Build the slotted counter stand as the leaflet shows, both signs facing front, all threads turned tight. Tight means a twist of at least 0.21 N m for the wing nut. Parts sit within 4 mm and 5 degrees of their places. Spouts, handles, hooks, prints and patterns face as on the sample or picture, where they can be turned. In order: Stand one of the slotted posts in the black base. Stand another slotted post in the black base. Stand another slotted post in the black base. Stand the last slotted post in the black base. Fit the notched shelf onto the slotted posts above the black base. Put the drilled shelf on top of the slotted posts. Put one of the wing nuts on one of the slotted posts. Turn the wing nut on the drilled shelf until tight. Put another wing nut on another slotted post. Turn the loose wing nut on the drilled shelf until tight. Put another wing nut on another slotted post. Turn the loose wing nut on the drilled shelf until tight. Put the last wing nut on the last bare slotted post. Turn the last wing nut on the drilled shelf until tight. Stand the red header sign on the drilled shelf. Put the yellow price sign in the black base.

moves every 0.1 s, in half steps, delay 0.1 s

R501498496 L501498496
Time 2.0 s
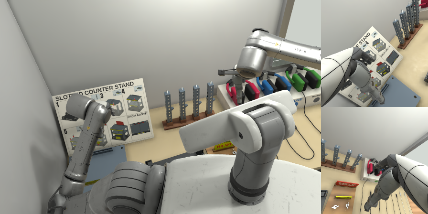C544 R559681452500600500516500599104t509490633i525612635m507613635r489613631e638633400 L429709445500600500484500401104t509510633i525388635m506387635r489387631e407711353

L502490505
L506478517
L510462539
L512450561
L515448577
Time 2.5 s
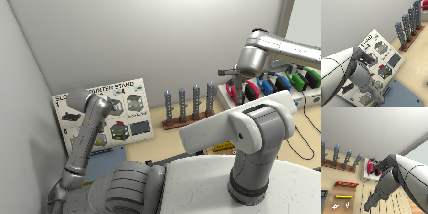C544 R559681452500600500516500599104t509490633i525612635m507613635r489613631e638633400 L430704451500600500484500401104t509510633i525388635m506387635r489387631e406708358

L516456584
L516470573
L511482554
L508492529
L504496510
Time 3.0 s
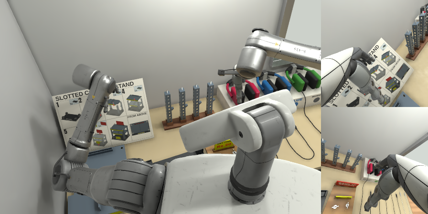C544 R559681453500600500516500599104t509490633i525612635m507613635r489613631e638633400 L433696469500600499484499401104t509510633i525388635m506387635r489387631e408699377

hold
hold
hold
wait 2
L502496494
hold
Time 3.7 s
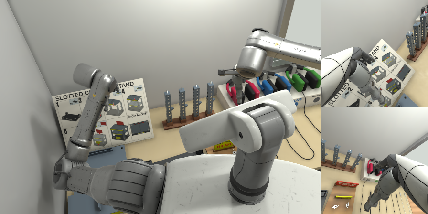C544 R559681452500600500516500599104t509490633i525612635m507613635r489613631e638633400 L433696470500600500484500401104t509510633i525388635m506387635r489387631e409699378

L502496494
hold
hold
B500499501
B502493506
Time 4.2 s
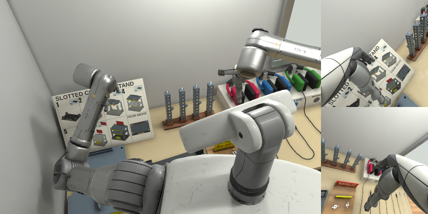C544 R559681452500600500516500599104t509490633i525612635m507613635r489613631e638633400 L433696470500600500484500401104t509510633i525388635m506387635r489387631e409699378

B505481516
B509467527
B512456537
B515447545
B517440551
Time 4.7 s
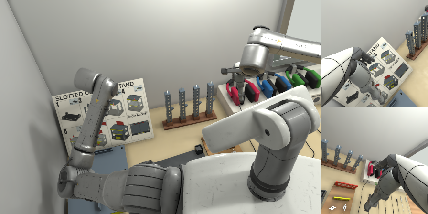C544 R561681456500600500508500600104t509490633i525612635m507613635r489613631e644633408 L434696463500600500492500400104t509510633i525388635m506387635r489387631e416699372

B518436554
B519435555
B518438553
B517442550
B514450543
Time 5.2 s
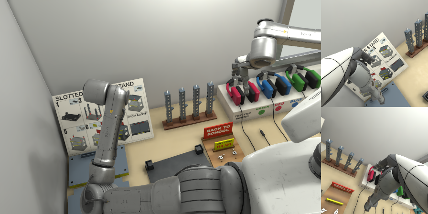C544 R565681465500600500489500599104t509490633i525612635m507613635r489613631e654633433 L439696447500600500511500401104t509510633i525388635m506387635r489387631e438699355

L500498497 B511459534
B508472524
B504485513
hold
hold
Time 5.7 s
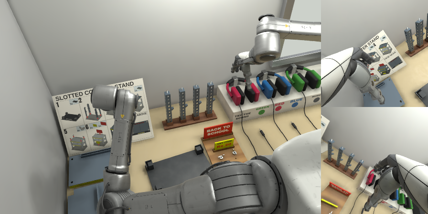C544 R566681470500600500480500598104t509490633i525612635m507613635r489613631e658633449 L443696441500600500520500402104t509510633i525388635m506387635r489387631e452699347

hold
hold
hold
hold
hold
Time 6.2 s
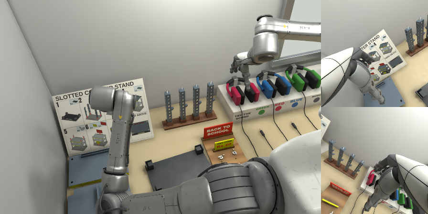C544 R565681470500600500480500598104t509490633i525612635m507613635r489613631e658633449 L442696441500600500520500402104t509510633i525388635m506387635r489387631e452699347

hold
hold
Li499500500m500502500
Li497500500m499521498r499511501
Li494500500m499547484r499545493
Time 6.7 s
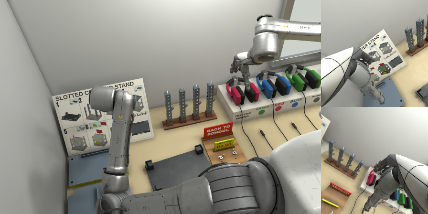C544 R565681469500600500480500598104t509490633i525612635m507613635r489613631e658633449 L441696440500600500520500402104t509510633i525388635m506388635r489387631e452699347

Li493500500m500559458r500564468
Lm501543454r501555443
Li497500500m501519466r502526449
hold
Lm500502493
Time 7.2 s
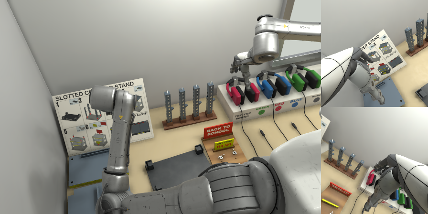C544 R565681469500600500480500598104t509490633i525612635m507613635r489613631e658633449 L442696441500600500520500402073t509510633i517388635m506453587r489457576e452699347

R504498498 Lt500498501i499503501m500500495r500500497
R514496502 L513496504500504500500t501494501i500507501
R530490512 L527496514497510500500t501491501i500510501
R553488522 L551498530496520499500t501490500i500510500
R576492532 L574496546494530500500i500510500
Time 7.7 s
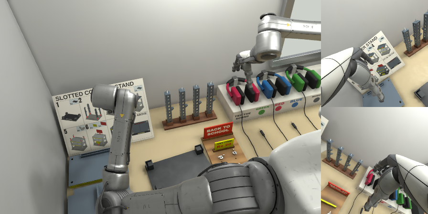C544 R569680471500600500480500598104t509490633i525612635m507613635r489613631e661633448 L445696443500600498516498401063t510504634i516397636m506453581r489457571e452699348

R578496534 L592496557492538500500i500510500
R562498527 L599496561492542500500t500498499i500511500
R534498513 L600498562492542500500t501495500i500511500
R513498504 L600498562492544500500t501491500i500511500
L599498561493544502500t502490500i500511500e538480589
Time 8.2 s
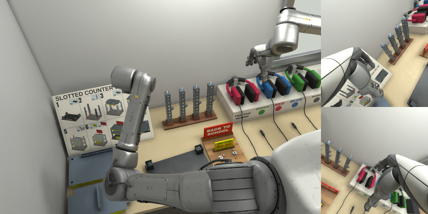C544 R583679478500600500480500598104t509490633i525612635m507613635r489613631e675632444 L468696458498600491482491402046t511495634i516413636m506453581r489457571e455694365

L600498562493544502500t502490500i500505500e545478590
L600498562493544502500t502490500i500505500e549474589
L603496562492544503500t502491500
L603496562493544505500t501492500
L602496561495544506500t500498500i501507499m500500499
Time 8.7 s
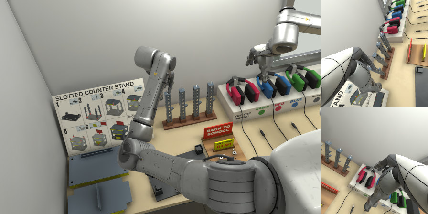C544 R583679478500600500480500598104t509490633i525612635m507613635r489613631e675632444 L493696474490598485446482418026t514480634i517422636m506453581r489457571e466687387

L602498561495544506500t501484497i502520495m500500497r500500498
L602498561495544506500t500499500i499500500m501500500r501500500
L603498559497544506500t500498500i499497501m500500501
L601498558497544506500t499505501i498488502r500500501
L601498558498544509500
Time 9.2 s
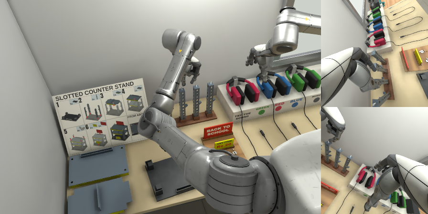C544 R583679478500600500480500598104t509490633i525612635m507613635r489613631e675632444 L518696490479597485420474446018t515474634i517427635m507453580r490457571e483676407

L600496560498544509500i500497500
L593510556499540507500
L581528548500536506500
L556544530502526504500
L527544512
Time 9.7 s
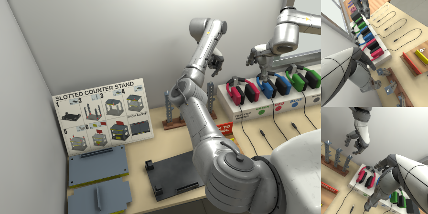C544 R583679478500600500480500598104t509490633i525612635m507613635r489613631e675632444 L541700505468594491408467478021t514475634i517423635m506453580r489457571e510659423

L503534500
L496516496503500500500
hold
hold
hold
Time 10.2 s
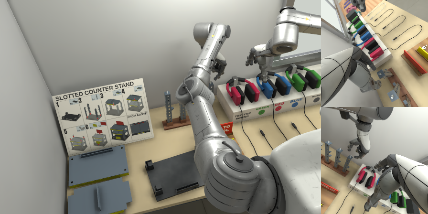C544 R583679478500600500480500598104t509490633i525612635m507613635r489613631e675632444 L543706507467594493408467481021t514475634i517423635m506453580r489457571e517659424

hold
L497498492
R497496494 L495498490
L494498492
hold
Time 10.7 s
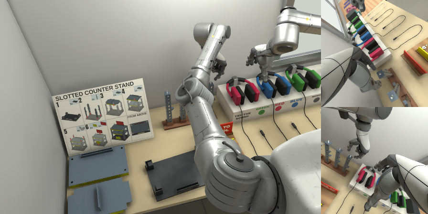C544 R583679478500600500480500598104t509490633i525612635m507613635r489613631e675632444 L543706506467594493408467480021t514475634i517423635m506453580r489457571e516660423

hold
hold
L500510494
L498524493
L498534493
L500536494
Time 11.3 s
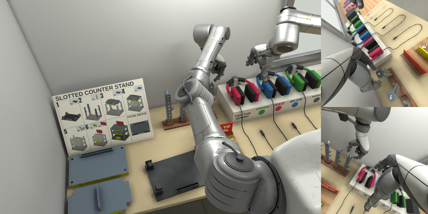C544 R583679478500600500480500598104t509490633i525612635m507613635r489613631e675632444 L542708506467594493408467480021t514475634i517423635m506453580r489457571e516661423

L500536494
L498536493
L498530493500500500500
L500524494
L500512494
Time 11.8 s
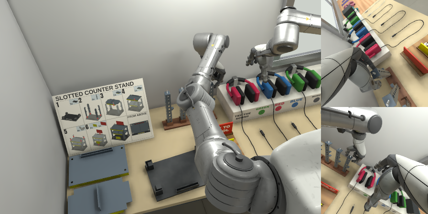C544 R583679478500600500480500598104t509490633i525612635m507613635r489613631e675632444 L542718506467594493408466480021t514475634i517423635m506453580r489457571e517665422

hold
hold
hold
L497498494t501497500i500503500
L495498493t501495500i500504500
L494498495i500504500
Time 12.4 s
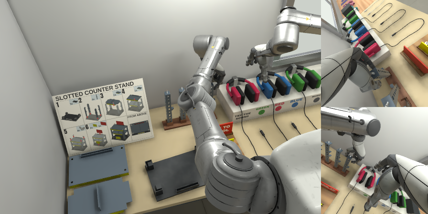C544 R583679478500600500480500598104t509490633i525612635m507613635r489613631e675632444 L542720506467594493408466481020t514475634i517424635m506453580r489457571e518666422

L494498495t501496500i500504500
L495498493i499504500
L495498493t500497500i499504500
L494498492i500505500
Lt500497500i500505500
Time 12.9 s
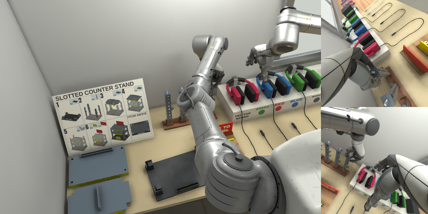C544 R583679478500600500480500598104t509490633i525612635m507613635r489613631e675632444 L541720506467594493408466480011t515469634i516430636m506453580r489457571e517666422

Lt501497500i501505500
Li500505500
Lt501497500i501505500
Lt500497501i500505500
Li501506500
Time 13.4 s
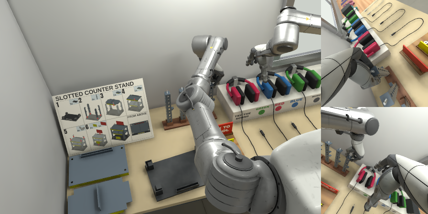C544 R583679478500600500480500598104t509490633i525612635m507613635r489613631e675632444 L541720506467594493408466480003t516465634i517438636m506453580r489457571e517666422

Lt501496500i501506500
Lt501494500i501505500
Lt501494500
L498496493t501492498i501509497
L498492493t502480492i503522491m500500497r500500497
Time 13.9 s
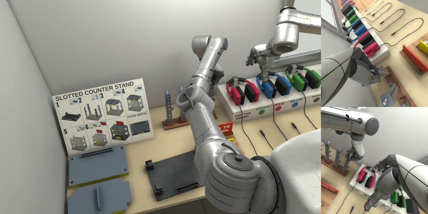C544 R583679478500600500480500598104t509490633i525612635m507613635r489613631e675632444 L541720506467594493408466480000t516463636i518441637m506453580r489457571e517666422

L497486494t504469486i506531484
L500470494t505466484m500500496r500500497
L500456492t504466485m500500497r500500497
L496442478t504469486m500500497r500500497
L493432463t504470486m500500497r500500497
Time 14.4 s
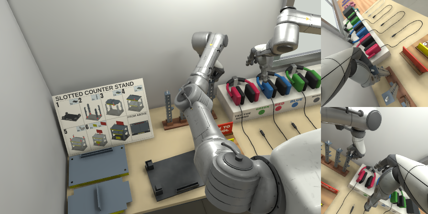C544 R583679478500600500480500598104t509490633i525612635m507613635r489613631e675632444 L541714505468594493408467480000t517460634i518446635m506453576r489457567e515665422

L488432440500498500500t504470487m501500497r500499497
L485432421t504470487m501500497r500499497
L481438406497496500500t504470487m500500497r500499497e419518469
L478440403t504469486m500500497r500499497e405492467
L470448399497496500500t504469486m500500497e389470461
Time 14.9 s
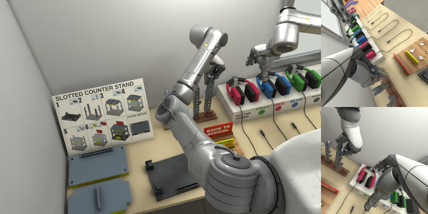C544 R583679478500600500480500598104t509490633i525612635m507613635r489613631e675632444 L538699491467594494408467479000t517460634i518446635m507453571r489456563e498671416

L463454398t504469486m500499498r500499499e386454455
L452464399496496499500t504469486m500499498r500498499e392460446
L444472402496496499500t504469486m500498499e408478443
L437482406t504470486m500499499e420496437
L431488409497496500500t504470486
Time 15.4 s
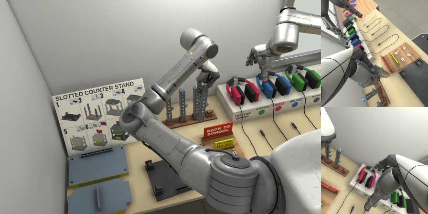C544 R583679478500600500480500598104t509490633i525612635m507613635r489613631e675632444 L526689464467594493409467476000t517460634i518446635m507451568r489453560e470664403

L427494411t504469486
L424496414497496500500t504470487
L424500414497496500500t504470487
L426502412497496500500t504470487
L428508412497496500500t504470487
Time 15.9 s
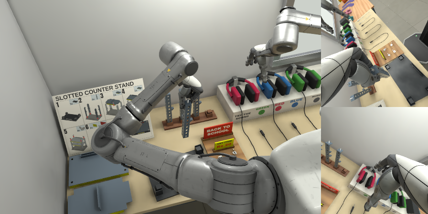C544 R583679478500600500480500598104t509490633i525612635m507613635r489613631e675632444 L509689444467594492410466474000t517460634i518446635m507451567r489453560e451665382

R503498497 L428514412t504470486
L431522412497496500500t504469486
L434528412t504469486
L440536412499496501500t504470486
L444540413t504470486e477494389
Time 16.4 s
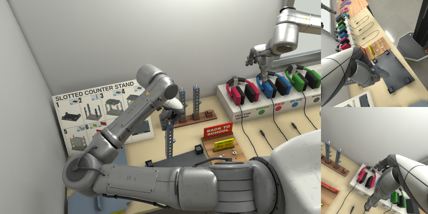C544 R583679478500600500480500598104t509490633i525612635m507613635r489613631e675632444 L489695420468594491410466471000t517460634i518446635m507451567r489453560e437662354

L450542419t504470486e486506394
L456544427499498499500t504470486
L465538438t504470486
L474530452499498501500t504470487
L484518467t504470487
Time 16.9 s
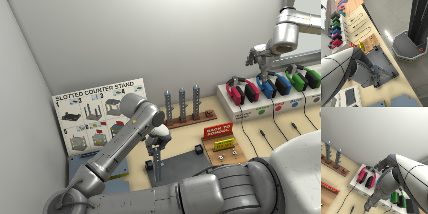C544 R582679477500600500480500598104t509490633i525612635m507613635r489613631e675632444 L477706402468594490411467470000t517460634i518446635m507451567r489453560e433660326

L492510482499498501500t504470486i505526486
L497502492t504470486
Lt504470486
L503496497t504470486
Lt504470486
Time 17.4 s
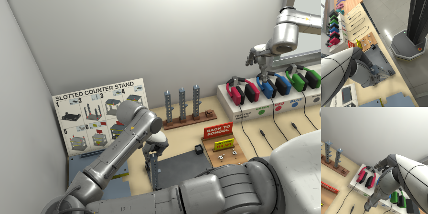C544 R583679478500600500480500598104t509490633i525612635m507613635r489613631e675632444 L475708399468594489411466469000t517460634i519446635m507451567r489453560e433658320

Lt504470487
Lt504470487
L506496500t504470486
L507496501t504470486
Lt504470486
Lt504470486
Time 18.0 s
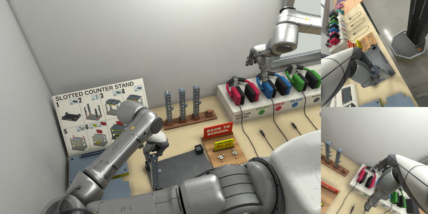C544 R583679478500600500480500598104t509490633i525612635m507613635r489613631e675632444 L475708399468594489411466469000t517460634i519446635m507451567r489453560e433658320

Lt504470486
Lt504470486
Lt504470486
L503496500499500499500t504470486
L500496503497498494500t504470486
L499498504495498493500t504470486
L497498503495498493500t504470486
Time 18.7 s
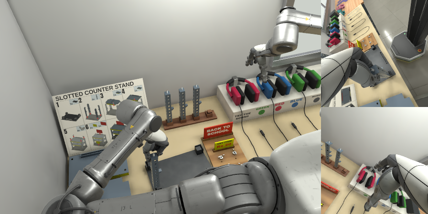C544 R583679478500600500480500598104t509490633i525612635m507613635r489613631e675632444 L475708400470595488411468469000t517460634i519446635m507451567r489453560e433659321

L499498501495498493500t504470486
Lt504470486
Lt504470486
Lt504470486
Lt504470486
Lt504470486
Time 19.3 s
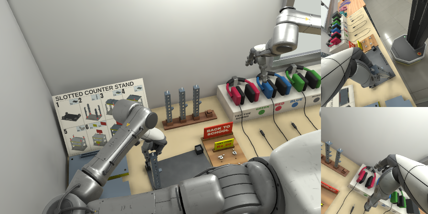C544 R583679478500600500480500598104t509490633i525612635m507613635r489613631e675632444 L475709400474595485410470468000t517460634i519446635m507451567r489453560e433660322

L503498500499500499500t504470486
L503500500t504470486
L503504500499500499500t505470486
L503508497t505470486
L503512497t505470486
L503512497t505470486
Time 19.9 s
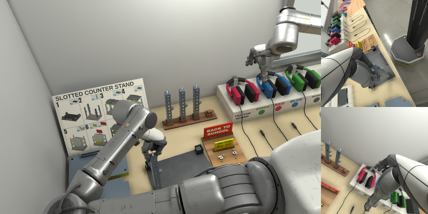C544 R583679478500600500480500598104t509490633i525612635m507613635r489613631e675632444 L475710400475595484410471469000t517460634i519446635m507451567r489453560e433661322

L504510498t505470486
Lt505470486
Lt505470486i505525486
Lt505470486
Lt505470486
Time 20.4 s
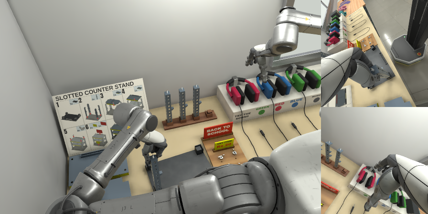C544 R582679478500600500480500598104t509490633i525612635m507613635r489613631e675632444 L475713400475595484410471469000t517460634i519446635m507451567r489453560e434662322

L503500497t504470486
L503510497t504470486
L503520497t504470486
L501526499t504470486
L503524500t504470486
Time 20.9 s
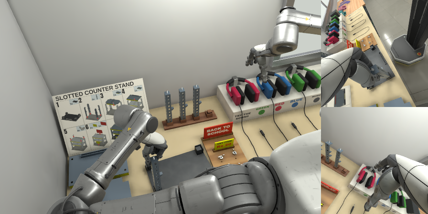C544 R583679478500600500480500598104t509490633i525612635m507613635r489613631e675632444 L475716400475595484410471469000t517460634i518446635m507451567r489453560e434664322

L504518498t504470486
L503510497t504470486
L503502497t504470486
Lt504470486
Lt504470486
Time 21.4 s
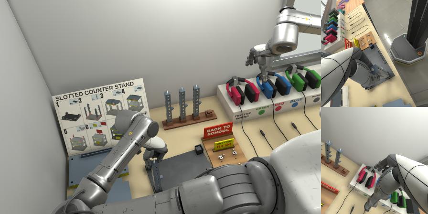C544 R583679478500600500480500598104t509490633i525612635m507613635r489613631e675632444 L475721400475595484410471469000t517460634i518446635m507451567r489453560e435667321

Lt504470486
L501498499t503481493i503516493
Lt500497499i500503499
Lt500501500i500499500
hold
Lt500500499i500499500
Li500499500
Lt499503500i499496500
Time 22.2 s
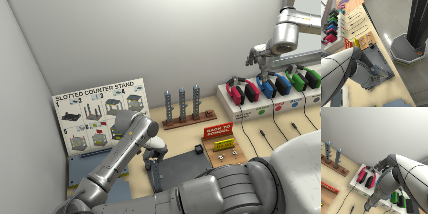C544 R583679478500600500480500598104t509490633i525612635m507613635r489613631e675632444 L475721400475595484410471469000t516463634i518444635m507451567r489453560e435667321

Lt499507500i498488499m500500502r500502504
Lt498511500i498484500m500502508r500501505
Lt498511500i499484500m500501505r500501506
Li499489501m500501508r500501506
Lm500500506r500501505
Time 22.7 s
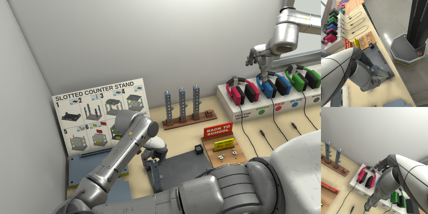C544 R583679478500600500480500598104t509490633i525612635m507613635r489613631e675632444 L475721400475595484410471469015t515473634i516429635m507453573r489454565e435667321

Lt500500501r500502504
Lr500501503
L504498498t500499500m499500502
L507498498
L508498500
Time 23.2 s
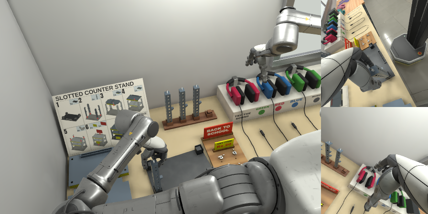C544 R583679478500600500480500598104t509490633i525612635m507613635r489613631e675632444 L475721400475595484410471469021t514475634i516423635m507453579r489456571e435667321

L508496500
L508486500
L506464500
L505440507500496500500
L505422521500490500500
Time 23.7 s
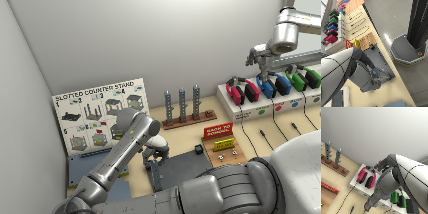C544 R583679478500600500480500598104t509490633i525612635m507613635r489613631e675632444 L476718401475595484410471469020t514475634i516423635m506453580r489456571e434666323

L510424545500480500500
L514440576500468503500
L518460598500460503500
L520472608501456501500e520534605
L521480610503452503500e527536604
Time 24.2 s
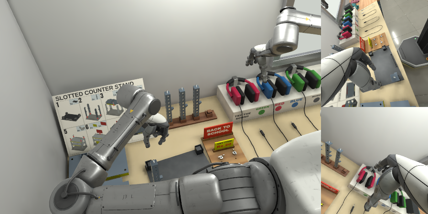C544 R583679478500600500480500598104t509490633i525612635m507613635r489613631e675632444 L479702415477595479418470451020t514475634i516423635m506453580r489456571e434663337

L521488610503450503500
L521492610502450504500
L521496610502452504500
L520498611502452504500
L520500611504450504500
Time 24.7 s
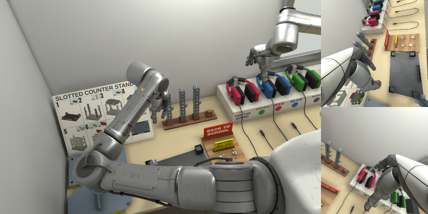C544 R583679478500600500480500598104t509490633i525612635m507613635r489613631e675632444 L483699443486595471447468422020t514475634i516423635m506453580r489456571e442669363

L520500611503450506500
L520500608502450504500
L520500608502450504500
L520500608502450504500
L520504605502452504500
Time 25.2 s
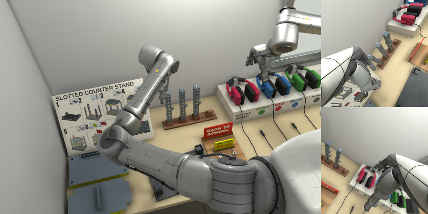C544 R583679478500600500480500598104t509490633i525612635m507613635r489613631e675632444 L488699472498594466486466407020t514475634i516423635m506453580r489456571e456670386

L517512597502456504500
L513522577502464504500
L507532545503478503500
L502532515503490503500
L499522499
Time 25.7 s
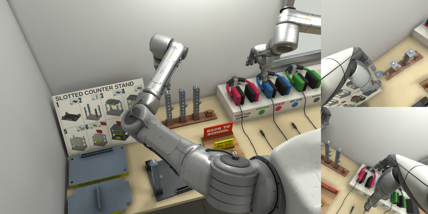C544 R583679478500600500480500598104t509490633i525612635m507613635r489613631e675632444 L492702493507594466517465408020t514475634i516423635m506453580r489456571e471667403

hold
hold
hold
hold
hold
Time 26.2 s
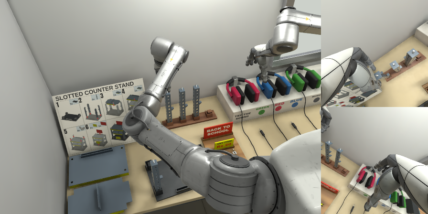C544 R583679478500600500480500598104t509490633i525612635m507613635r489613631e675632444 L492706494507594467520467408020t514475634i516423635m506453580r489456571e472669403

L500498497
hold
L500498497
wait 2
L501510496
L501524496501500501500
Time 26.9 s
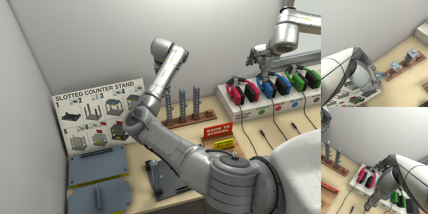C544 R583679478500600500480500598104t509490633i525612635m507613635r489613631e675632444 L492706494507594467520467408020t514475634i516423635m506453580r489456571e472669403

L501534496
L501536496
L501538496
L501536496
L501530499
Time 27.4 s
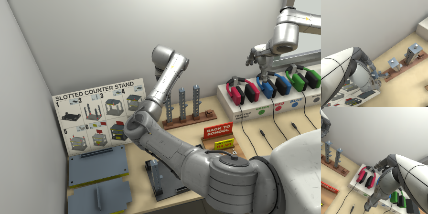C544 R583679478500600500480500598104t509490633i525612635m507613635r489613631e675632444 L492715494507594468520467408020t514475634i516423635m506453580r489456571e472673401

L501526496
L501514496
hold
hold
hold
L501500496t500497500i500503500
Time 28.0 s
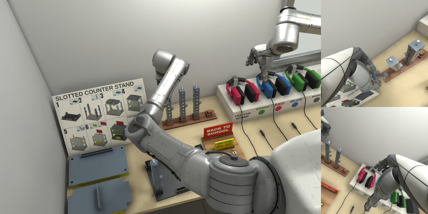C544 R583679478500600500480500598104t509490633i525612635m507613635r489613631e675632444 L492719494507594468520467408020t514475634i516423635m506453579r489456571e473676400

Lt501496500i500505500
L501500493
L501500493t501497500i500505500
L501500493t500497500i500505500
L501500493i500505500
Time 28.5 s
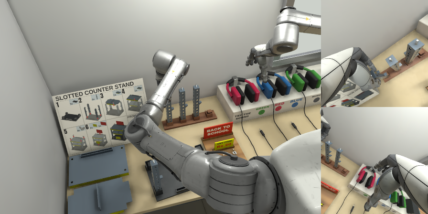C544 R583679478500600500480500598104t509490633i525612635m507613635r489613631e675632444 L492719493507595468520467408013t515471634i516428636m506454579r489456571e473676400

L501500493t500497500i500505500
L501500493t500497500i500505500
Lt500499500i500505500
Lt500501500i501506500
L501502496i501506500
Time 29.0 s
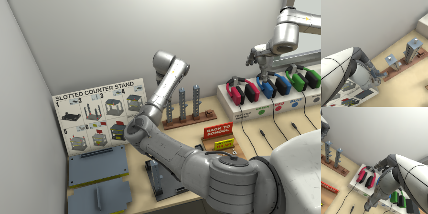C544 R583679478500600500480500598104t509490633i525612635m507613635r489613631e675632444 L493719492507595468520467408008t515469634i517435636m506454579r489456571e472677399

Lt500501500i501506500
Li501506500
Lt500496500i500504499
Lt501485497i502513495m500499499r500500498
Lt503474492i504523489m501500497r500500497
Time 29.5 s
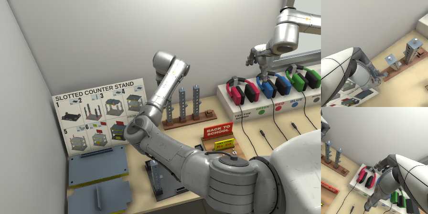C544 R583679478500600500480500598104t509490633i525612635m507613635r489613631e675632444 L493719492507595468520467408005t515469634i518443636m506454579r489456571e472677399

Lt504466487i506527485m501500497r500500497
L500494497t504466486i505522487m500500497r500500497
L500486497t504466487i505522488m500500497r500500497
L501470496t504468487i505523487m500500497r500500497
L501452493500502500500t503469488i505525487m500500497r500500497
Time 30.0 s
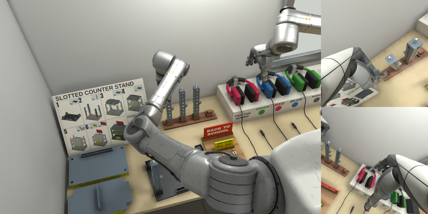C544 R583679478500600500480500598104t509490633i525612635m507613635r489613631e675632444 L492719492507594468520467408000t516464634i519450634m507453574r489456567e472677399

L495444479500512500500t503469487i505526486m500500497r500499497
L487444458500524500500t503469487m500500497r500499497
L475456430500540500500t503469487m500499497r500499497
L467468409500554500500t503469487e431488436
L460482393499566499500t503469487m500499498r500499498
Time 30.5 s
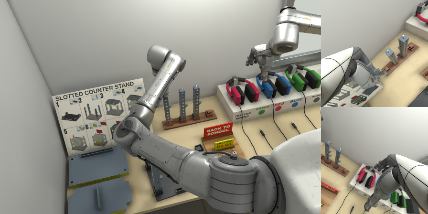C544 R583679478500600500480500598104t509490633i525612635m507613635r489613631e675632444 L489707482499595467501467405000t516464634i519449634m507452569r489455562e464673394

L457488387497572500500t503468487
L459494386497574500500t503468487r500498499
L461496386497576500500t504468487
L461500386497574500500t504468487
L460502384497572500500t504468487
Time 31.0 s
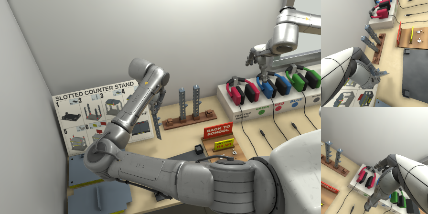C544 R583679478500600500480500598104t509490633i525612635m507613635r489613631e675632444 L479706457481594473450467420000t516464634i519449634m507452568r489453560e446670371

L462506391497568500500t504468487
L466508401497560500500t504468487
L473506420497548500500t504468487
L478504439499536499500t504468487
L487504461499524499500t504468487i505525486
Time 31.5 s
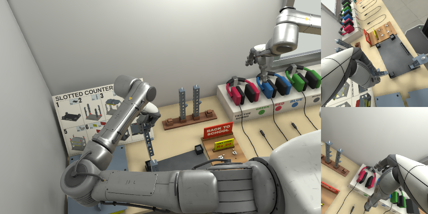C544 R582679477500600500480500598104t509490633i525612635m507613635r489613631e675632444 L468708431468594488415466461000t516464634i519449634m507452568r489453560e436664349

L495502476497514500500t504468487
L500498489t504468487
Lt504468487
Lt504468487
L503496497t504468487
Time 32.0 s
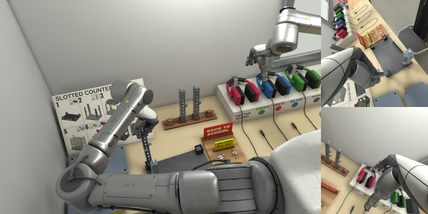C544 R583679478500600500480500598104t509490633i525612635m507613635r489613631e675632444 L466709427467594490411466469000t516464634i519450634m507452568r489453560e435662345

Lt504468487
Lt504468487i505524487
Lt504468487
Lt504468487
Lt504468487
Lt504468487
Lt504468487
Lt504468486
L506496497t504468486
L507496498501498501500t504468486
L507496501502496504500t504468486
L507496501503496506500t504468486
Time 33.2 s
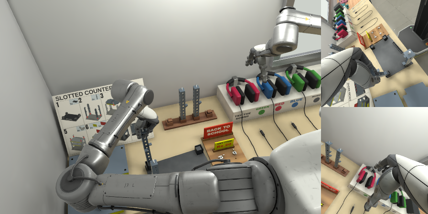C544 R583679478500600500480500598104t509490633i525612635m507613635r489613631e675632444 L467709427467594490412465468000t516464634i519449634m507452568r489453560e435662345

L506500500t504468486
L504506498t504468486
L503512497t504468486
L503514497t504468486
L503510497t504468486
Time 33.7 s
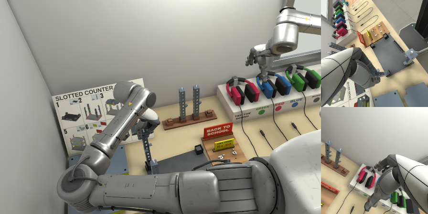C544 R583679478500600500480500598104t509490633i525612635m507613635r489613631e675632444 L467711428465593490413464467000t516464634i519449634m507452568r489453560e435663345

Lt504468486
Lt504468487
Lt504468487i505523488
Lt504467487
L501502496t504467487
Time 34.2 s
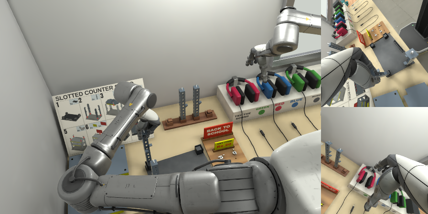C544 R583679478500600500480500598104t509490633i525612635m507613635r489613631e675632444 L467711428465593490413464466000t516464634i519450634m507452567r489453560e435664345

L503498497t504467486
L503492497t504467486
L503484497t504467486
L503480497t504467486
L503480497t504467486i505524487
L503486497t504467486
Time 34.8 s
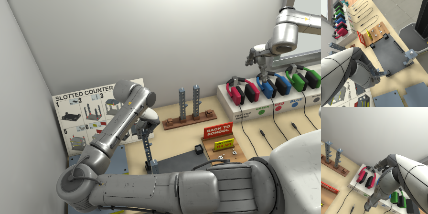C544 R582679478500600500480500598104t509490633i525612635m507613635r489613631e675632444 L467710428465593490413464467000t516464634i519449634m507452567r489453560e435663345

Lt504467486
Lt504467486
Lt504467486i505523488
L504494498t504467486
L504494498t504467486
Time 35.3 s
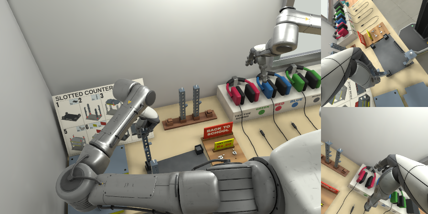C544 R582679478500600500480500598104t509490633i525612635m507613635r489613631e675632444 L467709428465593490413464467000t516464634i519449634m507452567r489453560e435662345

Lt504467486
L504494498t504467486
Lt504467486
Lt504467486
Lt504467486
Lt504467486
Lt504467486
L503498497499498501500t504467486
L503500500t504467486
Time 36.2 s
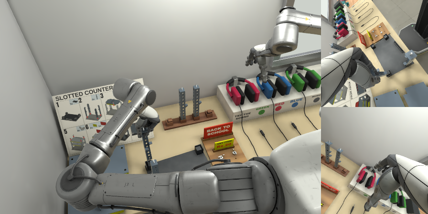C544 R583679478500600500480500598104t509490633i525612635m507613635r489613631e675632444 L467708428465593490413464467000t516464634i519449634m507452567r489453560e435662345

L503500500500498503500t504467486
L503502500500498503500t504467486
L503506497t503467486
L503510497t503467486
L503512497t503467486
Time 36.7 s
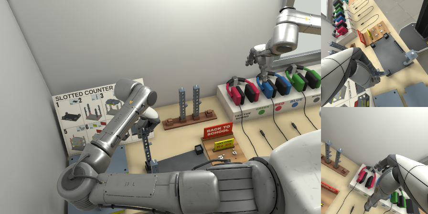C544 R583679478500600500480500598104t509490633i525612635m507613635r489613631e675632444 L467709428464593489414462465000t516464634i519449634m507452567r489453560e435663346

L504512498t503467486
L504506498t503467486
Lt503467486
Lt503467486
Lt503467486
Lt503467486
Lt503467486
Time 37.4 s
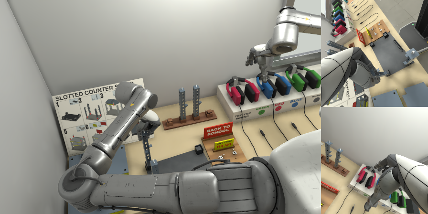C544 R583679478500600500480500598104t509490633i525612635m507613635r489613631e675632444 L467713428464592489414462465000t516464634i519449634m507452567r489453560e436664345

L501496499t503467486
L501498499t503467486
Lt503467486
Lt503467486
Lt503467485
Lt503467485
L503500497t503467485
L503510497t503467486
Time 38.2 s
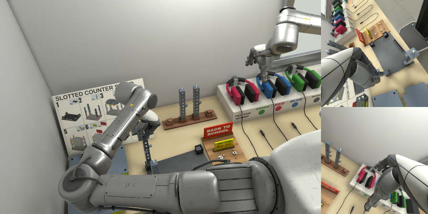C544 R583679478500600500480500598104t509490633i525612635m507613635r489613631e675632444 L467713428464593489414462465000t516464633i519449634m507452567r489453560e436664345

L504520498t503467486
L504528498t503467486
L504524498t503467485
L503518497t503467485
L503508497t503467485
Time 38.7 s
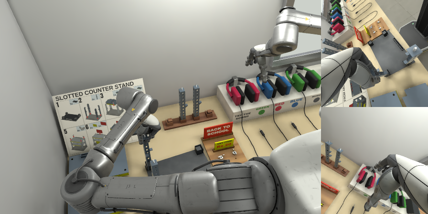C544 R582679478500600500480500598104t509490633i525612635m507613635r489613631e675632444 L467719428464592489414462465000t516464634i519449634m507452567r489453560e436667345

Lt503467485
Lt503467485
Lt503467485
Lt503467485
L501500499t501482494i502512495
Lt500500501i500501500
Lt500501500i500499500
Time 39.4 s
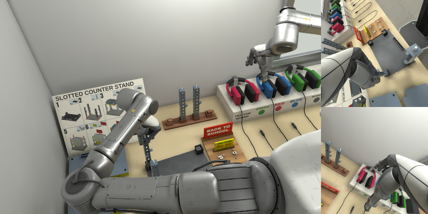C544 R583679478500600500480500598104t509490633i525612635m507613635r489613631e675632444 L467720428464593489414462465000t516464633i519449634m507452567r489453560e436668345

hold
Lt500498499i500500499
Lt501498499i500498500
Lt500501499i499492500m500500501
Lt499504499i497478500m500501506r500502505
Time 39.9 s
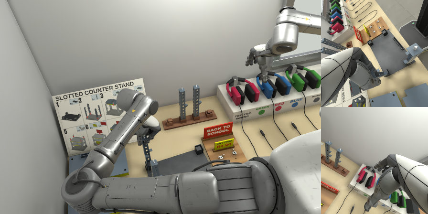C544 R583679478500600500480500598104t509490633i525612635m507613635r489613631e675632444 L467720428464592489414462465003t515469634i519449634m507452567r489453560e436668345

Lt498509500i497473498m500502508
Lt498510501i498480500m500501505r500501506
Lt499506501i500492501m500502504r500501506
Lm500501504r500501505
L504498498t500499500m500501504r500502504
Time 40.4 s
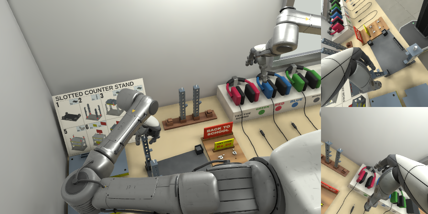C544 R583679478500600500480500598104t509490633i525612635m507613635r489613631e675632444 L467720428464593489414462465024t514478634i516422634m507454575r489455567e436668345

L506498500t501498500m500500504r500501502
L507498501t501497500m500499504
L508498500m499498504
L508484500
L506460500m500499501
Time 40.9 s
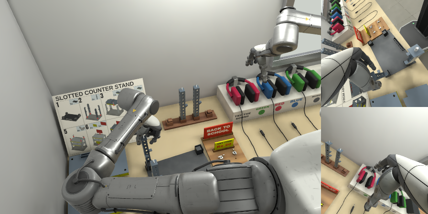C544 R583679478500600500480500598104t509490633i525612635m507613635r489613631e675632444 L468720428464593489414462465021t514476634i517423635m507454580r489457571e437668345

L507436507500496500500m500500499
L515420519500490500500
L527424541500476500500m500500499
L542442569500462500500
L552462588499452499500
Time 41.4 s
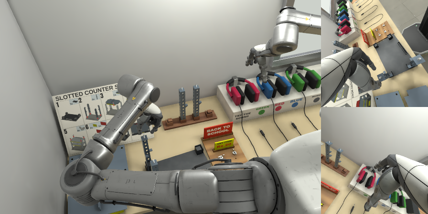C544 R583679477500600500480500598104t509490633i525612635m507613635r489613631e675632444 L471705432465593486417462459021t514476634i517423635m506453580r489457571e437663351

L556474595500448497500
L558482594501446499500
L558488594504444498500
L558494594504442498500
L558498594503442500500
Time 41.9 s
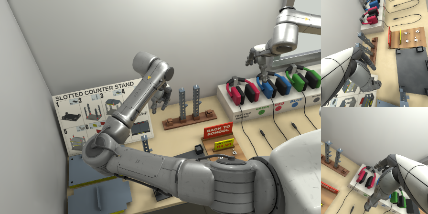C544 R583679478500600500480500598104t509490633i525612635m507613635r489613631e675632444 L484699456476593472443463427021t514476634i517423635m507453580r489457571e447666375

L558500594503444500500
L558500597504444498500
L556500595504442498500
L555500594506442500500
L553504587504446501500
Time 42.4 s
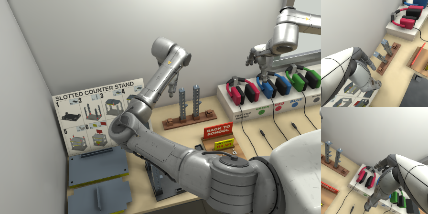C544 R583679478500600500480500598104t509490633i525612635m507613635r489613631e675632444 L499699480495593464485464408021t514476634i517423635m507453580r489457571e464667396

L548514577504450501500
L536524558504462501500
L518532530504480501500
L503530508
L497518497
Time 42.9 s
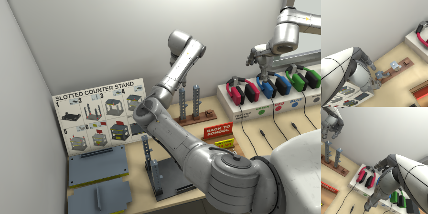C544 R583679478500600500480500598104t509490633i525612635m507613635r489613631e675632444 L510703498507594466520466408021t514476634i517423635m507453580r489457571e480667409

hold
hold
hold
hold
hold
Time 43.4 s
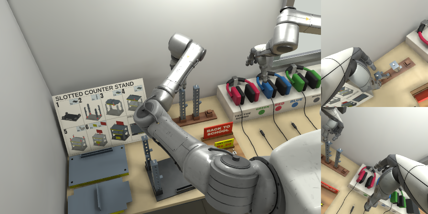C544 R583679478500600500480500598104t509490633i525612635m507613635r489613631e675632444 L510705498507594467520467408021t514476634i517423635m507453580r489457571e481668409

hold
L498498496
hold
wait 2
L500512497500498500500
L500524497
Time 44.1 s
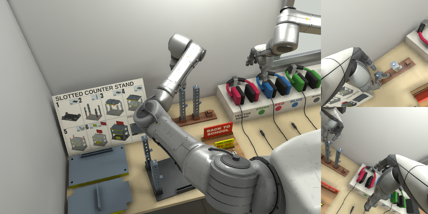C544 R583679478500600500480500598104t509490633i525612635m507613635r489613631e675632444 L510706498507594467520467408021t514476634i517423635m507453580r489457571e480669409

L501534496
L501536496
L500538494
L500536497
L500532497
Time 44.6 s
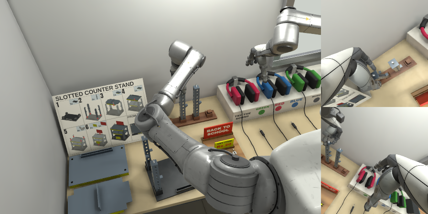C544 R583679478500600500480500598104t509490633i525612635m507613635r489613631e675632444 L509714498507594467521466408021t514476634i517423635m507453580r489457571e481673407

L500526497
L500514497
hold
hold
L500500494t501496500i500502500
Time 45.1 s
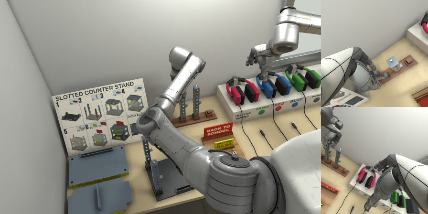C544 R583679478500600500480500598104t509490633i525612635m507613635r489613631e675632444 L509719498507594467521467408021t514476634i517423635m507453579r489457571e482675407

L501500493t501495500i500504500
L501500493t501495500
L501500493t501496500i500504500
L501500493t501496500i500504500
L501500493i499504500
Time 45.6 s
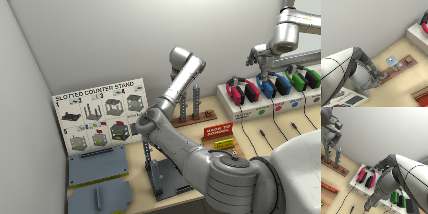C544 R583679478500600500480500598104t509490633i525612635m507613635r489613631e675632444 L510719497507594468521467408013t515470634i517427635m507454579r489457571e481676406

L502500491t500501500i500504500
Li500504500
L501500493i500505500
Li500505500
Li500505500
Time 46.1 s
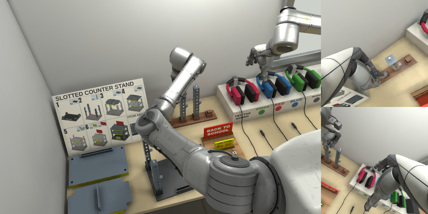C544 R583679478500600500480500598104t509490633i525612635m507613635r489613631e675632444 L510719496507594468521467408011t515470634i517433636m507453579r489457571e481676406

Li501505500
Li501505500
Li501505500
Li500505500
Lt500499500i500504500
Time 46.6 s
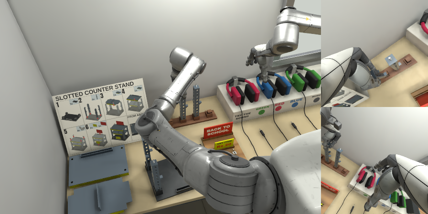C544 R583679478500600500480500598104t509490633i525612635m507613635r489613631e675632444 L510719496507594467521467408007t515470634i518440636m507453579r489457571e481676406

Lt501490498i501508497m500499500r500500499
Lt502478494i503518492m500499498r500500497
Lt503469489i505526486m500500497
Lt503470488i505523487m500500497r500500497
Lt503472488m500500497r500500497
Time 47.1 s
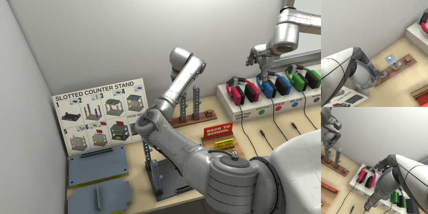C544 R583679478500600500480500598104t509490633i525612635m507613635r489613631e675632444 L510719496507594467521467408000t516464633i519450633m507453576r489457568e481676406

Lt503472489m500500497r500500497
Lt503473489m500500497r500500497
L500500497t503473489m500500497r500499497
Lt503472489m500500497r500499497
Lt503472489m500500497r500499497
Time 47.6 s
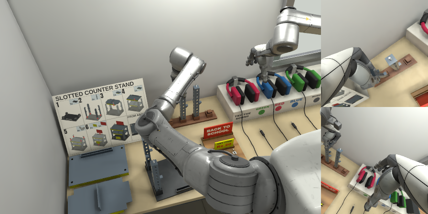C544 R583679478500600500480500598104t509490633i525612635m507613635r489613631e675632444 L510719496507594468521467408000t516464633i519450633m507452572r489456564e481676406

L500498497t503472489m500500497r500499498
L500494497t503472488m500499497
L500482497t503472488r500498499
L501464496t503472489
L505448491500510500500t503473489
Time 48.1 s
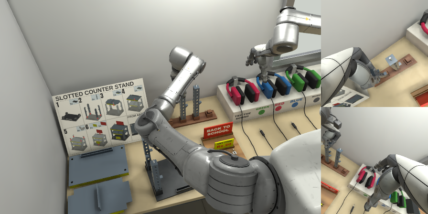C544 R583679478500600500480500598104t509490633i525612635m507613635r489613631e675632444 L510718496507594467521466408000t516464633i519450633m507451568r489454561e480676406

L509440481500524500500t503473489
L513446468500546500500t503473489
L517458455500568500500t503472489e470476488
L520472445500582500500t503473489
L522476441499590499500t503473489
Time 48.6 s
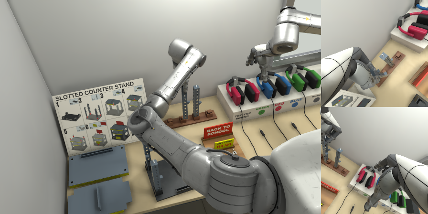C544 R583679478500600500480500598104t509490633i525612635m507613635r489613631e675632444 L512707489495594467486467407000t516464633i519450633m507451568r489453560e475671404

L523480440499594499500t503473489
L523480440499596499500t503472489
L523484440499594499500t503473489
L522488438499594499500t503473489
L522490438499594499500t503473489
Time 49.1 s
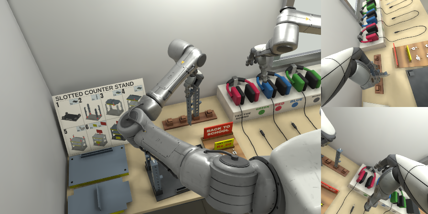C544 R583679478500600500480500598104t509490633i525612635m507613635r489613631e675632444 L517703475472594482423467446000t516464633i519450633m507451568r489453560e468668400

L519492438497594500500t502473489
L517494440499594501500t502472489
L519496441499594501500t502473489
L519496441499596499500t502473489
L517496440499596499500t502473489e495470506
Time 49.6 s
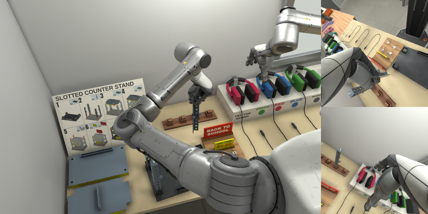C544 R583679478500600500480500598104t509490633i525612635m507613635r489613631e675632444 L521702461467594509408465521000t516464633i519450633m507451568r489453560e465667398

L515496440497594500500t502473489e489458503
L513496441499592501500t502473489e487444505
L513496441497594500500t502472489e489438506
L512498443497594500500t502473489e492440506
L512500443499594499500t502473489e497452506
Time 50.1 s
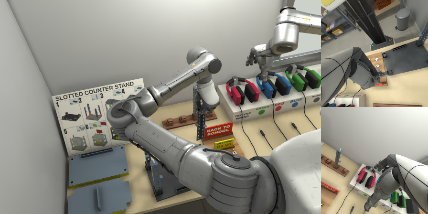C544 R583679478500600500480500598104t509490633i525612635m507613635r489613631e675632444 L525702448483594530453465581000t516464633i519450633m507451568r489453560e462656398

L515500443499594499500t502472489e496446504
L513502441497594500500t502472489e500456506
L513504444499594501500t502473489e499458504
L513508444500594500500t502472489e499470501
Re496506502 L513510444499592499500t502473489e501474501
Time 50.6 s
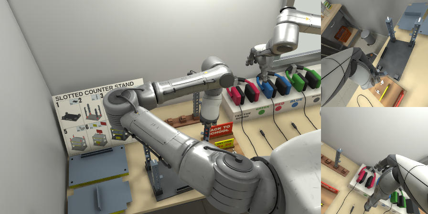C544 R583679478500600500480500598104t509490633i525612635m507613635r489613631e675632444 L529704435511594533529465589000t516464633i519450633m507451568r489453560e460644398

L513510444497590500500t502473489e502474504
L512510449499586501500t502473489e500486503
L512510454500574500500t502473489e499500501
L511510461499560499500t502473489
L507504474499544499500t502473489
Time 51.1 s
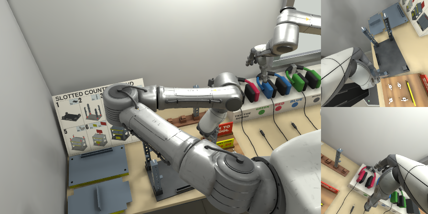C544 R583679478500600500480500598104t509490633i525612635m507613635r489613631e675632444 L533708421530594516582466547000t516464633i519450633m507451568r489453560e460640398

L505502483500528500500t502473489
L504498490500512500500t502473489
L503498494500504500500t502473489
Lt502473489
Lt502473489
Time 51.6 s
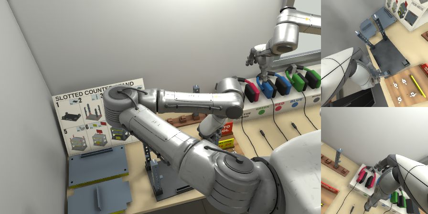C544 R583679478500600500480500598104t509490633i525612635m507613635r489613631e675632444 L534709418532594510589466531000t516464633i519450633m507451568r489453560e460641398

Lt502473489
L500496497t502473489
L497496497499498499500t502473489
L496496496499496499500t502473489
L494498495497494497500t502473489
L496502496t502473489
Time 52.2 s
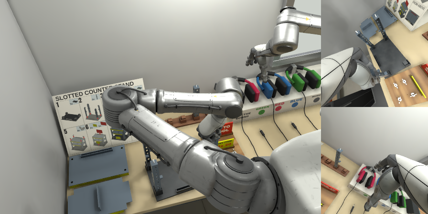C544 R583679478500600500480500598104t509490633i525612635m507613635r489613631e675632444 L534709418533594510588466533000t516464633i519450633m507451568r489453560e459641397

L497508497t502473489
L500512497t502473489
L501514496t502473489
L501510496t502473489
Lt502473489
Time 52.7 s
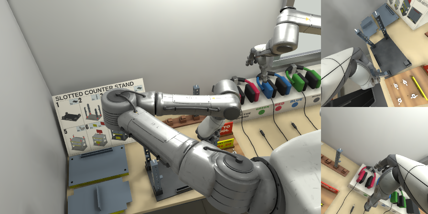C544 R583679478500600500480500598104t509490633i525612635m507613635r489613631e675632444 L533712418534594510587465535000t516464633i519450633m507451568r489453560e459643396

Lt502473489
Lt502473489
Lt502473489
L501502499t502473489
L501512499t502473489
L500522497t502473489
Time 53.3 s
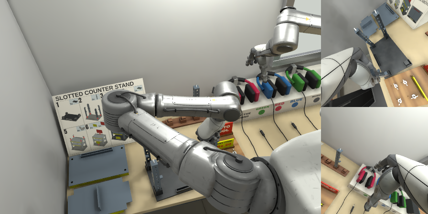C544 R583679478500600500480500598104t509490633i525612635m507613635r489613631e675632444 L533713418534594510587465535000t516464633i519450633m507451568r489453560e459644396

L500526497t502473489
L500524497t502473489
L500518497t502473489
L500510497t502473489
Lt502473489
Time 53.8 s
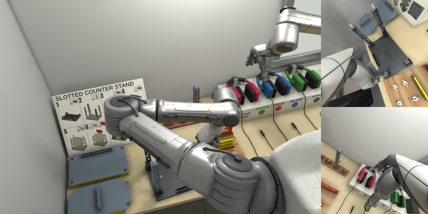C544 R583679478500600500480500598104t509490633i525612635m507613635r489613631e675632444 L533720418534594510587465535000t516464633i519450633m507451567r489453560e459649396

Lt502472489
Lt502472489
Lt502472489
L501502499t500486495i502512494
Lt500500499i500501500
Lt500501500i500499500
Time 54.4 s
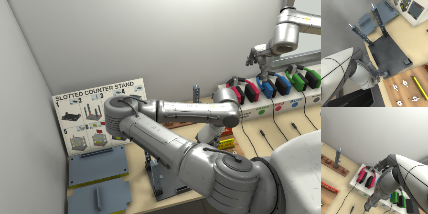C544 R583679478500600500480500598104t509490633i525612635m507613635r489613631e675633444 L533720418534594510587465535000t516464633i521450633m507451568r489453560e459649396

Li498499500
Lt500499500i499499500
Lt500499500i499498500
Lt500503500i499494500m500500501
Lt499508500i498482501m500500503r500502505
Lt498512500i498479502m500502509r500503507
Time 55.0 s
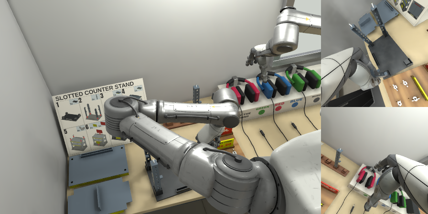C544 R583679478500600500480500598104t509490633i525612635m507613635r489613631e675633444 L533720418534594510587465535002t516467634i519447633m507451568r489453560e459649396

Li498482502m500503507r500503507
Lt499504500i499490501m500501507r500501506
Lt500500501m500500506
Lt501498500m500499505r500500503
Lt501497500m500499504
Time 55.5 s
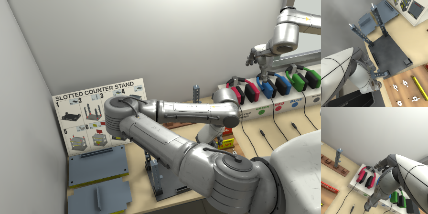C544 R583679478500600500480500598104t509490633i525612635m507613635r489613631e675632444 L533720418534594510587465535023t514478634i516424635m507454577r489457570e459649396

L500500497m500499505
L497500497
L496500496m499499505
L494498495
L496482496
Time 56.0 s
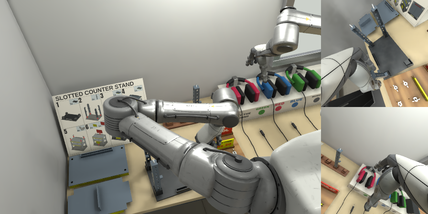C544 R583679478500600500480500598104t509490633i525612635m507613635r489613631e675633444 L532719418533594510587465535020t514475634i516423635m507454581r489457571e458649396

L497454497m500499502
L500432506500486500500m500500499
L502426518500464500500m500500498
L500438535500440500500m500500498
L499458548500422500500m500500498
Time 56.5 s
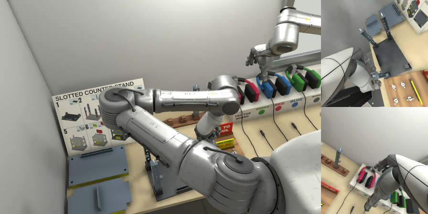C544 R583679478500600500480500598104t509490633i525612635m507613635r489613631e675633444 L532706420532594516580465548021t514475634i516423635m506453582r489457571e458640396

L499476557499410501500
L502482559499406501500
L501484558501406501500
L502486557501406501500e516490515
L502488557501406501500
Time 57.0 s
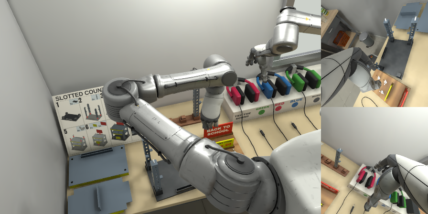C544 R583679478500600500480500598104t509490633i525612635m507613635r489613631e675632444 L531701436510594533522466591021t514475634i517424635m506453580r489457571e461636399

L504490558500406500500
L501494558500406500500
L500498559500406500500
L500498559501406501500e512502511
L501498558501406501500e512498511
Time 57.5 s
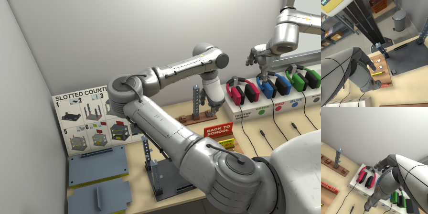C544 R583679478500600500480500598104t509490633i525612635m507613635r489613631e675632444 L530699452482594528446467578021t514475634i517424635m506453580r489457571e464635402

L502498559503406500500e512500511
L501500561503406500500e513504512
L498500561503406500500e513504512
L495498561503406500500e515498514
L495498561503406500500e515496511
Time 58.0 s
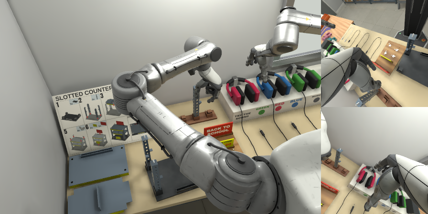C544 R583679478500600500480500598104t509490633i525612635m507613635r489613631e675632444 L529699467466594505407466512021t514475634i517424635m506453580r489457571e467635404

L495498561503406500500e516498512
L495500561503406500500e519500515
L494496563503406500500
L493500561501406501500
L494500560501406501500
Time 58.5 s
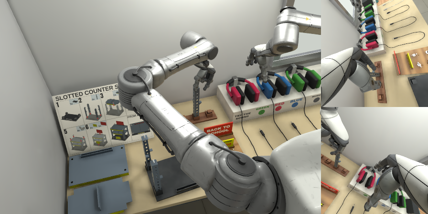C544 R583679478500600500480500598104t509490633i525612635m507613635r489613631e675632444 L528699481472594480424466445021t514475634i517424635m506453580r489457571e471633407

L492500558501406501500
L491500557503406500500e538498524
L490502556504408501500e542498525
L491508551503414503500e551506530
L494520538501434501500
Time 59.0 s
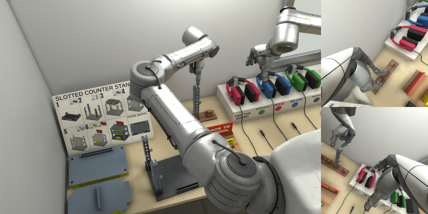C544 R583679478500600500480500598104t509490633i525612635m507613635r489613631e675632444 L527700497500594466497466406021t514475634i517424635m506453580r489457571e479632413

L498532520501462501500
L497532503501486501500
L500516497
L498504496501500501500
hold
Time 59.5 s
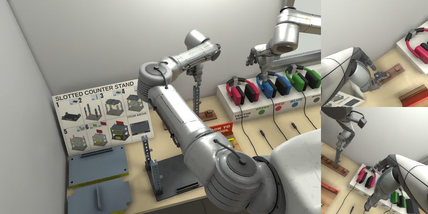C544 R583679478500600500480500598104t509490633i525612635m507613635r489613631e675632444 L527705502508594467520466408021t514475634i517424635m506453580r489457571e484636416

hold
L498510496501500501500
L497524494
L497534494501500501500
L500536494
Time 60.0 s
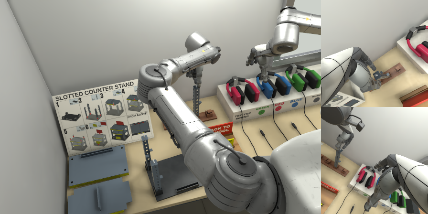C544 R583679478500600500480500598104t509490633i525612635m507613635r489613631e675632444 L526708501507594467520467408021t514475634i517424635m506453580r489457571e484637416

L501538496
L500536497
L500532497
L500526497
hold
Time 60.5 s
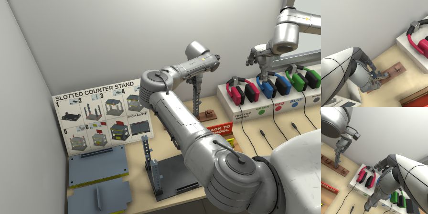C544 R583679478500600500480500598104t509490633i525612635m507613635r489613631e675632444 L526718501507594468520467408021t514475634i517424635m506453580r489457571e485643416

L500502497
L500500494
Lm500500502e509498505
hold
hold
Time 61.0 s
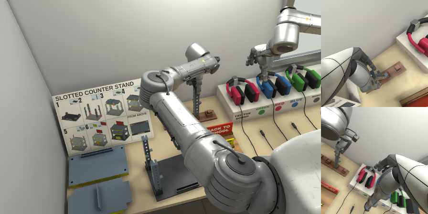C544 R583679478500600500480500598104t509490633i525612635m507613635r489613631e675632444 L526719501506594468520467408020t514475634i517424635m507453579r489457571e485644416

hold
Lt500499500i500502500
L500500494t501496500i500505500m500500501
L501500493
L501500490t501496500i500505500
Lt501497500i500505500
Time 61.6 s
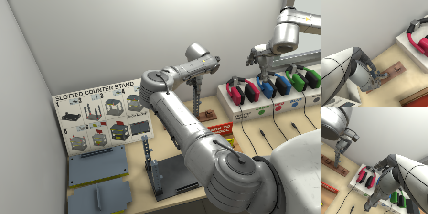C544 R583679478500600500480500598104t509490633i525612635m507613635r489613631e675632444 L526719501506595468520467408017t515473634i517426636m507453579r489457571e485643416

L500500492i500505500
L501500493t500497501i500505500
L501500493t500497501i500505500
Lt500496500i500505500
Lt500500499i500506500
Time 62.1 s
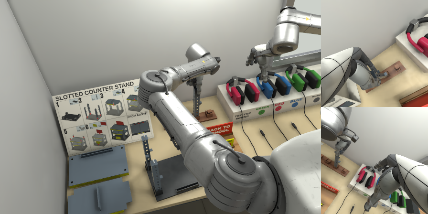C544 R583679478500600500480500598104t509490633i525612635m507613635r489613631e675632444 L527719500506595468520467408009t515469635i517434636m507454579r489457571e484643416

L501502496t500500499i501506500
Li501506500
Li501506500
Lt501492498i501507497m500499501r500500499
Lt502482495i503516492m500499498r500500497
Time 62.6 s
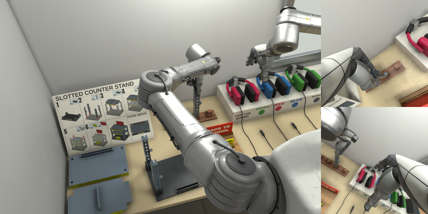C544 R583679478500600500480500598104t509490633i525612635m507613635r489613631e675632444 L527719500506595468520467408005t515469634i518442636m507454579r489457571e484643416

Lt503472490i505523487m500500497
Lt503471489i504520488m500500497r500500497
Lt503472489m500500497r500500497
L501494496t502473489i504520489m500500497r500500497
L501488496t502473489m500500497r500500497
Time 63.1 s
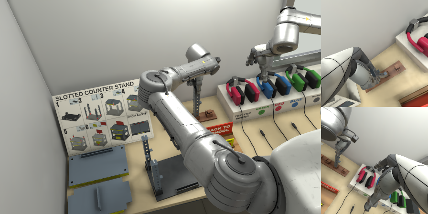C544 R583679478500600500480500598104t509490633i525612635m507613635r489613631e675632444 L527719500507595468520467408000t516464633i519450632m507453575r489457567e484643416

L501472496t502474489i504521488m500500497r500499497
L500454494500504500500t502474490m500500497r500499497
L499444483500518500500t502474490m500500497r500499497
L499444469500536500500t502474490m500500497
L498456452500560500500t502474489m500499497r500499498
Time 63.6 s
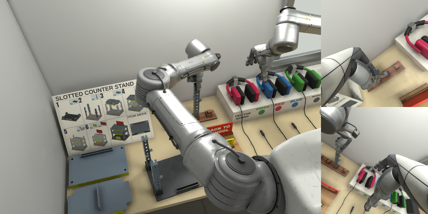C544 R583679478500600500480500598104t509490633i525612635m507613635r489613631e675632444 L527713499505595468516467407000t516463633i519450633m507452570r489456563e482639414

L495470441499578499500t502474490e458480472
L489482435497590500500t502474490r500498499
L485486437497596500500t502474490
L482492437497596500500t502474490
L478494439499596499500t502474489
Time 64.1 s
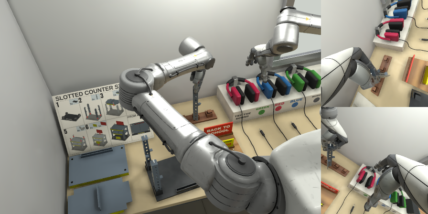C544 R583679478500600500480500598104t509490633i525612635m507613635r489613631e675632444 L524706485483594472455467417000t516463633i519450633m507451568r489454560e470634407

L473496440497596500500t502474489e477506481
L473496440497596500500t502474489e479504481
L478496439497598500500t502474489e485506486
L480500439497598500500t502474489e488510489
L488500440497596500500t502474490e493508493
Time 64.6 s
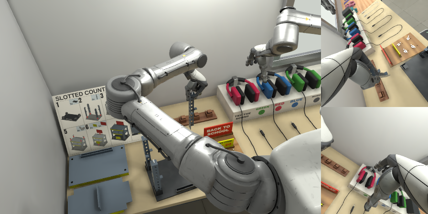C544 R583679478500600500480500598104t509490633i525612635m507613635r489613631e675632444 L517706471467594494408466479000t516463633i519450633m507451567r489453560e462635400

L493502439499596501500t502474490e494508495
L503502438499596501500t502474489e499504499
L510502439499596501500t502474489e501502501
L517506440499590501500t502474489e504506504
L520508445499584501500t502474489e506508505
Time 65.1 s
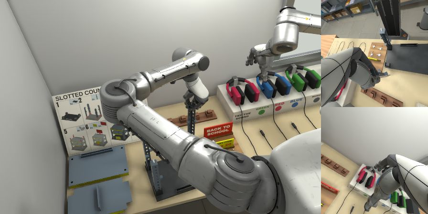C544 R583679478500600500480500598104t509490633i525612635m507613635r489613631e675632444 L516707458472594521424465555000t516463633i519450633m507451567r489453560e459636397

L522506455499572501500t502474490
L520502464497556500500t502474489
L515500475497536500500t502474489
L509500484499520501500t502474489
L505498491500510500500t502474489
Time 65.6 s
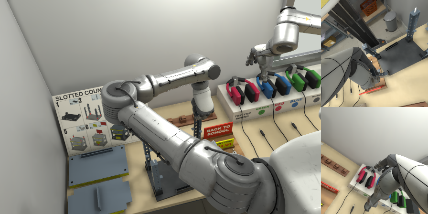C544 R583679478500600500480500598104t509490633i525612635m507613635r489613631e675633444 L521709448488594532465465587000t516463633i519450633m507451567r489453560e460637397

Lt502474489
Lt502474489
Lt502474489
Lt502474489
L503496497500496500500t502474489
L506494497500494500500t502474489
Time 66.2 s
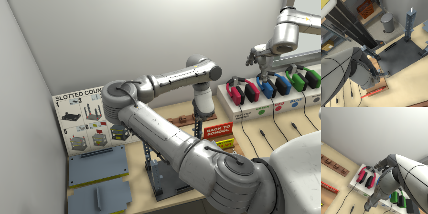C544 R583679478500600500480500598104t509490633i525612635m507613635r489613631e675633444 L522709447489594533469465589000t516463633i519450633m507451567r489453560e460637398

L506492497500492497500t502474489
L504492496500494497500t502474489
Lt502474489
L501496496500498500500t502474489
Lt501474489
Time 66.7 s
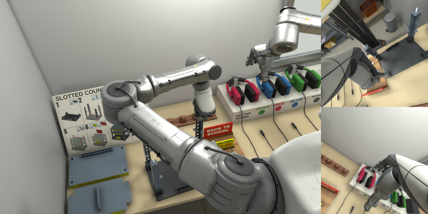C544 R583679478500600500480500598104t509490633i525612635m507613635r489613631e675633444 L522708447489594532465466587000t516463633i519450633m507451567r489453560e460637397

Lt501474489
Lt501474489
L503500497t501474489
L503502497499498499500t501474489
L501508499t501474489
L501512499t501474489
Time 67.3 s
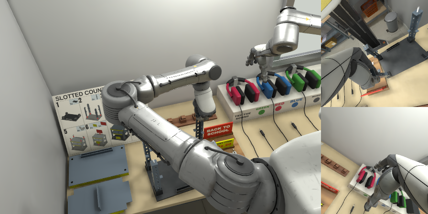C544 R583679478500600500480500598104t509490633i525612635m507613635r489613631e675633444 L523709447489594531463467587000t516463633i519450633m507451567r489453560e460637398

L501514496t501474489
L501512496t501474489
Lt501474489
Lt501474489
Lt501474489
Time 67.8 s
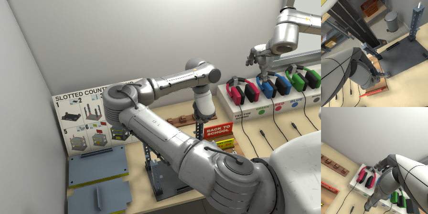C544 R583679478500600500480500598104t509490633i525612635m507613635r489613631e675633444 L523712447489594531463467587000t516463633i519450633m507451567r489453560e460640398

Lt501474489
L500498497t501474489
L500506497t501474489
L500518497t501474489
L503526497t501474489
L503528497t501474489
L501520499t501474489
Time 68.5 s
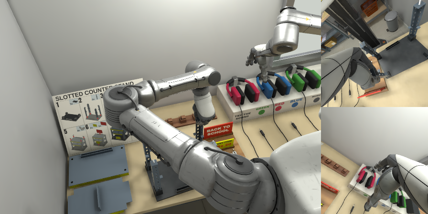C544 R583679478500600500480500598104t509490633i525612635m507613635r489613631e675633444 L523716447489594531463467587000t516463633i519450633m507451567r489453560e460642398

L500512497t501474489
L501504496t501474489
L501500496t501474489
Lt501474490
Lt501474490
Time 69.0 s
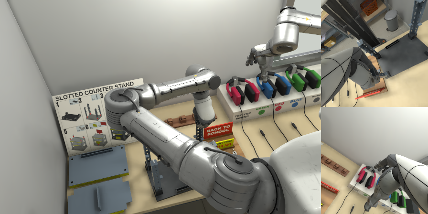C544 R583679478500600500480500598104t509490633i525612635m507613635r489613631e675633444 L523720447489594531463467587000t516463633i519450633m507451567r489453560e460644398

L500502497t501480493i503516492
Lt500493498i501506497
Lt500500499i500499500
Lt500500499
L501500499t500500499i500498500
hold
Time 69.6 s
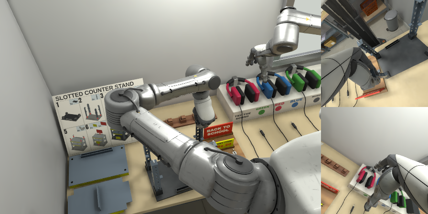C544 R583679478500600500480500598104t509490633i525612635m507613635r489613631e675633444 L523720447489594531463467587000t516466633i519449633m507451567r489453560e460644398

Lt500501500i500496500
Lt499506501i498487502m500501503r500501503
Lt498510501i497480502m500501506r500501506
Lt498511501i497480502m500501510
Lt499506500m500501507r500501506
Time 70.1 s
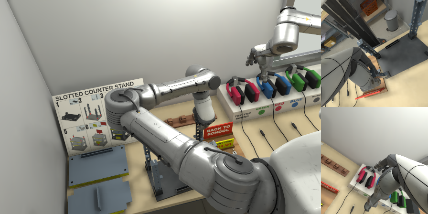C544 R583679478500600500480500598104t509490633i525612635m507613635r489613631e675633444 L523720447489594531463467587010t515471634i518437634m507452570r489454563e460644398

Lt500502500m500499504r500502505
Lt500498500m500500503r500502504
L501500496i500499501m500500504r500501503
Lm500500504
L501500493m499499505
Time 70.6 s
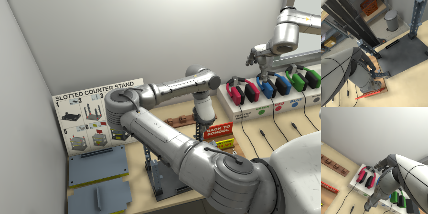C544 R583679478500600500480500598104t509490633i525612635m507613635r489613631e675633444 L523720447489594531463467587021t514476634i516424635m507453577r489456570e460644398

L501498493m499499505
L501488493
L503472494
L501450496m500499500
L501436496m500500498e501462501
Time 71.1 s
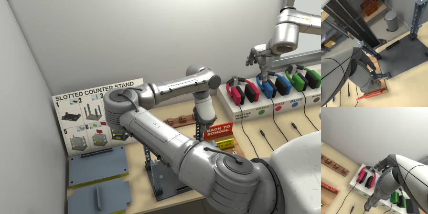C544 R583679478500600500480500598104t509490633i525612635m507613635r489613631e675633444 L523717446489594531463467587021t514475634i516423636m506453582r489456571e460643398

L501442499e503466503
L501458499e504478504
L501478499e504492504
Le504500504
hold
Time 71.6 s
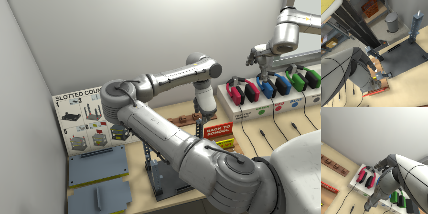C544 R583679478500600500480500598104t509490633i525612635m507613635r489613631e675633444 L523706446489594531463467587021t514475634i516424636m506453581r489456571e459636397

hold
Li500499500
Lt499504501i500494501m500500504r500500501
Lt498514502i502483502m499495523r499502514
Lt496526501i505472500m499471546r498492540
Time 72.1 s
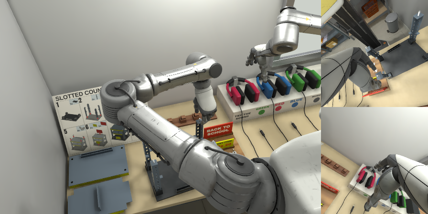C544 R583679478500600500480500598104t509490633i525612635m507613635r489613631e675633444 L523706446489594531463467587022t514476634i517422636m506453581r489456572e459636397

Lt495529498i504474498m499444548r497452557
Lt497522497i502481497m501446531r498433545
Li504490498m501465510r499441519
Lm501482500r503471501
Lr502489498
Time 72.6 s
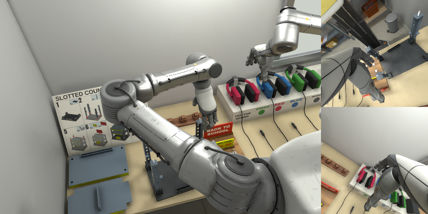C544 R583679478500600500480500598104t509490633i525612635m507613635r489613631e675633444 L523706446489594531463467587100t509509633i521388635m506396636r486398633e459636397

hold
L498498496t501496501i501504501m500503500r500501499
L494496489500488500500t501492501i500507501m500507500r500506500
L485492478499474499500t502489501i500510501m500510501r500509500
L472488463499452499500t502489500i500510500m500511500r500510500
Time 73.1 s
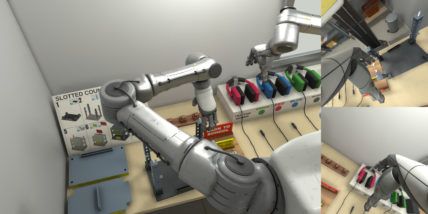C544 R583679478500600500480500598104t509490633i525612635m507613635r489613631e675633444 L523706445488594531461467586099t509506634i525391636m506391635r488390631e459636396

L457486449497434497500t502490500i500510500m500511500r500511500
L449484440496420496500t502490500i500509500m500511500r500511500e443480420
L444482437494412495500t502490500i500510500m500511500r500511500e441472405
L441484440495410493500t502489500i500510500m500511500r500511500e443472393
L438486443495410493500t502490500i500510500m500511500r500511500e449472385
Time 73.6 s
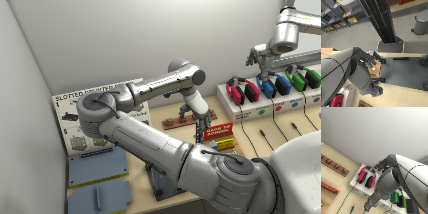C544 R583679478500600500480500598104t509490633i525612635m507613635r489613631e675633444 L513703434477595519423470557069t512492634i525405636m506406635r488405631e446631378

L437488447498410493500t502490500i500510500m500511500r500511500
L434490450498410493500t501491500i500510499m500511500r500511500
L432492453500410494500t501491500i500511499m500505500r500511500
L429494456501410493500t501492500i500506500m500505500r500505500
L429496459503410494500t500498500i500504500m500504500r500504500
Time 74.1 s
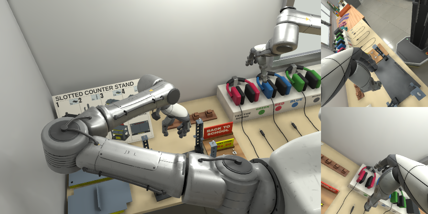C544 R583679478500600500480500598104t509490633i525612635m507613635r489613631e675633444 L494700419477597496406477476035t514475634i525423635m506424635r489424631e435624347

L428496460504410496500t500497500i500503500r500501500
L428496463504410496500t500494499i500505499m500502499
L426498462506408497500t500499500i500501500m500501500
L426500462506410497500t500496499i500502500m500502500
L429498462507412498500t500502501i500499501m500500501
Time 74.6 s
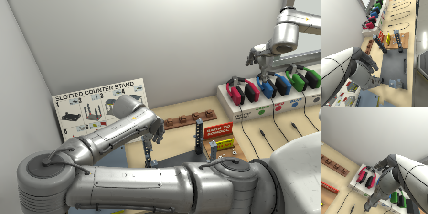C544 R583679478500600500480500598104t509490633i525612635m507613635r489613631e675633444 L476699409490598485451482414023t515468634i525430635m506428635r489428631e436616318

L439500469506424500500
L451500474504438501500i500499500m500499500
L458502478504448501500t500501500e515474487
L452506478504440501500e514470494
L439518471504426501500
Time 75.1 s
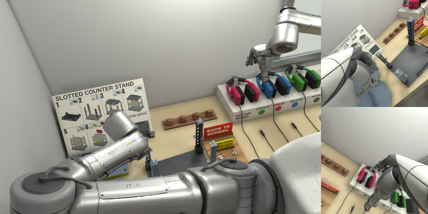C544 R583679478500600500480500598104t509490633i525612635m507613635r489613631e675633444 L460700402501599487511487401025t515470635i525429635m506429635r489428631e442608305

L428532469506414503500
L422548472507410504500
L423564478506412505500
L429578483505420507500
L434588489503426506500
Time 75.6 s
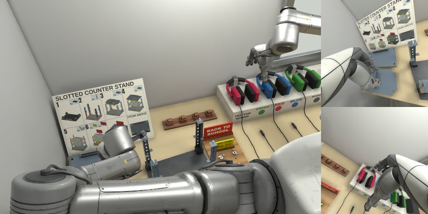C544 R583679477500600500480500598104t509490633i525612635m507613635r489613631e675633444 L442709395506600494574492433026t515471634i525429635m506428635r489428631e441609307

L437592491502432507500
L440594494500436506500
L442596492500436506500
L445592495500438506500
L450586495500442506500
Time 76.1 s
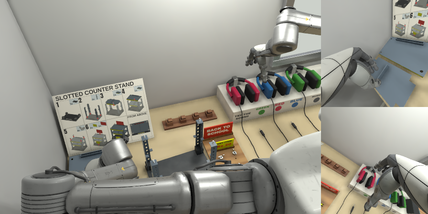C544 R583679478500600500480500598104t509490633i525612635m507613635r489613631e675633444 L425733394504600500599496486026t515471634i525429635m506428635r489428631e433628319

L460570496499452504500
L473548497499466504500
L486526498497480503500
L496510499499492501500
hold
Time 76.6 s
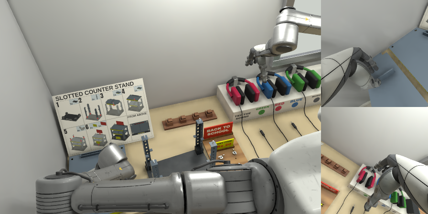C544 R582679478500600500480500598104t509490633i525612635m507613635r489613631e675633444 L416748393501600500598499522026t515471634i525429635m506428635r489428631e432643328

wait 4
L503496500
hold
hold
hold
L504508498e499506513
L504520498501500501500
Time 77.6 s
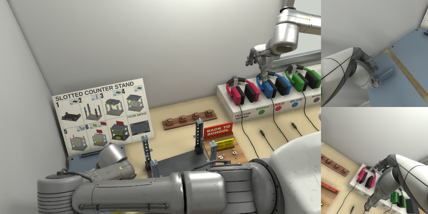C544 R583679478500600500480500598104t509490633i525612635m507613635r489613631e675633444 L415749393501600500597499523026t515471634i525429635m506428635r489428631e432644329

L504530498
L503534497
L503530497
L501522499
L504512498
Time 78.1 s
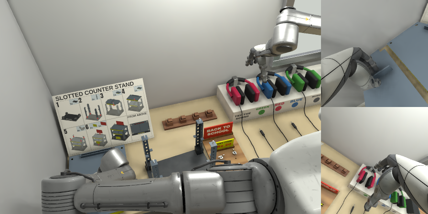C544 R583679478500600500480500598104t509490633i525612635m507613635r489613631e675633444 L415756393500600500597500524026t515471634i525429635m506428635r489428631e432648331

hold
hold
hold
Lt501496500i500503500m500504500r500503500
Lt501495500i500505500m500505500r500505500
Lt501495500m500505500r500505500
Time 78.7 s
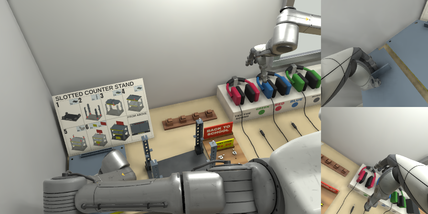C544 R583679478500600500480500598104t509490633i525612635m507613635r489613631e675633444 L416758393500600500597500523025t515470634i525429635m506429635r489428631e432650331

Lt501495500i500505500m500505500r500505500
Lt501496500i500505500m500505500r500505500
Lt501496500i500505500m500505500r500505500
Lt501496500i500505500m500505500r500505500
Lt501496500i500505500m500505500r500505500
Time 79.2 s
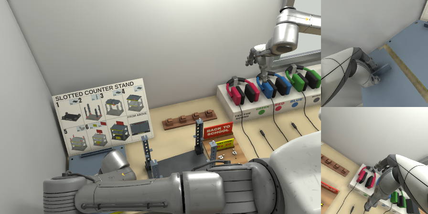C544 R583679478500600500480500598104t509490633i525612635m507613635r489613631e675633444 L416758393500600500597500523009t516462634i525437635m506437636r489436631e432650331

Lt501496500i500505500m500506500r500505500
Lt501496500i500501499m500500499r500505500
Lt500499499i500502499m500501499r500505500
Lt502484494i498509496m500505497r500503499
Lt504470486i497517493m500510496r500506498
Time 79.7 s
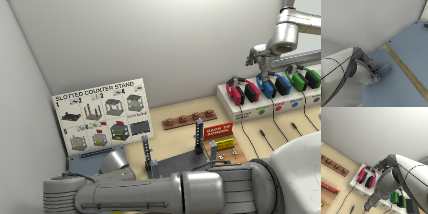C544 R582679478500600500480500598104t509490633i525612635m507613635r489613631e675633444 L416758393500600500597500523002t517459635i525441635m506441636r489442632e432650331

Lt505460478i496522489m499512494r500507497
Lt505461478i496521490m499511494
L501494499t505461478r501507497
L501488499t505462479m500511494
L501480499t505462479
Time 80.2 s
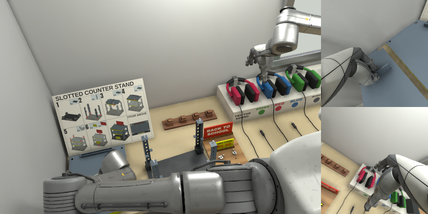C544 R583679478500600500480500598104t509490633i525612635m507613635r489613631e675633444 L416758393500600500597500523000t517457634i524443635m505443635r488444632e432650331

L501470499t505462479i496522489
L504462498t505462479
L504456498t504463479
L501454499t504462479
L501462499t504463479
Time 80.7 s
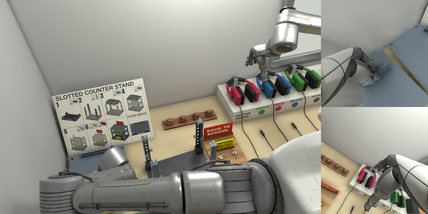C544 R582679478500600500480500598104t509490633i525612635m507613635r489613631e676633444 L416752393500600500597500524000t517457634i524442635m505444635r489445631e432646330

L503476500t504463479
Lt504463479
Lt504463479
Lt504463479
L503494497t504463479
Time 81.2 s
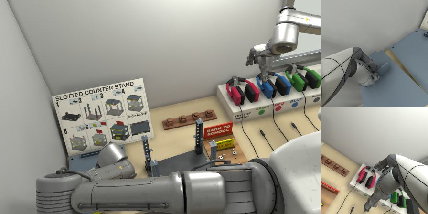C544 R582679478500600500480500598104t509490633i525612635m507613635r489613631e675633444 L416748393500600500597500524000t517457633i524442635m505444635r489445631e432643328

Lt504463479
Lt504463479
L503494497t504463479
Lt504463479
Lt503463479
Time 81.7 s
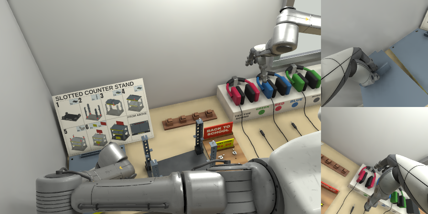C544 R582679478500600500480500598104t509490633i525612635m507613635r489613631e675633444 L416748393500600500597500523000t517457633i524442635m505444635r489445631e432643328

Lt503463480
Lt503463480
L503492497t503463480
L506488497499502501500t503463480
L511480497499506501500t503463480
L517466496501512501500t503463480
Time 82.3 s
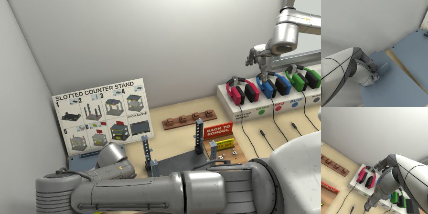C544 R582679478500600500480500598104t509490633i525612635m507613635r489613631e675633444 L416747393500600500597500523000t517457634i524442635m505444635r489445631e432642328

L524452495501518501500t503463480
L532432492500528500500t503463480
L539418490500534500500t503463480
L545404490500540500500t503463480m501510495
L551396489500544500500t503463480
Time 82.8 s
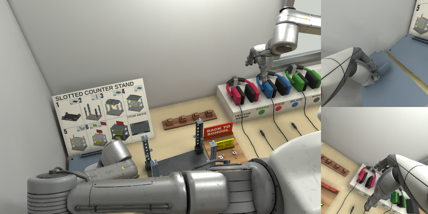C544 R582679478500600500480500598104t509490633i525612635m507613635r489613631e676633444 L422735392499600500600501504000t517457634i524442635m505444635r489445631e433632322

L553392492500548500500t503463480
L553398492500548500500t503463480
L542422495501540499500t503463480
L530450497501528499500t503463480
L523468499501522499500t503463480
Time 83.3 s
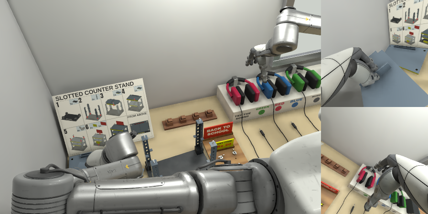C544 R583679478500600500480500598104t509490633i525612635m507613635r489613631e675633444 L434711390499600501594502466000t517457634i524442635m507444635r489445631e440611309

L521470501500520500500t503463480
L520468499500518500500t503463480
L520468499500518500500t503463480e520460499
L523468499500522500500t503463480e532434519
L530470503500526500500t503463480e539422531
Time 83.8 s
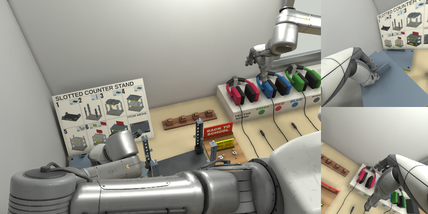C544 R582679478500600500480500598104t509490633i525612635m507613635r489613631e675633444 L438704391499600502586501450000t517457634i524442635m507444635r489445631e444603305

L533470506501528499500t503463480e541432529
L531472507501530499500t503463480e536446520
L537470510500538500500t503463480e529460507
L547470514500550500500t503463480e522474496
L555472518503558500500t503463480e514488488
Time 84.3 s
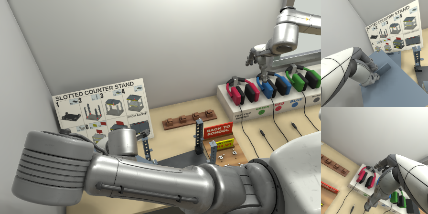C544 R583679478500600500480500598104t509490633i525612635m507613635r489613631e675633444 L446699393500600501570501429000t517457634i524442635m507444635r489445631e453587310

L556478519503560500500t503463480e505500491
L555484523501560499500t503463480e494512497
L555490526501560499500t503463480e487516505
L555494529501560499500t503463480e482520513
L555496529501560499500t503463480e480520522
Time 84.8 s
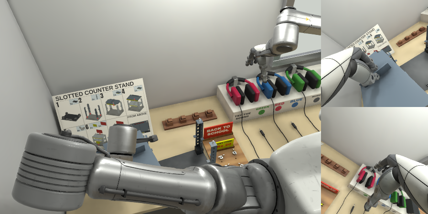C544 R583679478500600500480500598104t509490633i525612635m507613635r489613631e675633444 L460695399500600502525502403000t517457634i524442635m507444635r489445631e454586308

L555494529501560499500t503463480e481520529
L555494529503560497500t503463480e482518538
L556494527503560497500t503463480
L555494526501560499500t503464480r500506497
L556494527501562499500t503463480
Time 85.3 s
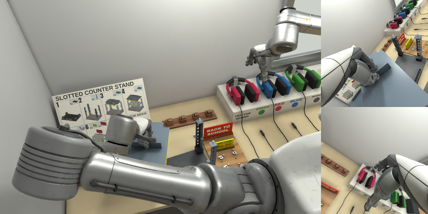C544 R583679478500600500480500598104t509490633i525612635m507613635r489613631e675633444 L472695406502600502478502403000t517457634i524442635m507444635r489445631e450590316

L555494529501560499500t503464480i496522489
L555494529501560499500t503463480
L555492529503560497500t503464480
L555492529503560497500t503464480
L555494529501558499500t503464480
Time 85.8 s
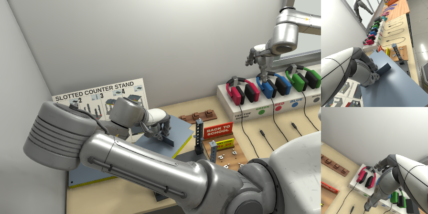C544 R582679478500600500480500598104t509490633i525612635m507613635r489613631e675633444 L487695414503600500427502432000t517457633i524442635m507444635r489445631e448593332

L552498529501556499500t503464480
L549504526501554499500t503464480
L540512521500544497500t503464480
L530520514500530497500t503464480
L517520505501516499500t503464480
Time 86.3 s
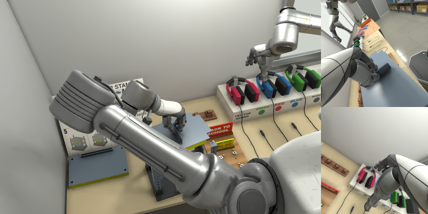C544 R583679478500600500480500598104t509490633i525612635m507613635r489613631e675633444 L499697421504600498404504474000t517457633i524442635m507444635r489445631e454593353

L507514498501506501500t503464480
L503504497501502501500t503464480
Lt503464480
L501496499t502464480
Lt502464480
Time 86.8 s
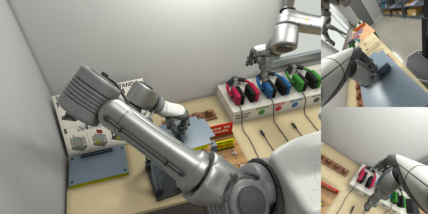C544 R583679477500600500480500598104t509490633i525612635m507613635r489613631e675633444 L501701422504600498402504482000t517457633i524442635m507444635r489446631e455595359

Lt502464480
L503494497t502464480m498511494
L503494497500500500500t502464480
L500492497499500499500t502464480
L497492500494502497500t502464480
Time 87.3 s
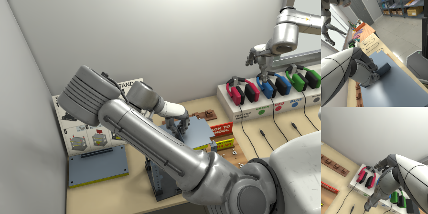C544 R583679478500600500480500598104t509490633i525612635m507613635r489613631e675633444 L501701422504600498402504481000t517457633i524442635m506444635r489446631e455595359

L499496501490502502500t502464480m500510494r500505498
L501500501489500506500t502464480
L506502500489500506500t502464480e514502526
L504502498492500506500t502464480
L503500497494500503500t502464480e501512514
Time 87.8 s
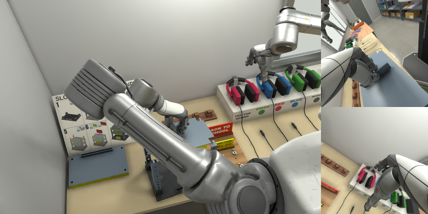C544 R583679478500600500480500598104t509490633i525612635m507613635r489613631e675633444 L500702422503600491402501482000t517457633i524442635m506444635r489446631e458595363

Lt502464480
L501496499t502464480
Lt502464480
Lt502464480
Lt502464480
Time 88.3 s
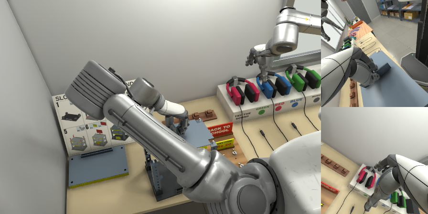C544 R582679478500600500480500598104t509490633i525612635m507613635r489613631e675633444 L500703422502599488402499482000t517457633i524442635m506444635r489446631e458596364

L503494497t502464480
R503496497 Lt502464480
Re497508500 Lt502464480e504504501
Re497512500 L503494497t502464480e507508498
Re497516500 Lt501464480e507512495
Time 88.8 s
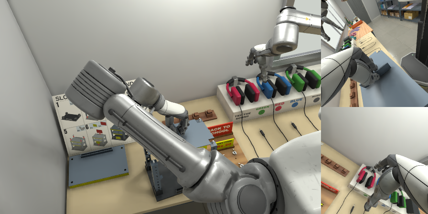C544 R583679478500600500480500598104t509490633i525612635m507613635r489613631e675633444 L500702422502599488402499482000t517457633i524442635m506444635r489446631e458596364

Re497514500 L503490500t501464480e505514494
Re497518500 Lt501464480e505518491
R503496497e496520499 Lt501464480e507520490
Re496522499 Lt501464481e509522490
Re494524500 Lt501464481e509524490
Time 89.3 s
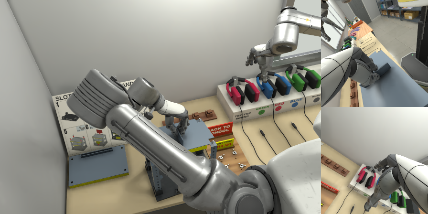C544 R583679478500600500480500598104t509490633i525612635m507613635r489613631e675637444 L500702423502599488402500482000t517457633i524442635m506444635r489446631e459600360

Re493524499 Lt501464481e508526488
Re493524499 Lt501464480e508526488
Re493524499 Lt501464480e508528488
Re493524499 Lt501464481e508528491
Re493524499 L503496497t501464481e508528491
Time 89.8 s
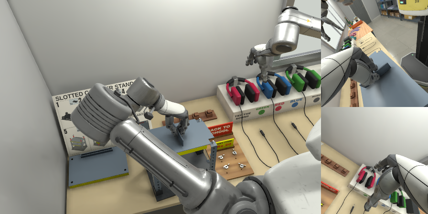C544 R583679478500600500480500598104t509490633i525612635m507613635r489613631e674642443 L500702422502599488402499482000t517457633i524442635m506444635r489446631e460607356

Re493524499 Lt501464481e508526494
R503500497e493522499 Lt501464481e508524494
Re493518499 Lt501464481e507520498
Re494516500 Lt501464481e506518500
Re496514499 Lt500464481e506514503
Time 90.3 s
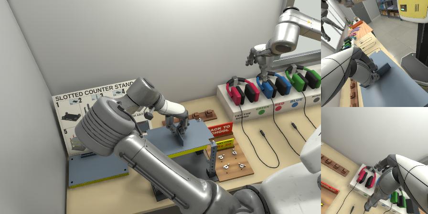C544 R583679478500600500480500598104t509490633i525612635m507613635r489613631e673647442 L500702422502599488402500482000t517457634i524442635m506444635r489446631e461613352

R503500497 L501498499t500464481
Lt500464481
L503496497t500464481
Lt500464481m500510495
Lt500464481
Lt500464481
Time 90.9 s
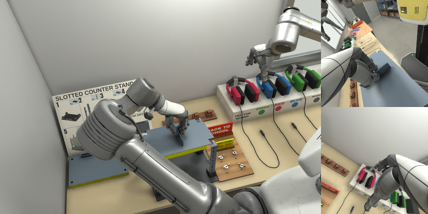C544 R583679478500600500480500598104t509490633i525612635m507613635r489613631e672649442 L500702422502599488402499482000t517457634i524442635m506444635r489446631e461615351

Lt500464481r500506497
L504498498499500501500t500464481e502508510
L504500498497500500500t500464481e499512513
L503504500t500464481r500505497e496514513
L501504499t500464481e495514512
L501506499t500464481e492516512
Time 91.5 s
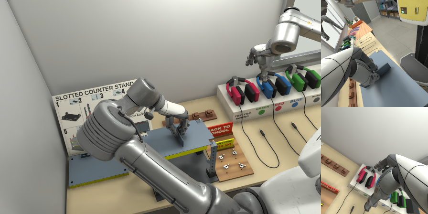C544 R583679478500600500480500598104t509490633i525612635m507613635r489613631e672649442 L501704423502599487402499482000t517457634i524442635m506444635r489446631e461616352

L501506501t500464481r500504498e492516512
L501506501t500464481e493514513
L501506501t500464481e495514512
L504504498t499464481e496512510
L507504495t499464481i496521489m500510494
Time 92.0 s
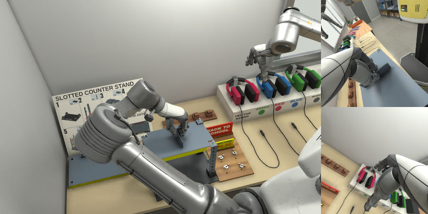C544 R583679478500600500480500598104t509490633i525612635m507613635r489613631e672649442 L500707423502599487402499482000t517457634i524442635m506444635r489446631e458620353

L508504494t499464481
L508506494t499464481
L506506497t499464481i495520491
L504506498t499464481i495519491
L501506501t499464481
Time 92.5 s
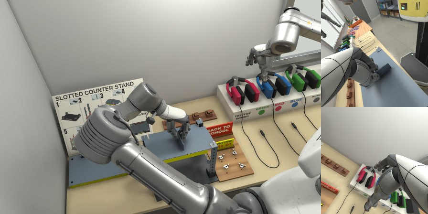C544 R583679478500600500480500598104t509490633i525612635m507613635r489613631e672649442 L501709423502599487402499482000t517457634i526442635m507444635r489445631e457621353

L501506501t499464481i495520490
L501506501t499465481i496521489
L501506499t499465481
L501508499t499464481i495520490
L501508496t499464481i497522489
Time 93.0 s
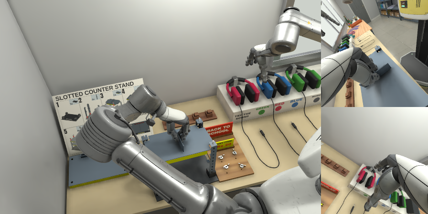C544 R583679478500600500480500598104t509490633i525612635m507613635r489613631e672649442 L501712423502599487402499482000t517457634i523442635m507444635r489445631e458622355

L501504496t499464481i496521490
Lt499464481i495519491
Lt499464481i496520490
Lt499464481i494518491
Lt499464481
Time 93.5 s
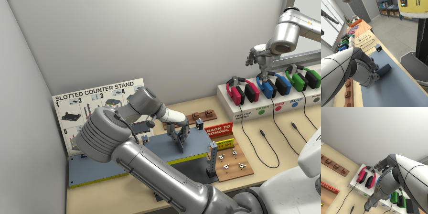C544 R583679478500600500480500598104t509490633i525612635m507613635r489613631e672649442 L501714423502599487402499482000t517457634i526442635m507444635r489445631e457623355

L503498497503502500500t499465481i495520490
L501504496506502497500t499464481i493517492
L501510493508500497500t500464481i493518492
L500512492510500495500t499465481i496522489
L498514493511500494500t499465481i497524488
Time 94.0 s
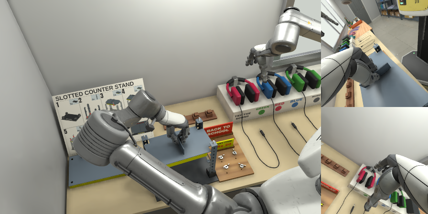C544 R583679478500600500480500598104t509490633i525612635m507613635r489613631e672649442 L501716423503600491402502482000t517457633i523442636m507444635r489446631e456624354

L498514493511500494500t499465481
L500520494508500497500t499465481i496523488
L501530496t499465481i496522489
L503540497501500499500t499465481i495521490
L503548497t499465481
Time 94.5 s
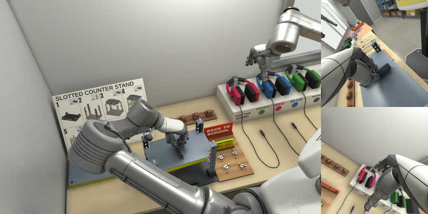C544 R583679477500600500480500598104t509490633i525612635m507613635r489613631e672649442 L500723422507600497402506483000t517457634i524442635m507444635r489446631e452629352

L503542497t499465481i496522489
L503528497t499465481i495520490
L503512497501500501500t499464481
Lt499465481i495521489
Lt499465481i496522489
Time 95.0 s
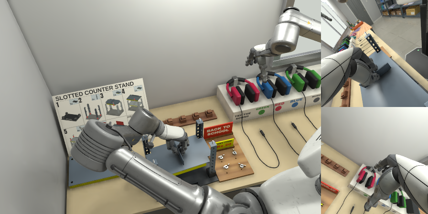C544 R582679478500600500480500598104t509490633i525612635m507613635r489613631e672649442 L500732422507600498402507483000t517457634i524442635m507444635r489446631e451633356

Lt499465481
Lt500467483i495520490r500504498
L501500499t499483493i498510496m499505498r500502499
Lt500501500i499500500m500500501r501500500
Li499499500m500499500r500499500
Li500499500r500499500
Lt500500499i500499499m500499499r500499500
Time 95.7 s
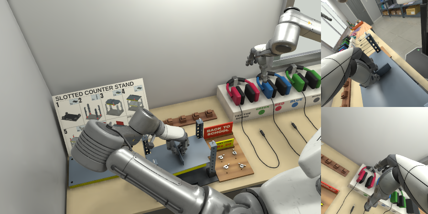C544 R583679477500600500480500598104t509490633i525612635m507613635r489613631e672649442 L500732422507600498402507483001t517459634i525441636m507443635r489445631e451633356

Li500499500m500498500r500498500
Lt499504500i500494500m500493500r500494500
Lt498509500i500490500m500490500r500491500
Lt498510501m500490501r500490500
Lt499506501r500491501
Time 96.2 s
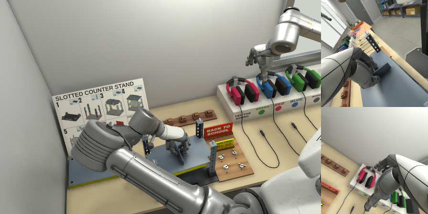C544 R583679478500600500480500598104t509490633i525612635m507613635r489613631e672649442 L500732422507600498402507483015t516465634i525433635m507435635r489437631e451633356

hold
Lt500499500
Lt500499500
Lr500499500
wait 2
L503496497
R501490499e499494501 L503490497e497498503
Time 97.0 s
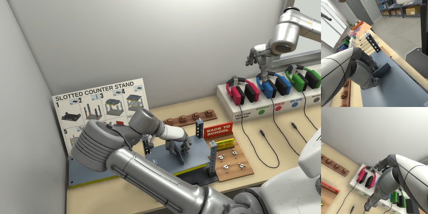C544 R583679478500600500480500598104t509490633i525612635m507613635r489613631e672649442 L500732422507600498402507483022t515469634i525430635m507430636r489430632e451633356

R501476499e499480501 L503476497e497484503
R503460497e499464501 L501462499e500468506
R503450497e499456501 L501448499e502456504
R503440497e497450500 L503440497e503450503
R503444497e497454500 L503444497e503450503
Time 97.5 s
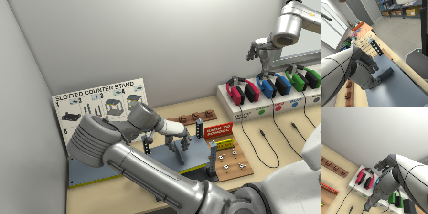C544 R583670478500600500480500598104t509490633i525612635m507613635r489613631e672642442 L500723422507600498402507483022t515469634i525430635m507430636r489430632e451627355

R503452497e499458501 L503452497e503456506
R503458500e499462501 L501456499e503458508
R503458500e499460501 L501456499e503458508
R503458497e499460501 L501456499e502458507
R503456497e499460501 L503456497e502458507
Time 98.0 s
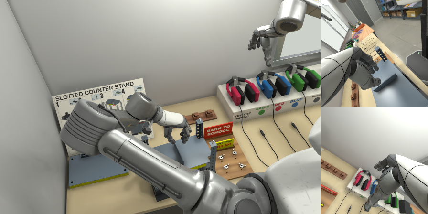C544 R583658478500600500480500598104t509490633i525612635m507613635r489613631e672630442 L500711422507600498402507483022t515468634i525430635m507430636r489430632e451615355

R503454497e499460501 L503454497e502458507
R503454497e499458501 L503454497e502458507
R503458497e499460501 L501458499e502460510
R501466499e500464503 L501466499e502462513
R501482499
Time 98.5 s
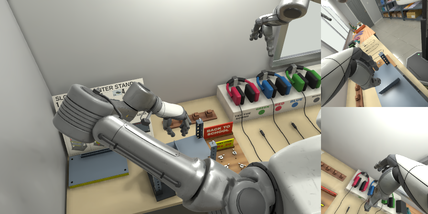C544 R583647478500600500480500598104t509490633i525612635m507613635r489613631e672619442 L500701422507600498402507483022t515468634i525430635m507430636r489430632e451604355

hold
L503498497
hold
hold
hold
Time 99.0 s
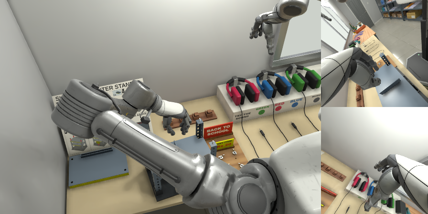C544 R582647478500600500480500598104t509490633i525612635m507613635r489613631e672616442 L500699422507600498402507483022t515468634i525430635m507430636r489430632e451601355

L501496501503500500500
L493490510507494501500
L480478525514486502500e497492486
R503498497 L464464543524478503500e493488472
L446448556533470506500e490488458
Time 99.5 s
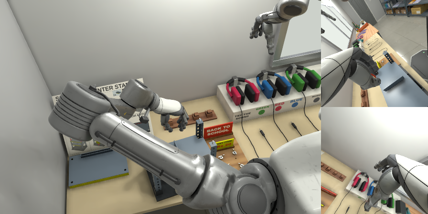C544 R582646478500600500480500598104t509490633i525612635m507613635r489613631e672616442 L497697426506600505403507477022t515468634i525430635m507430636r489430632e450601353

L425436564540462507500e485492440
L401420569546454507500e480498427
L375408565550444508500e477508416
L351402553549436509500e474520408
L331408532544428508500e471538405
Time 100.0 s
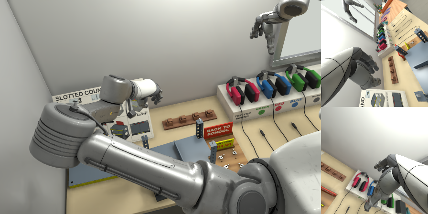C544 R583646478500600500480500598104t509490633i525612635m507613635r489613631e672616442 L472678444492591540418517445022t515468634i525430635m507430636r489430632e445599336

L321420509538424506500e469556406
L321444485531422502500e468576414
L334478464520422494500e469594425
L359518446507428487500e471610440
L393556442495436482500e473626461
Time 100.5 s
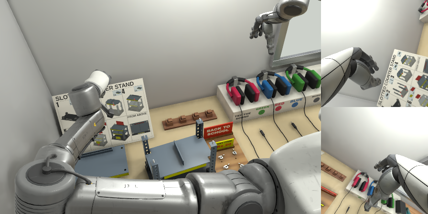C544 R582646477500600500480500598104t509490633i525612635m507613635r489613631e672616442 L427665444462580547467535413022t515468634i525430635m507430636r489430632e438614314

L429588448485444475500e477634484
L467610462477456468500e482638508
L501620479474466463500e490640532
L528618496474476463500e498632544
L544604508477484466500e504616555
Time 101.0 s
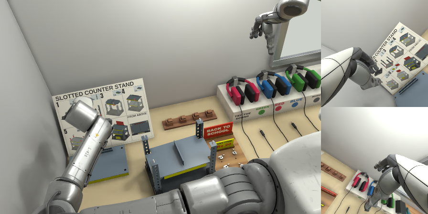C544 R582646478500600500480500598104t509490633i525612635m507613635r489613631e672616442 L415691434473594518513522403022t515468634i525430635m507430636r489430632e433647310

L553590513480490468500e509600555
L555572518485494472500e512582555
L552556515488498478500e513566548
L543538512491500483500e512550541
L531524507492500488500e510534531
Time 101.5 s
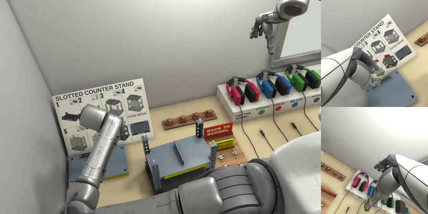C544 R583646478500600500480500598104t509490633i525612635m507613635r489613631e672616442 L428712438496600503522503402022t515468634i525430635m507430636r489430632e435670322

L517510505
hold
L503498497
hold
hold
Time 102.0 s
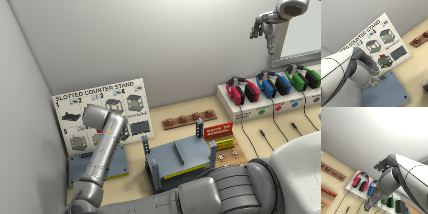C544 R582646478500600500480500598104t509490633i525612635m507613635r489613631e672616442 L431714439500600500522500402022t515468634i525430635m507430636r489430632e436675325

L492506503t500503500i499498500m500497500r500497500
L479520508503500500500t499506500i499494500m500494500r500494500
L464540513504500501500i500494500
L453556516509500502500
L444568519509500502500
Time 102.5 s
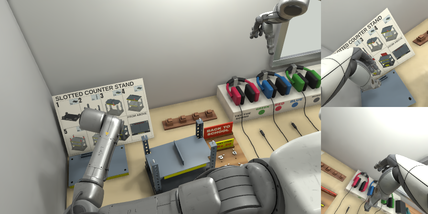C544 R583646478500600500480500598104t509490633i525612635m507613635r489613631e672616442 L426720441500600502522502402033t515474635i525424635m507425636r489424632e437677326

L443576518510500504500
L446580518510500504500
L450582519510500504500
L453578519509500502500
L460572514506500503500
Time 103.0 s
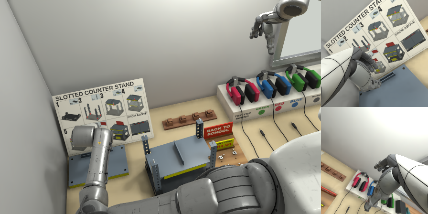C544 R582646478500600500480500598104t509490633i525612635m507613635r489613631e672616442 L411740447499600510521510403034t514474634i525424635m507424636r489424632e442687331

L469554510506500503500
L480536506
L490516502
hold
hold
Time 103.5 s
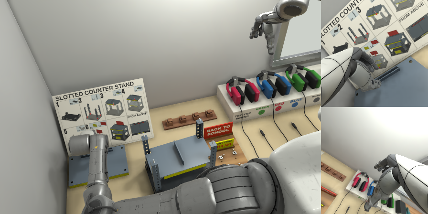C544 R582646478500600500480500598104t509490633i525612635m507613635r489613631e672616442 L405751449498599512521512403034t514474634i525424635m507424636r489424632e445692338

hold
L504514498501500501500
L503532500
L504544498501500501500
L504540498
L506526484
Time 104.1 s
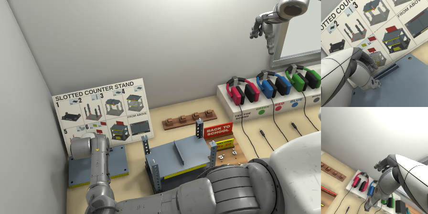C544 R582646478500600500480500598104t509490633i525612635m507613635r489613631e672616442 L405757449497599513521513403034t514474634i525424635m507424636r489424632e446695339

L509512473
L511510464t499503500
L510508463t499508501
L510508460t498509501m499502499
L508508461t498510502i499502500
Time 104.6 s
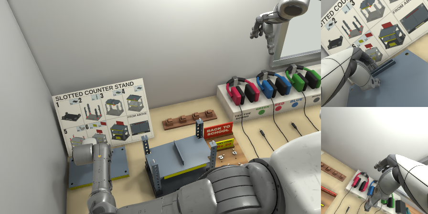C544 R583646478500600500480500598104t509490633i525612635m507613635r489613631e672616442 L406759444497599514521514403030t515469633i525422635m507422636r489423632e447696333

L508506464t498511502i499502500
L509502470t498512502i499502500m500502499
L505492486489500498500t498512502i500502500
L500482506477500495500t498512502i500501500
L497474521453500489500t499507501i501500500m501500500
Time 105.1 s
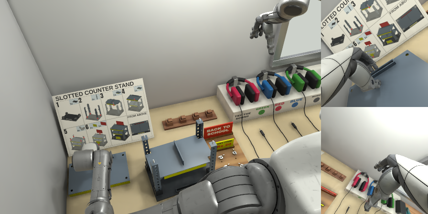C544 R583646477500600500480500598104t509490633i525612635m507613635r489613631e672616442 L408759437497599511521511403035t514476634i524424636m506424635r489423632e446695327

L498472526434500486500t501496499m500499500
L498470523437500488500t501493499
L501476514453500492500
L502484504474500495500
L503490497
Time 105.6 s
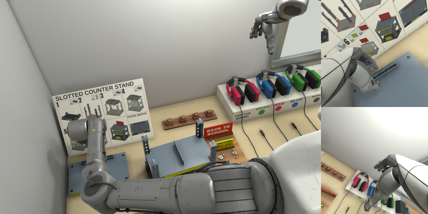C544 R582647478500600500480500598104t509490633i525612635m507613635r489613631e672616442 L407754441507594467520466408036t514476634i525424636m506424635r489423632e444684355

Lt500499500
hold
hold
hold
L504498501
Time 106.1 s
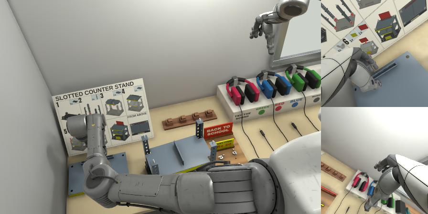C544 R582646477500600500480500598104t509490633i525612635m507613635r489613631e672616442 L407753440508593463520462409035t514475634i525424636m506424635r489423632e445683358

L504498501
hold
hold
hold
hold
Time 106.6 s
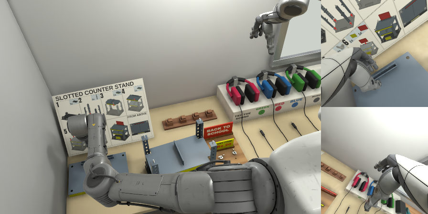C544 R582646478500600500480500598104t509490633i525612635m507613635r489613631e672616442 L407754441508593463520462409035t514475634i525424636m506424635r489423632e445683358

L503508500
L501520501
L501530501
L501532501
L501530499500502500500
L504524498
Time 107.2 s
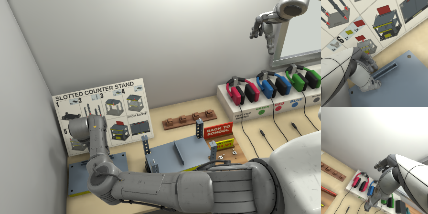C544 R582646478500600500480500598104t509490633i525612635m507613635r489613631e672616442 L407759442508593463520462410035t514475634i525424636m506424635r489423632e447685361

L503512497
hold
hold
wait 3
L503498494t500499499
hold
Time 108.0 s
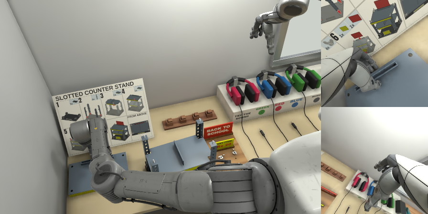C544 R582646478500600500480500598104t509490633i525612635m507613635r489613631e672616442 L407763442508593463519462409035t514475634i525424635m506424635r489423632e449686363

hold
hold
Li500502500m500501500r500502500
Lt500497501i500505500m500504501r500506500
hold
Lt501496500i500505500m500505500r500506500
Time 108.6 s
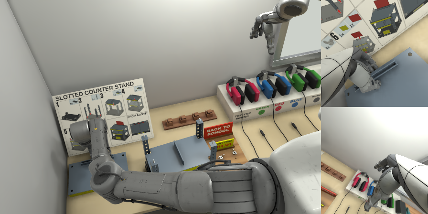C544 R582646478500600500480500598104t509490633i525612635m507613635r489613631e672616442 L407763441508593463519462409033t515474634i525426636m506425635r489426632e449687362

L503498497t501494500i499500500m500506500r500506500
Lm500501500r500501500
Lt501494500
Lt501492499m500500499
Lt502491499
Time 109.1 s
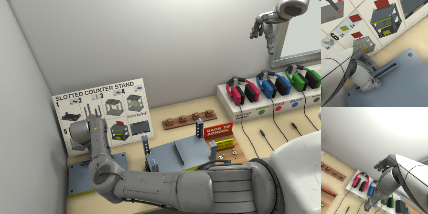C544 R582646478500600500480500598104t509490633i525612635m507613635r489613631e672616442 L407763441508592463519462409029t515473635i525427636m506428636r489430632e449686363

hold
hold
Lt502491499
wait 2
Lt502490499
hold
Lt502490499
Lt502488498
hold
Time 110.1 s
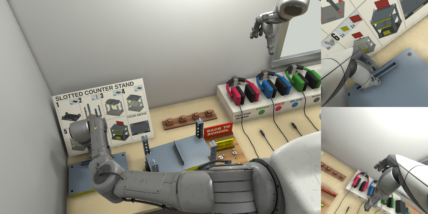C544 R583646477500600500480500598104t509490633i525612635m507613635r489613631e672616442 L407762441508592463519462410026t515469636i524426636m506427636r489429632e449686363

Lt502491498i500503499r500502499
Lt502482495i500508498m500505498r500504499
Lt503473491i499513497m500507498
Lt504466488i499515496m500509497r500505499
Lt504467488
Lt504468488r500505498
Lt504468488
Lt504468488
Lt504469488i498515495
L503498497t504469488r500504499
L503492497t504469488
L503482497t503469489
L503470497t503470489
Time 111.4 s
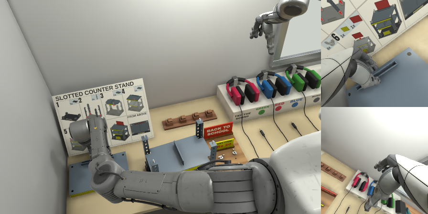C544 R582646478500600500480500598104t509490633i525612635m507613635r489613631e672616442 L407762441508592463519462409022t516466635i525428636m507428636r489430632e448686362

L504456498t503470489
L504452498t503470488
L504456498t503470489m500509497
L503468497t503470489
L504482498t503470489
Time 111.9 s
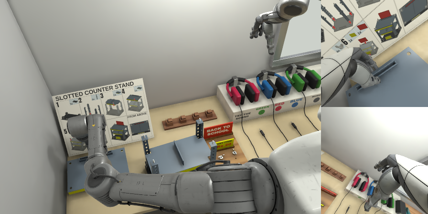C544 R583646477500600500480500598104t509490633i525612635m507613635r489613631e673616442 L407754441507593464519463409022t516466635i525428636m507428636r489430632e445683359

Lt503470489
Lt503470489
Lt503470489
L503492497497500500500t503470489
Lt503470489
L504490498t503470488
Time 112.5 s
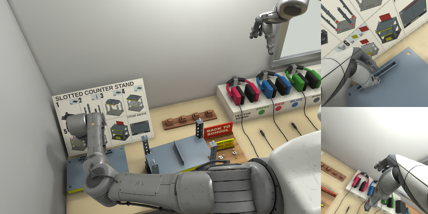C544 R582646478500600500480500598104t509490633i525612635m507613635r489613631e673616442 L407753441508593464519463409022t516466635i525428635m507428636r489430632e445683358

L507486498t503470488
L511472497t503470489
L517456496497498500500t502470489
L524436498t502470489
L531418499t502470489
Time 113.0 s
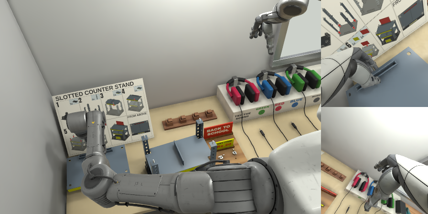C544 R582646478500600500480500598104t509490633i525612635m507613635r489613631e673616442 L408748441508593463519462409022t516466635i525428635m507428636r489430632e444681356

L537402498t502470489
L541392497t502470489
L544386497t502470489
L545382498t502470489m499510496e486452501
L551384498497498497500t502470489e489454503
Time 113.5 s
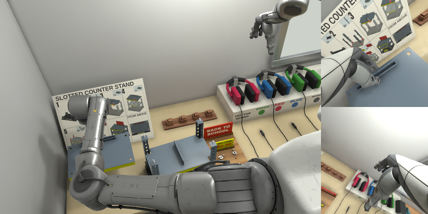C544 R582646478500600500480500598104t509490633i525612635m507613635r489613631e673616442 L415728441507593463520463409022t516466635i525428635m507428636r489430632e439673351

L558388493t502470489e490456505
L567398489496498499500t502470489e493462499
L580408484t502471489
L594428478496498499500t502470489
L605448474t502471489
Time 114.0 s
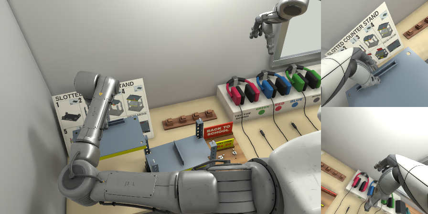C544 R582646478500600500480500598104t509490633i525612635m507613635r489613631e673616442 L432700439508593463521462410022t516466635i525428635m506428635r489430632e435662348

L611466471497496497500t502471489
L616482471t502471489
L619496477t502471489
L620508485496498499500t502471489
L619516498496496499500t502471489
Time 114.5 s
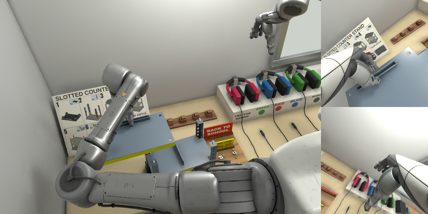C544 R582646478500600500480500598104t509490633i525612635m507613635r489613631e672616442 L459693433509593463523462410022t516466635i525428635m506428635r489430632e435662347

L616524509t501471489e516516556
L607528520497498497500t501471489e521514563
L593530523t501471489e527524565
L577528525497498497500t501471489
L559524522t501471489r500505498e526522551
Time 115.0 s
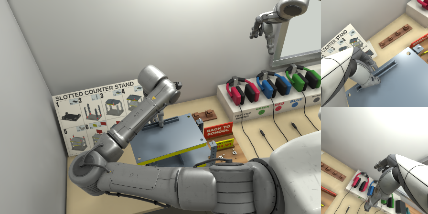C544 R583646478500600500480500598104t509490633i525612635m507613635r489613631e672616442 L486700436510592462525461411022t516466635i525428635m506428635r489430632e440667360

L542514517t501471489e516502536
L526506510t501471489e507490522
L513502504t501471489r501504499e502490513
L506498500t501471489e500496506
Lt501471489e502500504
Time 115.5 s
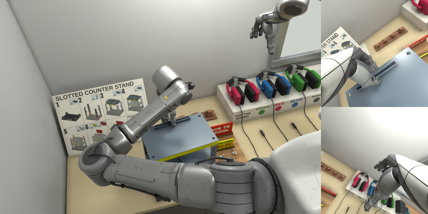C544 R583646478500600500480500598104t509490633i525612635m507613635r489613631e672616442 L495705440510592462526460412022t516466635i525428635m506428635r489431631e443668367

Lt501471489r500504499
Lt501471489
Lt501471489
L501494496499500499500t501471489
Lt500471489
L498494496500502497500t500471489
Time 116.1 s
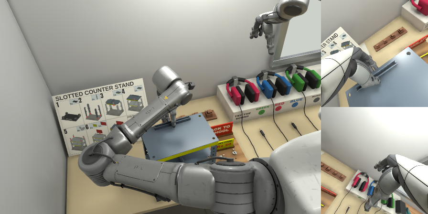C544 R582646478500600500480500598104t509490633i525612635m507613635r489613631e672616442 L496705440511592462525460412022t516466635i525428635m506428635r489430631e443668367

Lt500471489
Lt500471489
Lt500471489
Lt500471489
Lt500471489
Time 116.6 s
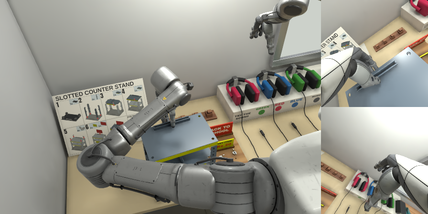C544 R582646478500600500480500598104t509490633i525612635m507613635r489613631e672616442 L495705440511592462524461411022t516466635i525428635m506428635r489430631e442668366

L503496497t500471489
L503500497t500471489
L503504497500500500500t500471489
L504508498t500471489
L504510498t500471489
L501510499t500471489
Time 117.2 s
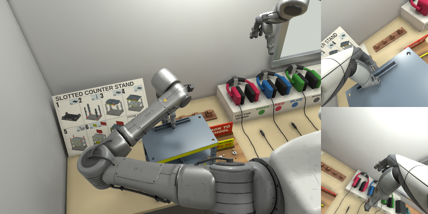C544 R582646478500600500480500598104t509490633i525612635m507613635r489613631e672616442 L495707440511592463524462411022t516466635i525428635m506428635r489430631e443669365

L501506499t500471489
Lt500471489
L503496497t500471489
Lt500471489
Lt500471489
L501498499t500471489
L501506499t499471489
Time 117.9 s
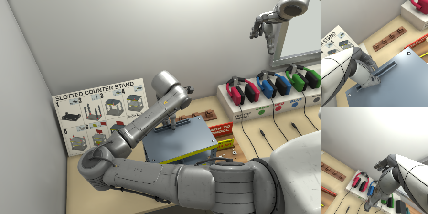C544 R582646478500600500480500598104t509490633i525612635m507613635r489613631e672616442 L495709440511592463524461411022t516466635i525428635m506428635r489430631e443670365

L503510497t499471489
L503510497t499471489
L503504497t499471489
L501500499t499471489
Lt499471489
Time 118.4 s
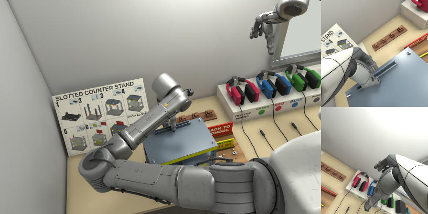C544 R582646478500600500480500598104t509490633i525612635m507613635r489613631e672616442 L495712440511592463524461411022t516466635i525428635m506428635r489430631e443672364

Lt499471489
Lt499471489
L503500497500500500500t499485496i499508498m500505498r500502500
Lt500499500i500500501m500501500r500501500
Lt500501500i500499500m500499500r500499500
Lm500499500
Lt500500499i500499500m500498500r500498500
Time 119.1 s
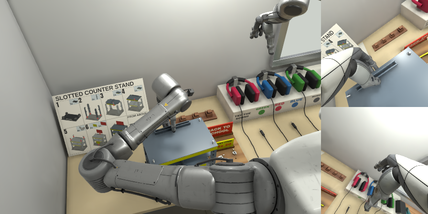C544 R583646478500600500480500598104t509490633i525612635m507613635r489613631e672616442 L495712440511592463524461411025t515468636i525427636m506427635r489429631e443672364

Li500499500r500498500
Lt499504499i500495500m500495500r500495500
Lt498510499i500491499m500492500r500492500
Lt498512499m500494500r500494500
Lt499506500i500497500r500497500
Lt500501500i500501500m500501500
Lt500497500i500503500m500502500
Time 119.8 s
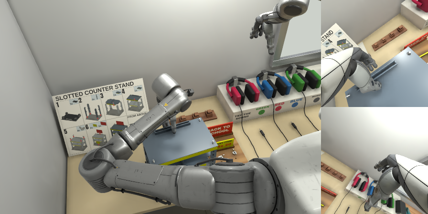C544 R583646478500600500480500598104t509490633i525612635m507613635r489613631e672616442 L495712439511592463524461411045t514479634i525417635m506419636r489421632e443672364

Li500503500m500503500
Li500503500
hold
hold
L501492499
L501482499
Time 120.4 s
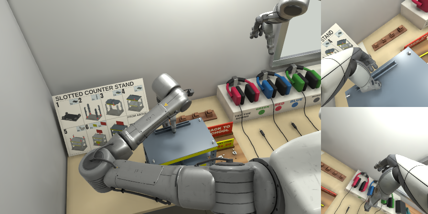C544 R583646478500600500480500598104t509490633i525612635m507613635r489613631e672616442 L495712439511592463524461411038t514477634i525422635m506422635r489421632e443672364

L501462499
L503440497
L504422498
L504410498e497448524
L501416499e492432517
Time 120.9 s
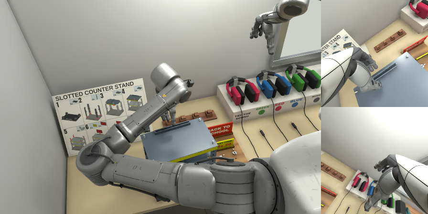C544 R582646478500600500480500598104t509490633i525612635m507613635r489613631e672616442 L495701439511592463524461411038t514476634i525422635m506422635r489421632e442666366

L501434499e495436514
L501460499
L503484497500500500500
hold
hold
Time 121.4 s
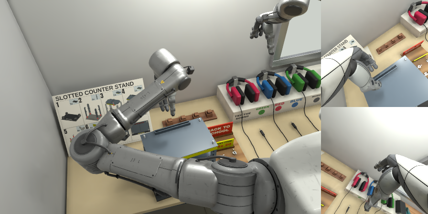C544 R583646478500600500480500598104t509490633i525612635m507613635r489613631e672616442 L495688440511592463524461411038t514476634i525422635m506422635r489421632e441655368

L501498499
hold
B500500501
B500498508
B499496523
B498492540
B497490554
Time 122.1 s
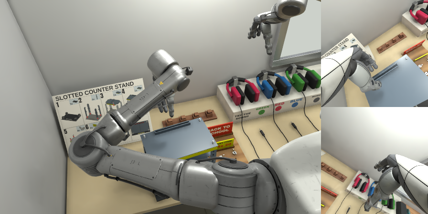C544 R581646478500600500478500598104t509490633i525612635m507613635r489613631e670616444 L494688438512592463526461411038t514476634i525422635m506422635r489421632e440655364

B497487565
B497486572
B497486575
B497487573
B497488565
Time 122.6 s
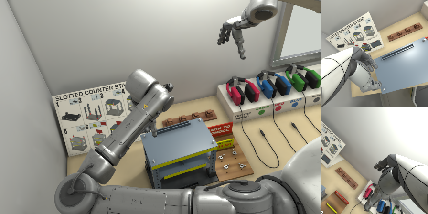C544 R550646471500600500456500590104t509490633i525612635m507613635r489613631e646616459 L475688412520592467546461420038t514476634i525422635m506422635r489421632e440655329

B498489556
B498492542
B499495526
hold
hold
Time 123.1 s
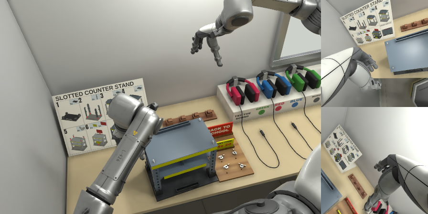C544 R529646461501600500441500580104t509490633i525612635m507613635r489613631e625616467 L466688390526592471559461429038t514476634i525422635m506422635r489421632e446655303

hold
hold
hold
hold
Lt500502500i500497501m500503499r500501500
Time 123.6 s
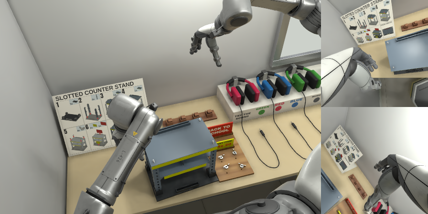C544 R529646462500600500440500580104t509490633i525612635m507613635r489613631e625616467 L466688390526592471559461430038t514476634i525422635m506422635r489421632e446655303

Lt498511502i498486503m499516489r499509497
Lt496523501i495476501m499529468r499526480
Lt496529499i493474499m500526455r500533458
Lt497523497i494479496m501514459r501524446
Lm501501478r501510465
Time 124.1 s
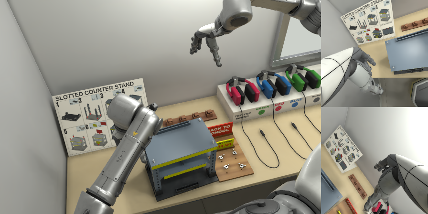C544 R529646462500600500440500580104t509490633i525612635m507613635r489613631e625616467 L466688390526592471559461430056t511497636i520399637m505450605r488447611e446655303

Lm501501490r501502485
Lm500500496r500500494
Lt500497501i499499500
L517494504501502502500t501493501i499502500m500500499
L536490509503506503500t502490501i500506500
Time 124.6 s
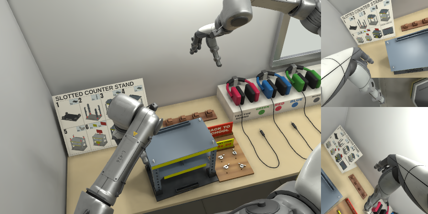C544 R529646462500600500440500580104t509490633i525612635m507613635r489613631e625616467 L466688390526592471559461429071t509509633i517392635m506453580r489457572e446655303

L564484519506512504500t502489500i500509500
L589480528507518506500t501491500i500510500e499486550
L606478532509522507500t502491500i500510500e502478562
L611478534509522507500t502491500i500511500e505488574
L613482533510524504500t502490500i500511500
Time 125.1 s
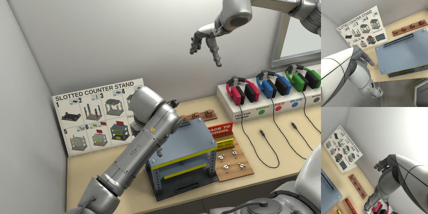C544 R529646462500600500440500580104t509490633i525612635m507613635r489613631e625616467 L482684396518595473552468421050t511494634i516404636m507453580r489457571e446652312

L613486533510524504500t502491500i500511500
L612488536510524504500t502491500i500511500e520486589
L614494535512524504500t501492500i500511500e523480588
L613498533512524504500t501493500i500506500
L613506531512524504500t501493500i500505500
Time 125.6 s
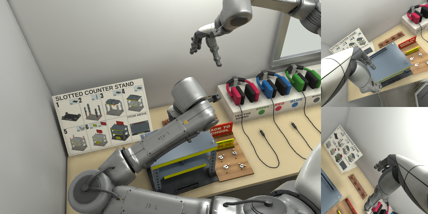C544 R529646462500600500440500580104t509490633i525612635m507613635r489613631e625616467 L507682404509597478538477410029t513482634i516419636m507453580r489457571e450650334

L608516531514524503500t500499499i500506499
L605532530513524501500t500501500i500502500
L598552527512520502500t500499500
L586568525511518500500t500497500i500503500
L573582520509516501500t501487498i501513497m500500498r500499498
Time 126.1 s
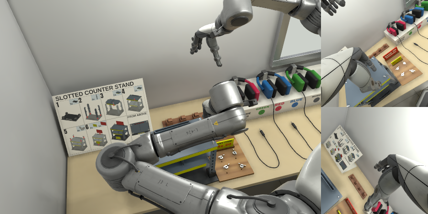C544 R529646462500600500440500580104t509490633i525612635m507613635r489613631e625616467 L534686413502599488518488402021t514477634i517427635m507453580r489457571e462657357

L561594516508514499500t500499500i499500500m500500501r500499500
L548602512506510500500t500500501i499496500m500500501
L541606511506508500500t499504501r500500501
L538608508506508500500
L536610509506508500500
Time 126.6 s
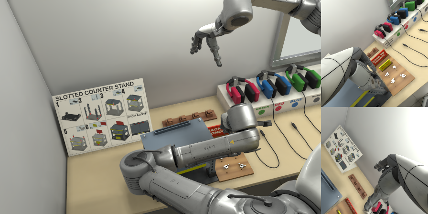C544 R529646462500600500440500580104t509490633i525612635m507613635r489613631e625616467 L551709419500600494506494400015t515472634i516428635m507453581r489456571e473676362

L536610509504508500500
L534610510504506500500
L532606510506506498500
L532604509506506498500
L526584505504506498500
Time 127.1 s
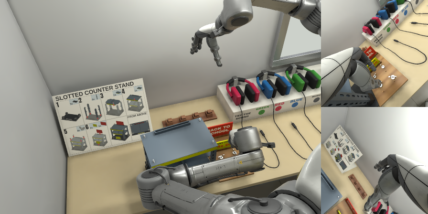C544 R529646462500600500440500580104t509490633i525612635m507613635r489613631e625616467 L562739423500600498499498400017t515473634i516427635m507453581r489456571e482694359

L516560502503504501500
L507532501e507512495
L502512499502500499500e499502498
hold
hold
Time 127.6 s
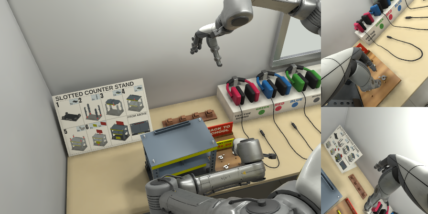C544 R529646462500600500440500580104t509490633i525612635m507613635r489613631e625616467 L566752424499600500495500400017t515473634i516427635m507453581r489456571e486701357

hold
hold
L498500496
L496500495
hold
hold
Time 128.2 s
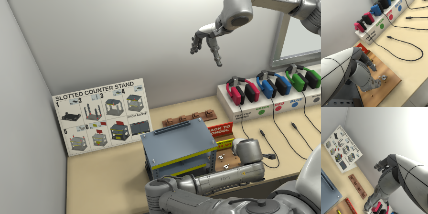C544 R529646462500600500440500580104t509490633i525612635m507613635r489613631e625616467 L566752424500600500496500400017t515473634i516427635m507453581r489456571e486701356

hold
L499510498
L498520501500502500500
L498530501
L497532499
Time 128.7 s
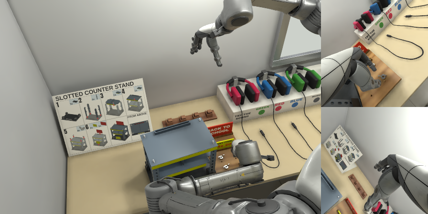C544 R529646462500600500440500580104t509490633i525612635m507613635r489613631e625616467 L565755424500600500495500400017t515473634i516427635m507453581r489456571e486702356

L499530498
L499524498500500500500
L501512497
hold
L499498498500500500500
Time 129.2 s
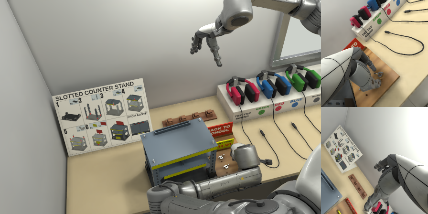C544 R529646462500600500440500580104t509490633i525612635m507613635r489613631e625616467 L565761424500600500494500400017t515473634i516427635m507453581r489456571e487705354

hold
Lt500498500i500501500
Lt501495500i500504500
Lt501495500
Lt501495500i500504500
Lt500496500i500504500
Lt500496500i500504500
Lt500496500i500504500
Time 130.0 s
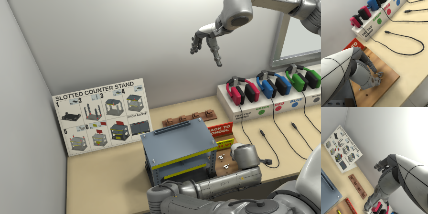C544 R529646462500600500440500580104t509490633i525612635m507613635r489613631e625616467 L565761424500600500495500400008t516467634i516431635m507453580r489456571e487705354

Lt501496500i501504500
Lt501496500i501504500
Lt501496500i501504500
Lt500496500i500504500
Lt501496500i500504500
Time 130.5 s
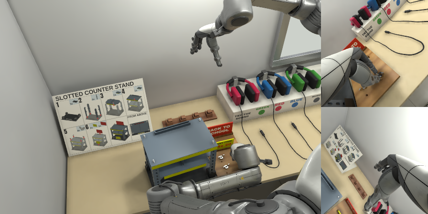C544 R529646462500600500440500580104t509490633i525612635m507613635r489613631e625616467 L565761424500600500495500400000t517461634i518437635m507453580r489456571e487705354

Lt501496500i500505500
Lt501496500i501505500
Lt500493497i501508497m500500499
Lt502478490i504522489m500500497r500500497
Lt504465481i507534479m500500496
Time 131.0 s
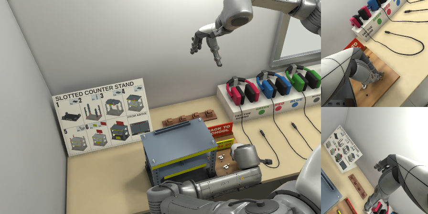C544 R529646462500600500440500580104t509490633i525612635m507613635r489613631e625616467 L565761424500600500495500400000t517457635i518441636m507453580r489456571e487705354

Lt505462479i508536477r500500497
Lt505463479i507536477m500500497r500500497
Lt505464479m500500497r500500497
Lt505464479m500500497r500500497
Lt505464479m500500497r500499497
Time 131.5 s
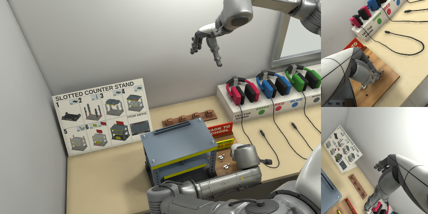C544 R529646462500600500440500580104t509490633i525612635m507613635r489613631e625616467 L565761424500600499495499400000t518455633i518443635m507453575r489456566e487705354

Lt505464480m500500497r500499497
Lt504464480m500500497r500499497
L501492497t504464480m500500497r500499497
L501484497t504464480m500500497e492486508
L499470498t504464480m500499497r500499498
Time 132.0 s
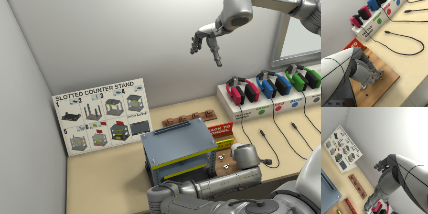C544 R529646462500600500440500580104t509490633i525612635m507613635r489613631e625616467 L565761424500600500495499400000t518455633i518443635m507453571r489455562e487705354

L499462498t504464480r500499499
L501462497t504464480
L500470496t504464480
L500482496t504464480
Lt504464480
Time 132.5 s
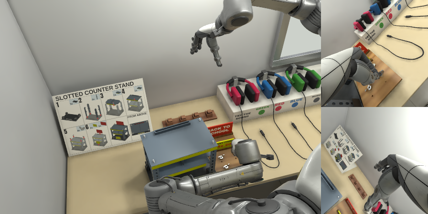C544 R529646462500600500440500580104t509490633i525612635m507613635r489613631e625616467 L565753424500600500495500400000t518455633i518443635m507452568r489453560e485701356

Lt504464480
Lt504464480
Rt500501500i500499500m500498500r500498500 L499494498t504464480
Rt501505501i500495501m500495500r500495500 L494480500t504464480
Rt501508501i500492501m500492500r500492500 L486462502t504464480
Rt502510500i500490500m500490500r500490500 L474438504t504464480e469458509
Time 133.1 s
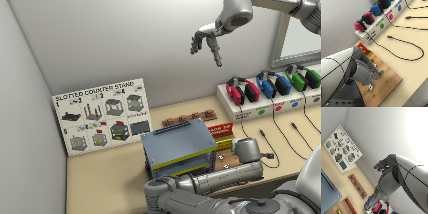C544 R529646462500600500440500580103t509492633i525610635m507611635r489611631e625616467 L564751424500600500495500400000t518455633i518443635m507452568r489453560e485700356

Rt502510500i500490500m500489500r500489500 L461418505t504464480e459442510
Rt502510500i500491499m500489500r500489500 L456404508503502501500t504464480e452432509
Rt502510500i500491500m500489500r500489500 L456400508t504464480e453430506
Rt502510500i500490500m500489500r500489500 L456396508t504464480e457426505
R500500496t502511500i500489500m500489500r500489500 L453396506t504464480e457424500
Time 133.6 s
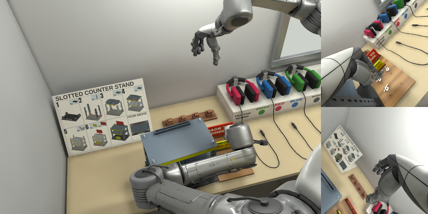C544 R529646462500600500440500580074t511506634i525596635m506596635r489596631e625616467 L556734426500600501494501400000t518455633i518443635m507452568r489453560e475687358

R499510487500496500500t502510500i500489500m500489500r500489500 L450400504t504464480e456424492
R497524473499488498500t502510500i500489500m500489500r500490500 L442404500503502501500t504464480e450424478
R493542457497480497500t501508500i500495500m500495500r500495500 L432412491t504464480
R490560444494472496500t500502500i500495500m500496500r500496500 L422422485503502501500t504464480
R489572436493468494500t500502500i500498500 L412438476503502501500t504464480
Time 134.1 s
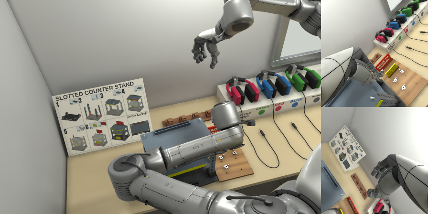C544 R528651457501600499435502576040t514522634i525579636m506578635r489579631e625619468 L541706427499600502493502400000t518455633i518443635m507452568r489453560e463668355

R490578433495466493500t500507499i500494499m500496499 L406452467504502500500t504464480
R490582433495464493500t500500501i500499500m500499500 L402468461t504464480
R490584435495462493500t500500501 L399480455503502501500t504464480e456464388
R491584437495464493500t500498500 L400492452503502501500t504464480e461464380
R492584438495466493500i500501500m500501500 L400496452504502500500t504464480
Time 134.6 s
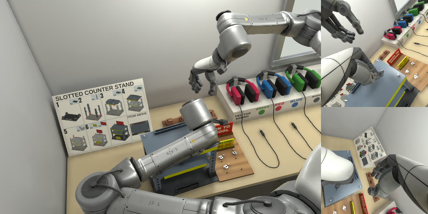C544 R526669443507600496417508555033t514526634i525575635m506576635r489577631e621631469 L519696421499600505491505400000t518455633i518443635m507452568r489453560e450656331

R492586438495468493500 L400500452504502500500t504464480
R493586440498468494500 L401500450t504465480
R493584442498470494500 L401498450503502501500t504465480
R495574450498474496500 L402500452t504465480
R497558462498482496500 L408508456503500503500t504464480
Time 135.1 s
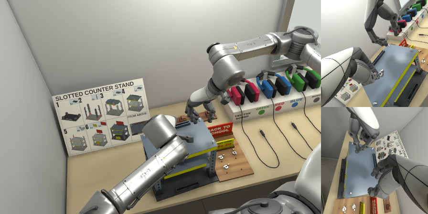C544 R523694426515599497405515525035t514525634i525576635m506577635r489577631e614644468 L491695407499600509489508401000t518455633i518443635m507452568r489453560e446647300

R501540476499490498500 L419516460503500501500t504464480
R502532488 L450526473503502501500t504465480
R503530497498498501500 L480530489t504465480i508537477
R503530501 L499524498t504465480
R503526503 L503508501t504465480
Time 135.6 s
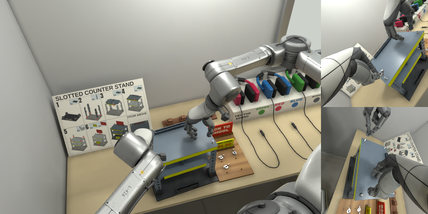C544 R522705420517598498403517516035t514525634i525576635m506577635r489577631e611651467 L474700399498599511488511401000t518455633i518443635m507452568r489453560e448643284

R504520500 Lt504465480
R503514497 Lt504465480
R505512496 Lt504465480
Ri501502501 Lt504465480
R506510500i501504501 Lt504465480i508537476
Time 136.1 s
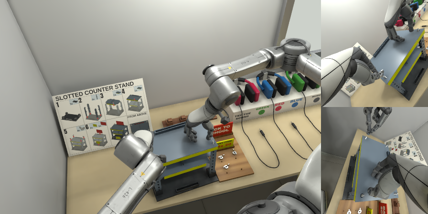C544 R522709420516599497403516516034t514525634i524574635m506576635r489577631e611654467 L474701399498599511488511401000t518455633i518443635m507452568r489453560e448644284

Rm500502501 Lt504465480
Ri501505501 Lt504465480
Lt504465480
Ri501506502 L504498500t504465480
Rm500503501 L505498502t504465480
Ri501507502 L505498502t504465480
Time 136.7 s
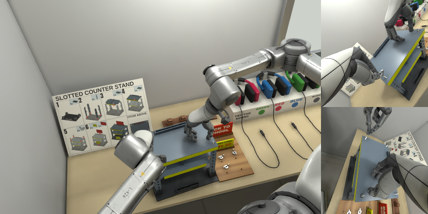C544 R522709420516599497403516516034t514525634i524574635m506576635r489577631e611654467 L474702399498599511488511401000t518455633i518443635m507452568r489453560e447644284

Rm500503502 Lt504465480
Ri502508502 Lt504465480
Lt504465480
Ri502509501 L502500499t504465480
Ri502509501 L502506499501500497500t504465480
L501510497t504465480
Ri501509502m501503501 L498512496502500495500t504465480
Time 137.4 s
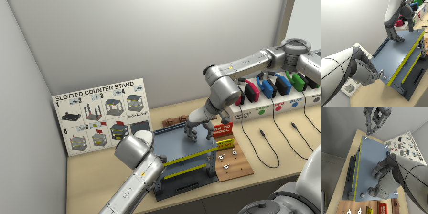C544 R522709420516599497403516516035t514525634i525575635m506576635r489577631e611654467 L474702399499599511488511401000t518455633i518443635m507452568r489453560e447644284

L499510498t504465480e500500500
L500510500t504465480
Ri501509501 L503508501t504465480
Ri501510501m500502501 L503506501t504465480
L503502501t504465480
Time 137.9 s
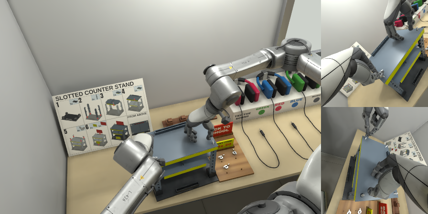C544 R522709420516599497403516516035t514525634i525576635m507577635r489577631e611654467 L474705399501599512488512401000t518455633i518443635m507452568r489453560e448645283

L500500500t504465480
Lt504465481
L501500497t504465481
Rm500502501 L503500497t504465481
Ri501510502 L506500498t504465481
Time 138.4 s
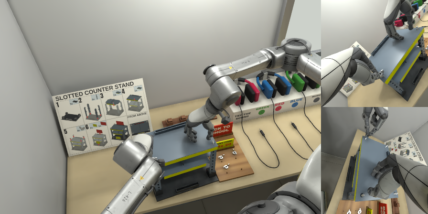C544 R522709420516599497403516516035t514525634i525576635m507577635r489577631e611654467 L473706399501599512488512401000t518455633i518443635m507452568r489453560e448645283

Rm499502501 Lt504465481
L505500502t504465481
Ri501511501 Lt504465481
Rm500501500 L503500501t504465481
L500500500t504465480
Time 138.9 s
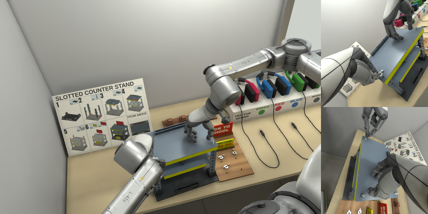C544 R522709420516599497403516516035t514525634i525576635m506577636r489577631e611654467 L474706399501599512488512401000t518455633i518443635m507452568r489453560e448646283

Lt504465480
Lt504465481
Ri501511502m500500501 Lt504465481
Lt504465481
L503502501t504465481
L503508501t504465481
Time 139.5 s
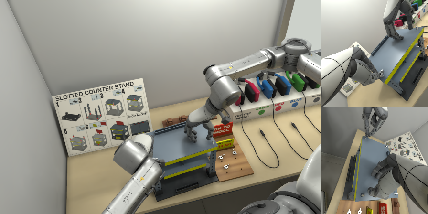C544 R522709420516599497403516516036t514525634i525576635m506577636r489577631e611654467 L474706399501599512488512401000t518455633i518443635m507452568r489453560e448646283

Rm501500500 L502510499t504465481
L502506499t504465481
Ri501512501 Lt504465481
Lt504465481
Lt504465481
Lt501480491i504522489
Ri502511502m500500501 Lt500498499i500502499
Lt500501500i500499500
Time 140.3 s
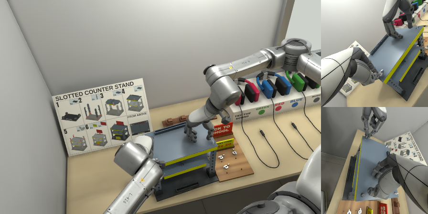C544 R522709420516599497403516516036t514525634i525577635m507577635r489577631e611654467 L474708399501599512488512401000t518455633i518443635m507452568r489453560e448647283

Rm499499501
Rm499500500 Lt500501500i500500499
hold
Lt500502500i500499500
Ri501512501 Li500499500
L505498502496500500500
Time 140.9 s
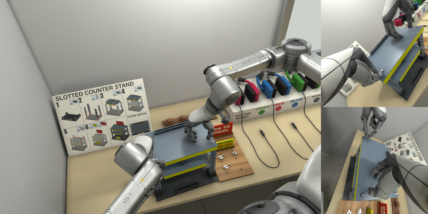C544 R522709420515599497403516516035t514525634i525577636m506577636r489577631e611654467 L474708399501599512488512401000t517458633i518439635m507452568r489453560e448647283

L510498504487500501500
L515496505479500502500
Rm501500500 L519496503476500504500i500501500
L516496502480518504500i500501500
Re497506499 L508498499488554503500e496456536
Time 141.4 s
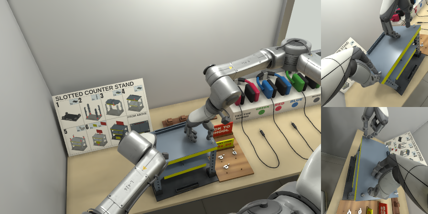C544 R522709420516599497403516516035t514525634i525577635m506576635r489577631e611654467 L476707399500600498487498401000t517459633i518439635m507452568r489453560e446645290

Ri501511502m500501500 L500500496494584502500
L498500496498598501500
L500500500499602498500
L501500502499608498500
Ri501510501 L503500501499618498500
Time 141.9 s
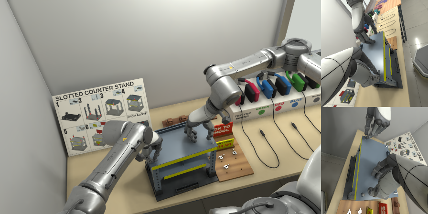C544 R522709420515599497403516516036t514525634i525577636m507577635r489577631e611654467 L476707399495600497422494437000t517459633i517439635m507452568r489453560e445638300

L503500501499624498500t500499500i500502500
L503500501498624501500e511526610
L503500501499624503500e520508611
L503500501499624503500i501503499e522498606
L501500502499624503500t501498499e527492597
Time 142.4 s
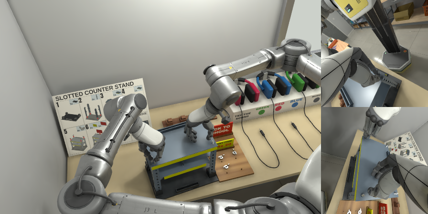C544 R522709420516599497403516516036t514525634i525578635m507577635r489577631e611654467 L477707399496600504408495539000t517460634i517438636m507452568r489453560e447644323

Ri501510502e497506499 L503504501497626503500e529464592
L502502499497624503500e530436578
Ri501509502 L501500497499624503500i500503499
L499490498499572503500
L500476500499478503500t500497499
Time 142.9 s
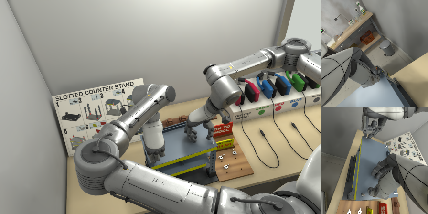C544 R522709420515599497402515516036t514525634i525578636m507577635r489577631e611654467 L477707399501600505490495599000t517460633i518440635m507452568r489453560e453635342

L498470501501404502500i500501499e491484478
L498482501501376502500t500501500i500498500m500501503r500501503e484486457
Ri501508501 L496494500500372500500t499503501i499497501m500501505r500501505e480490441
L497500497500372500500i499496501m500503506r500501506
L497500497500372500500t499503501m500500507r500501506
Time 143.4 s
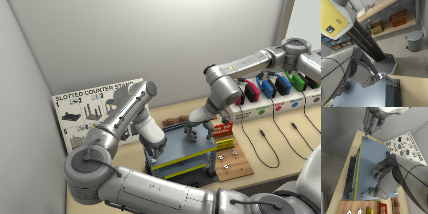C544 R522709420515599497402515516036t514525634i525577636m507577635r489577631e612654467 L477703399496600503419495559000t517459633i517439635m507453571r489454564e451632335

L499500498500370500500r500501505e482484404
L499500498502370499500m500499505r500502505
L499500498502370499500e494466396
L500500496502380499500
L501498497503396501500m500500502
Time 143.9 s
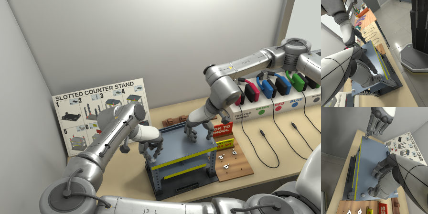C544 R522709420515599497403516516036t514525634i525577636m507577635r489577631e612654467 L476703399495600496412494453000t517461634i517437635m507453579r489457571e447626311

L502498499504406500500
L504498500504412500500
L508500499504414498500e499522461
L508500499504416498500e493564468
L504500500503406501500e489586479
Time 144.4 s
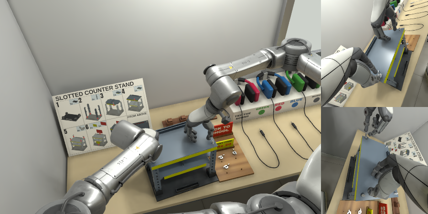C544 R522709420515599497403516516036t514525634i525577636m507577635r489577631e611654467 L476703398499600493473493404000t517461634i517437635m507453581r489457571e448622297

L503498503503392501500
Ri501508501 L504506505503406501500
L504522505504448500500
L505528502503510501500
L503518497501568502500
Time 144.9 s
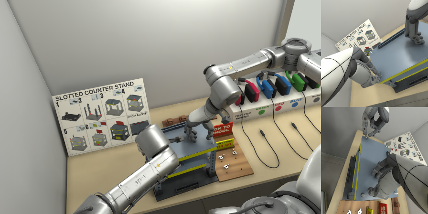C544 R522709420515599497403516516036t514525634i525577635m507577635r489577631e611654467 L477706399503600495536494407000t517461634i517437635m507453581r489457571e446638298

Ri500508501 L500504496501600502500
L501500497502604499500
L500500500501596497500i500501500
Rm500499500 L501500502500590500500t500498500i500503500
L501500502500590500500t501490497i502511497m500500497r500499498e498498546
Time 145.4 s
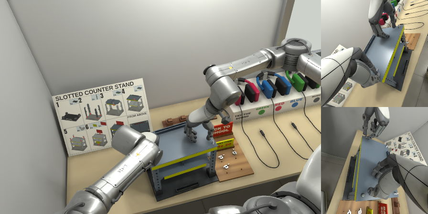C544 R522709420515599497403516516036t514525634i525577635m507577635r489577631e611654467 L476707398498600495465495406001t517462634i517436635m507453581r489457571e446630296

L504500500500592500500t501483494i503518493r500500497e494538548
L504500500499602498500t501485495i503516494m500500496r500500497
Ri501507501m500501500 L502500499497616499500t500493498i502509497m500500496r500500497
L503500501498626501500t499499500i501506498r500500497
L503500501498628501500t499502501i501503499m500500497r500500497e512530614
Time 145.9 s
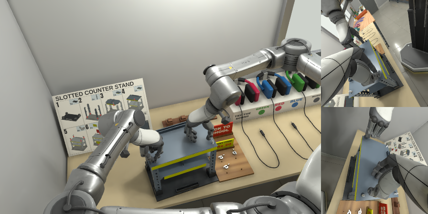C544 R522709420515599497403516516036t514525634i525577635m507576635r489577631e611654467 L476707399495600500403495477000t518452632i518440635m507453576r489456567e446636310

Ri501507502 L503500501498628501500t498508503i499498501m500500497r500499497e519514615
L503500501499628503500t498508502m500500499r500499499e525504607
L503500501499628503500m500500502r500500502e527500597
L501500502497628503500m500500504r500500504e530484587
L501500502500628504500e532444578
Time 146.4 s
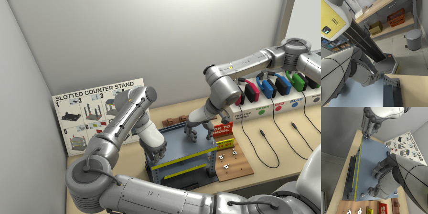C544 R522709420515599497403516516035t514525634i525576635m507577635r489577631e611654467 L477707399498600505437495577000t518456633i517438636m507453574r489456566e450639334

L503498501500620504500m500500503r500500503
L503486501499546503500
L503470501499454503500
L498472501499392503500e489486468
L497486499499374503500t500502501i500499500m499500502r500501502e484490455
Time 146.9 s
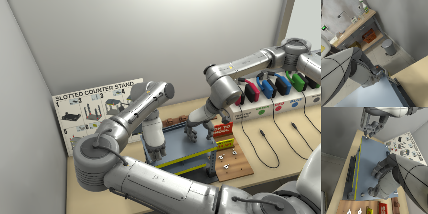C544 R522709420515599497403516516036t514525634i525577636m507577635r489577631e611654467 L477704399499600505466495594000t517460634i517438636m507453578r489456570e453631342

L496496500500372500500e479492439
L497498499500372500500
L498500496500372500500m500500501e479490411
L498500496500370500500
L498498496502372499500e490470396
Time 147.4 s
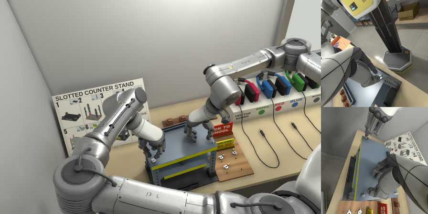C544 R522709420515599497403516516036t514525634i525576636m507577635r489577631e612654467 L477703399494600500403494522000t517462634i517437636m506453580r489457571e448628326

Ri500508501 L498498496503372501500
L501498497503386501500
L503500497502404499500e506464441
L502500499502414499500
L504498500503418501500
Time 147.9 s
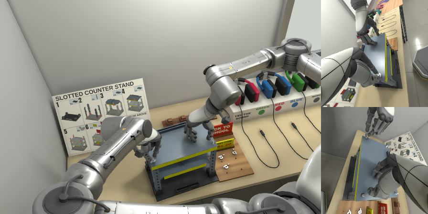C544 R522709420515599497403516516036t514525634i524577635m507577635r489577631e612654467 L476703398496600495436494424000t517462634i517437636m507453580r489457571e448619304

L508498499503420501500e497524460
L510498498504422500500e490564459
Ri501508501 L506500500503412501500e485594474
Ri501508502e494510496 L503500503503392501500
L502508506503404501500
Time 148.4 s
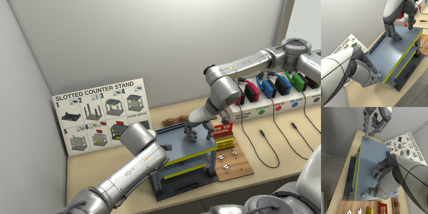C544 R522709420516599497403516516036t514525634i524577635m507577635r489577631e611654467 L477703398501600493504493400000t517462634i517437636m507453580r489457571e447627296

L503522507505446502500
L504526505
Ri501508501 L503518501501498502500
hold
hold
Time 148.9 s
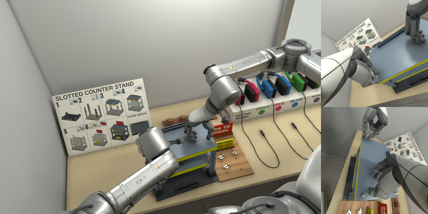C544 R522709420515599497403516516036t514525634i525576636m507577635r489577631e612655467 L477707399502600495538495408000t517462634i517437636m507453580r489457571e446637299

hold
L503498497500548500500
L503500492500594500500
L500498494502606499500e508442488
L501498497501594497500
L501500502499586498500i500502499
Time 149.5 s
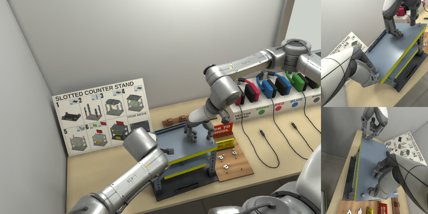C544 R522709420515599497403516516036t514525634i525576635m507577635r489577631e612655467 L477708398499600495490494401001t517462635i517435636m507453581r489457571e446630295

L501500502500584500500i500503499
L501498502500584500500e495520541
L502498499500588500500i500504499
L502500499497600499500
L503500501498616501500
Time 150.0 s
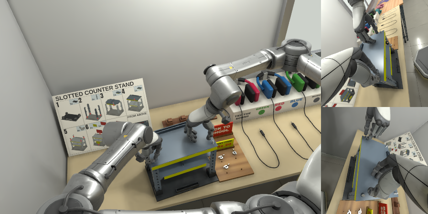C544 R522709420515599497402516516036t514525634i525577635m507577635r489577631e612655467 L476707399496600497425495434001t516462635i517435636m507453581r489457571e446628304

L505500502498626501500i501505499
L504500500498628501500e512536608
L503498501498628501500i501505499
L503498501496628502500t500499499e526508610
L502500499497628503500e528496594
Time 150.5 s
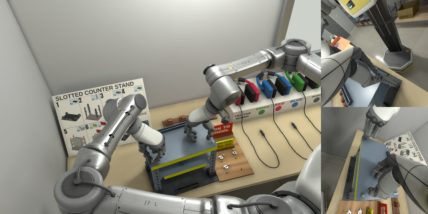C544 R522709420515599497403516516036t514525634i525577635m507577635r489577631e611654467 L476707399496600504406495534001t516463635i517437636m507453581r489457571e448637326

L502500499497630503500
L502498499499628503500t500498500
L500496500500616504500
L500484500500538504500t500497500
L500468500500446504500t501497499
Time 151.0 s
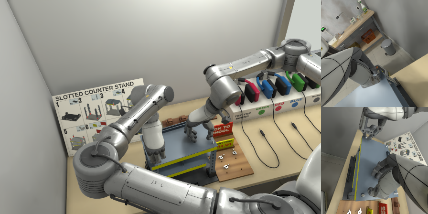C544 R522709420515599497403516516036t514525634i525577635m507577635r489577631e611654467 L477707399501600506487494599001t516463635i517438636m507453581r489457571e453637342

L498472501499388503500i500502499
L497488499498374501500t500500499i499498500e483494453
L497498497500372500500t500501501i499497501e479492433
L497498497500372500500
Ri500507501 L498498496500372500500e480486409
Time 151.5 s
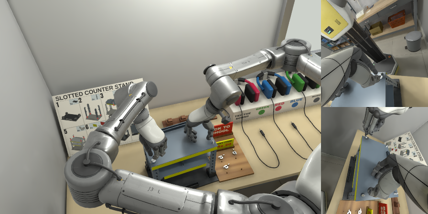C544 R522709420515599497403516516036t514525634i525577635m507577635r489577631e612654467 L477703399495600503420494560000t517461634i517439635m507453581r489457571e450634333

L499500498502372499500i500499500
L499500498502372499500e490474396
L498500496502374499500
Ri501507502 L501498497502384499500
L504498498503398501500e505468433
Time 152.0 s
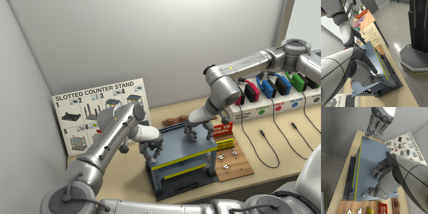C544 R522709420515599497403516516036t514525634i524577635m507577635r489577631e612655467 L476703399495600496411494455000t517461635i517438635m507453581r489457571e446629308

L504500498503408501500
L506500500503412501500
L508500499502412499500e497540467
L508500499503408501500e491584473
L503500501503394501500e491600495
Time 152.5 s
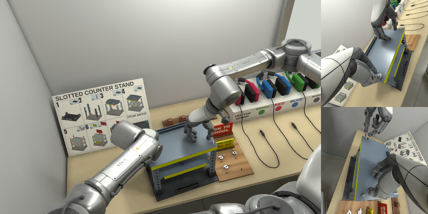C544 R522709420515599497403516516036t514525634i525577636m507577635r489577631e612655467 L476703398499600493473493404000t517461635i517438635m507453581r489457571e447626296

L502504504505394502500
L504518505503432503500
L504526505503488501500
Ri501508501 L504522498500552500500
L502508495501594502500
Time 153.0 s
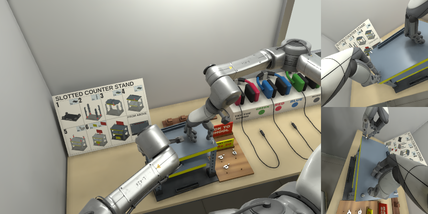C544 R522709420515599497402516516035t514525634i525576636m507577635r489577631e611655467 L477707399502600495535494406000t517461635i517438636m507453581r489457571e446643297

L500500496503606501500
L502500499502600499500
Ri501508501 L501500502500596500500
Ri501508501 L501500502498596501500t500501499i500502499
L503500501499598498500e496518558
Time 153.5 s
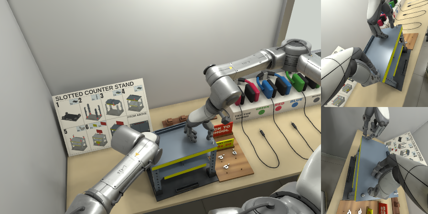C544 R522709420515599497403516516036t514525634i525577635m507577635r489577631e612655467 L476708398497600496454495411001t517461635i517436636m507453581r489457571e446633296

L504500500499608498500i500503499
L504500498499620498500
L503498501498628501500
L503498501498630501500t500499500
L504498500496628502500i500504500e519514615
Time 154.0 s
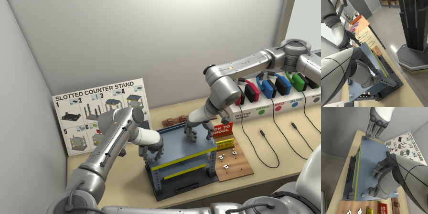C544 R522709420515599497403516516036t514525634i525577635m507577635r489577631e611655467 L476708399495600501401495488002t516463634i517436636m507453581r489457571e446640314

L504500500496628502500e524498611
L503500501497628503500
Re497506499 L503500501499628503500t500498500e530472587
L502500499500628504500e532430578
L501498497500622504500t501497500i501503499
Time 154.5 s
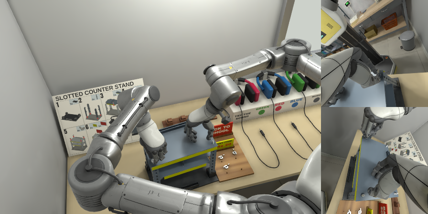C544 R522709420515599497403516516036t514525634i525577635m507577635r489577631e611654467 L477708399499600506445495584002t516463634i517437636m507453581r489457571e451640337

L501484497497548503500
L500470500498454501500i501503498
L496472502499392503500e490484470
Ri500506502 L497486499498376501500t500500499i499498500e484490455
L499496498500372500500t500501500i499497501e479492439
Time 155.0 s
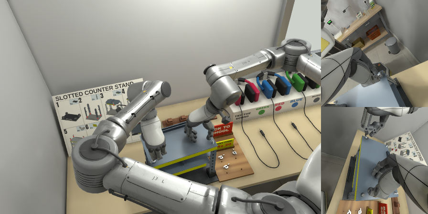C544 R522709420515599497403516516036t514525634i525577635m507577635r489577631e611654467 L477704399498600505456494590000t517461634i518441634m507453581r489457571e453631340

L498498496500372500500i499497501
L498500496500372500500e480484409
L498498496502372499500
L501498497502372499500
L501498497502374499500e496466402
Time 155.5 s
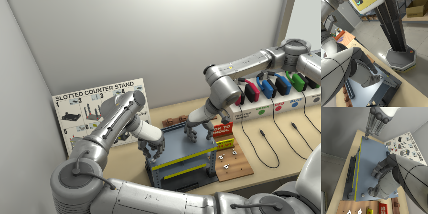C544 R522709420515599497403516516035t514525634i525576636m507577635r489577631e612654467 L476703399494600500400494500000t517462634i517438635m507453581r489457571e448626320

L501498497502386499500
L504498498502404499500
Ri501508501 L506500498503414501500
L506500498503420501500
L508498499502422499500e497518462
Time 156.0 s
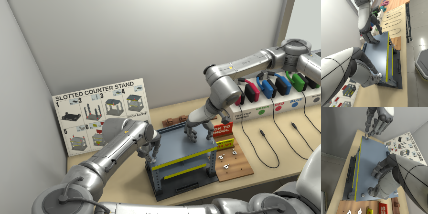C544 R522709420515599497403516516036t514525634i525576636m507577635r489577631e612654467 L476703398496600494442493419000t517462634i517438635m507453581r489457571e448618302

L508498499502422499500e490558465
L506500500503412501500e487584473
L503500503503396501500
L504506505503404501500
L503520507503444503500
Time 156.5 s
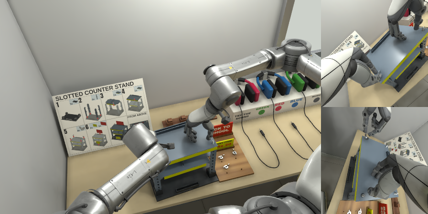C544 R522709420515599497403516516035t514525634i525576635m507577635r489577631e612655467 L476704398502600493514493401000t517462634i517438635m507453581r489457571e446630296

L504528505
L503520501
hold
hold
Ri501508501 L504498500500500500500
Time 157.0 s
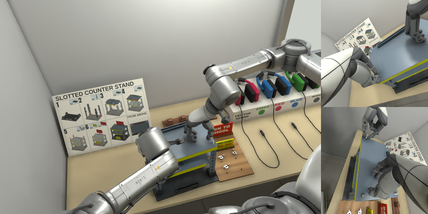C544 R522709420515599497403516516035t514525634i525576635m507577635r489577631e611655467 L476708399502600495538495407000t517462634i517438635m507453581r489457571e446636299

L504500498500520500500
L503500497500566500500
L501500493500598500500e507448480
L500498496500598500500
L500498500500588500500
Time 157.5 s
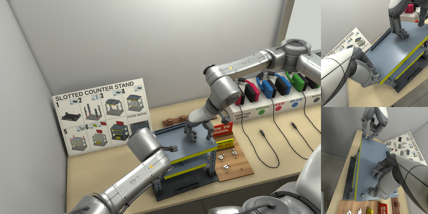C544 R522709420515599497403516516036t514525634i525577635m507577635r489577631e611654467 L477708398500600494500494400001t517462634i517436636m507453581r489457571e446631296

L501500502499582498500
L501500502499582498500i500503500
L503500501500584500500e494528544
L502498499500590500500i501504499
L502500499497606499500
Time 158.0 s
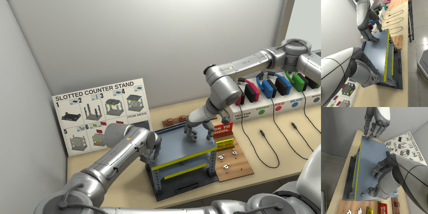C544 R522709420515599497403516516036t514525634i525577635m507577635r489577631e611654467 L476708399496600497432495427001t516462635i517436636m507453581r489457571e447625303

L503500501498620501500
L505500502498628501500e508540607
Ri500507502 L504500500498628501500i500504499
L502500499496628502500i500504499e522520610
L502500499497628503500e527502608
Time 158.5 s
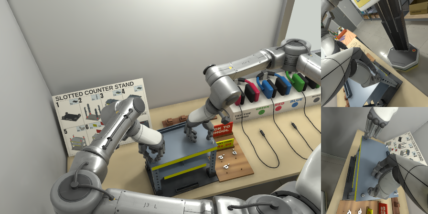C544 R522709420515599497403516516036t514525634i525577635m507577635r489577631e611654467 L476708399495600502400495508002t516462635i517436636m507453581r489457571e447635323

L503500501497630503500
L502500499497628503500t500498499i500504499
L501500497499628503500i501504499
L501494497500598504500
L500478500500510504500
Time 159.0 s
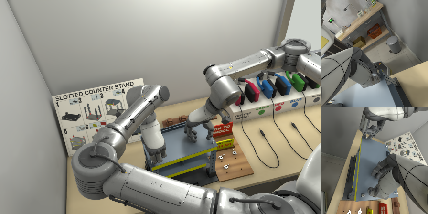C544 R522709420515599497402516516036t514525634i525576636m507577635r489577631e611654467 L477708399500600506474494596002t516463634i517437636m507453581r489457571e453637341

L499468503499424503500t500497500e495484489
Ri501507501 L498476501498380501500e487484464
Ri501507501 L497490499498372501500t500500501i499498500e482492445
L497498499498370501500t500501500i499497501e478494427
L499498498500372500500
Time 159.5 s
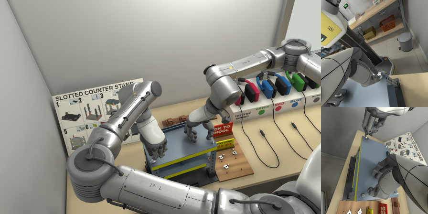C544 R522709420515599497402515516036t514525634i525577636m507577635r489577631e612654467 L477703399496600504431494572000t517461634i518440635m507453581r489457571e451634336

L498498496500372500500e481484406
L498498496502372499500
L499498498502370499500
L501500497502376499500e498468406
L501500497502388499500
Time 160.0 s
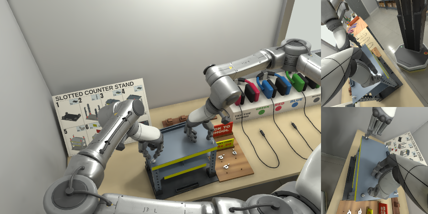C544 R522709420515599497403516516035t514525634i525576635m507577635r489577631e612654467 L476703399494600498405493469000t517462634i517438636m507453581r489457571e446629312

Ri501508501 L503498497502400499500
L506498498502408499500
L506498500502412499500e500514457
L506498500504414500500e495558461
L504500500503404501500e492588480
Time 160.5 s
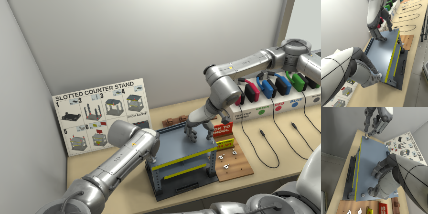C544 R522709420515599497403516516036t514525634i525577635m507577635r489577631e612654467 L476703398498600493463493407000t517462634i517438636m507453581r489457571e447624297

L503500503503388501500
L504506505503402501500
L504524505503444503500
L503528501501508502500
L501518497501568502500
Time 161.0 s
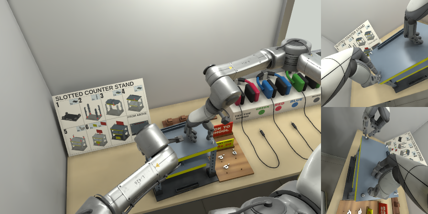C544 R522709420515599497403516516036t514525634i525577635m507577635r489577631e612654467 L477704398503600495535494406000t517462634i517438636m507453581r489457571e446641298

L502504495500602500500
L501500497502604499500
L500500500502598499500
Ri501508502 L501500502500594500500i500501499
L501500502500594500500e498506546
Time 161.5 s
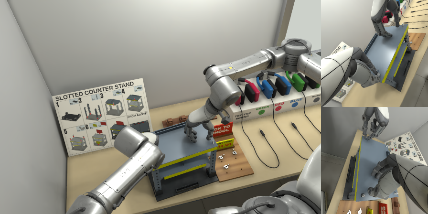C544 R522709420515599497403516516036t514525634i525577635m507577635r489577631e612654467 L476708398498600495464495407001t517462634i517436636m507453581r489457571e446632296

L503500501499596498500
L504500498497608499500i500502499
L503498501497620499500
L505500502497626499500i501503499
L504500500498628501500
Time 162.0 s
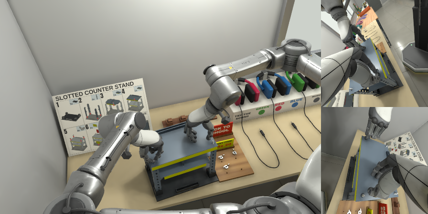C544 R522709420515599497403516516035t514525634i525576636m507577635r489577631e611655467 L476708399495600499408495460001t516462634i517435635m507453581r489457571e446637311

L504498500499628503500i500503500e520512611
Ri500509501 L502498499499628503500i500503500e525496607
L502498499497628503500
L502500499497628503500t500498500e530480587
L502500499498628505500i500503499e528462573
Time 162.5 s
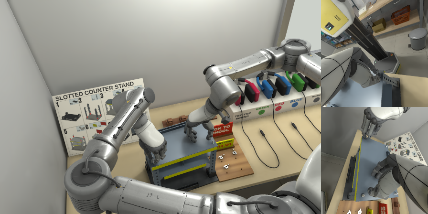C544 R522709420515599497403516516036t514525634i525577635m507577635r489577631e611654467 L477708399498600505431495573002t516463635i517437636m507453581r489457571e450640334

L502496499500612504500
L502482499499530503500
L498470501499438503500t500498499e497486486
Ri501507502 L496472500499386503500t501497499i500499500e489482468
L497488499498372501500t500500499i500498501e482490447
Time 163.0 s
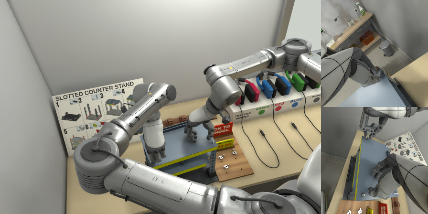C544 R522709420515599497402516516036t514525634i525577635m507577635r489577631e611654467 L477705399499600506472494596000t517461635i517440635m507453581r489457571e453633342

L497496499500372500500t500501500e478492431
L497500497500372500500
L498500496500372500500e480486409
L500500496500372500500
L500498496502372499500
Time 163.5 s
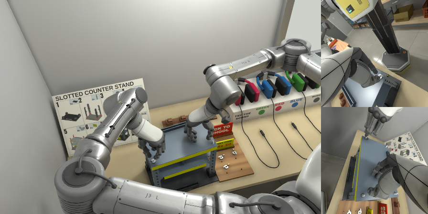C544 R522709420515599497403516516035t514525634i525576636m507577635r489577631e612654467 L476704399494600500402494517000t517461634i517438636m507453581r489457571e448630324

Ri501508501 L498498496502374499500e497468404
L501500497502388499500
L502500499503402501500
L504500498503410501500
L506498498503416501500
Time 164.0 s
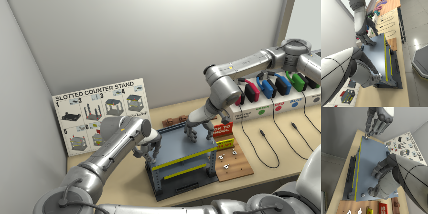C544 R522709420515599497403516516036t514525634i525577636m507577635r489577631e612654467 L476704398496600495434493425000t517461634i517438636m507453581r489457571e447622303

L510498498502416499500e495542461
L508500499503414501500e490582470
L503500501503400501500e490590491
L502502504503394503500
Ri501508501 L505514507503426503500
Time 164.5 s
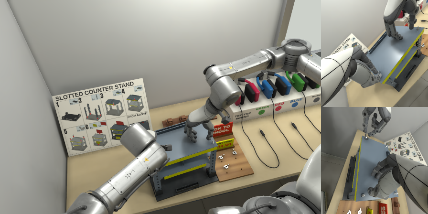C544 R522709420515599497403516516036t514525634i525577636m507577635r489577631e612654467 L476704398500600493496493400000t517461634i517438636m507453581r489457571e446632295

L505528507503468503500
L503524503
hold
L502500499
hold
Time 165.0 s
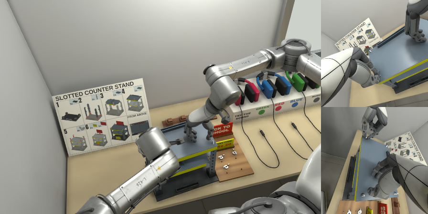C544 R522709420515599497403516516036t514525634i525577635m507577635r489577631e611654467 L477708399502600495538495408000t517461634i517438636m507453581r489457571e446641299

Li499499499
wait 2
L503500501
hold
Li500500501
hold
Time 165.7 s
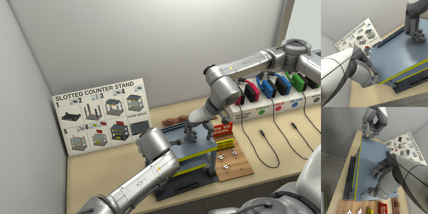C544 R522709420515599497403516516036t514525634i525577635m507577635r489577631e611654467 L477708399502600496538495407000t517462634i517437635m507453581r489457571e445641299

hold
L501500497499548498500
L502500495497594499500e504450472
Ri500508502m500499501 L500498494500606500500e505432487
L501500497502596499500
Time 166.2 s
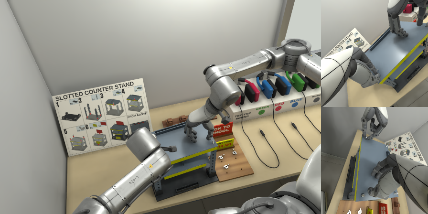C544 R522709420515599497403516516035t514525634i525576635m507577635r489577631e611654467 L477708398500600494498494400001t517462634i517436636m507453581r489457571e446636296

L500500500501590497500i500502499
L498502501499588498500i500503499
L501500502500586500500e495524545
Rm499501499 L503500501500590500500i501504499
L502500499499606498500
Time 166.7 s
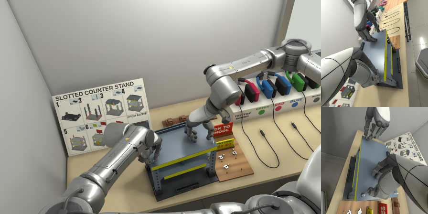C544 R522709420515599497402516516035t514525634i525577636m507576636r489577631e611654467 L476708399495600497429495430002t516462634i517435636m507453581r489457571e446628301

L503500501497620499500i501505498
L503500503497626499500
Rm501500500 L503500503498628501500e515528611
Ri501509501 L503500501498630501500i501505499e522510612
L503498501497628503500e527498608
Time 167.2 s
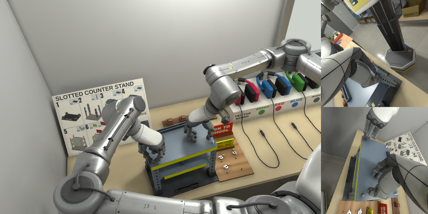C544 R522709420515599497402516516035t514525634i525576636m506577635r489577631e611654467 L476708399495600503404495527001t516462634i517436635m507453581r489457571e447638322

L503500501497628503500
L502500499499628503500
L502500499498628501500i500505499
L502496499499604503500
Ri501508501 L500480500497518503500
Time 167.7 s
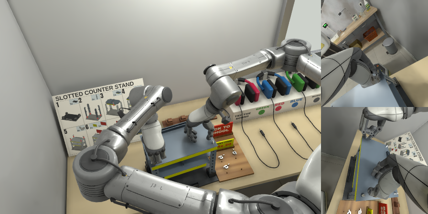C544 R522709420515599497403516516036t514525634i525577635m507577635r489577631e611655467 L477708399501600506482494598001t516463634i517437636m507453581r489457571e452639341

L501468502499430503500t500498500
L498474501498384501500e487484464
L497490499500374500500i500498500e481490449
L497498499500372500500t500501500i499497501e479490433
L499498498500372500500t500501500i500496501
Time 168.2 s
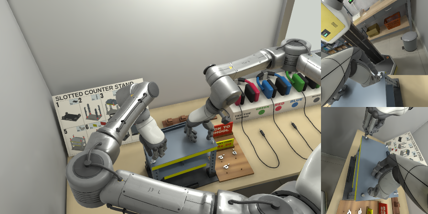C544 R522709420515599497403516516036t514525634i525577635m507577635r489577631e611654467 L476704399495600504425494566000t517461634i518440635m507453581r489457571e450637336

L498498496502372499500i500498501
L500498496502370499500i500499500e483482397
L501498497501370497500
Ri500508502 L501498497502374499500e497468404
L501500497502386499500
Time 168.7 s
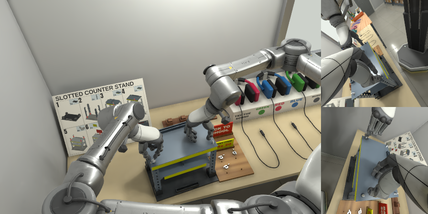C544 R522709420515599497403516516036t514525634i525577635m507577635r489577631e612654467 L476704399494600497408494461000t516462634i517438635m507453581r489457571e446632312

L502498499504398498500
L503498501504404500500
L506498500504408500500
Ri501508501 L508498499502410499500e497548467
L507500501502400499500e492590482
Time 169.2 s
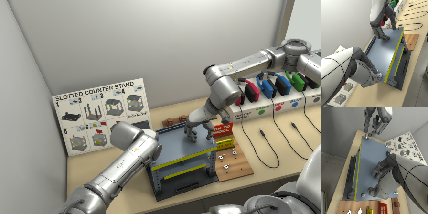C544 R522709420515599497403516516035t514525634i524577636m507577635r489577631e612654467 L476704398498600494464493407000t516462634i517438635m507453581r489457571e447628296

L503500503503386501500
L502508506503406503500
L504524505503452503500
Ri501508502 L503528501501516502500
Ri501508502 L501518497500572500500
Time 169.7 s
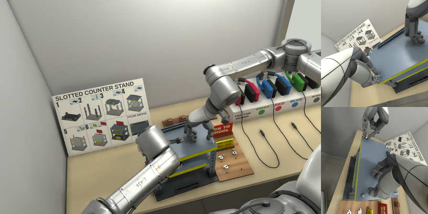C544 R522709420515599497403516516035t514525634i525577635m507577635r489577631e612654467 L477707399502600495536495407000t516462634i517438635m507453581r489457571e446645297

L500504496500604500500
L500500496502606499500
L500500500502600499500
L499500503499596498500
L501502502499598498500
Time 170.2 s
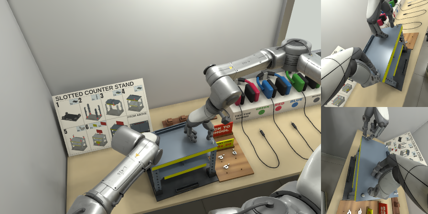C544 R522709420515599497403516516035t514525634i525577636m507577635r489577631e612654467 L476708398497600496455495411001t516462634i517436636m507453581r489457571e446635295

Ri501508501 L502500499499604498500
L502500499500614500500i500503500e499524587
L503500501498624501500i500503499
L503500503498628501500
L503502501497628499500t500499500i500504499e515526615
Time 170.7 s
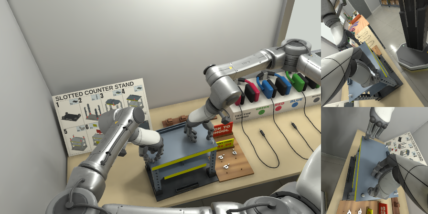C544 R522709420515599497403516516035t514525634i525577635m507577635r489577631e612654467 L476708399494600501401494488002t516462634i517436636m507453581r489457571e446638312

L504500500496628502500
L504500500497628503500e525508602
L503500501499628503500i500504499e525498591
L503500501498628501500e531452587
L502500499497630503500i501504498e532430571
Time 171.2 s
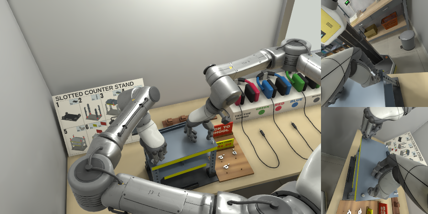C544 R522709420515599497403516516036t514525634i525577635m507577635r489577631e611654467 L477708399497600506436494577002t516463635i517437636m507453581r489457571e450641335

L501494497497592503500
L502478499499500503500t501498499
L498468501500418500500
Ri500507501 L497476499500380500500i500501500
Ri500507501 L497492497499372498500t500501500i499498501e480496446
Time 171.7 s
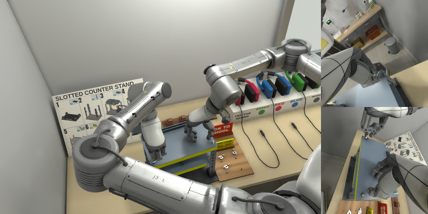C544 R522709420515599497402516516036t514525634i525577635m507577635r489577631e611654467 L477704400498600505456494590000t517461634i518440634m507453581r489457571e453631342

L499498498499372498500i499497501e478494431
L499498498500372500500
L501498497500372500500e481484406
L501496497502370499500
L501496497502370499500e494464401
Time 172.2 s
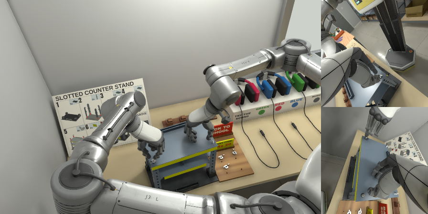C544 R522709420515599497403516516035t514525634i525577635m507577635r489577631e612654467 L476704399493600499400493500000t517462634i517438635m507453581r489457571e448628323

L503498497504378498500
L504498498504396498500
L504498498504410498500
L503498501502416499500
L506498500502420499500
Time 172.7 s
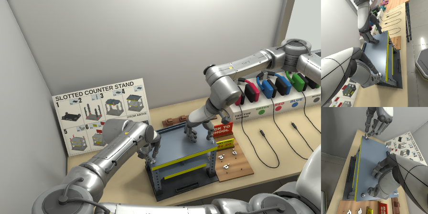C544 R522709420515599497403516516036t514525634i525577635m507577635r489577631e612654467 L476704398496600495441494419000t517462634i517438635m507453581r489457571e448619303

L508500499502422499500e494538464
L509500501502418499500e488578470
L503500501503402501500e487588484
L502500504503392501500
Ri501508502 L502512506503424501500
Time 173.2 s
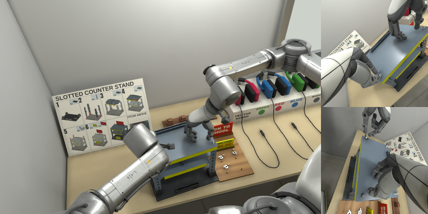C544 R522709420515599497403516516035t514525634i525576635m507577635r489577631e612655467 L476704398501600494514494401000t517462634i517438635m507453581r489457571e447629296

L505526507503466501500
L503526503
hold
hold
hold
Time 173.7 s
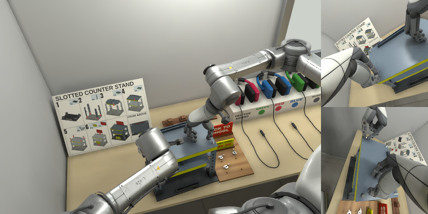C544 R522709420515599497403516516035t514525634i525576636m507577635r489577631e611655467 L477708399503600495538495408000t517462634i517438635m507453581r489457571e446637299

L503500501500546500500i500499501
Ri501509501 L504500498498590501500
L501500497500600500500e506438493
L504500498502590499500e509416522
L502500499502582499500e511414543
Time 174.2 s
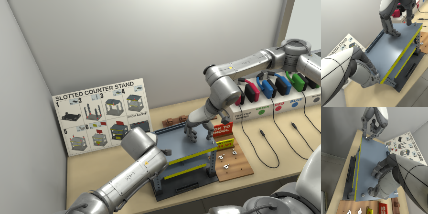C544 R522709420516599497403516516035t514525634i525576635m507577635r489577631e611655467 L477708399499600494484494401001t517462634i517436636m507453581r489457571e446631296

L500500500500578500500
L501500502498578501500i500502499
L503500501498582501500t500500501
L503500501497596499500
L502500499499608498500
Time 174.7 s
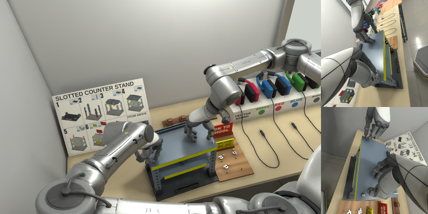C544 R522709420515599497403516516036t514525634i525577635m507577635r489577631e611654467 L476708399495600497424494435001t516462635i517436636m507453581r489457571e448620306

L504500498499618498500t500499500e501544586
L504500498497618499500i500503499
L504498500496620502500e515528600
Ri501509502 L504500500498618501500
L504500498499618503500i500504499e523514588
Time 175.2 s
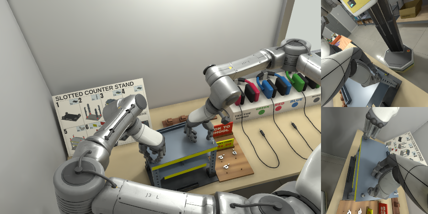C544 R522709420515599497403516516035t514525634i525576635m507577635r489577631e611654467 L477708399495600503405495530002t516463635i517436636m507453581r489457571e448629325

L503500497497614503500i501505499
L503498497497600503500t501497499
Ri501510502 L503500497496584502500e516506545
L503500497499566503500t501496498i501506498
L503500497499550503500t501495498i501507498
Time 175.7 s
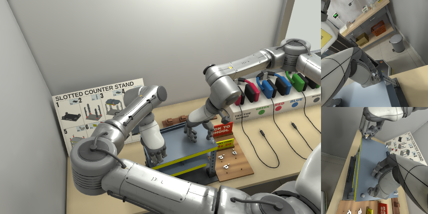C544 R522709420516599497403516516035t514525634i525576636m507577635r489577631e611654467 L477708399499600505460495591004t516464635i517435636m507453581r489457571e453631340

L503500497499530503500
Ri501511501 Lt501494499i501508498
hold
Lt501493498i501509497
R504508500 Lt501495498i501506497
R504498500 Lt501499498i501502497
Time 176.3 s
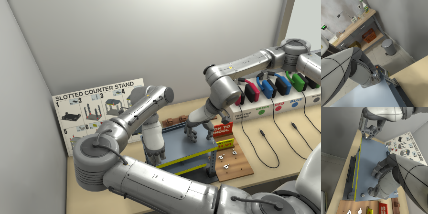C544 R522709420515599497403516516035t514525634i525576635m507577635r489577631e612654467 L477708399499600505475495597004t516464635i517435636m507453581r489457571e454631343

R507480501501502497500 L503498497501500502500t500503498i501498497
R518454508502506499500i500509501 L505494496501484502500t499507499i500494498
R535432516502512499500i499498499 L505486496501466502500t498509500i500493499
R566434533501522502500i499492499 L506468498501454502500t499509500i500493500
R591448547502530504500i499491499 L513454501500450500500t499505500i499496501e498478490
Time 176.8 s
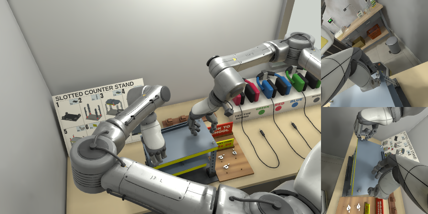C544 R527699423516599497404516522039t514525634i525584636m507577635r489577631e614649468 L477707398498600505460495591014t515471633i517429633m507453581r489457571e453631341

R604460557502536506500 L550458510500454500500t499502501i499498502e504474498
R604462559502538506500 L589470515499458498500t500500501e508484514
R604466559502540506500i500499500 L612486519499460498500t500499501e511496526
R606468558503540503500 L618494518499458498500e511498528
R605470556503540503500 L620500518501456497500e511500528
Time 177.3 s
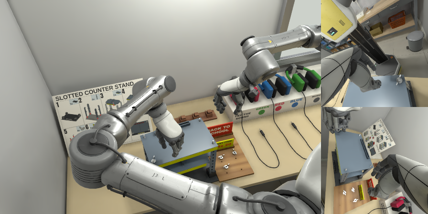C544 R549690436509599494413511548036t514525634i524577636m507577635r489577631e642639471 L491700401496600504430495571019t515474634i516425635m507453580r489457571e454625341

R603470555504542505500 L620500518503456497500e515496531
R603472555504542505500 L618498518503456497500
R605474554505540502500 L620500518503456497500
R605474556505540502500 L621500519503456497500e520494537
R603478555505540502500 L619502520503454497500e526484543
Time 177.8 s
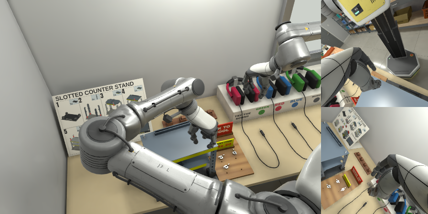C544 R578683452502600496438505578036t514525634i525577636m507577635r489577631e673630462 L525699407496600503407495536018t515474634i516425635m507453580r489457571e457623348

R600480554505538502500 L616510524504444498500e531472543
R589484548506532500500 L607516523504436498500e537460543
R560488529504522500500 L577520518505442496500e535458533
R530494516502512499500 L545520514505454496500e535456527
R514496507502506499500 L525522513506458498500e538446523
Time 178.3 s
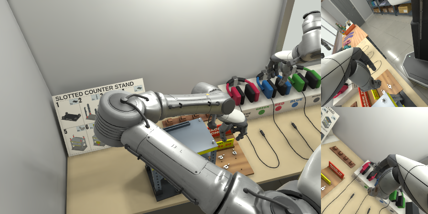C544 R598679463500600499461501592036t514525634i525577636m507577635r489577631e695620447 L548702413495600502400495492018t515474634i516425635m507453580r489457571e466614359

R511496506502506499500 L521522513506460498500e541452526
R512496504 L525528507504456498500e508520518
L521538509502446499500
R501498497 L511546515504434498500
L495556524506422500500
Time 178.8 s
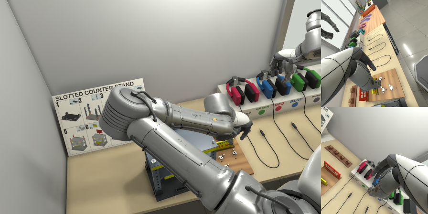C544 R602678466500600500464500593036t514525634i525577636m507577635r489577631e698618444 L555710417494600500414495449018t515474634i516425635m507453580r489457571e470615364

L487564527507410501500
L486570530507404501500e508666503
L489570531508404503500e533644517
L489572531506402504500e550628527
L486572529504402505500e565618532
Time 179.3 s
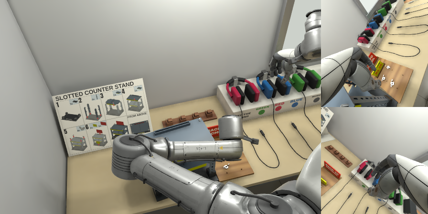C544 R601678466500600500464500593036t514525634i525577636m507577635r489577631e698618444 L552727424494600499476497403018t515474634i516425635m507453580r489457571e467657364

L482574529505402507500e575606534
L482572529503404507500e583598533
L484570528503406507500e587592527
L487564525502410506500e589584522
L489552520502428506500
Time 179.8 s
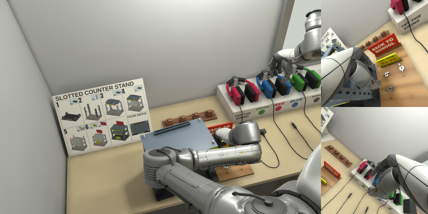C544 R601678466500600500464500593036t514525634i525577636m507577635r489577631e698618444 L548745432494600493556498417018t515474634i516425635m507453580r489457571e485682371

L492536512500450504500
L493518505500472504500
L496508500501488502500
L499500498
hold
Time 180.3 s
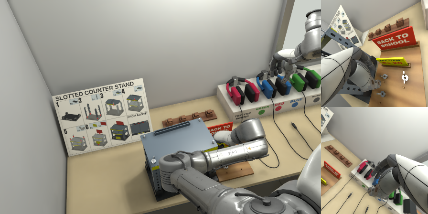C544 R601679466500600500464500593036t514525634i525577636m507577635r489577631e698618444 L546752435494599491579499439018t515474634i516425635m507453580r489457571e497693373

L501498497501500502500
hold
L499502498
L497510497
L496520495
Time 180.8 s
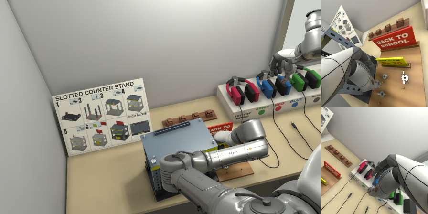C544 R602679466500600500464500593036t514525634i525577636m507577635r489577631e698618444 L546753435493599491579500439018t515474634i516425635m507453580r489457571e497693373

L496530495
L498532496
L501528497e509506501
L501520497
L501510497
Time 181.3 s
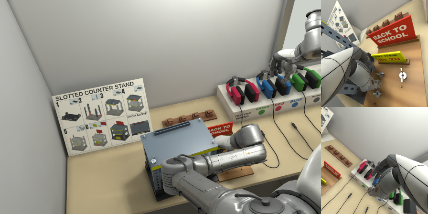C544 R601679466500600500464500593036t514525634i525577636m507577635r489577631e698618444 L546760435493599491579500439018t515474634i516425635m507453580r489457571e498696372

hold
hold
L499498498501500502500
hold
Lt500498500i500502500
Lt501495500i500505500
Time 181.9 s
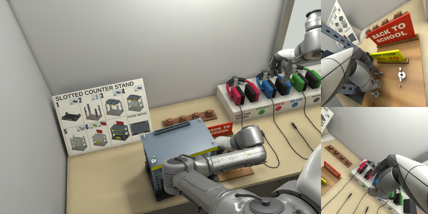C544 R601679466500600500464500593036t514525634i525577636m507577635r489577631e698618444 L546761435493599492579501439018t515474634i516425635m507453580r489457571e499696372

hold
Lt501496500i500505500
Lt500496500i500505500
Li500505500
Lt500496500i500505500
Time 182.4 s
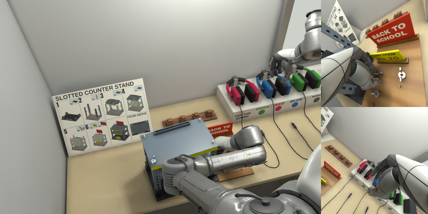C544 R601679466500600500464500593036t514525634i525577636m507577635r489577631e698618444 L546761435493599492579501439008t516467634i517432636m507453580r489457571e499696372

Lt501496500i501506500
Lt501496500i501506500
Lt501496500i501506500
Lt500496500i500506500
Lt501496500i501506500
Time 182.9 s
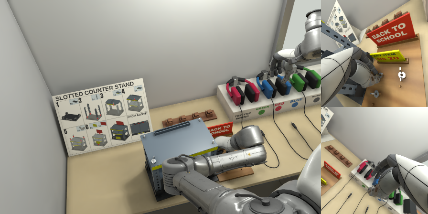C544 R601679466500600500464500593036t514525634i525577636m507577635r489577631e698618444 L546761435493599492579501439000t516462634i518440636m507453580r489457571e499696372

Lt500495498i501506497m500500499r500499499
Lt500494498i501506497m500500498r500499498
Lt501490497i501508497m500500497
Lt501489498i501508498m500500497r500500498
Lt501490497i502510497r500500498
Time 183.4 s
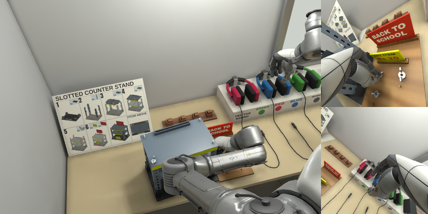C544 R601679466500600500464500593036t514525634i525577636m507577635r489577631e698618444 L546761435493599492579501439000t517459634i518444635m507453578r489456570e499696372

Lt501489497i502512496m500500498r500500498
Lt501488496i502513495r500500498
Lt501487496i502514495m500500498
Lt501486495i503515494
L498498494t501485495i503516494r500499499
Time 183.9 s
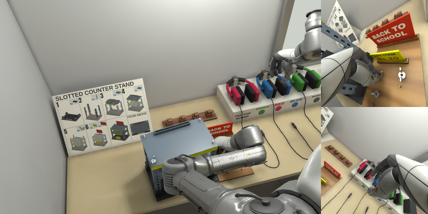C544 R601679466500600500464500593036t514525634i525577636m507577635r489577631e698618444 L546761435493599492579501439000t517459634i518445636m507453575r489456567e499696372

Lt501484494i503517493m500500499
Lt501483493i502518492
L498500496t502482493i502519491r500500499
Lt502480492m500500499
Lt502479492i504520491r500500499
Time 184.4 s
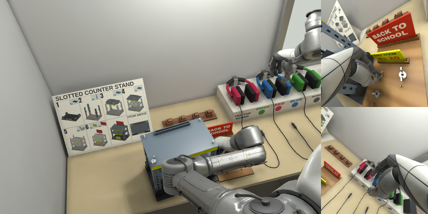C544 R601679466500600500464500593036t514525634i525577636m507577635r489577631e698618444 L546761435493599492579501439000t517459634i518445635m507453574r489455566e498696372

L498494496t502478491i504521490r500500499
L498488496t502477491i504523489m500499499
L499474498t502476490r500500499
L501462497t502475490i505525488m500500499
L501460497t502475489i505526487m500500499
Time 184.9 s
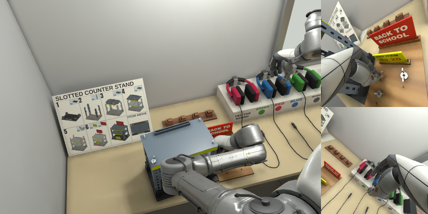C544 R601679466500600500464500593036t514525634i525577636m507577635r489577631e698618444 L545758434493599492579501439000t517458634i518445635m507452572r489455564e498695372

L499466498t502474488i505527486r500499499
L499478498t503473487i506528485m500500499e495486509
Lt503472487i506529484
Lt503471487i506530484m500500499r500500499
Lt503470486i506530483
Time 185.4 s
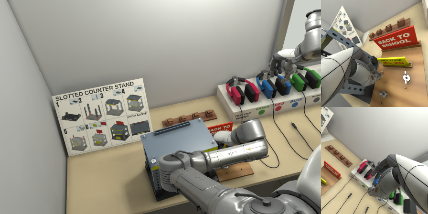C544 R601679466500600500464500593036t514525634i525577636m507577635r489577631e698618444 L546752434493599492579501439000t517458634i518446635m507452571r489454563e496692373

Lt503468485i506531483m500500499
L499486503t504467484i507532481r500500499e498482510
L498468512t504467484i507533481m500500499e495456524
L498440527t504466483i507534480e492420542
L496416538t504465482i508535479m500499499e492388555
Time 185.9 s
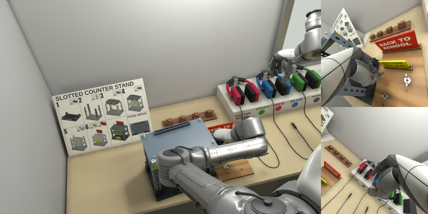C544 R601678466500600500464500593036t514525634i525577636m507577635r489577631e698618444 L545748436493599492579501439000t517458634i518446635m507452570r489454562e496689375

L496398547502500499500t504464481i508536478r500499499e497360560
L496392547t504463480i508537477m500499499e503348555
R489498489500498500500 L493390546t504462479i508537476e504370537
R475500482500492500500 L485390543501498502500t505462479i509538475m500500499e501402519
R451506470497484499500 L467394535t504462479e491430504
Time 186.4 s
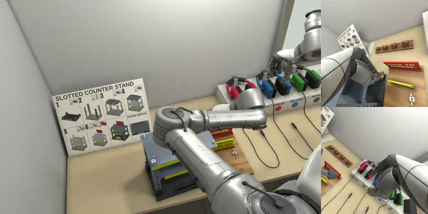C544 R600679465500600500463500593036t514525634i525577636m507577635r489577631e697618445 L544723449493599493579501439000t517457634i518445635m507451569r489453561e495656388

R430512457497476497500 L447402524503498501500t504462479r500500499e471442488
R414514449497470497500 L423420508t504462479m500500499e449450471
R406516446495466498500 L404442488503500503500t504462479e435462458
R405518444495464498500 L393464471503498503500t504462479e423472445
R407518443497464497500 L391478461503498503500t504462479
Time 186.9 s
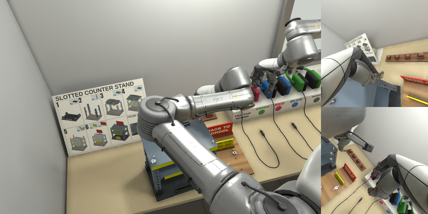C544 R581682454503600497442504582036t514525634i525577636m507577635r489577631e681627458 L526703452491599495580504440000t517458634i518446635m507451568r489454560e485641383

R410524444497464497500 L392494454503498501500t504462479
R408526445494464496500 L391498452503498501500t504462479
R408526445494464496500 L391498452503498503500t504462479e433492422
R408526445497464497500 L390498454t504462479e439492419
R408528445498464496500 L391498452t504462479e441492414
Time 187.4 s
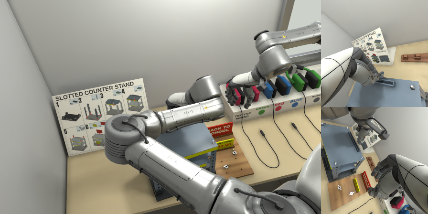C544 R560688442508600494422510561036t514525634i525577636m507577635r489577631e654637469 L501701442490599497581507441000t517457634i518446635m507451568r489454560e466638364

R410530444498464496500 L391500452503498501500t504462479e450496415
R409530447498466496500 L394498453503498503500t504462479e453508413
R411534446497466497500 L398500453503498503500t504462479e461510416
R414532449497468497500 L416496463t504462479
R422532452498472496500 L441498472t504462479
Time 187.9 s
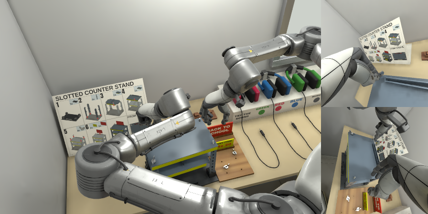C544 R534697428515599496406515531036t514525634i525577636m507577635r489577631e626646470 L471701430488599500581510443000t517457634i518446635m507451568r489454560e453638342

R439528462499478498500 L470500484t504462479
R459518474500484500500 Lt504462479
R482518488 L502496499501500502500t504462479
R497524497499496503500 Lt504462479
R502530499 Lt504462479
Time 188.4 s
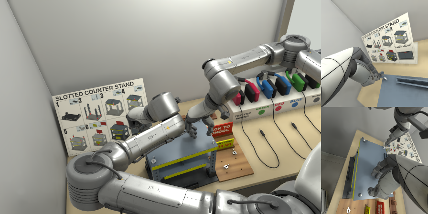C544 R522704420517598498403518517036t514525634i525577636m507577635r489577631e610650467 L465701427488599500581510443000t517458634i518446635m507451568r489454560e450637335

R504528498 L504498500t504462479
R504524498 Lt504462479
R502518499 Lt504462479
R502512499 Lt504462479
Lt504462479
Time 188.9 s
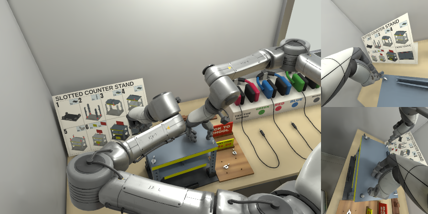C544 R522709420516599497403516516034t514525634i524574635m507576635r489577631e611654467 L465701427487599500581510443000t517458634i518446635m507451568r489454560e450637335

R506510500i501503501m500501501 Lt504462479
Ri501504501 Lt504462479
Lt504462479
Ri501505501 Lt504462479
Lt504462479
Ri501506501 L504496500t504462479
Rm499502501 Lt504462479
Ri501507502 Lt504462479
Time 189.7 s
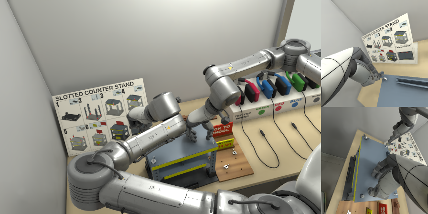C544 R522709420515599497402515516034t514525634i525574635m507576635r489577631e611655467 L465701428487599500581510443000t517458634i518446635m507451568r489454560e450638335

L503498501t503462479
Ri501507502 Lt503462479
Ri501508502 L502500499t503462479
Rm500502501 L501506497t503462479
Rm501502501 L501510497499500503500t503462479
L501512497498500505500t503462480
Ri502509501m501502501 L503512497t503462480
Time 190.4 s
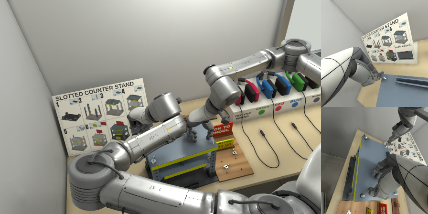C544 R522709420515599497402515516035t514525634i525575635m506577635r489577631e611655467 L466702427487599500581511443000t517458634i518446635m507451568r489454560e450638335

L501512497t503462479
L501510497t503462479
L500506500t503462479
Ri501510501 L501500502t503462479
Ri501510502 L500500500t503462480
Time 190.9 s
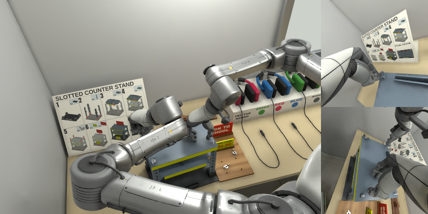C544 R522709421515599497402515516035t514525634i525575635m507577635r489577631e611654467 L466705427485599499581512443000t517458634i518446635m507451568r489454560e451640336

Lt503462480
Ri501510502 L498500496t503462480
Rm500502501 L500500496t503462479
Ri501511501 L503500497t503462479
Lt503462480i509539475
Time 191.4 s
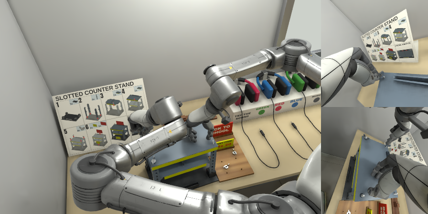C544 R522709421515599497402515516035t514525634i525576635m507577635r489577631e611654467 L465705427485599499581512443000t517458634i518446635m507451568r489454560e450640336

L504500500t503462480
Ri501511502 Lt503462480
Lt503463479
Ri501512502m500502501 L500500500t503463480i509540474
Lt503463480
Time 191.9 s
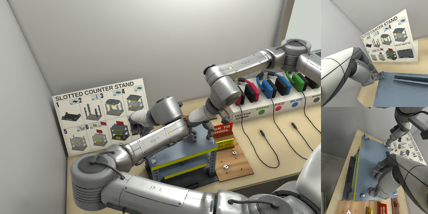C544 R522709420515599497402515516035t514525634i525576635m507577635r489577631e611654467 L466705427485599499581512443000t517457634i518445635m507451568r489454560e451641336

Lt503463480
Lt503463480
Lt503463480
Rm500501501 Lt503463480
Ri501513501 Lt503463480
L499500498t503463480
Lt503463480
Lt503463480
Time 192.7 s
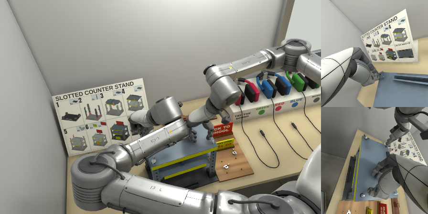C544 R522709420515599497402515516036t514525634i525576635m506577635r489577631e611654467 L466705427485599499581512443000t517457634i518445635m507451568r489454560e451641336

L500500500t502463480
Lt502463480
Lt502463480
R502512499500502496500i502512502 L500504500t502463480
L500510500t502463480
Lt502463480
L501504497t502463480
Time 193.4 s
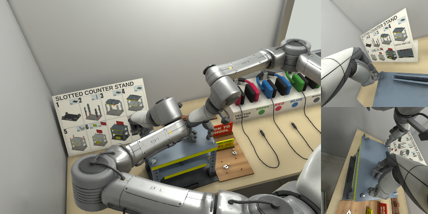C544 R522709420516599497403516516036t514525634i525577635m506577636r489577631e611654467 L465707427485599499581512443000t517457634i518445635m507451568r489454560e451641336

Lt502463480
Rm500501500 Lt502463480
Lt502467483i508537477
Lt500484494i503518492
Lt500501500i500499500
Rm501500500
Ri501512501 L500500500t500501500
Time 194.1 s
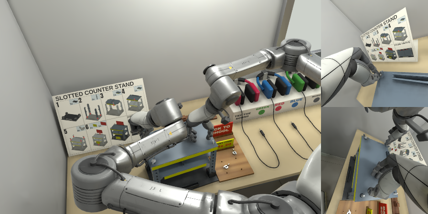C544 R522709420515599497403516516036t514525634i525577636m506577636r489577631e611654467 L466707427485599499581512443000t517458634i519443636m507451568r489454560e450642336

Li499500500
Rm499500500 Lt500501500i500499500
Rm499500500 Lt499503499i499497499
Lt500504500i500496499
Lt500503499i500497499
Lt500501500i500497500m500500502r500501504
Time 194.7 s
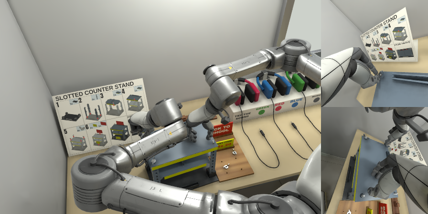C544 R522709420515599497403516516035t514525634i525577635m506577635r489577631e611654467 L465707427485599499581512443000t516462634i518440635m507451568r489454560e451642336

L503498501500500494500t500499501m500502508r500503507
L505498507499500481500i499498501m500501505r500502508
Ri501512502 L504498509497500473500m500501508r500502507e497492493
L503500507497500473500m500500506e497490493
L504498505497530482500e489490472
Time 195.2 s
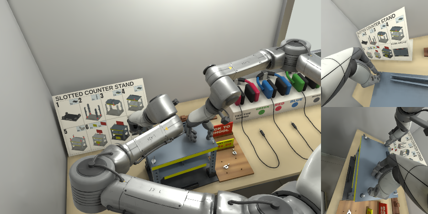C544 R522709420515599497403516516035t514525634i525577635m506577635r489577631e611654467 L466707428496600498582502443001t516462634i517437636m507453574r489456568e450641335

L504498500498574490500
L502500495499602498500m500500501
Ri502513502 L500500494502612499500e488472444
L499500498502606499500i500502499
R504512500 L500500500501598497500e503454497
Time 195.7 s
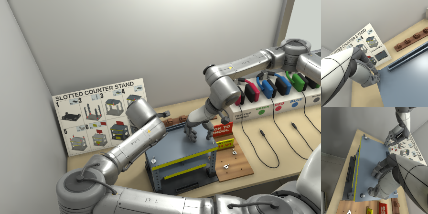C544 R522709420516599497403516516035t514525634i525576636m506577635r489577631e611654467 L467707428501600494524494403001t516462635i517436636m507453580r489457570e447637324

L502502499499592498500i500502499
L500500500500588500500
L500500500502586499500i500502500e503526529
L500500500500592500500e503562540
L501502497499602498500i500502500
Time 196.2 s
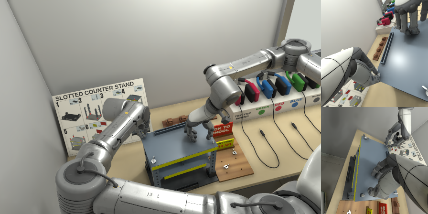C544 R522709420515599497403515516036t514525634i525577636m506577635r489577631e611654467 L467707429497600496449495414001t516462635i517437636m507453580r489457570e448631325

Ri501512501 L502500499499612498500t500499499
L504500500497614499500
L504502498498614501500i500503499e542528608
L504502498498612501500
L501500497496612502500t500498500e559502612
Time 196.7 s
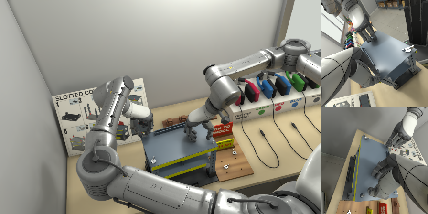C544 R522709420515599497403516516035t514525634i525576636m506577635r489577631e611654467 L467707429495600501400495493001t516462634i517437636m507453580r489457570e453643343

Ri502513501 L501500497497612503500
L501490497497556503500i500503499
L499474498496466502500e490484487
Ri501511501 L496470495496398502500i500501500e458482431
L494482492498374501500i500498501
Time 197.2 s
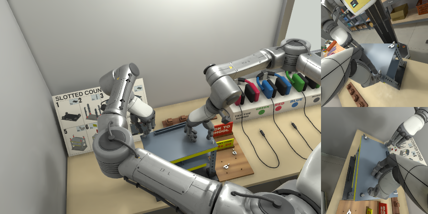C544 R522709421515599497403516516036t514525634i525578635m506577635r489577631e611654467 L467704430495600502404495527000t517461634i517440635m507453580r489457570e460642356

L497496493500372500500t500501500r500500501
L498498496500372500500t500501500e460474393
L501500497502380499500
L503498497502392499500
L503500497502402499500
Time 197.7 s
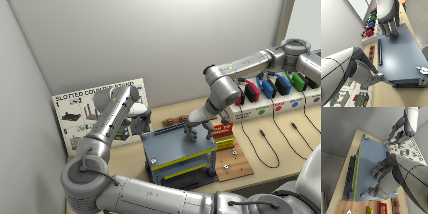C544 R522709420516599497403516517036t514525634i525577635m506577635r489577631e611654467 L466703429496600495431494428000t517462634i517438636m507453580r489457571e449635331

Ri501511502 L503500497503406501500
L506500498503408501500
L506500498503408501500m500500501
Ri501511502 L506500500503400501500
L504502500503390501500
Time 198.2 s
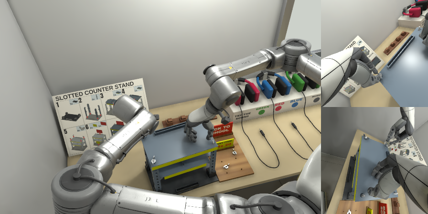C544 R522709420515599497403516516036t514525634i525577635m506577635r489577631e611654467 L467703428500600494506494400000t517462634i517438636m507453580r489457571e447630321

Ri502511502 L505500502501382502500
L503500503501374502500
L502498504501372502500e526516595
L499500503499378503500
L499512503497418503500
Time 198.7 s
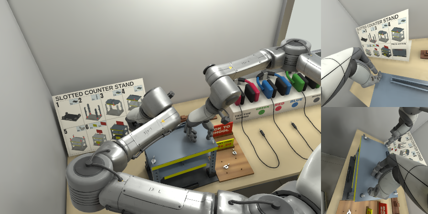C544 R522709420515599497403516516036t514525634i525577636m506577635r489577631e611654467 L467703429507600499590494457000t517462634i517438636m507453581r489457571e450638334

Ri501511501 L500530500497464503500
L497526499
hold
hold
hold
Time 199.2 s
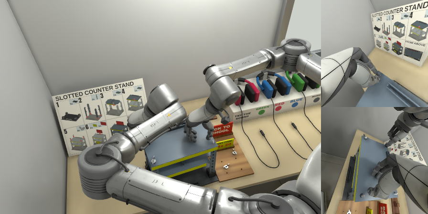C544 R522709420515599497403516516035t514525634i525576635m506577635r489577631e611654467 L467707429506600499598494482000t517462634i517438636m507453581r489457571e453641343

L506500498500550500500
L505500496500600500500e471484425
L503500492500626500500
L502500495502626499500i500501499
L499500498502624499500i500502499e484476431
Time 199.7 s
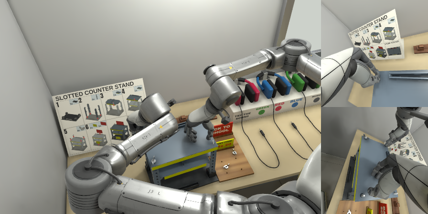C544 R522709420515599497403516516036t514525634i525577635m506577635r489577631e611654467 L468707428503600495567494426001t517462634i517435636m507453581r489457571e449639332

L499500498501618497500i500503499
L499500498503608497500i500504499e501452487
L497500499503594497500
L497500499502586499500i501505499
L498500501500588500500e503528529
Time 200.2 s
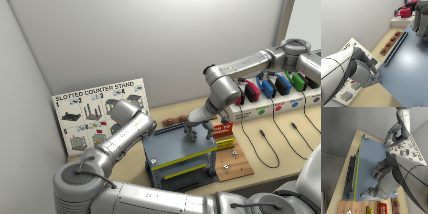C544 R522709420515599497403516516036t514525634i525577635m506577635r489577631e611654467 L467708428498600495479494402002t516462634i517435636m507453581r489457571e448629323

L501498502500592500500i501505499e500580532
L500500500499598498500i500505498
Ri501509501 L499500498499608498500t500499500
L502500499499620498500
L503500501497628499500i500505499
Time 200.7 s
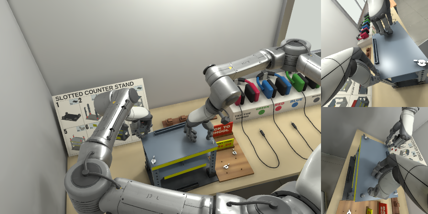C544 R522709420515599497403516517036t514525634i525577635m506577635r489577631e611654467 L466708429494600498412494452001t516462634i517436635m507453581r489457571e449641332

L503500501497630499500t500494498i501506498m500500499r500500499e561512631
L504500500498628501500t501488496i502512496m500500496r500500497
L504494498498606501500t501485495i502515495e557496596
L502480499496520502500t501487495m500500496r500500497
L497468499496430502500t500488496i502513495m500500497r500500497
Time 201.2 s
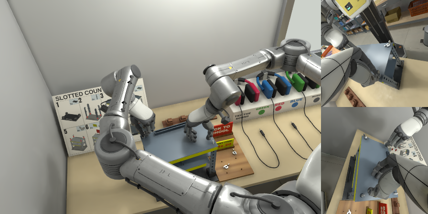C544 R522709421515599497403516516036t514525634i525577635m506577635r489577631e611654467 L467707429496600503412495548000t518454632i518441634m507453577r489457569e461645358

Ri501509502 L496474495498382501500t500493497i502510496m500500497r500500497
L497488493500372500500t498507503i499494502m500500502r500500504
L500496496502372499500e453482392
L501498497502374499500
L504498498504384498500m500500502
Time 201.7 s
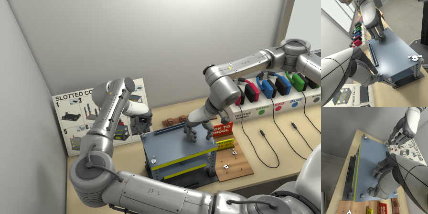C544 R522709420516599497403516517035t514525634i525576635m506577635r489577631e611654467 L466703429494600497408493462000t517459634i517439635m507453577r489457570e451641338

L504498498504394498500t500501500m500500502e485462433
L502498499504402498500
L504498498502404499500m500500502e494492464
L507500497502406499500e491550473
Re497506499 L506500498503398501500e494570492
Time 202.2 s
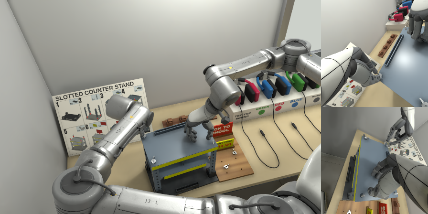C544 R522709420515599497403516517035t514525634i525576636m506577635r489577631e611654467 L467703428499600493484493402000t517461635i517437636m507453580r489457571e447633322

L503500501503386501500
L503500503501378502500
L504496505501374502500
Ri502511501 L503498503502372504500e526514595
L501498502499372503500e534506603
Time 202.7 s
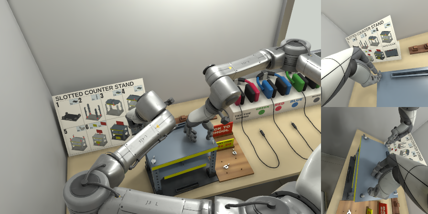C544 R522709420515599497403516517035t514525634i525576635m506577635r489577631e611654467 L467703428506600497575493434000t517461635i517437636m507453580r489457571e448646328

L499508503499406503500
L501528502
L501530497499524503500
Ri501510502 L502514495499582503500
L501502493500616500500
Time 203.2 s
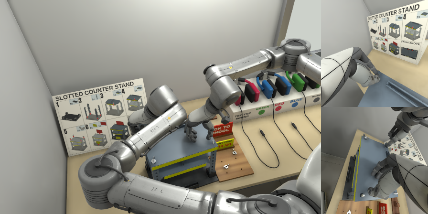C544 R522709421515599497403516516036t514525634i525577635m506577635r489577631e611654467 L468707429505600498594494466000t517461635i517437636m507453581r489457571e453649341

Ri501510502 L500502496500628500500
L499502498502628499500
L500502500501624497500
Re495506498 L500500500501616497500i500501500e495458472
L500500500503606497500i500502499
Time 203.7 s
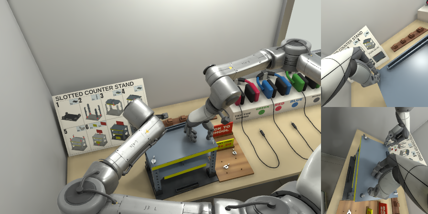C544 R522709420515599497403516517035t514525634i525577635m506577635r489577631e611654467 L467707428500600493515493401001t516462635i517436636m507453581r489457571e447644322

L499502498501598497500
L499502498501596497500
L500500500500596500500e511510552
L503500501499602498500t500500499
L503500501499614498500e524534590
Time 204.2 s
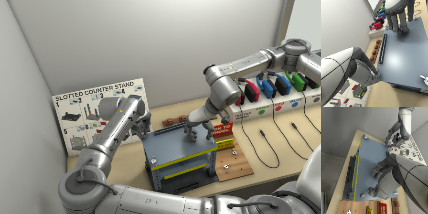C544 R522709420515599497403516517036t514525634i525577636m506577635r489577631e611654467 L466707428495600496435494424001t516462635i517436635m507453581r489457571e448638326

Ri501510501 L503500501499624498500
L503500501498628501500i500503500e550528622
L502500499498628501500
L504500498498628501500e566506618
L503496497496590502500t500499500
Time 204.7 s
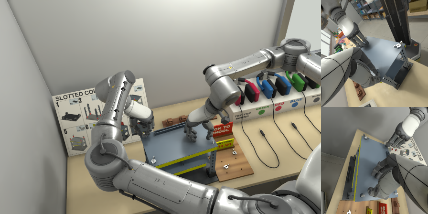C544 R522709420515599497403516516036t514525634i525577635m506577635r489577631e611654467 L467707429495600503403495522001t516462634i517437636m507453581r489457571e457645350

L499478498496500502500
L497470497496418502500t500498500
L495476493498378501500i500500499
L498490494500372500500i500499500
Ri501509502 L498496496502370499500i500498500e454480389
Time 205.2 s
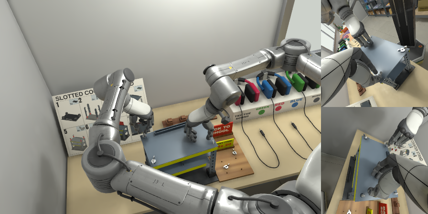C544 R522709420515599497403516516036t514525634i525577635m506577635r489577631e611654467 L467704429494600499400494501000t517461634i517439635m507453581r489457571e455644348

L502498499502376499500t500501500
L504498498502386499500e478458420
L504498498502396499500
L504498498504402500500
L506498498504404500500
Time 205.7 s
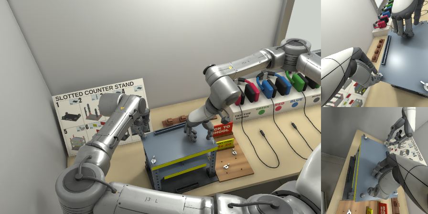C544 R522709420515599497403516517036t514525634i525577636m506577635r489577631e611654467 L466703428497600493455493411001t517462634i517437635m507453581r489457571e448635325

L506496500504404500500
L504498500502398499500e499520503
L505500502503390501500
L505500502503382501500
Ri502510501 L505498502501374502500e517524577
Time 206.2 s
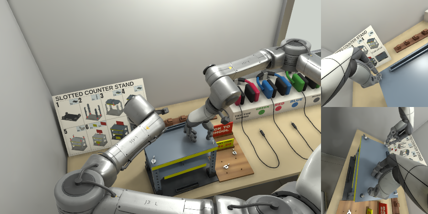C544 R522709420515599497403516517035t514525634i525576636m506577635r489577631e611654467 L467703428502600494533493406001t516462634i517437635m507453581r489457571e447636322

L503496503501372502500
L502498504499376503500e534512603
L499512503499412503500
Ri501510501 L499526503499460503500
L497526499499490503500
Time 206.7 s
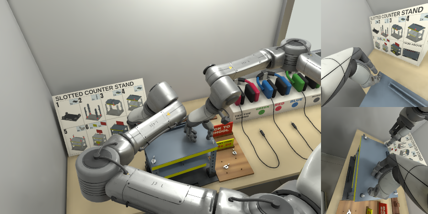C544 R522709421515599497403516516036t514525634i525577635m506577635r489577631e611654467 L467705429506600499598494480001t516462634i517437635m507453581r489457571e452641341

hold
L501502497
Ri501510502
hold
hold
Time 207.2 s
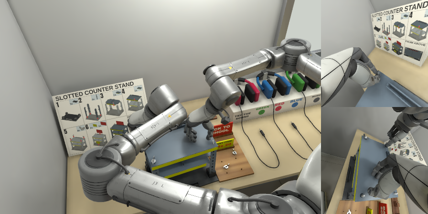C544 R522709420515599497403516516036t514525634i525577635m506577635r489577631e611654467 L467708429505600499598495481001t516462634i517437635m507453581r489457571e453644343

L502500499500550500500
L506500498500598500500e473484429
L504500494500624500500
L502498495501628497500
L501500497501628497500i500503500e484472431
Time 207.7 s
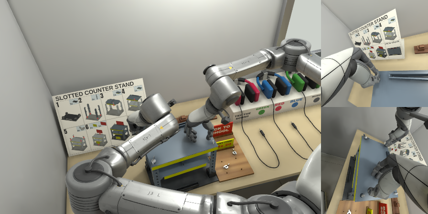C544 R522709420515599497403516516036t514525634i525577635m506577635r489577631e611654467 L468708428503600495567494426002t516462634i517435636m507453581r489457571e449641332

L499500498501622497500
L499498498504610498500e500450485
L497500499503596497500t500499501i500505499
L496500500501586497500
Ri501509502 L498500501500586500500e505518533
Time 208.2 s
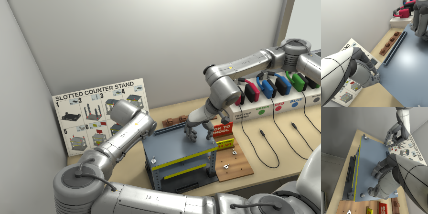C544 R522709420515599497403516516036t514525634i525577635m506577635r489577631e611654467 L467708428499600494484494401002t516462634i517435636m507453581r489457571e448631323

L501500502500588500500i500505498e503568533
L502500499499594498500e506590545
L499500498499608498500t500499499
L500500500499620498500i500505498
L503500501497628499500t500499499i501506498e549526625
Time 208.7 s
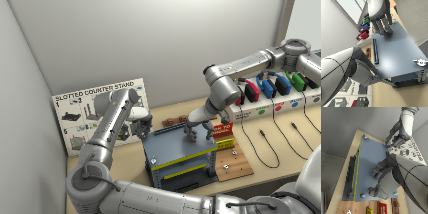C544 R522709420515599497403516517035t514525634i525576636m506577635r489577631e611654467 L466708429495600498412495453001t516462635i517436636m507453581r489457571e449643332

Ri502510501 L504500500497628499500e559504627
L504500500498628501500
L504494498498606501500e558494597
L502480499496520502500
L497468499498432501500
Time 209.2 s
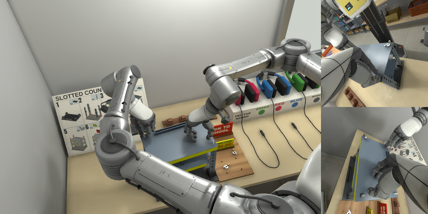C544 R522709421515599497403516516036t514525634i525577635m506577635r489577631e611654467 L467707429496600503412495547001t516462634i517438635m507453581r489457571e461646358

L496474495498384501500i500500501
Ri500509501 L497488493500372500500i499497501
L500496496502370499500t500501500i499496501
L503498497502374499500e464476396
L504496498504384498500
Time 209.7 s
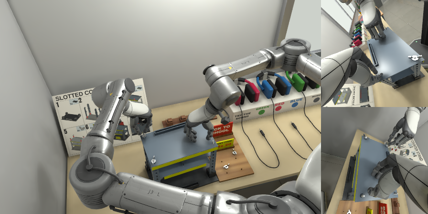C544 R522709420515599497403516517035t514525634i525576635m506577635r489577631e611654467 L466704429494600496413493451000t517461634i517438635m507453581r489457571e451642337

Ri501510502 L504496498504392498500
L504498498504398498500
L506498498502402499500e493508468
L506500500502402499500e494558481
L504500500503392501500
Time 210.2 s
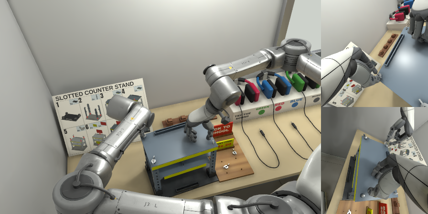C544 R522709420516599497403516516036t514525634i525577635m506577635r489577631e611654467 L467703428499600493486493401001t516462634i517437635m507453581r489457571e447636321

L503502501503382501500
Ri502510502 L503496503503376501500
L505498502501374502500
L503498503499374503500e529516596
Re494510496 L500500504499378503500e536506604
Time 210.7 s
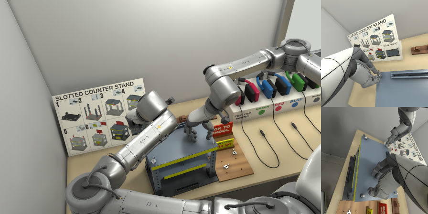C544 R522709420515599497403516517035t514525634i525576636m506577635r489577631e611654467 L468704428506600497578494438001t516462634i517437635m507453581r489457571e448649328

L499512503500416504500
Ri501510501 L502530499497468503500
L501524497499536503500
L502512495498590501500
Ri501510501 L501502493500620500500
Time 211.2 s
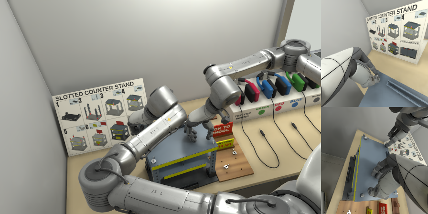C544 R522709421515599497403515516035t514525634i525576636m506577635r489577631e611655467 L467708429505600498593495463001t516462634i517437635m507453581r489457571e452651340

L500500496500628500500
L501502497502628499500
L500502500501624497500i500502500
L500500500501614497500
L500500500501606497500
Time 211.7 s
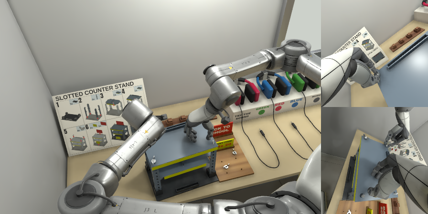C544 R522709420515599497403516517035t514525634i525576635m506577635r489577631e611655467 L467708428500600494521494402002t516462634i517436636m507453581r489457571e447646321

L499502498501600497500t500499501i500503500
L500502500501600497500e507496543
Ri501510501 L500502500501602497500e511510558
L500502500499610498500t500499500
L502502499497620499500t500499499i501503498
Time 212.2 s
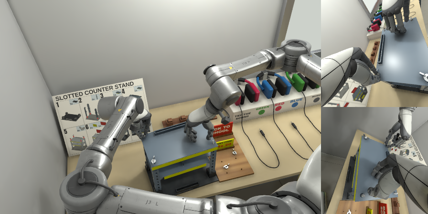C544 R522709420515599497403516517036t514525634i525577635m506577635r489577631e611655467 L466708429496600497430495429001t516462635i517436636m507453581r489457571e448641327

L503502501497626499500e544524616
L503502501497628499500i501504498
L504500500498630501500
L506500498498626501500e565506611
L503488497498558501500
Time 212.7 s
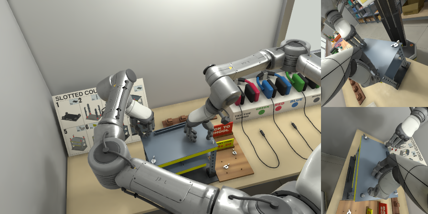C544 R522709420515599497403516516036t514525634i525577635m506577635r489577631e611655467 L467708429495600503405495530001t516462634i517437635m507453581r489457571e458647352

L499470498498462501500
Ri501509502 L496470495498396501500e455484423
L495482493500374500500i500499501e447486398
Ri501508502 L498496496500372500500i499498501e452484394
L501498497502372499500t500501500
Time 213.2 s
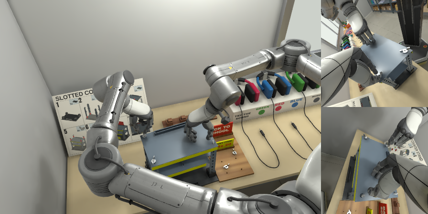C544 R522709420516599497403516517036t514525634i525577635m506577635r489577631e611655467 L466704429494600498402493481000t517461634i518439635m507453581r489457571e454643345

L504498498503380497500e471466408
L504496498504390498500i500499500
L504498498502400499500
Ri501510501 L506500498502404499500
L506498500504406500500
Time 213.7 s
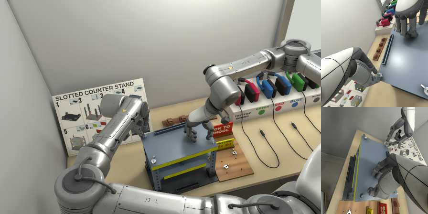C544 R522709420515599497403516517035t514525634i525576636m506577635r489577631e611655467 L466704428498600493462493408001t516462634i517438635m507453581r489457571e448634324

L506498500504402500500
L506500500503394501500
L504500500501386502500
L503500503501380502500
L503498503501374502500
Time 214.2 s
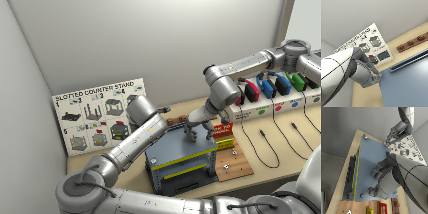C544 R522709420516599497403516517035t514525634i525577635m506577635r489577631e611655467 L467704428503600494541494409001t516462634i517437635m507453581r489457571e447638323

Ri501510502 L502498504499372503500e530518600
L502504504499388503500
L499518503497432503500
L500530500497474503500
L499522498
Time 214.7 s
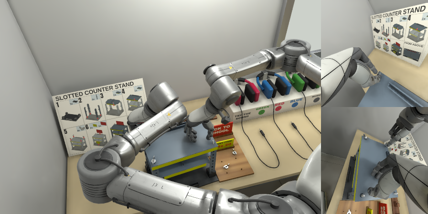C544 R522709420515599497403516516036t514525634i525577636m506577635r489577631e611655467 L467705429506600500598494480001t516462634i517437635m507453581r489457571e453644342

L499508498
hold
hold
L504500498500550500500e485488465
L506500498500600500500
L504498494502626499500
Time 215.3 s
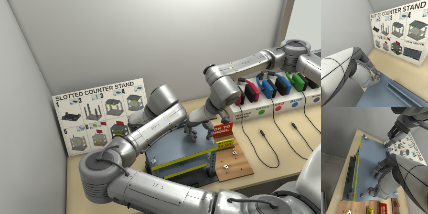C544 R522709420515599497403516516036t514525634i525577636m506577635r489577631e611655467 L467708429505600499598495480001t516462634i517437635m507453581r489457571e452645341

L502500495501628497500e475478413
L501500497501626497500i500502500
L501500497501622497500t500499500i500503500
Ri502510501 L501500497502610499500i500504499e499450483
L500500500502598499500i501505499
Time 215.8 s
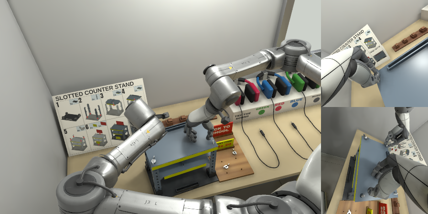C544 R522709420515599497403516516035t514525634i525576636m506577635r489577631e611655467 L467708428500600493519494402002t516462634i517434636m507453581r489457571e447638322

L498500501501590497500
L498500501501588497500i501506499e504522531
L500500500499590498500e502576536
L502502499499596498500i500505498
L499502498499608498500
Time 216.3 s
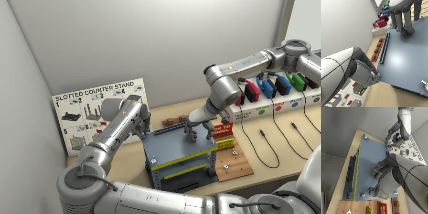C544 R522709421515599497403516517036t514525634i525578635m506577635r489577631e611655467 L467708429496600496448494415002t516462634i517436636m507453581r489457571e448637326

L502500499499620498500i501505498
Ri501509502 L503500501497628499500i501506498
L503500501498630501500e560510629
L504500498498628501500
L504494498498598501500i501506498e553494586
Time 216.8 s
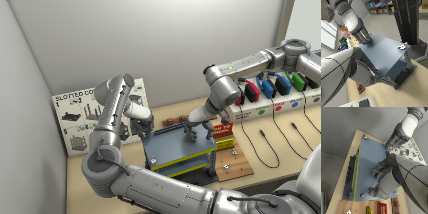C544 R522709421515599497403516517036t514525634i525577635m506577635r489577631e611655467 L467708429495600502401495509001t516462634i517436636m507453581r489457571e456646349

L502478499498510501500
L497468499498424501500
L495478493498380501500i500500501
L498490494500372500500i499496502
Ri501509501 L500498496501372497500e454488389
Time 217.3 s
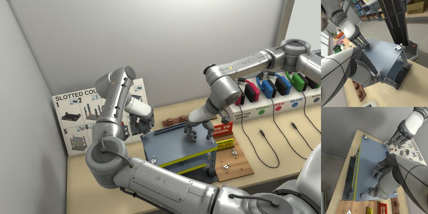C544 R522709420515599497403515516036t514525634i525577636m506577635r489577631e611655467 L466704429494600500400494502000t517461634i518442634m507453581r489457571e456644348

Ri501509501 L504498498503376497500
L504498498504384498500i500499500
L504496498502392499500i500499500
L504496498502398499500
L506500500504402498500e493512468
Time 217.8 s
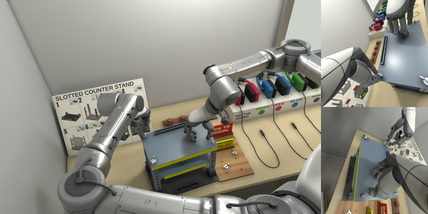C544 R522709420515599497403516517035t514525634i525576635m506577635r489577631e611655467 L466704428496600495440493420000t517461634i517438636m507453581r489457571e447638325

L508500499504400500500e495558478
L506500498503392501500e501570502
L504500500503384501500
L504494505503376501500
Ri501510502 L505498502501374502500
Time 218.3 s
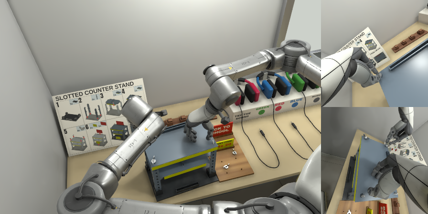C544 R522709420516599497403516517035t514525634i525576635m506577635r489577631e611655467 L467704428503600494536494407000t517461634i517437636m507453581r489457571e447647322

L503498503499372503500e530512598
L502502504499380503500
L501516502499422503500e528508573
L502532499499474503500e513522527
L499524498499542503500e491516473
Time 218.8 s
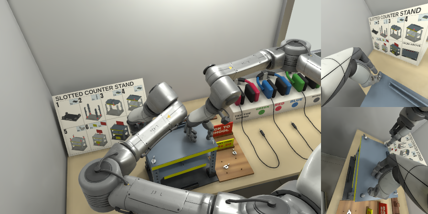C544 R522709420515599497403516516036t514525634i525577636m506577635r489577631e611655467 L468705429506600500597494478000t517461634i517437636m507453581r489457571e453652341

Ri501509501 L503510497500594500500
L502502495500622500500
L502500495500628500500
L501502497502626499500t500501500e481468428
L501502497501624497500i500502499
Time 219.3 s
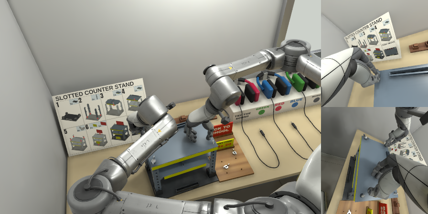C544 R522709420515599497403516517035t514525634i525576635m506577635r489577631e611655467 L467708428502600495558494419001t517461634i517436636m507453581r489457571e448651326

L500500500501614497500
L500502500501604497500i501503499
L498500501501600497500
L500500500501600497500i500504500
L502500499501602497500t500499500e513516557
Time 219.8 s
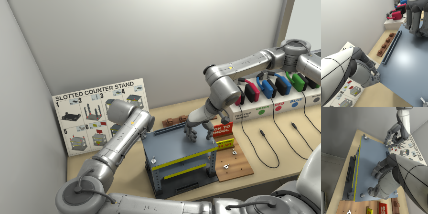C544 R522709420515599497403516517036t514525634i525577635m506577635r489577631e611655467 L467708428497600494465494406002t516462634i517436635m507453581r489457571e447641322

L502500499499610498500
L502500499497620499500e533524605
L503502501497628499500i501505498
L503502501497628499500
L504500498497628499500e564510623
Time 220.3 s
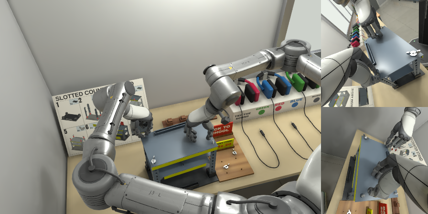C544 R522709420515599497403516517036t514525634i525577635m506577635r489577631e611655467 L466708429494600500403494477001t516462634i517436636m507453581r489457571e453646341

L504500498498622501500
Ri501509502 L502486499498548501500
L499470498498454501500e484484476
L496470495498392501500t500498500i500503499e454480420
Ri501508502 L497484493500374500500t500499500i500499501e447486397
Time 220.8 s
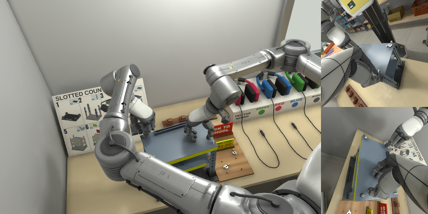C544 R522709421515599497403515516036t514525634i525577636m506577635r489577631e611655467 L467706430495600502405494532000t516462634i518440635m507453581r489457571e460646355

L500496496500372500500t500501500i500497501e450484389
L501498497502372499500t500501500
L504496498504380498500
Ri501510501 L504498498504390498500
L504500498504396498500
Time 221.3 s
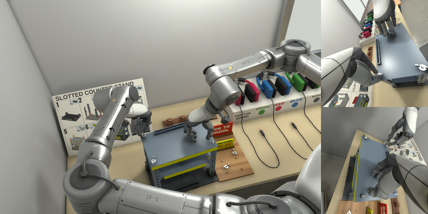C544 R522709420515599497403516517035t514525634i525576636m506577635r489577631e611655467 L466704428495600495428493431000t516462634i518438635m507453581r489457571e448640329

L506500498504400498500
L508498499504402498500
L506498500502396499500
Re495504498 L504500500503388501500e503528523
Ri502510501 L505500502501380502500
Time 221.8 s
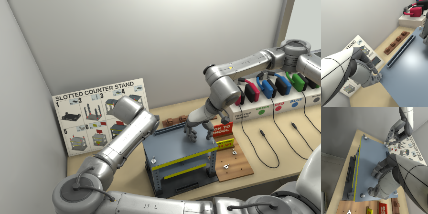C544 R522709420515599497403516517035t514525634i525576636m506577635r489577631e611655467 L467704428501600494509494401000t516462634i518438635m507453581r489457571e447638320

L505498502501376502500
R504512500 L503498503501372502500e524522596
L502500504499372503500
L499508503497404503500
Ri501510501 L501526502497452503500
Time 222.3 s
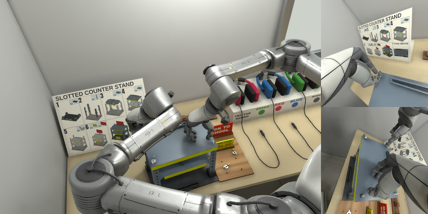C544 R522709420515599497403516517035t514525634i525576635m506577635r489577631e611655467 L467704428506600499592494461000t516462634i518438635m507453581r489457571e451644337

L499528498
L499516498
hold
L502500499
hold
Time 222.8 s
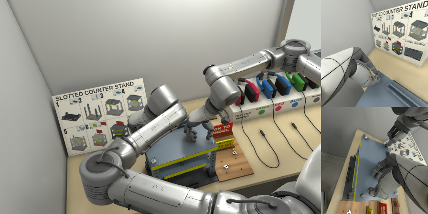C544 R522709420516599497403516517036t514525634i525577635m506577635r489577631e611655467 L467708429505600499598495481000t516462634i518438635m507453581r489457571e453647343

hold
L504500498500550500500i499500500e485488465
Ri501509502 L505500496500598500500
L503500492502624499500
L502500495501628497500i500501500e475476413
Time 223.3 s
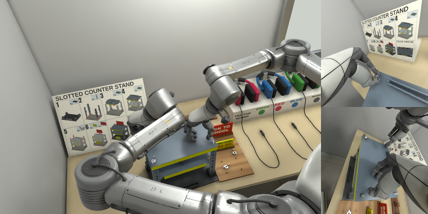C544 R522709421515599497403516516036t514525634i525577635m506577635r489577631e611655467 L467708429504600497587495452001t516462634i517436636m507453581r489457571e451645336

L501500497501626497500
Re495504498 L499500498501622497500i500503499e491458456
L500500500502610499500e499452487
L500500500502596499500i500504499
L497500499501590497500t500499500i500504499
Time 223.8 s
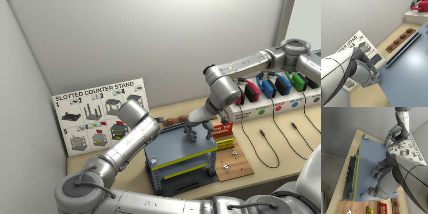C544 R522709420516599497403516517035t514525634i525576635m506577635r489577631e611654467 L467708428499600494500494400002t516462635i517435636m507453581r489457571e447636322

L498500501501590497500i500505499e505520528
L501500502501590497500e504570535
L502500499499596498500e511582554
L499500498497608499500t500499499
L502500499497620499500i500505498
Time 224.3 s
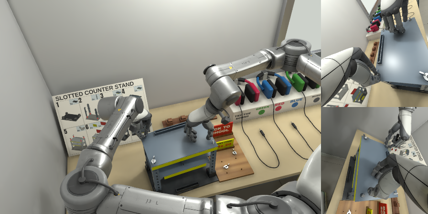C544 R522709420515599497403516517036t514525634i525577636m506577635r489577631e611655467 L467708429496600496435495424002t516462635i517436636m507453581r489457571e448642329

L503500501497628499500t500499499i501506498e551522624
L503502501498630501500e561502626
L504500498498628501500
L504494498498598501500e554496588
L500478500498510501500
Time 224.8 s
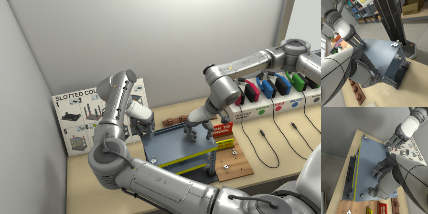C544 R522709421515599497403516516036t514525634i525577636m506577635r489577631e611654467 L467708429495600503405494530001t516462634i517437636m507453581r489457571e459647354

L497468499498424501500t500498500
Ri500509501 L495476493498380501500i500500501
L497490493500372500500i499497501
L500496496500372500500t500501500i500496501e454484389
L503498497501374497500
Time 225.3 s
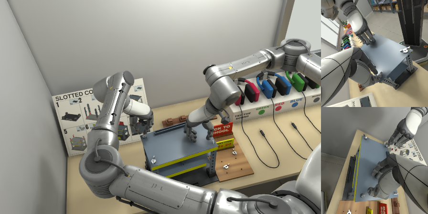C544 R522709420515599497403516516036t514525634i525577635m506577635r489577631e611654467 L466704429494600499401494492000t517461634i518440635m507453581r489457571e453645342

L504498498504384498500
L504498498504392498500
L504498498502398499500i499500500
L506498500502402499500e493516466
Ri501509502e494508496 L506500500503400501500e496560480
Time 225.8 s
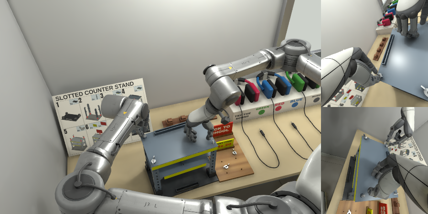C544 R522709420516599497403516516036t514525634i524577635m506577635r489577631e611655467 L466704428498600493464493407001t517462634i517437636m507453581r489457571e447638322

Ri502509502 L504500498503390501500
L503498501503378501500
L505498502503372501500
L506498504501372502500
L502498504499372503500e531516602
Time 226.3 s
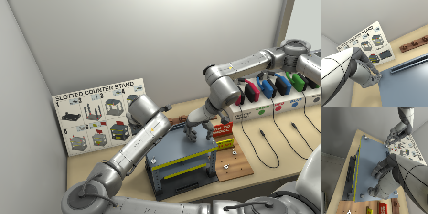C544 R522709420516599497403516517035t514525634i525576636m506577635r489577631e611655467 L467704428504600495557494418001t517462634i517437636m507453581r489457571e448650325

L499502503499382503500
Ri501510501 L501516502500426504500
L502530499499480503500
L501524497499544503500
L498508496498588501500
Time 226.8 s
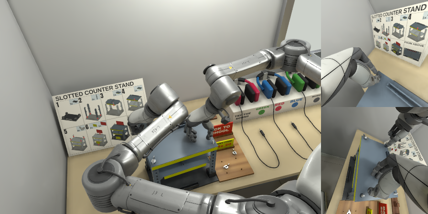C544 R522709421515599497403516516036t514525634i525577635m506577635r489577631e611655467 L467707429506600500598494479001t517462634i517437636m507453581r489457571e454655341

L501500497500612500500
L502500499502616499500
L502500499502616499500i500501500
L502500499502614499500t500500501
L502500499501610497500e492460475
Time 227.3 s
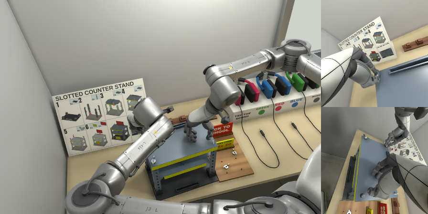C544 R522709420515599497403516517036t514525634i525577635m506577635r489577631e611655467 L467708429502600494545494411001t517462634i517436636m507453581r489457571e448651324

L500500500501608497500
L500500500501604497500t500499500i500502499
L500500500501600497500
L503500501501604497500i500503499
L503500501499610498500
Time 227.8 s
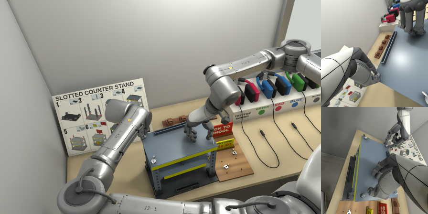C544 R522709420515599497403516517036t514525634i525577635m506577635r489577631e611655467 L467708429497600495456494410002t516462635i517435636m507453581r489457571e447643323

L504500500499614498500t500499499i501504499
L506498500499616498500i501505499
L506498500499606498500e541514604
Ri501509502 L508498499497590499500i501507498
L507498497498572501500t500497499e536494576
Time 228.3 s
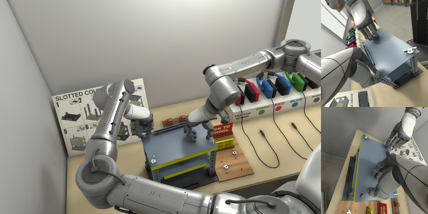C544 R522709420516599497403516516035t514525634i525576635m506577635r489577631e611655467 L467708429495600500403495475003t516463634i517434636m507453581r489457571e453649342

L507498497498558501500i502508498e531488559
L507498497498540501500
Lt501495499i502509497
Ri501510501
L506498498500506500500t501494499i502510497
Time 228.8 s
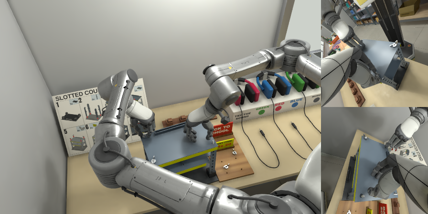C544 R522709420515599497403516516035t514525634i525576636m506577635r489577631e611655467 L467708429495600502403495524004t516464635i517435636m507453581r489457571e458647353

Lt501493499
hold
Ri501510502 Lt501494499
L506494498498496501500t500498498i501506497
L506486498498482501500
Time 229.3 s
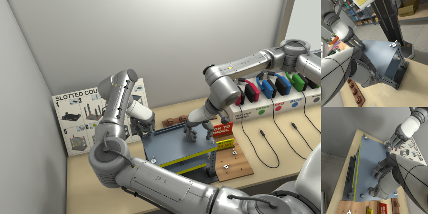C544 R522709420516599497403516516035t514525634i525576635m506577635r489577631e611655467 L467708429495600502403494524004t516464635i517435636m507453581r489457571e458647353

L506478498499460498500t500499498i501505497
L504468498502436499500i501504498
Ri501511501 L500472500500418500500t500499499e470480439
L500486500500412500500t499502501i499495502e471482430
Re495502498 L500496500501424497500t500503501i499494502e477486440
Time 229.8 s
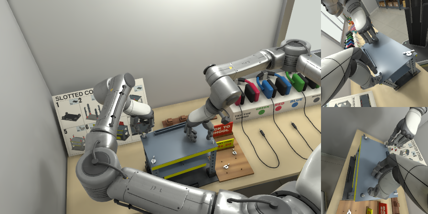C544 R522709420515599497403516516036t514525634i525577636m506577635r489577631e611655467 L468704429494600499402494482001t516463633i518439633m507453581r489457571e453644343

L502498499501444497500i499494502
Ri501509501 L503498501502468499500
Ri502509502 L501498502502486499500
Lt500501500
hold
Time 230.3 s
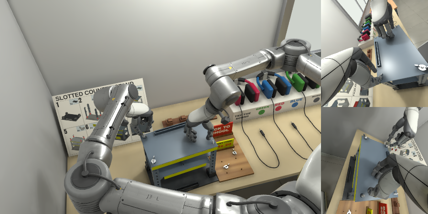C544 R522709420515599497403516517036t514525634i525577635m506577635r489577631e611654467 L467703429496600497418495443007t516466634i517433636m507453581r489457571e449641332

hold
R504506498
R504500498
R504486498i501509501
R502468499
R503458497i499499499
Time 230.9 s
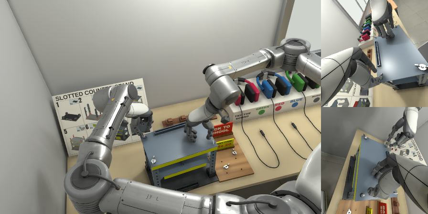C544 R522708421516599497403516517037t514525634i526580636m506577635r489577631e611653467 L467704429496600497418495443008t516467634i517433636m507453581r489457571e449641332

R503460497i499493499
R504474498i499492499
hold
hold
hold
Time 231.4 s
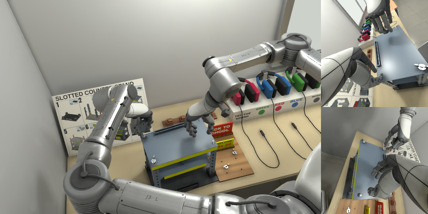C544 R522701420517599497403517517036t514525634i525578636m506577635r489577631e610649467 L467703429496600497418495443008t516467634i517433636m507453581r489457571e449641332

L504498498
hold
hold
R506498498
hold
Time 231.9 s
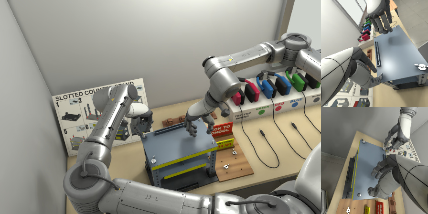C544 R522701421517598497403517517036t514525634i525577636m506577635r489577631e610649467 L467703429496600497418495443008t516467634i517433636m507453581r489457571e449641332

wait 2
Rt500498501i500502501m500499499
Rt498491502i498511502m499489494r500494497
Rt496478502i495524502m499477475r499478483
Rt495471499i495530498m500472456r500468462
Rt496474497i494523496m501482455r500474447
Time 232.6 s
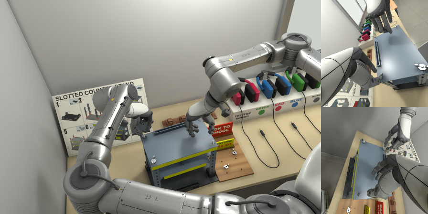C544 R522701420517598497403517517041t513520635i524584637m506570632r489573630e610649467 L467703429496600497418495443008t516467634i517433636m507453581r489457571e449641332

Ri496512497m501494472r502488462
Rm501500488
Ri499501500r501500494
Rt500501500i499499500m500500498r500501495 Li500499500
R504488500t501506501i499497501 L502492499t499504500i499496500
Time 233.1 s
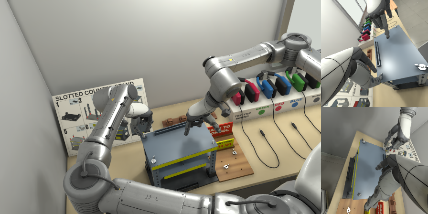C544 R522701420517598497403517517073t509490633i517611635m507547581r490542575e610649467 L467703429496600497418495443008t516467634i517433636m507453581r489457571e449641332

R504468500t501509501i499493501 L504484498
R515448505499516503500t502511501i500490501 L510476494499504503500
R530436509495540504500t502511500i500489500 L524472484496512506500
R546444518495564509500t501510500i500490500 L539482475494522511500i500499500
R558470526494580511500t502509500i500490500e537484511 L551502470493532514500
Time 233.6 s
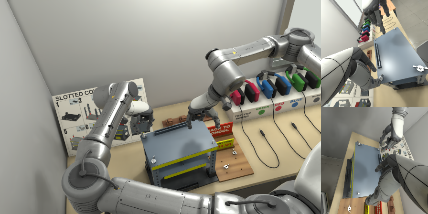C544 R525692422515599494405516528055t511503634i516600636m506547580r489543571e613643468 L469700428494600496416493446013t515470634i516429636m507453581r489457571e449639332

R565492527494590511500t502509500i500490500e534498508 L549518471493532514500
R567500526496592512500t502510500i500490500e524502505 L537520478495522509500
R566500525498594512500t502509500i500490500 L521522487498512505500
R566504523501594513500t501509500i500490500e504474500 L508528492
R563514522505594511500t501508500i500489500e490442498 L502530495
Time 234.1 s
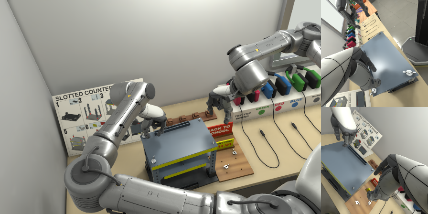C544 R539688428495599485449510586033t513517634i516585636m506547580r489543571e621641470 L478703422484599494408483465013t515470634i516429636m507453581r489457571e450639333

R565526521506592510500t501507500i500494500e480428493 L501526497
R562550520508590508500t499498500e463448489 L501524497
R560576521509584507500t501511497i502485496m500500498r500500499e452476488 L502518499
R550598516508570503500t500501500i500498500m501500500r499500500e445500488 L502512499
R538608514505554502500i500499500m500500501e445508486
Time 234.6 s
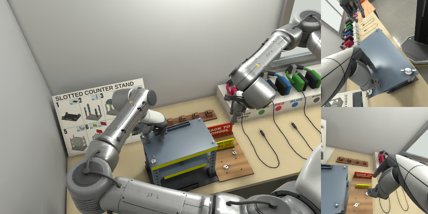C544 R554698434478597501524505597020t514524634i517574635m506547580r489543571e615629468 L478709422484599495408483465013t515471634i516430635m507453581r489457571e450642334

R528612510504542500500t501511498i501491498m500500499r500500499e442518485 Li500497501
R523612508504532500500t500501500i499502500m499500500r500500501e450534488
R522612506504528500500 Li499495501
R520612507503526501500m500500501r500500501
R520610507503526501500 Li499495501
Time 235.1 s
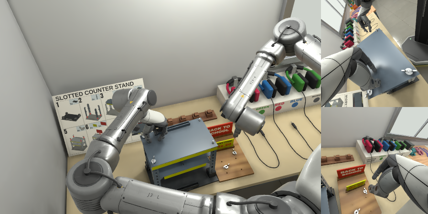C544 R561726438478597514558501582012t515531633i517570635m506547580r489543571e603637465 L478709422484599495408484465012t515471634i517431635m507453581r489457571e450642334

R520606507503524501500 Li499494501
R517586504503520501500i500501500
R512562502502514499500 Li499493502
R506534500502508499500
R504514500 Li498492502
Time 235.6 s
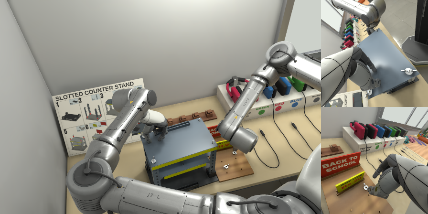C544 R566751440481596520572500569016t515528634i517573635m507547580r489543572e601657463 L478709422484599495408483465013t515471634i517431634m507453581r489457571e450642334

hold
R500498500 Li498492502
hold
Li498491502
hold
R498498501 Li498490501
hold
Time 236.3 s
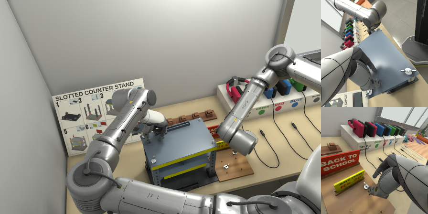C544 R566752440481596521573500568016t515528634i517574635m507547580r489543572e601659463 L478709422484599495408484466013t515471634i516430635m507453581r489457571e450642334

hold
Li499490502
hold
R500502500 Li499489502
R500512500498504501500 Li498489502
R501522497498506501500
R501530497
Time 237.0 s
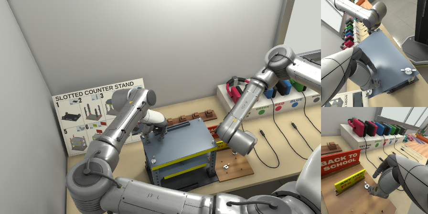C544 R565753440481596520574500568016t515528634i517574635m507547580r489543572e601659463 L478709422484599495408484465013t515471634i517430635m507453581r489457571e450642334

R501534497500504500500 Li498489501
R502532499 Li498488501
R502524499
R502512499
Li498488502
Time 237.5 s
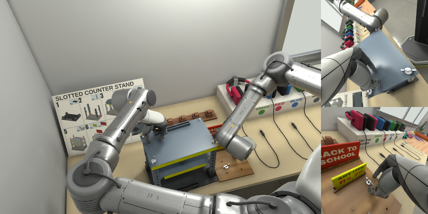C544 R565761439482596521576500565016t515528634i517574635m507547580r489543572e600665461 L478709422484599495408484466013t515471634i516429635m507453581r489457571e450642334

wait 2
Rt500501500i500499500
Rt501504500i500496500
Li498488502
Ri500496500
Rt500503500i500496500
Ri500496500
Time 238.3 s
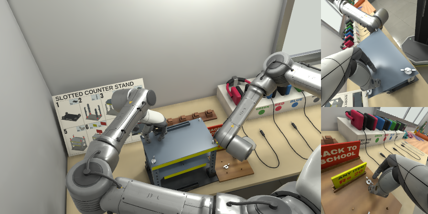C544 R565761439482596521576500565011t515531634i517570635m507547580r489543572e600666461 L478709422484599495408484465013t515471634i516429635m507453581r489457571e450642334

Rt500503500i500495500 Li498487502
Rt500503500i500495500
Ri500495500
Rt500503500i500495500
Rt501503500i501495500
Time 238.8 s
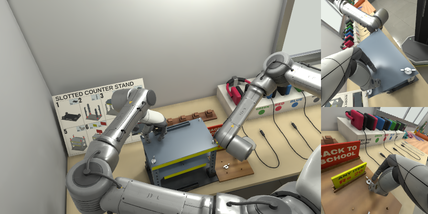C544 R565761439482596521576500565004t516535634i517564636m507547580r489543572e600666461 L478709422484599495408484465013t515471634i516429636m507453581r489457571e450642334

Ri501495500
Rt501503501i501495500
Rt500503501i500496500
Rt500504500
Rt500502499i500497499 Li497487501
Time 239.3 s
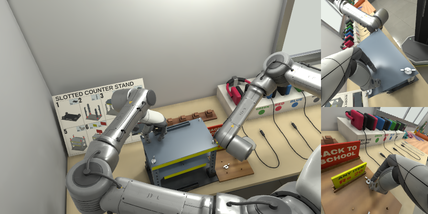C544 R565761439482596521576500565000t517539635i518557636m507547580r489543572e600666461 L478709422484599495408484465013t515471634i516429636m507453581r489457571e450642334

Rt502518493i504481492m500500498r500500498
Rt504531485i507467483m500500496r500500497
Rt505540478i509461475r500500497
Rt505538479m500500497r500500497
Rt505538479m500500497r500500497 Li498486502
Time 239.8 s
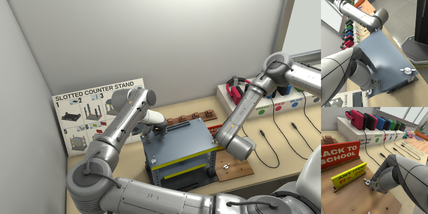C544 R565761439482596521576500565000t517542634i518554635m507547577r489544569e600666461 L478709421484599495408484466013t515471634i516429635m507453581r489457571e450642334

Rt505538479m500500497r500500497
Rt505538479m500500497r500501497
Rt505538479m500500497r500501497
R502492499t505538479m500500497r500501497
R502484499t505538479m500500497r500501497
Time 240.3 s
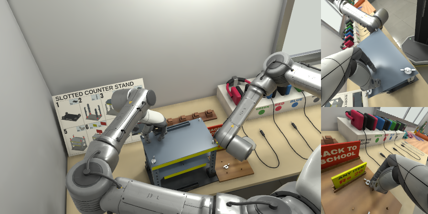C544 R565761439482596521576500565000t517542634i518554635m507547572r489544564e600666461 L478709422484599495408484466014t515471634i516429635m507453581r489457571e450642334

R501470502t505538479m500500497
R501464502t505538479m500501498r500501498
R503464501t504538479m500501498r500501499
R503472501t504538479m500501499r500501499
R502484499t504538479
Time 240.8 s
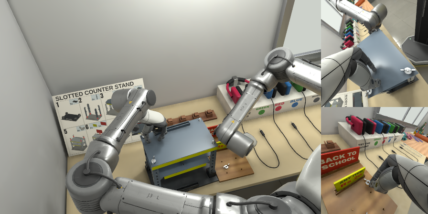C544 R565754439482596521576500565000t517542634i518554635m507548568r489546561e601661462 L478709422484599495408484466014t515471634i516428635m507453581r489457571e450642334

R502494499t504538479
Rt504538479
Rt504538479
Rt504538479
Rt504538479
Rt504538479
R503502501t504538479
Rt504538479
Rt504538479 Li497486502
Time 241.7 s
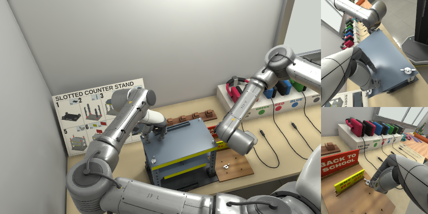C544 R565752439482596521576500565000t517542634i518554635m507548568r489546560e601659463 L478709422484599495408484466014t515471634i516428635m507453581r489457571e450642334

Rt504538479
Rt504538479
R499490498500496500500t504538479
R494474496500492500500t504538479
R486452488501488502500t504538479
R480428482503480501500t504538479e469428498
R475414476502472499500t504538479e454406489
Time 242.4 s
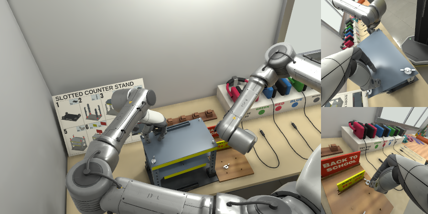C544 R564748438481596520572500569000t517542634i518554635m507548568r489546560e600656463 L478709421484599495408484466013t515471634i516429636m507453581r489457571e450642333

R474406468504468498500t504538479e455406486 L502512499
R474408459504462498500t504538479e453404476 Li498485501
R475408454504456498500t504538479e452396468
R477412449504452498500t504538479e460400467
R476414443504446498500t504538479
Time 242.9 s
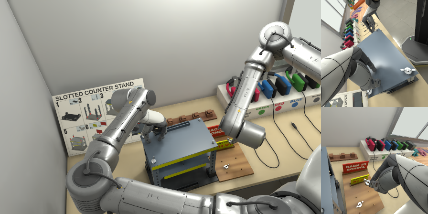C544 R557725429475596516548498588000t517542634i518554635m507548568r489546560e588631458 L478709422484599495408484466014t515471634i516429635m507453581r489457571e450642334

R470420448504438500500t504538479
R455424458505430502500t504538479
R443438476505430502500t504538479
R436454496503438503500t504538479 Li498487502
R444472510503450503500t504538479
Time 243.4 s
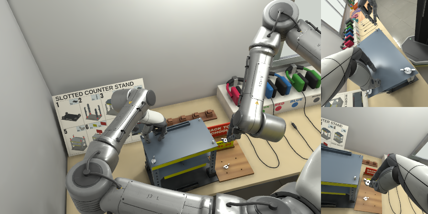C544 R548706417470595506501494600000t517542634i518554635m507548568r489546560e586609451 L477709421484599495408484465014t515471634i516428635m507453581r489457571e450642334

R459484515502466504500t504538479
R477492512499482503500t504538479
R490498506t504538479
Rt504538479
Rt504538479
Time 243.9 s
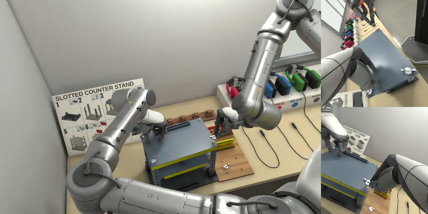C544 R536701418468595498469492595000t517542634i518554635m507548568r489546560e593602453 L478709422484599495408484465014t515471634i516429635m507453581r489457571e450642334

Rt504538479
R503504501500500500500t504538479
R501510502t504538479
R501514502501500497500t504538479e488506498
R501514502t504538479
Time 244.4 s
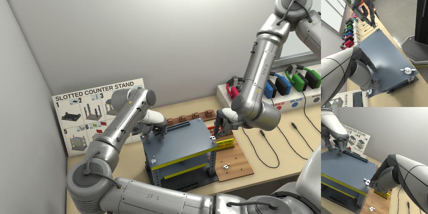C544 R536702418468595498469492595000t517542634i518554635m507548568r489546560e593603453 L478709422484599495408484465014t515471634i516428636m507453581r489457571e450642334

R501514502t504538479
R501514502t503538479
R501510502t503538479
R503504503t503538479
R503500501t503538479
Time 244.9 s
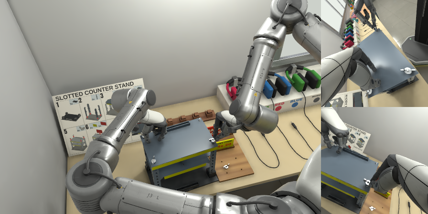C544 R536706419469595498469492595000t517542634i518554635m507548568r489546560e590605452 L478709422484599495408484465014t515471634i516428636m507453581r489457571e450642334

R500500500t503538479
Rt503538479 Li497487501
R501500497t503538479
Rt503538479
R506500498t503538479
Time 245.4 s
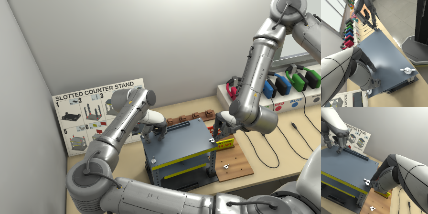C544 R536706418469595498469492595000t517542634i518554635m507548568r489546560e590606452 L478709421484599495408484466014t515471634i516428635m507453581r489457571e450642334

R506500500t503538479
R505502502t503538479
Rt503538479i508461475
R501502502t503538479
Rt503538479 Li498487502
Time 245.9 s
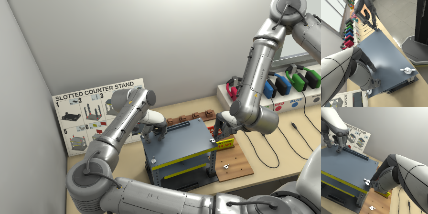C544 R536706419469595498469492595000t517542634i518554635m507548568r489546560e590606453 L478709421484599495408484466014t515471634i516428635m507453581r489457571e450642334

Rt503537479i508461475
Rt503537480
Rt503537480
Rt503537480
R503504501t503537480
R503510501t503537480
R503510501t503537480
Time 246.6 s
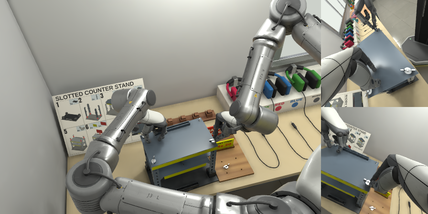C544 R536707419469595498469492595000t517542633i518554635m507548568r489546560e590606453 L478709422484599495408484466014t515471634i516428635m507453581r489457571e450642334

Rt503537480
Rt503537480
Rt503537480
Rt503536482i508463477
Rt501518493i503481491
Rt500499500i501500500
Ri500501500
hold
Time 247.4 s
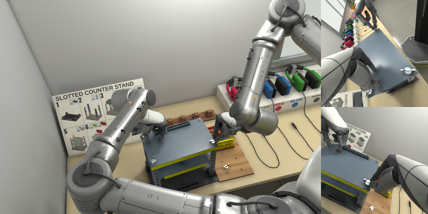C544 R536708419469595498469492595000t517541634i519556636m507548568r489546560e589607453 L478709421484599495408484465014t515471634i516428635m507453581r489457571e450642334

Rt500500499i499500500
Rt500499500i500501500
Rt499497499i499503499
Rt500496500i500504499 Li498487502
Rt500497500
Rt500500501i500504500m500500502r500499504
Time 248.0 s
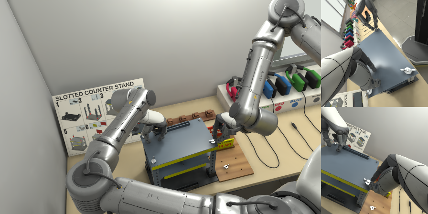C544 R536708419469595498469492595000t517538633i518558635m507548568r489546560e589608453 L478709422484599495408484465014t515471634i516428635m507453581r489457571e450642334

R498500501500500494500t500502501i499502501m500499508r500497507
R493498499499500483500i499502501m500500506r500497507
R488496496499500470500m500497506r500499506
R484496493496498465500m500499504r500500504
R482496492496498465500m500499504
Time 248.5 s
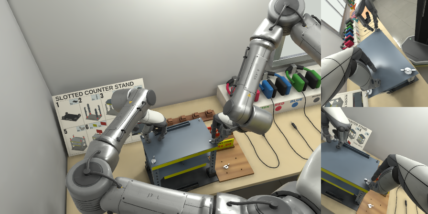C544 R535708418477597498468494595001t516538634i517563636m507548574r489543567e587605451 L478709422484599495408484465013t515471634i516429636m507453581r489457571e450642334

R485496495496500469500
R492498497496530480500m500501502
R500498496497574493500e455522475 Li498487501
R504500494497608499500
R501500497500620500500
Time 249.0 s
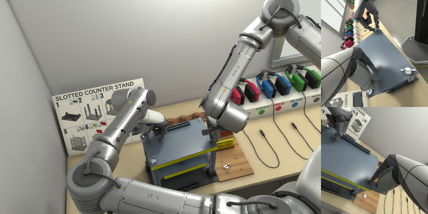C544 R533707417500600495490505599000t517538634i517563636m507547579r489544570e580605445 L478709422484599495408484465013t515471634i516429636m507453581r489457571e450642334

R503502501500622500500e468546491
R503502501500622500500i500499499
R503502501500622500500
R503502503500622500500
R503502503498622501500
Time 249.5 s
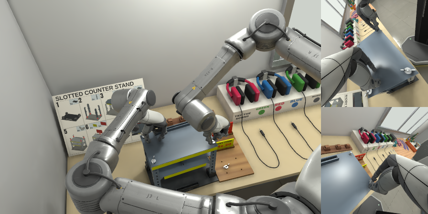C544 R532707416495600497582505558001t516538634i517564636m507547579r489544570e573615444 L478709422484599495408484465014t515471634i516428635m507453581r489457571e450642334

R503502503498622501500e530540535
R503502503498622501500
R503502503500622500500i499498500
R503500503498622501500t500501500
R503500503498620501500
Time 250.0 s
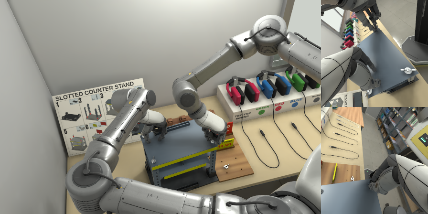C544 R532707417495600503589506456001t516538634i517563635m507547579r489544570e581624453 L478709422484599495408484465014t515471634i516428635m507453581r489457571e450642334

R503490501498560501500
R503474501499468503500
R499472498501398502500e440472460
R498484496500374500500e429470449
R500494496502370499500i500501500r500500501 Li497486502
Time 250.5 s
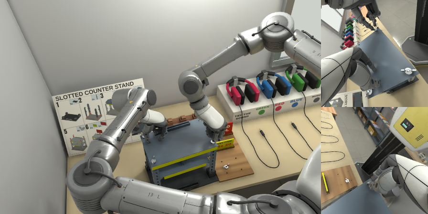C544 R533704417495600503580506440000t517538634i517562635m507547579r489544570e586623455 L478709422484599495408483466013t515471634i516429635m507453581r489457571e450642333

R504498500502370499500m500500501
R505500502502372499500
R505500502502372499500
R504498500503372501500e489454474
R504498500503370501500 Li498487502
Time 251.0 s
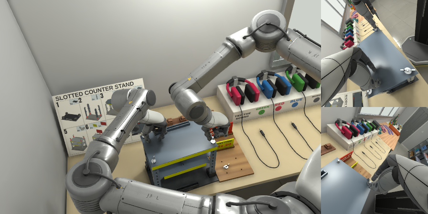C544 R532703416495600497589506545000t517539634i517563635m507547580r489544571e575616446 L478709421484599495408484466014t515471634i516428635m507453581r489457571e450642334

R504498500502370499500
R505500502502372499500
R505498502503374501500e546460518
R505498502501374502500
R503498501500374500500
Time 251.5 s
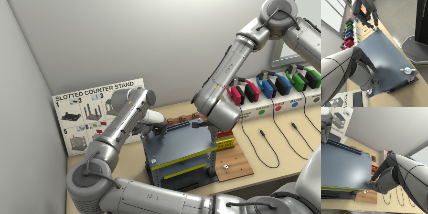C544 R533703416500600495497505600000t517539634i517563635m507547580r489544571e581604446 L478709422485599495408484465014t515471634i516428636m507453581r489457571e450642334

R502500504500374500500e592480544
R500510504501404502500
R500524504499452503500 Li498487501
R501530502
hold
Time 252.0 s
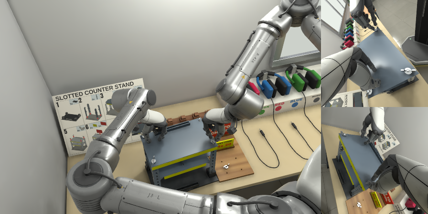C544 R533705417504600497422505562000t517539634i517563635m507547580r489544571e597601454 L478709422484599495408483465013t515471634i516429636m507453581r489457571e450642333

hold
R502498499501500502500
hold
R503500501500500500500
hold
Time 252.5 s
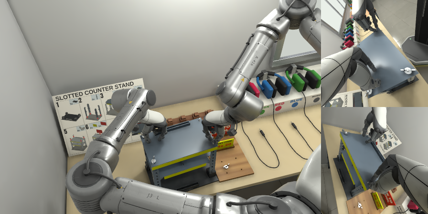C544 R533707417504600497421505562000t517539634i517563635m507547580r489544571e596603455 L478709422484599495408484465014t515471634i516428635m507453581r489457571e450642334

hold
R504500498500530500500
R506500498500578500500e440516475
R505500496500614500500 Li498487502
R502500495500626500500
R501500497500628500500e427544465
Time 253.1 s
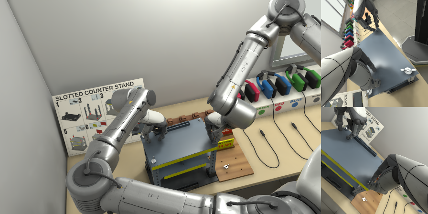C544 R533707416501600495466505594001t516538635i517564636m507547580r489544571e587605451 L478709422484599495408484465014t515471634i516428635m507453581r489457571e450642334

R502502499500628500500
R502500499499628498500
R502500499499628498500i500498500
R500502500499628498500
R501502502500628500500i500497499e498548512
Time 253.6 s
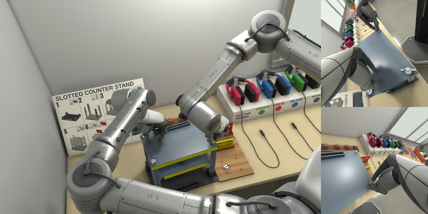C544 R533707416496600496570505571002t516538635i517564636m507547580r489544571e575617446 L478709422484599495408484465014t515471634i516428635m507453581r489457571e450642334

R501502502500626500500
R501500502498626501500i500497499
R501500502498626501500i500497499
R502502504498628501500 Li498488502
R503502503498628501500i500496499e569522547
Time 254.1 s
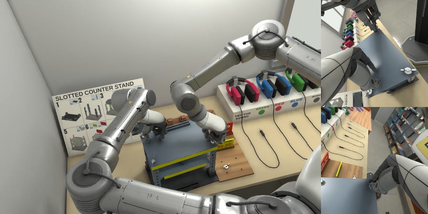C544 R532707417495600503595505469001t516538635i517564636m507547580r489544571e579628452 L478709422484599495408484465014t515471634i516428635m507453581r489457571e450642334

R503500503499626503500t500501499
R503488503499566503500
R503472503498470501500 Li498487501
R499470498498400501500
R496484495500376500500i500501500
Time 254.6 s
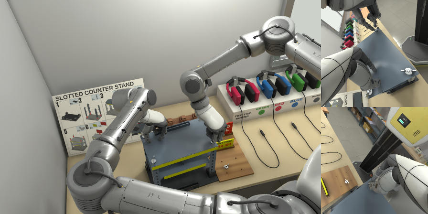C544 R533704417496600504573506432000t517539634i517560635m507547580r489544571e590629459 L478709422484599495408483465013t515471634i516430635m507453581r489457571e450642333

R498496496500370500500t500500501i500502501
R502498499502370499500
R504498500502372499500
R506498500502372499500e477454471
R504500500502372499500
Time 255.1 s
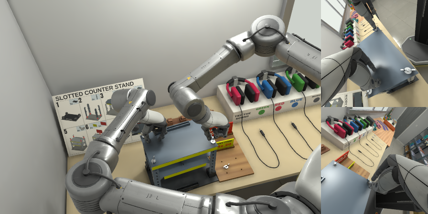C544 R532703416495600498593506535000t517539635i517562636m507547580r489544571e577622449 L478709422484599495408484465014t515471634i516428635m507453581r489457571e450642334

R504500500502372499500
R504498500503372501500
R504498500501372502500
R505498502500372500500e549458519
R505498502500374500500 Li498488502
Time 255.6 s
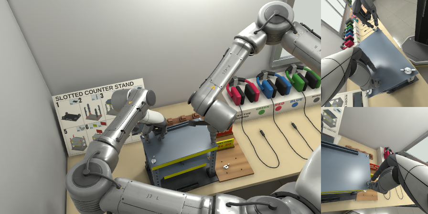C544 R533703416499600494508506600000t517539635i517562636m507547580r489544571e580611448 L478709422484599495408484465014t515471634i516428635m507453581r489457571e450642334

R503498503501374502500
R502498504501374502500e596480543
R502510504501404502500
R501526502498452501500
R502530499498520501500
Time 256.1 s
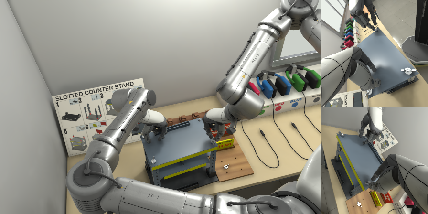C544 R533705417504600498422505562000t517539635i517562636m507547580r489544571e598604456 L478709422484599495408483465013t515471634i516429635m507453581r489457571e450642334

R501516497498580501500
R501504497498616501500e414534464
R503502497500628500500i500500499
R501502497502628499500i499500499 Li498487501
R502502499502628499500
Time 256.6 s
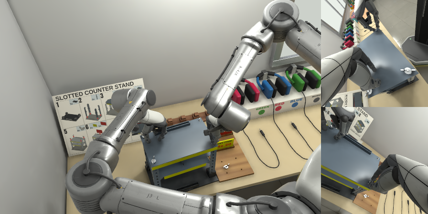C544 R533707416500600495488505599001t516538635i517563636m507547580r489544571e585611451 L478709422484599495408484465014t515471634i516428636m507453581r489457571e450642334

R502500499500630500500t500500499
R502500499500630500500e470528484
R503500501499630498500e480518489
R500500500500628500500i500499500
R501500502498626501500t501506498i501494498m500500499r500500499
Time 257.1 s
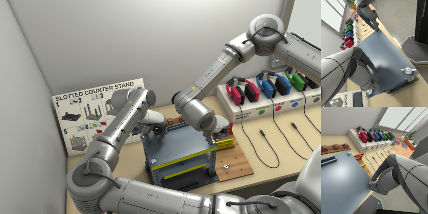C544 R533708416495600498584505554002t516537634i517564635m507547580r489544571e574620446 L478709422484599495408484466014t515471634i516428635m507453581r489457571e450642334

R502500504498626501500t501513496i502486495m500500496r500500497
R502500504498626501500t502520493i504479492 Li498488502
R501500502498626501500t502522492i504479491m500500496r500500497e554534542
R503500503498628501500t501518492m500500497r500500497
R504500505498626501500t500511495i501484493m500500497r500500497
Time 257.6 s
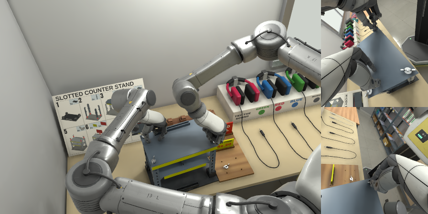C544 R532708416496600503585505448000t518547631i520558634m507547576r489544568e582630454 L477709422484599495408484465014t515471634i516428635m507453581r489457571e450642334

R507490506498564501500t500507497i500488495m500500497r500500497
R504472505499470503500t500504499i500492497m500500497r500501497
R501470502501398502500t499502500i501494498m500500497r500501497
R498482496500374500500t499492503i499505502m500500504r500499506e426468451 Li498487502
R500496496502370499500r500499506e434466451
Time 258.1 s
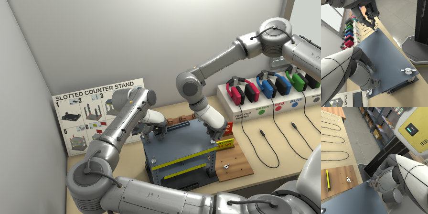C544 R533704417495600503580506440000t518546632i518558634m507548572r489545563e587629457 L478709422484599495408483465013t515471634i516429635m507453581r489457571e450642333

R504498498502370499500r500499506 Li498487502
R504498500502372499500m500500502r500500503
R504498500502372499500m500500502
R504498498502370499500m500500502
R504498498502370499500m500500502e504452490 Li498487501
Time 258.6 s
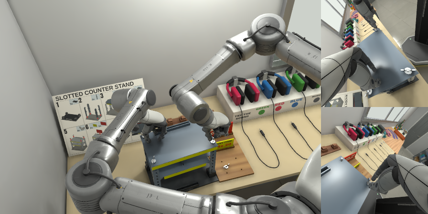C544 R533703416495600497584506554000t517539634i517563636m507547578r489543571e576620448 L478709422485599495408484465014t515471634i516429636m507453581r489457571e450642334

R503498501502370499500m500500502
R503498503502372499500
R505498502500372500500
R505498502500374500500
R503498503501372502500
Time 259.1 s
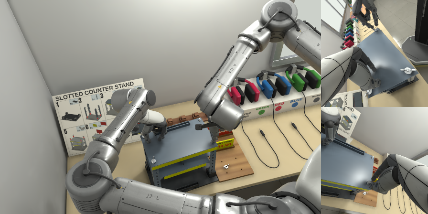C544 R533703416501600494486506599000t517539634i517563636m507547580r489543571e582609449 L478709422485599495408484465014t515471634i516428635m507453581r489457571e450642334

R501498502501374502500
R501508502501404502500
R502526504499452503500
R499528503
R498516501
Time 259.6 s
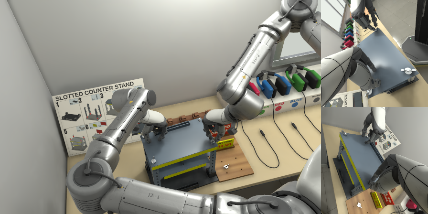C544 R533707417504600497421505561000t517539634i517563636m507547580r489543571e599607458 L478709422484599495408483465014t515471634i516429635m507453581r489457571e450642333

R500504500500500500500
hold
hold
R504500500500532500500
R506500498500580500500
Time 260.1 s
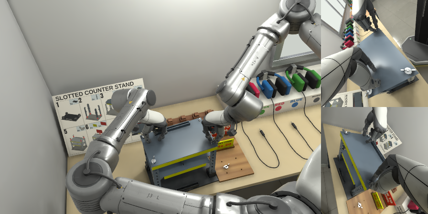C544 R533708417504600497422505562000t517539634i517563636m507547580r489543571e599609458 L478709422484599495408484465014t515471634i516428635m507453581r489457571e450642334

R505500496500614500500i500500499
R502500495500626500500e412536460
R501500497500628500500i499500499
R502500499502628499500 Li498488502
R502500499501628497500e452528472
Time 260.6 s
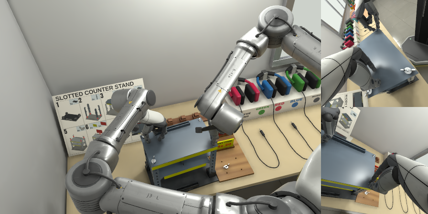C544 R533708416498600494510506599001t516538635i517564635m507547580r489543571e582616451 L478709422484599495408484465014t515471634i516428635m507453581r489457571e450642334

R502500499499628498500e465522478
R500500500500628500500i500499500e479514487
R500500500500628500500i500498500e493518499
R501500502500626500500
R501500502498626501500t500501499
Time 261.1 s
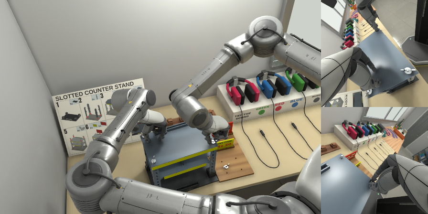C544 R532708416495600499594505534002t516538635i517564636m507547580r489543571e574621447 L478709422484599495408484465014t515471634i516428636m507453581r489457571e450642334

R502500504498626501500i500497500
R502500504498626501500i500497500e558532545
R503500503499626503500
R504500500499626503500i500497499
R504490500498564501500i500496499
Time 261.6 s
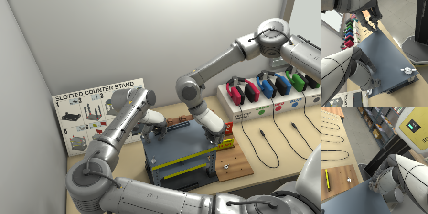C544 R532708417497600505571506430002t516538634i517564636m507547580r489543571e585629456 L478709422484599495408484465014t515471634i516429636m507453581r489457571e450642334

R503474501498468501500
R497470499499398503500t500502500i500498499
R497482497500374500500i500501500e431472453
R501496497502370499500t500500501i500502500e434466449
R504500498502370499500
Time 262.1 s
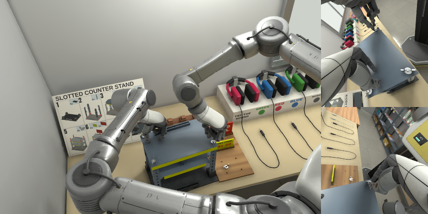C544 R532703417494600502595506470000t517539634i517561635m507547580r489543571e583626454 L478709422485599495408484465014t515471634i516428636m507453581r489457571e450642334

R504498500502370499500t500499500i500502500
R504498500502372499500
R504500500502372499500
R504500500502370499500
R504498500502370499500e519450499
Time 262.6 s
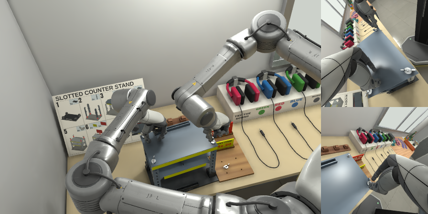C544 R533704416495600496577506564001t517538634i517563635m507547580r489543571e576617447 L478709422485599495408484465014t515471634i516428636m507453581r489457571e450642334

R504498500502372499500 Li498488501
R505498502501372502500
R503498503501374502500
R503498503500374500500e581470538
R501498502500374500500
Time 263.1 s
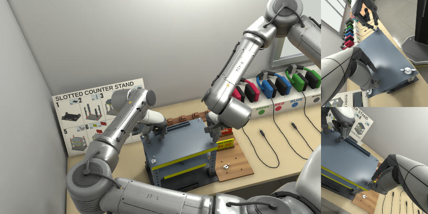C544 R533704416502600495465505593001t516538634i517563635m507547580r489543571e586606450 L478709422485599495408484465014t515471634i516429635m507453581r489457571e450642334

R501508502501404502500
R502526504499452503500
R503528501498518501500
R501516497498578501500e435530479
R502504495501616502500e410530461 Li498487502
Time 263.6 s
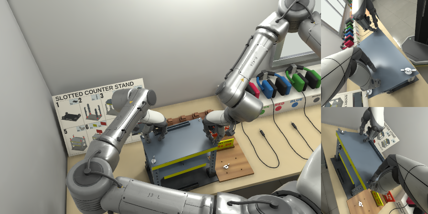C544 R533708417504600496430506571001t516538634i517563635m507547580r489543571e597606456 L478709422484599495408483465013t515471634i516429635m507453581r489457571e450642333

R502500495500628500500
R501500497500630500500
R502500499500628500500i499498500
R503502501502628499500t500501500
R502502499499628498500i500497500e469544487
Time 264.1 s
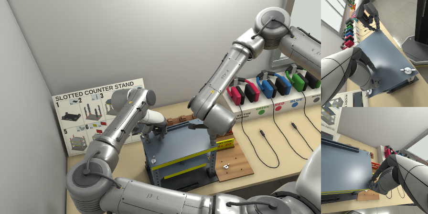C544 R533708416497600495532506595002t516537634i517564636m507547580r489543571e579616449 L478709422484599495408484465014t515471634i516428635m507453581r489457571e450642334

R500500500499630498500e478522488
R500500500500628500500t500502500
R501500502500628500500i500497499
R501502502498628501500e527542530
R502502504498630501500
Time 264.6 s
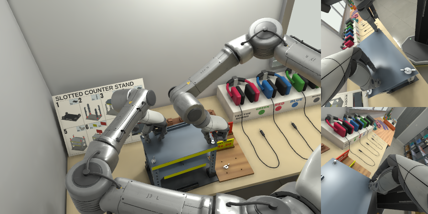C544 R532708416495600500599505513002t516538635i517564636m507547580r489543571e575624448 L478709422484599495408484465014t515471634i516428635m507453581r489457571e450642334

R501500502498628501500i500496499
R503500503498630501500
R503500503498628501500t500502499
R503488501498568501500
R503472501498470501500
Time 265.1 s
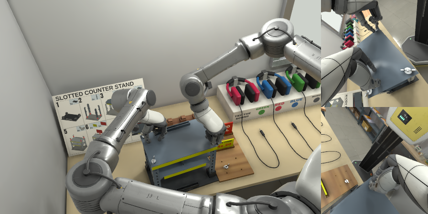C544 R533708417497600505558506419002t516538635i517563636m507547580r489543571e590631459 L478709422484599495408484465014t515471634i516428635m507453581r489457571e450642333

R499470498498400501500
R498482496499376498500i500501500e428470452
R498494496501374497500t500499500i500502500e434468451
R502498499504374498500
R504498500502374499500i500502500
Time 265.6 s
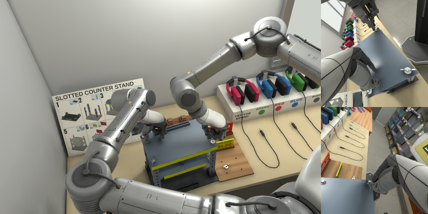C544 R532704417494600500600506492000t517539634i517561635m507547580r489543571e580625452 L477709421485599495408484465014t515471634i516428635m507453581r489457571e450642334

R506498500502372499500
R504498498502372499500
R504498498502374499500e504450490
R504498500502374499500
R505498502503374501500
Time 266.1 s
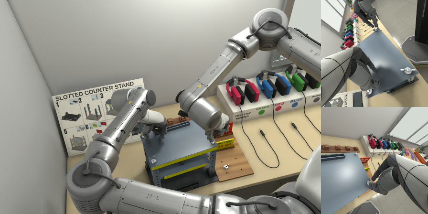C544 R533704416497600495560506580000t517538634i517563635m507547580r489543571e576615446 L478709422484599495408484465014t515471634i516428635m507453581r489457571e450642334

R505498502501374502500e552474526
R504498500500374500500
R503498503500374500500
R502498504500374500500
R502510504499406503500
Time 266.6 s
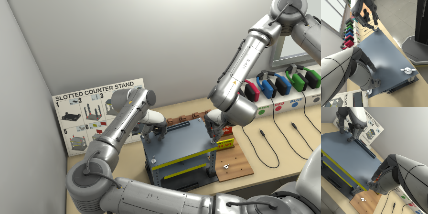C544 R533704416504600496444505583001t517538634i517563635m507547580r489543571e590607453 L478709422484599495408484465014t515471634i516428635m507453581r489457571e450642334

R500526504499454503500
R499528503
R498516501
R500504500
hold
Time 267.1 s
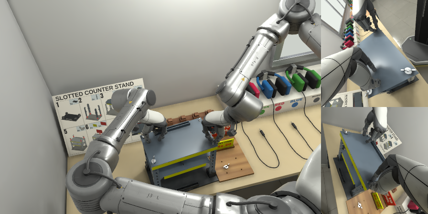C544 R533708417504600497421505561001t517538634i517563635m507547580r489543571e599609458 L478709422485599495408484465014t515471634i516428635m507453581r489457571e450642334

R504500500500500500500
hold
R502500499500512500500
R504500498498554501500e456508482
R506500498498598501500
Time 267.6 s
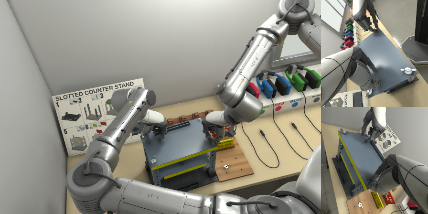C544 R533708417504600497423505564001t517538634i517563635m507547580r489543571e598609458 L478709422484599495408484465014t515471634i516428635m507453581r489457571e450642334

R503500497500622500500
R501500497502628499500
R501500497501628497500
R501500497499628498500i499499500e448542474
R502500499499626498500e459520474
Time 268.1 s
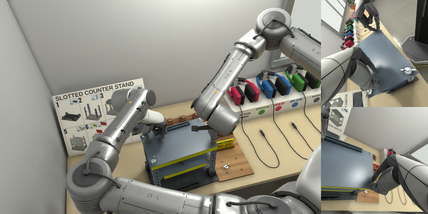C544 R533708416498600495522506597002t516538634i517564635m507547580r489543571e580617450 L478709422484599495408484465014t515471634i516428635m507453581r489457571e450642334

R500500500500626500500
R500500500500628500500i500498500
R501500502500628500500t500502501i500497500e505544513
R502500504498626501500
R501502502498626501500t500502500i500496499
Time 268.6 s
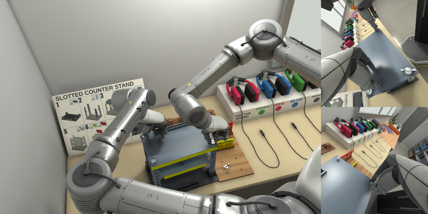C544 R532708416495600500597505523002t516538635i517564636m507547580r489543571e575625448 L478709422484599495408484465014t515471634i516429635m507453581r489457571e450642334

R501502502498628501500
R502502504498628501500
R503502503498626501500i500496499
R503496503498604501500
R503482501499520503500
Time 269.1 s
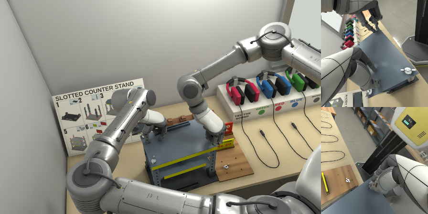C544 R533708417498600505565505424001t516538635i517563636m507547580r489543571e588634458 L478709422484599495408484465014t515471634i516428635m507453581r489457571e450642333

R501468502499430503500
R498474496498382501500i500501500e427466454
R498488496500372500500t500500499 Li498487502
R501498497502372499500t500499500i500502500
R502498499502372499500e450442453
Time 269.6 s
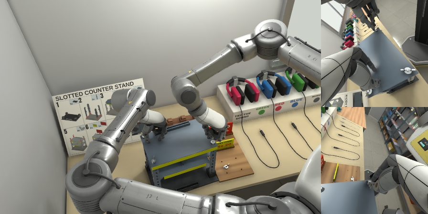C544 R532704417494600501595506470000t517539634i517561635m507547580r489543571e582629454 L478709422485599495408484465014t515471634i516428635m507453581r489457571e450642334

R504498500502370499500i500501500
R504498500502370499500e484438472
R504500500502372499500
R504498500502372499500
R504498500500374500500
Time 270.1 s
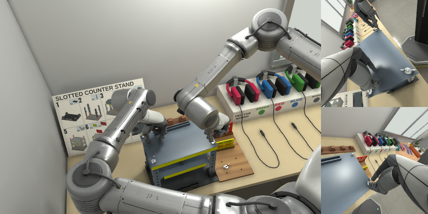C544 R533704416496600496568506573001t516538635i517562635m507547580r489543571e575615446 L478709422485599495408484465014t515471634i516428636m507453581r489457571e450642334

R504498500500374500500e540456514
R503498503500374500500
R503498501501374502500
R503498503501374502500 Li498488501
R502502504501384502500e590484541
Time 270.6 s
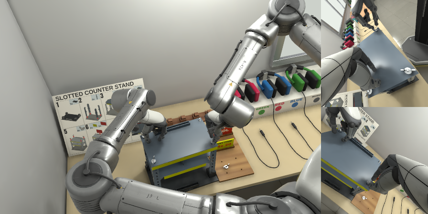C544 R533704416503600495454505589001t516538635i517562635m507547580r489543571e587605450 L478709422485599495408484465014t515471634i516428636m507453581r489457571e450642334

R502518504500428500500
R503528501498484501500
R502524499498550501500
R501510497498600501500
R502502495500624500500e411536463
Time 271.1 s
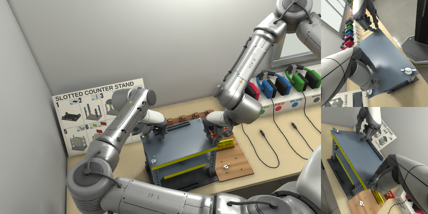C544 R533708417503600496437505578001t516538635i517563636m507547580r489543571e595606455 L478709422484599495408483465013t515471634i516429635m507453581r489457571e450642333

R503500497500628500500
R501500497502628499500
R502502499500628500500
R500502500500630500500
R500502500499630498500e474540489
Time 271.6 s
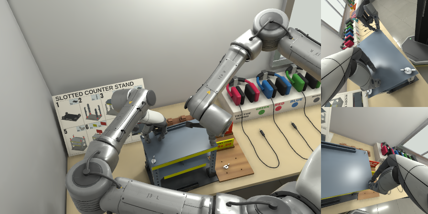C544 R533708416497600495542506591002t516538635i517564636m507547580r489543571e577617448 L478709422484599495408484465014t515471634i516428635m507453581r489457571e450642334

R502500499499630498500t500502499i499498499e484522492
R501500502500628500500 Li498488502
R501500502498628501500
R502500504498628501500i500497500e533540534
R502500504498628501500
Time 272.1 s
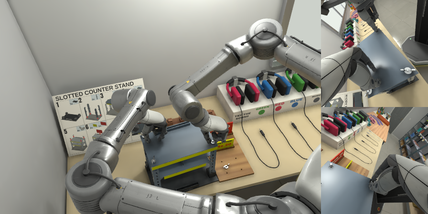C544 R532708416494600500600506502002t516538634i517564635m507547580r489543571e576625449 L478709422484599495408484465014t515471634i516428635m507453581r489457571e450642334

R501500502498626501500
R503500501498628501500i500496499
R503496503498606501500
R503482503498520501500
R501468502499430503500
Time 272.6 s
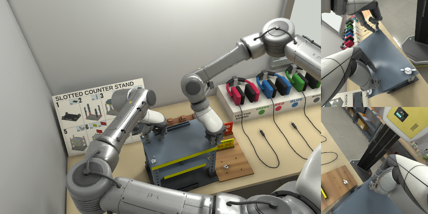C544 R533708417498600505556506417001t516538634i517563636m507547580r489543571e591631459 L478709422484599495408484465014t515471634i516429635m507453581r489457571e450642333

R498474494500382500500t500502500i500500499e429468454
R498488494502372499500t500500501i500502500e429466449 Li498487502
R501498497502370499500e442470455
R503498501500372500500t500499500
R504498500502372499500
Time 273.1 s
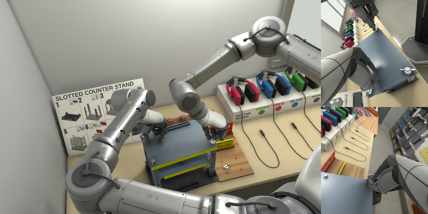C544 R532704416494600500600506503000t517539635i517562635m507547580r489543571e579624451 L477709421485599495408484465014t515471634i516428636m507453581r489457571e450642334

R504498500502370499500e480454472
R504498498502370499500
R504498498502372499500
R504498500502372499500
R505498502502374499500
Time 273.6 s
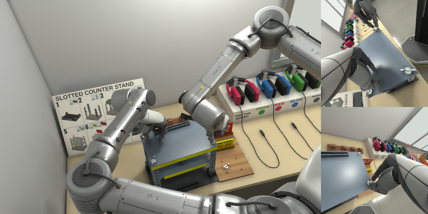C544 R533704416498600495541506591000t517538634i517562635m507547580r489543571e577614446 L478709422485599495408484465014t515471634i516428636m507453581r489457571e450642334

R505498502501374502500e561474533
R503498501501374502500
R501498502500374500500
R502502504500384500500
R502516504499428503500
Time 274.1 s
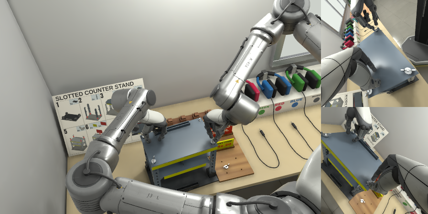C544 R533704416504600497436505577000t517538634i517562635m507547580r489543571e592606454 L478709422484599495408484465014t515471634i516428636m507453581r489457571e450642334

R500528504499472503500
R498524501
hold
hold
hold
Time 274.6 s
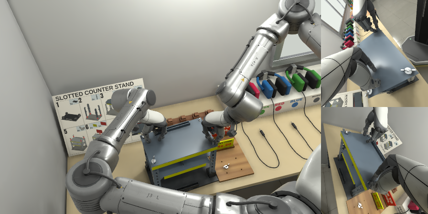C544 R533708417504600497421505561000t517538634i517562635m507547580r489543571e598609458 L478709422485599495408484465014t515471634i516428636m507453581r489457571e450642334

hold
R503500501500510500500
R504500500500550500500e461508484
R506500498500596500500
R504500494500622500500
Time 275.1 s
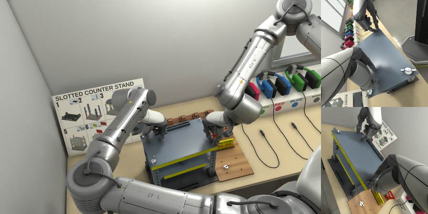C544 R533708417503600496437505577000t517538634i517562635m507547580r489543571e596609457 L478709422484599495408483465013t515471634i516429636m507453581r489457571e450642333

R500500496500626500500e417540461
R501502497500626500500
R502500499500626500500 Li498488501
R502500499499628498500e458532476
R500502500499628498500t500501500e472524484
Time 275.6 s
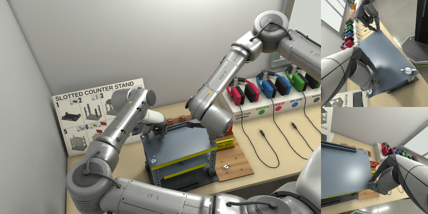C544 R533708416497600495540506591002t516538634i517564636m507547580r489543571e578619449 L478709422484599495408484465014t515471634i516428635m507453581r489457571e450642334

R500500500499628498500i499498500
R501500502500628500500
R501502502498628501500
R501502502498626501500i500497499e529542529
R502500504498626501500i500497499
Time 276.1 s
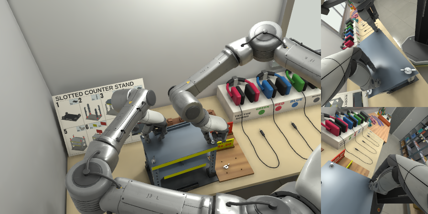C544 R532708416495600500599505515002t516538635i517564636m507547580r489543571e576628450 L478709422484599495408484465014t515471634i516428635m507453581r489457571e450642334

R502500504498626501500t500502500i500497499
R503502503498628501500
R503498501498612501500
R503484501499530503500
R501470502499438503500i500496499
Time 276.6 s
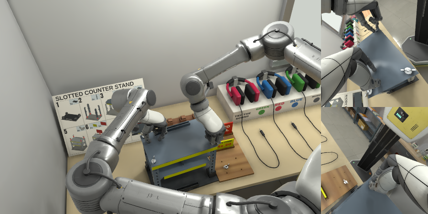C544 R533708417498600505560505420002t516538635i517564636m507547580r489543571e591634460 L478709422484599495408484465014t515471634i516428635m507453581r489457571e450642333

R498472496498384501500t500502499i500499499
R498486494500372500500t500500499i500501500e428468452 Li498487502
R501498497502372499500t500499500e440466455
R504500500502370499500i500502501e451446455
R504500500502370499500e463432457
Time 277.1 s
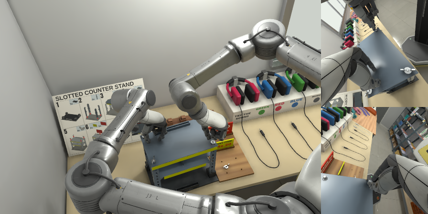C544 R532704416494600500600506500000t517539634i517562635m507547580r489543571e580627452 L477709422485599495408484465014t515471634i516428635m507453581r489457571e450642334

R504498500502370499500
R504498498502372499500
R504498500502372499500
R505498502500372500500e524452501 Li498489502
R504498500500374500500
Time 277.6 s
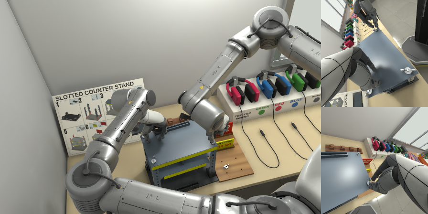C544 R533704416498600495542505590000t517538635i517563636m507547580r489543571e576613446 L478709422484599495408484465014t515471634i516428635m507453581r489457571e450642334

R504496500501374502500
R503498503501374502500
R502498504500374500500e587474542
R502502504500382500500
R502514504501424502500
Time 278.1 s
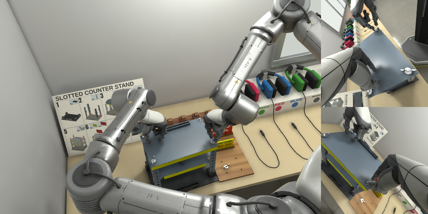C544 R533704416504600496438505578000t517538635i517563636m507547580r489543571e591604452 L478709422484599495408484465014t515471634i516429636m507453581r489457571e450642334

R502530504499476503500
R501526502498540501500
R500512500498588501500e434528475
R501500497500610500500e420526464
R501500497500616500500 Li498487502
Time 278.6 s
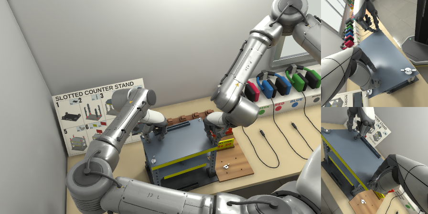C544 R533708417502600495450505587001t516538635i517563636m507547580r489543571e591608454 L478709422484599495408484466013t515471634i516429636m507453581r489457571e450642334

R502500499500616500500i499500500
R504500500500616500500
R502500499502616499500 Li499488501
R502500499500616500500i500499499
R502500499500616500500t500502499e485546500
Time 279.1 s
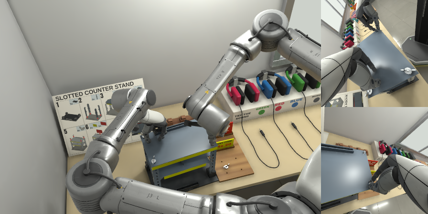C544 R533708417497600496546505588002t516537635i517564636m507547580r489543571e577617448 L478709422484599495408484465014t515471634i516429636m507453581r489457571e450642334

R502500499499616498500i500498499
R502500499499616498500
R503500501498618501500t501503499
R503500501498618501500
R503500501498614501500t501504499i500497499e536532530
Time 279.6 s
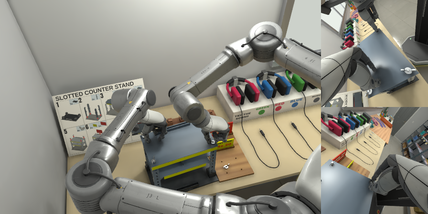C544 R533708416495600500598505518003t516536635i517564636m507547580r489543571e577628450 L478709422484599495408484465014t515471634i517428635m507453581r489457571e450642334

R503498501500598500500t501505499 Li498488501
R503498501500582500500t501506499
R503500501498566501500t501507499i499497500
R503500501498554501500t502508498 Li498489502
R503498503498534501500t502510498
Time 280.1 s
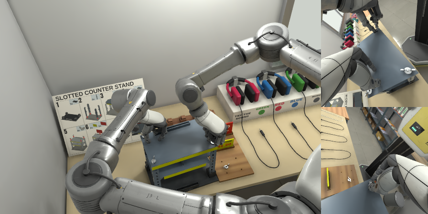C544 R533708416496600504580506441005t516534635i518563636m507547580r489543571e586633457 L478709422484599495408484465014t515471634i516428635m507453581r489457571e450642333

R503500503i499497499
Rt502512497i498497499
Rt502513497
Rt502512496i498498499
Rt502509496i498502498
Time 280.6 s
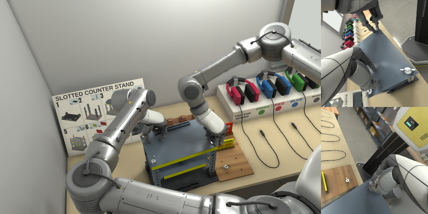C544 R533708416496600504575506434005t516534635i517563636m507547580r489543571e588634458 L478709422485599495408484465014t515471634i516428635m507453581r489457571e450642333

Rt501506496i497506498
Ri497507498
Rt501505497i496508500 Li498490502
Ri496508501
R505494502500502500500t501503499i498508501
R505494502500488500500t500508498i500499500m500500498r500501499
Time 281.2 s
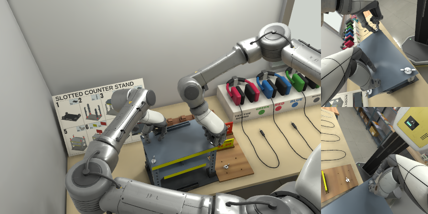C544 R533709416496600504575506434006t516534633i517565633m507547580r489543571e588635458 L478709422485599495408484466014t515471634i516428636m507453581r489457571e450642334

R505488502500470500500t501516496i502488497m500500496r500500497
R504472505500456500500t503527490i505475491
R506458500499448498500t503531487i505473488m500500497r500500497
R517460489501436497500t501519492i502487494m500500497r500500497 Li499489501
R529474475501424497500t497486504i496514505m499500504r500500503
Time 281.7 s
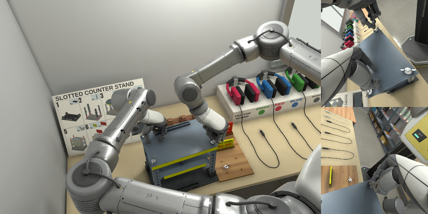C544 R533704416495600502590506458000t518545630i520556630m507548576r489543568e584631456 L478709422485599495408484466013t515471634i516429636m507453581r489457571e450642334

R535492470501414497500m500499504e470472475
R537508469501408497500i497513504m500499504e467454468
R537524480501406497500m500500502e469456467
R533534491501406497500e477474475 Li498489501
R529548507501408497500e486498488
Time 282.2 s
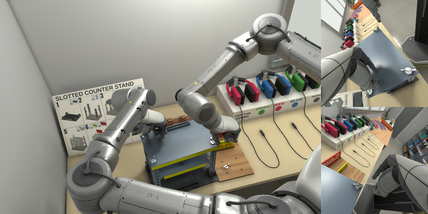C544 R540703410496600499597505523010t516532634i516569635m507547579r489543571e577620449 L478709422485599495408484465014t515471634i517429635m507453581r489457571e450642334

R525560520501408497500
R525572529501408497500
R525576533502408499500
R523576536503408501500
R524578538504406500500e522522521
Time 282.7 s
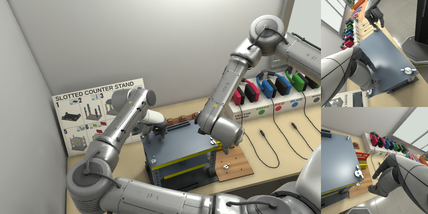C544 R548720415499600498542502591011t515531634i516570635m507547580r489543571e576622449 L478709422484599495408484465014t515471634i516428635m507453581r489457571e450642334

R522578538504406500500
R522580537503410501500 Li498490502
R519584529501426502500
R517590521501444502500
R511576515501468502500 Li498489502
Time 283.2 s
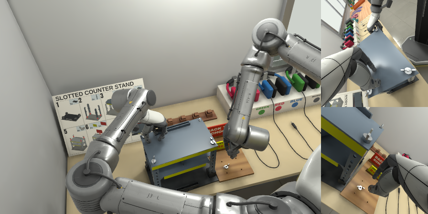C544 R552740423500600500465500594011t515531634i516570635m507547580r489543571e582628454 L478709422484599495408484465014t515471634i516429635m507453581r489457571e450642334

R506556508
R502528504501498502500
hold
hold
R502500499
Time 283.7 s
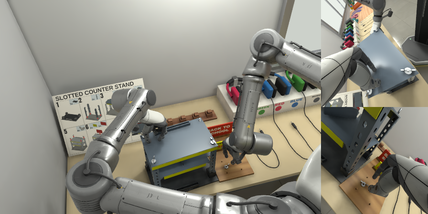C544 R553752425500600500451499587011t515531634i516570635m507547580r489543571e583636455 L478709422484599495408484465014t515471634i516428636m507453581r489457571e450642334

R502502499
R503510501
R501520502497500499500
R501530502 Li499489502
R500534500498500501500
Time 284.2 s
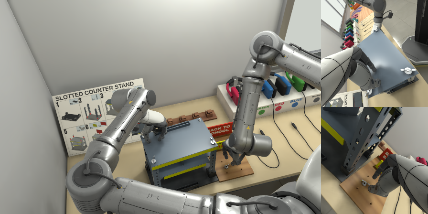C544 R554754425500600500451500587011t515531634i516570635m507547580r489543571e583638455 L478709422484599495408484465014t515471634i516429636m507453581r489457571e450642334

R502532499498500501500
R503524501
R503514501
hold
hold
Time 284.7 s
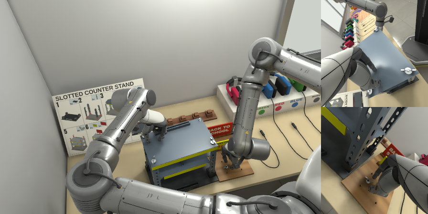C544 R553761425500600498451501587011t515531634i516570635m507547580r489543571e583644455 L478709422484599495408484465013t515471634i517429636m507453581r489457571e450642334

R502498499 Li498488501
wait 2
Rt500504500i500498500
Rt501505500i500496500 Li498489501
Rt501505500
Rt501505500i501496500
Rt501504500i501496500
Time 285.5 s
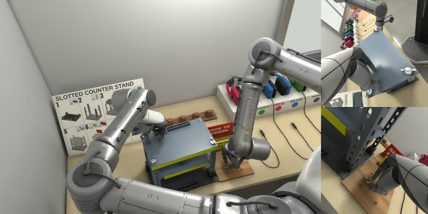C544 R553761425500600498451501587004t516536634i517566635m507547580r489543571e583644455 L478709422484599495408484465014t515471634i516428635m507453581r489457571e450642334

Rt501504500i501496500
Rt501504500i500496500 Li498489502
Rt501504500i500496500
Rt501504500i500496500
Rt500504500i500496500
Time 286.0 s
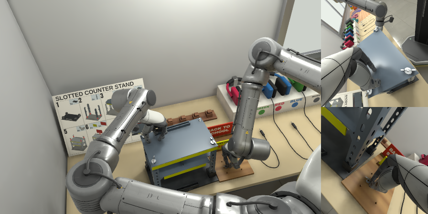C544 R553761425500600499451501587000t517542634i517561635m507547580r489543571e583644455 L478709422484599495408484465014t515471634i516428635m507453581r489457571e450642334

Rt500500499i500498500
Rt502514494i503485494m500500498r500500499
Rt503529486i506471485m500500496r500500497
Rt505539478i508463476
Rt505538479m500500497r500500497
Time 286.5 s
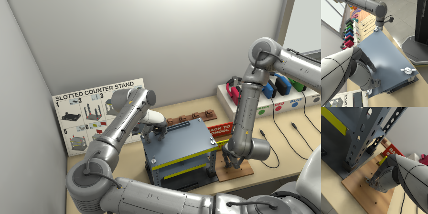C544 R553761425500600498451501587000t518544634i518557635m507547579r489543570e583644455 L478709422484599495408484465014t515471634i516428635m507453581r489457571e450642334

Rt505538479i508465478m500500497r500500497
Rt505538479m500500497r500500497 Li498489502
Rt505538479m500500497r500501497
Rt505537479m500500497r500501497
R503496501t505537479m500500497r500501497
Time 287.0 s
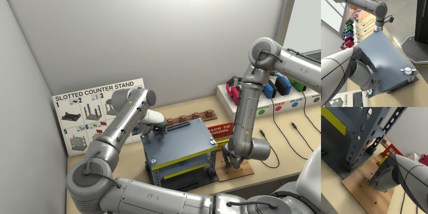C544 R553761425500600498451501587000t518545633i518557635m507547573r489544565e583644455 L478709422484599495408484465014t515471634i516429636m507453581r489457571e450642334

R503490501t505537479m500500497r500501497
R500478500t505537479m500500497
R500466500t505537479m500500497r500501498
R502462499t505537479m500501498r500501499
R503466501t505537479r500501499
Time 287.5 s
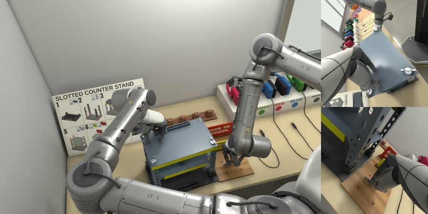C544 R553756425500600499451501587000t518545633i518557635m507548569r489545561e583641455 L478709422485599495408484465014t515471634i516429636m507453581r489457571e450642334

R502478499t505537479m500501499
Rt505537479
Rt505537479
R503498501t505537479i508464477
Rt505537479
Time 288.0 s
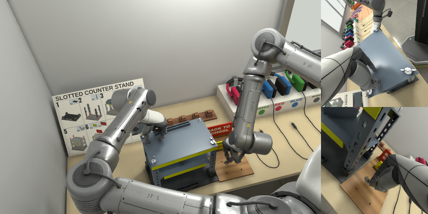C544 R553752425500600499451501587000t518545633i518557635m507549568r489546560e584636456 L478709422485599495408484465014t515471634i516429636m507453581r489457571e450642334

R499490503t505537479
R492474508t505537479e498468496
R485446515501500502500t505537479
R479418522503502501500t505537479
R476402531503504501500t505537479
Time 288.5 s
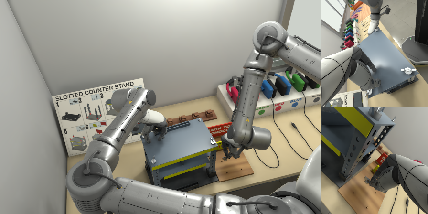C544 R551745427499600499451500587000t518545633i518557635m507549568r489546560e584630455 L478709422485599495408484466014t515471634i516429636m507453581r489457571e450642334

R474398541503504503500t505537479
R476398551503504503500t505537479 Li499488501
R479402559503506503500t505537479
R477406564503506503500t505537479e553414491
R470410564506506504500t505537479
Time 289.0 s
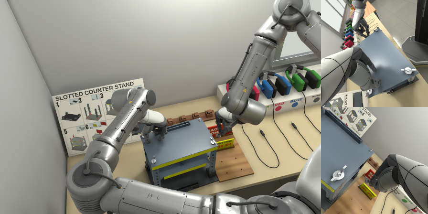C544 R545719439497600502455497589000t518545633i518557635m507549568r489546560e594605455 L478709422485599495408484465014t515471634i517428635m507453581r489457571e450642334

R454416551508508503500t505537479
R432432530508510503500t505537479
R426452509506508504500t505537479
R438474495505504502500t505537479 Li498488502
R463488494503502501500t505537479
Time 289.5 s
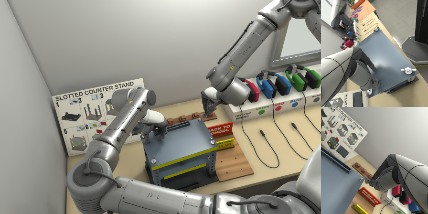C544 R530702448495600508461491592000t518545633i518557635m507549568r489546560e597592450 L478709422484599495408484465014t515471634i517428635m507453581r489457571e450642334

Rt505537479
Rt505537479
R504500500501500502500t505537479 Li498489501
Rt505537479
Rt505537479
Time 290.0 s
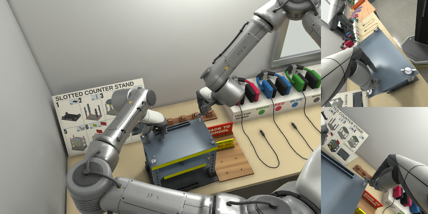C544 R527701447494599509462489592000t518545633i518557635m507549568r489546560e594592448 L478709422484599495408484465014t515471634i516428635m507453581r489457571e450642334

R501504502t505537479
R501508502499500498500t505537479 Li498489502
R503512503t505537479
R503512503497500499500t505537479
R503512503t505537479
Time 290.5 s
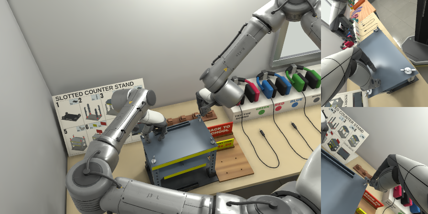C544 R527703448495599509462490592000t518545633i518557635m507549568r489546560e593593448 L478709422484599495408484465014t515471634i516428635m507453581r489457571e450642334

R503512501t505537479
R503510501t505537479
Rt505537479 Li498489502
R502502504t505537479
R501500502t505537479
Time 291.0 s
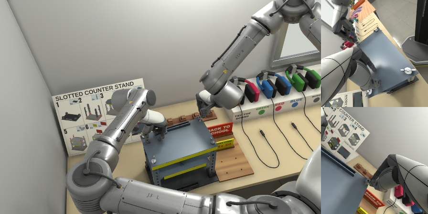C544 R527705448495600508462491592000t518545633i518557635m507549568r489546560e592595449 L478709422484599495408484465014t515471634i516428635m507453581r489457571e450642334

R500500500t505537479
R501500497t505537479
R503500497t505537479 Li498489502
Rt505537479
R504500500t505537479
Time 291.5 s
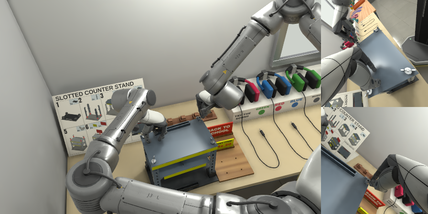C544 R527706448495600508462491592000t518545633i518557635m507549568r489546560e592596449 L478709422485599495408484465014t515471634i516429636m507453581r489457571e450642334

R505500502t505537479
R503502503t505537479
R501502502t505537479
R500502500t505537479
Rt505537479
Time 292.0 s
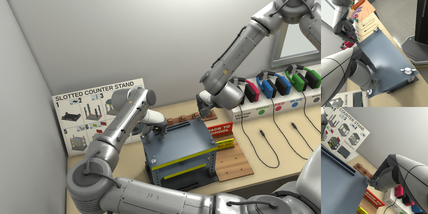C544 R527706448495600508462491592000t518545633i518557635m507549568r489546560e592596449 L478709422485599495408484465013t515471634i516429636m507453581r489457571e450642334

Rt505537479
Rt505537479 Li498488501
Rt505537479
R503502501t505537479
R503508501t505537479
R503510501t505537479
Rt505537479
R503502501t505537479
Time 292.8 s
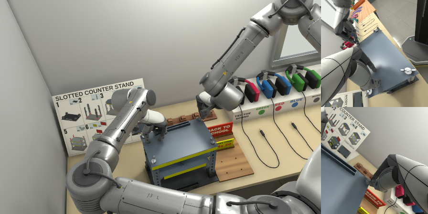C544 R527707448495600508462491592000t518545633i518557635m507549568r489546560e591597449 L478709422485599495408484465014t515471634i516429636m507453581r489457571e450642334

Rt505537479 Li499489501
Rt505537479
Rt502520492i504480491
Rt500501500i500499500
Rt500499500i500501500
hold
R503502501t500500499i500500499
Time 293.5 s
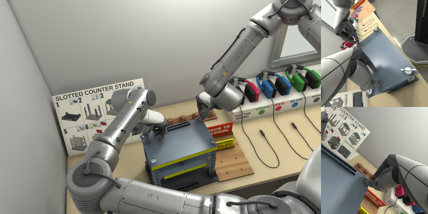C544 R527707448495600508462491592000t517543634i518559635m507549568r489546560e591597449 L478709422484599495408484465014t515471634i516428635m507453581r489457571e450642334

Rt500500499i500501499
Rt500499500i500502500 Li498489502
Rt500499500i500502500
R500498500497500499500t500499500
R496498500494500496500i499500500
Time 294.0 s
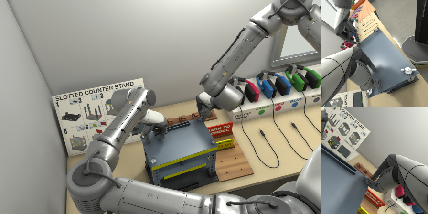C544 R527708448495600508462491592000t517541634i518560635m507549568r489546560e591597449 L478709422484599495408484465014t515471634i516428635m507453581r489457571e450642334

R491498499489500494500t500498500m500500502r500499504
R489498500486500493500i500501501m500498507r500499506e503502501
R487496501487500495500t500498501m500499505r500499506
R488496498490500496500r500499505
R493498499490526498500m500500502r500499504
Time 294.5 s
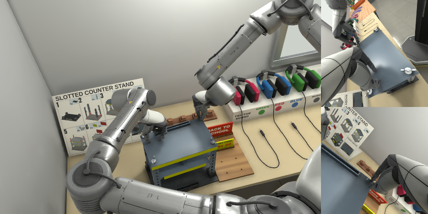C544 R524707447500600498462502592000t517539634i518562636m507547573r489545566e592597449 L478709422484599495408484465014t515471634i516428635m507453581r489457571e450642333

R498500496493572499500i500501500r500499504
R502500495497610499500m500500502
R502500495500624500500m500500502e429538471
R501500497502626499500m500500502
R502500499499624498500i499500500m500500502
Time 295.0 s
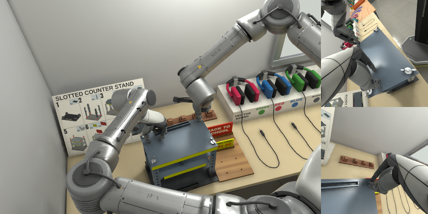C544 R523707446497600495536506593000t517539634i518563636m507547576r489544571e582602446 L478709422484599495408484465014t515471634i516428635m507453581r489457571e450642334

R503502501499624498500m500500502
R503502503500626500500m500500502
R503502501500626500500m500500502
R503502501500624500500i500499500m500500502e498560516
R503502501498624501500i500498499
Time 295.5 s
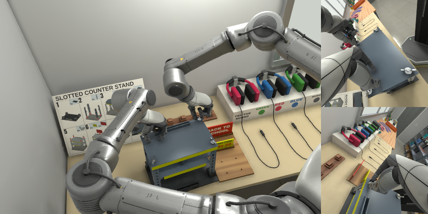C544 R523707447494600500599506510001t517538635i517564636m507547579r489544571e575616446 L478709422484599495408484466014t515471634i516428635m507453581r489457571e450642334

R503502501498624501500
R503502501498624501500
R504502500498626501500e555524544
R504492500498572501500
R503474501498478501500
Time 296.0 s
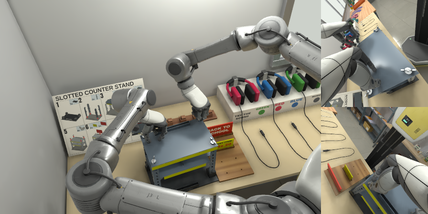C544 R523707447498600505556505418000t517538635i517563635m507547580r489544571e583625454 L478709422484599495408484465014t515471634i516429635m507453581r489457571e450642333

R499470498501404502500
R498480494500376500500 Li497488502
R500494496502370499500i500501501
R502498499502370499500e467456462
R505498502502370499500
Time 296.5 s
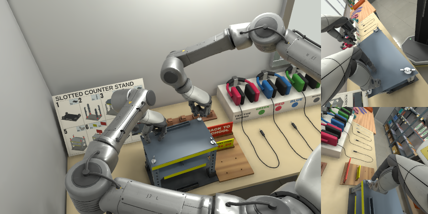C544 R522703446494600501597506476000t517538635i517562635m507547580r489544571e577619448 L478709421485599495408484465014t515471634i516428636m507453581r489457571e450642333

R505498502501370497500
R505498502502372499500 Li498489501
R504498500502372499500
R505498502502372499500e538446504
R504498500502372499500
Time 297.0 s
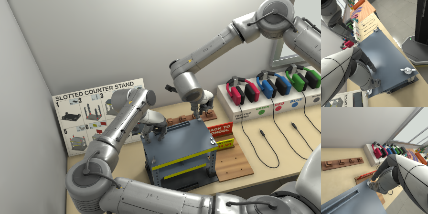C544 R523703446496600495564506577000t517539634i517563636m507547580r489544571e579605445 L478709422485599495408484465014t515471634i516428636m507453581r489457571e450642334

R504498500503372501500
R504498500501372502500
R503498503500374500500r500500501e586486540
R502500506500374500500
R500508504501400502500 Li499489501
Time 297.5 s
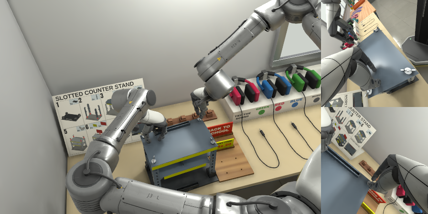C544 R523703446504600496448506585000t517539634i517563636m507547580r489544571e596597451 L478709422485599495408484465014t515471634i516429635m507453581r489457571e450642334

R500526504499446503500
R500530504
R500518500
Li498488502
hold
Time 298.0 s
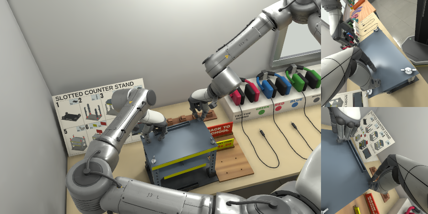C544 R523707447504600497422505563000t517539634i517563636m507547580r489544572e604600457 L478709422484599495408484465014t515471634i517428635m507453581r489457571e450642334

hold
Li498489502
R503500501500508500500
R504500498500550500500e461498484
R505500496500596500500
R502500495502622499500
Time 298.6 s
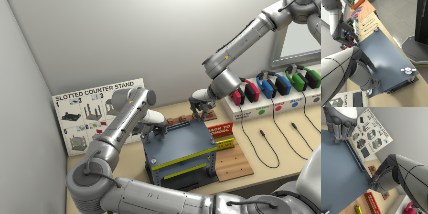C544 R524707447504600496431506572000t517539634i517563636m507547580r489544572e602600456 L478709422484599495408483465013t515471634i516429635m507453581r489457571e450642333

R501502497502626499500i500499499e410524461
R501500497502628499500
R502500499499628498500i500498499
R500500500499628498500
R500502500499626498500
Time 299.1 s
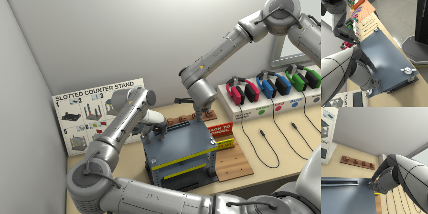C544 R523707446498600495532505595002t516538635i517564636m507547580r489544572e583606448 L478709422484599495408484465014t515471634i516428635m507453581r489457571e450642334

R500502500500626500500i500498499e462558492
R500500500500628500500
R501500502500628500500t500501499i500497499
R501502502498628501500 Li498489502
R502502504498628501500
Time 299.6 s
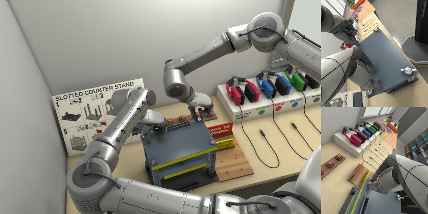C544 R523707446495600500597505524002t516538635i517564635m507547580r489544572e575619447 L478709422484599495408484465014t515471634i516428635m507453581r489457571e450642334

R503500503498626501500t500502499
R503500501498626501500t501509497i502491497m500500499r500500498e549534540
R503498501498610501500t502517495i503483494m500500496r500500497
R503482501498528501500t502523491i504477490r500500497
R503468501499436503500t502522491i504477490m500500497r500500497
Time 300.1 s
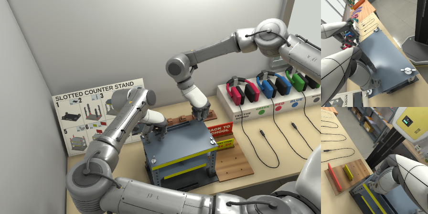C544 R523707447498600505558505419000t517542633i518561635m507547579r489544570e585628456 L478709422484599495408484465013t515471634i516429636m507453581r489457571e450642333

R499474498501384502500t499493502i499506502m500500502r500500502
R498488496500372500500m500499504e447462455
R501498497502372499500i499506502 Li498487501
R504498498502372499500m500500502 Li498488501
R504500500502372499500
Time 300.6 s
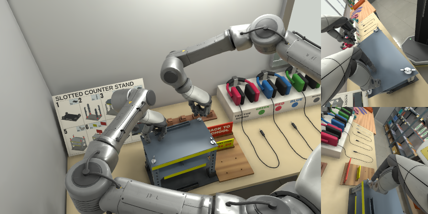C544 R523703447494600500599506487000t517540634i518562635m507547580r489544571e577620449 L478709422485599495408484466014t515471634i516428636m507453581r489457571e450642333

R504498500502370499500
R504498500502370499500e519444494
R504498500502370499500
R504498500502372499500
R504498500500374500500
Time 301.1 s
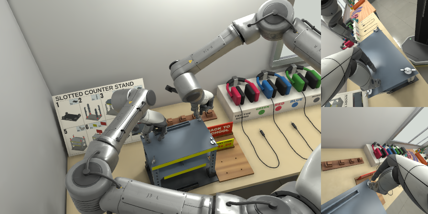C544 R523703446497600496554505584000t517539634i517563635m507547580r489544571e581606447 L478709422485599495408484465014t515471634i516428635m507453581r489457571e450642334

R503498501500374500500e573470530 Li499489501
R503498501500374500500
R503498501500372500500e592490540
R501502502501380502500
R502516504499422503500 Li498489502
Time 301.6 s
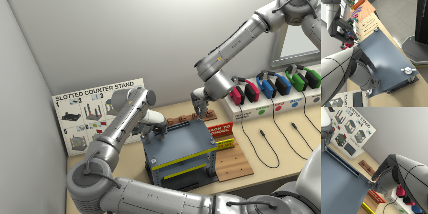C544 R523703446504600496448506585000t517539634i517563635m507547580r489544571e599599454 L478709422485599495408484465014t515471634i516428635m507453581r489457571e450642334

R503530503499476503500
R502526499498544501500
R502512495498596501500e427512476
R500500496500622500500e409510462
R500498496502628499500 Li498488502
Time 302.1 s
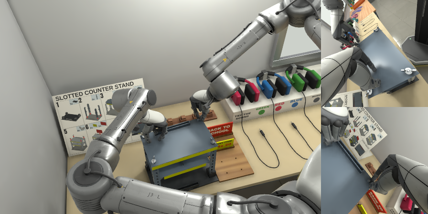C544 R524708447504600495438506578000t517539634i517563635m507547580r489544571e600603456 L478709422484599495408483465013t515471634i516429635m507453581r489457571e450642333

R499500498502630499500
R502500499502630499500
R503500501499628498500
R500500500499628498500i500498500
R500502500499628498500e461558490
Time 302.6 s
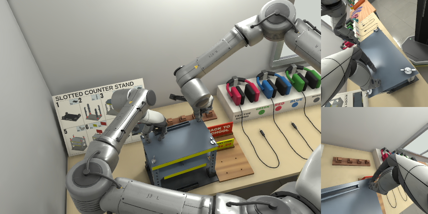C544 R523707446497600496552505585002t516538634i517564636m507547580r489544571e581611449 L478709422484599495408484465014t515471634i516428635m507453581r489457571e450642334

R502502499500628500500
R501500502500628500500t500501500
R501500502498628501500
R501502502498628501500i500497499
R503502501498628501500t500501500
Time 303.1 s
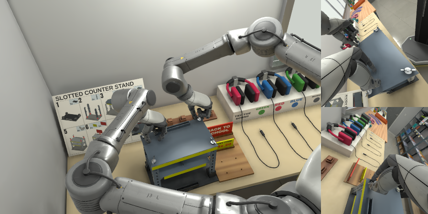C544 R523707447495600501599505491002t516538634i517564636m507547580r489544571e577625449 L478709422484599495408484465014t515471634i516428635m507453581r489457571e450642334

R503500501498628501500e548536538
R503498501498612501500i500497499
R503482501498530501500
R501468502499438503500
R497472497501386502500
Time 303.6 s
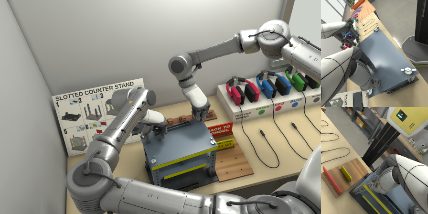C544 R523707447498600505554505416001t516538635i517563636m507547580r489544571e586631457 L478709422484599495408484465014t515471634i516429635m507453581r489457571e450642333

R498488494500374500500i500501500
R500496496501372497500e461458462
R504498500501370497500
R504498500502370499500i500501500
R504498500502372499500
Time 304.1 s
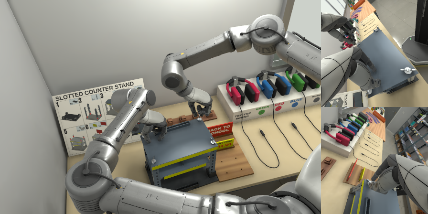C544 R523703447494600499599506510000t517539634i517562635m507547580r489544571e577620449 L478709422485599495408484465014t515471634i516428636m507453581r489457571e450642333

R504496500502372499500e521446498
R504496498502374499500
R504498500500374500500
R504498500500374500500e561460522
R504498500500374500500
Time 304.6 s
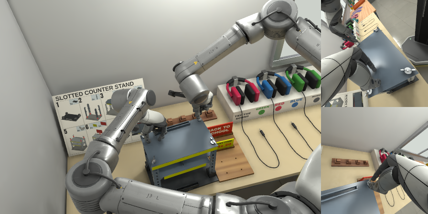C544 R523703446498600495534505594000t517539634i517562635m507547580r489544571e585607450 L478709422485599495408484465014t515471634i516428636m507453581r489457571e450642334

R503498501500374500500 Li498489501
R503500503498374501500e595494541
R502502504499384503500
R500516504499424503500
R500530504499470503500 Li498489502
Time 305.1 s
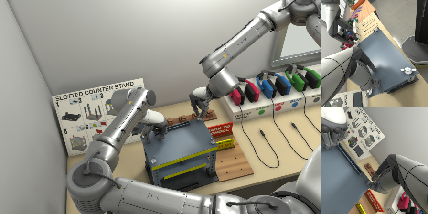C544 R523703446504600496439506579000t517539634i517562635m507547580r489544571e605602458 L478709422485599495408484465014t515471634i516428635m507453581r489457571e450642333

R499524503
R500510500
R500500500
hold
R503500501500508500500
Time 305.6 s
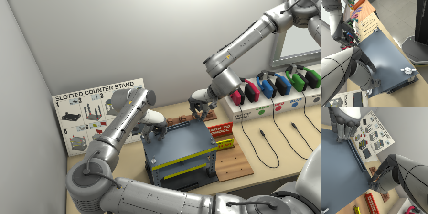C544 R523708447504600497422505563000t517539634i517562635m507547580r489544571e607605460 L478709422484599495408484466014t515471634i516428635m507453581r489457571e450642333

R504500498500550500500
R505500496500596500500e428502473
R502500495500622500500
R500500496502626499500
R501500497501628497500i500499500 Li498488501
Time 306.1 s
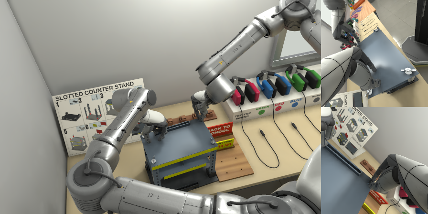C544 R524708447501600495466505594001t517539634i517563635m507547580r489544571e596606456 L478709422484599495408484466013t515471634i516429635m507453581r489457571e450642334

R502500499499628498500e424540469
R500500500500628500500
R500500500500628500500 Li499488502
R500500500499628498500i500498500
R501500502499628498500
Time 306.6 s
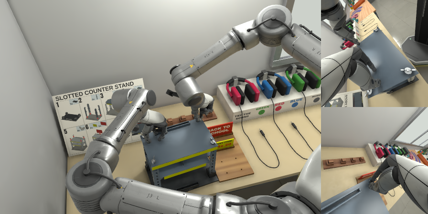C544 R523708446495600496570506572001t516538635i517564636m507547580r489544571e580616449 L478709422484599495408484465014t515471634i516428635m507453581r489457571e450642334

R501500502500628500500
R501502502500628500500i500497499 Li498489502
R503502501498628501500i500496499
R503502501498628501500e534546529
R503500501498628501500t500500499i500496499
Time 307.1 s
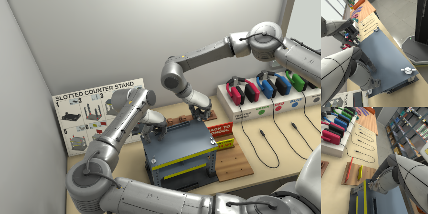C544 R523708447495600503595506469001t516538635i517564636m507547580r489544571e579630452 L478709422484599495408484465014t515471634i516428636m507453581r489457571e450642333

R503498501498612501500i500496499
R503484501498530501500
R501468502498438501500t500501500
R497472497498386501500i500500499
R498488494500374500500i500502500e448456459 Li498487501
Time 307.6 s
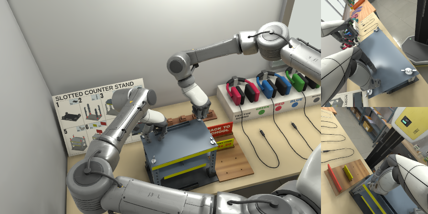C544 R523705447496600504571506429000t517538634i517560635m507547580r489544571e585632456 L478709422484599495408483465013t515471634i517430636m507453581r489457571e450642333

R501498497502372499500
R504498500502370499500
R504498500502372499500 Li498489501
R504498500502372499500
R504496500502372499500
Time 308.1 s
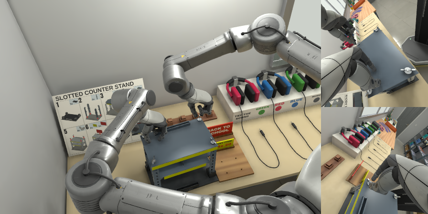C544 R523704446494600498595506532000t517539634i517562635m507547580r489544571e578620449 L478709422485599495408484465014t515471634i516428635m507453581r489457571e450642334

R504498500502372499500 Li498489502
R504498500500374500500
R504498500500374500500e561460522
R504498500500374500500
R504498500500374500500
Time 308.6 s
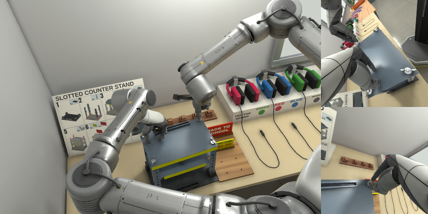C544 R523703446499600495512505599000t517539634i517562635m507547580r489544571e589608453 L478709422485599495408484465014t515471634i516428635m507453581r489457571e450642334

R503500503500376500500e595494541
R502502506499382503500
R502516504499424503500
R502530504499478503500
R502526499498544501500
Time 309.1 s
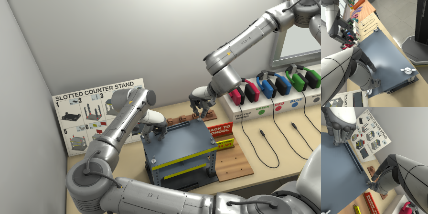C544 R524704447505600498424505565000t517539634i517562635m507547580r489544571e609606461 L478709422484599495408484465013t515471634i516429635m507453581r489457571e450642333

R500510496498596501500e427510476
R500500496501622502500e405510464
R501500497500628500500
R502500499500630500500
R502502499499630498500
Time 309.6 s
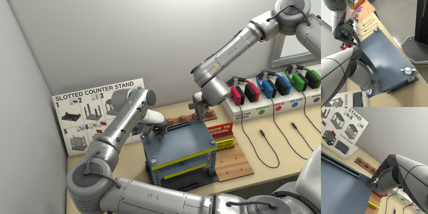C544 R523708446500600494487506599001t516538634i517564636m507547580r489544571e593610456 L478709422484599495408484466014t515471634i516428635m507453581r489457571e450642334

R499500498501628497500
R500500500501630497500
R500500500500628500500i499498500
R501502502500628500500e475554493
R501500502498628501500t500501500
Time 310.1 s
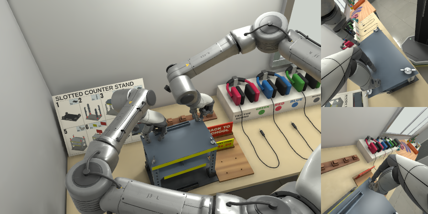C544 R523708446496600497577505564001t516538634i517564636m507547580r489544571e579622451 L478709422484599495408484465014t515471634i516428635m507453581r489457571e450642334

R501500502498630501500i500497499
R503502501498628501500
R503502501498628501500
R503500501498630501500i500496499 Li499489501
R503498501498614501500
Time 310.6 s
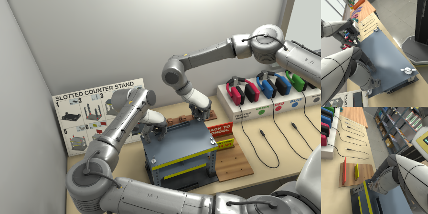C544 R523708447495600503591506459001t516538634i517564636m507547580r489544571e582634454 L478709422484599495408484465014t515471634i516428635m507453581r489457571e450642333

R501482502498530501500
R501468502498438501500t500501500
R498472496500386500500i500499499 Li498488502
R498486494499374498500i500502500
R500496496501372497500e455440460
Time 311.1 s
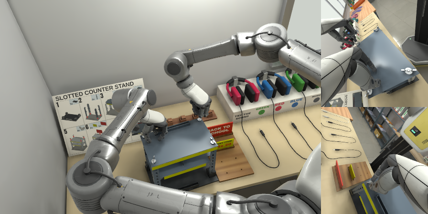C544 R523704447494600503584506447000t517539634i517560635m507547580r489544571e583633455 L478709422484599495408484465014t515471634i517428635m507453581r489457571e450642333

R504498498502372499500t500499500e471426467 Li498489502
R504496500502374499500
R504496500502374499500
R504498500502374499500 Li498490502
R504498500500374500500
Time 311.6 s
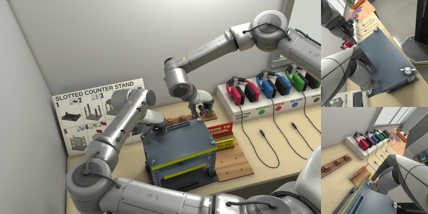C544 R523703446495600497585506553000t516538634i517562635m507547580r489544571e579617449 L478709422484599495408484465014t515471634i516428635m507453581r489457571e450642333

R504498500500374500500
R504498500500376500500
R504498500500376500500
R503498503500374500500
R502498504501374502500 Li499489501
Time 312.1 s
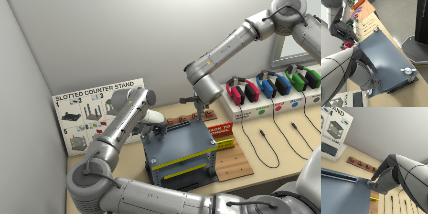C544 R523704446501600495490505599001t516538634i517562635m507547580r489544571e593607455 L478709422485599495408484465013t515471634i516429636m507453581r489457571e450642334

R502502504499384503500
R500516504499424503500
R500530504
R498524501498496501500 Li498488502
hold
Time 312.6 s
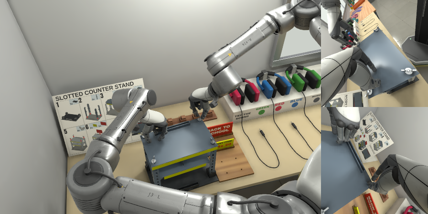C544 R523706447504600498422505563001t516538634i517562635m507547580r489544571e609609462 L478709422484599495408483465013t515471634i517429635m507453581r489457571e450642333

R500500500
hold
R503500501500508500500
R504500498500550500500
R505500496500596500500e427502474 Li498488501
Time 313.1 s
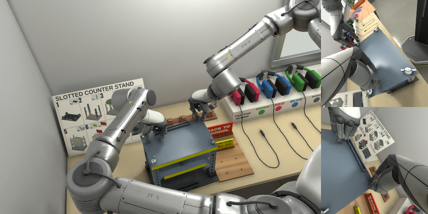C544 R523708447504600497424505564001t516538634i517562635m507547580r489544571e609610462 L478709422484599495408484465013t515471634i516429636m507453581r489457571e450642333

R502500495500622500500
R500500496502628499500 Li498487501
R501500497502628499500t500501500
R502500499499628498500
R500500500499628498500e432548472
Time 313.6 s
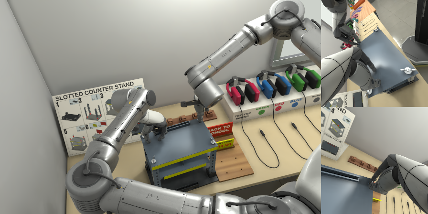C544 R523708446499600495510505599002t516537635i517564636m507547580r489544571e590613455 L478709422484599495408484465014t515471634i516428635m507453581r489457571e450642334

R500500500499628498500
R500500500500628500500i499498500
R500500500500628500500t500502499 Li498489502
R503502501499626498500
R503502501498628501500i500497499
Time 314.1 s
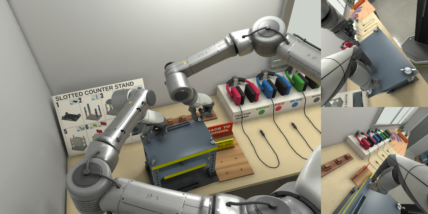C544 R523708447494600499594506534002t516538635i517564636m507547580r489544571e579626451 L478709422484599495408484465014t515471634i516428635m507453581r489457571e450642334

R503502501498628501500
R503502501498628501500t500502500i500497499
R503500501498628501500
R503498501498612501500e556524535
R503484501498528501500i500497499
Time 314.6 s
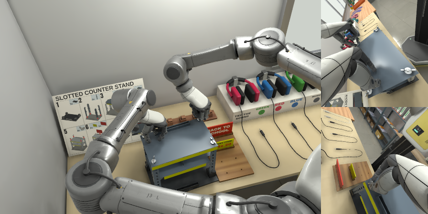C544 R523708447496600505572506431001t517538634i517563636m507547580r489544571e585638457 L478709422484599495408484465014t515471634i516428635m507453581r489457571e450642333

R500470500498438501500
R497472497500386500500i500499500
R498486494500374500500t500499500i500502501e446446459
R500496496500372500500e459436463
R504498498502372499500
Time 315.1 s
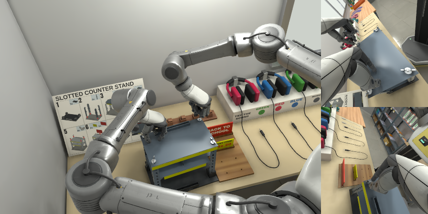C544 R523704447494600502594506466000t517540634i517561635m507547580r489544571e581631453 L478709422485599495408484465014t515471634i516428635m507453581r489457571e450642333

R504498500502372499500
R504498500502372499500
R504498500502372499500
R504498500502374499500
R504498500500374500500e547452515 Li499489502
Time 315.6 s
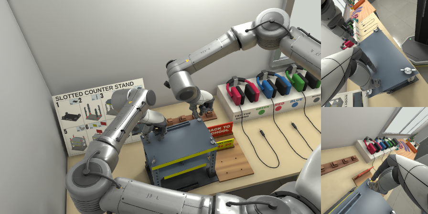C544 R523704446496600496571506570000t517539634i517562636m507547580r489544571e581616450 L478709422485599495408484465014t515471634i516428635m507453581r489457571e450642334

R504498500500374500500
R504498500500374500500
R504498500500374500500
R503498503500374500500
R502502504499384503500e590504534 Li498489501
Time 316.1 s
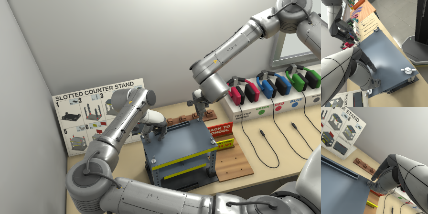C544 R523704446502600495479505598000t517538634i517563636m507547580r489544571e598607457 L478709422485599495408484465014t515471634i516428636m507453581r489457571e450642334

R502516504499424503500
R501528502499478503500
R500526500498544501500
R500512496498596501500
R500502496500624500500
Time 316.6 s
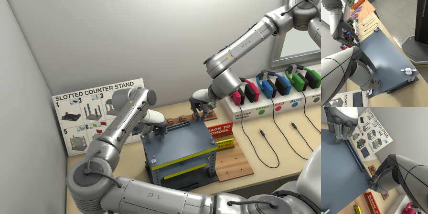C544 R524708447504600496430505572000t517538634i517563636m507547580r489544571e607609461 L478709422484599495408483465013t515471634i516429635m507453581r489457571e450642333

R501500497500630500500i500500499e402522462
R502500499500628500500
R502500499500628500500i499499499
R500500500501630497500
R500500500499630498500i499498500
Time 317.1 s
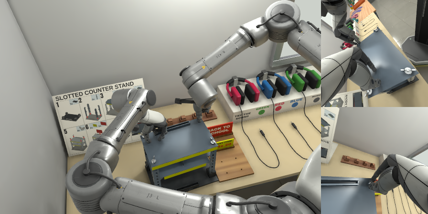C544 R523708446497600495531506595002t516538635i517564635m507547580r489544571e586615454 L478709422484599495408484465014t515471634i516428635m507453581r489457571e450642334

R499500498499628498500i500498500
R500500500500628500500
R501500502500630500500t500501500i500497499
R501500502498630501500
R503502501498628501500t500502500i500496499
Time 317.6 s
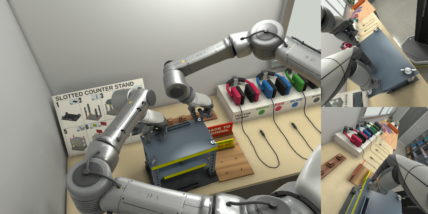C544 R523708447494600500599506514002t516538635i517564636m507547580r489544571e578629451 L478709422484599495408484465014t515471634i516428635m507453581r489457571e450642334

R503502501498628501500e532544526
R503500501498628501500
R503496501498614501500t500501499i500496499
R503482501498530501500
R501468502498440501500i500496498
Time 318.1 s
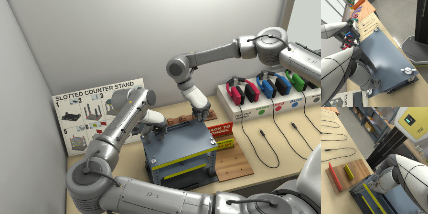C544 R523708447497600505559506419001t516538635i517564636m507547580r489544571e588638458 L478709422484599495408484465014t515471634i516428635m507453581r489457571e450641334

R497472497500386500500i500500499
R498486494500374500500i500502500e441444457
R500496496499372498500t500499500e458436461 Li498488502
R504496500501374497500i500502501
R504496500502374499500
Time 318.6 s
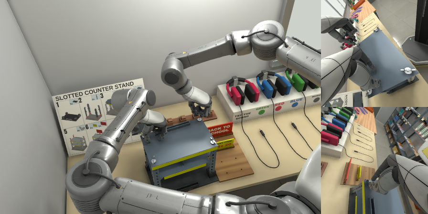C544 R523704447494600501597506477000t517539634i517561634m507547580r489544571e579627451 L478709422485599495408484465014t515471634i516428635m507453581r489457571e450642333

R504498500502374499500
R504498500502374499500
R504498498500374500500
R504498500500374500500
R504498500500374500500
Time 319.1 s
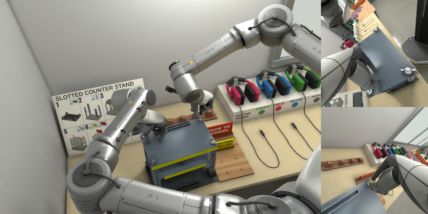C544 R523704446497600496554505584000t517538634i517563635m507547580r489544571e583614451 L478709422485599495408484465014t515471634i516428636m507453581r489457571e450642334

R503498501500374500500
R503498501500374500500 Li499489501
R503500503499376503500
R502502504499382503500
R502516504499424503500
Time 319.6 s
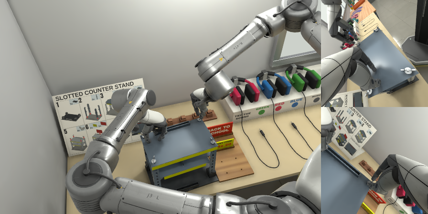C544 R523704446503600496457505590000t517538634i517563635m507547580r489544571e603608459 L478709422485599495408484465014t515471634i516428635m507453581r489457571e450642334

R500528504 Li498489502
R499526503
hold
hold
R502498499500500500500
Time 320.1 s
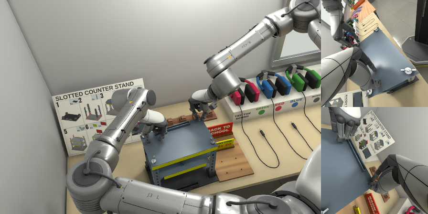C544 R523708447504600497422505563000t517538634i517563635m507547580r489544571e610611463 L478709422484599495408484465014t515471634i516428635m507453581r489457571e450642333

hold
hold
R504500498500550500500e463502489
R506500498498600501500
R502500495500626500500e404510466
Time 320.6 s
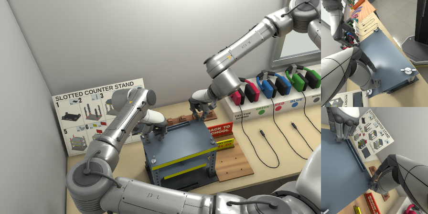C544 R524708447504600496430505571000t517538634i517563635m507547580r489544571e608611462 L478709422484599495408483465013t515471634i516429635m507453581r489457571e450642333

R500500496502628499500
R499500498501628497500t500500501i499499500
R499500498501628497500
R502500499499628498500
R501500497500626500500t500502500i500498500
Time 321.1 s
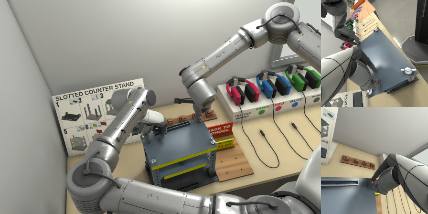C544 R523708447498600495532506594002t516537635i517564636m507547580r489544571e587617454 L478709422484599495408484465014t515471634i516428635m507453581r489457571e450642334

R500502500500626500500e458552483
R500502500499628498500i500497499e462540481
R501502502499628498500t500502499
R501500502500628500500i500497499
R501500502498626501500
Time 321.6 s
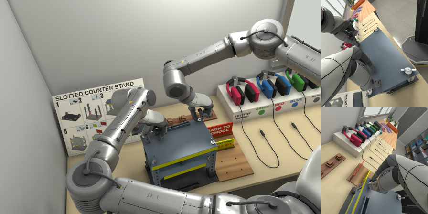C544 R523708447495600500599505513001t516538635i517564636m507547580r489544571e578627451 L478709422484599495408484465014t515471634i516428636m507453581r489457571e450642334

R503500503498628501500i500496499e533546527
R503500501498628501500
R503498501498612501500i500495498
R503484501499528503500
R501468502499438503500
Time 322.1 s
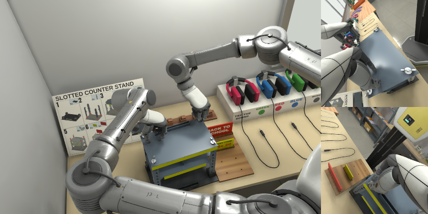C544 R523708447497600505565505424001t517539634i517564636m507547580r489544571e587637458 L478709422484599495408484465014t515471634i516428636m507453581r489457571e450641333

R497472497500384500500i500499500
R498488494501374497500t500499500i500502501
R500498496502372499500e460454467
R504498498500372500500
R506498500502372499500i500501500
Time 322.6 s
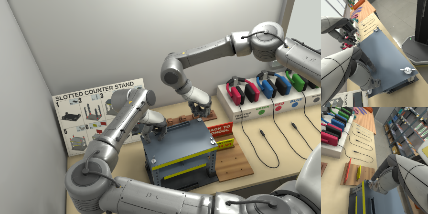C544 R522704447495600501597506476000t517539634i517561635m507547580r489544571e579628452 L478709422485599495408484465014t515471634i516428636m507453581r489457571e450641334

R504496500502372499500
R504498500502372499500
R504498500502374499500
R504498500502374499500e547452515
R504498500500374500500
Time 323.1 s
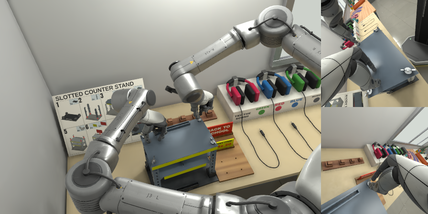C544 R523704446497600496554505584000t517538634i518562635m507547580r489544571e584615452 L478709422485599495408484465014t515471634i516428636m507453581r489457571e450642334

R504498500500374500500
R505498502500374500500
R503500503500374500500
R502502504498382501500e590504534
R500516504499424503500
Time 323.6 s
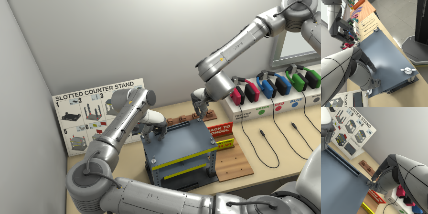C544 R524704446503600496458505590000t517538634i518562635m507547580r489544571e603608459 L478709422485599495408484465014t515471634i516428636m507453581r489457571e450642333

R500530504499478503500
R500526500498540501500
R500510500498588501500
R499500498498612501500
R502500499500616500500i499500500e413516467
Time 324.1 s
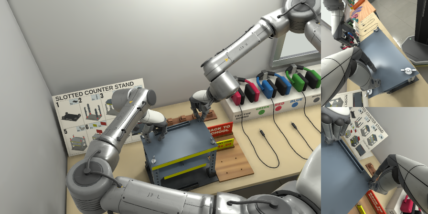C544 R523708447503600496443505582000t517538634i518562635m507547580r489544571e604611461 L478709422484599495408484465013t515471634i516429635m507453581r489457571e450642333

R502500499502616499500
R502500499502616499500
R502500499500616500500
R502500499499618498500t500502500
R502500499499618498500
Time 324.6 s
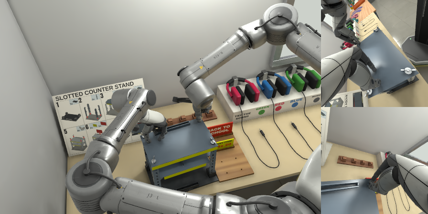C544 R523708447498600495529505595002t516537634i517563635m507547580r489544571e586617454 L478709422484599495408484465014t515471634i516429636m507453581r489457571e450642334

R501500497499616498500i500500501
R502500499500616500500e471540488
R502500499500616500500t501503499i500499500e482534492 Li498489501
R500500500500616500500
R503500501498614501500
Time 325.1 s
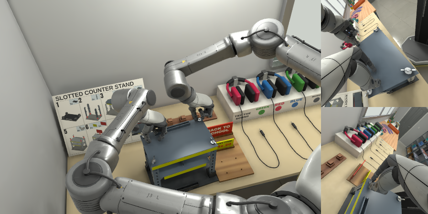C544 R523708446495600500599505516003t516537635i517564637m507547580r489544571e578627451 L478709422484599495408484465014t515471634i516428635m507453581r489457571e450642334

R503500501498600501500t501504499i499498499
R504500500498582501500t501505499e520528518
R503500501498566501500t501506499i499498499
R503500501498552501500t502507498i499497499
R503500501498534501500t502508498
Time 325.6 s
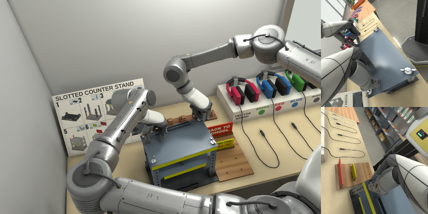C544 R524708446496600504582506443005t516535635i518564636m507547580r489544571e583634455 L478709422484599495408484465014t515471634i516428635m507453581r489457571e450642333

Rt502509498i498497499
Rt502510498
Rt502511497
R503500503500504500500t502512497 Li499490502
Rt502511497i498499499 L502510499
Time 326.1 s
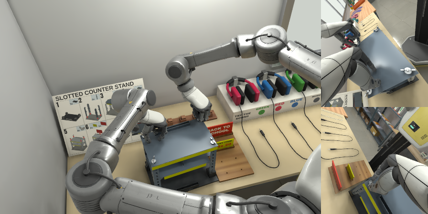C544 R524708446496600504573506432005t516534635i517563636m507547580r489544571e585635456 L478709422484599495408484465014t515471634i516428635m507453581r489457571e450642333

Rt501507497i497503499 L502500499
R503500501500502500500t501504497i496507499 L501484497498498501500
R504496500500488500500t501503497i496507499e494506496 L492460492498494501500e498474494
R504490500500472500500t500501497i496507499e482492488 L480438482500486500500i500502500e494462474
R506476500500458500500t500500498i496506499e478476483 L452440462503472497500i501508499e486464441
R506462500500448500500t500500499i498502500 L426458442504458494500i501509498
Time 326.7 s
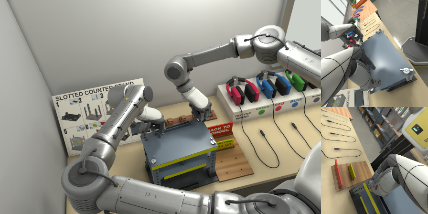C544 R523708447496600503580505440007t516535633i516570635m507547580r489544571e584635456 L475702420485599493409483461018t515471634i515419637m507453581r489457571e449637330

R501464517500436500500t500497501i500499501 L407474432504450494500
R495482541499428498500t499495502e467468473 L405486431504446494500
R496506558501420497500t499496502e470472474 L403494434506444493500i500501500
R501524560501412497500e479478481 L406498435508444492500
R515538552501410497500t500499501e498486496 L407498432508444494500
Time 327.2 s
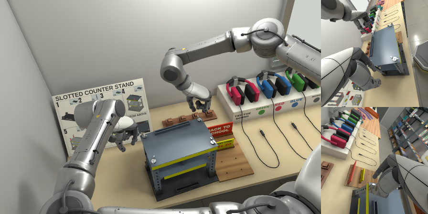C544 R523703454495600500600505493012t515531633i516571635m507547580r489544571e579625451 L453696404494600493433491426014t515471634i516428635m507453581r489457571e446632305

R528542541502408499500e515484509 L409496432507444497500
R543548530504408498500 L414496434508448499500
R553554519504408498500 L424500441506454500500
R558560515502408499500e557494533 L440500454504466500500
R557560513502410499500e562500535 L460500471502478499500
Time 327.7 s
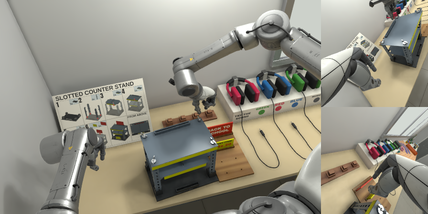C544 R530715463499600498574502567013t515530634i516571635m507547580r489544571e585620454 L430696388500600499474499404014t515471634i516428635m507453581r489457571e449628283

R557558513502412499500e561500531 L482498488502490499500
R558558515503412501500e561494527 L496498495
R557554513503416501500e560500525 L504498498501500502500
R551548509503424501500
R535542505502448499500
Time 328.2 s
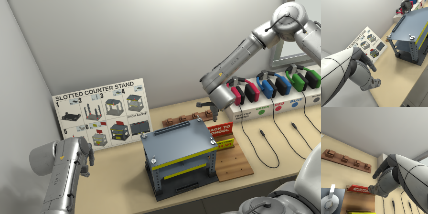C544 R543730467500600499504501600012t515530634i516571635m507547580r489544571e601618462 L424696384501600500484500401014t515471634i516428635m507453581r489457571e450628280

R519536503500474500500
R507522501
R503508501501498502500
hold
R504498498
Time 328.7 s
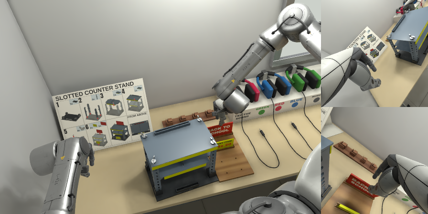C544 R548737468500600500479500598012t515530634i516571635m507547580r489544571e606621464 L424696384500600500484500401014t515471634i516428635m507453581r489457571e450628280

hold
hold
R504498498
L506496500
L506496500
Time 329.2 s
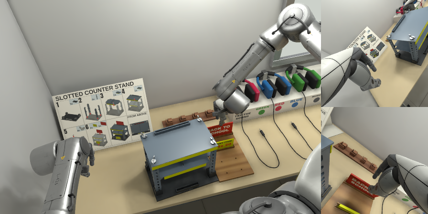C544 R548737468500600500479500598012t515530634i516571635m507547580r489544571e606621464 L424696384500600500484500401014t515471634i516428635m507453581r489457571e450628280

hold
hold
R504510500
R504524500
R504534498
R504536498
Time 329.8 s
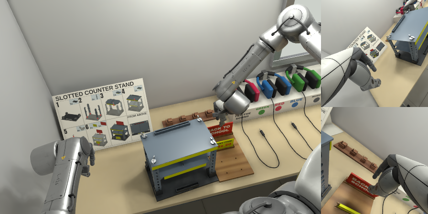C544 R548739468500600500479500598012t515530634i516571635m507547580r489544571e606623464 L424696384500600500484500401014t515471634i516428635m507453581r489457571e450627280

R502532499
R504526498
hold
hold
hold
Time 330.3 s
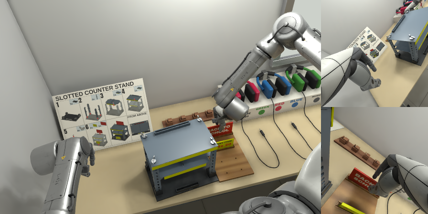C544 R548747468500600500479500598012t515530634i516571635m507547580r489544571e604629465 L424696384500600500484500401014t515471634i516428635m507453581r489457571e450627280

Rt500502500i500498500
R503500501t501505500i501495500
hold
Rt501504500i501495500
Rt501504500i500495500
Rt501504500i500495500
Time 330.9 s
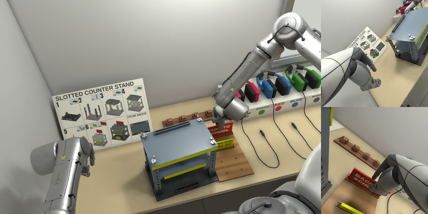C544 R548747468500600500479500598005t516535634i517566635m507547580r489544571e604629465 L424696384500600500484500401014t515471634i516428635m507453581r489457571e450627280

Ri500495500
Rt501504500i501495500
Rt501504500i501495500
Ri501495500
Rt500502499i500497499
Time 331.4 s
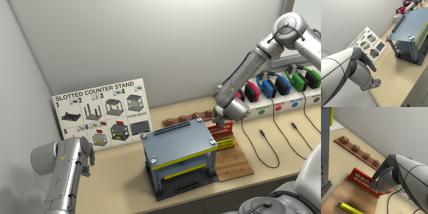C544 R548747468500600500479500598000t517540634i518560636m507547580r489544571e604629465 L424696384500600500484500401014t515471634i516428635m507453581r489457571e450627280

Rt500508497i501491496m500500498r500500498
Rt501515494i502485493m500500496r500500497
Rt502517494i503484493r500500497
Rt502516494m500500497r500500497
Rt501516494m500500497r500500497
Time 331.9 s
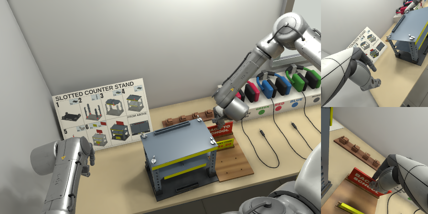C544 R548747468500600500479500598000t517542634i518557635m507547577r489544568e604629465 L424696384500600500484500401014t515471634i516428635m507453581r489457571e450627280

Rt501516494m500500497r500500497
Rt501516494m500500497r500501497
Rt501516494m500500497r500501497
R504498498t501516494m500500497r500501497
R504494498t501516494m500500497r500501497
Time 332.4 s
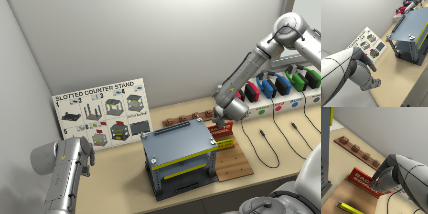C544 R548747468500600500479500598000t517542634i518557635m507547573r489544564e604629465 L424696384500600500483500401014t515471634i516428635m507453581r489457571e450627280

R502488499t501516494m500500497
R502474499t501516494m500501497r500501498
R497460499t501516494r500501499
R484446502t501516494
R467438505t501516494
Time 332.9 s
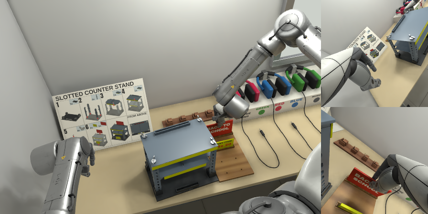C544 R548742468500600500479500598000t517542634i518557635m507548568r489546560e605626465 L424696384500600500484500401014t515471634i516428635m507453581r489457571e450627280

R445432508500498500500t501516494e478458483
R430428507t501516494e467460479
R420426501500496500500t501516494
R419426492503496501500t501516494
R423428480t501516494
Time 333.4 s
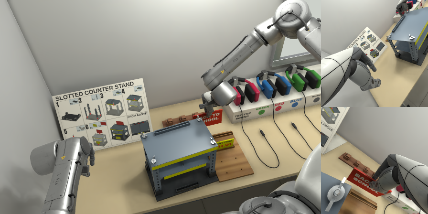C544 R533725469500600500477500597000t517542634i518557635m507548568r489547560e600615461 L424696384500600500484500401014t515471634i516428635m507453581r489457571e450627280

R426428472503498501500t501516494
R426428463501496502500t501516494
R427428459501496502500t501516494
R429428458503496501500t501516494
R430428455t501516494
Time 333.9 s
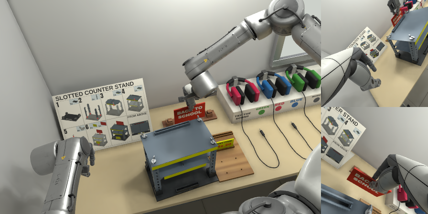C544 R513708462500600502475498597000t517542634i518557635m507548568r489547560e590607453 L424696384500600500484500401014t515471634i516428635m507453581r489457571e450627280

R431428453503496501500t501516494
R436432449t501516494
R450442443501496502500t501516494
R470458437501496502500t501516494
R492476438503496501500t501516494
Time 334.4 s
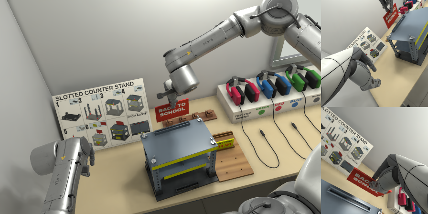C544 R495691450499600504472496596000t517542634i518557635m507548568r489547560e579601443 L424696384500600500483500401014t515471634i516428635m507453581r489457571e450627280

R508492447t501516494e481486475
R513498462t501516494
R512500478t501516494
Rt501516494
R506500498t501516494
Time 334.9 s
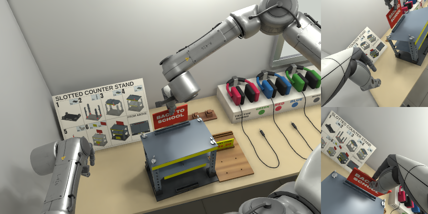C544 R495688438499600505470495595000t517542634i518557635m507548568r489547560e576597438 L424696384500600500483500401014t515471634i516428635m507453581r489457571e450627280

R504500500t501516494
Rt501516494
Rt501516494
Rt501516494
R504500500t501516494
R504504500498502501500t501516494
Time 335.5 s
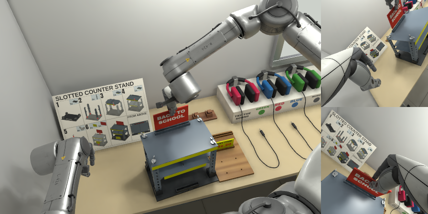C544 R495688438499600505470495595000t517542634i518557635m507548568r489547560e576597438 L424696384500600500484500401014t515471634i516428635m507453581r489457571e450627280

R504508500t501516494
R504510498t501516494
R504512498t501516494
R504514498t501516494
R504510500t501516494
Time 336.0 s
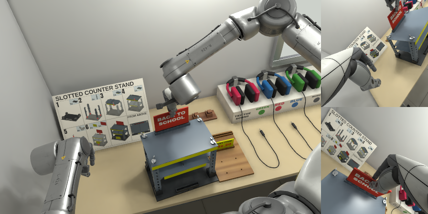C544 R495691438499600504471496596000t517542634i518557635m507548568r489547560e576599438 L424696384500600500483500401014t515471634i516428635m507453581r489457571e450627280

Rt501516494
Rt501516494
R504498498t501516494
Rt501516494
R504500498t501516494
R504506498t501516494
R504510498t501516494
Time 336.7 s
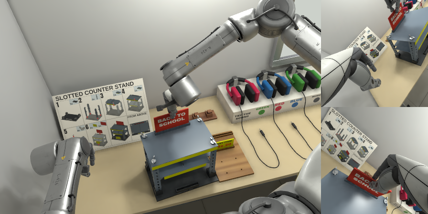C544 R496692438499600504471496596000t517542634i518557635m507548568r489547560e575600439 L424696384500600500483500401014t515471634i516428635m507453581r489457571e450627280

R502510499t501516494
R503504501t501516494
R504500500t501516494
Rt501515494
Rt501515494
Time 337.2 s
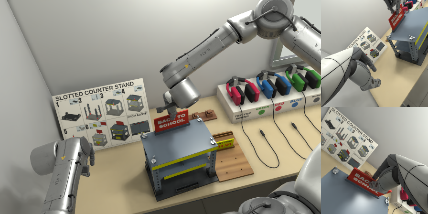C544 R495694438499600504471496596000t517542634i518557635m507548568r489547560e574601439 L424696384500600500484500401014t515471634i516428635m507453581r489457571e450627280

Rt501515494
Rt500508498i501492497
Rt500500501i500500501
Rt500499500i500501500
hold
Rt500499499i500500499
Ri500501500
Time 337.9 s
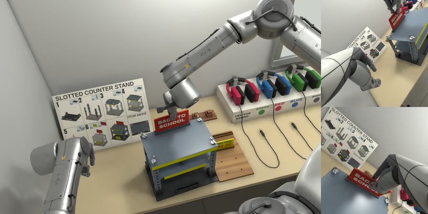C544 R496694438499600504471496596000t517540634i518559636m507548568r489547560e574601439 L424696384500600500484500401014t515471634i516428635m507453581r489457571e450627280

Rt499495500i499505500m500500501
Rt498490500i498512499m500500502r500498505
Ri499511500m500499508r500497507
Rt499495500i499507500m500499505r500498508
Rm500497505r500499506
Rm499498504r500500504
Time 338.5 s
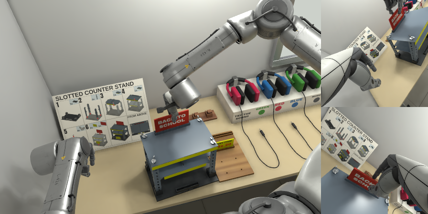C544 R496694438499600504471496596013t515530634i516571635m507547574r489544567e574601439 L424696384500600500483500401014t515471634i516428635m507453581r489457571e450627280

hold
hold
Rm500501502r500500501
hold
R504494498
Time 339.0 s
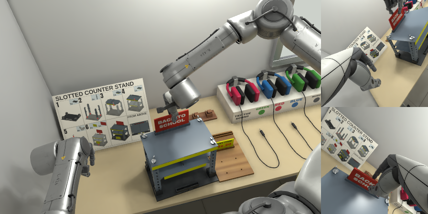C544 R496694438499600504471496596012t515530634i516571635m507545578r489544571e574601439 L424696384500600500484500401014t515471634i516428635m507453581r489457571e450627280

R504486498m500501501
R504472498m500501501
R504456500
R504450500m500501501
R504456500
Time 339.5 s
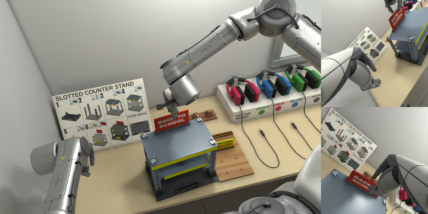C544 R496690438499600504471496596012t515530634i516571635m507546579r489544571e576598438 L424696384500600500483500401014t515471634i516428635m507453581r489457571e450627280

R502470499
R502486499
hold
hold
hold
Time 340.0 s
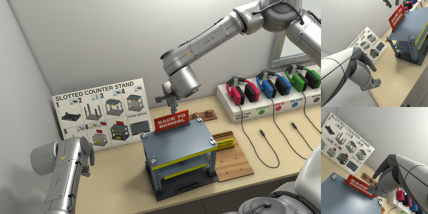C544 R495683438499600504471496596012t515530634i516571635m507547580r489544571e578595438 L424696384500600500484500401014t515471634i516428635m507453581r489457571e450627280

hold
R509496505501516497500t499495500i500504500
R515492515501534493500t499492500i500508500
R521490526500558489500t498489500i500511500
R527488534499578487500t498489500i500512500
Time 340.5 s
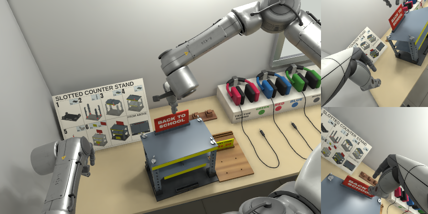C544 R497683439501600504482496598018t515527634i516574635m507547580r489544571e576595437 L424696384500600500484500401014t515471634i516428635m507453581r489457571e450627280

R532490541498590486500t498489500i500511500
R536494541496594484500t498489500i500511500
R539500538494594485500t498489500i500511500
R542508534492594486500t498489500i500511500e460566488
R543514532491596489500t498489500i500511500e468572496
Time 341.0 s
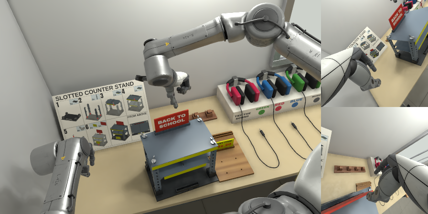C544 R504681448514599495554497584044t512510634i516592635m507547580r489544571e567605433 L424696384500600500483500401014t515471634i516428635m507453581r489457571e450627280

R546520528487594490500t498489500i500511500e479574507
R551530524486594493500t498489500i500511500e490562513
R552538522485594495500t498491499i500509499e504548520
R553542517485594500500e528546547
R558546515484594502500
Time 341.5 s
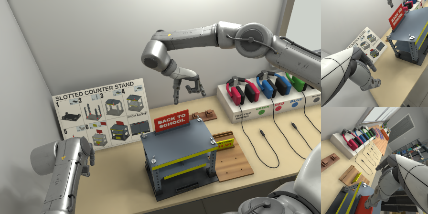C544 R515687454508596474599496516070t509492634i516610635m507547580r489544571e564618436 L424696384500600500484500401014t515471634i516428635m507453581r489457571e450627279

R562550513484594504500
R564550513485594506500
R562552509484594509500
R561550505485596511500
R560550503488596514500
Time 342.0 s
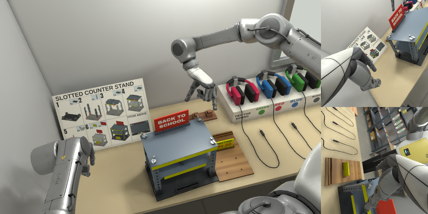C544 R527700458479592467579497439073t509490633i516612634m507547580r489544571e589623457 L424696384500600500483500401014t515471634i516428635m507453581r489457571e450627279

R559550502492596516500
R558550500494594518500e667512537
R558550500494594518500
R552552496499594518500
R547554489501594519500
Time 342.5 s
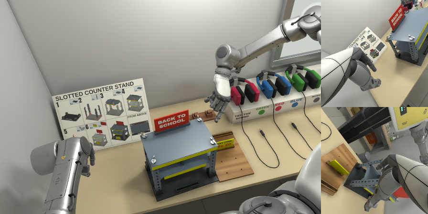C544 R540713460450586493508496400073t509490633i516612634m507547580r489544571e631625469 L424696384500600500484500401014t515471634i516428635m507453581r489457571e450627279

R540556481505592517500
R536556477509588516500
R529560471512586512500
R525562466513586512500e577676462
R518564460513584512500e536684457
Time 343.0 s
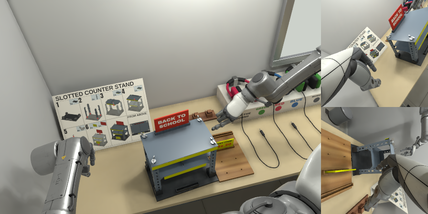C544 R548729457452579538435497424073t509490633i516612634m507547580r489544571e663647467 L425696384500600500484500401014t515471634i516428635m507453581r489457571e450627280

R510562457515582511500e494680455
R506550461515568509500e469652457
R502534469511550506500e463610463
R502516480508528503500
R501502491505512502500
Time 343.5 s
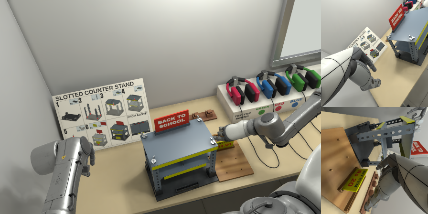C544 R552744450481573566403496477073t509490633i516612634m507547580r489544571e664685457 L424696384500600500483500401014t515471634i516428635m507453581r489457571e450628280

hold
R503496501
R502496499503500501500
hold
R502498499
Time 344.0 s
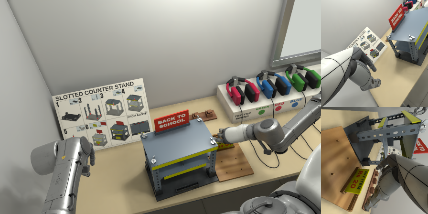C544 R553744449484571569402496482073t509490633i516612634m507547580r489544571e662689455 L424696384500600500483500401014t515471634i516428635m507453581r489457571e450627280

hold
hold
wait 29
R502500499
R502514499498498501500
R501528497496498502500
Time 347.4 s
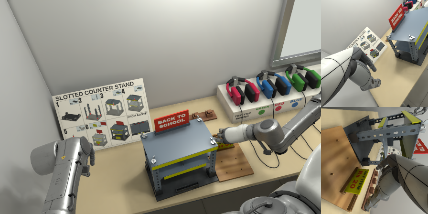C544 R552744449484571569402496482073t509490633i516612634m507547580r489544571e662689455 L424696384500600500484500401014t515471634i516428635m507453581r489457571e450627280

R503538497
R501540497498498501500
R502538499
R502532499
R504518498
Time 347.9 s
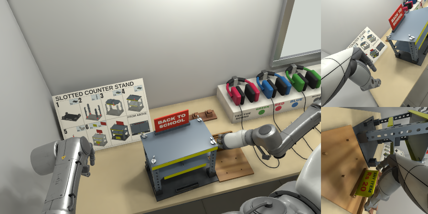C544 R552754449483572567402495480073t509490633i516612634m507547580r489544571e663693452 L424696384500600500484500401014t515471634i516428635m507453581r489457571e450627280

hold
R502500499
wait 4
Rt501505500i500493501
Rt501507501i500491501
Ri500492501
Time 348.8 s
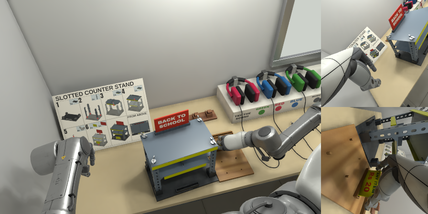C544 R552756448483572567402495480068t509493633i516608635m507547580r489544571e663695451 L424696384500600500484500401014t515471634i516428635m507453581r489457571e450627280

Rt501505500i500494500
Rt501504500i500495500
Rt501504500i500495500
Rt500504501i500496501
Rt500510501i500491501m500500497r500500497
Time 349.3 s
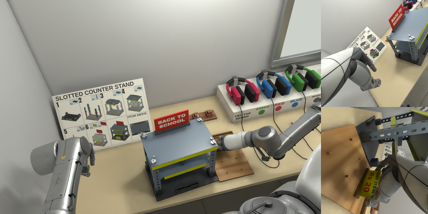C544 R552756448483572567402495480059t510498634i516601635m507547580r489544571e663695451 L424696384500600500484500401014t515471634i516428635m507453581r489457571e450627280

Rt500515501i501486501
Rt500515501m500500496r500500497
Rt500516501i501484501m500500497r500500497
Rt500515501m500500497r500500497
Rt500515501m500500497r500500497
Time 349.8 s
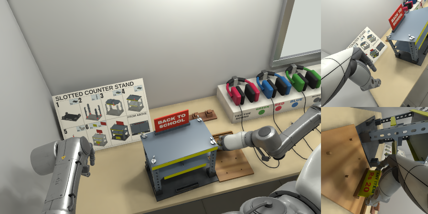C544 R552756448483572567402495480057t510500634i517600636m507547575r489544567e663695451 L424696384500600500484500401014t515471634i516428635m507453581r489457571e450627280

Rt500515501m500500497r500501497
Rt500515501m500500497r500501497
R504496498t500515501m500500497r500501497
R504492498t500515501m500500497r500501497
R504482498t500515501m500501497e496488510
R503468497t500516501r500501498e495482515
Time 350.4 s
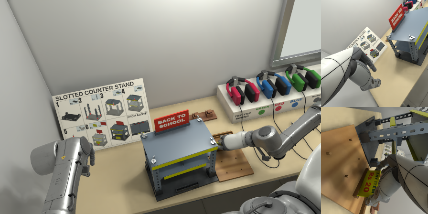C544 R552755448483572567402495480057t510500634i517600636m507547570r489545561e663695451 L424696384500600500484500401014t515471634i516428635m507453581r489457571e450627280

R508462484t500515501r500501499e500484511
R520462464t500515501m500501499e505492502
R531472439t500515501e511508491
R542484418502498499500t500516501e515526479
R546494403t500516501e516540470
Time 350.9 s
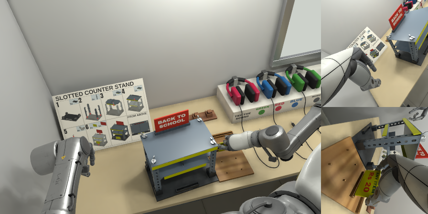C544 R555747442483572567402495480058t510500634i517600636m507549568r489546560e664692452 L424696384500600500483500401014t515471634i516428635m507453581r489457571e450628280

R549498398t500516501e513548462
R542500396500498500500t500515501e506554456
R532502394t500515501e495562450
R512502393502498499500t500515501e473572446
R490500396502498499500t500516501e448578442
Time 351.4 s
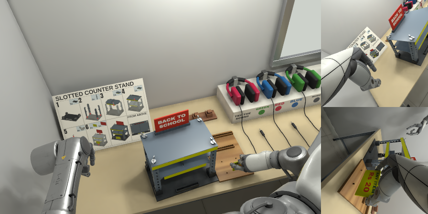C544 R566747416481572567403495478058t510500634i517600636m507549568r489546560e667705442 L424696384500600500484500401014t515471634i516428635m507453581r489457571e450628280

R465500400t500516501e425580440
R444500411500498500500t500516501e408572440
R425502427500496500500t500515501e399558449
R411502446t501516501e394542459
R402502471500496500500t501516501e401522474
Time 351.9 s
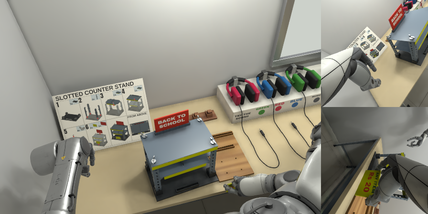C544 R553747391480571568403496476058t510500634i517600636m507549568r489546560e648724427 L424696384500600500484500401014t515471634i516428635m507453581r489457571e450628280

R398502494t501516501e407504491
R397504517t501515501e418490506
R396506532499498503500t501515501e426482515
R399506539499496503500t501516501
R406506541t501516501
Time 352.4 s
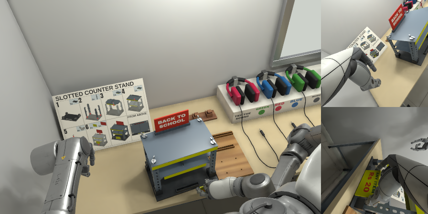C544 R526749393479570568403496474058t510500634i517600636m507549568r489546560e625725423 L424696384500600500484500401014t515471634i516428635m507453581r489457571e450628280

R419504535t501516501
R435504531501498502500t501515501
R455502523t501516501e468482511
R474500515t501516501
R488498507498498501500t501516501
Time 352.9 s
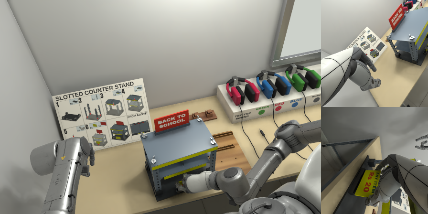C544 R508750400478570568404496473058t510500634i517600636m507549568r489546560e612721425 L424696384500600500484500401014t515471634i516428635m507453581r489457571e450627280

R497498503t501516501
Rt501516501
Rt501516501
Rt501516501
R503500501498500501500t501516501
R503502503496498502500t501516501
R506506504494498502500t501516501
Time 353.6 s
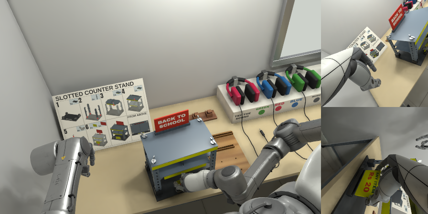C544 R507750401478571567404496473058t510500634i517600636m507549568r489546560e611720426 L424696384500600500484500401014t515471634i516428635m507453581r489457571e450627280

R505510502t501516501
R504512500t501516501
R502514499t501516501
R502510499t501516501
Rt501515501
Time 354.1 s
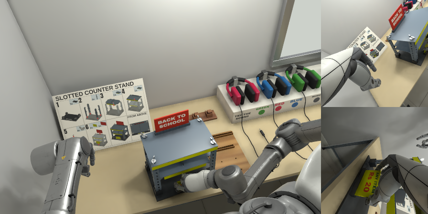C544 R507753401476572565404494472058t510500634i517600636m507549568r489546560e613721427 L424696384500600500483500401014t515471634i516428635m507453581r489457571e450627280

Rt501515501
Rt501515501
Rt501515501i500485500
R504502498t501515501
R502506499t501515501
R502508499t501516501i500485501
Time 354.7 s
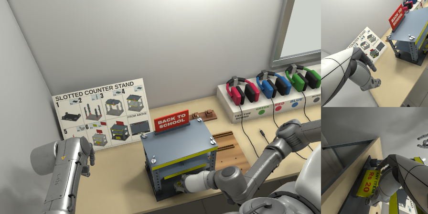C544 R507754401476572565404494472058t510500634i517600635m507549568r489546560e614721426 L424696384500600500483500401014t515471634i516428635m507453581r489457571e450627280

R503508501t501516501
R504506500t501515501
Rt501515501
Rt501515501
Rt501515501
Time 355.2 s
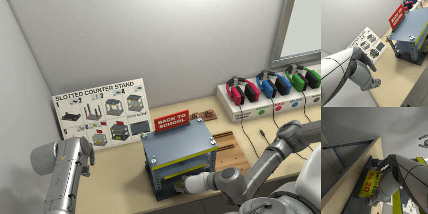C544 R507756401476572565404494472058t510500634i516600635m507549568r489546560e614722426 L424696384500600500484500401014t515471634i516428635m507453581r489457571e450627280

Rt501515501
Rt500508501i500492501
Rt500501500i500500501
Rt500499500i500501500
hold
Rt500499500i500500499
Rt500499500i500501500
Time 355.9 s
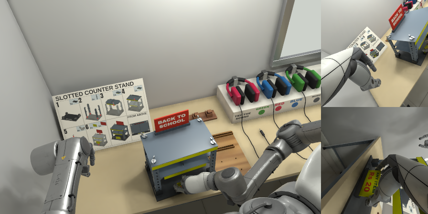C544 R507756401476572565404494472061t510498634i516602635m507549568r489546560e614722426 L424696384500600500483500401014t515471634i516428635m507453581r489457571e450627280

Rt499495500i500505500m500500501
R502498499t499492499i500509499m500499505r500498505
Ri500508499m500499506r500497507
Rm500500506r500498508
Rm500500506r500499506
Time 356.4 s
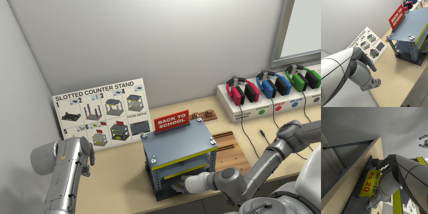C544 R507756401476572565404494472073t509491633i516612634m507548573r489544565e614722426 L424696384500600500483500401014t515471634i516428635m507453581r489457571e450627280

Rm500499506r500500504
Rm500499505r500500503
hold
hold
hold
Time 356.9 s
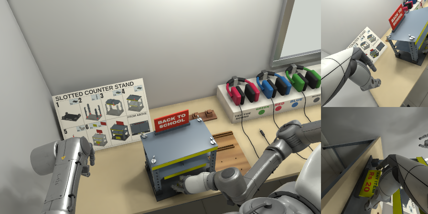C544 R507756401476572565404494472074t509490633i516613634m507547580r489544571e614722426 L424696384500600500484500401014t515471634i516428635m507453581r489457571e450627280

hold
hold
R505494496
R506488489
R510474476
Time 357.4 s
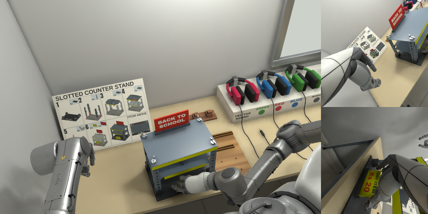C544 R507756401476572565404494472074t509490633i516612634m507547580r489544571e614722426 L424696384500600500484500401014t515471634i516428635m507453581r489457571e450627280

R513456464
R517442452e476500488
R518432445e467500483
R518438449e468502481
R514452462
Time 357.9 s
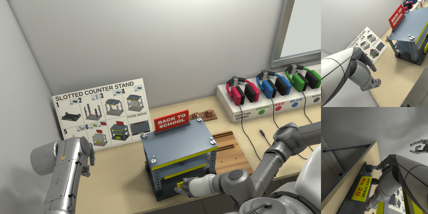C544 R510743390476572565404494472074t509490633i516612634m507547580r489544571e610722423 L424696384500600500484500401014t515471634i516428635m507453581r489457571e450628280

R511472478
R507486491
hold
hold
hold
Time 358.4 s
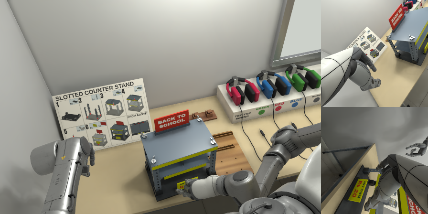C544 R512738386476572565404494472074t509490633i516612634m507547580r489544571e607723420 L424696384500600500483500401014t515471634i516428635m507453581r489457571e450628280

hold
hold
hold
hold
hold
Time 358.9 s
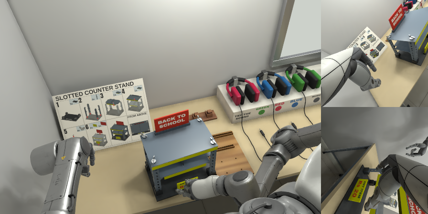C544 R512738386476572565404494472074t509490633i516612634m507547580r489544571e607723420 L424696384500600500484500401014t515471634i516428635m507453581r489457571e450628280

R502498499
done
